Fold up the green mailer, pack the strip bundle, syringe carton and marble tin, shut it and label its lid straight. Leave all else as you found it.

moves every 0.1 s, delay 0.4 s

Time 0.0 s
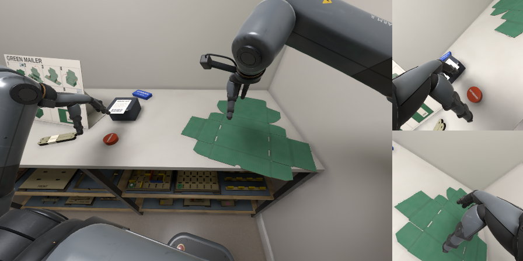C545 R529559341500600500527499596096t517487622i529606624m506607625r482607621e601530278 L404579343500600501473501404096t517513622i529394623m506393625r482393621e384590254 E515545

hold
R500497500 L500497500
R500491500e500491500 L500491500e500491500
R500482500e500482500 L500482500e500482500
R500476499e500477500 L500476499e500477501
R500475499e500477500 L500475499e499477502
R500476500e500478500 L500476500e499478501
R500480500e500480500 L500479500e500480500
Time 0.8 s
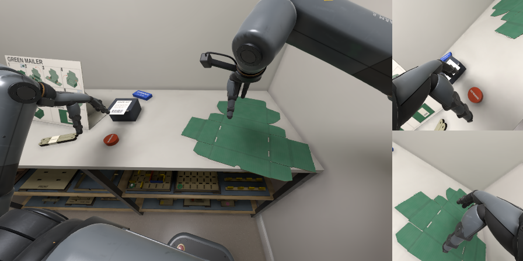C545 R529559341500600500527499596096t517487622i529606624m506607625r482607621e601531278 L404578343500600501473501404096t517513622i529394623m506393625r482393621e384590254 E515545

R500483500e501481500 L500482500e501481499
R500489500e501485500 L501488500e502485497
hold
hold
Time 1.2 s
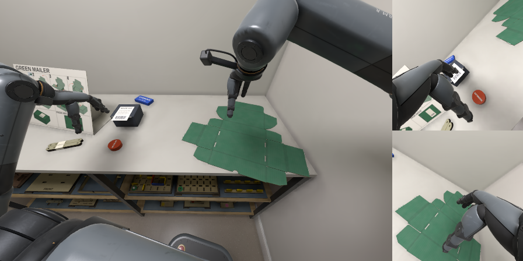C545 R529557341500600501527499596096t517487622i529606624m506607625r482607621e601530278 L403577343500600501473501404096t517513622i529394623m506393625r482393621e384590254 E515545

hold
hold
hold
B497500497
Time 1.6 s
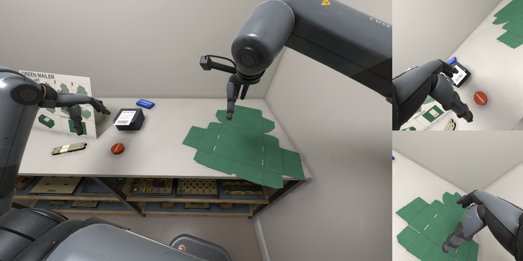C545 R529560341500600500527499596096t517487622i529606624m506607625r482607621e601530279 L404579343500600501473501404096t517513622i529394623m506393625r482393621e384590254 E515545

L500500500 B489500486
B476501469
R501498496 L501498497 B463502452
R502497494 B453503441
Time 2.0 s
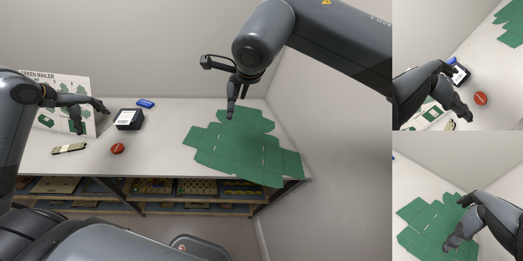C545 R529560341500600500527499596096t517487622i529606624m506607625r482607621e601530279 L404579343500600501473501404096t517513622i529394623m506393625r482393621e384590254 E515545

L501497496 B447503436
R500499498 L500499499 B445503433
B445503434
L499501501 B450503439
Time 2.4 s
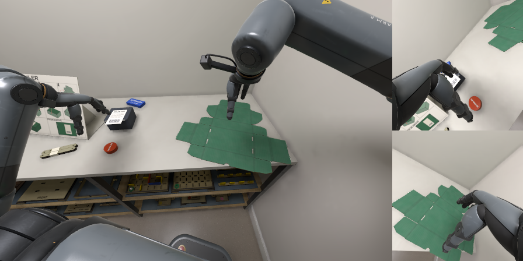C546 R529560340500600500527500596096t517487622i529606623m506607625r482607621e600530282 L404579343500600500473500404096t517513622i529394623m506393625r482393621e384590253 E515545

B459502450
B469501464
R499501504 L499502502 B482501480
R498501504 L498502502 B494500496
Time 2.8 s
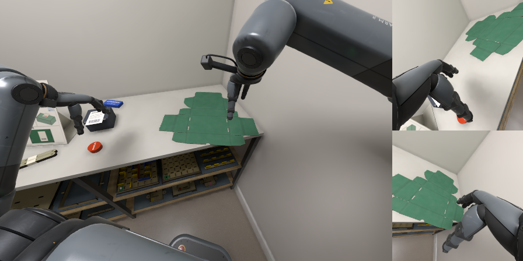C545 R529559340500600501527499596096t517487622i529606623m506607625r482607621e600530284 L404579343500600501473501404096t517513622i529394623m506393625r482393621e384590254 E515545

L498502503 B501500510
B502500525
R499500500 L499500500 B501500538
R497499498 L498499497 B501500551
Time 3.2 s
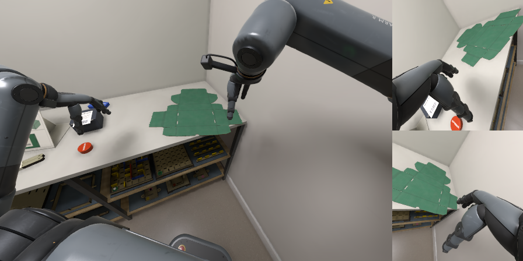C545 R529559341500600501527499596096t517487622i529606623m506607625r482607621e601530280 L404578343500600501473501404096t517513622i529394623m506393625r482393621e384590255 E515545

B501501560
B501501567
R500500501 L500500500 B502501572
B502501574
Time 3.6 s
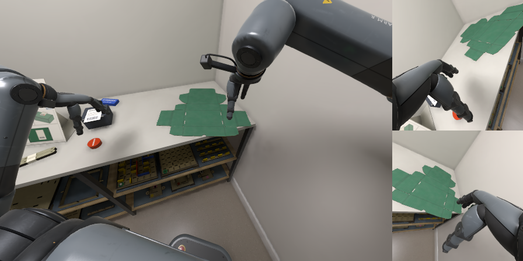C545 R529559341500600500527500596096t517487622i529606623m506607625r482607621e602530276 L403579343499600501473500404096t517513622i529394623m506393625r482393621e384590255 E515545

B502501575
R499500499 B501501571
B501501565
B501501557
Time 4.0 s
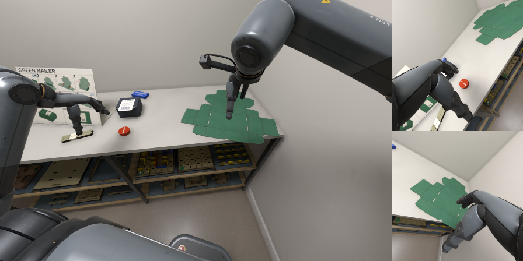C545 R529559341500600500527499596096t517487622i529606623m506607625r482607621e602530275 L403579343500600501473501404096t517513622i529394623m506393625r482393621e385590256 E515545

B501501547
B501501534
R502500500 L501499501 B500501520
L502499501
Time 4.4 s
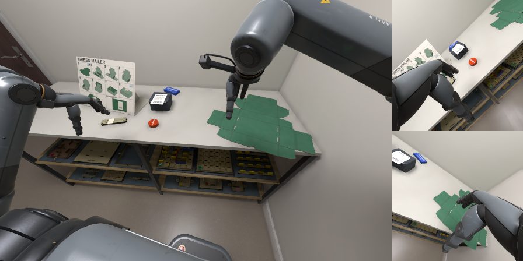C545 R529559341501600500527499596096t517487622i529606623m506607625r482607621e602530276 L403579343500600501473501404096t517513622i529394623m506393625r482393621e385590256 E515545

R503500499
L502500500
hold
hold
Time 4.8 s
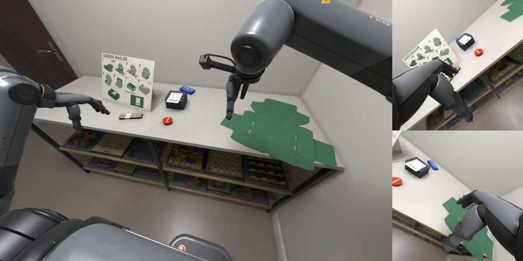C545 R529559341501600500527499596096t517487622i529606623m506607625r482607621e601530278 L403579343500600501473501404096t517513622i529394623m506393625r482393621e385590253 E515545

hold
hold
B500500500
E490497
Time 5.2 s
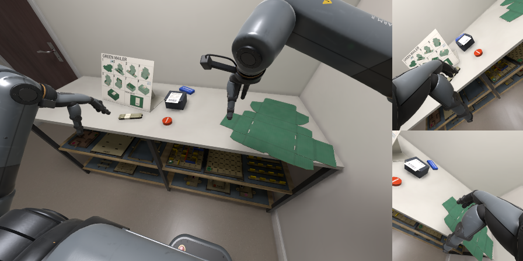C545 R529559340500600501527499596096t517487622i529606623m506607625r482607621e601530278 L404579343500600501473501404096t517513622i529394623m506393625r482393621e384590254 E515545

E466491
E438485
E422481
E428482
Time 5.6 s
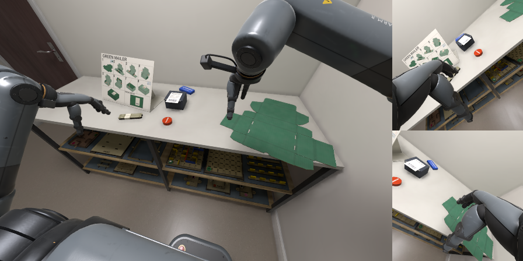C545 R529559341500600501527499596096t517487622i529606623m506607625r482607621e601530278 L403579343500600501473501404096t517513622i529394623m506393625r482393621e384590253 E515545

E453488
hold
hold
hold
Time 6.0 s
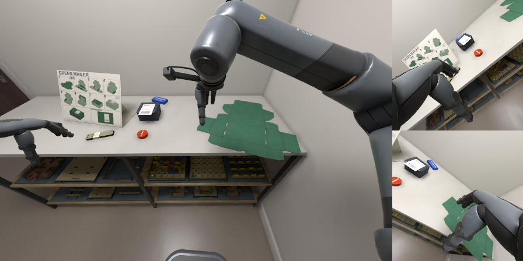C542 R501561344500600501503499600096t517487622i529606623m506607625r482607621e586531301 L379580315500600501498501400096t517513622i529394623m506393625r482393621e382591223 E501542

hold
hold
hold
hold
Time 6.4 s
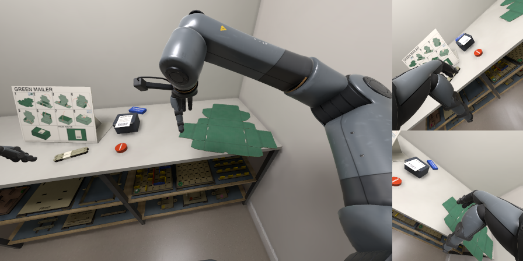C540 R487561343500600501491499600096t517487622i529606623m506607625r482607621e577532311 L369581300500600501510501401096t517513622i529394623m506393625r482393621e384592209 E494540

R500501499499500500500
R500503497498500501500
R499505495496499503500
R498507492493499504500
R498509490491499505500e505505499
R498510487489499506500e507504498
R498510484487499507500e510508498
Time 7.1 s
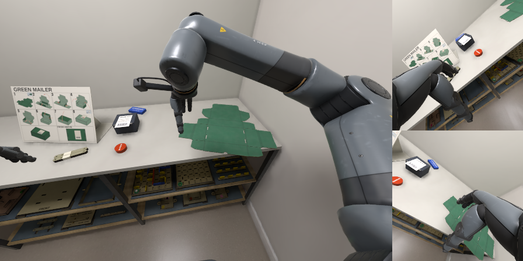C540 R487562342499600498490501600096t517487622i529606623m506607625r482607621e577532311 L369581300500600501510501401096t517513622i529394623m506393625r482393621e384592209 E494540

R496511481484499509500e510510498
R496509479482500511500e509513498
R496507477480501512500e512515497
R495504476478502513500e513514496
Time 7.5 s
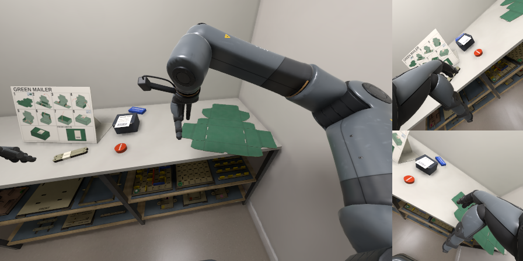C540 R486566336491598484488515598096t517487622i529606623m506607625r482607621e579535310 L369581300500600501510501401096t517513622i529394623m506393625r482393621e384592209 E494540

R495500475476503515500e513516495
R495495476473504516500e514517494
R495490479471506517500e517516492
R496485483470508518500e518518491
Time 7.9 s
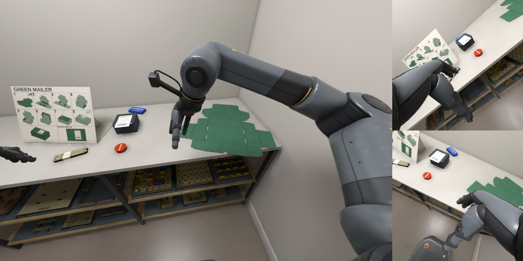C540 R483570326475587458484539591096t517487622i529606623m506607625r482607621e584540309 L369581300500600501510501401096t517513622i529394623m506393625r482393621e384592209 E494540

R497479489469510519500e518518489
R499474496466512519500e517518488
R501471506464515520500e517518487
R504468520463518520500e518516485
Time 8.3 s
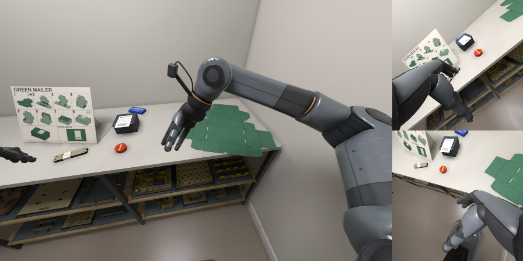C540 R480566315453555431477567570096t517487622i529606623m506607625r482607621e590547307 L369581300500600501510501401096t517513622i529394623m506393625r482393621e384592209 E494540

R508468537461523521500e517518484
R513469558458529522500e518516482
R521478578456536521500e516516482
R530489591457540518500e513515484
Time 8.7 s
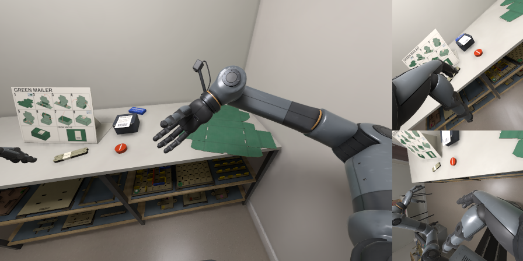C540 R478552315429500429464586536096t517487622i529606623m506607625r482607621e597554302 L369581300500600501510501401096t517513622i529394623m506393625r482393621e384591209 E494540

R537499593462541516500e510511487
R545508590465541514500
R552515583467540513500
R560521575470540513500
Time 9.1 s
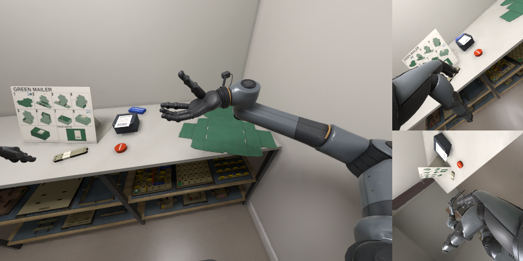C540 R485539344417446485445583503096t517487622i529606623m506607625r482607621e605561294 L369580300500600501510501401096t517513622i529394623m506393625r482393621e384592209 E494540

R568527566471540514500
R574532555472540515500
R578537543474539515500
R581541531475539515500
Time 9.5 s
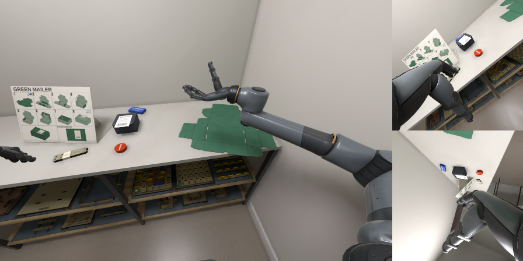C540 R506542384444442559429570502096t517487622i529606623m506607625r482607621e608565290 L369580300500600501510501401096t517513622i529394623m506393625r482393621e384592209 E494540

R582544518476540515500
R581545505477540515500
R578546494479540517500
R573544485481541519500
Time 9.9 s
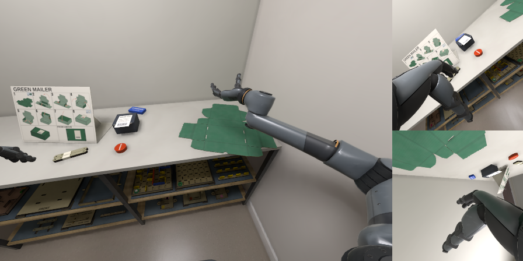C540 R542558408502469595421557521096t517487622i529606623m506607625r482607621e609569287 L369580300500600501510501401096t517513622i529394623m506393625r482393621e384592209 E494540

R564543477482542524500
R551540472485544530500e497507500
R534534472489542533500e496505503
R517526478494537533500e495505504
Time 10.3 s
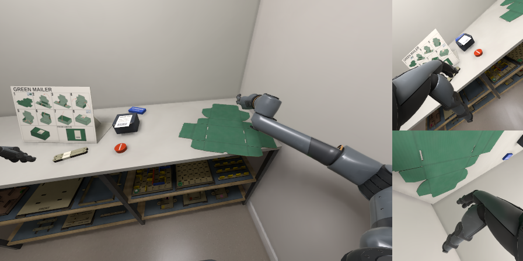C540 R578579408559507580428549549096t517487622i529606623m506607625r482607621e611571284 L369580300500600501510501401096t517513622i529394623m506393625r482393621e384592209 E494540

R503519485497532531500e493507506
R495513491499529530500e492506507
R489509495501526529500e493505506
R487506497501524526500e494504505
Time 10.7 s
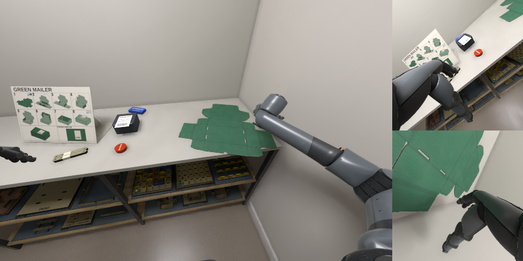C540 R598598395580552530449533579096t517487622i529606623m506607625r482607621e610574283 L369581300499600501510501401096t517513622i529394623m506393625r482393621e384592209 E494540

R485504499501522524500e494504506
R485502501501519522500e495503505
R485501502500517520500e495502504
R487500501500515518500e495503504
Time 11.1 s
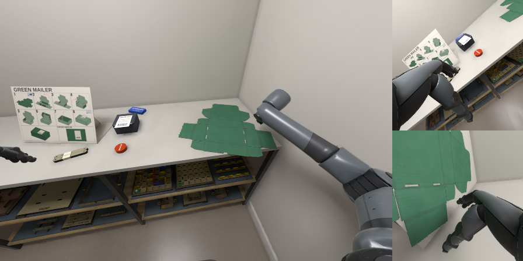C540 R595605390555584500475516596096t517487622i529606623m506607625r482607621e607577286 L369581300500600501510501401096t517513622i529394623m506393625r482393621e384592209 E494540

R488499501500513515500e496503503
R490499501500512513500e497502503
R491499502499510511500e497500503
R493499501499507508500
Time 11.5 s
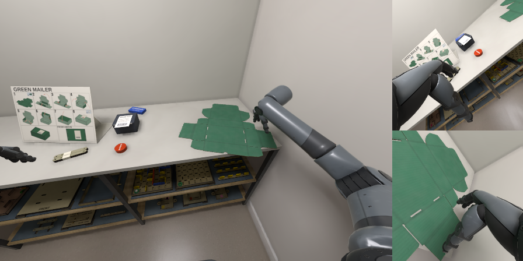C540 R587606390524597489499511599096t517487622i529606623m506607625r482607621e605578288 L369581300499600501510501401096t517513622i529394623m506393625r482393621e384592209 E494540

R495499501500505506500
R497500501500503504500
hold
R500499500
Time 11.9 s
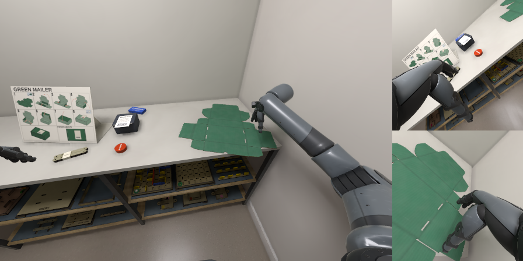C540 R582606391503599486513513598096t517487622i529606623m506607625r482607621e603579289 L369580300499600501510501401096t517513622i529394623m506393625r482393621e384592209 E494540

hold
hold
R500503500 L503501502m500501500r500501500
R499518500500501500500t500506502i499494501m500494500r501494500 L517505515499501500500t500495502i499506501m500506500r501506500
R499534499t500511502i499489501m500488500r501488500 L532509528499502500500t500489502i499511501m500512500r501511500
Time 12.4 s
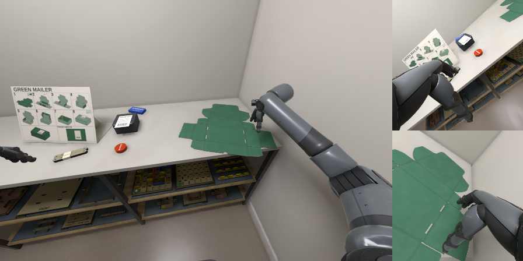C540 R581606391498599486516514598096t517487622i529606623m506607625r482607621e603580290 L369581300500600501510501401096t517513622i529394623m506393625r482393621e384592209 E494540

R500536500t500512501i499489501m500488500r501488500 L540511535499502500500i499511500m500512500r501512500
R500529500t500512500i499488500m500488500r501489500 L541511535499503500500t500489500i499512500m500512500r501512500
R500521500t500510500i500495500m500490500r500495500 L540511534499503500500t500490500i499506500m500506500r501510500
R499516499t500504500i500496500m500495500r500495500 L540511534499502500500t500495500i499506500m500505500r500505500
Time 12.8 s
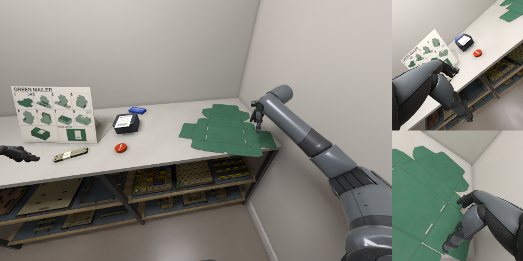C540 R581609391498599486517514598096t517488622i529604624m506605625r482605621e603581290 L372582303500600500509500400096t517512622i529396624m506395625r482395621e383591211 E494540

R500513499t500503500m500499500r500495500 L540511535499502500500t500496500m500504500r500503500
R501511500t500509500i500494500m500499500 L541511535500503500500m500501500
R501509500t500499500i500501500r500498500 L541511535500503499500t500490500i500505500m500503500
Rt500506500i500496500m500497500 L540511536499503499500t500501500i500501500m500501500
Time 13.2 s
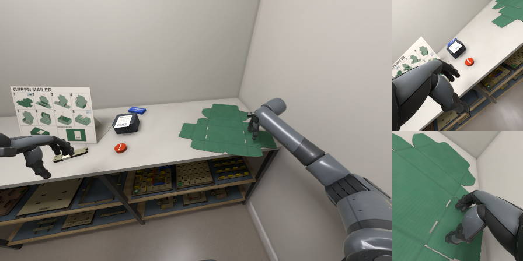C540 R581622391498599486517514598069t517504624i527589625m506589625r483591621e601586287 L390586317499600497506498400070t517497624i527411625m506410625r484411621e379586219 E494540

Rt500497499i500499500m500500501 L541512537499503500500t500501500i500499500m500501500
L542512537500503500500
Rt500497500i500499500 L542511537500502499500
L541511536499502499500
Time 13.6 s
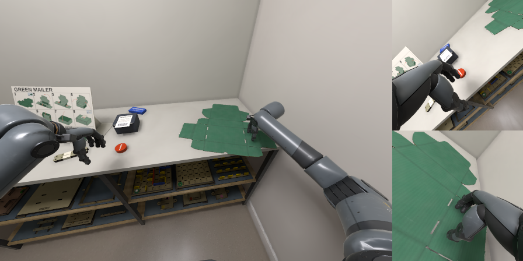C540 R581624392498599488517512598060t517510624i527587625m506586624r484586621e601587287 L407591332499600496502496400061t517491624i527415624m506413625r484414621e375580234 E494540

L541511536499503500500
L542511537500503500500
L543511536500503500500
Rm500502501 L542512536499503500500
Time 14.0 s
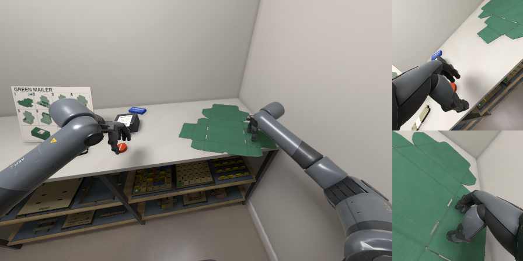C540 R581624392498599489517512598062t517508623i527586625m506585624r484586621e601587287 L425596347499600494498494400062t517492624i527414624m506414625r484414621e379579254 E494540

L542512536499503500500
L542512537
L542512536500502499500
L543512536499503499500
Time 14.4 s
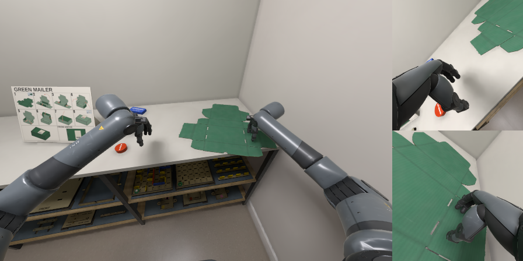C540 R581624392498599489517512598062t517508624i527586624m506585624r484586621e601587287 L442601362499600492494492401062t517492624i527414624m506414625r484414621e391582273 E494540

Rm500503501 L542512536499503500500
L542511536499503500500
Ri500498501 L542512536500503500500
L542512536500503500500
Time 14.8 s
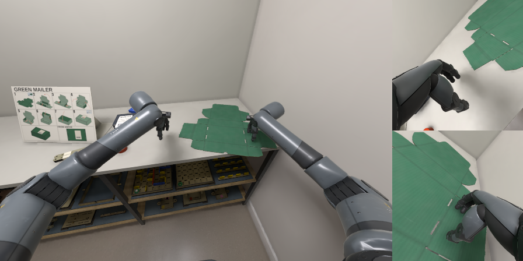C540 R581624392498599489517512598062t517508624i527586624m506585624r484586621e601587287 L460606378498599490491490401062t517492624i527414624m506414625r484414621e406582288 E494540

L539513533
L534515528499502499500e558474510
L524518520e550477505
Ri500498500 L514518513501501500500e542487500
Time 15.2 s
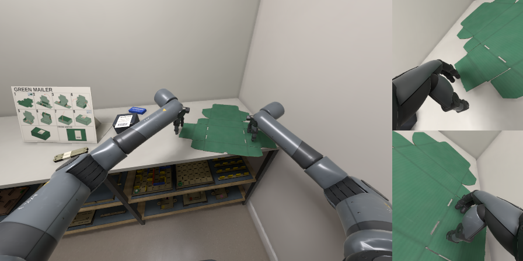C540 R581624392498599489517512598062t517508624i527586625m506585624r484586621e601587287 L477611393498599487487487402062t517492624i527414624m506414625r484414621e427577300 E494540

L507518507e529495497
Rm500504501 L503517503
L501517501
L501514501e518498497
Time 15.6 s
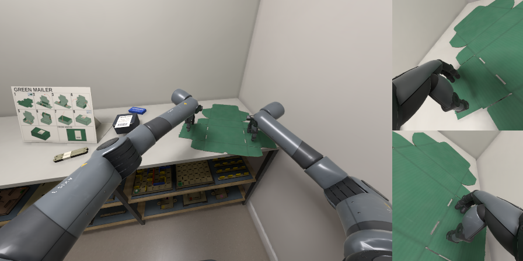C540 R581624392498599489517511598062t517508624i527586625m506585625r484586621e601587287 L491617404498599485484485402062t517492624i527414624m506414625r484414621e451567305 E494540

Rm500504500 L501509501e515495497
Ri500498499
hold
Rm500502501 Li500497501m500497501
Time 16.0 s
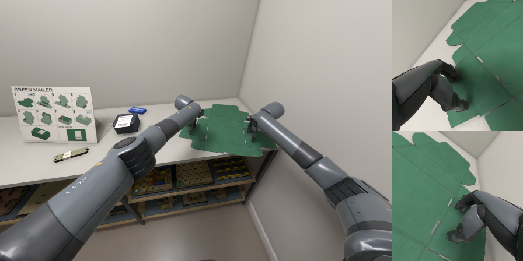C540 R581624392498599489517512598062t517508624i527586625m506586625r484586621e601587287 L492624406498599487483487402061t517492624i527415624m506414624r484414621e460566303 E494540

R500508500 L500510498i500495501
R496507498498499501500i500501501 L501515491496501501500m500496501e481519502
R491507497m500501502 L493510491497499500500i501494501e462532500
R486507497497498501500i500501500m500499501 L486508491497497499500i500496500
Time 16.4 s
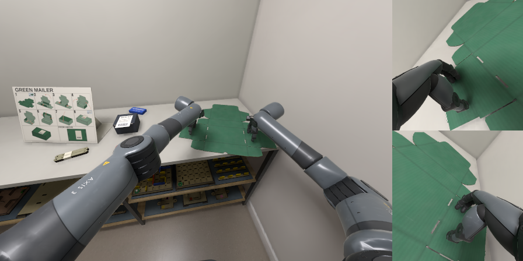C540 R581625392498599488517512598062t517508624i527585624m506587624r484586621e601587287 L493625407498599488483488402059t517492624i527417624m506416624r484414621e464564303 E494540

R485507496 L482508491497497501500
R484506494498497501500m500498501 L482507488497497501500
R477505491498496501500 L477506482497497501500i500502500
R470504489498495501500e499502500 L470505478497496501500m500502501
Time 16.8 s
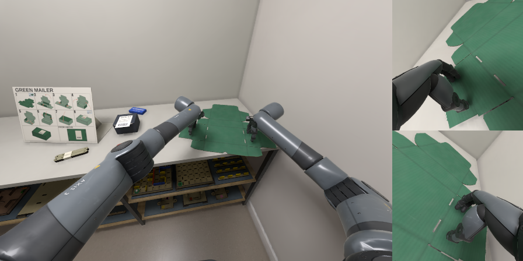C540 R579624391498599489516511598063t517508624i527585625m506589624r484586621e601588287 L492624405498599489483489402064t517492624i527412625m506412625r484414621e455571304 E494540

R466503488498495500500m500499501 L468504476497495500500i500503500
R467503487498495500500 L469503476497495500500i500503500m500502501
R468503487498495501500 L471503476497495500500m500502500
R470503487498495501500 L472504476497496500500
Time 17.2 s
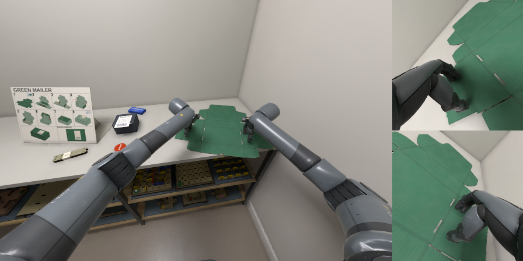C540 R572624388499599488513512598062t517508624i527585624m506587625r484586621e601589286 L485624400498599489487489401065t517492624i527411625m506411624r484414621e440580301 E494540

R469503487498495501500m500501501 L472504476498496500500m500501500
R468503487499495501500m500501500 L470503476498495500500
R467503487499495500500m500502500 L469503475498495500500
R468503487498495500500 L470503476498496500500
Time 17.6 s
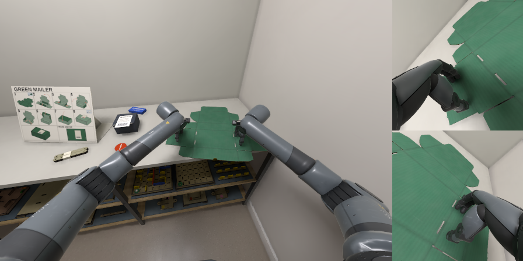C540 R559624383500599488506512599061t517507624i527585624m506585625r484586621e600590286 L472624389499599488494488401062t517492624i527414625m506414625r484414621e425588294 E494540

R468502487498495501500 L471503476498496501500
R468502487499495501500 L471503475498495501500
R468502487499495500500 L471503475498495500500i500501500
R468502488499495500500 L470503475498495500500m500499500
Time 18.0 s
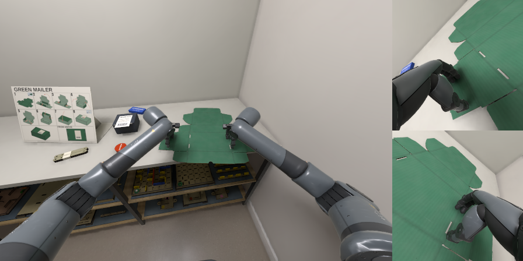C540 R546624377501599488499512599062t517507624i527585624m506585625r484586621e597593286 L461624379500599488500488401062t517492624i527414625m506415625r484414621e414594285 E494540

R468502488499495500500m500501501 L470503475498495500500
R470502488499495500500 L471503475498496500500
R480502492 L471503475498496500500
L473503477498495501500
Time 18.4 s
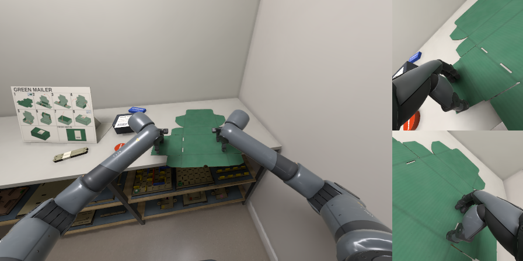C540 R532624372501599487492513599062t517507624i527585624m506586624r484586621e593595288 L449624369501599488506488401062t517492624i527414625m506415625r484414621e404597275 E494540

L482503485
hold
hold
hold
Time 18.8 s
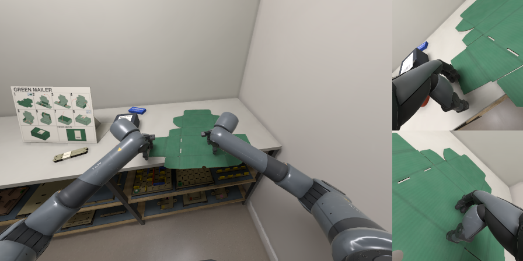C540 R521624368502599487486513598062t517507624i527585624m506586625r484586621e589596290 L437624358502599488511488401062t517492624i527414625m506414624r484414621e396599264 E494540

Rm500501500
hold
Li500499500
hold
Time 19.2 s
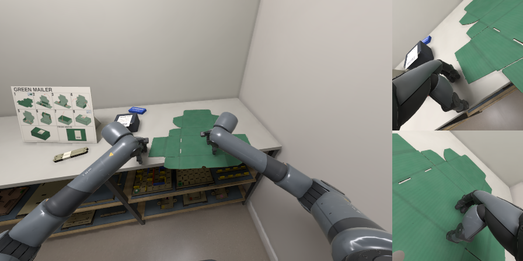C540 R521624368502599487486513598062t517507624i527585624m506586625r484586621e588596290 L433625354502599487515487402062t517492624i527415625m506414624r484414621e394599260 E494540

hold
R508494505 L503493506
R517486511499501500500 L507485514500501500500
R529486519500502499500e510486504 L512485525500502500500
R538492525500503498500m500499500 L517490533500503500500
R543496529500503498500 L520494539500503500500
R544497530500502499500 L521497541501503500500
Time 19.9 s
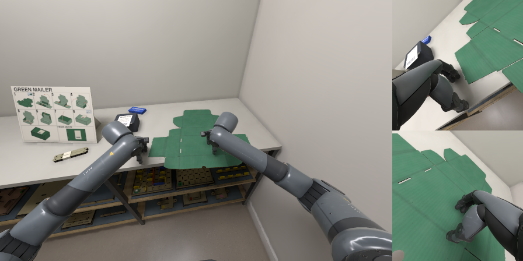C540 R522624368502599487486513598062t517507624i527585624m506587625r484586621e589596290 L433624355502599486515486402062t517492624i527414625m506414625r484414621e394598261 E494540

R544498530500502498500 L520499540501503500500
R542499529501503498500 L519500537501503500500
R535503524501503498500 L514504529501503500500
R526507517 L510509519
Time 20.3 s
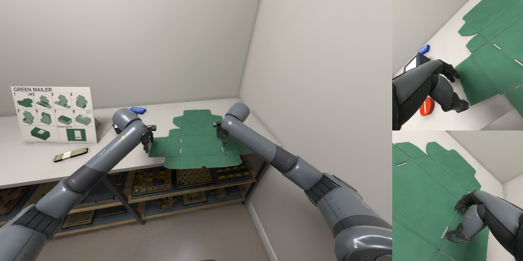C540 R537619378504599486490514598062t517507624i527585624m506586625r484586621e593591292 L440619368501599486511486402062t517492624i527414625m506414625r484414621e401595274 E494540

R515512509 L505512510
R506514504 L501514503
R501514500 L500513500
R500512500 L499511500
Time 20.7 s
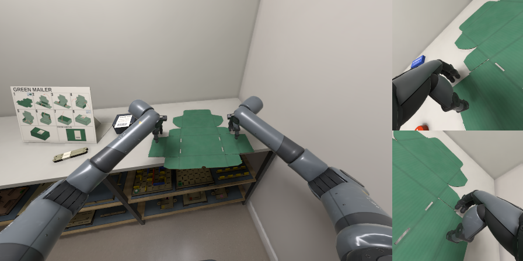C540 R555619390505599486494514599062t517507624i527585624m506586625r484586621e594586293 L447619384500599486506486401062t517492624i527414625m506414625r484414621e411589286 E494540

R500507500500501500500 L499506500
R500507499 L499506499499500500500
Ri500501501
hold
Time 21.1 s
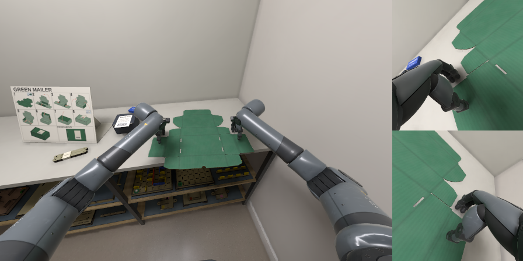C540 R559625393506599486494514599062t517507624i527585624m506586625r484586621e594587293 L449625387500599486506486401062t517492624i527414625m506414624r484414621e414590287 E494540

R499507499i500502501 L499506499
R494507494 L497505494i500501500
R488506490 L494505487
R482506487498498499500i500501500 L489505484498499500500
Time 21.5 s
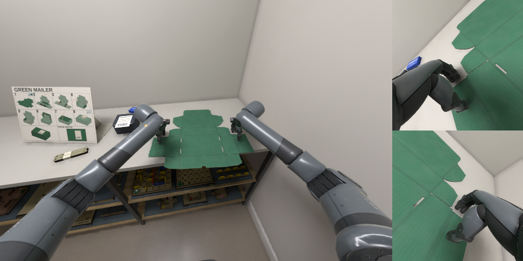C540 R559625394505599488495512599061t517507624i527585625m506586625r484586621e594588294 L449625387501599488506488401062t517492624i527414625m506414624r484414621e414591288 E494540

R478506487 L485505483498498500500m500501501
R476506487497498500500 L483505483498498500500
R475506488497497500500i500498500e497502501 L482504484498498500500
R475506489498497500500 L482505485498498500500i500501501
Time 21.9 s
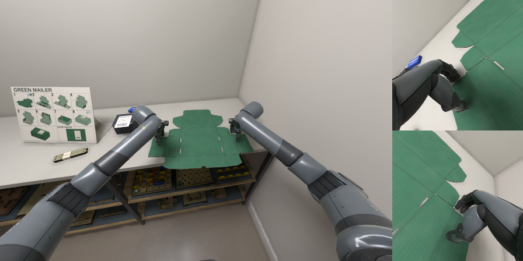C540 R556625391505599489495512599063t517507624i527588625m506586625r484586621e594589292 L447625384501599488506488401063t517492624i527413624m506413624r484414621e412592285 E494540

R475506489498497500500i500498500 L482505485498497500500
R475506489497496499500i500498500 L481505484
R475505490497496499500 L480505484498498500500
R474505489498497500500 L480505485498498500500i500501499
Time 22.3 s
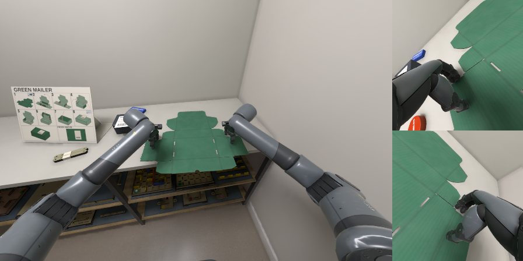C540 R547625386506599489492512599063t517507624i527587625m506586625r484586621e593590292 L441625377501599488508488401062t517492624i527414625m506414625r484414621e406595279 E494540

R476505490498497500500i500499500 L481505485497497500500
R485505493 L481505484e487498485
L483505485498498500500m500499500
L488505490
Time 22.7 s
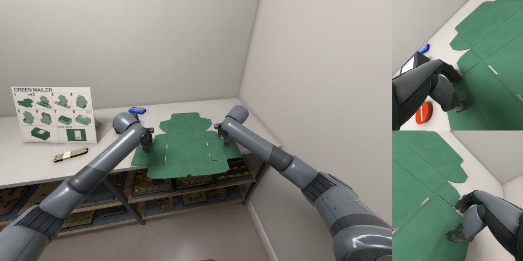C540 R537625382506599488488512599062t517507624i527586625m506586625r484586621e591592293 L433625371502599489511489401062t517492624i527414625m506414625r484414621e400596272 E494540

hold
hold
Li500500501
R500504499i500501501 L499503500
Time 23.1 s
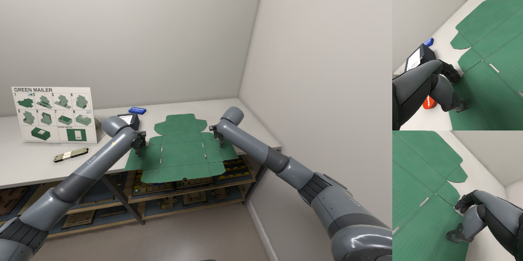C540 R532625380507599489486512598062t517507624i527585624m506586625r484586621e589593293 L427625365502599488514488402062t517492624i527414624m506414624r484414621e395596266 E494540

R506498501499498502500 L497495503499503500500
R511492503499496504500 L496488508501507499500i500499500
R508489507501491506500 L500487513504513498500
R501491510504485506500 L504491514506518498500
R493496512506480506500 L507495516507522497500
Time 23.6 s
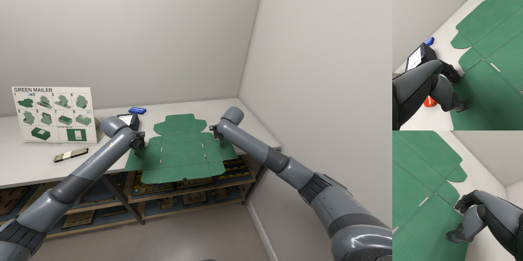C540 R532625380506599488485513598062t517507624i527585625m506586625r484586621e589593293 L426625365502599488513488402062t517492624i527415625m506414625r484414621e395596265 E494540

R488498515507477506500i500500499 L507498518508524496500
R487500516508476505500 L508500518508524496500
R487500515508475505500 L508501517509524497500
R487500515508475506500 L508499518509525496500
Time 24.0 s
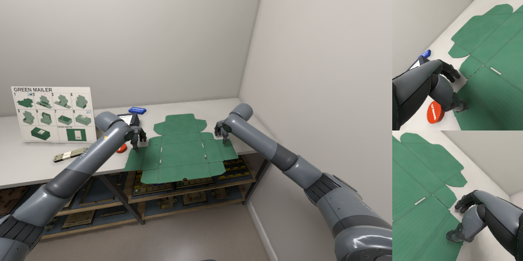C540 R534622384500600492468508594062t517507624i527586625m506586625r484586621e592591292 L427620370502600494491494401062t517492624i527414625m506414625r484414621e394594266 E494540

R487499515508476506500 L508500517509524496500
R488501515507476505500 L508501517509523497500
R489503513506477505500 L507503516507522497500
R489506510506482504500 L507507512505517498500
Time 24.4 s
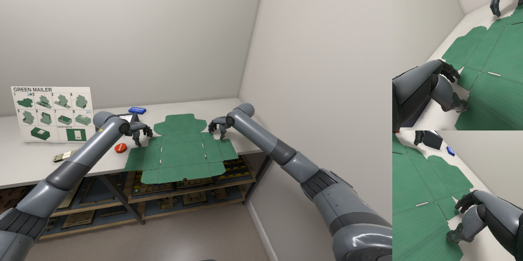C540 R528622390493600501435494576062t517507624i527586624m506586625r484586621e590590294 L430620378507600504455507411062t517492624i527414625m506414625r484414621e395592269 E494540

R491510507504488503500 L507510508504511499500
R492511503502494501500 L508511504
R491509500 L509509502501501500500
R489510498 L510506501
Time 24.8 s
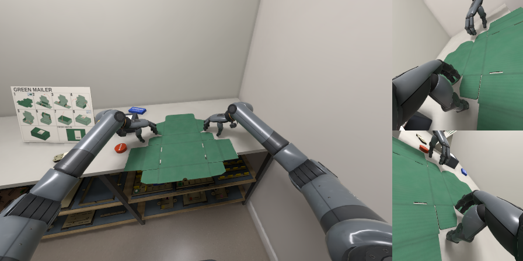C540 R523622397483598507414482548062t517507624i527586624m506586625r484586621e584587300 L434621386515598512429519432062t517492624i527414625m506414625r484414621e399589277 E494540

R487510498500500501500 L512506502
R487509499t502505500 L512505503
R488507498 L511503503
R491503498t504509501 L508499502500500499500t502495500
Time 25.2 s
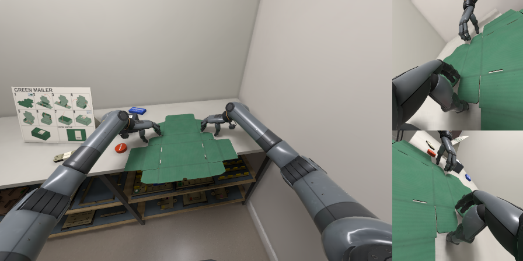C540 R519625399482598509411480541065t515504623i527586624m506586625r484586621e578586304 L437624388516598514425521437063t516494624i527414625m506414625r484414621e403590281 E494540

R492498499t506510501 L506494501t504492500
R492492499t507512501 L506488501t505489501
R491485498t508515501 L508483501t506487501
R489480497500501502500t509517501 L511480500500499498500t507485501
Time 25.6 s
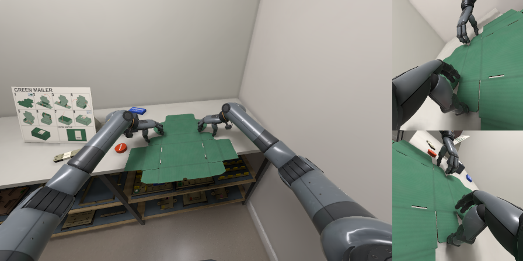C540 R515624398483598509411480540069t513501623i527586624m506586625r484586621e577587304 L441624389515598513424520438069t514499623i527414625m506414625r484414621e404590282 E494540

R486480497499502502500t509519501 L514480501499497498500t508483501
R482482498498505502500t510520500 L517483503499495498500t509481500
R479484498497508503500t511522500 L520485504498492497500t511480500
R475488498496511504500t512524500 L523488505497489495500t511478500
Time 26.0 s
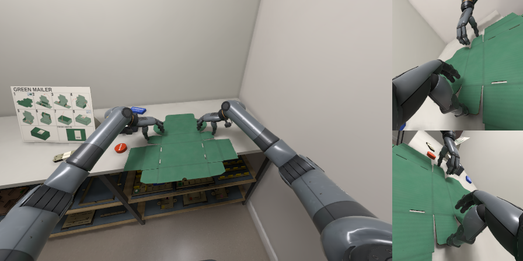C540 R514620398482598509411480540071t512499623i527586624m506586625r484586621e577586304 L443619389515598513424520438071t512501623i527414625m506414625r484414621e404588282 E494540

R473494499495514505500t513523499 L525495506497486494500t511479499
R473503500494517506500t513521499 L523503508496483493500t510483499
R476510502494519506500t508513499e496511496 L519507509496482493500t505494500
R481509503495519506500t501502501 L516505508497482494500t500501501
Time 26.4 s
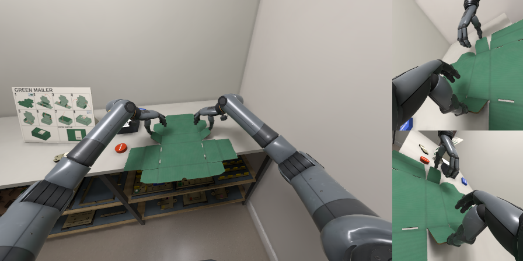C540 R508610398482598508414480547067t513502623i527586624m506586625r484586621e576584306 L448609391515598513430520431066t513496623i527414625m506414625r484414621e404586285 E494540

R487506501496518506500t500496501 L514505504498482494500t499505501
R490507499497518505500t499492502 L511507502498482494500t497507501
R492510499497517505500t497490501 L507511502499483494500t496508501
R493515500497515505500t496490501 L506515502499485495500t495508501
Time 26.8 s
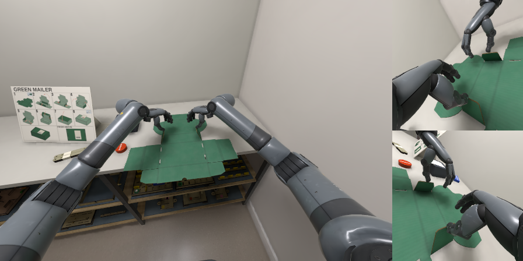C540 R498609397477597505430480568045t526524622i527586624m506586625r484586621e574585305 L458608392521597511450520416048t524478622i527414625m506414625r484414621e408588285 E494540

R493518500497514504500t495490500 L507518502499486495500t495508500
R492519500498513504500t494492500 L508519502499487496500t496507500
R492519499498512504500t494494500 L508519501499489497500t497505500
R495512499499507502500t495496500 L505512500500493498500t499504500
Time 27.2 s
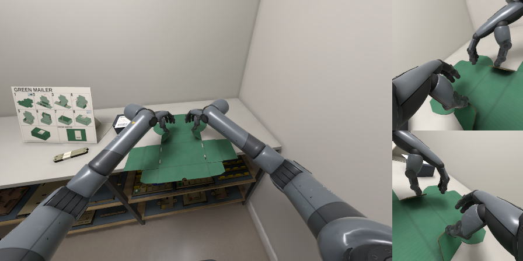C540 R494613398471596506451480585053t524516624i527586624m506586625r484586621e571590303 L462612394526595514476521405055t521485624i527414625m506414625r484414621e412594283 E494540

R498504499t497497499
hold
R500500500
hold
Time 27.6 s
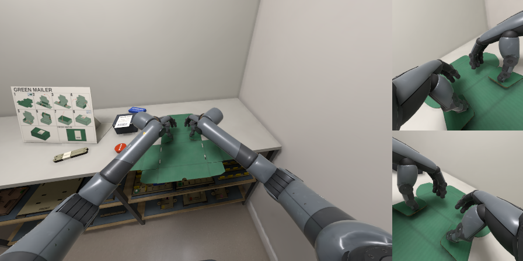C540 R490621397467594509469481593062t517507624i527586624m506586625r484586621e567597300 L465619395529594517494520402063t516493624i527414625m506414625r484414621e417600281 E494540

Rt501500500 L500501500t501500499
R507490499501498499500t501501500 L493492497500502501500t501499499
R519473498502495497500 L482475492500506504500
R525463492503492494500t501502501 L477465484501510507500t500499500e471484497
R524464482505490493500 L481467475503512508500e468486491
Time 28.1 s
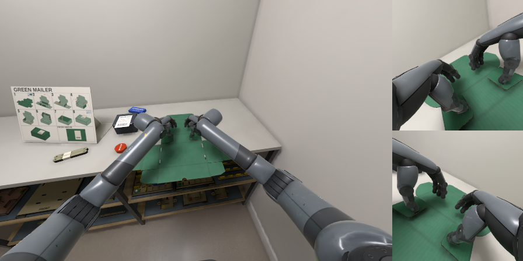C540 R490621397467594509469480593065t515505623i527586624m506586625r484586621e567598299 L465620395529594518495521402064t516494624i527414625m506414625r484414621e417601280 E494540

R518474471506491493500 L489478470502514509500e473491487
R511487460507494494500 L498491468501516510500
R505498453507497496500 L507503471499520510500
R499507449507501498500 L513513477496523509500
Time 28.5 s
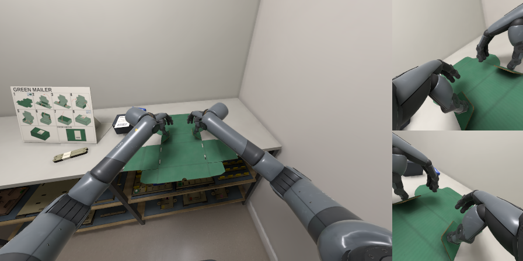C540 R497612396471595510462479590063t516506623i527586624m506586625r484586621e573594300 L459611391525595517486521403063t517493623i527414625m506414625r484414621e410597279 E494540

R495512447507504500500 L515518481495523509500
R493513447507505501500e511524463 L514521484495522509500
R493513447507505501500 L512523486495519507500
R493514447507506501500 L510525490496514505500
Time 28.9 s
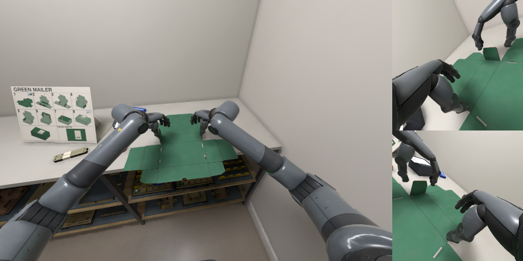C540 R502605380478596517452474584062t516507624i527586624m506586625r484586621e585596293 L457606378514598514460519410063t517493623i527414625m506414625r484414621e401594275 E494540

R492514447507506501500 L506525494498508503500
R492513448507505501500 L502523498
R493514447507505501500e499516455 L500522499
R492514447507505501500e499513454 L500518499
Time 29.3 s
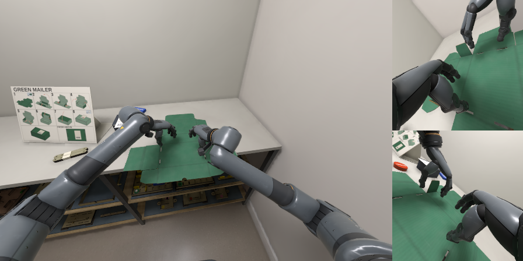C540 R500610358479593530457464583062t517507624i527586624m506586625r484586621e590607276 L463615370504600504432506427063t517493623i527414625m506414625r484414621e401591277 E494540

R494510459505504501500e498508464 L500513499500500500500
R497505482 Lt500498501
R498503498 Lt502499501
L498513501t502498501
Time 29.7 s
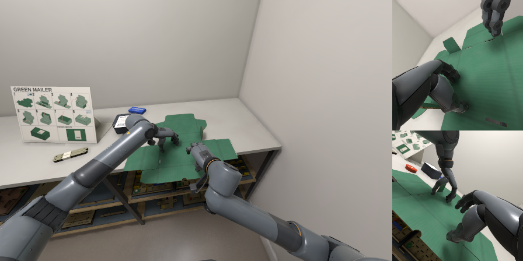C540 R497615335481589542465454582062t517507624i527586624m506586625r484586621e590616257 L464625369502600502426503432063t517493623i527414625m506414625r484414621e402594276 E494540

Lt502497501
hold
hold
R498501504 Lt502497501
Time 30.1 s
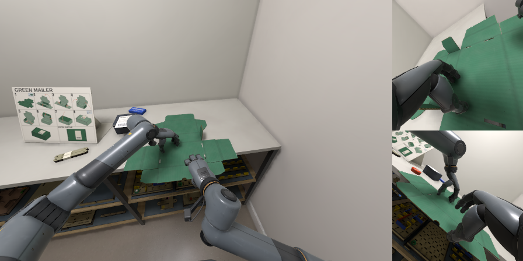C540 R495618325482586547468450580062t517507624i527586624m506586625r484586621e589618248 L464626370501600502426502433064t516494623i527414625m506414625r484414621e402594277 E494540

hold
hold
Lt501494500i500502500m500502500
Lt501490500i500504500m500503500
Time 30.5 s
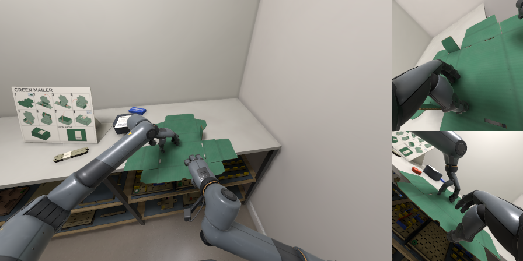C540 R495618325482587546468450581062t517507624i527586624m506586625r484586621e589618248 L464626370501600502426502433064t516494623i527414625m506414625r484414621e402593278 E494540

R500503502 Lt501489500i500504500
R500515504501500501500 Lt501490500i500503500
R500527507502500501500 Lt501493500i500501500m500501500
R499528511502500501500 Lt501495500i500499500
R498522514 Lt501496500m500499500
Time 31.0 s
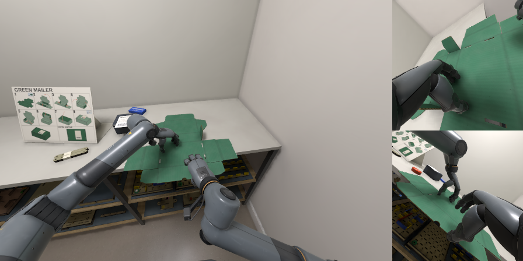C540 R495618325482587546468450581062t517507624i527586624m506586625r484586621e589618249 L464625370500600501426501433062t516493624i527416625m506414625r484414621e402593278 E494540

R498511516501500500500e499500508 Lt501497500i500498500
R498500516 Lt501498500
R498491514 Li500498500
R498483512 Li500498500
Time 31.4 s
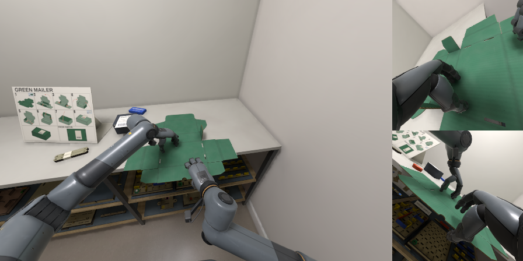C540 R495626328481585549469448579062t517507624i527586624m506586625r484586621e590618245 L464625370500600501426501432059t516492623i527418625m506416625r484414621e402593278 E494540

R498478510499500500500 Lt501498501
R499476512498500500500t500504500 Li500498500
R498475515497500499500
R496477518495500498500t501508500
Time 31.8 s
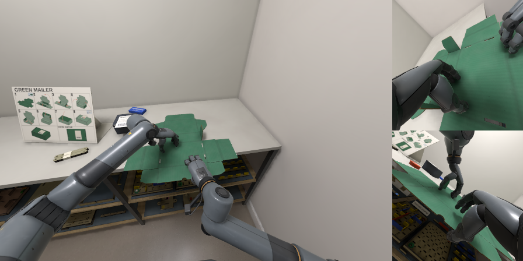C540 R494627333481585549469447579063t517507624i527586624m506586625r484586621e588618250 L464626370501600502426502433060t516493623i527417625m506416624r484414621e402594277 E494540

R495480522493500497500t501509500e488494537
R494485526491500496500t501509500
R494491529489500496500t502509500
R493496531488499496500t502509500 Lt501500500i500499500m500499500
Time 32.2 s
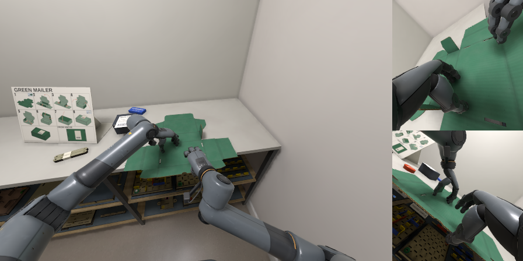C540 R494617338481586547469449580068t516502623i527586624m506586625r484586621e586618257 L464625370501600502426502432062t516493623i527415625m506415624r484414621e402593278 E494540

R493502532489499495500t502510500
R494507531491500496500 Lt501500500
R495510527493501497500t502509500 Lt502499501
R495511522495500498500 Lm500499500
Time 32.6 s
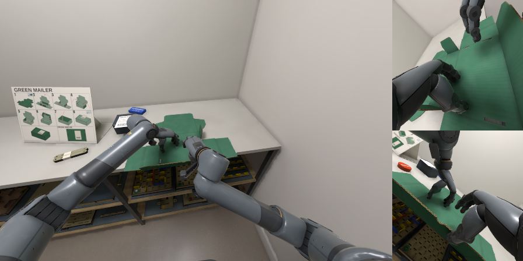C540 R492611347485592536467461586065t516504623i527586624m506586625r484586621e580615273 L464625370500600502426501432062t516493623i527415625m506415625r484414621e402593278 E494540

R497509516497500499500
R498506510
R502501500500499500500t501507501
R507496491501497500500
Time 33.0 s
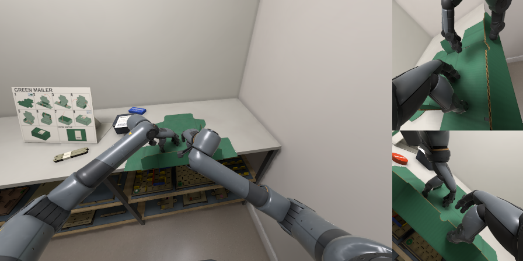C540 R490613358491597522465476590062t517508623i527586624m506586625r484586621e573611284 L464626370501600502426502433062t516493623i527414625m506414624r484414621e402593278 E494540

R517494481501494501500 Lt502500500
R526495473501492501500t499503500
R533499469502490501500t499500500e542499468
R534503469502489500500t498498500 Lt502500501
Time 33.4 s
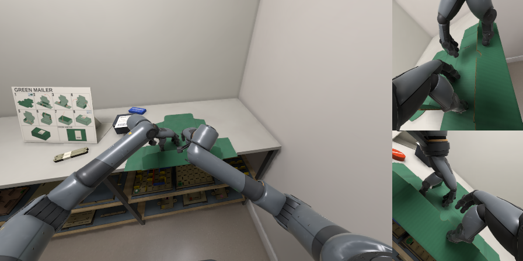C540 R490614361492598520464479591060t518510623i527586624m506586625r484586621e572610285 L464625370500600501426501433062t516492624i527414625m506414624r484414621e402593278 E494540

R521504481500492500500t498497500
R507502494t499495500
hold
hold
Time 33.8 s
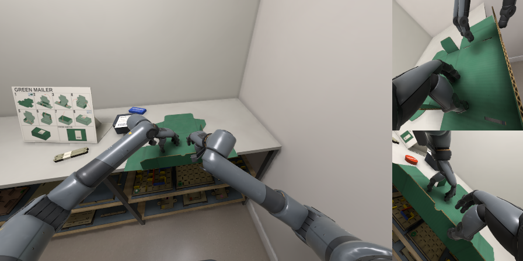C540 R500612350488597521454476585056t518514624i527586624m506586625r484586621e585611275 L464625370501600501426501433062t517492623i527414625m506414624r484414621e402593278 E494540

hold
hold
R500502501
Lt502499500
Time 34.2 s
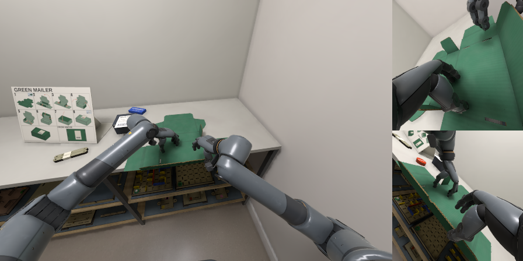C540 R506612345486597520448475582060t517510624i527586624m506586625r484586621e592610269 L464625370500600501426501433063t517493624i527414625m506414624r484414621e402593278 E494540

hold
hold
hold
R516511506503496502500
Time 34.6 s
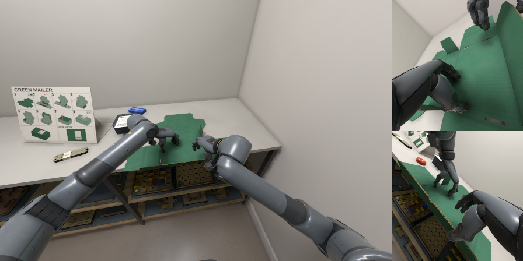C540 R506613345486597520448476582061t517508624i527586624m506586625r484586621e592610269 L464625370500600501426501433062t517493624i527414625m506414624r484414621e402593278 E494540

R531521511506493504500
R537523513507492506500
R532519514506491506500
R521511518503492504500
R510502522500493503500
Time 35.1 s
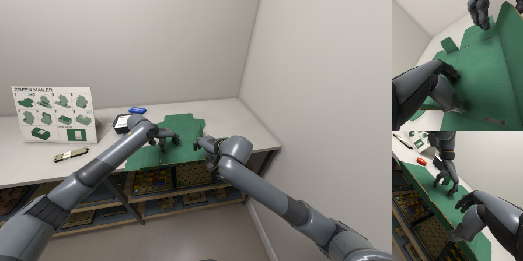C540 R508614345485597521446474580061t517508624i527586624m506586625r484586621e595609266 L464625370501600501426501433062t517492623i527414625m506414624r484414621e403593278 E494540

R498493524497492502500
R489489525495492501500t500499500
R482488522494492501500t500499499
R477490518493491501500 Lt503499501
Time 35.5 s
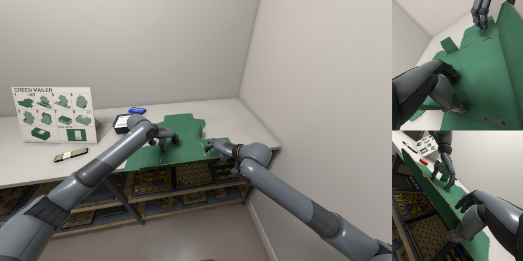C540 R521622351475593526439463570061t517508624i527586624m506586625r484586621e606603257 L464625370500600502426501433062t516493623i527414625m506414624r484414621e402593278 E494540

R473492513493491501500
R471495508493491501500t500503500
R470498502493491501500t500504500
R471501497493492500500
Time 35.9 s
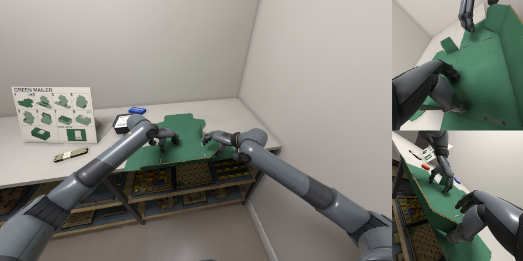C540 R517618360470594517432466565064t517506624i527586624m506586625r484586621e606595271 L464625370500600501426501433062t517493623i527414625m506414624r484414621e402593278 E494540

R472505492494492499500
R476507489496493499500t501503501
R480509487497494499500t501503501 Lt502499501
R484510486498495498500
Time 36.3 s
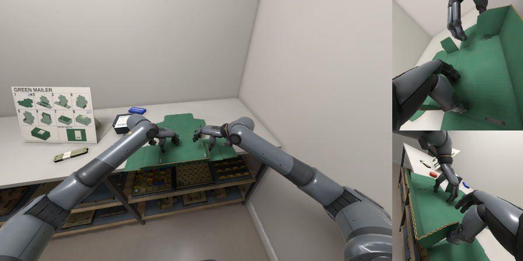C540 R506615363467594503424471558064t516506623i527586624m506586625r484586621e599593284 L464625370500600501426501433062t517493624i527414625m506414624r484414621e402593278 E494540

R489508488498496498500
R493506492499497499500t501501500
R497504499500499499500t501500500 Lt502499500
R501502506501501500500
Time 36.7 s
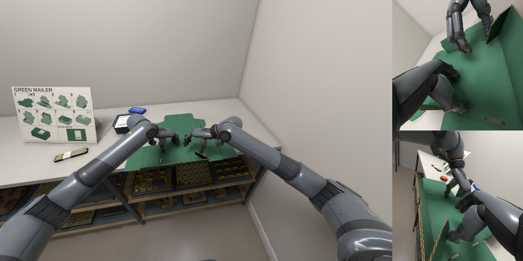C540 R495617358469595493417477551061t516508624i527586624m506586625r484586621e594594289 L464625370500600501426501433062t517493624i527414625m506414624r484414621e402593278 E494540

R507502517502504500500t501499500
R514502527504507500500t501498500
R521501532507510500500
R527500530509512499500t500498500
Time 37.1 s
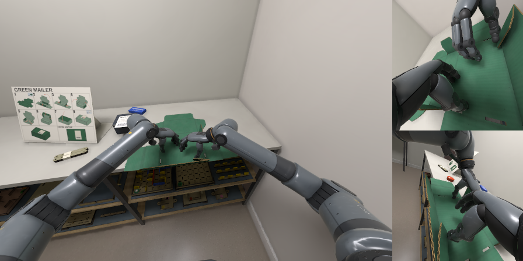C540 R492620354471595491415479548060t517510624i527586624m506586625r484586621e592594289 L464625370500600501426501433062t517492624i527414625m506414624r484414621e402593278 E494540

R533499523510513498500 Lt502499500
R536498513510514498500t499499500
R541498504510515499500
R545499498509515501500
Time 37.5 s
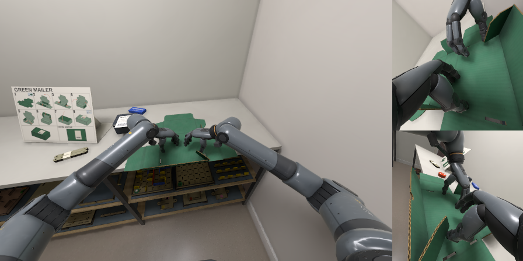C540 R498620364471596500419475554061t518509624i527586624m506586625r484586621e593594289 L464625370500600501426501433062t517492624i527414625m506414624r484414621e402593278 E494540

R548499492508515503500
R547499489507514504500
R529500492504509503500
R509502498
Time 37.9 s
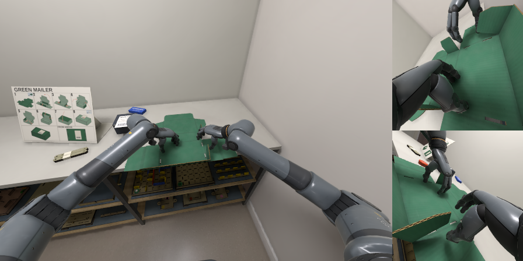C540 R515618370475595520432468566062t517507624i527586624m506586625r484586621e601595279 L464625370501600501426501433062t517493623i527414625m506414624r484414621e403593278 E494540

R499502502
hold
Lt502499501
hold
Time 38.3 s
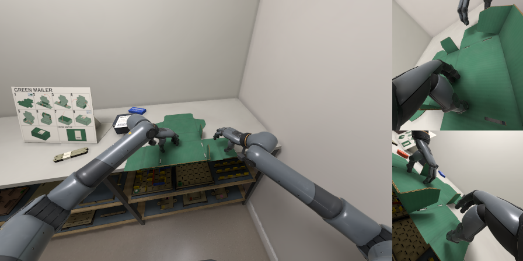C540 R532617367475591534447458573062t517507624i527586624m506586625r484586621e608598261 L464625370500600502426501433062t516493623i527414625m506414624r484414621e402593278 E494540

R503504492502503501500
R509507475505509503500
R512512468506511504500
R510517474506510504500
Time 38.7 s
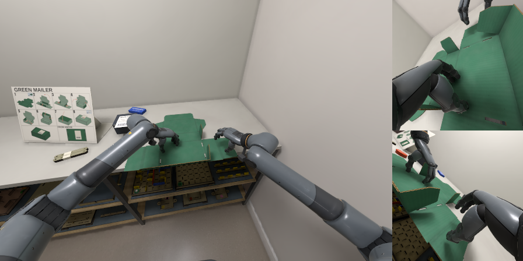C540 R532617366475591534447458573062t517507624i527586624m506586625r484586621e609598261 L464625370500600501426501433062t517493623i527414625m506414624r484414621e402593278 E494540

R506521488505506503500
R502524500503503501500
R499521508501501501500
R497513512
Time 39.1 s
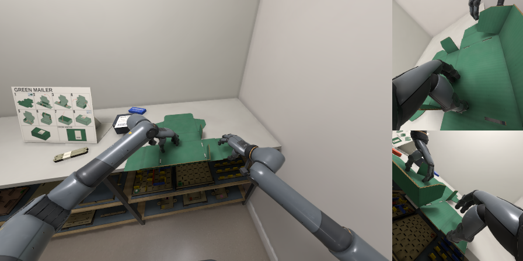C540 R536621356475587544458450576062t517507624i527586624m506586625r484586621e606605246 L464625370500600501426501433062t516492624i527414625m506414624r484414621e402593278 E494540

R497504513500498500500
R497495512500496500500
R497486509500494500500
R497479506500492500500
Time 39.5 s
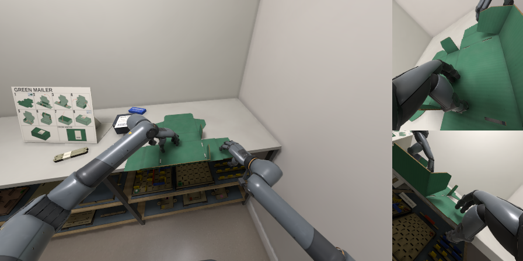C540 R537629356475584548462446575062t517507624i527586624m506586625r484586621e599612236 L464625370500600501426501433062t517493624i527414625m506414624r484414621e402593278 E494540

R495475503499489499500
R491471502499486499500
R486470502498484498500t500502500
R480470501497483497500
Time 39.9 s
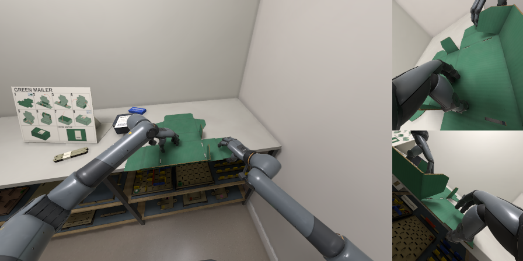C540 R535625360472584547457445572063t517507624i527586624m506586625r484586621e603609243 L464625370500600501426501433062t517493624i527414625m506414624r484414621e402593278 E494540

R476472500496484496500t500504500 Lt503499500
R472475500495484494500
R468479500494484493500t500505500e494468539
R465483499493485491500
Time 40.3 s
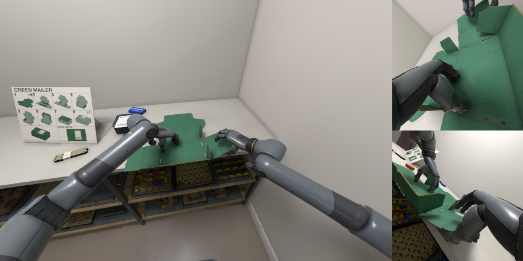C540 R531613360465586538442448562065t517505624i527586624m506586625r484586621e616590255 L464625370500600501426501433062t517493624i527414625m506414624r484414621e402593278 E494540

R463488497493487490500
R462493496494489490500
R465497496494492491500
R470500497496495492500
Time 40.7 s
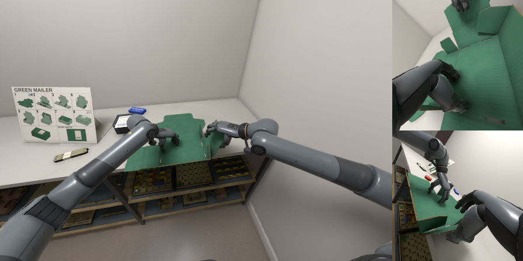C540 R519603359466591523424459551063t517507624i527586624m506586625r484586621e618570272 L464626370500600501426501433062t517493623i527414625m506414624r484414621e402593278 E494540

R480500499497497495500
R490499500498498497500
R499493504499499498500 Lt502499501m500501501
R505484508499499497500
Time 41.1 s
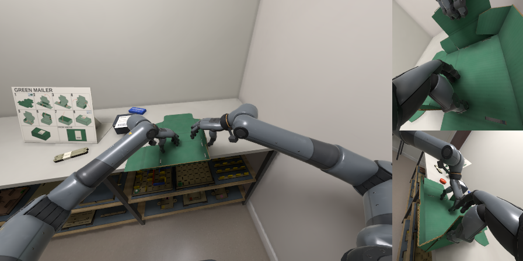C540 R505601356477597511413475542062t516508624i527586624m506586625r484586621e609571287 L464626370500600501426501433062t517493623i527414625m506414624r484414621e402593277 E494540

R508474515498499495500 Lm500501500
R507465522496499492500
R503470520496499493500
R501486511t501501499 Lm500499500
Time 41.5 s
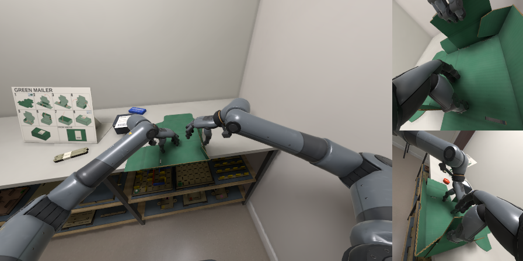C540 R502598357482598508410481540061t516508624i527586624m506586625r484586621e604570293 L464626370500600502426501433062t517493624i527414625m506414625r484414621e402593278 E494540

hold
Rt500498500 Lt501499500
R500501502500500499500
hold
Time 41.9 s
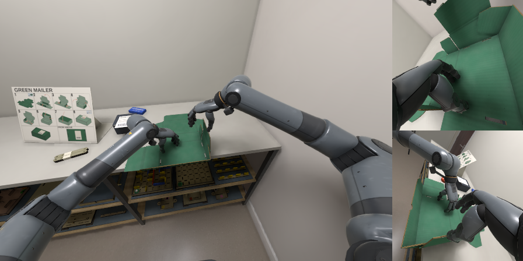C540 R505586363491600503408491539060t517509624i527586624m506586625r484586621e599563300 L464626370501600501426501433062t517492624i527414625m506415625r484414621e403593277 E494540

hold
R491520502499501499500 L497498494501498498500
R483538503499502497500 L494483489502495497500
R481543502499503497500 L486472488505492496500
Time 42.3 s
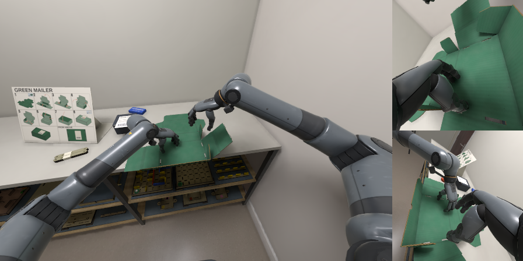C540 R505585363492600503408491539061t517508623i527586624m506586625r484586621e599562300 L464626370500600501426501433062t517493623i527414625m506414625r484414621e402593278 E494540

R483540500499503497500 L479471486506489495500t499501500
R488536499 L472478483507487494500
R493533500500501499500 L467485481508487493500
R497531500e497510499 L464495477507487494500
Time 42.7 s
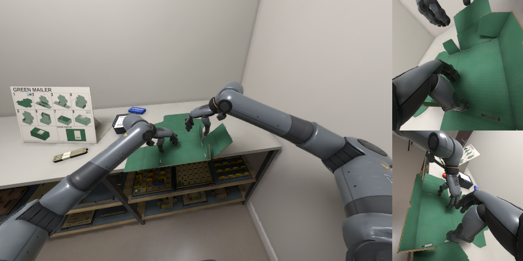C540 R501596363495600502409494541062t517508623i527586624m506586625r484586621e596565300 L463621366503600503430504429061t518491624i527414625m506414625r484414621e400594274 E494540

R499528500e500509497 L466503471505487496500
R500526499e499510497 L470510465504488498500
R501526499e499510497 L475516461503490499500
R501523500 L488518460502492499500
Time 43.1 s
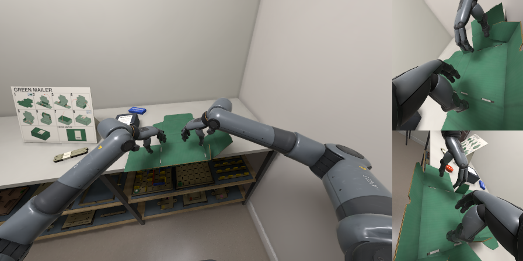C540 R497611364498600501410497543062t517508623i527586624m506586625r484586621e592572302 L450612359510598516445519419062t517492624i527414625m506414625r484414621e391595260 E494540

R500520500 L500517462501495499500
R500517500 L504510476500497500500
R500514500
R501514500
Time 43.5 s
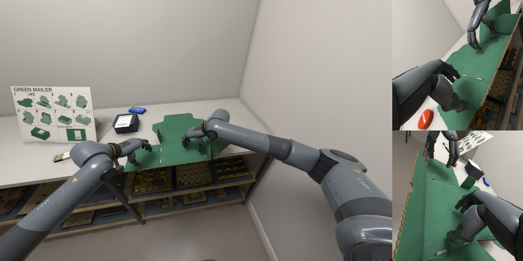C540 R497622364497600501410497543062t517508623i527586624m506586625r484586621e592576301 L438617344510597523460525412062t517492624i527414625m506414625r484414621e386598236 E494540

hold
hold
Rt500502501
hold
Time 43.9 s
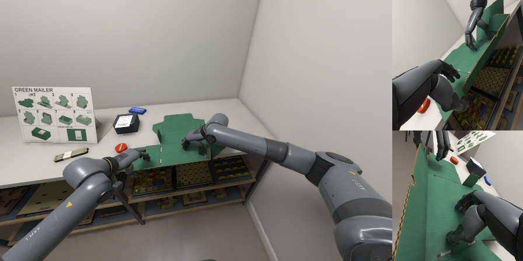C540 R496626365498600502410497543063t516507623i527586624m506586625r484586621e591578302 L439620336510596525464527411062t517492624i527414625m506414625r484414621e387600224 E494540

Rt500502501
L500501503
Rt500503501
R503514500
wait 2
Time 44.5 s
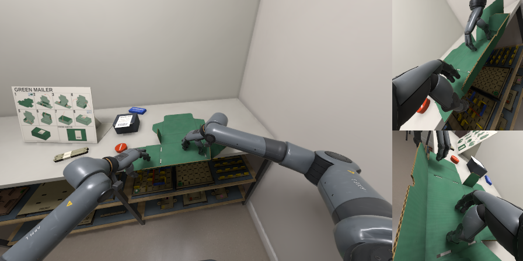C540 R496626365499600501410499543063t517506623i527586624m506586625r484586621e590578302 L439620336510597524464526411062t517492624i527414625m506414625r484414621e387600224 E494540

L512504507505501497500
Rt501503500 L522507512510502495500
L520502517508503495500
Rt501504500 L513495522503505495500
L508491526498506496500
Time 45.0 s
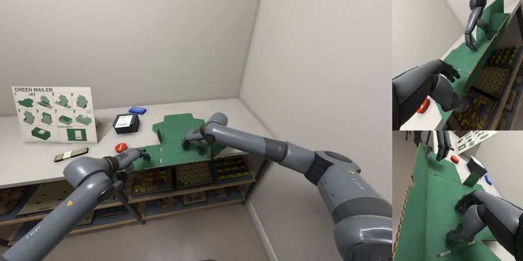C540 R496626365499600501410499543063t517507624i527586624m506586625r484586621e590578302 L439620336510596525464527411062t517492624i527414625m506414625r484414621e387600224 E494540

L507489528496507497500
L511489526494509497500
L516490524493509497500
L521493520493509497500t500498500
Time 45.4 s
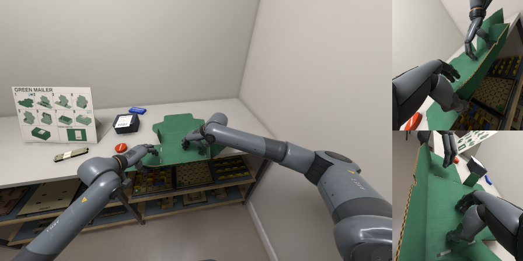C540 R496626365499600501410499543062t517507624i527586624m506586625r484586621e590578302 L447620344519593533461538416062t517493624i527414625m506414625r484414621e391605228 E494540

L525496516494509497500
L528499511494508497500t500497500
L529502507494508498500
Rt500504500 L528505501494508499500
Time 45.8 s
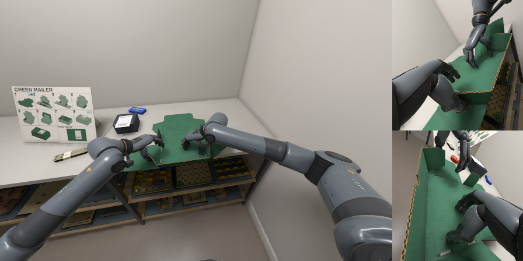C540 R496626365499600501410499543063t517507624i527586624m506586625r484586621e590578302 L453615354527594521452532418064t517494624i527414625m506414625r484414621e388599245 E494540

L525508497495507500500
L522509494496506501500t501497500
L518510493497505501500t501498500
Rt500505501 L514508493498504501500
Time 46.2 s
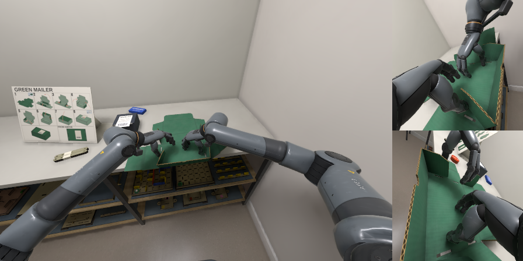C540 R496626365499600501410499543063t517507623i527586624m506586625r484586621e590578302 L465615357532594509442527423063t516493624i527414625m506414625r484414621e392598258 E494540

L509506496
L502504501
L496503507501499500500t501500500
L486503516503496501500t501501500
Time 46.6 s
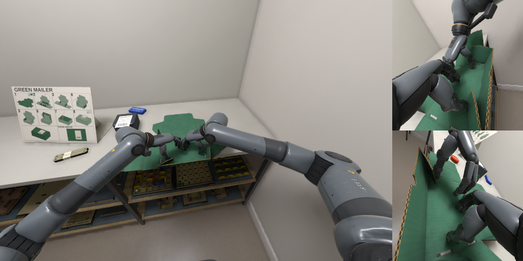C540 R496626365499600501410499543063t517507623i527586624m506586625r484586621e590578302 L474618353531595501435522427061t516491624i527414625m506414625r484414621e395598263 E494540

L477503522504493502500
L470502523506490503500
L465500520508488504500t500501500
L463498511509487505500
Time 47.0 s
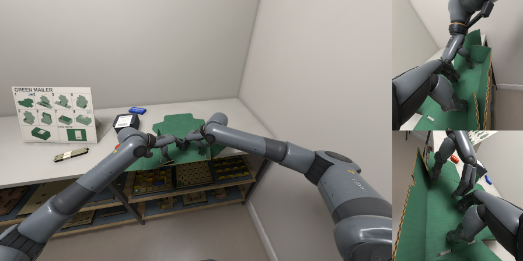C540 R496626365499600501410499543062t517508624i527586624m506586625r484586621e590578302 L474619354530595502435522427060t517491624i527414625m506415625r484414621e395599263 E494540

L462498500509486505500
R502514500 L461499491509485504500e493510462
L460499484509485502500e495511454
L458499477508485499500e497510446
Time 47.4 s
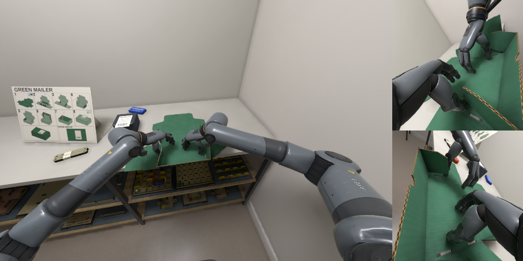C540 R496626365499600501410499543062t517507624i527586624m506586625r484586621e590578302 L460619362524596516446527420061t517492624i527414625m506414625r484414621e393599260 E494540

L460499475507487498500e501509446
L475501484505492499500e502506465
L492502496
hold
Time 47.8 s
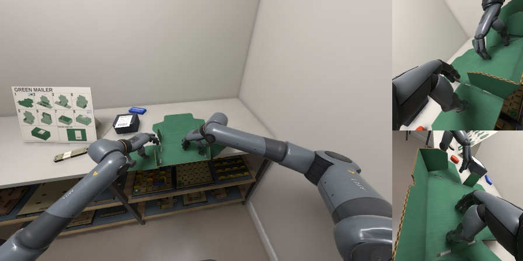C540 R496626365499600501410499543062t517507624i527586624m506586625r484586621e590578302 L442617357515593534464537415061t517492624i527414625m506414625r484414621e390602244 E494540

L501502503499500500500
L500502499500499500500
L499505483503494499500
Rt500506500 L499509468507489498500
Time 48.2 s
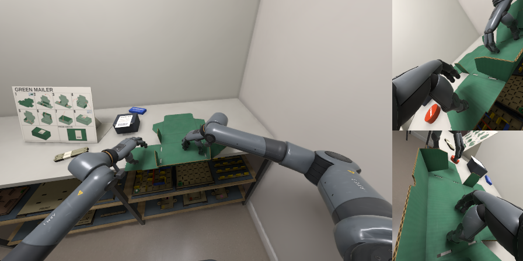C540 R496626365499600501410499543063t516507624i527586624m506586625r484586621e590578302 L433617351512590541473543414061t517492624i527414625m506414625r484414621e390604229 E494540

L499515469508490498500
L498519480506493499500
L498523494504496499500
L499524505
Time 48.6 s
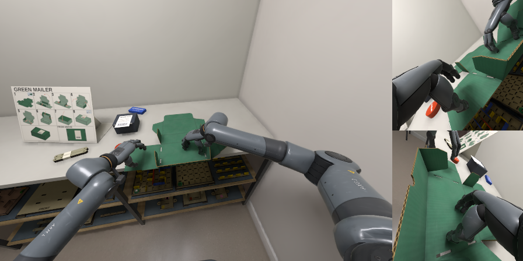C540 R496626364499600501410499543063t517507624i527586624m506586625r484586621e590578302 L433618345511589545478546414061t517492624i527414625m506414625r484414621e392606224 E494540

L499518512501500500500
L498509515
L498499514500502500500
Rt501505501 L498490511500505500500
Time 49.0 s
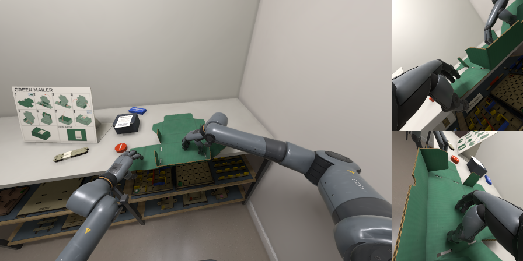C540 R496626365499600501410499543062t517508623i527586624m506586625r484586621e590578302 L432626338508584554487554417061t517492624i527414625m506414625r484414621e406613207 E494540

L499483508499507500500
L502477506499510500500
L507473505499513500500t499500500
L510472505498514501500
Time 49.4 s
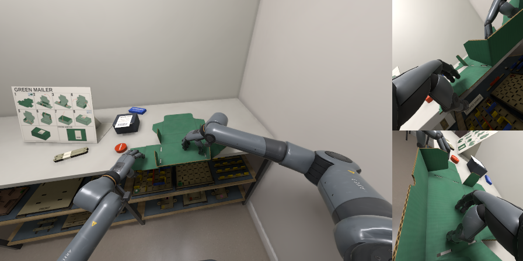C540 R496626365499600501410499543062t517508623i527586624m506586625r484586621e590578302 L432627343509584554485555418061t517492624i527414625m506414625r484414621e406615211 E494540

L515471506496515501500
L519472507495516502500
L524475508494517503500t499498500
Rt501506500 L527478510492516504500
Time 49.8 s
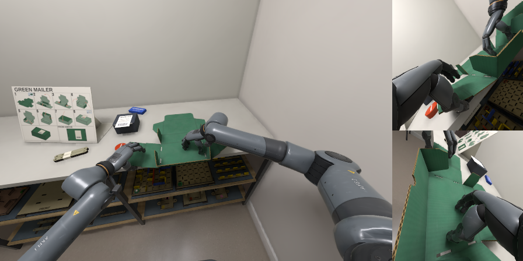C540 R496626365499600501410499543062t517507624i527586624m506586625r484586621e590578302 L434617345518584551472554421063t517494623i527414625m506414625r484414621e391604217 E494540

L531482511491514506500t500497500
L534487510491513507500
L536491509491512507500t501496500
L535495509491510507500
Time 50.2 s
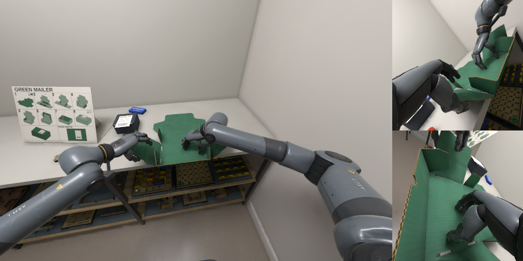C540 R496626365499600501410499543062t517507624i527586624m506586625r484586621e590578302 L443605347525589539451546426064t516494623i527414625m506414625r484414621e376583231 E494540

L531499508492507506500
L525501507494504505500
L515500505497503503500t501497501
L505496504498502502500
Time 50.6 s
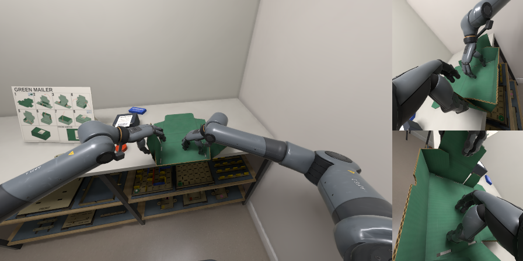C540 R496626365499600501410499543062t517508623i527586624m506586625r484586621e590578302 L457600349521595523434531432063t516493623i527414625m506414625r484414621e376574250 E494540

L495488506498501502500
L488479509497500503500t502497500
L486470516495500505500
L487466520494501506500
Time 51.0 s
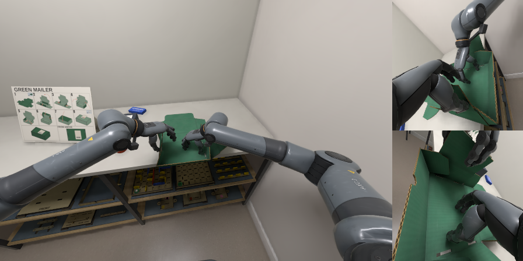C540 R496626365499600501410499543062t517508623i527586624m506586625r484586621e590578302 L466599351515598514427521434062t516493624i527414625m506414625r484414621e381575264 E494540

L493477515496501504500t500500499
L498493507498500502500t500501500
Lt499502500
Lt499502500
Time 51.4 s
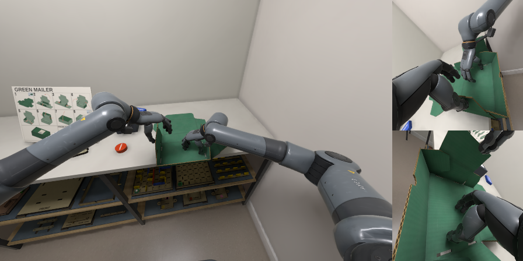C540 R496626365499600501410499543062t517508623i527586624m506586625r484586621e590578302 L461588355509599509426513434060t518490624i527414625m506414625r484414621e382569269 E494540

Rt501505501
hold
hold
L500503503
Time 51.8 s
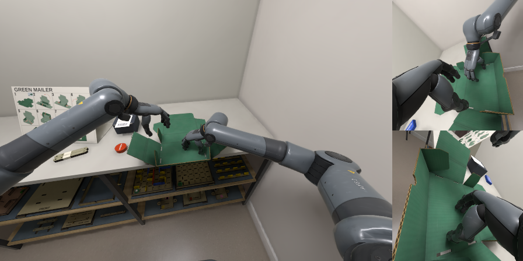C540 R496626365499600501410499543062t517508623i527586624m506586625r484586621e590578302 L460584357506600506425509434061t517491624i527414625m506414625r484414621e384566273 E494540

Rt501505500
hold
L500501502
hold
R501510500500500502500t501499501i500505501m500505500r500505500 L496505510500504500500t500494500i500505500m500506500r500505500
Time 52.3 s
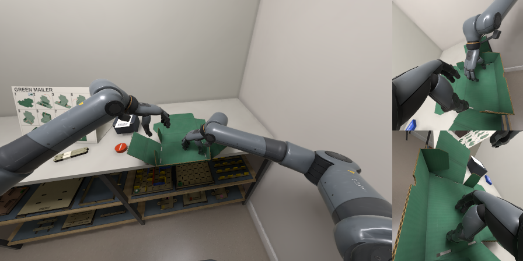C540 R496626365499600501410499543062t517508624i527586624m506586625r484586621e590578302 L460585357506600506425509434062t517492624i527414625m506414625r484414621e384566273 E494540

R501504501500500501500t501492501i501511500m500511500r499511500 L491511526500511500500t500489500i499510500m500511500r501511500
R499499501t502488501i501514500m500516500r499515500 L487516536499515500500t500488500i499511500m500512500r501512500
R499495500500499501500t502481498i501513499m500515500r499514500 L486517538499517500500t500499500i500501500m500501500r501506500
R498493498500498501500t500484496m500511499 L486515536500517501500t500495499i500503499m500501499r500505500
R496494497500497501500t499492497i500503499m500504499 L487514535501517501500t500501500i500504500m500503500r500502500
R495497496500496500500t499498499m500501500 L487516534501516501500t500497500m500505500r500503500
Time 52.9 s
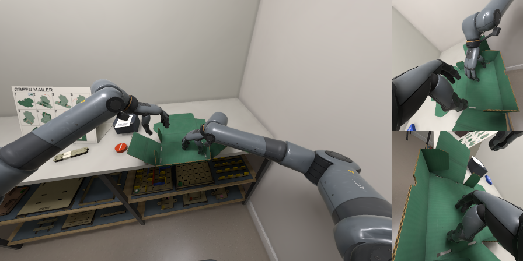C540 R496626365500600501410500543068t517507624i528592625m506591625r483592621e590577302 L458586362507600506421509440051t517487624i527419625m506420625r484419621e386567276 E494540

R495498497500496500500 L488519530500514501500t500499500i500501500m500501500r500501500
R495499496500496500500 L491522522500510501500t501491499i500504499m500501499
R496499496500496500500 L494524513501506500500t500499500i500502500m500502500
R495499495500495500500 L496519506501503500500t500498500i500502500m500501500
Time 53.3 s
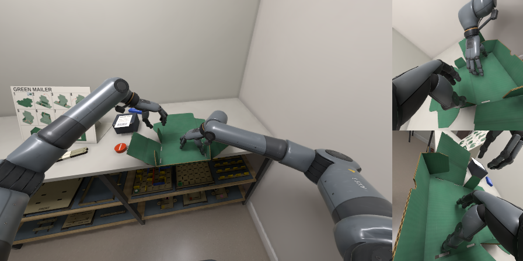C540 R495624363499600500409499541096t518487622i529605624m506606624r482605621e590577302 L452593377507600503408508462039t517481623i526425625m506425624r485427621e398567288 E494540

R495499496500495500500 L498509502t500492499i500505499m500503500
R496500497500497500500 L499502501t500499500i500501500m500500501
Lt500502500i500498500
Li500497501
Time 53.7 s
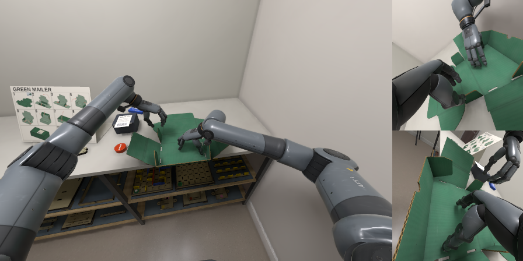C540 R493623362499600500406499535096t517488622i529602625m506606625r482605621e588576302 L448603387507600501403508478031t517476623i526429624m506428624r485429621e411565297 E494540

hold
Lm500501499
hold
hold
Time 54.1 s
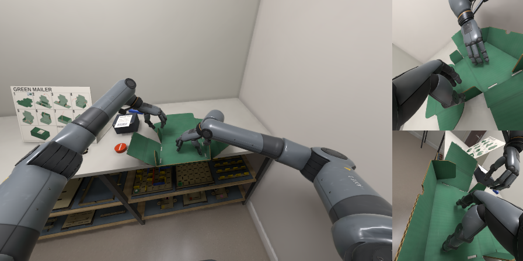C540 R491623361499600500405499530096t517488622i529602625m506606625r482605621e588576303 L448605388507600501403507479029t517475623i526431624m506429625r485429621e413565297 E494540

R501500499 L500499498
R501499498 L499498498
R500499499
hold
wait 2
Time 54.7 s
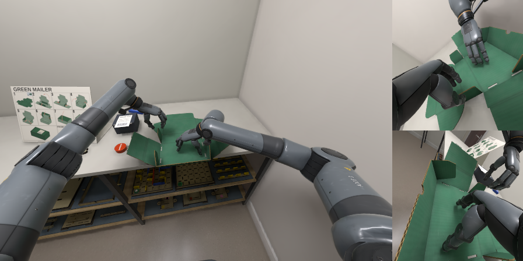C540 R492623360499600500405499530096t517488622i529602625m506606625r482605621e588576303 L448605387507600501403507478031t517477623i526429625m506429624r485429621e412566297 E494540

hold
hold
hold
hold
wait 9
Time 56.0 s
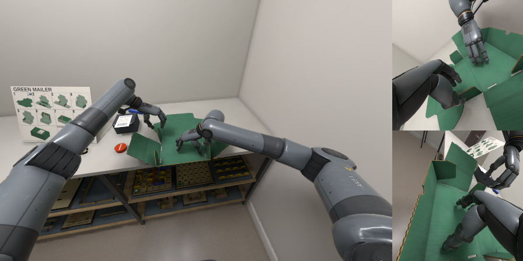C540 R492623360499600500405499530096t517488622i529603624m506606625r482605621e588576303 L448604387507600502403507478031t517477623i526429625m506429624r485429621e412565297 E494540

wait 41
R500505500 L499507499t500499501i500504500m500502501r500503500
R500510499 L499515499t500499500i500503499m500500501r500504500
R500512499 L499517499t501489498i499507498m500503499
R501512500 L499515500t500499500i500501500m500501500
R501513500 L500513500t500493499i500504500m500503499
R501516500 L501512500t499502501i500498501m500501500
R502516500 L500509501t500497500i500501500m500502500
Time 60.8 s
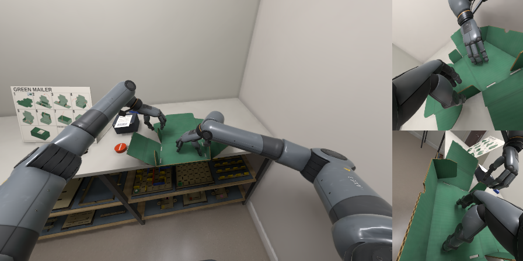C540 R492625360499600500405499530096t517488622i529603624m506606625r482605621e588577303 L447607387507600502403507478029t517476624i525432625m506430625r485431621e412567297 E494540

R502516500 Lt500503501i500498501m500500501
Rt499502501 L500502503
Li500499500
hold
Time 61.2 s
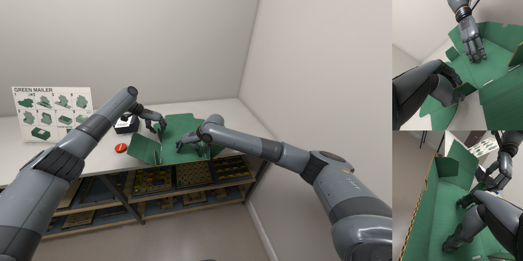C540 R491627361498600502405497530096t517487622i529603624m506606624r482605621e587579303 L447613387507600502403507478020t517470623i525435624m506433624r486432621e412569297 E494540

hold
Rt500503500 L499502503
Rm500502502 L499503505
Rt500503501
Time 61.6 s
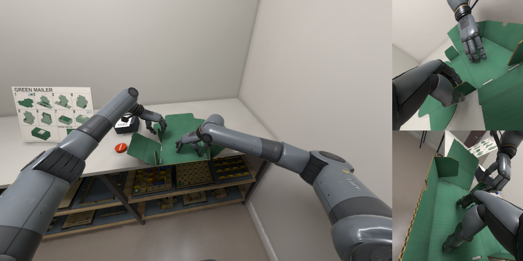C540 R491627361498600502405497530096t517487622i529603624m506605624r482605621e588579303 L447614387507600502403507478023t517473624i525433625m506433625r486432621e413570297 E494540

Rt500504501
Rt500504501
Rt500504501m500502501
Rt500505501
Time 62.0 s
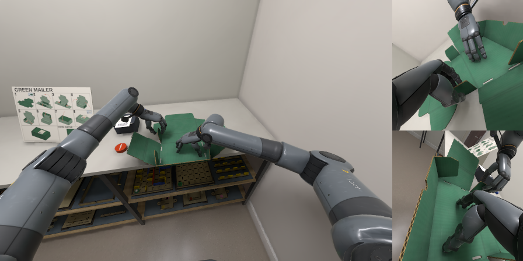C540 R491627361498600502405497530096t517486621i529603624m506606624r482605621e588579303 L447614388507600502403507478023t517473624i525434625m506433625r486432621e413569298 E494540

Rt500505501
Rt500506501 Lt501491500i499506500m500493499r499492500
Lt504478495i499512496
Lt504478494i499512496m500492500r499491500
Lt504480492i499512495m500491500r499492500
Lt504479490i499511495
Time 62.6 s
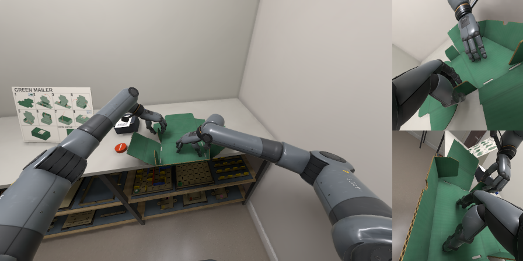C540 R491627361497600502405497530096t517488622i529603624m506606625r482605621e588579303 L447614388507600502403507478023t517473624i525434625m506433625r486432621e413569298 E494540

Lt505477488
Lt505476486
Lt505475485
Rm500500501 Lt505475483
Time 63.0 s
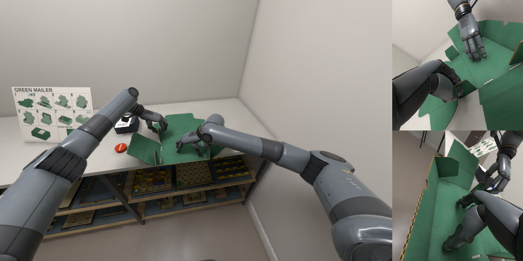C540 R491627361498600502405497530096t517488622i529603624m506607625r482605621e588579303 L447614388507600502403507478008t520457621i525442622m506423625r485422621e413569298 E494540

hold
hold
Rt500506501
Rm500499500
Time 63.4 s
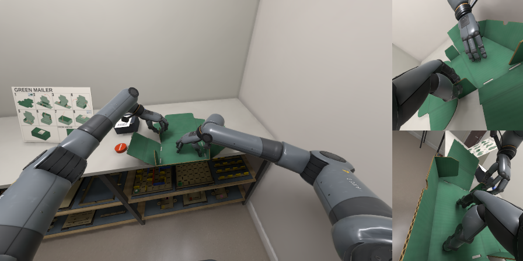C540 R491627361498600502405497530096t517488622i529603624m506607625r482605621e588579303 L447614388507600502403507478007t521452619i525439623m506419624r484419621e413569298 E494540

hold
hold
hold
Rm500499502 L499500497505500501500e481505488
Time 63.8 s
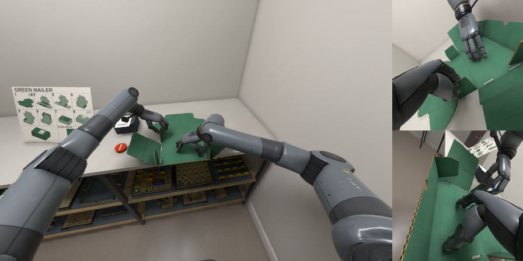C540 R491627361498600502405497530096t517488621i529603624m506607625r482605621e588579303 L447614388507600502403507478005t521449618i525437623m506419624r484419621e413569298 E494540

L500499491511500502500
Rm500498502 L500500487512500502500
Rt499506502 L501501487512500502500
Rm500498502 L501503487512500502500
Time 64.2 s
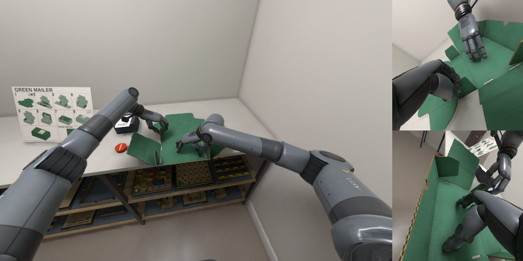C540 R491627361498600502405498530096t517488621i529604624m506607624r482605621e587579303 L447614388507600502403507478005t521449617i525436623m506419624r484419621e413569298 E494540

L501505486512501502500
L501507485512501502500
Rt499506501 L501509485511501502500
L501510486510501502500
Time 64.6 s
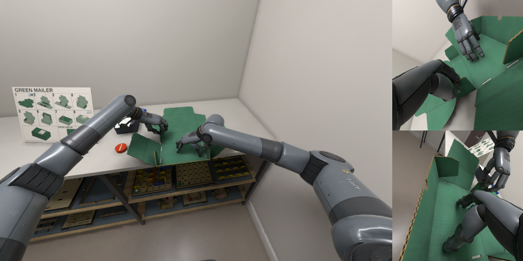C540 R491627361498600502405497530096t517487621i529604624m506606624r482605621e588579303 L448613384504598520403508479005t521448617i525436624m506419624r484419621e400575288 E494540

L501511487509500502500
L501513488507500502500e488504481
L501514488506501502500
L500515489504501502500
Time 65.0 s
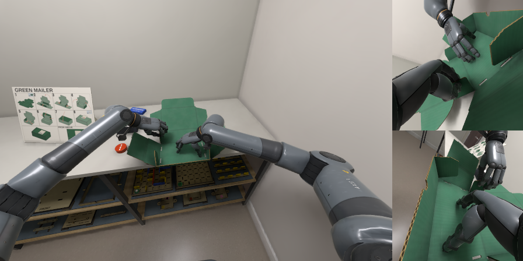C540 R491627361497600502405497530096t517487621i529604624m506606625r482605621e588579303 L448613378502592539402510481004t521447616i525435624m506419624r484419621e391579277 E494540

L500515490502500501500
L500515491501500501500
L500515491
L500516492
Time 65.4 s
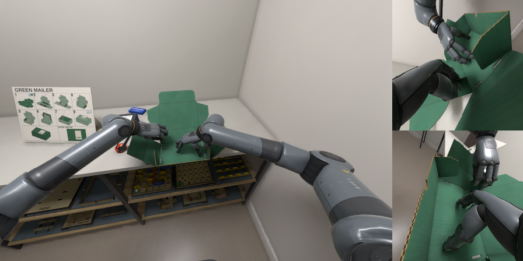C540 R491627361498600502405497530096t517488622i529604624m506607625r482605621e587579303 L449614373500586551402510482003t521446615i525434624m506419624r484419621e386581268 E494540

L500516492
Rm500498501 L500516493
L501516494
L500512496
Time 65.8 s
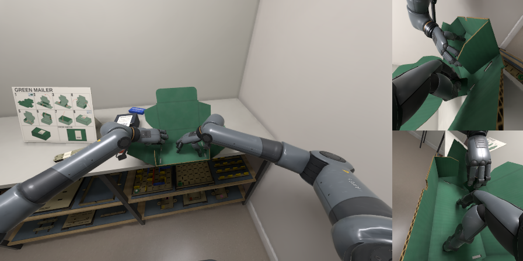C540 R491627361498600502405497530096t517488621i529604624m506607625r482605621e588579303 L450617369499584555402510483002t522444615i525433624m506419624r484419621e384583263 E494540

hold
L500506500
Rt500506501
hold
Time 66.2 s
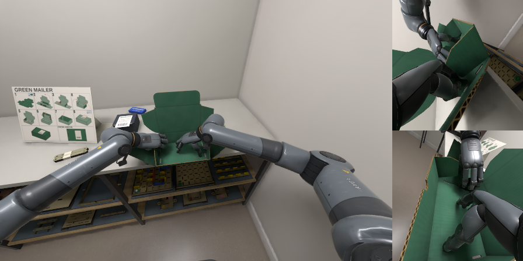C540 R491627361498600502405497530096t517487621i529604624m506606624r482605621e588579303 L450621365499584555402510483002t523444614i525432625m506419624r484419621e383584260 E494540

hold
hold
Rm500497502
hold
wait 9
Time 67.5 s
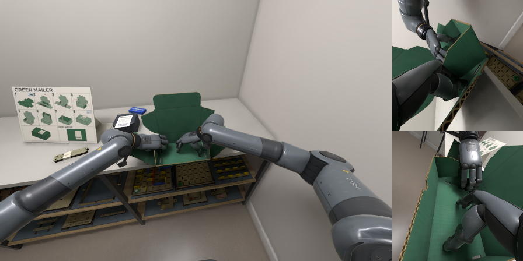C540 R491627361498600502405497530096t517488621i529604624m506606625r482605621e588579303 L450622365499584555402510483002t523444614i525432625m506419624r484419621e383584260 E494540

hold
hold
hold
hold
hold
hold
Rt500505501
hold
Rm500498501
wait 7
Rm500498502
hold
hold
hold
hold
hold
hold
R502504501498501499500t500512503i500497500m500496500r500497500
R502490501499502499500t500511503i500496501m500491500r501491500
R503473502500505500500t500509502i500497500m500489500r501491500
R504461502500508500500i500500499m500496500r500496500 L499506500
R504463499498512499500i500502499m500497500r500498500e507482502 L499506502499500501500
R503469496496516498500i500503498 L499506504
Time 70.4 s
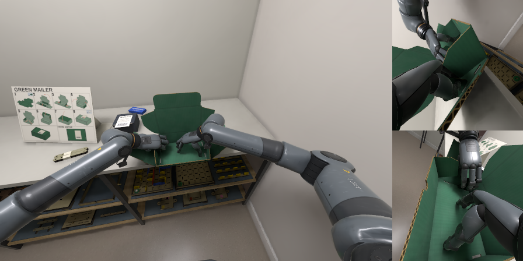C540 R492626361498600501405498531093t517493623i528600625m506604625r482603621e588578302 L451622365500584555402511483002t523444614i525432625m506419624r484419621e383584259 E494540

R501481490494519495500i500503498 L498506506
R498492485492521493500i500504498 L497507508
R495498481491522492500i501506498
R494500479491522492500t500510501i501503499m500497500
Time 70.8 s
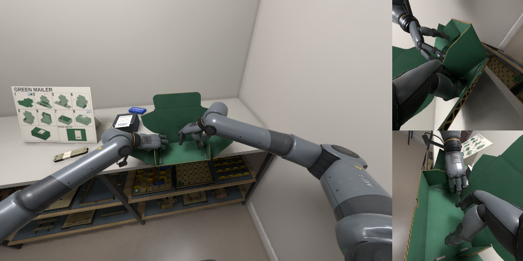C540 R493611360499600500411499545080t517499624i528594627m506596625r483596621e591573303 L451622365500584555402511483002t523443614i525432625m506419624r484419621e383584260 E494540

R494500478491522492500t500499500i501507498m500500499
R495501479491522492500i500504498m500501500
R495501480491522492500t500495499i500504498
R496501481491521492500i500503498
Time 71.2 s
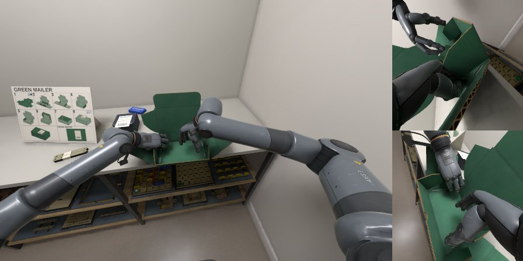C540 R493607352507599488430514570079t517499624i528594627m506595625r483596621e589570305 L451622367500584555402511483002t523443614i525432625m506419624r484419621e384584261 E494540

R497500488495513495500i500503498
Ri500504498
Rt500503501i501507499m500499500
Rt500512501i500503499m500497500
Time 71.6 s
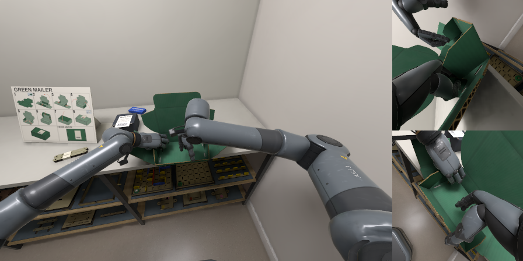C540 R491607342511595472459530586080t517499624i528594627m506595625r483596621e583569309 L451622367500584555402511483002t523443614i525432625m506419624r484419621e384584261 E494540

Rt500499500i500502498m500499500
Ri500499499m500501500
R499501502t500494499i500499499
R499502502i500498500
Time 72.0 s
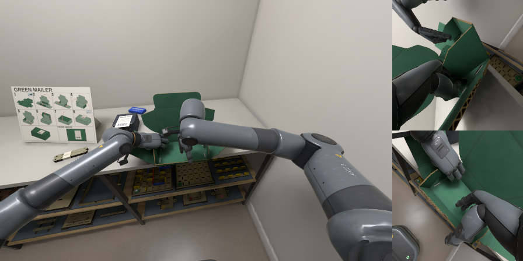C540 R490607340512594468467534588080t517500624i528597626m506595625r483596621e580569310 L451622367500584555402511483002t523443614i525432625m506419624r484419621e384584261 E494540

hold
Ri500499500
hold
hold
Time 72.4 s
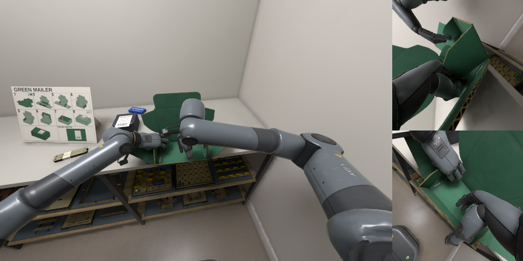C540 R490607340512594469467534588080t517499624i528596625m506595625r483596621e580569310 L451622367500584555402511483002t523443614i525432625m506419624r484419621e384584261 E494540

R498512502499501500500 L500506503497501501500
R497523503 L502506503496502501500
R498527503500502500500 L502507503497502501500
R498525503
R498522502500501500500 Lt498501503
R498520502 Lt499498502
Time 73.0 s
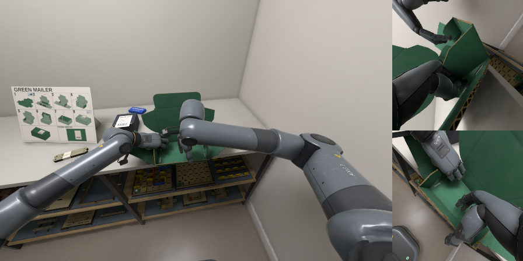C540 R490609341511594468467534588080t517499623i528595625m506595625r483596621e579570310 L451622367501584554402511484002t523443614i525432625m506419624r484419621e384584262 E494540

R499518501 Lt499494500
R499515501 Lt500492499
R500512500 Lt501488496
Lt502484493
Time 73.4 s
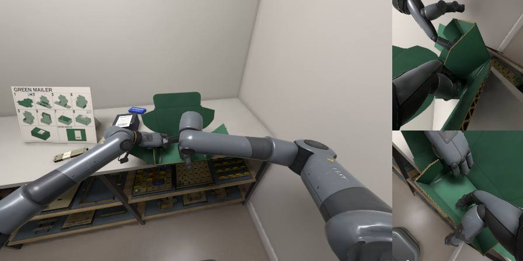C540 R489619341511594468469534589080t517499623i528595625m506595625r483596621e579574309 L452622367502585553402511486002t523444614i525432625m506419624r484419621e385584263 E494540

Ri500504499m500504500
R501511499i501505499 L499507502
Ri501506499m500505500
Rt501508500
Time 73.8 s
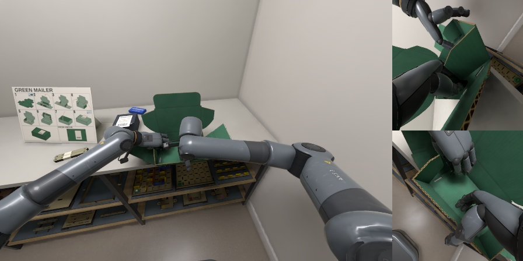C540 R488623343510595470469531590077t517499623i528592625m506593624r483596621e578576309 L451622368502585553402511486004t523447619i525434624m506419624r484419621e385584264 E494540

Rt503522501
Rt503522502
Rt504526498
Rt504526496
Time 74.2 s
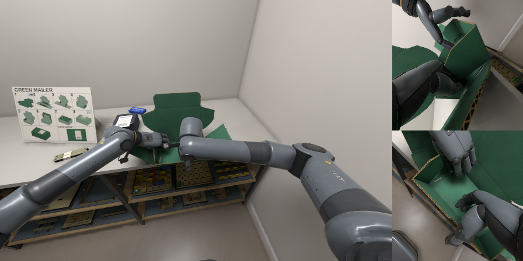C540 R488623343510595471469531590076t517499623i528591625m506592624r483596621e579576309 L451622368502585553402511485003t523445619i525433625m506419624r484419621e385584264 E494540

Rt504525495
Rt504523493
Rt504522492
Rt504522490
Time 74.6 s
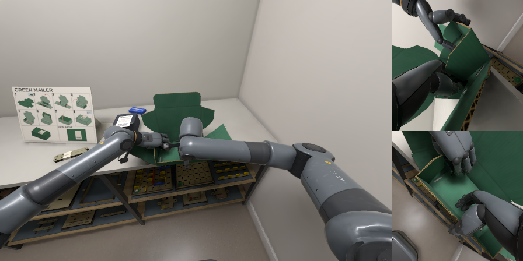C540 R488623343510595471469531590049t520527624i528592625m506593624r483596621e579576309 L451622368502585553402511485003t523445619i525433625m506419624r484419621e385584264 E494540

Rt503521489
hold
Rt500502497
Rt500497499
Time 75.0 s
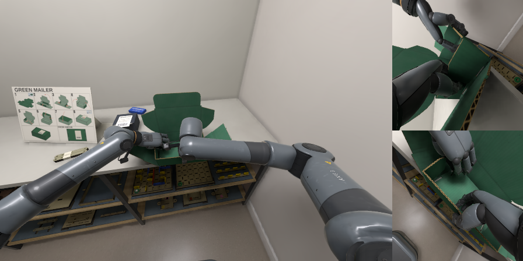C540 R488623343510595471469531590023t525553617i528592625m506593624r483596621e579576309 L451622368502585553402511485003t523445619i525433625m506419624r484419621e385584264 E494540

Rt499493501 L499507502499500501500
L499508501504500502500
Rt500500498 L499509500510500502500
Rt501507495 L499509500512500502500
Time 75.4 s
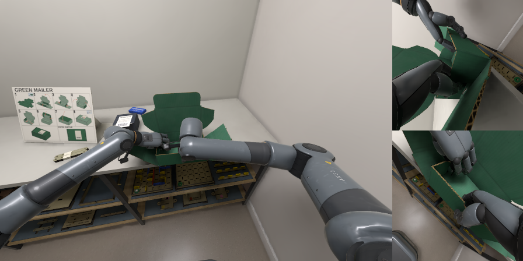C540 R488623342510595471469530590016t526561614i528593624m506594624r483596621e579576309 L451622368501585553402511485003t523445619i525433625m506419624r484419621e385584264 E494540

L498509500512500503500
L498510500512500503500
Rt501507498 L498510500512500503500
Rt501511497 L498509501507500502500
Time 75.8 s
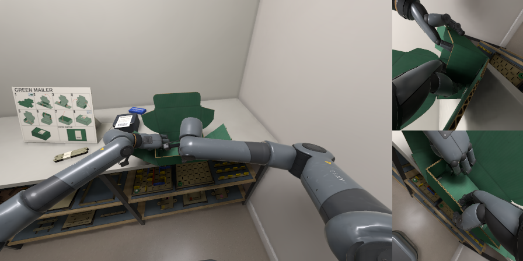C540 R488623343510595471469531590022t525554615i528592624m506593624r483596621e579576309 L451622368500579562402511486003t523445619i525433625m506419624r484419621e384585261 E494540

Rt502512497 L499508502502500501500
Rt502515493
Rt502515490
Rt501508494
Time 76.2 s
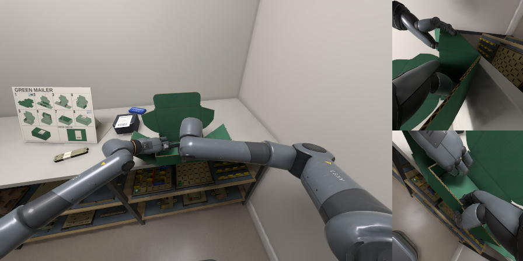C540 R488623343510595471469530590019t525558614i528593624m506593624r483596621e579576309 L451622367498566575401511488004t522446619i525433625m506419624r484419621e383589254 E494540

hold
Rt500499499i500502500m500502501
Ri500501500m500501500
Rt500501500r500501500
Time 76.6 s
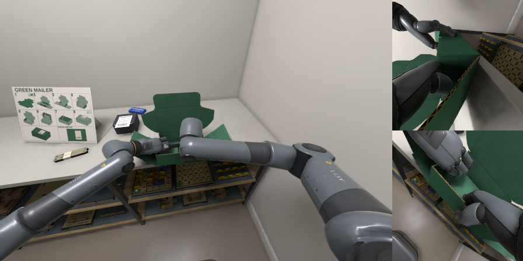C540 R488623342510595471469530590015t526563614i528594624m506595624r483596621e579576309 L451622367498565576401511489004t522446619i525433625m506419624r484419621e383590254 E494540

Rt500501500i500503500m500503500r500502500
Rt500501500i500505500m500504500r500503500
Rt500499500i501506500m500505500r500503500
Rt499490502i501510499m500509500r499506500
Rt495467507i501513499m500515500r499507500
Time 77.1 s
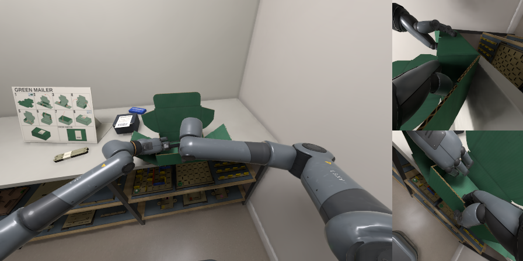C540 R488623343509595471469530590016t525560615i528592624m506593624r483596621e579576309 L451622367499565576401511489004t522446619i525433625m506419624r484419621e384590253 E494540

Rt494461507i501514498m500516500r499506500
Rt494464505i501514497m500516500r500505499
Rt496477502i501514496m500516499r500501500
Rt498487501m500518499r500498500
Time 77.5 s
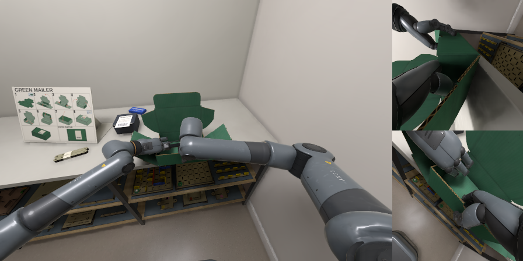C540 R488623343509595471469531590024t525554617i528592625m506595624r483601622e579576309 L451622367498565576401511489004t522446620i525433625m506419624r484419621e384590253 E494540

Rt499494500i501507498m500520498r500496500
Rt499497500m500522498r500496500
Ri500499500m500524498r500496500
Ri500498501m500526497r500496500
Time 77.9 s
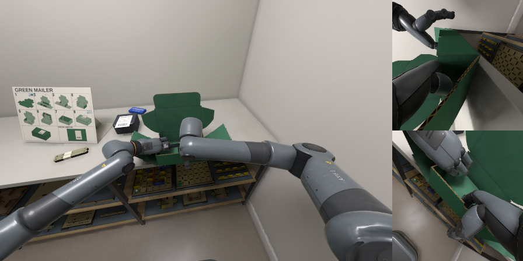C540 R488622342510595471469530590070t518512624i529601625m506597624r482607621e579576309 L451622367498565576401511489004t522446620i525433625m506419624r484419621e384590254 E494540

Ri500497502m500528496r500496500
Ri500497502m500529495r500496500
Ri500495501m500530494r500495500
Ri500497500m500531493r500495500
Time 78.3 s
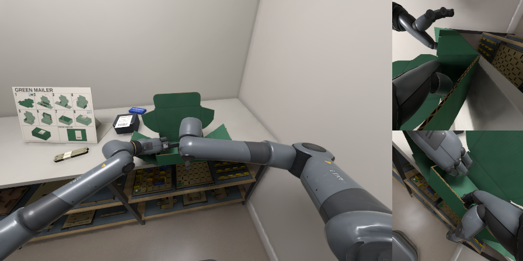C540 R488622343510595471469530590077t517508624i529606623m506597625r483601621e579576309 L451622367498565576401511489004t522446620i525433625m506419624r484419621e384590254 E494540

Ri500496500m500532492r500496500
Ri500496500m500533492r500496500
Ri500496500m500533491r500496500
Ri500496500m500533491r500495500
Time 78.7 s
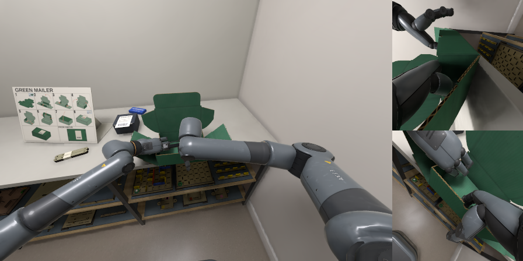C540 R488622342510595472469530590075t517508624i529601625m506598626r483596621e578576309 L451622367498565576401511488004t522446620i525433625m506419624r484419621e384590254 E494540

Ri500496500m500532491r500495500
Ri500496500m500530491
Ri500496500m500529491
Ri500496500
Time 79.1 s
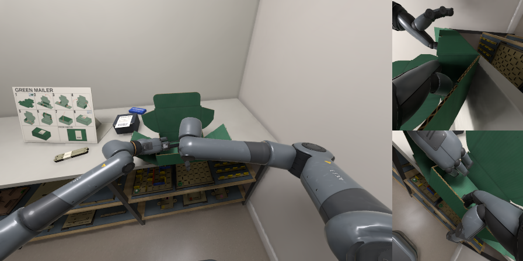C540 R488622342510595472469530590075t517508624i528596625m506602625r484590621e578576309 L451622367498565576401511488004t522446620i525433625m506419624r484419621e384590254 E494540

Ri500496500m500526492
Ri500496500
Rm500524493
hold
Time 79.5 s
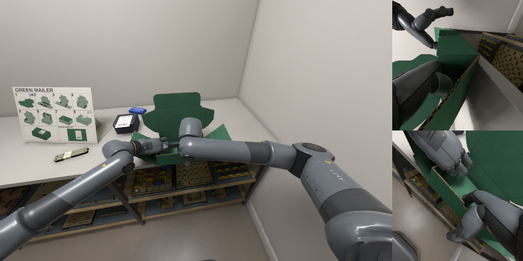C540 R488622342510596472469530590075t517508624i528590625m506607623r484586621e579576309 L451622367498565576401511488004t522446620i525433625m506419624r484419621e384590254 E494540

Rm500523494
hold
Rm500522494
Rm500522495
Rm500521495
hold
Rm500521495
Rm500520496
hold
Rm500520496
Rm500520496
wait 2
Rm500520495
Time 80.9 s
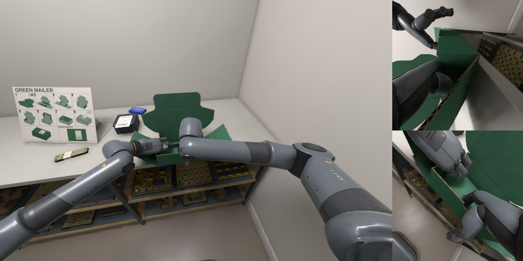C540 R488622343510596473469529591072t517508624i527586625m506606625r484586621e579576309 L451622367498565576401511488004t522446620i525433625m506419624r484419621e384590254 E494540

hold
hold
Rm500519495
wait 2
R501512502
R501508501m500519496
R501501501e499495502
R501491501
R500478501m500510497
R500465501m500488503
R504460502500498501500m500481504
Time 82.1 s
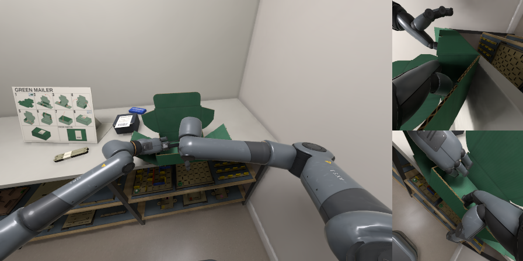C540 R488621342510595471469530590074t517508624i527586625m506610624r484586621e579576309 L451622367498565576401511489004t522446620i525433625m506419624r484419621e384590254 E494540

R510461505501495503500m500482503 L498508502
R521469509503491507500m500488501 L498508502501500502500
R531477513506487511500m500493500 L498507503503500502500
R538486516507483513500m500494500e550496470 L498506503504499502500
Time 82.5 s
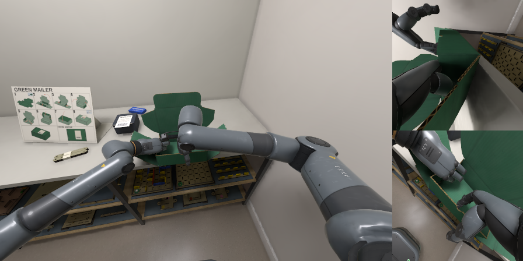C540 R489610341511594469469533589077t517508624i527586625m506616623r484586621e578571310 L452622367499565576401511489003t522446619i525433625m506419624r484419621e384590253 E494540

R542490518508481515500m500495500 L498506504505499502500
R543491520509480515500m500495500 L498506504506500502500
R542493520509480515500m500496500 L497506504507500502500
R541494521509481515500m500496500
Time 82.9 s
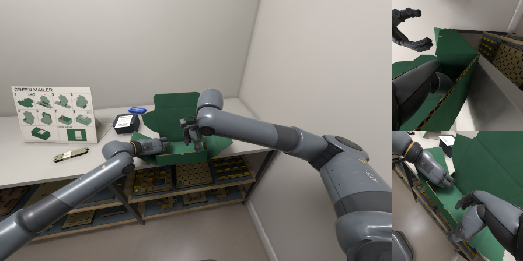C540 R497598344505597475455525586069t517508624i527586625m506601625r484586621e590567306 L452622367499564577401511489003t523446619i525433625m506419624r484419621e384590252 E494540

R541495522510481515500m500496500
R540497522510481515500m500496500
R539501521510481515500m500496500
R537506519510481515500m500495500
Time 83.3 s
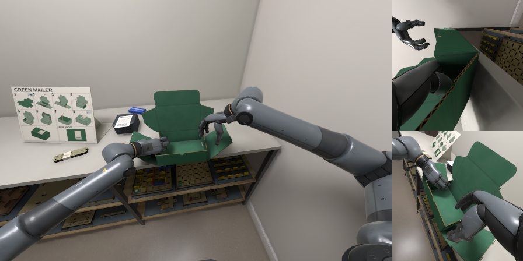C540 R517593353486598488426498567066t517508624i527586625m506594625r484586621e608566290 L452621368498558582401511490003t523446619i525433625m506419624r484419621e384592251 E494540

R536511517510480514500
R535515515510480514500
R535517515510480515500
R534518515510480515500
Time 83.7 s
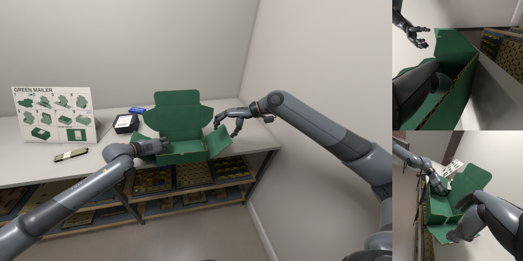C540 R534592362466594496414470541063t517508624i527586625m506589625r484586621e614569281 L452621368498558582401511490003t523446619i525433625m506419624r484419621e384593251 E494540

R530517514509481513500
R517512509505488507500
R504505504502495502500
hold
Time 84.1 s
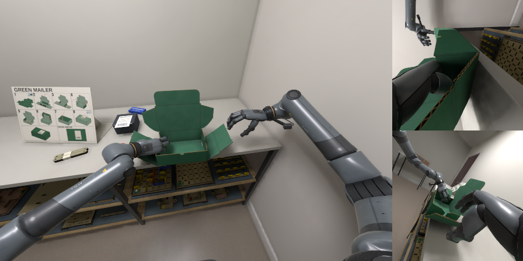C540 R549597368446584497416446509062t517508624i527586625m506586625r484586621e608580284 L452621368498558582401511490003t523446619i525433625m506419624r484419621e384593251 E494540

R498500501
hold
hold
hold
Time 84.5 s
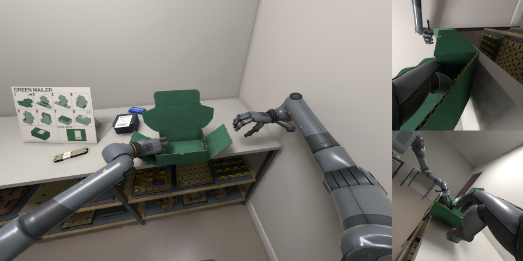C540 R555601371438578495422437493062t517508624i527586625m506586625r484586621e600581292 L452621367498558582401511490003t523445619i525433625m506419624r484419621e384593251 E494540

L497510501496499501500
L497511500491499500500
L497510500491500500500
L498508501494500500500
L498507501498500501500
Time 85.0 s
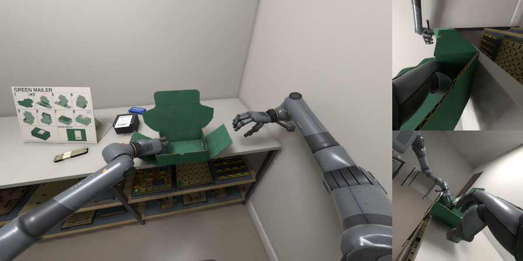C540 R555600371438578495422438493062t517508624i527586625m506586625r484586621e600581292 L452621368498558582401511490003t523445619i525433625m506419624r484419621e384593251 E494540

L498507502503500501500
L498505503507499502500
L498504504509499503500
L497506504506500502500
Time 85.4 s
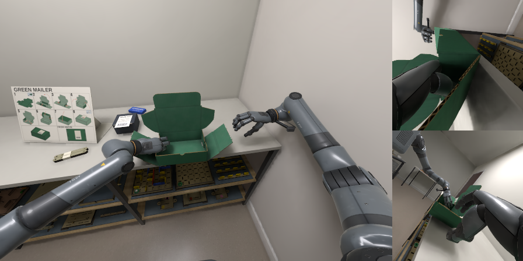C540 R555600371438579495422438493062t517508624i527586625m506586625r484586621e600581292 L452622367499567574401511489003t522445619i525433625m506419624r484419621e383589253 E494540

hold
L497508503
hold
R500503501
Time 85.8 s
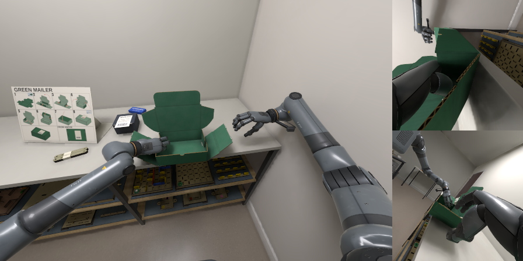C540 R555600371438579495422438493062t517508624i527586625m506586625r484586621e600581292 L452621367498560580401511489003t523445619i525433625m506419624r484419621e384592252 E494540

R500516501499500502500
R499528500499500504500
R496531500500500504500
R493526500501500504500e495508499
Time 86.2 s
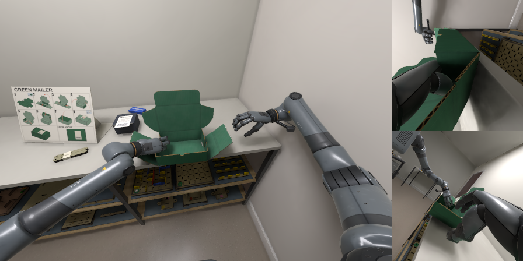C540 R555600371438579495422438493062t517508624i527586625m506586625r484586621e600581292 L452621368498560580401511490003t523445619i525433625m506419624r484419621e384591252 E494540

R487516499501500503500
R481508499502500503500
R477500499503500503500
R475495500504500502500
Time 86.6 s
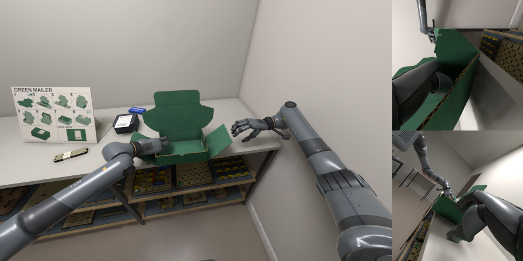C540 R554611371434575494425434493062t517508624i527586625m506586625r484586621e597585292 L452621367498560580401511490003t523445619i525433625m506419624r484419621e384591251 E494540

R474493501504500501500
R473491501504500501500
R472491502505500501500
R472492503505500501500
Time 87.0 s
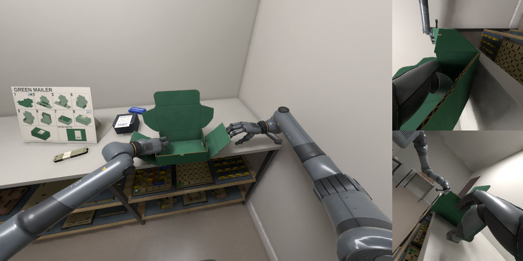C540 R546613370431572497428431490062t517508624i527586625m506586625r484586621e596589291 L452621368498560580401511490003t523445619i525433625m506419624r484419621e384591252 E494540

R471493503506501501500e497502502
R471495504507501500500
R472497504507501499500
R471499505507500498500
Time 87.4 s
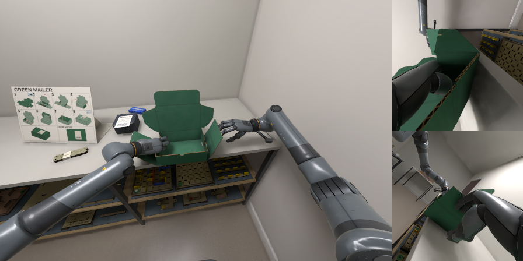C540 R534609370430571502429431485062t517508624i527586625m506586625r484586621e595591290 L452621368498560580401511490003t523445619i525433625m506419624r484419621e384591252 E494540

R472501505507501497500 L497508502
R473503505506502495500
R476503503506503492500
R478503503505504489500i500504500
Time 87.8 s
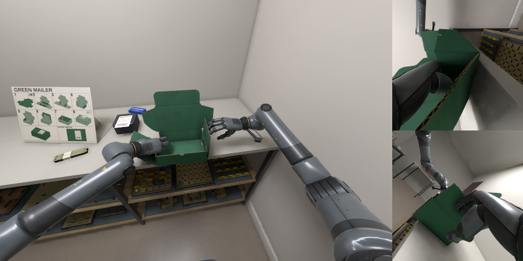C540 R522607372430571510429433479062t517508624i527586625m506586624r484586621e593593291 L452621368498560580401511490003t523446619i525433625m506419624r484419621e384591252 E494540

R482505502504505486500
R486505502504505484500i500503500
R489505501504505484500
R491506501503506483500e507484506
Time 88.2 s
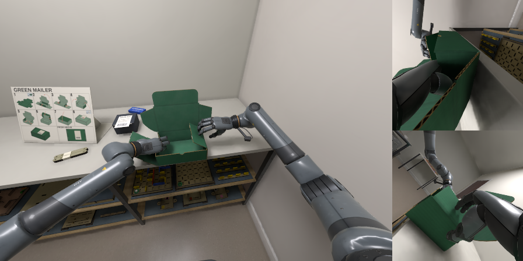C540 R511607373438576519422442475061t517508624i527584625m506586624r484586621e590593292 L451621368498559580401510489004t523446620i525433625m506419624r484419621e384591251 E494540

R493508501502507483500
R495510501501506483500i500499500
R497513500501506483500
R498513500502506484500
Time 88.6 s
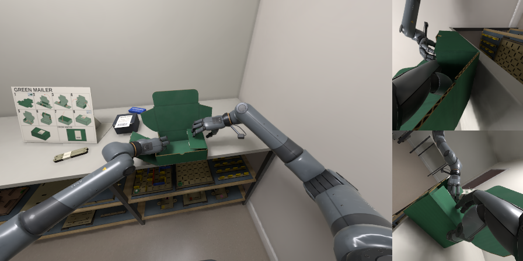C540 R507610374458587527410463479062t517508624i527587625m506586624r484586621e592589294 L451621368498559580401511489003t523446620i525433625m506419624r484419621e384592251 E494540

R498508500501504490500i500498500
hold
hold
Ri500498501
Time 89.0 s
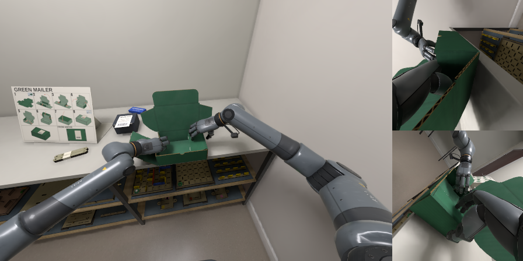C540 R506614374484593532402488488062t517508624i527587624m506586624r484586621e593583297 L451621368498560580401511489003t523446620i525433625m506419624r484419621e384592251 E494540

R500502501
R500503502500499499500t500501499i500499500m500497500r500497500
R499507504501499497500t500503500i500501500m500495500r500495500
R499510505501499495500t500504500m500495500
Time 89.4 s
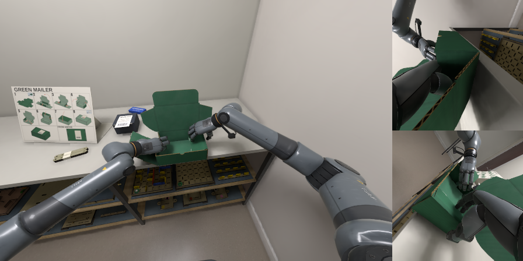C540 R506615374490594533401493490062t517508624i527587624m506586624r484586621e592582298 L451621368498560580401511489003t523446620i525433625m506419624r484419621e384592251 E494540

R499512506501499494500t500505500i500501500m500495500r500495500
R499513506500499494500m500501500r500495500
R499512505500500495500t500504500m500501500r500495500
R499510503501500496500t500504500r500495500
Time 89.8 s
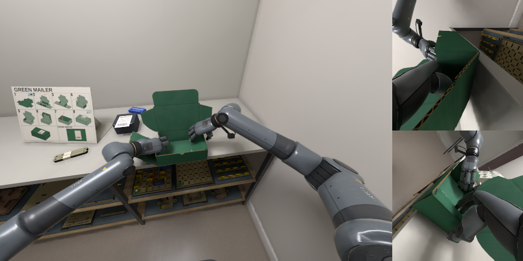C540 R506616375492594534401496489059t517510624i527587625m506582625r484582621e592582299 L451621368498560580401510489003t523446620i525433625m506419624r484419621e384592252 E494540

R499509502501500497500t500504500r500495500
R500508502500501497500t500503500r500495500
R501506501t500503500r500500499
R501504501t500503500r500501500
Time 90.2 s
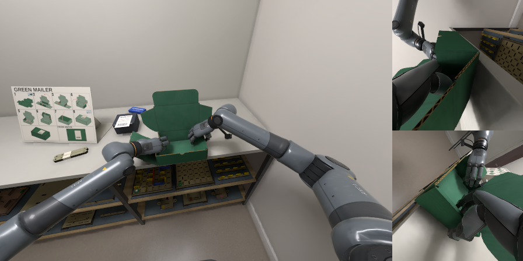C540 R506621376500594534401504488054t517515624i527588625m506583624r485577621e589581301 L451621368498560580401511489003t523446620i525433625m506419624r484419621e384592251 E494540

R500503501t500503500
Rt500503500
Rt500503500
Rt500503500
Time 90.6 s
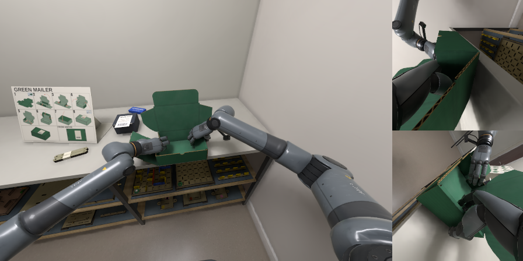C540 R506623376503594535401507489050t517519624i527588625m506583624r485574621e588582301 L451621368498560580401511489003t523446620i525433625m506419624r484419621e384592251 E494540

Rt500503500
Rt500503499i500497500m500498500r500505500
Rt501514496i499491500m500495499
Rt502524492i499485499m500492498r500503500
Rt502526492i499485499m500491499
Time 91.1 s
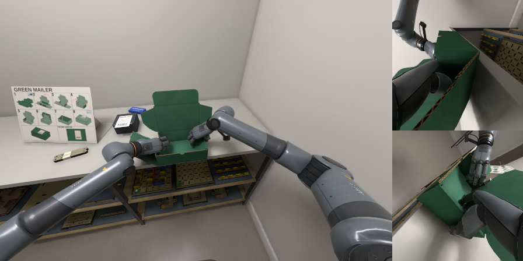C540 R506624376503594535401507489047t517522624i527588625m506583624r485575621e588582301 L451621368498560580401511489003t523446620i525433625m506419624r484419621e384592251 E494540

Rt503525492i499486498m500491499r500496499
Rt503522493i499488498m500492499
Ri499488498m500492499r500496500
Rt503522492i499488498m500492499r500497500
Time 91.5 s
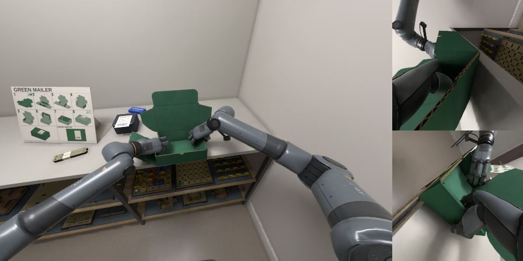C540 R506624376503594535401507489031t517531621i526579625m506577623r485579621e588582301 L451621368498560580401510489004t523446620i525433625m506419624r484419621e384591251 E494540

R497499500t503523491i499488497m500492498r500497500
R498499500i499488498r500497500
R499499500r500497500
Rr500497500
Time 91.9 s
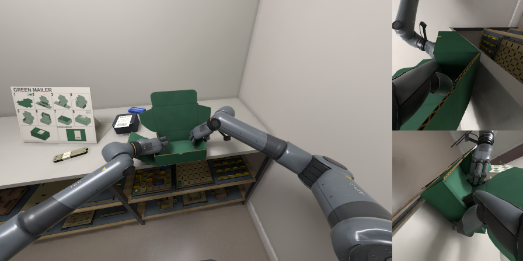C540 R506624377503594535401507489023t517534622i526574624m506573624r485575620e588582301 L451621368498559580401510489004t523446620i525433625m506419624r484419621e384591251 E494540

R498499500t503523491i499489497m500491498r500497500
R499499500r500497500
Ri499489497r500497500
R498498500m500492498r500497499
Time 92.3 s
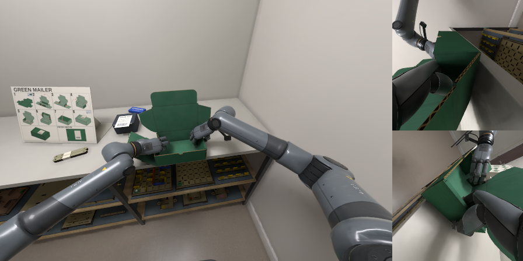C540 R507624377503594535401507489019t517536622i526572624m506571624r485571620e588582301 L451621368498559580401510489004t523446620i525433625m506419624r484419621e384591251 E494540

R498498500t503520492m500492498r500496499
R498498500
R498499500500500500500t503519492i500492498m500492497
Rm500492497r500497500
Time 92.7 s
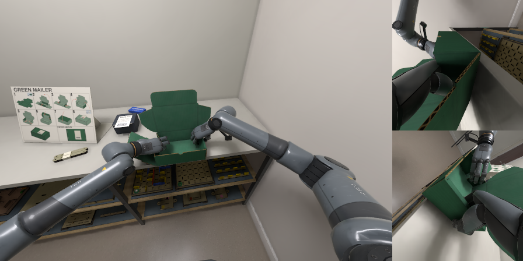C540 R508624377503594535401507489013t517540621i526569623m506569624r486568621e588582300 L451621368498559580401510489004t523446620i525433625m506419624r484419621e384591251 E494540

R497498500i500493499m500492497
R497498500t502517493i500494499r500497499
Rr500496499
Rt502518492i500494498m500492497
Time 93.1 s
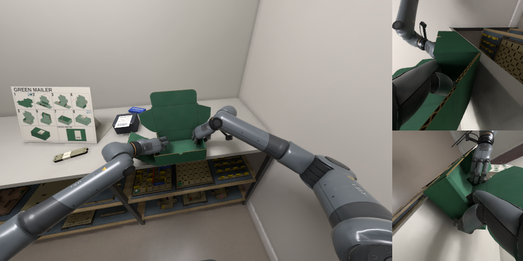C540 R509624377504594535401508489005t517544620i525565622m506565623r486566620e589582300 L451621368498559580401510489004t523446620i525433625m506419624r484419621e384591251 E494540

Ri500493498m500491497
Rt503518492i500493498
R497499500501499501500i500493498
R498499500504498505500i500493498
R498500499508496510500t503519492
R498501499510495512500m500491496r500496499
R498501499510494513500i500494498
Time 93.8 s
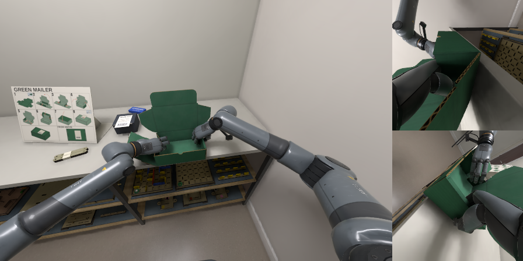C540 R509624377504594534401508489005t517543621i525564623m506565623r486565620e589582300 L451621368498559580401510489004t523446620i525433625m506419624r484419621e384592251 E494540

R497500499510494513500m500491496
R497501499510495512500
R497503499508496510500r500496499
R497506499506496508500i500495499
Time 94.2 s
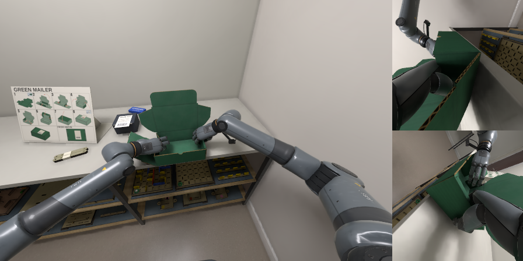C540 R508624377492590543401498484004t517543621i525564623m506564624r486565620e593585296 L451621368497559580401510489004t523446620i525433625m506419624r484419621e384591251 E494540

R497512500t502521490i500496499
R497516500503498503500i500497499
R498516499t503525488i499493498m500495498
hold
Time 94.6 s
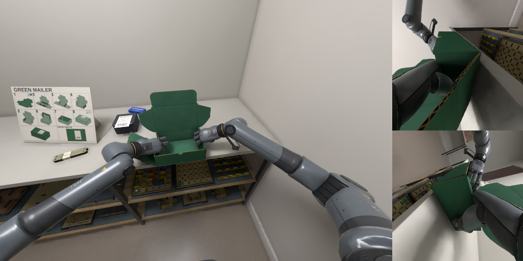C540 R508624377475581552404485476005t517542622i525563623m506563623r486564620e596589290 L451621368497559581401510489004t523446620i525433625m506419624r484419621e384592251 E494540

hold
hold
R497518500t503519492i500496499m500496499r500498499
R497520500t502516493i500498499m500497499r500498500
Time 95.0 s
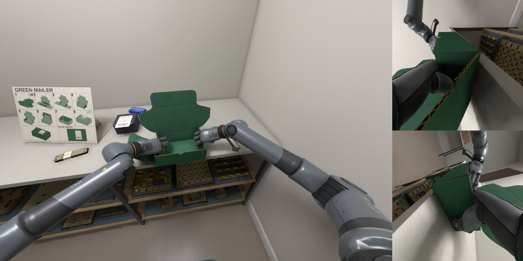C540 R508624378472580553405483476005t517541622i525562623m506563623r486564621e596590290 L451621368497559581401510489004t523446620i525433625m506419624r484419621e384592252 E494540

R498523500t502513495i500499500m500498499
R498525500t502511496i500501500r500498500
R498527500t502510496
R498528500t502509497i500501500m500499500
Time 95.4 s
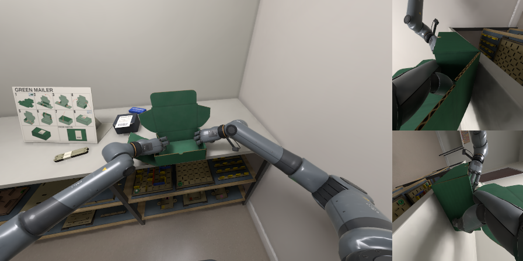C540 R508624378472580553404482476005t517541622i525562623m506563624r486565621e596590290 L451621368497559580401510489004t523446620i525433625m506419624r484419621e384592252 E494540

R498529500i500501500
Rt502508498i500502501
R500504505499500500500 L500504505499500500500
hold
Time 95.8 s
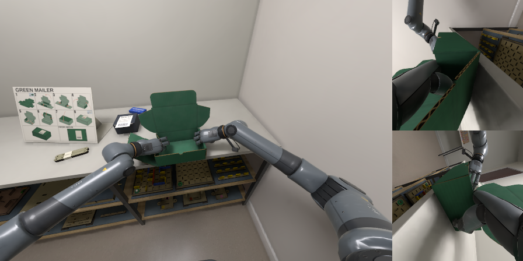C540 R508625378471580553405482476006t516541622i525563623m506563623r486565621e596591291 L451621368497559581401510489004t523446620i525433625m506419624r484419621e384592253 E494540

Rt502509497i500499499m500498499
Rm500497499 L500503500
Ri500499500r500497499
hold
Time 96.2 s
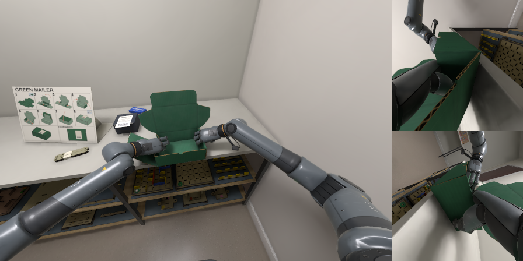C540 R508624378473583549404482478008t516541622i525565624m506564624r486565621e595590291 L451621368497560580401510489004t523446620i525433625m506419624r484419621e384592252 E494540

Ri500501500
Li498519493
R497505499501500497500t502516494i500496499m500495498r500496499 L503503501t500493497i499510498
R495507499499502491500t503525488i499490497m500492497r500495498 L506501502t500501500i500500501
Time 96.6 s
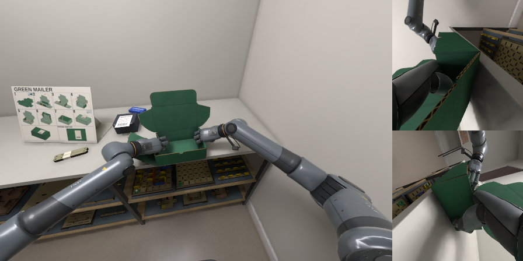C540 R508625378472582551404481477007t516541622i525564623m506564624r486565621e595590290 L451621368497560580401510489004t523446620i525433625m506419624r484419621e384591251 E494540

R492508499498503487500t504525488r500494498 L508497501i500499500m500499500r500499500
R491509499497504485500 L507492500t500501499i500499499m500498500r500498500
R492509499498503489500r500496499 L504484498t500500499i500499499m500497500r500497500
R495509500499502495500i500493498 L502476496t500500499i500498500m500496500r500496500
R497509500499500498500 L498470494t497517501i501492500m500491500r499491500
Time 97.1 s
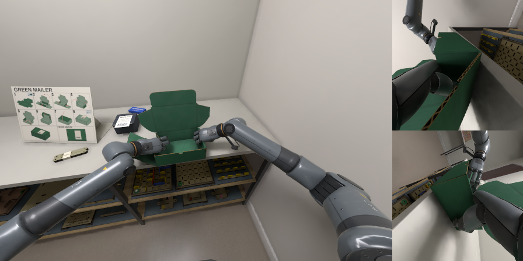C540 R507625378478584550403487479005t515542622i525563623m506564624r486565621e594589292 L452621368497560580401510489006t523448620i525432625m506419624r484419621e385592252 E494540

L493467494498501498500t496528503i501487500m500487500r499487500
L484467494495502496500t496534503i502484500m500484500r499485500
R500509500 L475469493492503493500t497526501i501490500e480458491
L466473493490503490500t498516500i500496500m500496500r500496500e485468486
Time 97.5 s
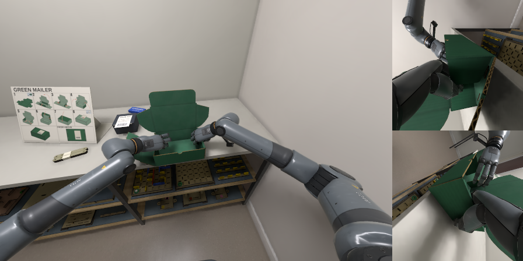C540 R506625378492587549401501483004t514542622i525562622m506563623r486564620e592586296 L454614367497560580401510489012t523451620i526429625m506416624r484415621e384591252 E494540

R499509500 L460478493488504489500i500501500m500501500r500501500e492485486
L455484491485505487500t499503500m500503500r500503500e497498489
L453490490484506485500m500504500r500504500e500505494
R499509500 L453498490483507484500m500504500r500504500e502507500
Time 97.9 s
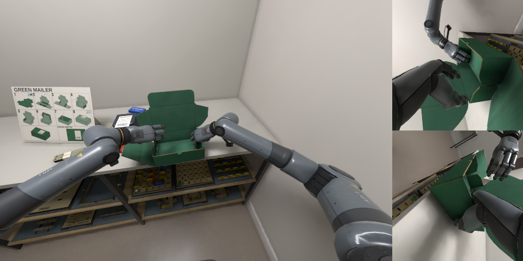C540 R506625378492587549402501482004t514543622i525562622m506563623r486564620e592586296 L448599363503565576402515491063t519485624i527413625m506399625r483399621e377577250 E494540

L455505491481507484500m500505500r500504500
L460511492480506484500m500505500r500504500
L465516493479506484500m500504500r500504500
L468520493479506484500m500504500r500505500
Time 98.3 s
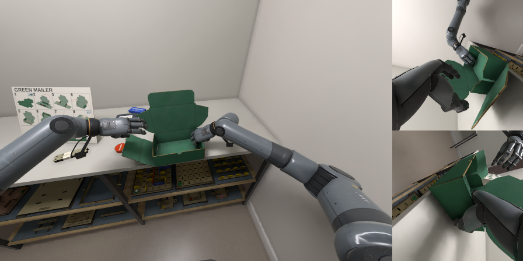C540 R506625378492587550402501482004t514542622i525562622m506563623r486564620e592586296 L430592358521576562405532493069t517492624i527414625m506401625r483401621e374574245 E494540

L470523494479506485500m500504500r500505500
Rt507524488m500492497 L478519495484505489500m500505500r500505500
L490511498492502495500m500505500r500504500
L498505501497500499500
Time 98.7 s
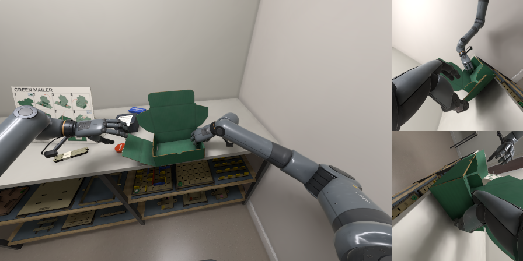C540 R506625378492587550402501482004t514542622i525562622m506563623r486564620e592586296 L414594352545582536415551490066t517492624i527414625m506407624r483406621e377577249 E494540

hold
L500502502499500500500
hold
L499510500500500499500
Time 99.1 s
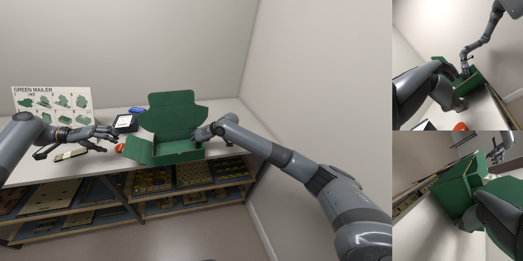C540 R506625378492587550402501482004t515543622i525562622m506563623r486564620e592586296 L405601349560578516423562483063t517492624i527414625m506412624r484412621e380580257 E494540

L497524499500500497500
L497532498501499496500
L500530499502499496500e504510498
L506523501502499497500
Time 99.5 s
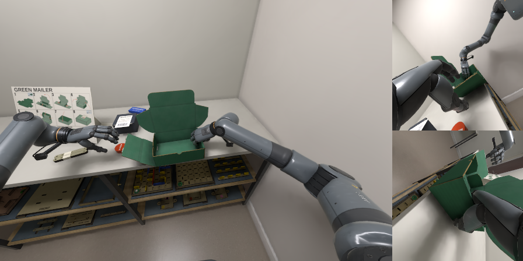C540 R506625378492587550402501482004t515543622i525562622m506563623r486564620e592586296 L405601349560578515423562483062t517492624i527414625m506414625r484413621e380580257 E494540

Ri500494498 L513514503502500497500
L519505505503500498500
L523498507504500499500
L525494508504500500500
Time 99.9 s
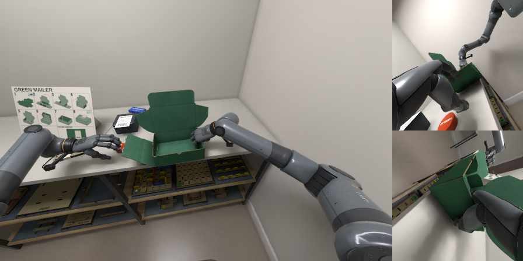C540 R506625378492587550402502482004t515543622i525562622m506563623r486564620e592586296 L405613348564575517427567484062t517492624i527414625m506414625r484413621e382584257 E494540

L525491510504500500500
L525490511505500500500
L525489511505500501500
L526490512505500501500e501499503
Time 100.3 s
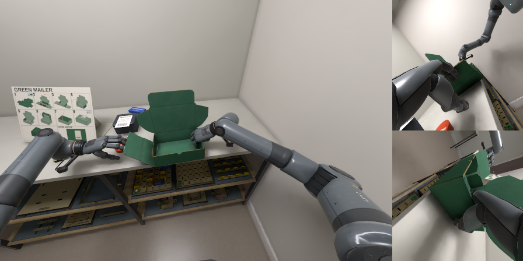C540 R506625378492587550402502482004t515543622i525563622m506563623r486564620e592586296 L414614350566572521429569487062t517492624i527414625m506414625r484413621e384588256 E494540

L527493513506500501500e502500505
L526496514506499502500e505503505
L526498514506499504500
L525500514506499505500
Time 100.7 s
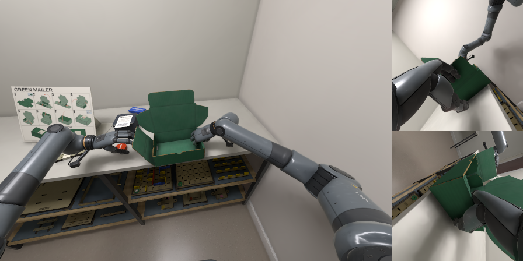C540 R506625378492587550402502482004t515543622i525563622m506563623r486564620e592586296 L425609354565571526428569492062t517492624i527414625m506414624r484413621e385590256 E494540

L525502514506499506500
L523503513504498507500
L522504512503497510500
L519505510501496513500
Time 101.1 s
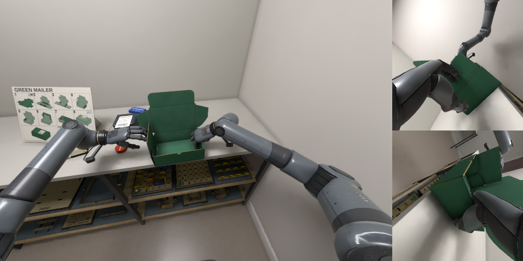C540 R506626378492587550402502482004t515543622i525563622m506563623r486564620e592586296 L437607360562571533425566498062t517492624i527414625m506414624r484413621e387590259 E494540

L515505508499494516500i500498499
L511505506498494517500i500498499e490480504
L508506504497494517500e491478506
L506508504497494517500
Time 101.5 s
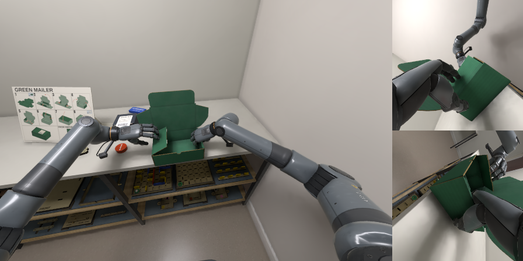C540 R506626378492587550402502482004t515543622i525563622m506563623r486564620e592586296 L446608365552576539417556500061t517492624i527415625m506414624r484413621e388590262 E494540

L505510503496494517500i500501500
L504512502496494517500
L503513502496493517500i500502501
L502511501497495513500
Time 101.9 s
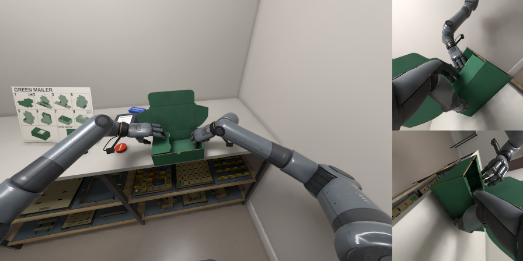C540 R506625378492587550402501482004t515543622i525563622m506563623r486564620e592586296 L450610367528587540407534490062t517492624i527412624m506414624r484413621e385582265 E494540

L500506501499498507500i500502501
R500509500498501499500
hold
Li500502500
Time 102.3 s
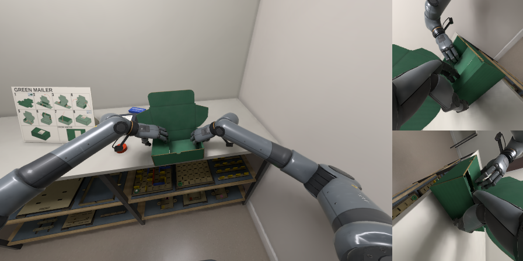C540 R506625378492587550402501482004t515543622i525563622m506563623r486564620e592586296 L450615367502593536403510480062t517492624i527413624m506414624r484413621e384576269 E494540

L499505503499500501500t500495500i500499500m500505500r500505500
Rt508524488i500493499m500491496r500496499 L498510504498500504500
L497513504498500506500t500495500m500505500r500505500
L497513504499500506500t500496500m500501500r500505500
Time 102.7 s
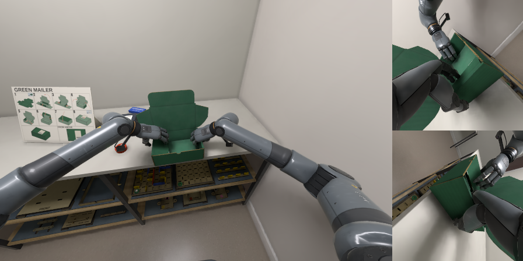C540 R506625378493587549401502483004t515543622i525563622m506563623r486564621e592586296 L450615367498593536402506479062t517492624i527413625m506414624r484413621e385576270 E494540

L497512504499500505500t500496500m500499500r500505500
L497511504499500504500i500499500r500505500
L498510503499499504500t500497500r500505500
L499508502499499503500t500497500r500505500
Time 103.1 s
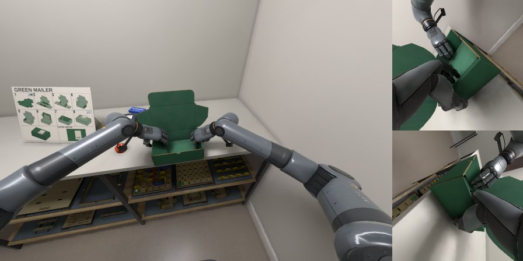C540 R506625378493587549401502483004t515543622i525563623m506563623r486564620e591586296 L449619367493594534402500479055t517487624i527412625m506418624r484419621e386576271 E494540

L500507501t500497500r500500499
L499506501t500497500r500499500
Lt500497500
Lt500497500
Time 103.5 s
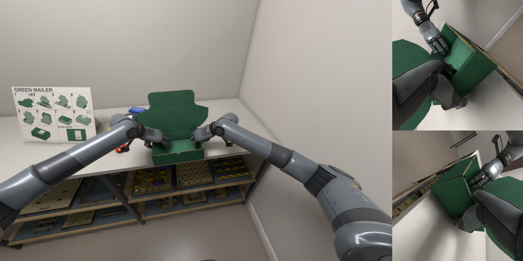C540 R506625378493587549402502483004t515543622i525563623m506563623r486564620e591586296 L448622368487593533403494478053t517483624i527411625m506417624r485425621e387576273 E494540

Lt499497500
Lt499497500
L500502501499500501500t500497500
Lt500497500
Lt500497500
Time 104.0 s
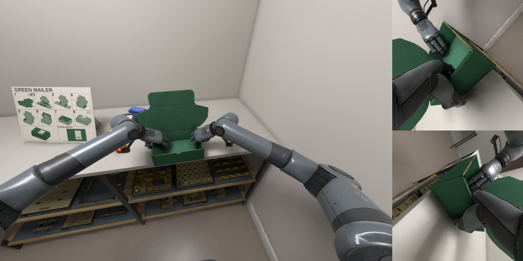C540 R506625378493587549402502483004t515543622i525563623m506563623r486564620e591586296 L448623368486593533403493478048t517479624i527411625m506417624r485424621e387577273 E494540

L499502502
Lt500497500
hold
Lt500497500
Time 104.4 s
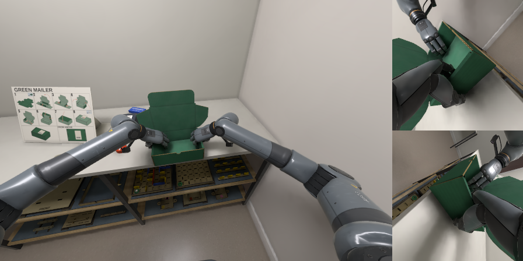C540 R506625378493587549402501483004t516543622i525563623m506563623r486564620e591586296 L448624368485593533403492478044t517475624i527411625m506417624r485424621e388577273 E494540

Lt500496499i500503500m500502500r500496500
L499502501
L498501501t501495498i500504500m500503500r500498500
L498501501t501495498
L498501501t501494498i500504500m500504499
L498501501i500504500m500505499
L498501501t500494499i500505500
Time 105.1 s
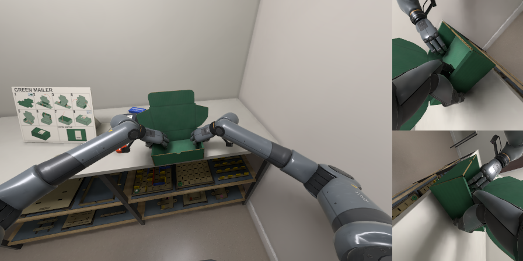C540 R506625378493587549402502483004t516543622i525563623m506563623r486564620e591586296 L448624368486593533403493478040t517471623i527412625m506417624r484420621e388577273 E494540

L498501501t500494499i500505500m500504500r500501500
Rt506524489m500491497 L498500501t500493499i500505500m500505500r500502500
L498500501t501492498i500505500m500505499
L498501501t501491498i500505500m500506499r500503499
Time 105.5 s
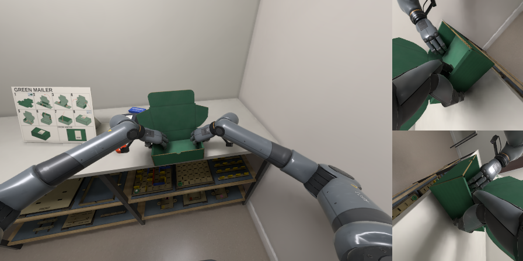C540 R506625378493587549402502483004t516543622i525563623m506563623r486564620e592586296 L447624368486593532403493478035t517468622i527415625m506419624r485421621e387577273 E494540

L498501501t501491498i500506500m500506499
L498501501t501490497i500507499m500507499r500502500
L497501501t501489496i500508499m500508498r500502500
Lt501488496i500509499m500509498
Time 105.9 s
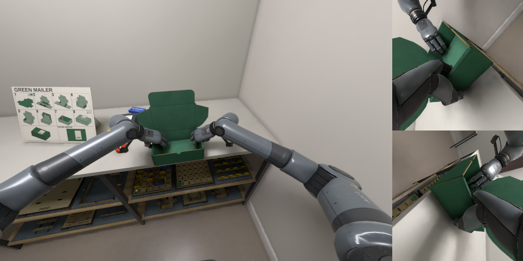C540 R506625378493587549402502483004t515543622i525563623m506563623r486564620e592586296 L447623368485593532403492478028t517465622i527419625m506422624r485422621e387576272 E494540

L497500501500499500500t501488496r500502500
Lt501487496i500510499m500509498r500503500
L497501501t502486495m500510498
Lt502485495i499511499m500511498
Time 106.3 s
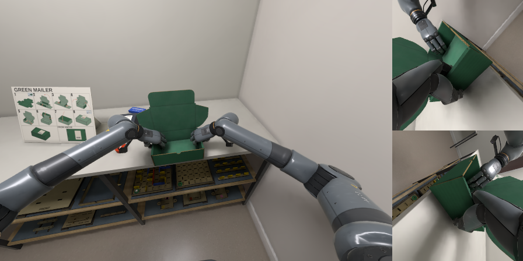C540 R506625378493587549402501483004t515543622i525563623m506563623r486564621e591586296 L446623368486593533403493478024t517462622i527420625m506423624r485425621e387576272 E494540

Lt502485494i499512498r500504499
Lt502484493i499512498m500512497
Lt502482493i499512498
hold
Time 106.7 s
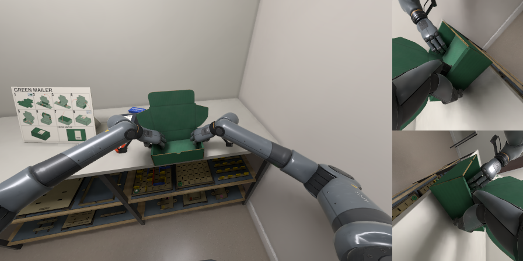C540 R505625378493587549402501483004t515543622i525563623m506564623r486564621e591586296 L446623367486593533403493478023t517461622i526421625m506423624r485425621e386576271 E494540

Lt502485495i500508499m500509498r500503500
Lt502491497i500505499
Lt502490497i500506499m500508498
L501500502t502487495i500507499m500509498r500503500
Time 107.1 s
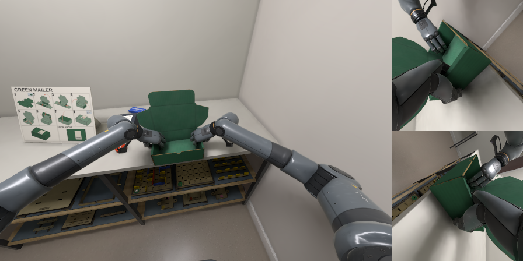C540 R506625378493587549401501483004t515543622i525563623m506563623r486564621e592586296 L445623367485593533403493478016t516458621i526426624m506427624r485428620e386576271 E494540

L502501502t502483493i500508498m500510497r500503500
Lt503481491i500509498r500504499
Li500508498r500504499
L502500502t503479491i500508498m500510497r500504499
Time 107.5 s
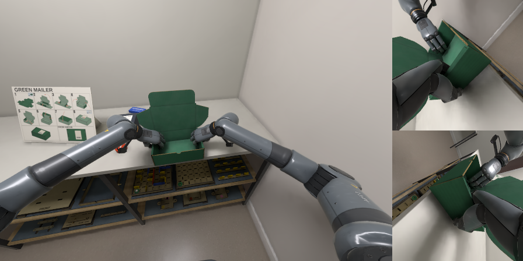C540 R506625378493587549401501483004t515543622i525563623m506563623r486564621e592586296 L445623367485593532403492478014t517458622i526427624m506428624r485429620e386576271 E494540

L503500502
Li500506499
Li500505499m500508497r500503500
Li499507499m500507498r500502500
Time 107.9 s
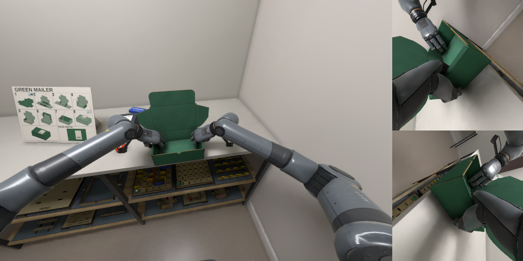C540 R506625378493587549401502483004t515543622i525563623m506563623r486564621e592586296 L445624368485593532403492477009t517457621i526431623m506431624r485431620e387576272 E494540

L505501502t503481492r500502500
R500509500 L504501501503502498500t503480491r500503500
L503501501508504495500
L503502500511505493500t504479490r500503499
L503503500512506492500r500504499
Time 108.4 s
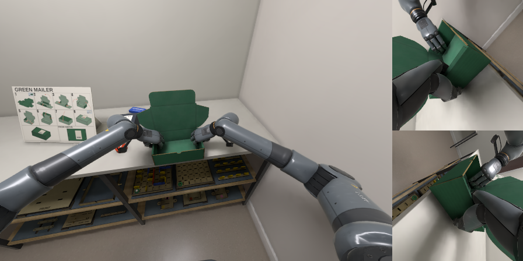C540 R506625378493587549401502483004t515543622i525563623m506563623r486564621e592586296 L445623368485593532403492477005t516456621i525435623m506434623r486433620e387576272 E494540

L504503500513506491500
L504502500514506491500e494506483
R499509500 L504503500512505492500r500503499
L505506501510504494500r500502499
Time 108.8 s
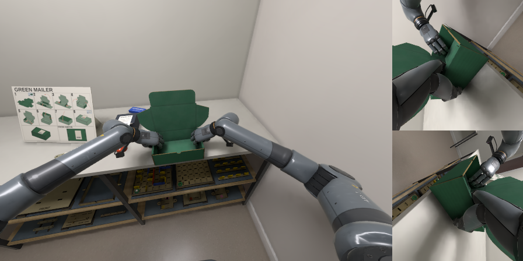C540 R506625378493587549401502483004t515543622i525563623m506563623r486563621e592586296 L445624368493590544402501483004t516456622i525435623m506435624r486434621e385578267 E494540

L504511501507504496500t503477489m500504498r500501500
L504516500t502477490m500503499r500501500
L504518500t503473487
L504518500
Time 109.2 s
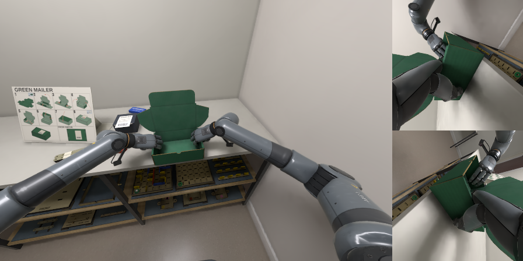C540 R506625378493587549401502483004t515543622i525563623m506563623r486563621e592586296 L445624368506581558402514490005t518458623i525437623m506436623r486435620e382580261 E494540

L504518500504503499500
hold
hold
hold
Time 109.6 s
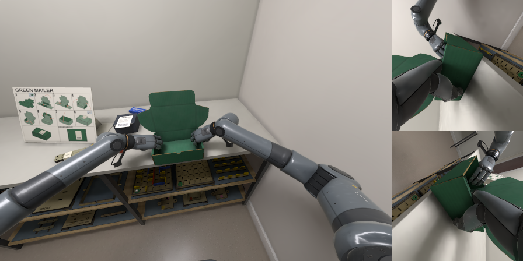C540 R506626379493587549401502483004t515543622i525563623m506563623r486563621e591586297 L445624369508580560402517491005t517458623i525437623m506436623r486435621e382582260 E494540

Rt507524488 L504520501t503476489i500503499r500501500
L504522501t502480492i500500499m500502500
L504525500t502484493i500498500m500501499r500500499
L503527500t502486495i500497501m500500499
L503529500t502487495i500497501r500501500
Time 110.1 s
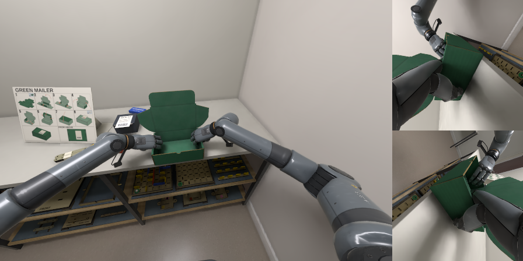C540 R506625379493587549401502483004t515543622i525563623m506563623r486563621e591586297 L445624369508580560402517491005t517458623i525437623m506436623r486435621e382582260 E494540

L503531500t502488496m500500501r500500501
Lt502489496i500498500
R499504505499500500500 L499504505499500500500m500499500
hold
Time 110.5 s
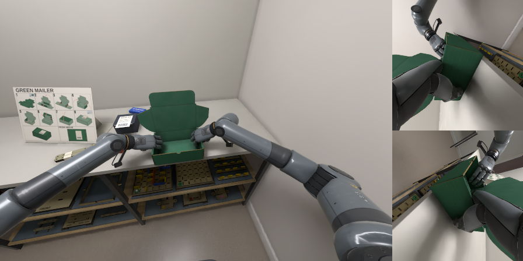C540 R506626379493587549401502483004t515543622i525563623m506563623r486563621e591586297 L445624369509579560402518491007t517459623i525435623m506436623r486435620e382582261 E494540

Li500501500m500501499r500502499
Lt502491497r500503499
R499504500 L501504499
R499504501499502499500 L502504499500500502500i500499500m500502500
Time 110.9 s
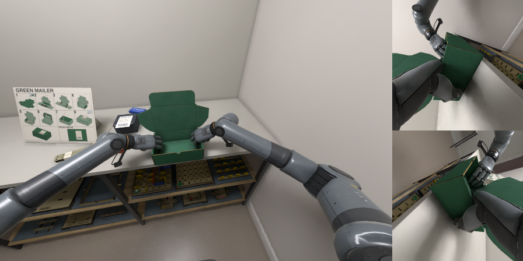C540 R506625379493587549401502483004t516543622i525563623m506563623r486563621e591586297 L445624369508582556402517489008t515458622i525432623m506435624r486434621e382581261 E494540

R500504504498505499500 L504504500496498507500t501491497
R504503508497507499500 L506504503494497511500
R511504513497507500500 L509503507494498511500t502493498
R519504516498507500500 L513503511494499508500
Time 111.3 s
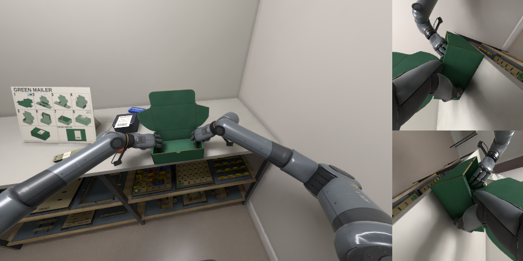C540 R506625378493587549401502483004t516543622i525564623m506563623r486563621e592586296 L445624369508581558402518490008t516458623i525433623m506435623r486434621e382581260 E494540

R524505517499508499500 L515504515496501505500
R526505517499508499500 L515504519498503503500
R527506518499508500500 L515504522499504502500t501496499m500504499
R529506518499508500500 L516505523499504501500
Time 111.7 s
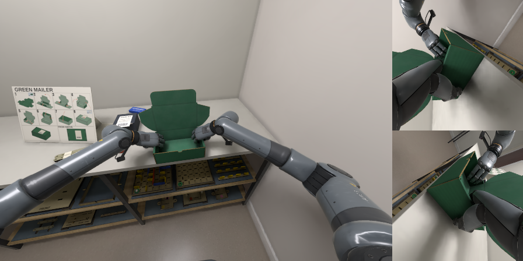C540 R508625381497588547400502490004t515543622i525563623m506564624r486565621e591586297 L447624370496585552401504486007t516456622i525432623m506434624r486434621e384579266 E494540

R530506518499508499500 L516505523499504500500
R525507516499507499500 L514505523499504501500i500502500
Rt507522489i500494498m500488495 L513505523500504501500
L515506524500504500500t500497499m500506498
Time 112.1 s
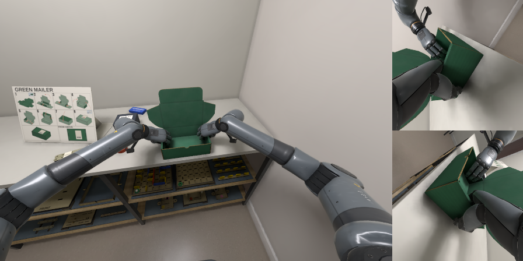C540 R516625387501588547400502499004t515544622i525563623m506565624r486567621e593585297 L454624378494587549401499490006t516454622i526431624m506432624r486434621e392580276 E494540

R505506503 L517506524499504500500
L516505519499504500500t501494498m500503499
Rt507524488m500491497 L512505510t501491497i500496501m500501500
Lt503488496i500498501m500499501
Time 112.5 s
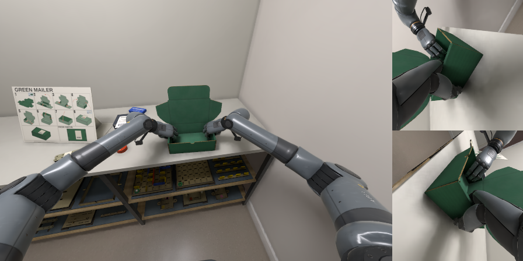C540 R524625392504588547400502505004t515544622i525563623m506565623r486567621e594584296 L461624387497587549400499497006t516454622i526431624m506433624r486434621e401580286 E494540

hold
hold
Rt504514494i500497499m500495498r500498499 L506505501500501500500t503490497i500497501m500498500r500499500
Rt500501500i500499500m500499500r500499500 L505505501501501500500t502505500i501490501m500491501r499491501
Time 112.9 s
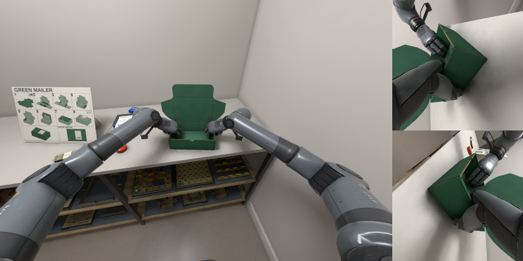C540 R526625392505588547400503507004t516542622i525563623m506563623r486564621e594584296 L465625394499587549400498501009t515461624i525434623m506437623r486436621e410579292 E494540

R496505500t500499500i500501500m500501500r500501500 L505505500t502523500i502483501m500485501r499485501
R497503499i500502500m500502500r500502500 L504503499500501499500t501529500i502481502m500485501r498481500
R498498497t501500499i500504500m500503500r500503500 L502499497t501524499i502481501m500486500
R498490494500500500500t501500499i500505501m500504500r500504500 L500493494501500500500t500512499i502484500
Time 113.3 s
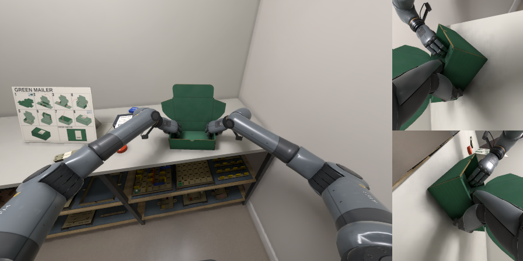C540 R526625392506588547400503507005t515541622i525563623m506563623r486563620e594584296 L466625395499587550400498502011t515462624i525434623m506435624r486435621e410579292 E494540

R498479491t501488500i501511501m500509501r499508500 L499483491i501489499r500497500
R498471489t501479501i501516502m500514501r499511500 L499473489i500499500e486488496
R499466489t501476501i502519501m500516501r499513501 L499468490i500504501
R501465489t500480501i502517501m500516501r499514501 L497466492499498500500
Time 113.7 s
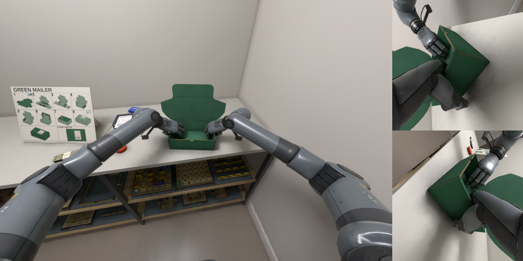C540 R525625391505589546400502507010t515538622i525565623m506565623r486566620e594584295 L467624393501586551400499503058t517490624i527415625m506416625r484416621e409579291 E494540

R504469482t500488500i501509500m500509500 L488469493498494499500i500503500
R507476472t500494500i500502500m500503500r500504500 L478475493497489499500
R511483461i500498500m500499500 L466482491495483498500
R514488453i500496500 L457488490494478498500
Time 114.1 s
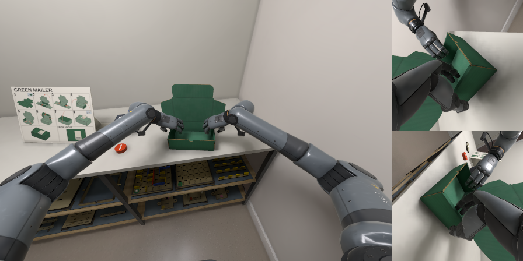C540 R525612386505588547400502507050t517517623i527584625m506582624r485579621e598580294 L467612389500586552400499502063t517493624i527412625m506414625r484414621e403575289 E494540

R515492450m500499500 L453491490494476498500
R515493450e530480461 L451492490494476498500
R515493450e528473459 L451493491494476497500
R514493453 L451494491494476497500
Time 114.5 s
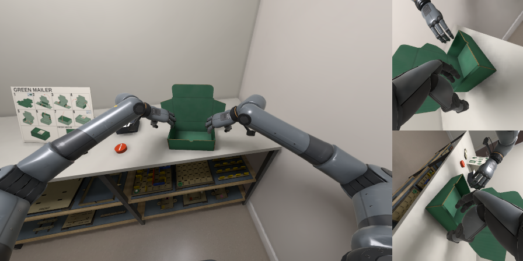C540 R528602372505588547400502507063t516508624i527588625m506587624r484586622e606576288 L455602385492589546402501482062t517493624i527414625m506414625r484414621e396571284 E494540

R508497471 L451498489494476497500e484490479
R503500490 L451502489496477497500e484490477
L451508490497478496500
L450510490497478495500
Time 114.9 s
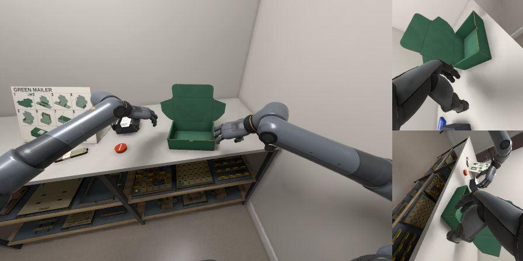C540 R535599351505588547400502507062t516508624i527586625m506586624r484586622e619567271 L433599380482593533415502447062t517493624i527414625m506414625r484414621e386568275 E494540

L451509489498478495500
L451510488499478496500
L452510488499479496500
L451511489498478496500
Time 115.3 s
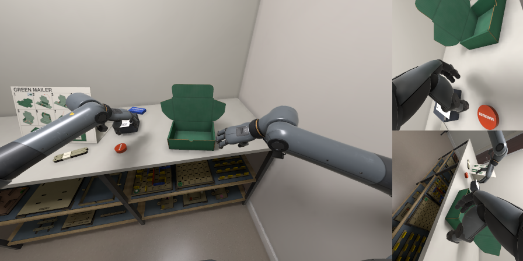C540 R536598346505588547400502507062t516508624i527586625m506586624r484586622e623562263 L412600375478596520438502422062t517493624i527414625m506414625r484414621e379564264 E494540

L451511489499478495500
L450511488500477495500
L450511488500476495500
L450510488501476494500e497496489
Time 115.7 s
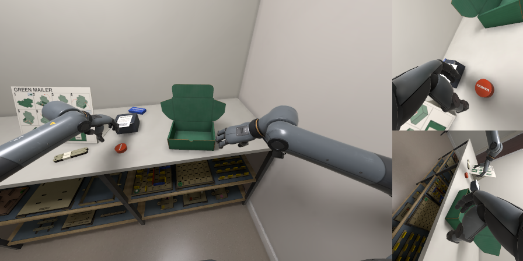C540 R536598346505588547400502507062t516508624i527586625m506586624r484586622e623562264 L390605370480597511467504406062t517493624i527414625m506414625r484414621e375563255 E494540

L450511488501476494500
L451511488501477495500
L450512488501476495500
L454510489501478495500
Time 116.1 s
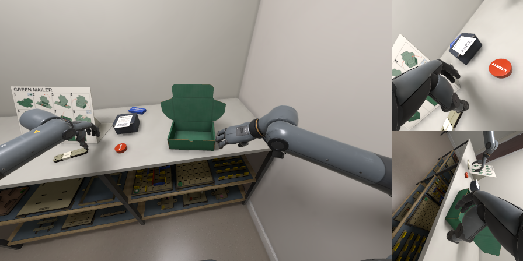C540 R536598346505588547400502507062t516508624i527586625m506586624r484586622e623562264 L368610365487599504503505400062t517493624i527414625m506414625r484414621e373562249 E494540

L472506493501486497500
L490502498
hold
hold
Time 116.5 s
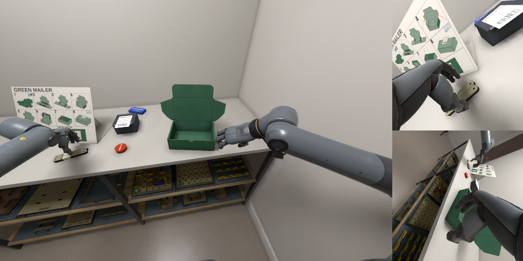C540 R536599346505588547400502507062t516508624i527586625m506586624r484586622e623562264 L347615359494600503538505408062t517493624i527414625m506414625r484414621e373562246 E494540

hold
hold
L501499499
R500499499 L501498498
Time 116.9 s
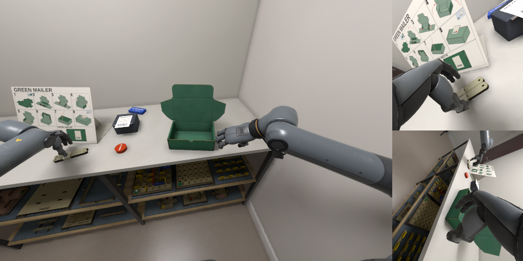C540 R536599346505588547400502507062t516508624i527586625m506586624r484586622e623562264 L342616358496600503546505411062t517493624i527414625m506414625r484414621e373564246 E494540

L501498498
hold
hold
hold
L498510500t500499500r500503500
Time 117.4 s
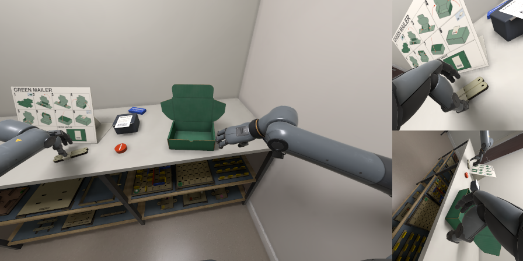C540 R536599346505588547400502507062t516508624i527586625m506586624r484586622e623562264 L342615358496600503545505411062t517493624i527414625m506414625r484414621e373563246 E494540

L497519500500501500500t500495500i500503500m500502500
L497521501500502500500t500498500i500502500r500502500
L497518501t500498500i500502500r500501500
L499516500t500494500i500504500m500503500
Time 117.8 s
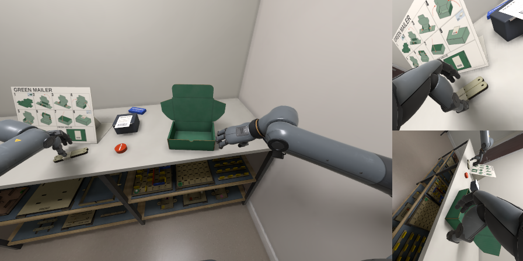C540 R536598345505588547400502507062t516508624i527586625m506586624r484586622e623562264 L342615358496600503545505411062t517493624i527414625m506414625r484414621e373563245 E494540

L500513500t500499500i500501500m500501500
L500508500t500501500m500501500
hold
Lt500503500
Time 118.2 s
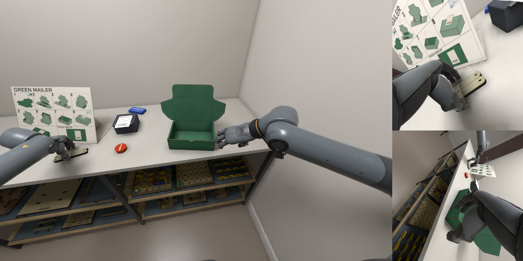C540 R536598345505588547400502507062t516508624i527586625m506586624r484586622e623562264 L341624358496600503544504410057t517490624i527417625m506415625r484416621e374567247 E494540

hold
Lt500498500i500503500m500503500r500503500
L500502499t500496500i500505500m500505500r500505500
L500501499t500495500m500505500r500505500
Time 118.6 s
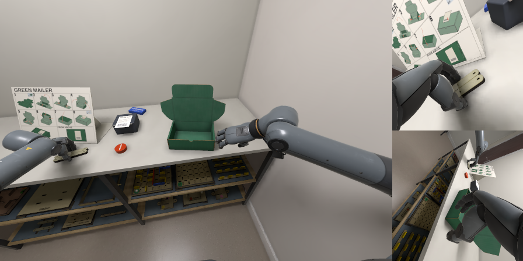C540 R536598346505588547400502507062t516508624i527586625m506586624r484586622e622562264 L341626358496600503544505410054t517488624i527417625m506417625r484417621e374569247 E494540

L500500500i500505500m500505500r500505500
Lt500496500i500505500m500506500r500505500
Lt500496500i500505500m500506500r500505500
Lt500496500i500505500m500506500r500505500
Lt500496500i500505500m500506500r500505500
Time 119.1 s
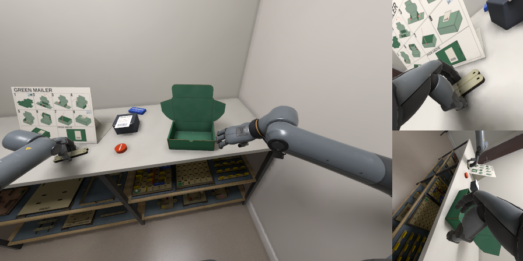C540 R536598345505588547400502507062t516508624i527586625m506586624r484586622e623562264 L341626358496600503544504410048t517486623i526422625m506421625r485421621e374568247 E494540

L500499500t500501500i500505500m500501500r500505500
L500490500t501494499i500502499m500501499r500505500
L501479500t501487498i500504499m500503498
L506473501t501482497i500506498m500505498
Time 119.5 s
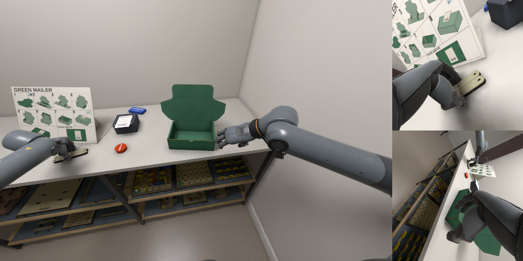C540 R536598345505588547400502507062t516508624i527586625m506586624r484586622e623562264 L341626358496600503544505410039t517483624i526427625m506428625r485427621e374568247 E494540

L514473503500501500500i499508498
L527478505500503500500t501484497i499509498m500507498r500502500e498488497
L539485507500504500500e499492498
L546490508500504500500t502484497e500498502
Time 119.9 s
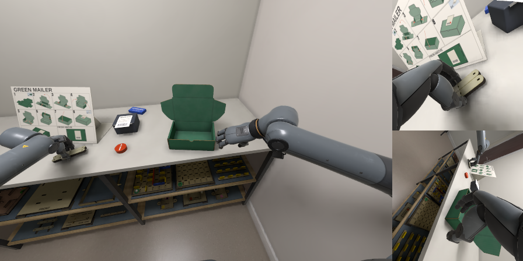C540 R536598345505588547400502507062t516508624i527586625m506586624r484586622e623562264 L341622358496600503544505410037t517482623i526429625m506429625r486433621e373566246 E494540

L549492508500504500500r500504499e501502504
L552493509500504499500e502504507
L552493509500504499500
L551494509500505500500
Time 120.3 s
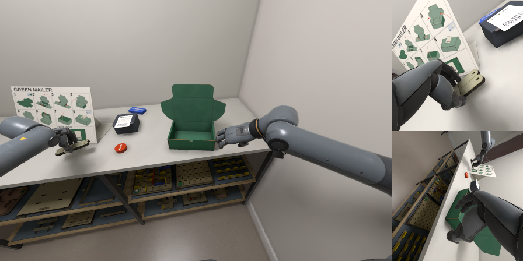C540 R536598345505588547400502507062t516508624i527586625m506586624r484586622e623562264 L352612360496600503540505409035t516481623i526429624m506429625r486433621e373562245 E494540

L552494509500505500500
L552493509500504500500
L551494509500505500500
L552494510500506499500
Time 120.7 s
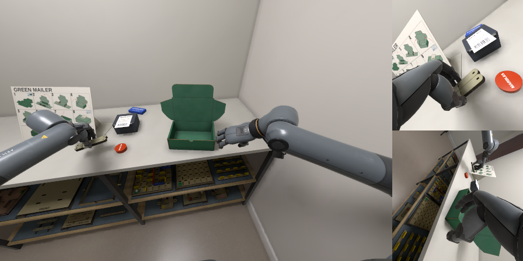C540 R536598345505588547400502507062t516508624i527586625m506586624r484586622e623562264 L374609364496600504535505407035t517481623i526429624m506430625r486434621e373563248 E494540

L551494510500505499500
L551494510500505500500e514506527
L551494510499505500500e515504527
L552494510500505500500
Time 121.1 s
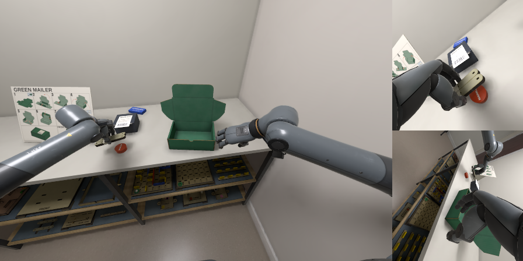C540 R536598345505588547400502507062t516508624i527586625m506586624r484586622e623562264 L397606368496600504528505404035t517481624i526429624m506430625r486434621e376568256 E494540

L552495510500505500500
L552495510500506500500
L552495510500506499500
L552497510500505499500
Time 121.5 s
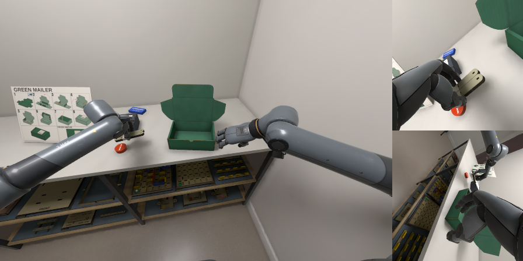C540 R536598345505588547400503507062t516508624i527586625m506586624r484586622e623562264 L420604372497600504521505402035t517481624i526429624m506430625r486434621e382571267 E494540

L552498510500505500500e527500526
L552500509500505500500
L552500509501506500500t500484497m500505499
L551500509501506500500
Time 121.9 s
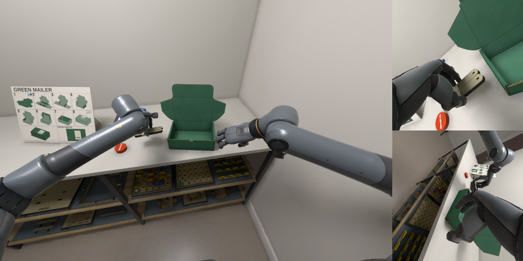C540 R536598345505588547400502507062t516508624i527586625m506586624r484586622e623562264 L442602377497600504513504401035t517481624i526429624m506430625r486434621e392574279 E494540

L550500509501505500500
L550501508500505500500
L547504508500505499500e532496515
L536511506501504499500
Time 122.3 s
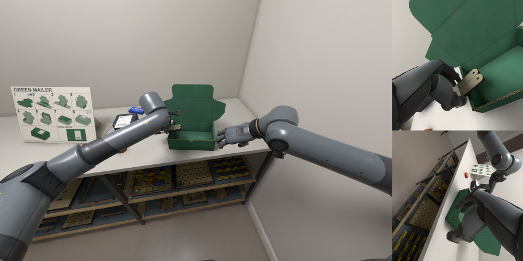C540 R536598345505588547400502507062t516508624i527586625m506586624r484586622e623562264 L465602381497600504505504400035t517481624i526429624m506429625r486434621e405575290 E494540

L524520504
L512529502500501500500
L504535500
L501533500
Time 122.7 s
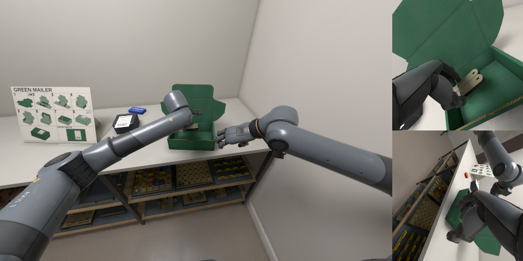C540 R536598345505588547400502507062t516508624i527586625m506586624r484586622e623562264 L487603385498600504497504400035t517481624i526429624m506429625r486434621e420574298 E494540

L500528500
L499523499
L500518499
L500509500
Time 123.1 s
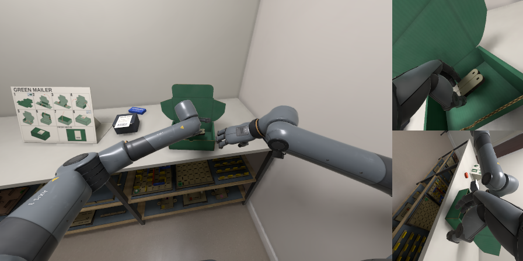C540 R536598345505588547400502507062t516508624i527586625m506586624r484586622e623562264 L494614386497600504495504400035t517481624i526429624m506429625r486434621e426578299 E494540

hold
hold
hold
Lt500492499i500503500m500502500r500502499
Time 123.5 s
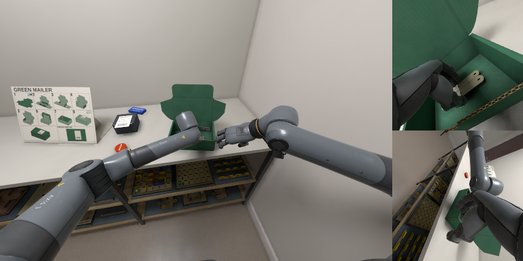C540 R536598345505588547400502507062t516508624i527586625m506586624r484586622e623562264 L494624386498600505495505400034t517481623i526430624m506430625r486434621e427582297 E494540

Lt500499500i500501500m500501500r500499500
Lt500501500i500499500m500499500
Lt500501500i500498500m500498500r500498500
Lt500501500i500498500m500497500r500496500
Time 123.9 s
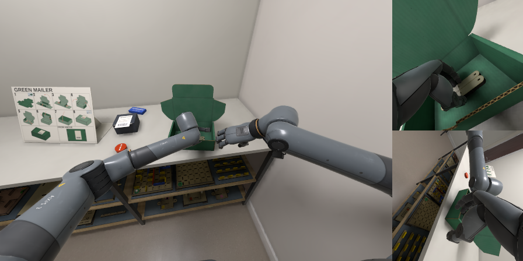C540 R536598346505588547400502507062t516508624i527586625m506586624r484586622e623562264 L494624386498600506495505400034t516481623i526431624m506431624r486435621e427582297 E494540

Lt500502500i500498500m500497500r500495501
Lt500508500i501491500m500490500r499485501
Lt500508500i501490500m500490500r499485501
Lt500508500r499487500
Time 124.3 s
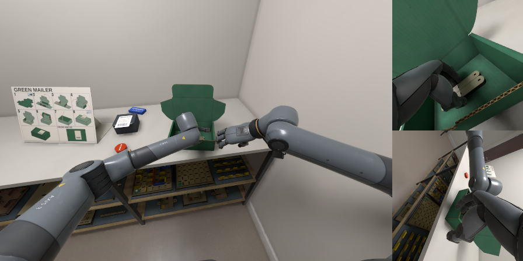C540 R536598346505588547400502507062t516508624i527586625m506586624r484586622e623562264 L494625386498600505495505400039t517483624i526428624m506429625r486435620e427582297 E494540

Lt500507500r500495499
hold
Lr500501500
hold
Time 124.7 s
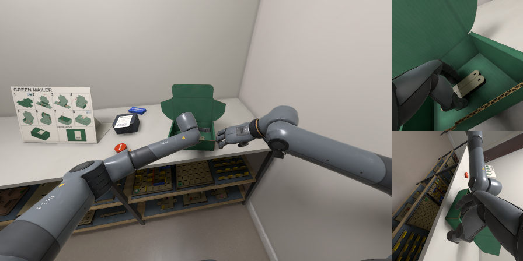C540 R536598345505588547400502507062t516508624i527586625m506586624r484586622e623562264 L494625386498600505495504400053t516488624i527419624m506419625r484419622e427583297 E494540

L500499499e497497500
L500494499t501502500
L499487500t501500500
L499478500t500497500
L500469500t500496500
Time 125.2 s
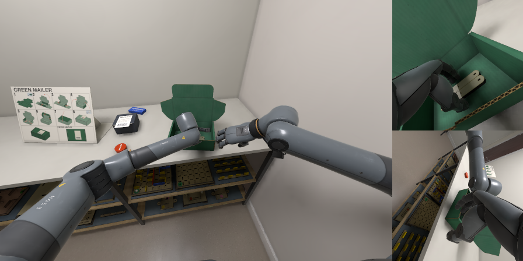C540 R536598345505588547400502507062t516508624i527586625m506586624r484586622e623562264 L494625386498600504495504400058t516492624i527417624m506417625r484417621e427582297 E494540

L500463497
L499464490
L498467479501500500500e485490499
L496475467
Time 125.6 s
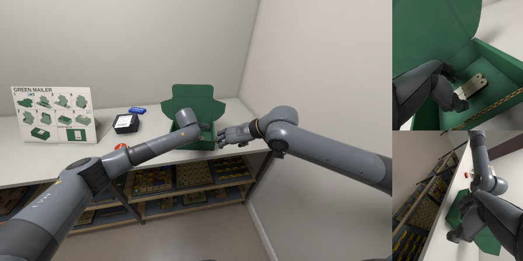C540 R536598345505588547400502507062t516508624i527586625m506586624r484586622e623562264 L494618386498600505495504400058t517492624i527417624m506417625r484417621e426580298 E494540

L494482458
L493488453
L493492451
L492495450e478506486
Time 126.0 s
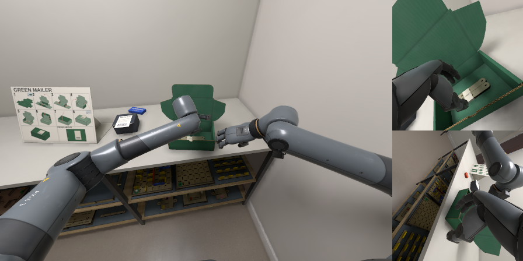C540 R536598345505588547400502507062t516508624i527586625m506586624r484586622e623562264 L493603379498600506495506400056t517490624i527417624m506417625r484417621e422575298 E494540

L491496449e479505486
L491496449e482506486
L494497461498500500500
L497499481
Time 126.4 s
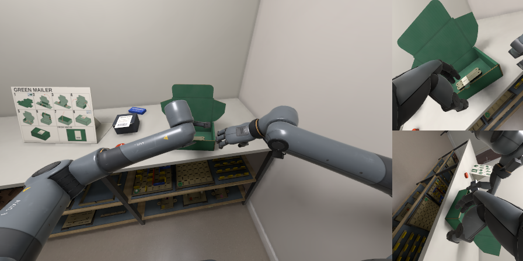C540 R536598345505588547400502507062t516508624i527586625m506586624r484586622e623562264 L490598359498600506495506400056t517490624i527417624m506417625r484417621e412578293 E494540

hold
hold
hold
R500497499 L500498500
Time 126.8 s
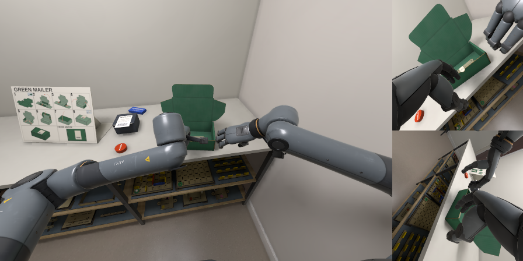C540 R536598346505588547400502507062t516508624i527586625m506586624r484586622e623562264 L487597341499600506495506400056t517490624i527417624m506417625r484417621e405580288 E494540

R500490499e500490500 L500491500e501491501
R500483500e500483501 L501482500e501483501
R500477500e500479501 L500477499e501478501
R500477500e500479501 L500478499e500479501
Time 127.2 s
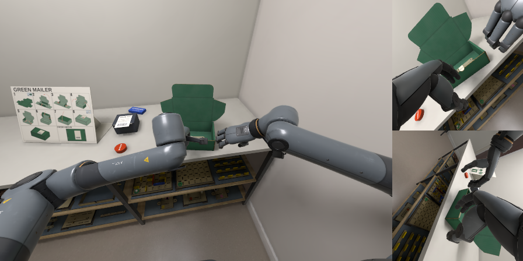C540 R536598345505588547400502507062t516508624i527586625m506586624r484586622e623562264 L487597340498600505495505400056t517490624i527417624m506417625r484417621e404580287 E494540

R500479500e500481500 L500480500e500481500
R500483500e500482500 L500482500e500482499
R500488500e500483499 L500487500e499483498
hold
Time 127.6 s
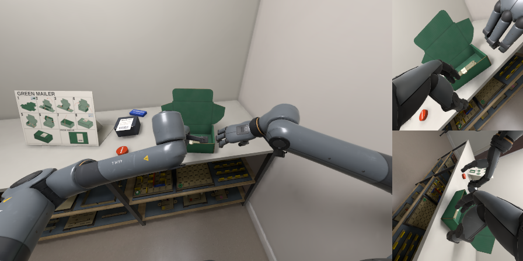C540 R536597345505588547400502507062t516508624i527586625m506586624r484586622e623561264 L487596340498600505495504400056t517490624i527417624m506417625r484417621e405580288 E494540

hold
hold
hold
hold
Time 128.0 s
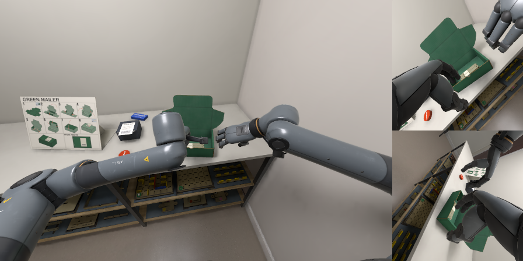C540 R536598346505588547400502507062t516508624i527586625m506586624r484586622e623562264 L487597340498600505495505400056t517490624i527417624m506417625r484417621e404581287 E494540

B499500502
L500500500 B497500509
B495500521
L499500499 B491500535
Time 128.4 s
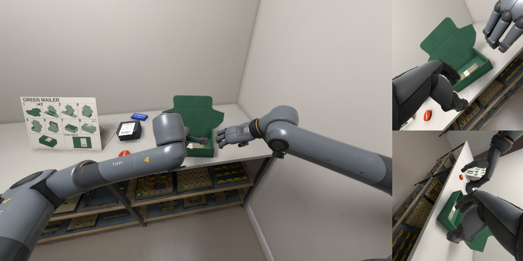C540 R536598345505588547400502507062t516508624i527586625m506586624r484586622e623562264 L487597340498600505495504400056t517490624i527417624m506417625r484417621e404580287 E494540

B488499547
R498499499 L498499499 B485499558
R498499499 L498499499 B483499564
B481499570
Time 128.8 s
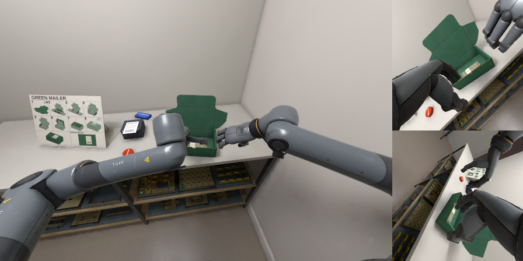C540 R536598345505588547400502507062t516508624i527586625m506586624r484586622e622561264 L487597341498600505495504400056t517490624i527417624m506417625r484417621e404580287 E494540

B479499575
L500499499 B479498577
R499499499 B479498577
B480498575
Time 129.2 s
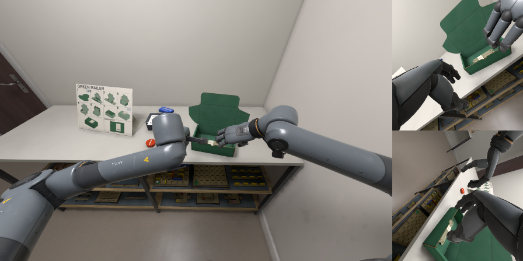C540 R536598346505588547400502507062t516508624i527586625m506586624r484586622e624562262 L487597341498600504495504400056t517490624i527417624m506417625r484417621e406580290 E494540

B481499569
B483499563
B485499556
R501500500 L501500500 B487499547
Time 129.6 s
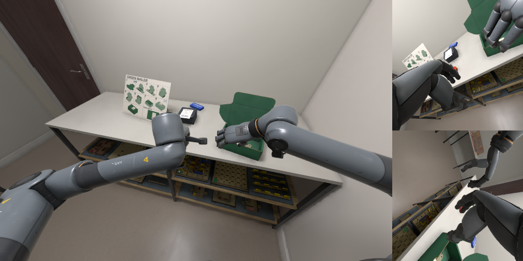C540 R536598346505588547400502507062t516508624i527586625m506586624r484586622e624562262 L487597341498600505495505400056t517490624i527417624m506417625r484417621e406580291 E494540

B490499536
L501500500 B493499523
R502501500 B497500510
L502500501 B504500500
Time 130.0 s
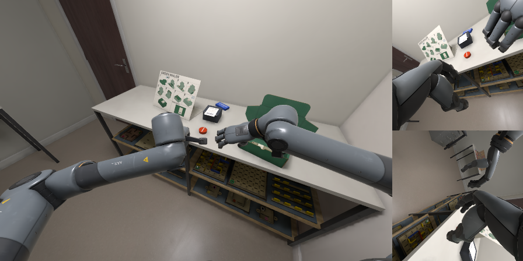C540 R536598346505588547400502507062t516508624i527586625m506586624r484586622e623562263 L487597341498600505495505400056t517490624i527417624m506417625r484417621e405580290 E494540

B514500496
B526499494
B537499492
R500502504 B547499491
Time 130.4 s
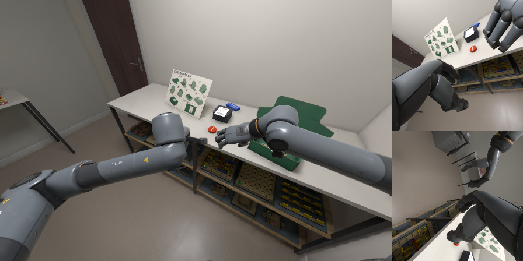C540 R536598346505588547400503507062t516508624i527586625m506586624r484586622e623562264 L487597341498600505495505400056t517490624i527417624m506417625r484417621e404580287 E494540

B555499490
B561499488
B564499486
R500500501 B564499486
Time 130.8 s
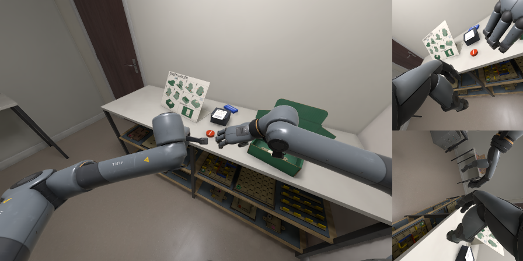C540 R536598346505588547400502507062t516508624i527586625m506586624r484586622e623562262 L487597341498600505495505400056t517490624i527417624m506417625r484417621e404580285 E494540

B561499486
B558499487
B551499488
B542500491
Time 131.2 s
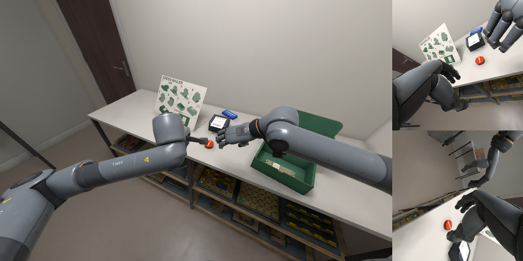C540 R536598345505588547400502507062t516508624i527586625m506586624r484586622e623561261 L487597341498600505495505400056t517490624i527417624m506417625r484417621e404580283 E494540

B531500494
B519500496
B507500496
B500500493
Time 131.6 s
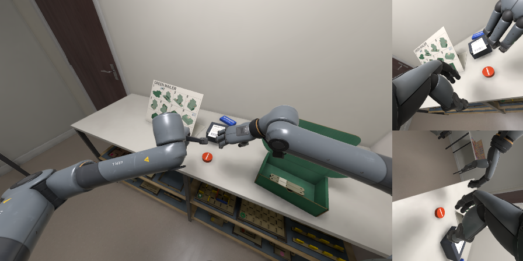C540 R536598345505588546400502507062t516508624i527586625m506586624r484586622e623561261 L487597340498600504495504400056t517490624i527417624m506417625r484417621e404580284 E494540

B499500484
B500500473
L502501502 B501500464
R502501502 B501500458
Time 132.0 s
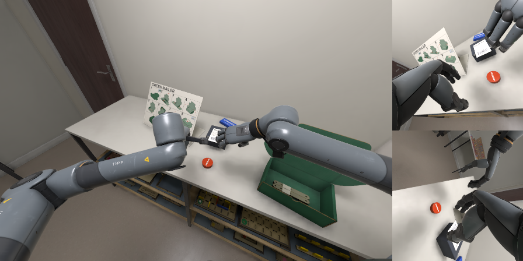C540 R536598345505588546400502507062t516508624i527586625m506586624r484586622e623561263 L487597340498600504495504400056t517490624i527417624m506417625r484417621e404580287 E494540

B501500450
R501499498 B500500444
B500500438
B501500432
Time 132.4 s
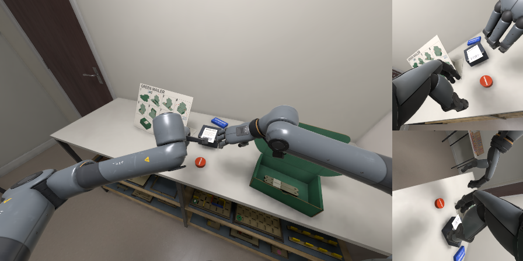C540 R536598345505588547400502507062t516508624i527586625m506586624r484586622e622561265 L488597341498600504495504400056t517490624i527417624m506417625r484417621e404580285 E494540

L501500500 B501500427
B501500422
B501500420
B501500419
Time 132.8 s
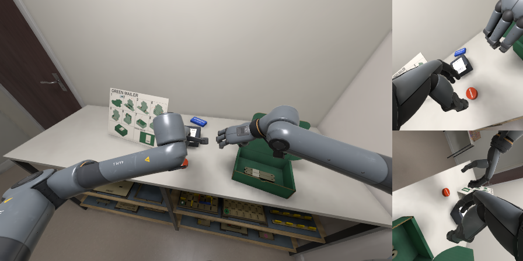C540 R536598345505588547400502507062t516508624i527586625m506586624r484586622e622561267 L488597341498600505495505400056t517490624i527417624m506417625r484417621e403580285 E494540

B501500419
R500500499 B501500418
B501500420
B500500422
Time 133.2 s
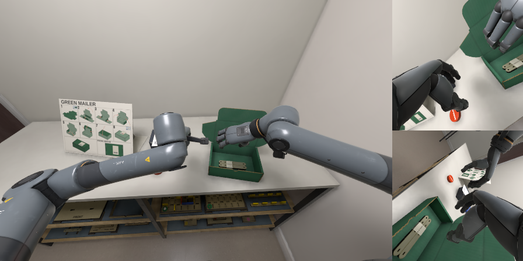C540 R536598345505588547400502507062t516508624i527586625m506586624r484586622e621561267 L488597341498600505495504400056t517490624i527417624m506417625r484417621e403580284 E494540

B500500426
B501500432
B501500438
R499500501 B501500445
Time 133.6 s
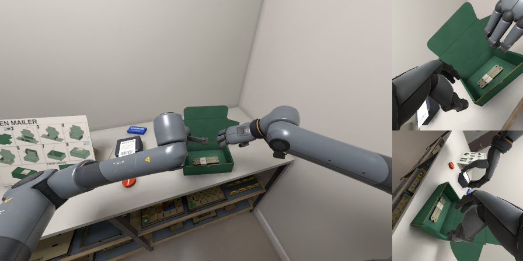C540 R537598345505588547400502507062t516508624i527586625m506586624r484586622e622561266 L488597341498600504495504400056t517490624i527417624m506417625r484417621e403580285 E494540

L499500500 B501500452
B500500460
B500500468
R499499500 L499500499 B500500477
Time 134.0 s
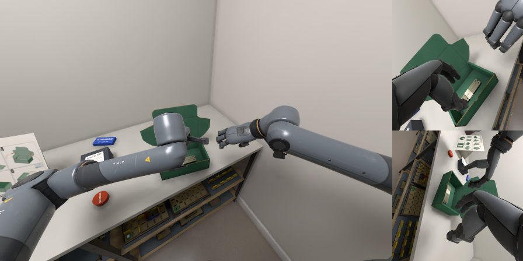C540 R537598345505588547400502507062t516508624i527586625m506586624r484586622e622561265 L488597341498600505495504400056t517490624i527417624m506417625r484417621e403580285 E494540

R498500500 B500500486
L498500500
R498500500
R499499500
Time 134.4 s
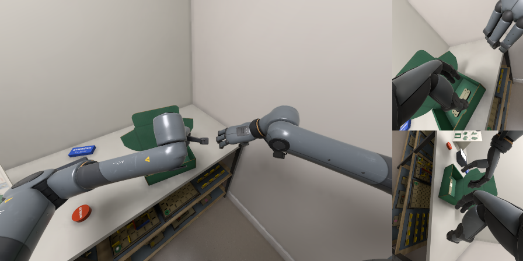C540 R536598345505588547400502507062t516508624i527586625m506586624r484586622e622561264 L488597341498600505495505400056t517490624i527417624m506417625r484417621e404580287 E494540

hold
hold
L497501499499500500500i500499501m500499500r500499500
L478505498495500498500t500506500i501494501m500494500r499494500
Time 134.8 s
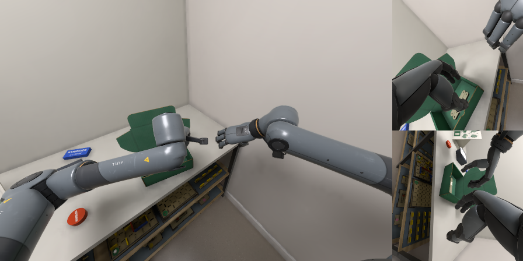C540 R536598345505588547400502507062t516508624i527586625m506586624r484586622e623562264 L487597340498600505495505400056t517490624i527417624m506417625r484417621e405580287 E494540

L458509496491499496500t500508500i501492500m500491500r499492500
L448511494489499495500m500493500
L446511493489499496500
L448511494489499496500
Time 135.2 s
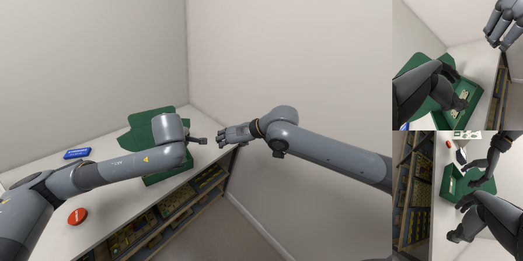C540 R536598345505588547400502507062t516508624i527586625m506586624r484586622e623561264 L487597340498600504495504400056t517490624i527417625m506417625r484417621e404580287 E494540

L450511494490499496500r500499500
L450510493492499498500e475488464
L449508491494498500500
L449507489496498501500
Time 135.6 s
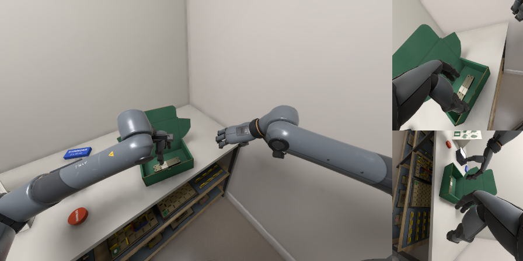C540 R536598345505588547400502507062t516508624i527586625m506586624r484586622e623561264 L464602337505599487496487401072t517497624i528409625m506409625r483409621e390581273 E494540

L449506488498498501500
L449506488499498502500
L450506490499498503500
L451506495500498503500
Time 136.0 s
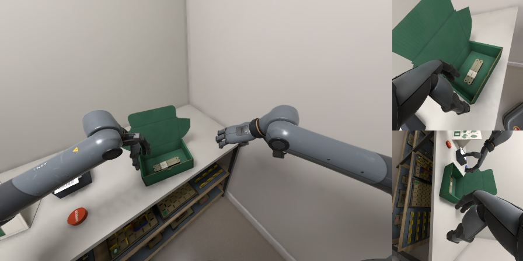C540 R536598345505588547400502507062t516508624i527586625m506586624r484586622e623561264 L442606333509597476498477403073t517498624i528409625m506408625r483408621e379577256 E494540

L452506502500498503500
L453506512500498504500
L455505520500498504500
L455505524501498504500
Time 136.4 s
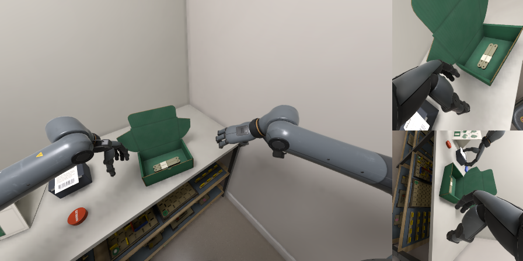C540 R536598346505588547400502507062t516508624i527586625m506586624r484586622e623561264 L419609329507597475501475403073t517498624i528409625m506408625r483408621e373569239 E494540

L455505525501498504500
L455505526501498504500
L456505526502498504500
L456506526503497505500
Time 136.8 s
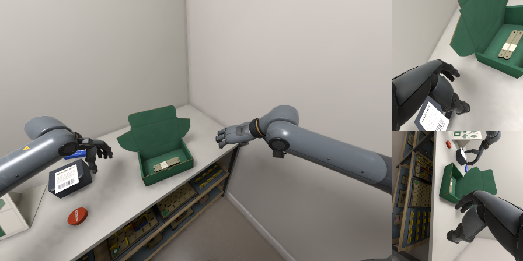C540 R536598345505588547400502507062t516508624i527586625m506586624r484586622e623561264 L399611335503597476505475403073t517498624i528409625m506408625r483408621e372566236 E494540

L457507526503497505500
L457510525504498506500
L457512524506498507500
L457514524508497507500
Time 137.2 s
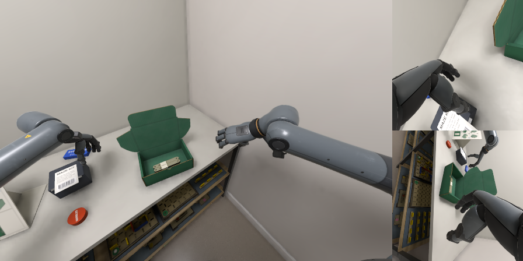C540 R536598345505588547400502507062t516508624i527586625m506586624r484586622e623561264 L379613346498597477509478403073t517498624i528409625m506408625r483408621e373569243 E494540

L457515524508497507500
L458516524508497507500
L458515524509497507500
L458515524509498507500
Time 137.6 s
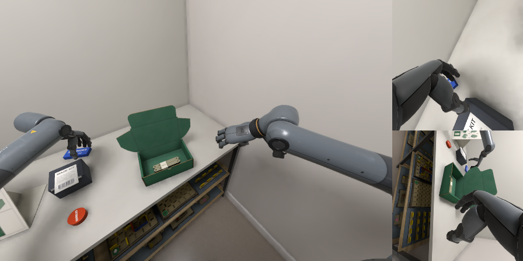C540 R536598345505588547400502507062t516508624i527586625m506586624r484586622e623561264 L359618357491598484515485402073t517498624i528409625m506408625r483408621e376572251 E494540

L460514523508498507500
L476509514
L493503505
L500499501
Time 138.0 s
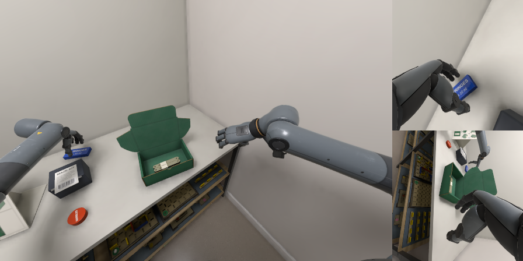C540 R536598345505588547400502507062t516508624i527586625m506586624r484586622e623561264 L340624368482598494520498402073t517498624i528409625m506408625r483408621e380576260 E494540

R500499499 L501499500501500501500
hold
hold
hold
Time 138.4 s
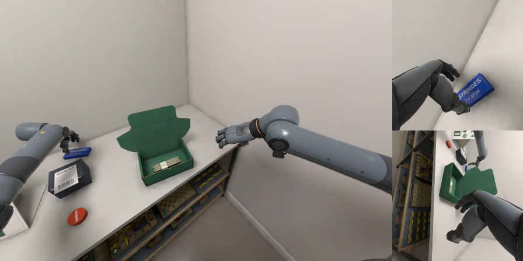C540 R536598345505588547400502507062t516508624i527586625m506586624r484586622e623561263 L331627372478597499521504402073t517498624i528409625m506408625r483408621e385577269 E494540

hold
L501509499
L502519498500499500500
L503523499
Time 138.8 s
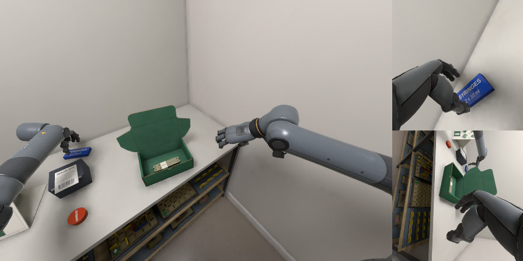C540 R536598345505588547400502507062t516508624i527586625m506586624r484586622e623561264 L331627373477597500521505402073t517498624i528409625m506408625r483408621e385577269 E494540

L502520500
L501517499
L501514499
L500508499
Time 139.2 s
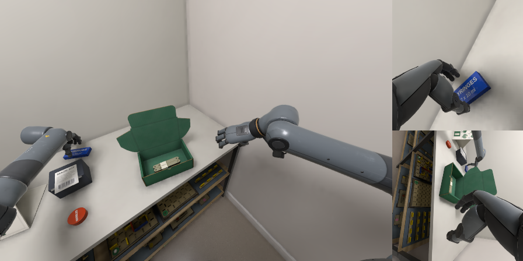C540 R536598346505588547400502507062t516508624i527586625m506586624r484586622e623561264 L332633372477597499522505403073t517498624i528409625m506408625r483408621e386579269 E494540

hold
hold
L500500500t500498500i500503500m500503500r500502500
Lt500496500i499505500m500505500r500505500
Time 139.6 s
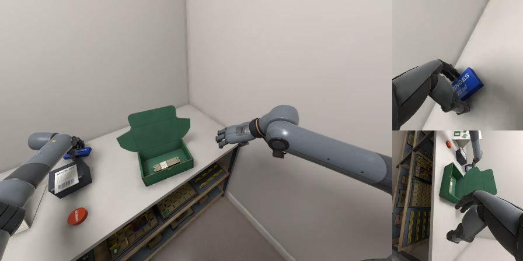C540 R536598345505588547400502507062t516508624i527586625m506586624r484586622e623561264 L332639372477597499522505403073t517498624i528409625m506408625r483408621e388581270 E494540

Lt500495500i499505500m500505500
Lt500495500i499505500m500505500r500505500
Lt500496500i500505500m500505500r500505500
Lt500496500i500505500m500505500r500505500
Lt500496500i500505500m500505500r500505500
Lt500496500i500505500m500505500r500505500
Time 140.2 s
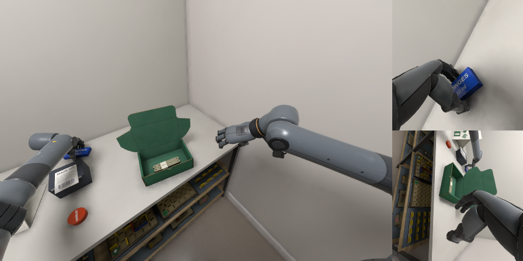C540 R536598345505588547400502507062t516508624i527586625m506586624r484586622e623561264 L332640372477597499522505403066t517495624i527413625m506413625r484412621e388581270 E494540

Lt500496500i500505500m500505500r500505500
Lt500499500i500501500m500501500r500506500
Lt500495500i500501500
Lt500491499i500503499m500501499r500501500
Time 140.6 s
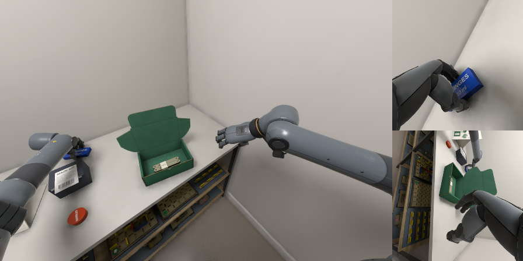C540 R536598345505588547400502507062t516508624i527586625m506586624r484586622e623561264 L332640372477597499522505403055t517491624i527419625m506419625r484418621e388581270 E494540

Lt501487499i500505499m500503499r500501499
Lt500489499
Lt500488500i500506500m500504500
Lr500501500
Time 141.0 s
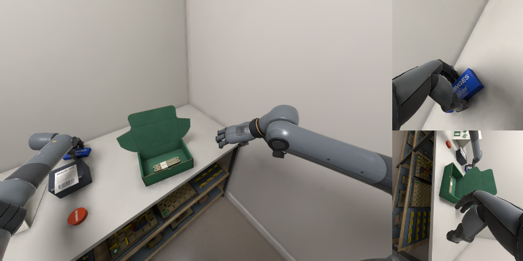C540 R536598345505588547400502507062t516508624i527586625m506586624r484586622e623561264 L332640372477597499522505403053t517491624i526422625m506421625r485423621e388581270 E494540

Lt500489499
L499498500m500504499
L499489500
L501479500
L506472497499500500500e488490487
L512470493498500499500
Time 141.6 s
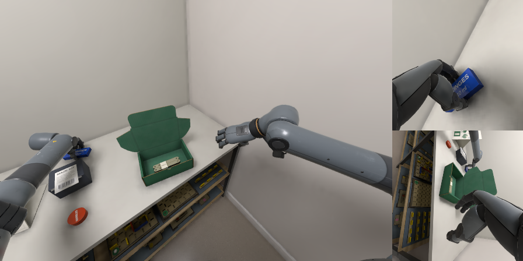C540 R536598345505588547400502507062t516508624i527586625m506586624r484586622e623561264 L332640372477597499522505403050t517488624i526422625m506422625r485422621e388581270 E494540

L523473487497499498500
L533478482495499497500
L540480480494499497500
L544481478494499497500
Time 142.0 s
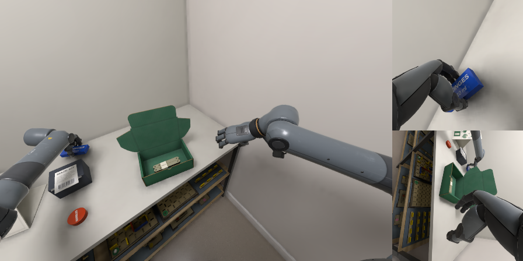C540 R536598345505588547400502507062t516508624i527586625m506586624r484586622e623561264 L333632372477597499522504403050t516489623i526422625m506422625r485422621e385579267 E494540

L545483476493498497500
L544485475494498497500
L544489473495498497500
L543492471495498497500e493490481
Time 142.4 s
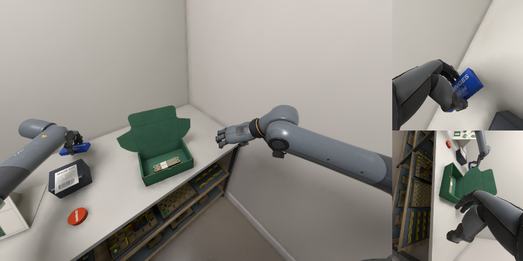C540 R536598345505588547400502507062t516508624i527586625m506586624r484586622e623561264 L346622365480598493523498403050t516489623i526422625m506422625r485422621e379576256 E494540

L543494470496498498500
L543496469497498499500
L544497469497498499500
L544497472497497499500
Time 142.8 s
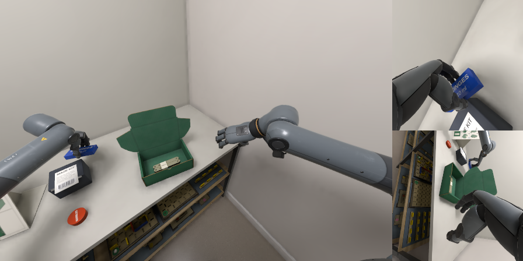C540 R536598345505588547400502507062t516508624i527586625m506586624r484586622e623561264 L366616353483597485526489404050t516489623i526422625m506422625r485422621e375573247 E494540

L546498477498496499500
L548499484498496499500
L552501490498496500500t502489499
L553501495498495501500
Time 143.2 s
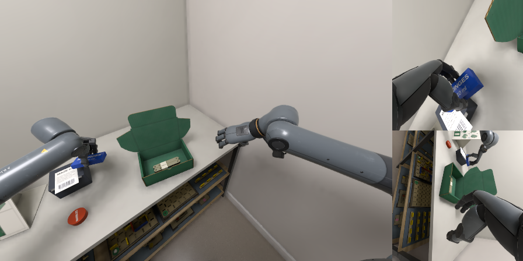C540 R536598346505588547400502507062t516508624i527586625m506586624r484586622e623561264 L385614340485597480528485405050t516489623i526422625m506422625r485422621e373570239 E494540

L553502499499495501500
L552502502500495501500
L550501509501496501500
L548501516504498502500
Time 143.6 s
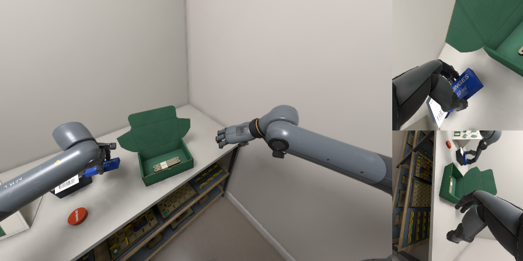C540 R536598346505588547400502507062t516508624i527586625m506586624r484586622e623561264 L406613332487596477534483408050t517489623i526422625m506422625r485422621e374573242 E494540

L546501524506499503500
L544501528507500503500e530506540
L544501530508500503500t500489499i500506499e532503538
L542502529508500504500e533503534
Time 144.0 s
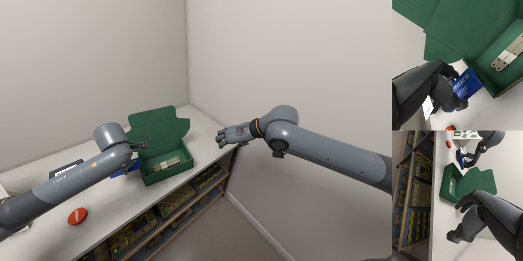C540 R536598345505588547400502507062t516508624i527586625m506586624r484586622e623561264 L428614333487596476541483410050t518488623i526422625m506422625r485422621e382583258 E494540

L537507524507500503500e530503526
L528514519506500502500
L517524512504500501500
L508532505
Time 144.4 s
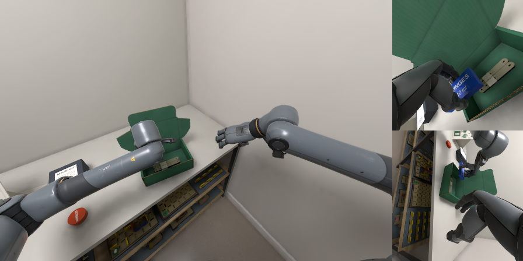C540 R536598345505588547400503507062t516508624i527586625m506586624r484586622e623561264 L448615345482597486543495410050t518488623i526422625m506422625r485422621e396586276 E494540

L502533501
L499529500
L499524499501500500500
L500518499e500503498
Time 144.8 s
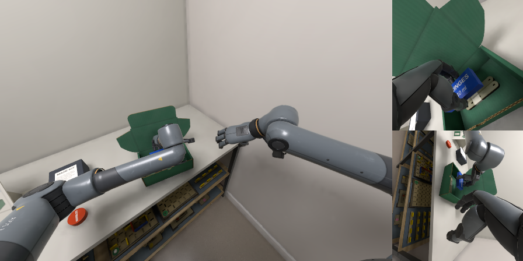C540 R536598345505588547400502507062t516508624i527586625m506586624r484586622e622561264 L460621354477597494543504410050t517488623i526422625m506422625r485422621e407588284 E494540

L501509500
hold
L500500500
hold
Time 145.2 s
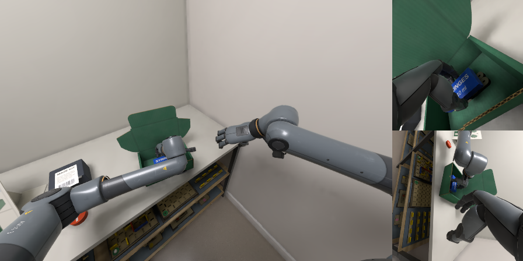C540 R536598345505588547400502507062t516508624i527586625m506586624r484586622e623561264 L461634354478597494543504410050t517488623i526422625m506422625r485422621e408593282 E494540

Lt499492499i500505499m500503499
Lt500497500i500502500m500501500
Lt501500500i500499500m500499500r500499500
Lt501501500i500498500m500498500r500498500
Lt500501500i500498500m500498500r500497500
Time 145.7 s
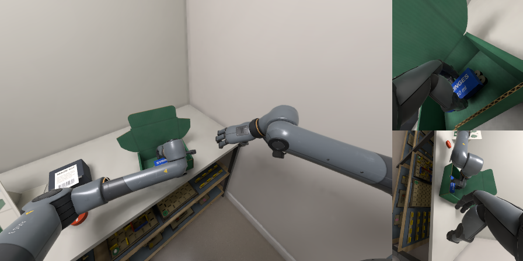C540 R536598345505588547400502507062t516508624i527586625m506586624r484586622e623561264 L461636354478597494543505410050t517488623i526422625m506422625r485422621e408593282 E494540

Lt500502500i500498500m500498500r500497500
Lt500505500i501494500m500493500r499493500
Lt500509500i501489500m500488500r499489500
Lt500507500i501490500r499490500
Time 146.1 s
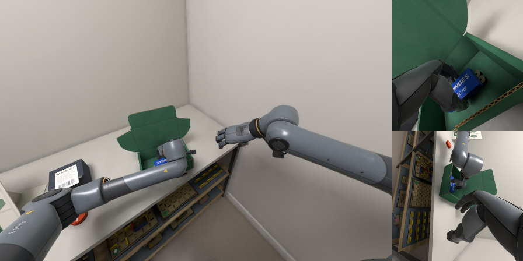C540 R536598345505588547400502507062t516508624i527586625m506586624r484586622e623561264 L461636354478597494543505410053t517490623i526421625m506420625r485421621e408593282 E494540

hold
hold
hold
hold
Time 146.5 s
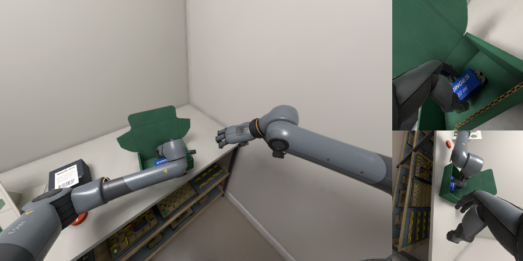C540 R536598345505588547400502507062t516508624i527586625m506586624r484586622e623561264 L461636354478597494543505410066t517496624i527414625m506413625r484413621e408593282 E494540

L500498500
L500495500
L500489500
L499482500
L498473498500499500500
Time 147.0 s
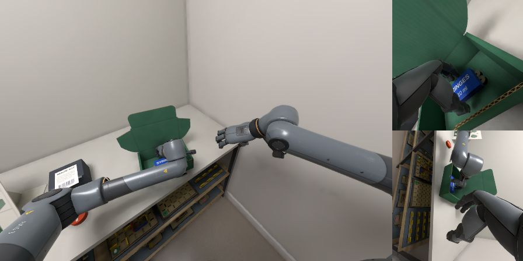C540 R536598345505588547400502507062t516508624i527586625m506586624r484586622e623561264 L461636354478597494543505410075t517500623i528408625m506408625r483408621e408593282 E494540

L496468495499498500500
L489469488498495500500
L482474480497492499500e488495494
L474482472496489499500e476483492
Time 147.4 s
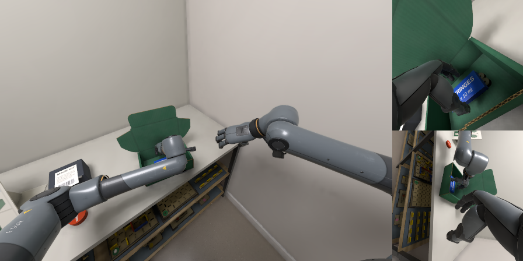C540 R536598345505588547400502507062t516508624i527586625m506586624r484586622e623561264 L461630354478597495543505410075t517500623i528408625m506408625r483408621e408592282 E494540

L468489466495487499500e463462492
L464493463494486499500e460453488
L462495464494486499500e464456482
L461500468495486499500e469461477
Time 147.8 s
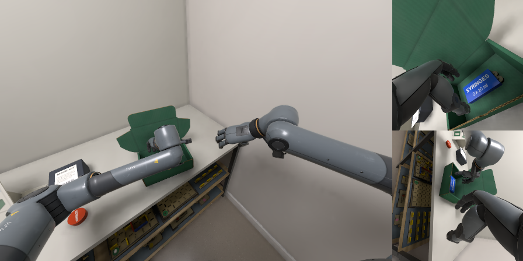C540 R536598345505588547400502507062t516508624i527586625m506586624r484586622e623562264 L455618347480597490551502414075t517500623i528408625m506408625r483407621e404589282 E494540

L458504471495486500500e472468472
L454507474495487500500e476475468
L454509477496487500500
L454510477498488501500
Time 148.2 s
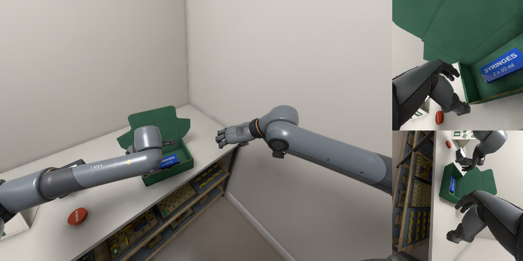C540 R536598345505588547400502507062t516508624i527586625m506586624r484586622e623561264 L440615332485597480567495426075t517500623i528408625m506408625r483407621e389572276 E494540

L455510475499489502500
L457510472501490502500
L462510471503492503500
L472508477503494503500
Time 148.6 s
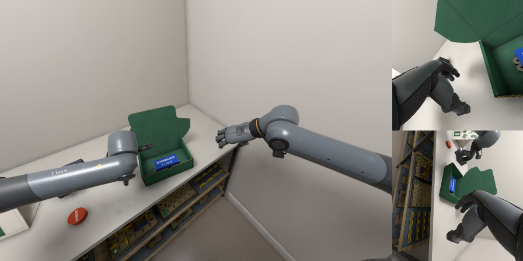C540 R536598345505588547400502507062t516508624i527586625m506586624r484586622e623561264 L421618321490595472581491441075t517500623i528408625m506408625r483407621e378561262 E494540

L482505484502496502500
L488504488502498501500
L488503489502498501500
L488504489502498502500e499496486
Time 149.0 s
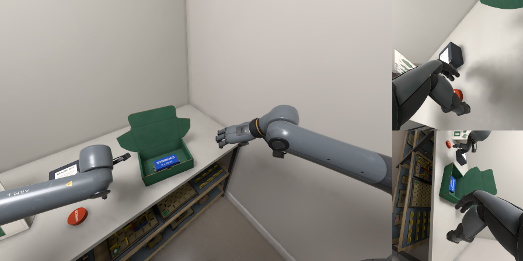C540 R536598346505588547400502507062t516508624i527586625m506586624r484586622e623561264 L403622309490596473588495453075t517500623i528408625m506408625r483407621e372552245 E494540

L488504489502497502500e497505482
L486504487502497501500e499509478
L484504485503497501500e500505474
L483505484503497502500e501498477
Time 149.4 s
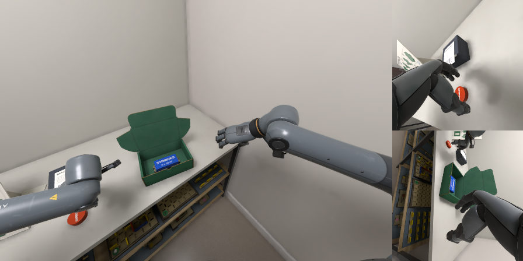C540 R536598345505588547400502507062t516508624i527586625m506586624r484586622e623561264 L397624304490596475590498456075t517500623i528408625m506408625r483407621e371545237 E494540

L483505484503497502500e503490482
L486504486502497502500e503484488
L492502492
hold
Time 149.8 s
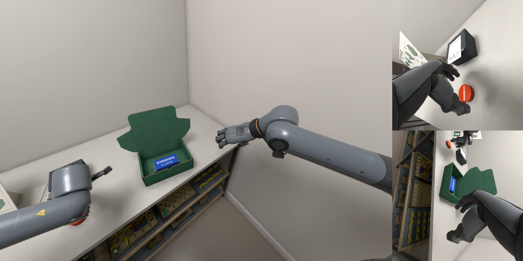C540 R536598345505588547400502507062t516508624i527586625m506586624r484586622e623562264 L391626298489597479591502460075t517500623i528408625m506408625r483407621e371548228 E494540

hold
hold
L501510500
L501520502
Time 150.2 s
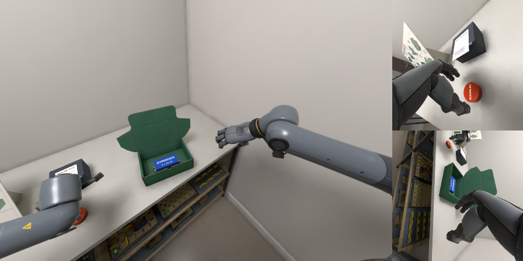C540 R536598346505588547400502507062t516508624i527586625m506586624r484586622e623561264 L386627294487597481593505462075t517500623i528408625m506408625r483407621e372542223 E494540

L501522503
L501520501
L501517500
L501514500
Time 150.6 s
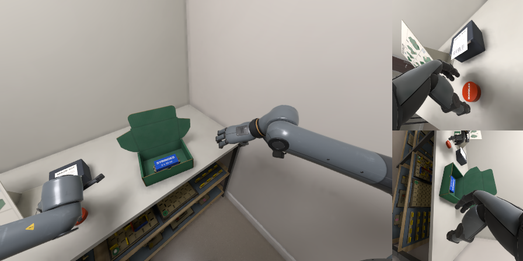C540 R536598346505588547400502507062t516508624i527586625m506586624r484586622e623561264 L386630294487597481593505463075t517500623i528408625m506408625r483407621e371545223 E494540

L501509500
hold
hold
hold
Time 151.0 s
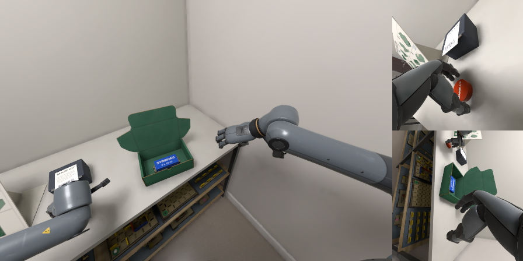C540 R536598345505588547400502507062t516508624i527586625m506586624r484586622e623561264 L386639295487597480593505463075t517500623i528408625m506408625r483407621e371558222 E494540

Lt500496500i500503500m500503500r500503500
Lt500494500i499506500m500505500r500505500
Lt500494500r500505500
Lt500494500i499506500m500505500r500505500
Lt500495500i499505500m500505500r500505500
Lt500495500i499505500m500505500r500505500
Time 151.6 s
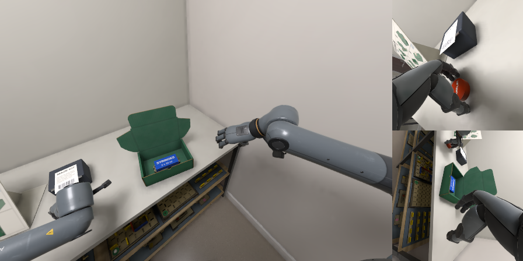C540 R536598345505588547400502507062t516508624i527586625m506586624r484586622e623561264 L387640295487597481593505463074t517499623i528409625m506408625r483408621e371561222 E494540

Lt500495500i500505500m500505500r500505500
Lt499496500i500505500m500505500r500505500
Lt500501500i500501500m500505500r500505500
Lt500499500m500501500r501506500
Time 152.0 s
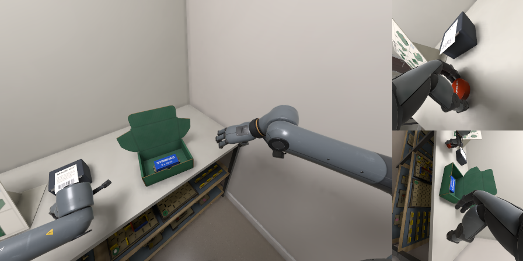C540 R536598345505588547400502507062t516508624i527586625m506586624r484586622e623561264 L387640295487597481593505463059t517491623i527417625m506415625r484415621e371561222 E494540

Lt501494500i500502500
Lt501489499i500505499m500501499
Lt500488499i500506499m500503499
Lt500490499
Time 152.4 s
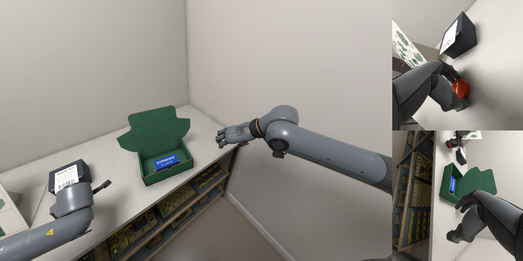C540 R536598345505588547400502507062t516508624i527586625m506586624r484586622e623561264 L387640295487597481593505463053t517489623i527420625m506420625r485421621e371561222 E494540

Lt500490499i499507499m500505499r500501500
Lt501490499
Li499507500
L500498500
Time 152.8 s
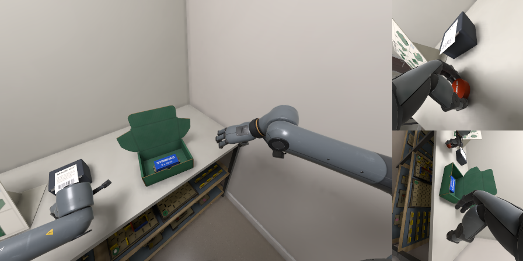C540 R536598345505588547400502507062t516508624i527586625m506586624r484586622e623561264 L387640295487597481593505463051t517487623i527420624m506419625r485425621e371561222 E494540

L500489500
L500479501
L505473505500502500500
L510474510498504499500
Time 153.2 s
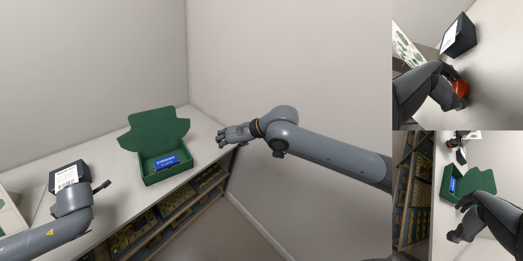C540 R536598345505588547400502507062t516508624i527586625m506586624r484586622e623561264 L387640295487597481593505463051t517487623i527421625m506420624r485426621e371561222 E494540

L518479520497507498500
L526485530496509497500
L532490536495511496500
L536492538494513496500
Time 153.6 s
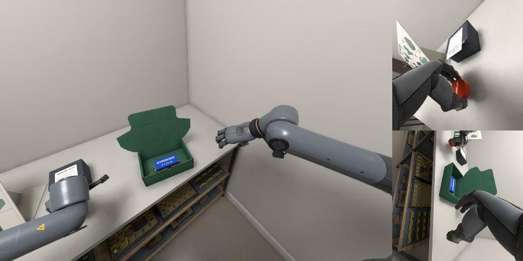C540 R536598346505588547400502507062t516508624i527586625m506586624r484586622e623561264 L388631296487597481592504461051t517487623i526421625m506420624r485426621e371554223 E494540

L538491537496513497500
L539490535498512498500e514524543
L541488532501512499500e516517542
L541487529503512500500e517513539
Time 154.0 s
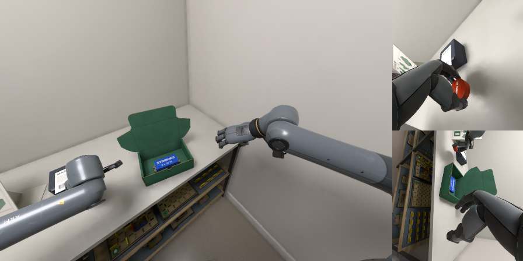C540 R536598345505588547400502507062t516508624i527586625m506586624r484586622e623561264 L400625309489596476585497448051t517487623i526421625m506420624r485426621e372566232 E494540

L542487528504511500500e516504539
L543488528504510500500t502489499e515490541
L543490528505511500500e515479541
L543493528504511500500e518483538
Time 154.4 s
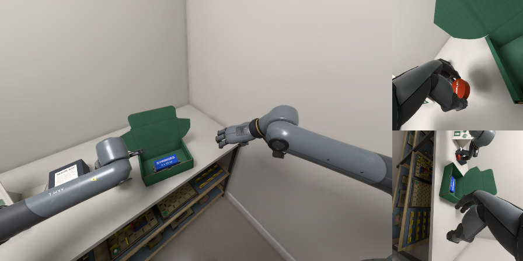C540 R536598345505588547400502507062t516508624i527586625m506586624r484586622e623561264 L415621322486596475576494435051t517487623i526421625m506420624r485426621e378578251 E494540

L543496529503511500500e524496535
L542499529503511500500e527503531
L541502528503510500500e527504527
L537505526503509500500e526503523
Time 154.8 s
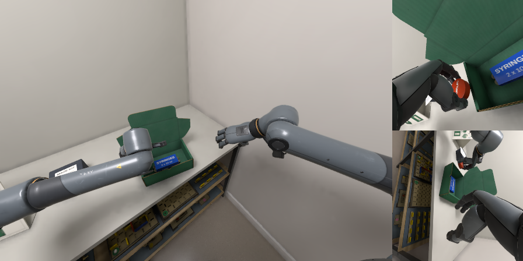C540 R536598345505588547400503507062t516508624i527586625m506586624r484586622e623561264 L436616336481597484562499421051t517487623i527421625m506420624r485426621e385575269 E494540

L528513519503507500500
L519521513502505500500
L509525506
L502527501
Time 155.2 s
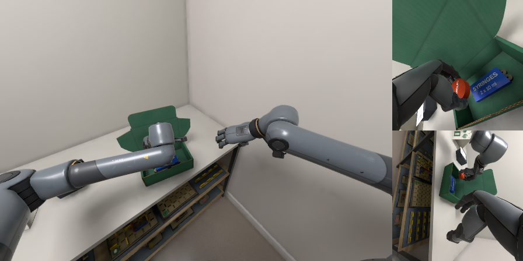C540 R536598345505588547400502507062t516508624i527586625m506586624r484586622e623561264 L454616349478597491549503413051t517487623i527421625m506420624r485426621e396574284 E494540

L499523499
L499518499
L500509500
hold
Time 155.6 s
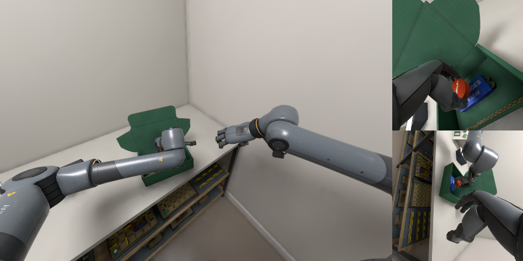C540 R536598345505588547400502507062t516508624i527586625m506586624r484586622e623561264 L461623354477597494544505410051t518487623i527421625m506420624r485426621e404577288 E494540

hold
hold
E508501
E529504
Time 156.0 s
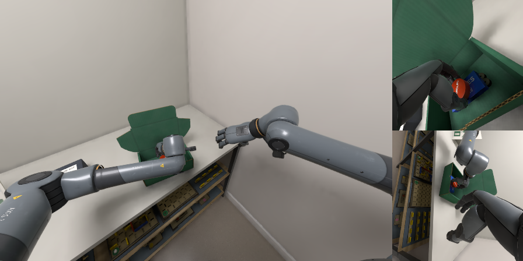C540 R536598345505588547400502507062t516508624i527586625m506586624r484586622e623561264 L461631354478597494544505410051t518487623i527421625m506420624r485426621e404581287 E494540

E553506
E566508
E556506
hold
L500500500
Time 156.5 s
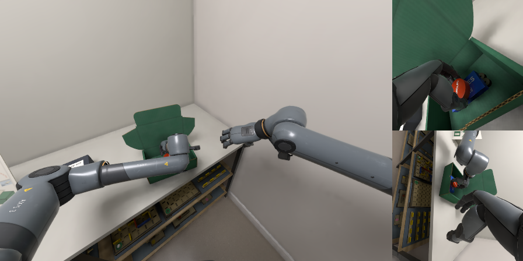C541 R544598343508588546401502513062t516508624i527586625m506586624r484586622e625561256 L469631357477597496538505407051t518487623i527421625m506420624r485426621e408580293 E498540

hold
hold
hold
hold
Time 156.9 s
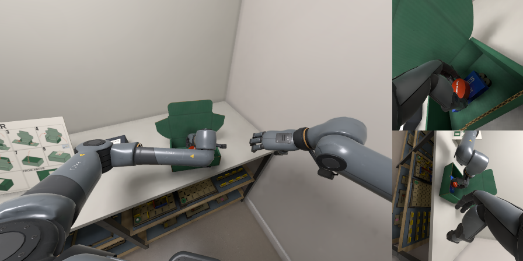C542 R567597331518588543406502535062t516508624i527586625m506586624r484586622e628561228 L498630360477597501517505401051t518487623i527421625m506420624r485426621e424580312 E510542

Lt500489499m500504500
R493494507499503502500t500505500i500495500m500494500r500495499 Lt500495500i500504500m500502500
R479482519497509505500t500511500i499489500m500489500r501489499 Lt501500500i500501500m500500499
R469474528496513506500t500511500i499489500m500488500r501488500 Lt500501500i500499500m500499500r500499500
R466471531496515507500t500511500i499488500m500488500r501488500 L499499501t500501500i500498500m500498500r500498500
R466471531497515508500t500509500i499494500m500495500r500495500 L499494500t500502500i500497500m500497500r500497500
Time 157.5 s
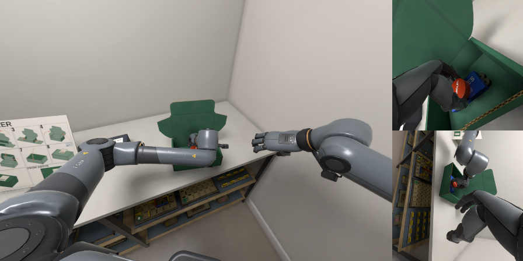C542 R568597330519588543407502536062t516508624i527586625m506586624r484586621e627561227 L499630360477597501516505401051t517487623i527421625m506420625r485426621e425580313 E511542

R466472528497515508500t500503500i500495500m500495500r500496500 L500487500t500503500i500497500m500497500r500496500
R466472526497515508500t500503500 L500479499t500507500i501492500m500492500r499487500e498491503
R466471527498515508500t501503499i500496499 L500470500t500509500i501490500m500491500r499485500e498486505
R473478520500512506500t500502500i500499500 L500472500i501493500r499488500
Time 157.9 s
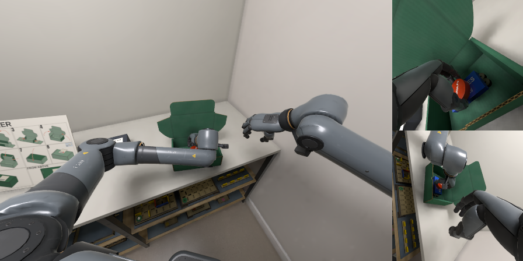C542 R555586342517592534416496554034t516521624i526571625m506571625r485571621e624567245 L499630360477597501516505401055t517489623i527419625m506418625r485425621e425580312 E511542

R486490509500506503500 L500486500
hold
hold
hold
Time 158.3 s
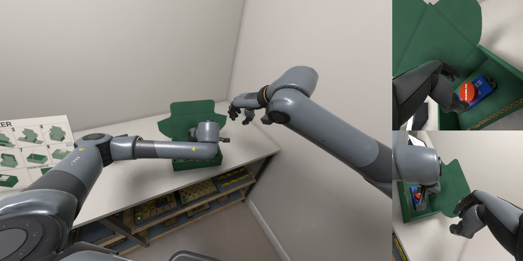C542 R541574354513595527431490572026t517526623i525567624m506568625r485569621e614567268 L499620360477597501516505401072t517497624i528409625m506409625r484411621e425576314 E511542

hold
R484490511500507504500 L496497489500503490500t500496500i500501500m500503500r500502500
R469481522500514508500 L493493477501506480500t500491500i499507500m500508500r501508500
R459480526499517509500 L488493473503506476500t499487500i499511500m500512500r501511500
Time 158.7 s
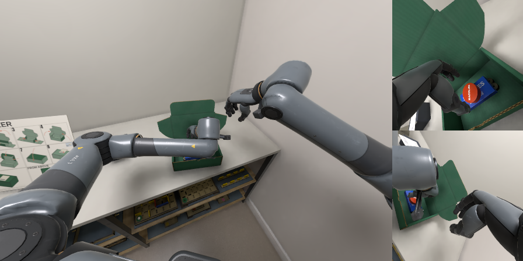C542 R539573355513596526433489574026t517526624i525568625m506568625r485569621e611567272 L499618360477597501516505401075t517499623i528408625m506408624r483408621e424575314 E511542

R458484526499517509500 L485496474506506477500t499488500i499510500m500512500r501511500
R461490528499517509500 L484501474510505480500t500489500i499511500m500512500r501512500
R463496530499518510500 L483505474514505482500t500490500i499512500m500512500r501512500e452496454
R462501531500519510500 L480508476517504483500t500491500i499511500m500505500r500505500
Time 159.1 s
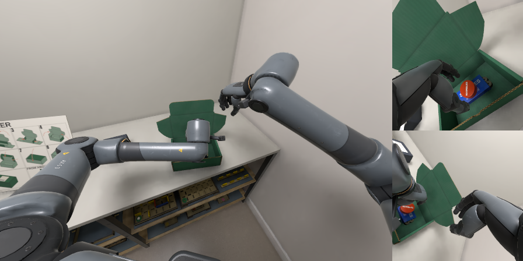C542 R530568361508597525445484582026t517526624i525568625m506568625r485569621e605566278 L497616354496600503511504401064t517493624i527413625m506413625r484413621e415576310 E511542

R463504528500518509500 L478509478517504486500t500498500m500505500r500505500
R476503517500511506500 L486507485511503492500t500497500
R492502506 L496503494t500500499i500502500m500501500
Lt500495499i500503499m500501499
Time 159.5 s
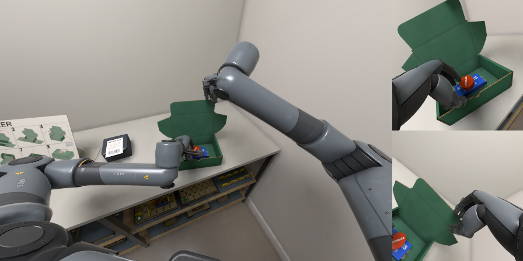C542 R513564374501598521471480594026t517526624i525568625m506568625r485569621e589563292 L492616344526595520505519402035t517480624i526427625m506429625r485428621e394576292 E511542

R505501501 L503501501500500500500t500501500i500500499m500501500
Lt500497500i500501499
L497500500t501494499i500503499m500502500
R498500499 Lt501491498i500504499m500502499
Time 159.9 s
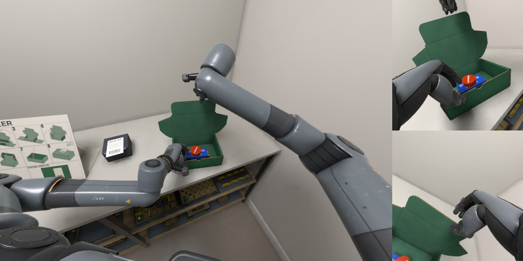C542 R505565380497598521485479597026t517526624i525568625m506568625r485569621e578562297 L488618339536588531505531405028t517476623i525433625m506431625r485431621e385574279 E511542

L500500500t500501501i500498501m500499500
hold
hold
hold
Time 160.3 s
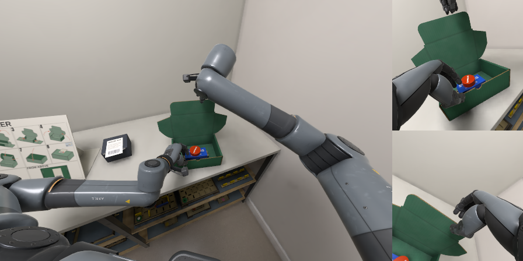C542 R506565380497598521485478596026t517526624i525568625m506568625r485569621e578562297 L487618339536588531505531405021t517472623i525435624m506433624r485431621e384574279 E511542

R500499500 Lt500501500i500499500
hold
hold
R501500500
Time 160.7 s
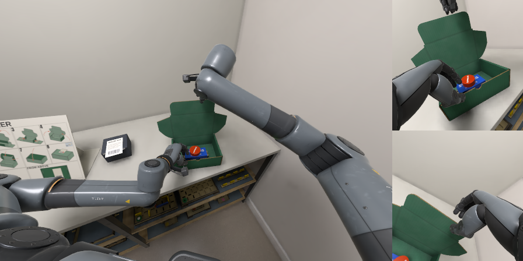C542 R505566380497598521485478596026t517526624i525568625m506568625r485569621e577562297 L487618339536588531505531405025t517474624i525433625m506432624r485431621e384574278 E511542

hold
R500505501t500505500i499494500m500495500r500495500 L500505500t500495500i500505500m500505500r501506500
R500514502 L500514499
R501518502t500505500i499494500m500495500r500495500 L500521499t500495500i499505500m500505500r501506500
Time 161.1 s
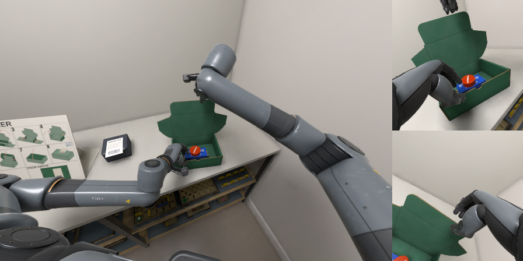C542 R506565380497598521485478596026t517526624i525568625m506568625r485569621e577562297 L487618339536588531505531405026t517474624i525432625m506432624r485431621e384574279 E511542

R501515501501500500500t500505500i499494500m500495500r500495500 L500523499t500495500i499506500m500505500r501506500
R500509501t500505500i499494500m500495500r500495500 L500517499t500496500i499505500m500505500r501506500e502506499
R500504500t500505500i499493500m500495500r500495500 L500508499t500495500i499506500m500505500r501506499
Rt500505500i499493500m500495500r500495500 Lt500495500i499506500m500505500r501506499
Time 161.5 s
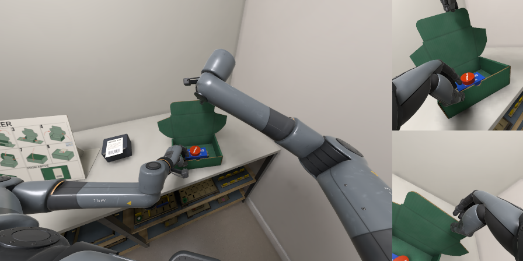C542 R506569381497598521485478596017t517530624i525563625m506564625r486564621e578564296 L487622339536588531505531405018t517470624i525436625m506436624r486436621e384576278 E511542

Rt500505500m500495500r500495500 L500500500t500495500i499506500m500505500r500506500
Rt500505500m500495500r500495500 Lt500495500i500501499m500505500
R501500498502500500500t501505498i499494498m500499499r501492500 Lt500497499i500505499m500501500r500504500
R501501496506501501500t502512495i499490496m500499498 Lt501490496i499509497m500501499r500503500
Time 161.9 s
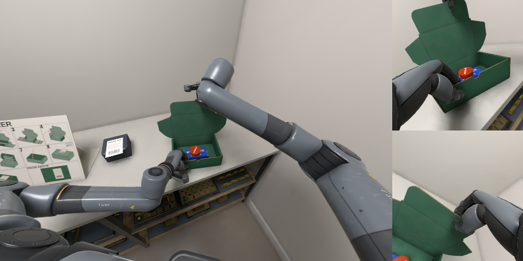C542 R506573381497597522485477596005t517535624i524555626m506558625r486558621e578566296 L487629339536588531505531405006t517465624i524443625m506442625r487444621e385579277 E511542

R502503492510501502500t503520492i499487495m500497498r500496498 Lt502483493i499513495m500503497
R503504489514500502500t503521491i499488495m500497498r500494497 Lt502481492i499514494
R503504486517500503500t502520492 Li499514494m500504498r500504498
R503506486519500503500r500495498 Lt502482493
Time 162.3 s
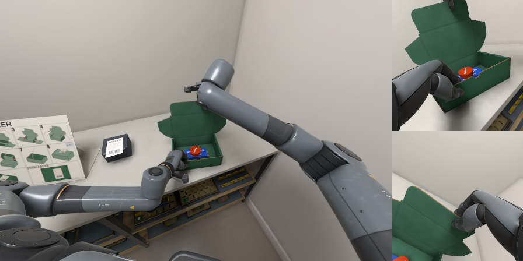C542 R506573380496597525485475596000t517536624i524552625m506554624r487552622e579567295 L487628339536588530505531405001t517462624i524444626m506446625r487449621e385579277 E511542

R503507486519500503500
R503508486519501503500t503519493e514523480
R503509486519501503500
R503511487519500503500
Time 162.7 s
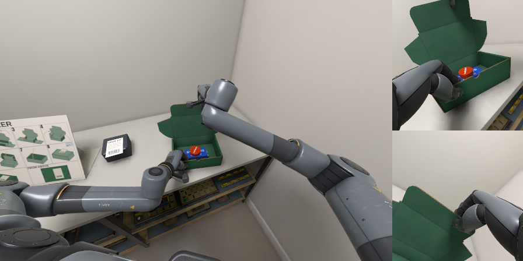C542 R507574376493589546487454588000t516538623i524552625m506553623r487553622e585574290 L487629339536588530505531405000t517460623i524445625m506447623r487450621e385579277 E511542

R504513489519500503500
R504516489519501503500
R504518490519501504500e503524477
R503520491519501503500e502520479
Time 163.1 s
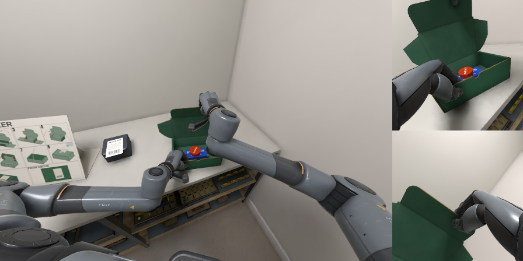C542 R507575370490572569489431571000t516538623i524553625m506554623r487553622e591584282 L487629339536588530505531405000t517460623i524445625m506447623r487451621e385580277 E511542

R503521493517501503500r501493497e501517482
R502523494514500502500
R502525496509500501500
R502525499504500501500
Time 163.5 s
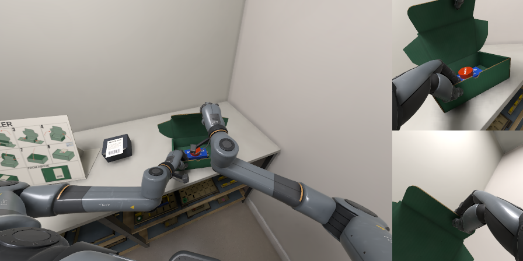C542 R508579365487549586493413548000t517539623i524553625m506554624r487554622e594595272 L487629339536588531505531405000t517460623i524445625m506447623r487451621e385580278 E511542

R502526502
R501526505498500500500
R501527507496501500500
R500530510494500500500
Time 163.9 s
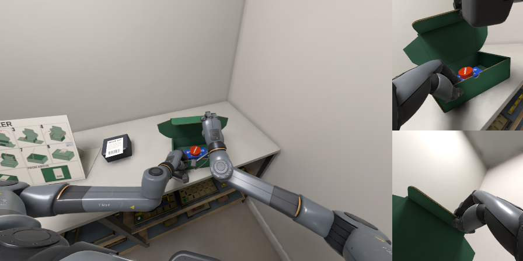C542 R508586362486532594495405531000t517538623i524553625m506554623r487552622e594600266 L487629339536588530505531405000t517460623i524445625m506447623r487451621e385580278 E511542

R500529512493500500500i499484494m500493498r501494497
R500525512493500499500
R501521510493500500500
R500508506t501510496i499490496m500496499r500498499
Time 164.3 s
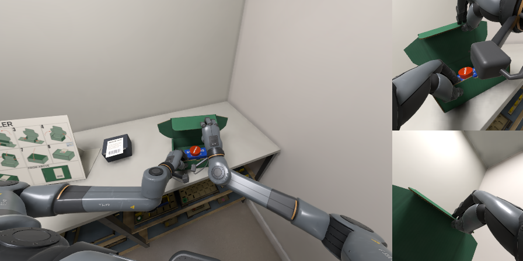C542 R508593363486530594495405530007t517533625i524556626m506558624r487555623e593602266 L487628339536588531505531405000t517460623i524445625m506447624r487451621e385580278 E511542

Rt502510496
Rt502512495i499489495m500498499 Li499515494m500503499
Rt503513495i499489495m500498499
Rt503514494m500497499
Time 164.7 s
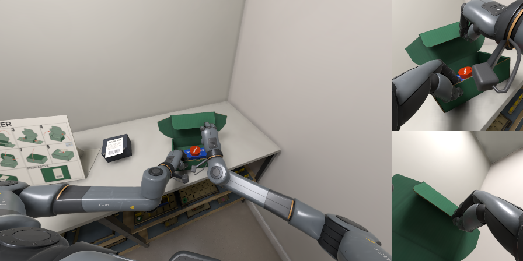C542 R508601366486536592495407536000t516544622i524552625m506552623r487549620e591603265 L487629339536588530505531405000t517460623i524445625m506447623r487451621e385579277 E511542

hold
Ri499488495
Rt502505498i499493498m500499500r500501500
Rt501497500i500498499m500502500r500502501
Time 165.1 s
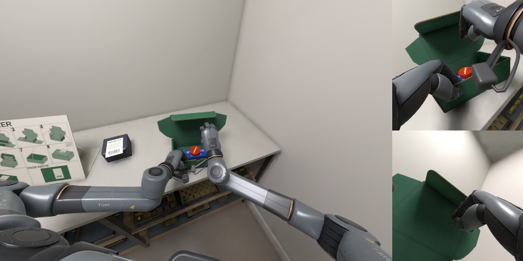C542 R508602366486537592495407537000t516544622i524552625m506552623r487549620e591603265 L487629339536588530505531405000t517461623i524445625m506447624r487451621e385579277 E511542

Rt500497500i500498499m500502500
R502501495499500499500t500498500i500500499r500502501e504498499 Lt501490496i499508497m500501499r500502499
R504501485497501499500t500494501i501506501m500505501r499507501e508500492 Lt500499500i500501500m500501500r500501500
R507501479492503498500t500489501i501512501m500510501r499510500e508504486 Lt500501500i500499500m500499500r500499500
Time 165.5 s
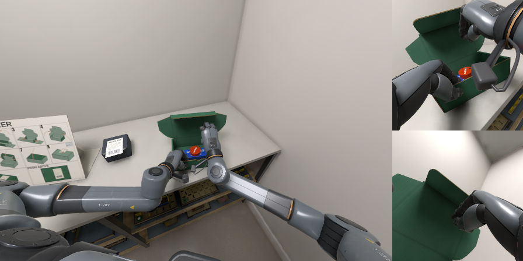C542 R508602366486537592495407537000t516543622i524552625m506552624r487550620e591603265 L487629339536588530505531405000t517461623i524445625m506447624r487451621e385579277 E511542

R511499482486506497500t500488501i501513500m500511501r499514500e505505487 L500498499t500501500i500498500m500498500r500498500
R513498488479508495500i501510499r499508500e501504494 L499494498t500501500i500498500m500497500r500497500
R514498492473510494500r500505500e496501504 L497488497t500502500i500498500m500497500r500497500
R514499495472510494500t501499501i500501500e492497512 L494483498499500500500t500507500i501491499m500492500r499490500
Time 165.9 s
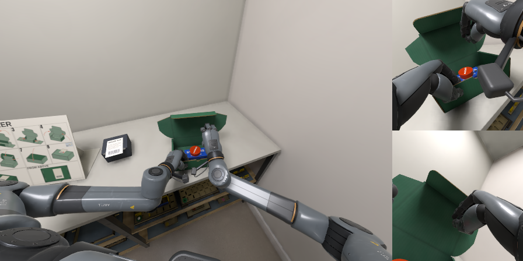C542 R509602362487541590494409540002t516537623i524555625m506557624r487555621e593603263 L487629339536588530505531405000t517462624i524444626m506447624r487451621e385579277 E511542

R514499498475508495500t501500500 L491479501497500499500t500509500i501488499m500490501r499485501
R514498501478507497500 L491478503495499498500i501492499r499488500e492492488
R513498503484504500500 L499480503495500497500i500498500e502539469
R511497504491501502500 L496485505495500497500i500502500r500499499e518579449
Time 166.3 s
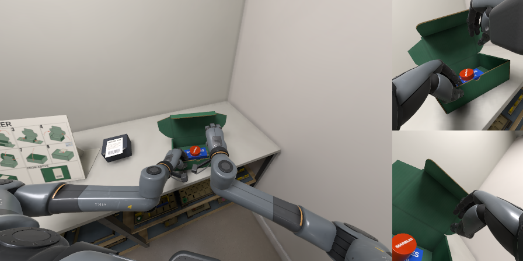C542 R515602356502569573495427569023t516527623i525567624m506566625r486565621e594604261 L486625338536588530505531405006t517464624i525441626m506443624r487447621e384577277 E511542

R511498505494500504500 L489488508496498498500e535585446
R510498506495500504500 L487491508496497499500e545570458
R510498507495500504500 L490491508495498499500e544550475
R511498507495500504500 L492492508495499498500e532529491
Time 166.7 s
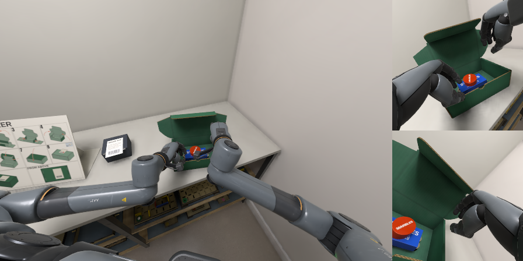C542 R522603356508586550500450586022t517527623i525566625m506566625r486566621e591602266 L485616339539589524505524403022t517472624i525432625m506434625r486434621e382579271 E511542

R510499507495500505500 L493491508495499498500e517513504
R519497514493499510500 L488483514491498497500
R533494525490497518500 L479472523485496494500
R542493533488495525500 L473467528482496492500
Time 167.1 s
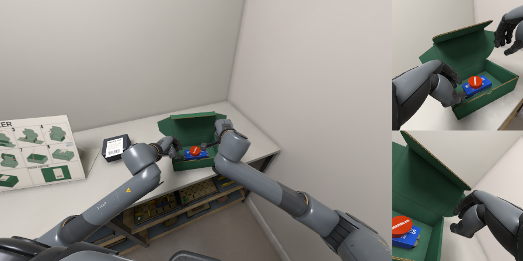C542 R526602359503590543502457590022t517527623i525566625m506566625r486566621e593601266 L479612342542589518508516402022t517472624i525434625m506434625r486434621e398609253 E511542

R545493535488495528500 L470468528484496491500
R537493534488495528500 L464473522491495491500
R526493533488494528500 L457478517499494492500
R512494531488494529500 L457487516504493492500
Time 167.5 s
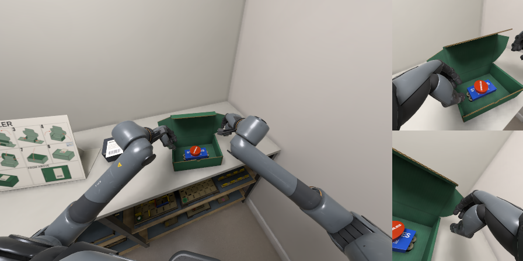C542 R536600366483594531507470595022t517527623i525566625m506566625r486566621e597599265 L473603349548588505513498401022t517473624i525434625m506434625r486434621e404611261 E511542

R501496531487495530500 L460495519508492490500
R496499523491496522500 L470504526510491488500
R496500511496498510500 L482514533511490486500
L492514526508492489500
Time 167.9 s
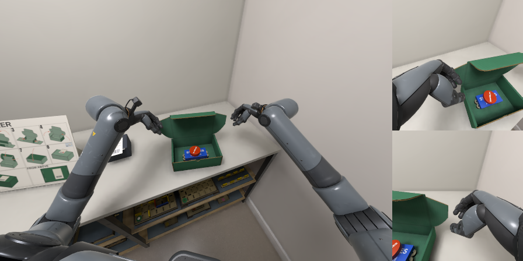C542 R548597380443582510506492599022t517527623i525566625m506566625r486566621e599593268 L456592358559581500519486403022t517473624i525434625m506434625r486434621e404608270 E511542

L498507511504495495500
L501501502
hold
R500500500
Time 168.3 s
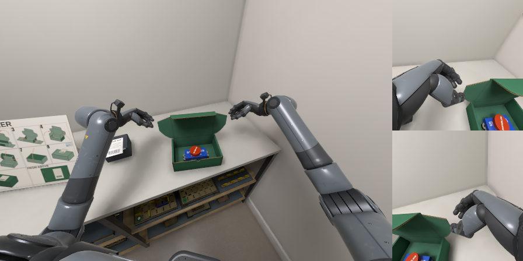C542 R547596388424564499502504600022t517527623i525566625m506566625r486566621e593589277 L446594371572567519530495405022t517472624i525434625m506434625r486434621e408613264 E511542

hold
hold
L501499500
hold
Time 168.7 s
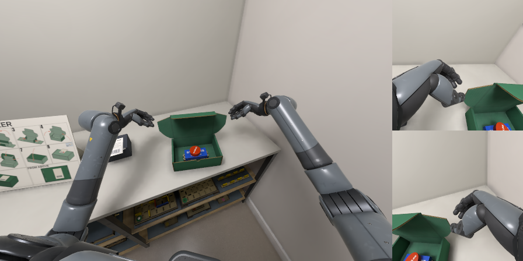C542 R547596388424565499502504600022t517527623i525566625m506566625r486566621e593589277 L445595373573565522532496405022t517473624i525434625m506434625r486434621e410615264 E511542

hold
R499500500i500499500m500499500 L502501500t500499500i500501500m500501500
R491503498t500504501i500495500m500494500r500495500 L509503501500501500500t500495500i500505500m500506500r500504500
R482505497500499500500 L517505502
R480506497500498500500t500505500i499494500m500494500r500495500 L520505502t500495500i499505500m500506500r500504500
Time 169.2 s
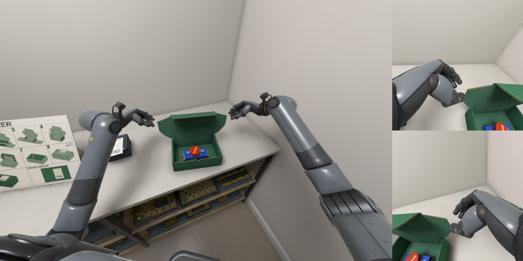C542 R547596388424565499502504600022t517527623i525566625m506566625r486566621e593589277 L446595373573565522532496405022t517473624i525434625m506434625r486434621e410615264 E511542

R482505498500498500500t500506500i499494500m500494500r500495500 L519505502t500496500i499505500m500506500r500505500
R486504498t500506500i499494500m500494500r500495500 L514504502500501499500t500496500i499505500m500506500
R492503499t500505500i499494500m500494500r500495500 L509503501500500499500t500496500i499506500m500506500r500505500
R496501498500502500500t500506500i499494500m500495500r500495500 L505501499500498500500t500496500i499506500m500505500r500505500
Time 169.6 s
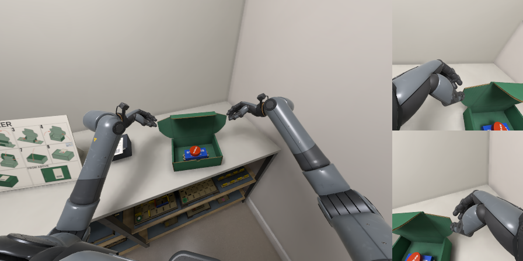C542 R543597387424565499502504600016t517530624i525562625m506561625r486562621e592591277 L449596373573565522532496405014t517469624i525438625m506439625r486437621e412615264 E511542

R499500497500504500500t500504499i500497499m500498499r501493500 L503500497500495501500t500497499i500502499m500502499r501506500
R500500494500509500500t501511496i500495497m500496497r501494500 L503500494499490501500t501490496i500504497m500504497r501507500
R500500492499514499500t503518492i499492495m500494496 L504500492499486500500t502483493i499507496m500506496r500502499
R499500489500517499500t503520492i499491496m500493496r500496498 L505500490500483500500t503481493i499508497r500504498
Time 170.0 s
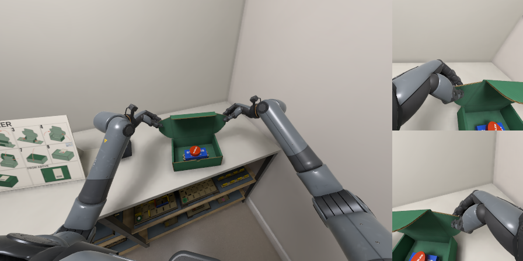C542 R537599386424565497500504600003t517536624i524555625m506555625r487556621e590592277 L456598374573565521531496405004t517464624i524444625m506445625r486442621e414617265 E511542

R498500488500518500500 L506500489500481501500m500506497
R497499487500519500500 L507499489500481501500t503483494r500503499
R495500487500519500500m500493497 L508500489500481501500
R493500486500519500500e489516489 L511500489500481500500
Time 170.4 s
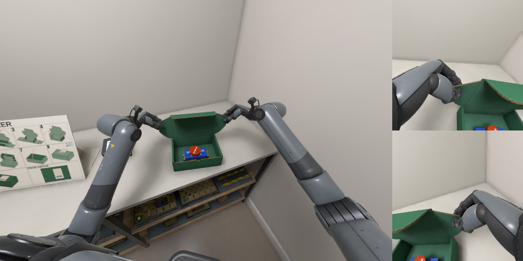C542 R537599384425566507513504599000t517538623i524552624m506554625r487551622e592596273 L457598372569565530544495410000t516463623i524448623m506446625r487446622e417619262 E511542

R490500485499518500500e487515491 L514500488499482500500
R486500484499516500500e484514494 L518500489499485500500
R483500485500513500500e483512496 L521500491500488500500
R481499486500510500500i499489495r500499500e485509497 L522499492500492500500i499510496m500506497
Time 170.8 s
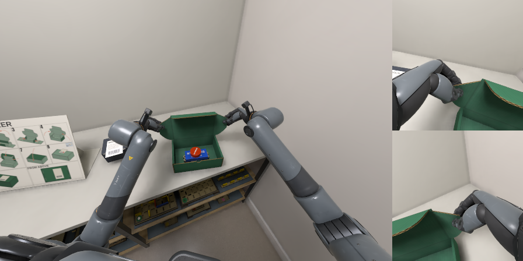C542 R537599380431567528540503592000t516539623i524552624m506554625r487551621e590603266 L458598368557566549567497426000t516462623i524448624m506446625r487446621e425622259 E511542

R479499487500506501500 L523499494500495500500
R481500490 L521500497e505499508
R483501493500500500500i499487495m500496498r500499500 L517501498500500500500i499511495m500503498r500501500e498498509
L510501500e497499506
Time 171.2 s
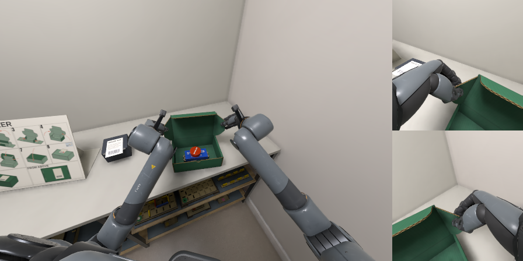C542 R533598374440567544561502579000t517539623i524554625m506553624r487548620e584609263 L464597364544567561583497444000t517461623i524446624m506447624r487448620e433624259 E511542

R492501500t498518493 L503501501t498484494
R500501504499495501500 L496501503499504499500
R508501508499494501500 L488501505499506499500
R514502513499493501500 L481502508500507499500
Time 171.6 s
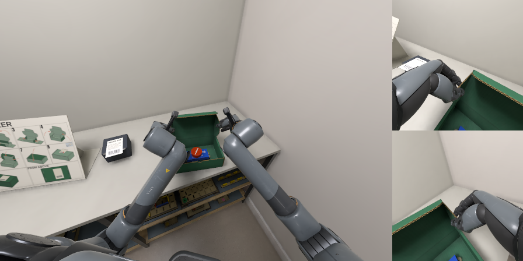C542 R528598370444567549567502574001t520538624i524558626m506553625r487548620e580612262 L471597362538567564587498450001t520462623i524442625m506447624r487449620e435624262 E511542

R517502515499493501500i499484494r500499500 L478502509500507499500t499486494i499516494r500501500
R512502510500495500500 L486501506
R505501504 L495501502
Ri499488495m500494497r500497498 Lt501485494i499510496m500505498r500503498
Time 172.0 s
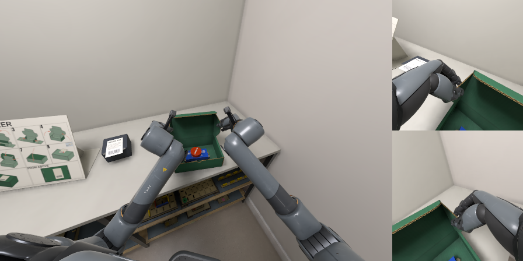C542 R529598372443567548566502575000t518539623i524557625m506553624r487547620e581611262 L468597363540567562585497448000t518460623i524443625m506447624r487449620e433624262 E511542

hold
hold
hold
R500501501 L499501501
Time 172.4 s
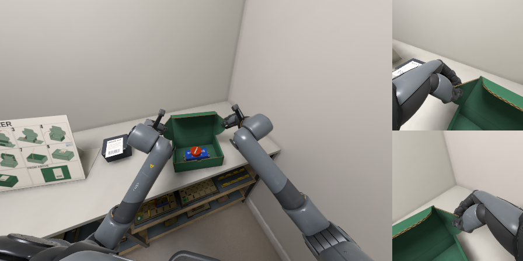C542 R534598375440567543560503580000t517539623i524554625m506553625r487548621e585609263 L462597365545567560582497443000t516461623i524447624m506447624r487448621e430623260 E511542

R499501501
hold
hold
R500501501t501513496i499492497m500495498r500497499 L500501500t501489496i499508497m500504499r500502499
R500501501499500500500t500504499i500497499m500498499r500499500 L500501500499500500500t500496499i500503499m500501500r500501500
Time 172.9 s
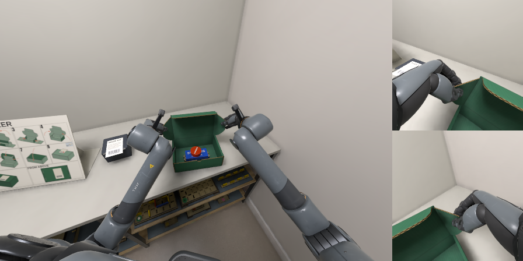C542 R534598376440567544560502580000t517539623i524554625m506553625r487549621e585609263 L462597365545567560582497442000t517461623i524447624m506447624r487448620e430623260 E511542

R501500501t500499500i500501500m500501500r500501500 L500500500t500501500i500499500m500499500r500499500
R501500501499500500500t500499500i500501500m500501500r500502500 L500500500499499500500t500501500i500499500r500499500
R500500501499500500500t500499500i500502500m500502500r500503500 L500500500499499499500t500501500i500498500m500498500r500498500
R500500500499500500500t500498500i500502500m500502500r500503500 L501500499499500499500t500502500i500497500m500497500r500497500e498498503
R501499500499499500500t500494500i501506500m500507500r499507500 L501499499499500500500t500506500i501493500m500493500r500497499e498498503
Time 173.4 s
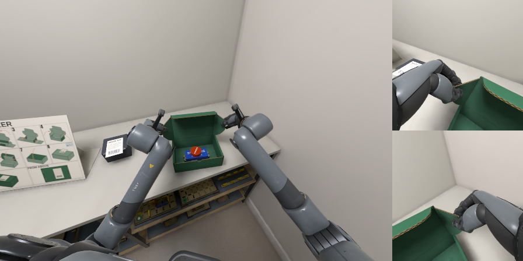C542 R534598376440567543560503580000t517538624i524554625m506554625r487549621e584609263 L462597365545567559582497442000t517462623i524446624m506446625r487448621e430623260 E511542

R501499500499499500500t500489500i501511500m500512500r499512500 L500499499499500500500t500512500i501488500m500489499r498482501
R501499500499500500500t500485500i501515500m500514500r499516500 L498499497499500500500t500516500i501484500m500488499r498481500
R502499499499500500500t500483500i502517500m500515500r498517500 L496498495t500518500i502482500m500486500r498480500
R504498498t500487500i501513500m500513500 L492495490499500500500t500512501m500486501r499489500
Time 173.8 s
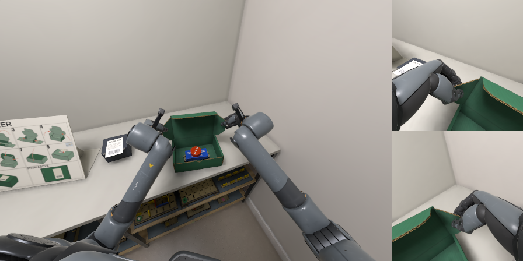C542 R534598375440568542560504580004t517536624i524557625m506557625r487552621e585608264 L462597364545568559582495443005t516464623i524443624m506443625r487445621e430623261 E511542

R507497496r499511500 L488493486500500500500
R512495493 L487493487502501502500m500495500
R516493491i500501500e513498492 L487494490504503505500
R517493492503498498500r500502500 L488496496508505507500
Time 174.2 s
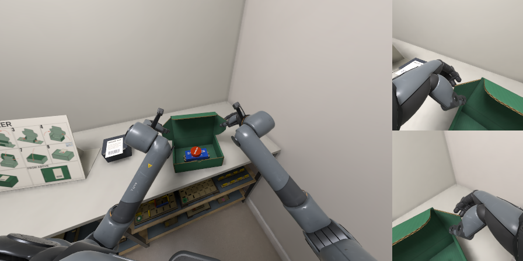C542 R535598375439568540560505580039t517519624i526575625m506574625r485571621e585608264 L461597362545568558582494443041t516483623i526424624m506427624r485423621e430623260 E511542

R516494496507496497500 L490499501510507509500
R512497501510494495500 L491500504511508511500
R508499505512493494500 L492500505512509511500
R506501507514492494500 L492501507512508511500e478491479
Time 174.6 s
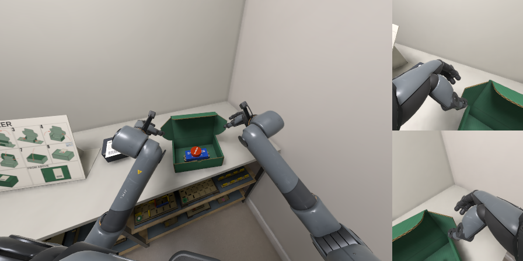C542 R541595372440568541559505580050t516514624i527579625m506580625r485579621e588607262 L455594358543568559580501441050t516487624i527420624m506420625r484420621e426623255 E511542

R505501508515492494500 L492501508511507510500
R505501508514492494500 L492501512509507508500
R505501510514493494500 L492501517507505506500
R504501514511494495500 L492500523504503504500
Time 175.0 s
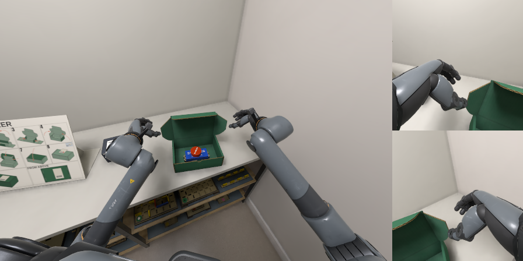C542 R545594373441566546551487585050t516513624i527579625m506580625r484580621e593607256 L451594360540564565570524433050t516487624i527420624m506420625r484420621e417621246 E511542

R502501519508496497500 L493500526
R499500526505498498500 L495500518
R497501527 L498500506
R498499517
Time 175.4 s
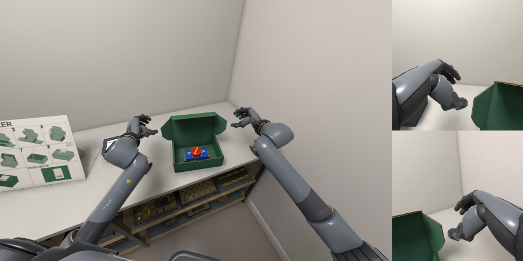C542 R548595378441562552538465585050t516513624i527579625m506580625r484580621e596607253 L448594366539561569561540431050t516487624i527420624m506420625r484420621e411618243 E511542

hold
hold
hold
hold
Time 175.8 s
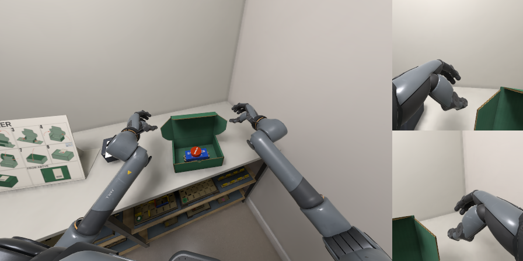C542 R547595388441560554535459584050t516513624i527579625m506580625r484580621e594605259 L446594372539561569560541431050t516487624i527420624m506420625r484420621e410617248 E511542

hold
R493500498501496498500 L507500499501503502500
R487500496502491496500 L513500499500507504500
R485499496500488494500 L514500500497511506500e479487508
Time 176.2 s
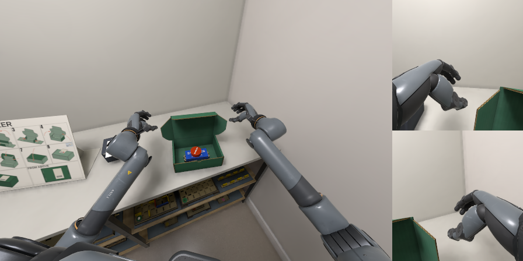C542 R547595389441560554535459584050t516513624i527579625m506580625r484580621e593605261 L446594372539561570560541431050t516487624i527420624m506420625r484420621e410617248 E511542

R485500498497486492500 L514500502495513507500e471480514
R486500498496486491500 L513501502494514507500
R486501497496486491500e520460515 L513501501493514507500
R486500495497487491500e516462514 L515500500494513507500
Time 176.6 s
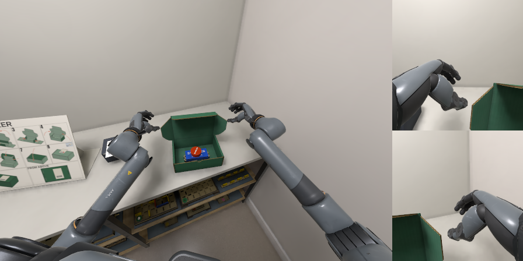C542 R543595387439562549526457586050t516513624i527579625m506580625r484580621e595603261 L450594372541562566553543427050t516487624i527420624m506420625r484420621e409617249 E511542

R486500493497488492500e510468513 L517500499494513506500
R485501492496488492500e505473512 L517501499494512506500t501500499
R484501492496488492500 L517501499494512506500
R484501493497488492500t501500500 L517501499494512506500
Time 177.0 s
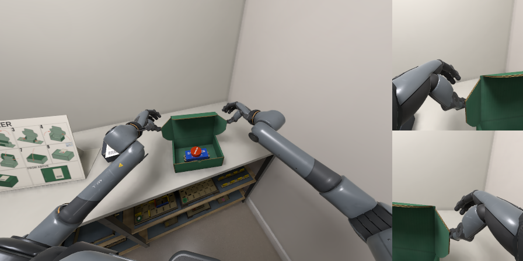C542 R537596386440572533501459591050t516513624i527579625m506580625r484580621e605588267 L456595372546573551532540414050t516487624i527420624m506420625r484420621e397607255 E511542

R484501493497488493500 L517501498495511506500
R484501493496488493500 L517501498495511506500
R485501493497489493500 L517501498495511505500
R490501495498494495500t502500500 L511500499496507503500t502500501
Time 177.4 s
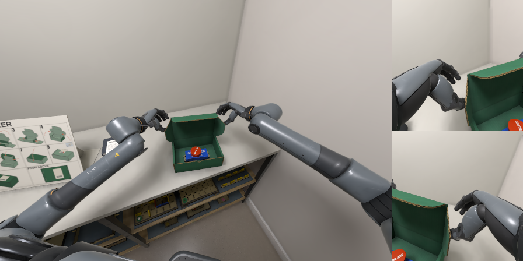C542 R531596382444581519481465592050t516514624i527579625m506580625r484580621e607576272 L464596371547581536512534407050t516486623i527420624m506420625r484420621e391598263 E511542

Lt503500501
R499499499500500500500t503501500
hold
L500500500t503499500
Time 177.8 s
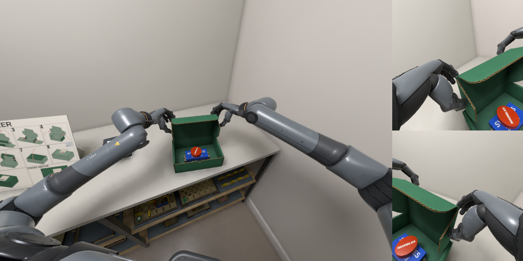C542 R525597379451587507462472588050t516513624i527580625m506580625r484580621e605570278 L470597370544587522494527404050t515487623i527420624m506420625r484420621e388590271 E511542

Rt503501500
R499500499 L500501499t503499500
R500503494 L501503494502499500500t503499500
R502507488502501501500t503501500 L503506488t503499500
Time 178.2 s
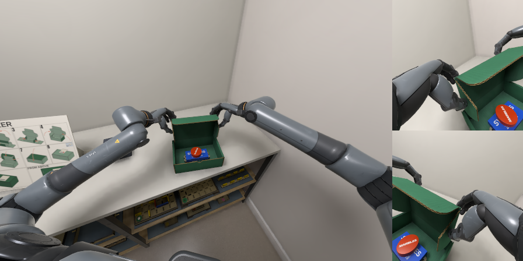C542 R525597379452587506461473588051t516513624i527580625m506580625r484580621e605569278 L471596370544588521493527404051t516487624i527420624m506420625r484420621e388589273 E511542

R503508485 L504509485502500500500
R504509485502500501500 L504510485503500500500
R503510486502500501500 L503510486
R502511488 L502511487501499500500t501500500
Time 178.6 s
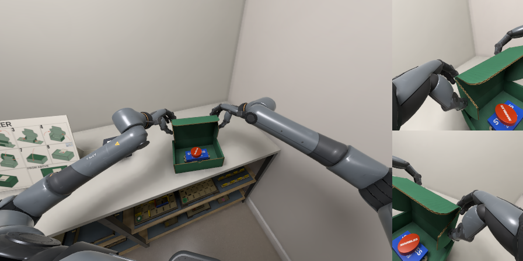C542 R525598377452587506461472588050t517513623i527580625m506580625r484580621e605569277 L471597368543587522493528404050t517486623i527420624m506420625r484420621e388590271 E511542

R502512489501500500500 L502512489501499500500
R502514490 L502514490t500500501
R502515491t500500501 L502514491i500500501
R501515492 L502515492i500501501
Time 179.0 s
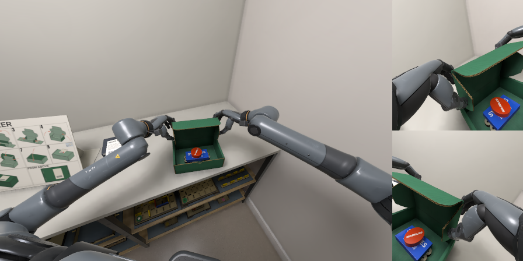C542 R526602371451587509462469587049t518514623i527580625m506580625r484580621e609572272 L472601362543587525493530405049t518486623i527420624m506420625r484420621e388593266 E511542

R501516493e502504495 L502516493t499500500
R501516494498500499500 L501516494498501500500i500502500
R500516496496498498500t500500499i500498500 L501515497495502501500i500503500
R499516498494497496500 L501516499493503502500
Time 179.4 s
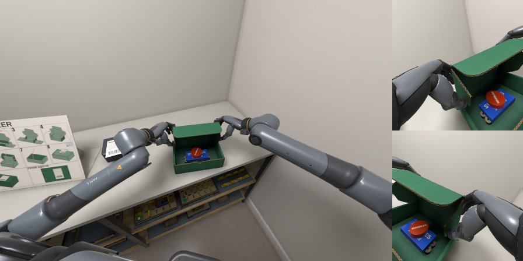C542 R527608367451587510462469587051t518514624i527581625m506580625r484580621e611575268 L473607358543587526493531405050t518486624i527419625m506420625r484420621e389597260 E511542

R498514501492496495500t500501499m500499499 L501514501491504502500t501499499m500501500
R498511502491496495500i500497500 L501511502490504502500
R498507502493497496500t500502500 L501507503492503502500i500502499
R498505501496498497500t501504500m500498500r500496500 L501505502495502501500m500504500
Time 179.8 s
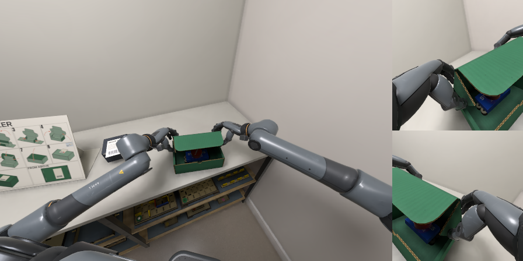C542 R527614365452588506459472587053t517512624i527581625m506581625r484580621e612576267 L473614356543588521491527404052t516487624i527419625m506419624r484420621e389598258 E511542

Rt501508500i500497499r500495500
R499503500 Li500499500
Rt501506500i500499500 Lt502497501m500505501
Rt502502500 Li500498501
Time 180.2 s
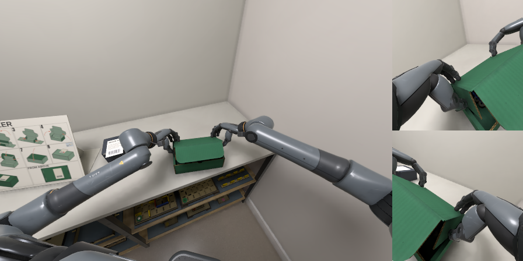C542 R527618365458591495454484587052t516512623i526579625m506582624r484580621e609573272 L474617356541591509485516402052t516488623i526422624m506417624r484420621e387593264 E511542

Rt502500500i500501500 L500502500e498496502
Rm500499501 L496491497499499501500t503496500m500506500
R499504500t501500500i500502500 L493478494499498503500t502496500i500502500m500503500r500504500
Rt501500500 L496467488502495507500t501493499i500504499m500501499r500499500
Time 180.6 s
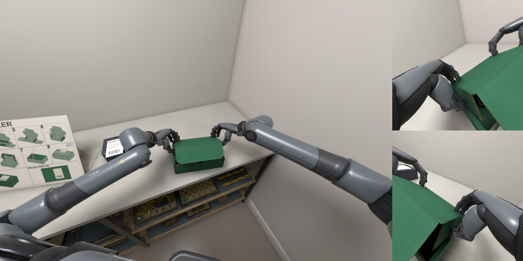C542 R527618365459591494453484587048t515516623i526577624m506582624r485575621e609573273 L473617357541591509485516402052t516488624i526421624m506418625r484420621e387593265 E511542

Rt501500500 L502465482504494511500t499502500i500500499m500498500r500499500
L506474485504495509500i500498500m500498500e514518508
L508485491502497506500t499504500e533546504
L508491495502498505500e553563500
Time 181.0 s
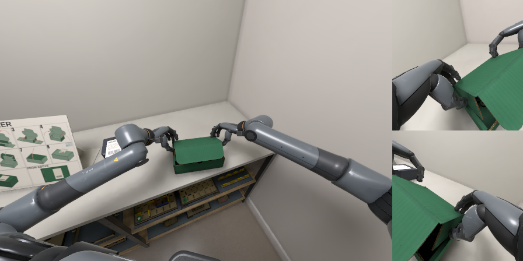C542 R527618365459591494453484587050t516514623i526579624m506583624r485575621e608573273 L471611354537592509487515402046t518484624i526421625m506422625r485422621e385589264 E511542

Rt501501500 L508492494502498505500e573568496
R500503500i500499500 L508493492501497505500e572553496
Rt501502500 L508493492501497505500e554530500
L515494492502497506500e541516506
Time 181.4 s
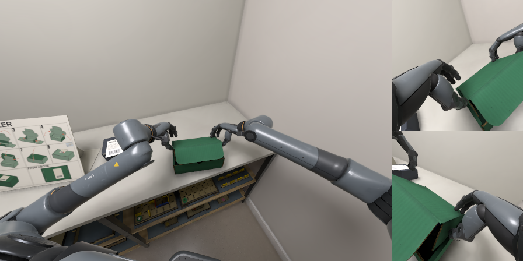C542 R527618365459591494453484587051t516514623i527579624m506584625r485575621e608573273 L473602349526595516491519402050t517486624i527420625m506420625r484420621e391596267 E511542

R499503500m500497500 L529496490503495508500e533506516
R499504500 L541499489503495509500
L546503490503496509500
R501504500501502501500t501501500 L540507494502496507500
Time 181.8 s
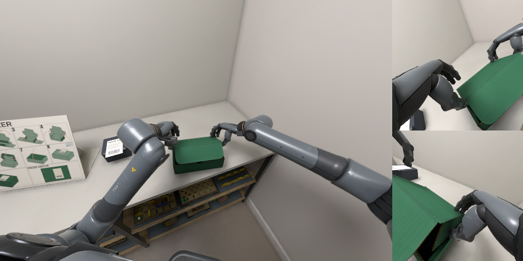C542 R527618365459591494453484587051t516514623i526579624m506584625r485575621e608573273 L477598345518596520494521402050t517486624i527420625m506420625r484420621e418618266 E511542

R501505500503503503500 L531509498501497504500
R502505499506504505500 L523510501501499502500
R504505498510506506500 L516511503501500501500
R505505498512508507500 L511510506503500500500
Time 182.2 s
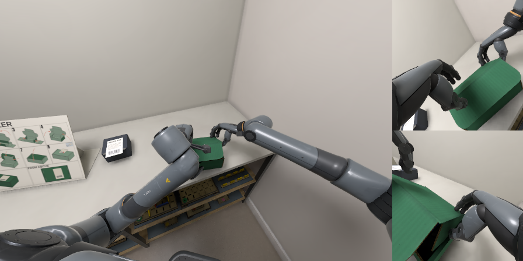C542 R527618365459591494453484587051t516514623i526579624m506583625r485575621e608573273 L493598341504597525498525403050t517486624i527420625m506420625r484420621e430619275 E511542

R504506497513508508500r500499500 L506510507506500500500
R503507498511506507500 L502511509507501500500
R501507500506503504500i500501500m500499500r500502500 L499511512505501499500
Ri500499500r500499500 L498512514503500499500i500501500
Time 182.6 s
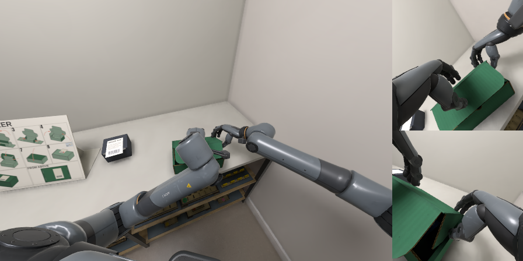C542 R528619365452587508461470587050t517514623i526579624m506582625r485575621e610577268 L503602342500596527500527404050t517486624i527420625m506420625r484420621e437619278 E511542

Rt498497501i500500501r500505500 L498513513
R499507502 L499514509501500500500
L499516504504500500500t501498500e488500494
Rt498495501i500501500 L499518500506500500500e484500491
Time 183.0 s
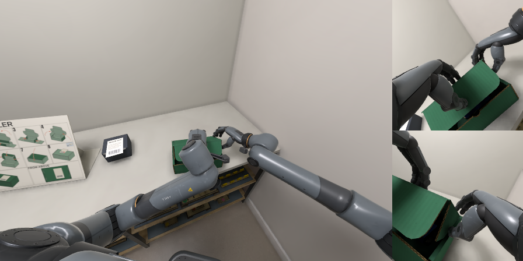C542 R529619365447582522469457585046t519518623i527579624m506581625r485576621e611587260 L504606346501594535499535406051t516488624i527420625m506420625r484420621e433619278 E511542

Rt497493501i500501499 L499519497508500500500
Rt497492501 L500516497507500500500
Rt496492501 L500510499t501497500
Rt496491500 Li500502500
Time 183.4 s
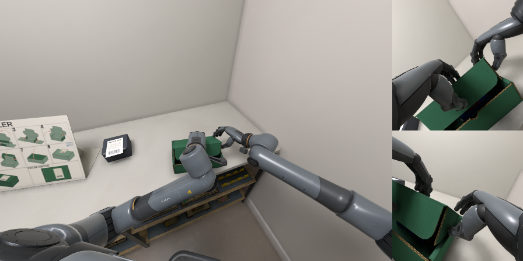C542 R529619365446582522469457585045t519518623i526579625m506580625r484580621e611587260 L503612348500592540499540408051t516488623i527420625m506420625r484420621e430619276 E511542

Rt496491500
Rt496490500 Li500503500
Rt498501500i500495500m500495500r500495500 L499504501496500500500t501503500i500497500m500494499r499494500
Rt499509500i499490500m500489500r501490500 L500505498490500500500t501506500i501493500m500491499r499492500
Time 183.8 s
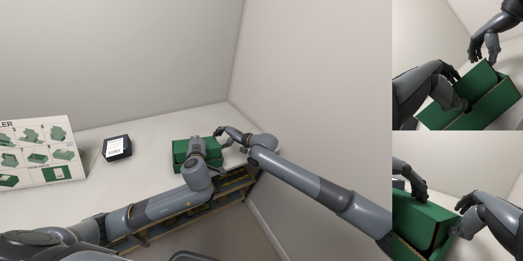C542 R529619365446582522469457585047t518517623i527580624m506580625r484580621e611587260 L504616347501588547499547412052t517488624i527419625m506419625r484420621e425619272 E511542

R500507502t499510500i499488500m500488500r501488500 L501506496485500500500t501507500i501493500m500491500
R500503503t499509500i499489500m500488500r501488500 L501507495485500500500t500505500i500496500m500497500
R502496502t499507501i499490500m500494500r500495500 L502509494488500501500t499502500
R505487502t499501501i500495500m500494500r500495500 L501511494491500501500t499500500i500501500m500503500
R506481502501498499500t500502500i500496500r500497500 L501511495493500500500i500502500
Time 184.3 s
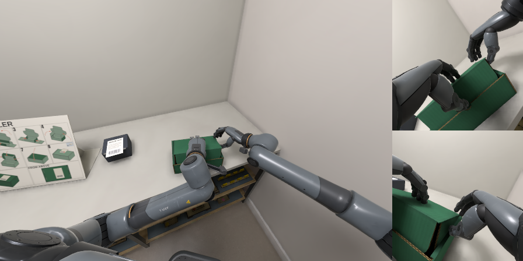C542 R529619365447582521469458585033t518524623i526573625m506573625r485573621e611587260 L503617346501592539499539408063t518492624i527412625m506412624r484414621e426619272 E511542

R507482502501494496500t500502499m500498499r500497500 L501510496495500500500m500504501
R505488503502490494500t501507498i500496499m500498499 L500510498i500502500m500505501
R505494505502487492500t500501500i500499500m500499500 L500510499
R505498505502486491500t500503500i500498500m500499500e498465520 L500509499m500506500
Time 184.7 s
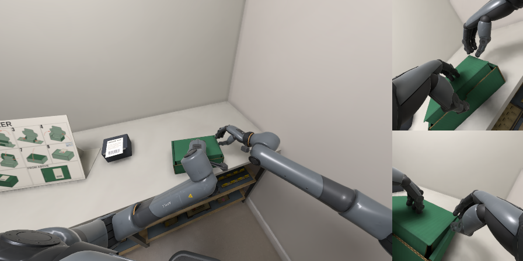C542 R530616365446582521469457585016t517530624i525563625m506563625r486563621e612585259 L504620342500597524499524403069t517495624i528410624m506409624r484412621e431621271 E511542

R502498504502485490500t500505499i500497499m500498500e493484517
R501500503501484490500t500499500i500501500m500501500e491499513 Lm500506500
R502500504501483490500 L500504500498500500500
R502500504502483490500 Lm500507500
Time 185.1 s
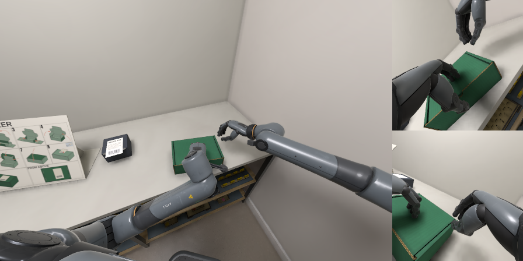C542 R533612366452586516452459578010t517534623i525560624m506561624r486561621e615569265 L504624341500598522499522402067t517495624i527412624m506410625r484412621e431621270 E511542

R502500504502484490500
R502500504502484490500 Lm500508500
R502500504502484490500
R503501504502485490500
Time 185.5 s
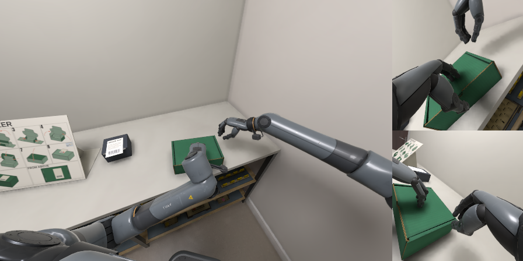C542 R534612368462592507429466562010t517534623i525560624m506561624r486561621e611566272 L504624341500598522499522402067t517495624i527412624m506410624r484412621e431621269 E511542

R502500504502485490500 Lm500509500
R502500504502484489500
R502501504502484489500
R502501503502484490500 Lm500510500
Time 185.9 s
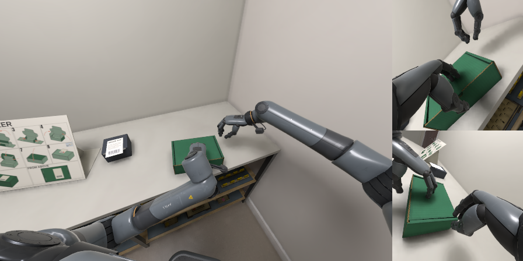C542 R536612369475597503412477542011t517533623i525560624m506561624r486561621e606566279 L504624341500598522499522402067t517495624i527412624m506410624r484412621e431621269 E511542

R502501503502484490500e483490513
R502500503502488492500
R501499502501494496500 Lm500510500
hold
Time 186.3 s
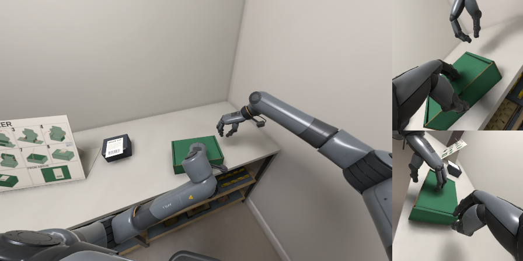C542 R537613371490600502402490519012t517533623i525561624m506561624r486561621e598564286 L504624341500598522499522403067t517495624i527412624m506410624r484412621e431621269 E511542

Lm500510500
Lm500510500
L499499500t500495500i499506500m500508500r500505500
L498486502t500489500i499512500m500511500r501510500e504498509
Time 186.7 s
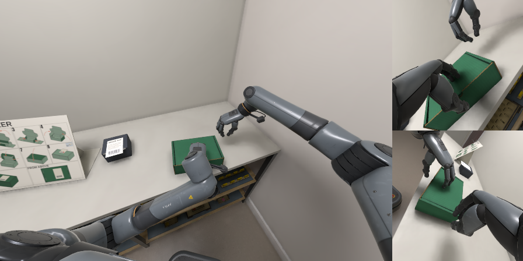C542 R538613372499600503400499504012t517533623i525561624m506561624r486561621e593561290 L504624341500597522499522403067t517495624i527412624m506411625r484412621e431621269 E511542

L494476507496499499500t500488500i499513500m500512500r501512500e508496515
L486475513491497499500t500489500i499512500m500512500r501512500
R500499500 L477480519485496498500t500490500i499510500m500507500r501511500
R500499500 L468485526479496497500t500492500i500505500m500505500r500506500
L462489528477495497500t500497500i500503500m500503500r500503500
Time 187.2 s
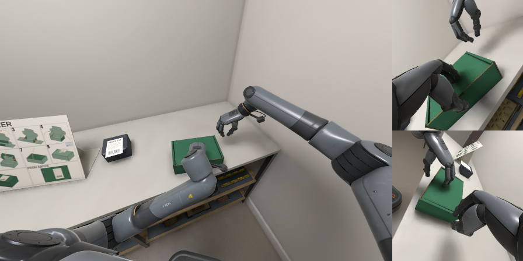C542 R538612371499600503400499505012t517533623i525561624m506561624r486561621e593561290 L504622342500598521499521402055t517490624i527418625m506419625r484417621e432621271 E511542

L460492525479495498500i500500501m500501500e503486525
R497499502 L457495520485496499500t500496499i500503499m500502499e480484522
R491499505500499499500 L453497512493497500500t500499500i500501500m500501500e469490508
R483499510 L450500504500497501500t500497500i500502500m500501500
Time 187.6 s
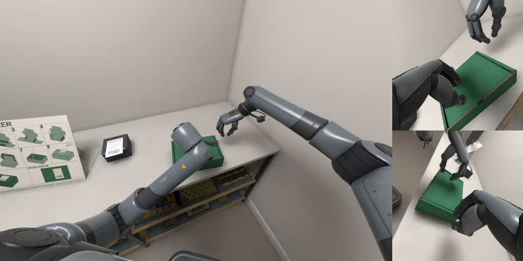C542 R538612372499600503400499505012t517533623i525561624m506561624r486561621e593561290 L494613349503600500504499400030t517477624i525431625m506430625r485431621e438618279 E511542

R475499516500498500500 L448502499504498501500t500494499i500503500m500502500
R476500515 L448503497506499502500t499500500i500499500m500500501
R486500508500499500500 L449504497507499502500t500502500i500498500m500499500
L449503494508498503500m500499500
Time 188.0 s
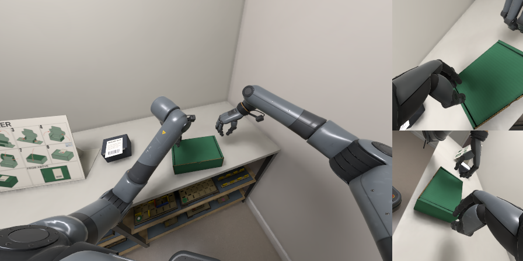C542 R536612372499600503400499504012t517533623i525561624m506561624r486561621e590560291 L475610357506597477510476403025t517474623i525433624m506432624r486432621e432613287 E511542

L450501490510496504500
L452499485513495504500
L453499480516493505500
L453498477518491506500
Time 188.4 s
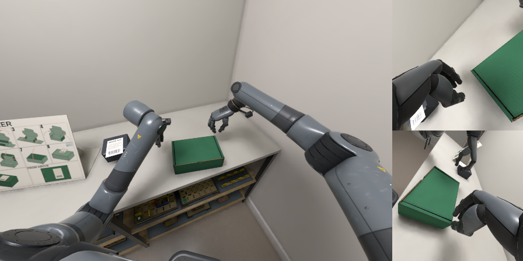C542 R528612378500600502400499502012t517533623i525561624m506561624r486561621e580560296 L453612356504599484513484402023t517473623i525433625m506433625r486432621e421615276 E511542

L454498475520491506500
L454498474521491506500
L454497474521490506500
L463498479516492505500
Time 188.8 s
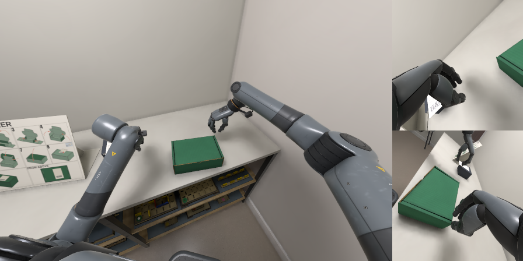C542 R528612378499600502400499502012t517533623i525561624m506561624r486561621e579560296 L431612351499600504521504402025t517474623i525432625m506432625r486432621e411617256 E511542

L482500489508496503500
hold
hold
L500501501
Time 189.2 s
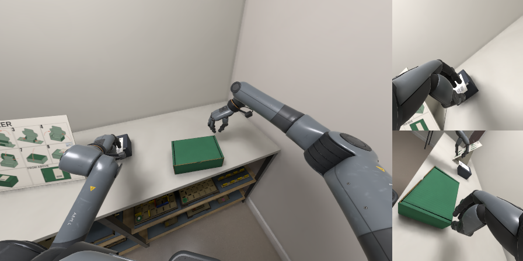C542 R528612378499600502400499502012t517533623i525561624m506561624r486561621e580560297 L413610342489595530531532410025t517474623i525432625m506432625r486432621e413616225 E511542

L499504501503500501500
L499512502509499503500
L499519503514499505500e529501477
L499521503515499506500e530499478
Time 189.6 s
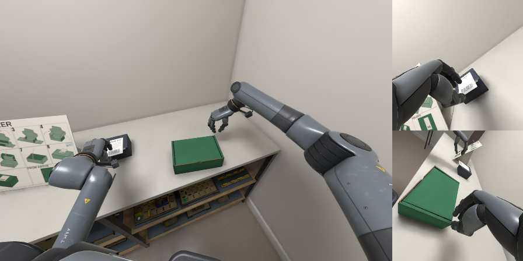C542 R528612378499600502400499502012t517533623i525561624m506561624r486561621e580560296 L406610338484591539534542416025t517474623i525432625m506432625r486432621e416615217 E511542

L499519504514500506500e530501485
L498516506512500505500e529504495
L498512508510500504500e525506502
L497507510508500503500e517507507
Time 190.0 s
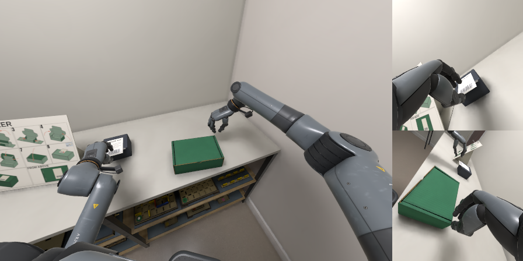C542 R528612378499600502400499502012t517533623i525561624m506561624r486561621e580560296 L405614340480585549533553422025t517474623i525432625m506432625r486432621e423615212 E511542

L496503511505500502500
L495500512504500502500
L495499509503500501500e503505510
L498500505e499502504
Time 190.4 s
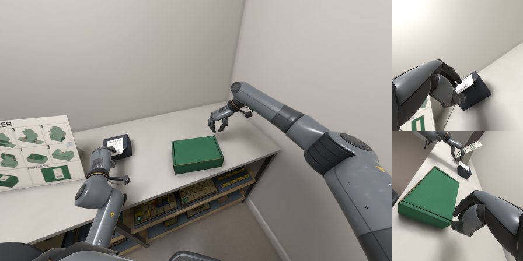C542 R528612378499600502400499502012t517533623i525561624m506561624r486561621e580560296 L404621343473572564528569433025t517474623i525432625m506432625r486432621e435617209 E511542

Le499500501
hold
hold
hold
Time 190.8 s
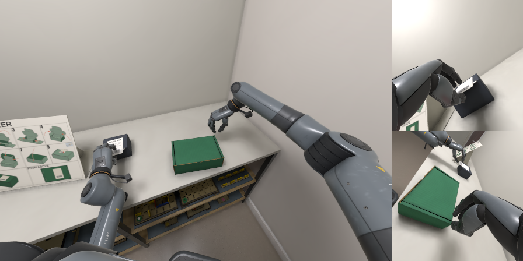C542 R528612378499600502400499502012t517533623i525561624m506561624r486561621e580560296 L402621347472567568526574438025t517474623i525432625m506432625r486432621e438620213 E511542

hold
L500499499
hold
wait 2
Lt500497501i500503500m500503500
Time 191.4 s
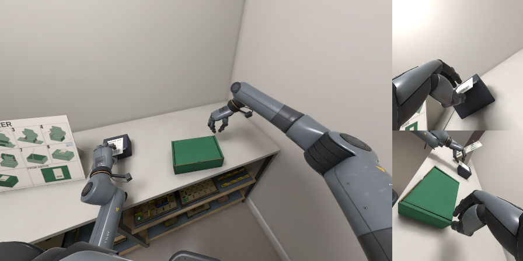C542 R528612378499600502400499502012t517533623i525561624m506561624r486561621e580560296 L402621348472567568526574438025t517474623i525432625m506432625r486432621e438620214 E511542

Lt501493500i499506499m500506498
Lt501491499m500506498
Lt502490498i499506498m500506497
Lt502489497i500506498m500506497
Lt502491498i500506498m500505497
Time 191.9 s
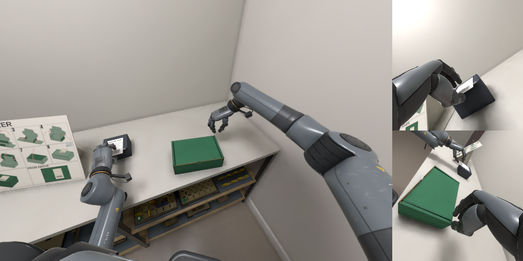C542 R528612378499600502400499502012t517533623i525561624m506561624r486561621e580560296 L402621348472567568526574438022t517473624i525434625m506434625r486432621e438620214 E511542

Lt501493499i500506498m500505497
Lt501494499i500506498m500505497
Lt501494499m500505497
Lt501492498m500505497
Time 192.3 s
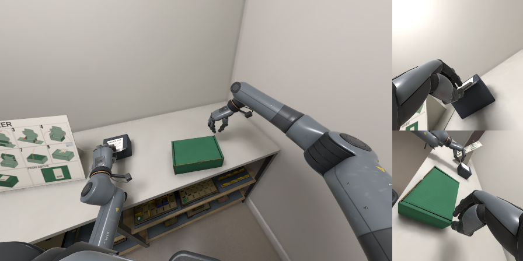C542 R528612378499600502400499502012t517533623i525561624m506561624r486561621e580560296 L402621348472567568526574438002t519460621i525442622m506442621r486432621e438620214 E511542

Lt502491497m500505497
Lt502488496
L499500501t503487494
L499495501501500501500e496500501
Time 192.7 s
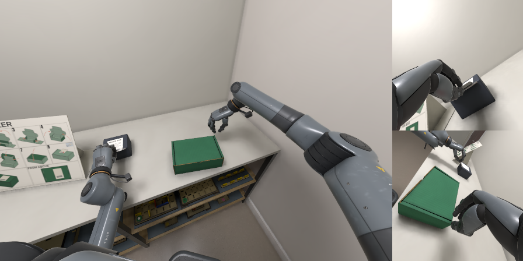C542 R528612378499600502400499502012t517533623i525561624m506561624r486561621e579560297 L402621348472567568526574438000t519459622i524445622m506445619r486432621e438620214 E511542

L499491503502500501500e492500501
L498486504503500501500t502491497e484499502
L497482506m500503498e476497503
L497480508502500501500e472496505
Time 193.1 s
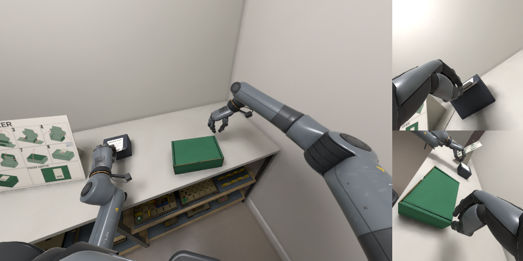C542 R528612378499600502400499502012t517533623i525561624m506561624r486561621e579560297 L402621348471567568526574438000t520458622i524445622m506445618r486432621e437620214 E511542

L497477509503500501500e476497508
L497472509504500502500t501490496e482499510
L500469508505500502500t502489496e487500511
L510470507505501502500
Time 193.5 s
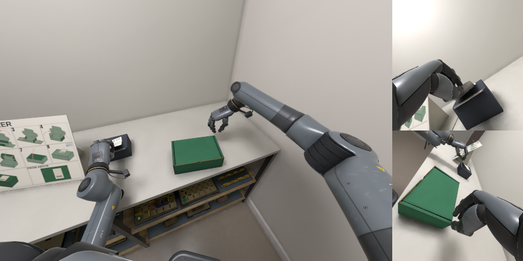C542 R528612378499600502400499502012t517533623i525561624m506561624r486561621e580560296 L401614350471564571525576440000t521457622i524444622m506446618r486432621e431619214 E511542

L521475507505502502500
L534484507504503503500
L545494507502503502500e514507509
L550498507501504502500e512506510
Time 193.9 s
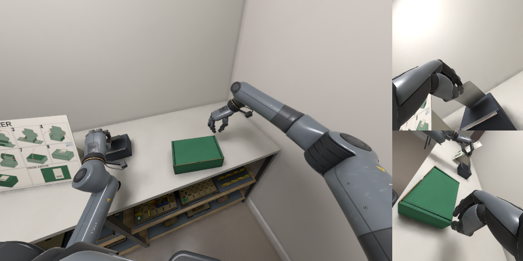C542 R528612378499600502400499502012t517533623i525561624m506561624r486561621e580560296 L401602354469559575523581445000t521456622i524443622m506446618r486432621e422618219 E511542

L551499507500504502500e501504512
L551500507500504502500e500504514
L551500506500504501500e508505514
L551500506500504501500e508505516
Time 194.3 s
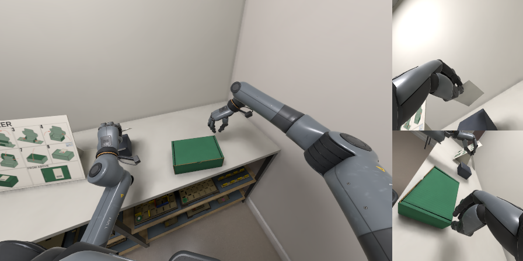C542 R528612378499600502400499502012t517533623i525561624m506561624r486561621e580560296 L417596357471555578518584448000t521456622i524443622m506446618r486432621e425620223 E511542

L552501505501505501500e501504519
L551502501501505502500e502504516
L550503498500504502500e508504514
L550503495500504501500e503502517
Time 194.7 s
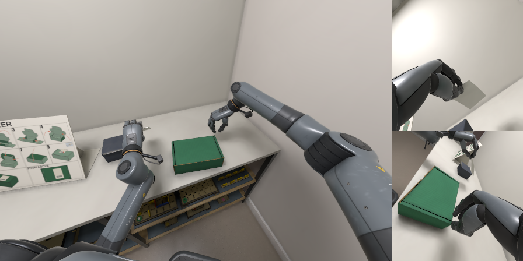C542 R528612378499600502400499502012t517533623i525561624m506561624r486561621e580560296 L439596360473554580513584448000t521456622i524443622m506446618r486432621e428623229 E511542

L551504493500504501500e504502516
L550504493500504501500e511503515
L550504493500504502500e508502521
L551505493501504502500e508502523
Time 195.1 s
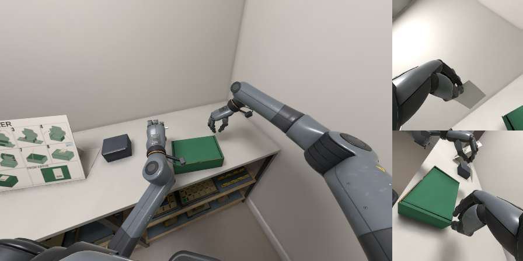C542 R528612378499600502400499502012t517533623i525561624m506561624r486561621e580560296 L462597360477552582507585448000t521456622i524443622m506446618r486432621e430625236 E511542

L551505493501504501500e509501527
L551504493500504501500e510499531
L547504493500504502500e508497535
L529503496e504497523
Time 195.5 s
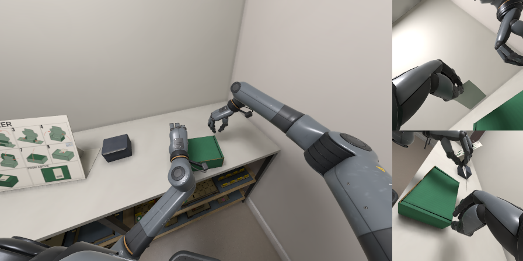C542 R528612378499600502400499502012t517533623i525561624m506561624r486561621e579560296 L484598357480551584502586448000t521456622i524443622m506446618r486432621e433626244 E511542

L509501499e501499508
hold
hold
hold
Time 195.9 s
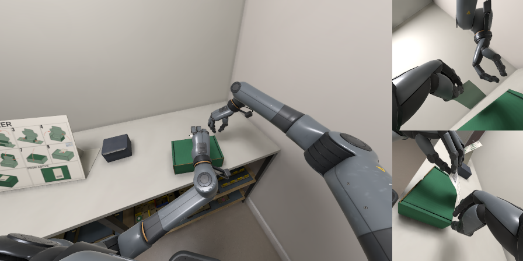C542 R528612378499600502400499502012t517533623i525561624m506561624r486561621e579560296 L505600354483549585497586450000t521456622i524443622m506446618r486432621e437625257 E511542

hold
L500503498495500500500
L500507496491500500500e503500498
L500510494493500500500e499500499
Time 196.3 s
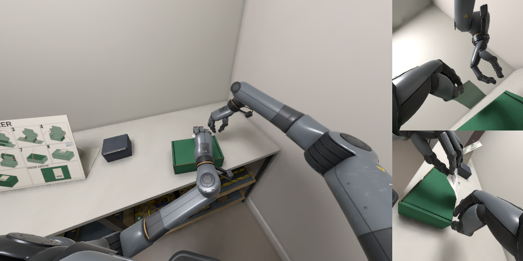C542 R528612378499600502400499502012t517533623i525561624m506561624r486561621e580560297 L506600354483550585497586449000t521456622i524443622m506446618r486432621e438625260 E511542

L501511493497500500500
L502513491
L502513490
L502514489
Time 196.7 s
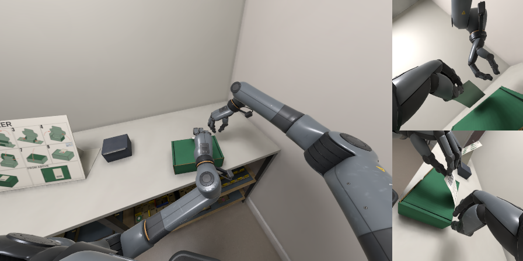C542 R528612378499600502400499502012t517533623i525561624m506561624r486561621e579560296 L506603353484556581498582443000t521456622i524443622m506446618r486432621e439625259 E511542

R499500499 L502514490
R494501495 L501514492
R488503490 L501515493
R481505483 L501515495
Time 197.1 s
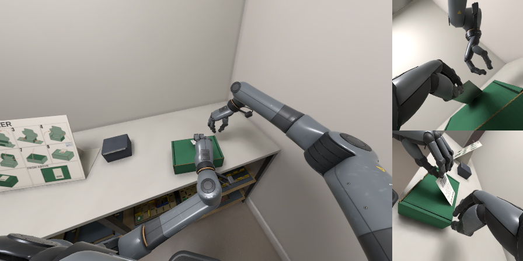C542 R528612378499600502400499502012t517533623i525561624m506561624r486561621e580560296 L506609349483558580498581441000t521456622i524443622m506446618r486432621e437625256 E511542

R475506479e512502494 L501514496501500501500
R472507476 L500513497502500501500
R472508476 L500513498502500500500
R476510479 L500508499
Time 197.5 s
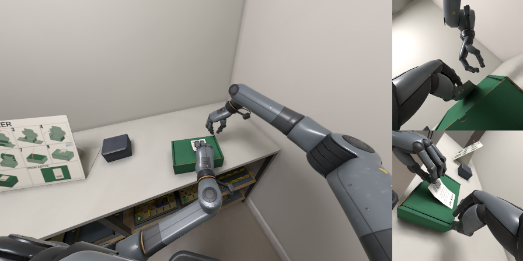C542 R524613375499600502400499502012t517533623i525561624m506561624r486561621e581561296 L507615345483558580498581441000t521456622i524443622m506446618r486432621e436625253 E511542

R482511484
R489513490
R494514494
R498513498
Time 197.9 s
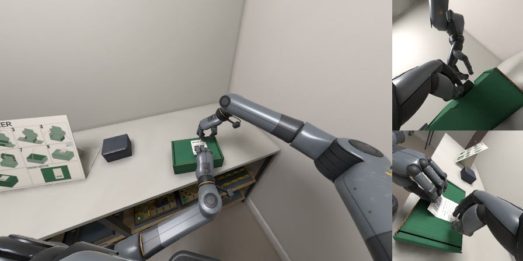C542 R512616365500600503400500502012t517533623i525561624m506561624r486561621e585562294 L507620344483555582497582444000t521456622i524443622m506446618r486432621e434625253 E511542

R500511499
R500511500t499499500
R500511500t500503500i500498500m500499500
Rt500507499i500496499m500498500
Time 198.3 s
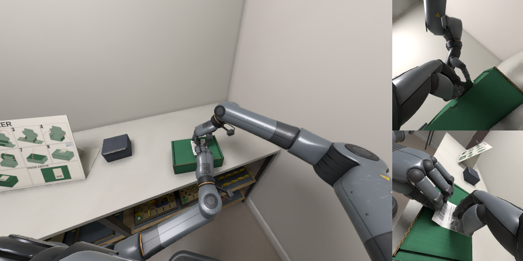C542 R508622361499600503400499502012t517533623i525560624m506561624r486561621e586565293 L507621344483555582497582443000t521456622i524443622m506446618r486432621e434625253 E511542

Rt500508498i500496499m500498499
Lt501495498i500504499m500502499
R499512500t500504499i500501500 L501497502t500498499i500501499m500501499
R498512500t500499501i500504501m500502501r500501500 L502495504t500501500i500499500m500499500
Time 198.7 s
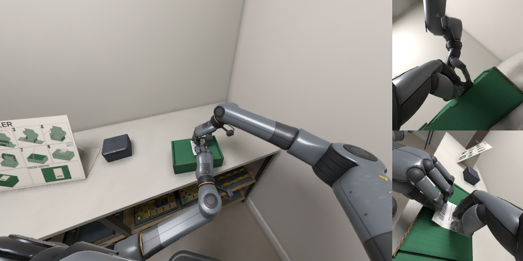C542 R508622362499600503400499502011t517533623i525560624m506561624r486561621e585566294 L507621345483555582497582444000t521456622i524443622m506446618r486432621e434625254 E511542

R498513500t500496501i501506501m500504501r500502500 L502493505t500501500r500498500
Rt500495501i501506501 L502493505t501501500i500498500m500497501r500497500
Ri500506501 L502493506t501501500i500497501m500497501r500497500
Rt499496501 L503494505t501507500i501493501m500492502r500495500
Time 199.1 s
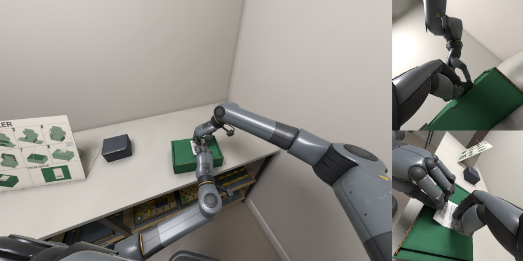C542 R508622362500600503400500502006t517535622i524557623m506559623r486561621e585566294 L507620345483555582497582443000t520457622i524443622m506446617r486432621e434625254 E511542

Rt499496502i500505502 L502496504t499516500i501489501m500487504r499494500
Ri500504501 Lt499517499i501491501m500488504r500497500
Rt500502500i500500501m500499500 Lt498514499i500496501m500493504r500500499
R501513500t500504499i500498499 L500501502t498509499i500499501m500499502r500503500
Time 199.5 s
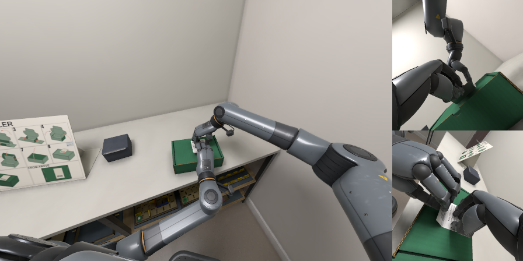C542 R508622362500600503400500502013t517532622i525561624m506562624r486563621e585566294 L508617347483555581497582443004t519462623i525440623m506443618r485429621e435625255 E511542

Rt500502500i500499500 L500500501t497505500r500504500
Rt500501500 L500499497495500499500t497502500m500500501r500504500
R500513500m500501500 L501498494489500498500t498499501e507501493
Rt500499500i500501500 L501498494485500497500t500495501e507501501
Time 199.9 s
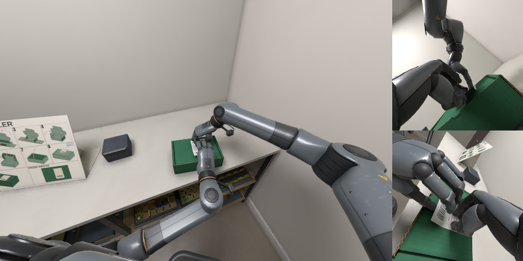C542 R508622362500600503400500502013t517532623i525562625m506562624r486563621e585566294 L508617347483555582497583444034t519480623i526430624m506430624r485425621e436625256 E511542

L502497495483500497500t501494501e506500510
L502496494481500497500e506498516
Rt500502500i500500501m500499500 L502495493482500497500e507497517
Rt500505500i500498500 L501496495488500498500t500499500e505498512
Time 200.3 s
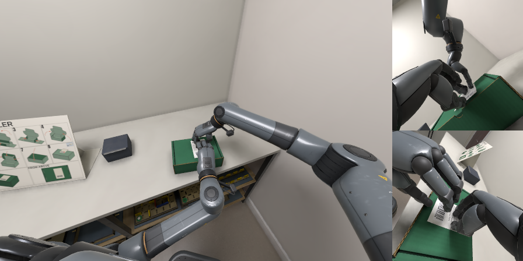C542 R508622362500600503400500502012t517533623i525561624m506562624r486563621e585566294 L509616345484564575499576435036t516482623i526430625m506430625r485429621e437626254 E511542

Rt500506499 L501499499e503500505
Rt500505499
Rt500502500i500500499
Rt500501500i500501500
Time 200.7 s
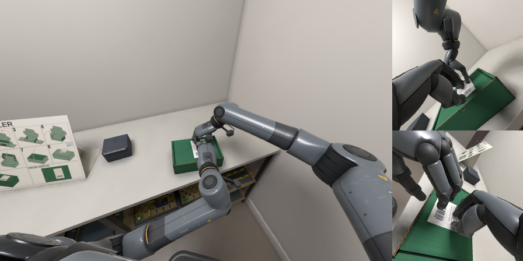C542 R508622362499600503400499502013t517532623i525560624m506562624r486563621e585566294 L510615341488581557502558418031t517477624i526430625m506430625r485430621e440625260 E511542

Rt500500501m500501500
Rt500499501 L499502504
L499502505
Rt500498500i500501500
L499501503
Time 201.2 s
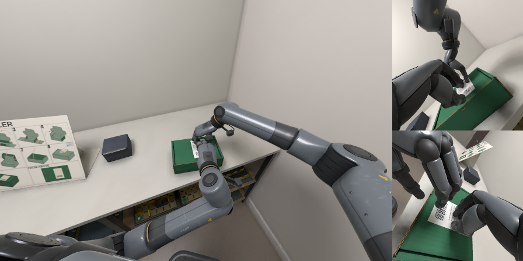C542 R508622362500600503400500502011t517534622i525560624m506562624r486563621e585566294 L510614340488582556502556417030t517477624i526430625m506430625r485430621e440625261 E511542

Rt500498501i500502501
Rt500501500i500501500
R500511500t500505500i500499500m500499500 L495501501t500503500i500497500m500497500r500497500
R500503501t500505499i500498500 L477498498t500508500i501491500m500491500r499492500
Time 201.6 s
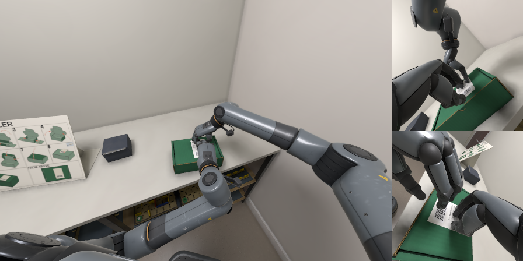C542 R508622362500600503400500502012t517533622i525560624m506562624r486563621e585566294 L510614341488582556502556417030t517477624i526430625m506430625r485430621e440625261 E511542

R499496504i500498500e499496501 L460496497499501500500t500513500i501486500m500486500r499488500
R496495513t500501500i500499500e490494506 L454497503496506500500t500512500i501488500r499489500
R495498518t500494502i500504501m500502501 L456498509493511500500
R497506512 L459499513491513501500i500498500
R500510505 L462500515490514501500e459482496
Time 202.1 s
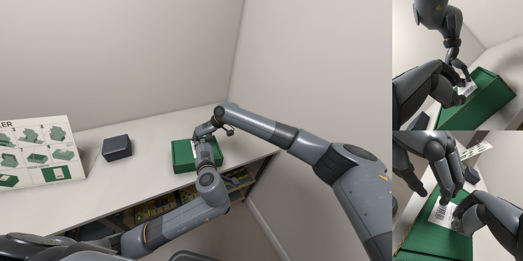C542 R508622362500600503400500502009t517535622i525560624m506562624r486563621e585566293 L505614340488582556502556417037t517480624i526427625m506426625r485426621e437625259 E511542

R502504501 L463500516490514500500e459479498
R500499500t499497500 L462501517490514500500
R491497499 L461501517490515500500
R484498497 L461501516490515500500
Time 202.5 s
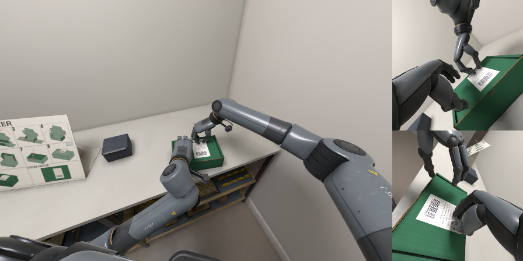C542 R507621367499600502400499502013t517533623i525562625m506563625r486563621e581564295 L487613343495587549490548413060t517491624i527415625m506415625r484415621e419621253 E511542

R487505496 L461500515490514500500
R494509498 L461501515490514501500
R499504500t500501500 L462501516490514500500
R501500498 L466501516491513500500
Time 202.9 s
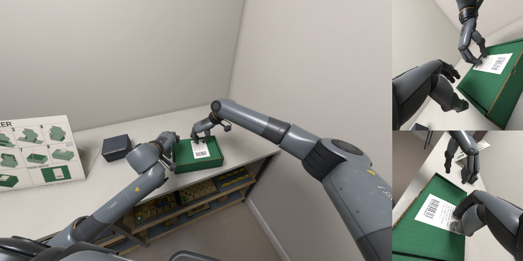C542 R505621367499600502400499502016t517531623i525563625m506563625r486563621e579564295 L470613349503594535470534411060t517492624i527415625m506415625r484415621e401611252 E511542

R502497490t501502500 L481500510495507500500
R504495480t501502500 L494500502498502500500
R507495472t500501500
R508499470e526497488
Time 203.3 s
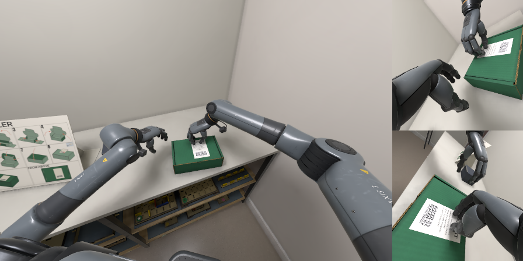C542 R502621366500600503400500502018t516529623i525563625m506563625r486563621e577565297 L453614356508598520450521416060t517492624i527415625m506415625r484415621e388597256 E511542

R505506478
R502510489
R500508496
R501503498t500499500
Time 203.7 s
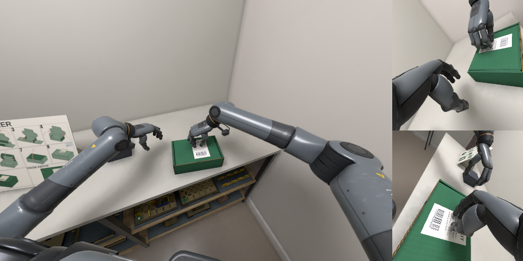C542 R503620358499600503400499502016t517531623i525563625m506563625r486563621e585565293 L448613358509598514445517419060t517492624i527415625m506415625r484415621e386593257 E511542

R506498497
R511494497
R513497497
R513505496
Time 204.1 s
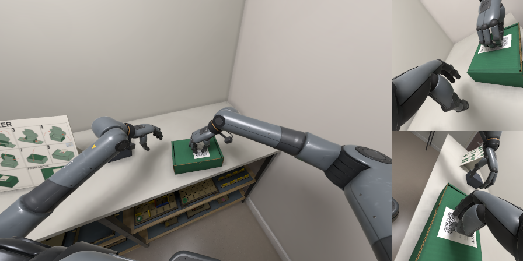C542 R505622352499600503400499502016t516531623i525563625m506563625r486563621e591565290 L448614358509599514445517418060t517492624i527415625m506415625r484415621e386593257 E511542

R507509497
R502508499
hold
hold
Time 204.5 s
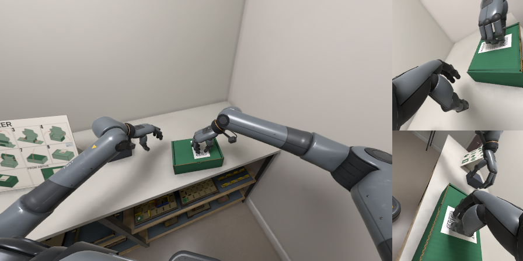C542 R508621351499600503400499502016t517530623i525563625m506563625r486563621e594564288 L448614358509599514445517418060t517492624i527415625m506415625r484415621e386593257 E511542

R501507500
Rt501500501i500501500
hold
Rt501499501 L501500500
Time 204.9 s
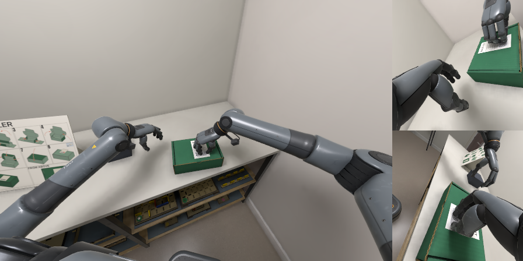C542 R510622350499600503400499502016t516531623i525563625m506563625r486563621e595565288 L448614358509598514445517418060t517492624i527415625m506415625r484415621e386593257 E511542

hold
L501500500
Rt501498501
hold
R501506500t501494501i500502500m500502500r500503500
R502495501t501487501i501508500m500508500r499508500
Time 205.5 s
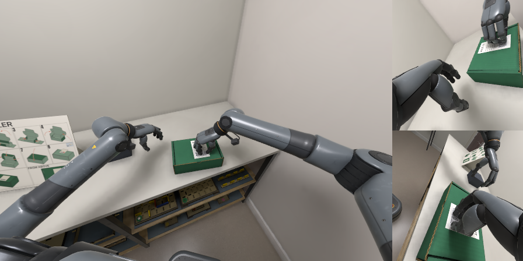C542 R510622351500600503400500502015t517532623i525563625m506563625r486563621e595565288 L448614358509599514445517418060t517492624i527415625m506415625r484415621e386593257 E511542

R506482503499502501500t501479500i501513500m500513500r499513500
R515473510500504502500t500482499i501514500m500514500r499513500
R524473516500506503500t499492499i501509500r499509500e510488495
R533474522500509503500t499499500e511488494
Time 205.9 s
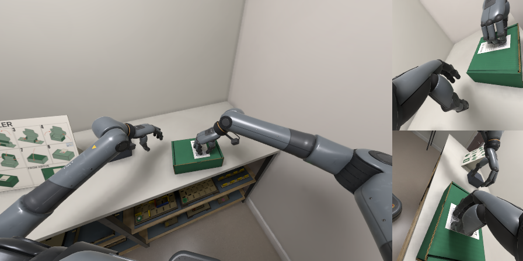C542 R511622350500600503400500502018t517531624i525565625m506565625r486565621e595565288 L449614358509599514445517418060t517492624i527415625m506415625r484415621e386593257 E511542

R538476526499510504500t500502500e511490493
R540477528499511504500
R537479525499510504500t500501500
R524486516
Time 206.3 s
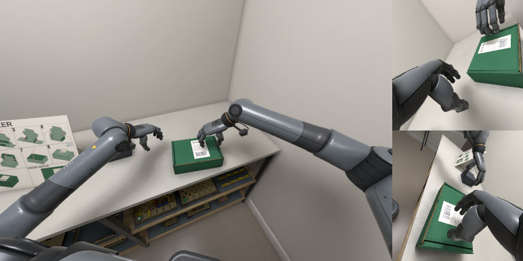C542 R518612355497600502400497509052t517512623i527579625m506580625r485579621e598561286 L449614358509599514445517418060t517492624i527415625m506415625r484415621e386594257 E511542

hold
hold
hold
hold
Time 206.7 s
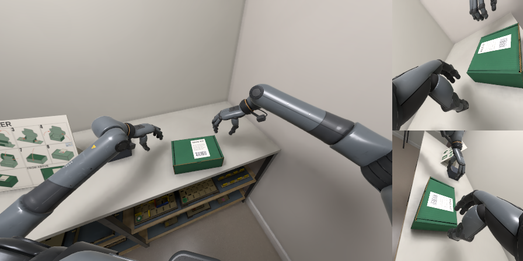C542 R534601366491600502403491524050t517513624i527580625m506580625r484580621e602557283 L449613358509599514445517418060t517492624i527415625m506415625r484415621e386593257 E511542

hold
hold
R500500500
hold
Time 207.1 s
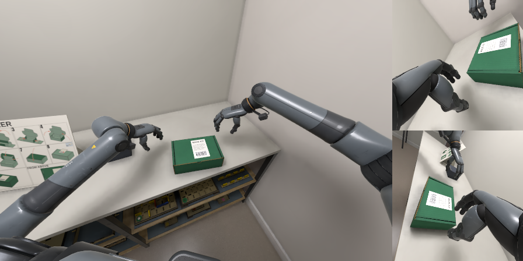C542 R535601366491600502403491524050t517513624i527580625m506580625r484580621e602557284 L449613358509599514445517418060t517492624i527415625m506415625r484415621e386593257 E511542

R500500500500501500500
hold
hold
hold
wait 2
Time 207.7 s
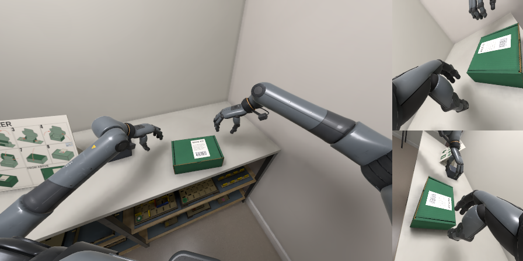C542 R535601366491600502403491525050t517513624i527580625m506580625r484580621e602557283 L449613358509599514445517418060t517492624i527415625m506415625r484415621e386593257 E511542

hold
hold
hold
hold
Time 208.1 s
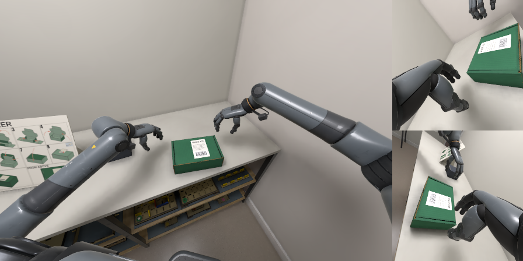C542 R535601366491600502403491525050t517513624i527580625m506580625r484580621e602557283 L449613358509599514445517418060t517492624i527415625m506415625r484415621e386593257 E511542

hold
hold
hold
hold
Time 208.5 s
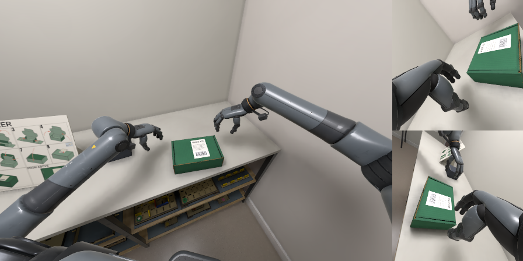C542 R535601366491600502403491525050t517513624i527580625m506580625r484580621e602557283 L449613358509599514445517418060t517492624i527415625m506415625r484415621e386593257 E511542

done
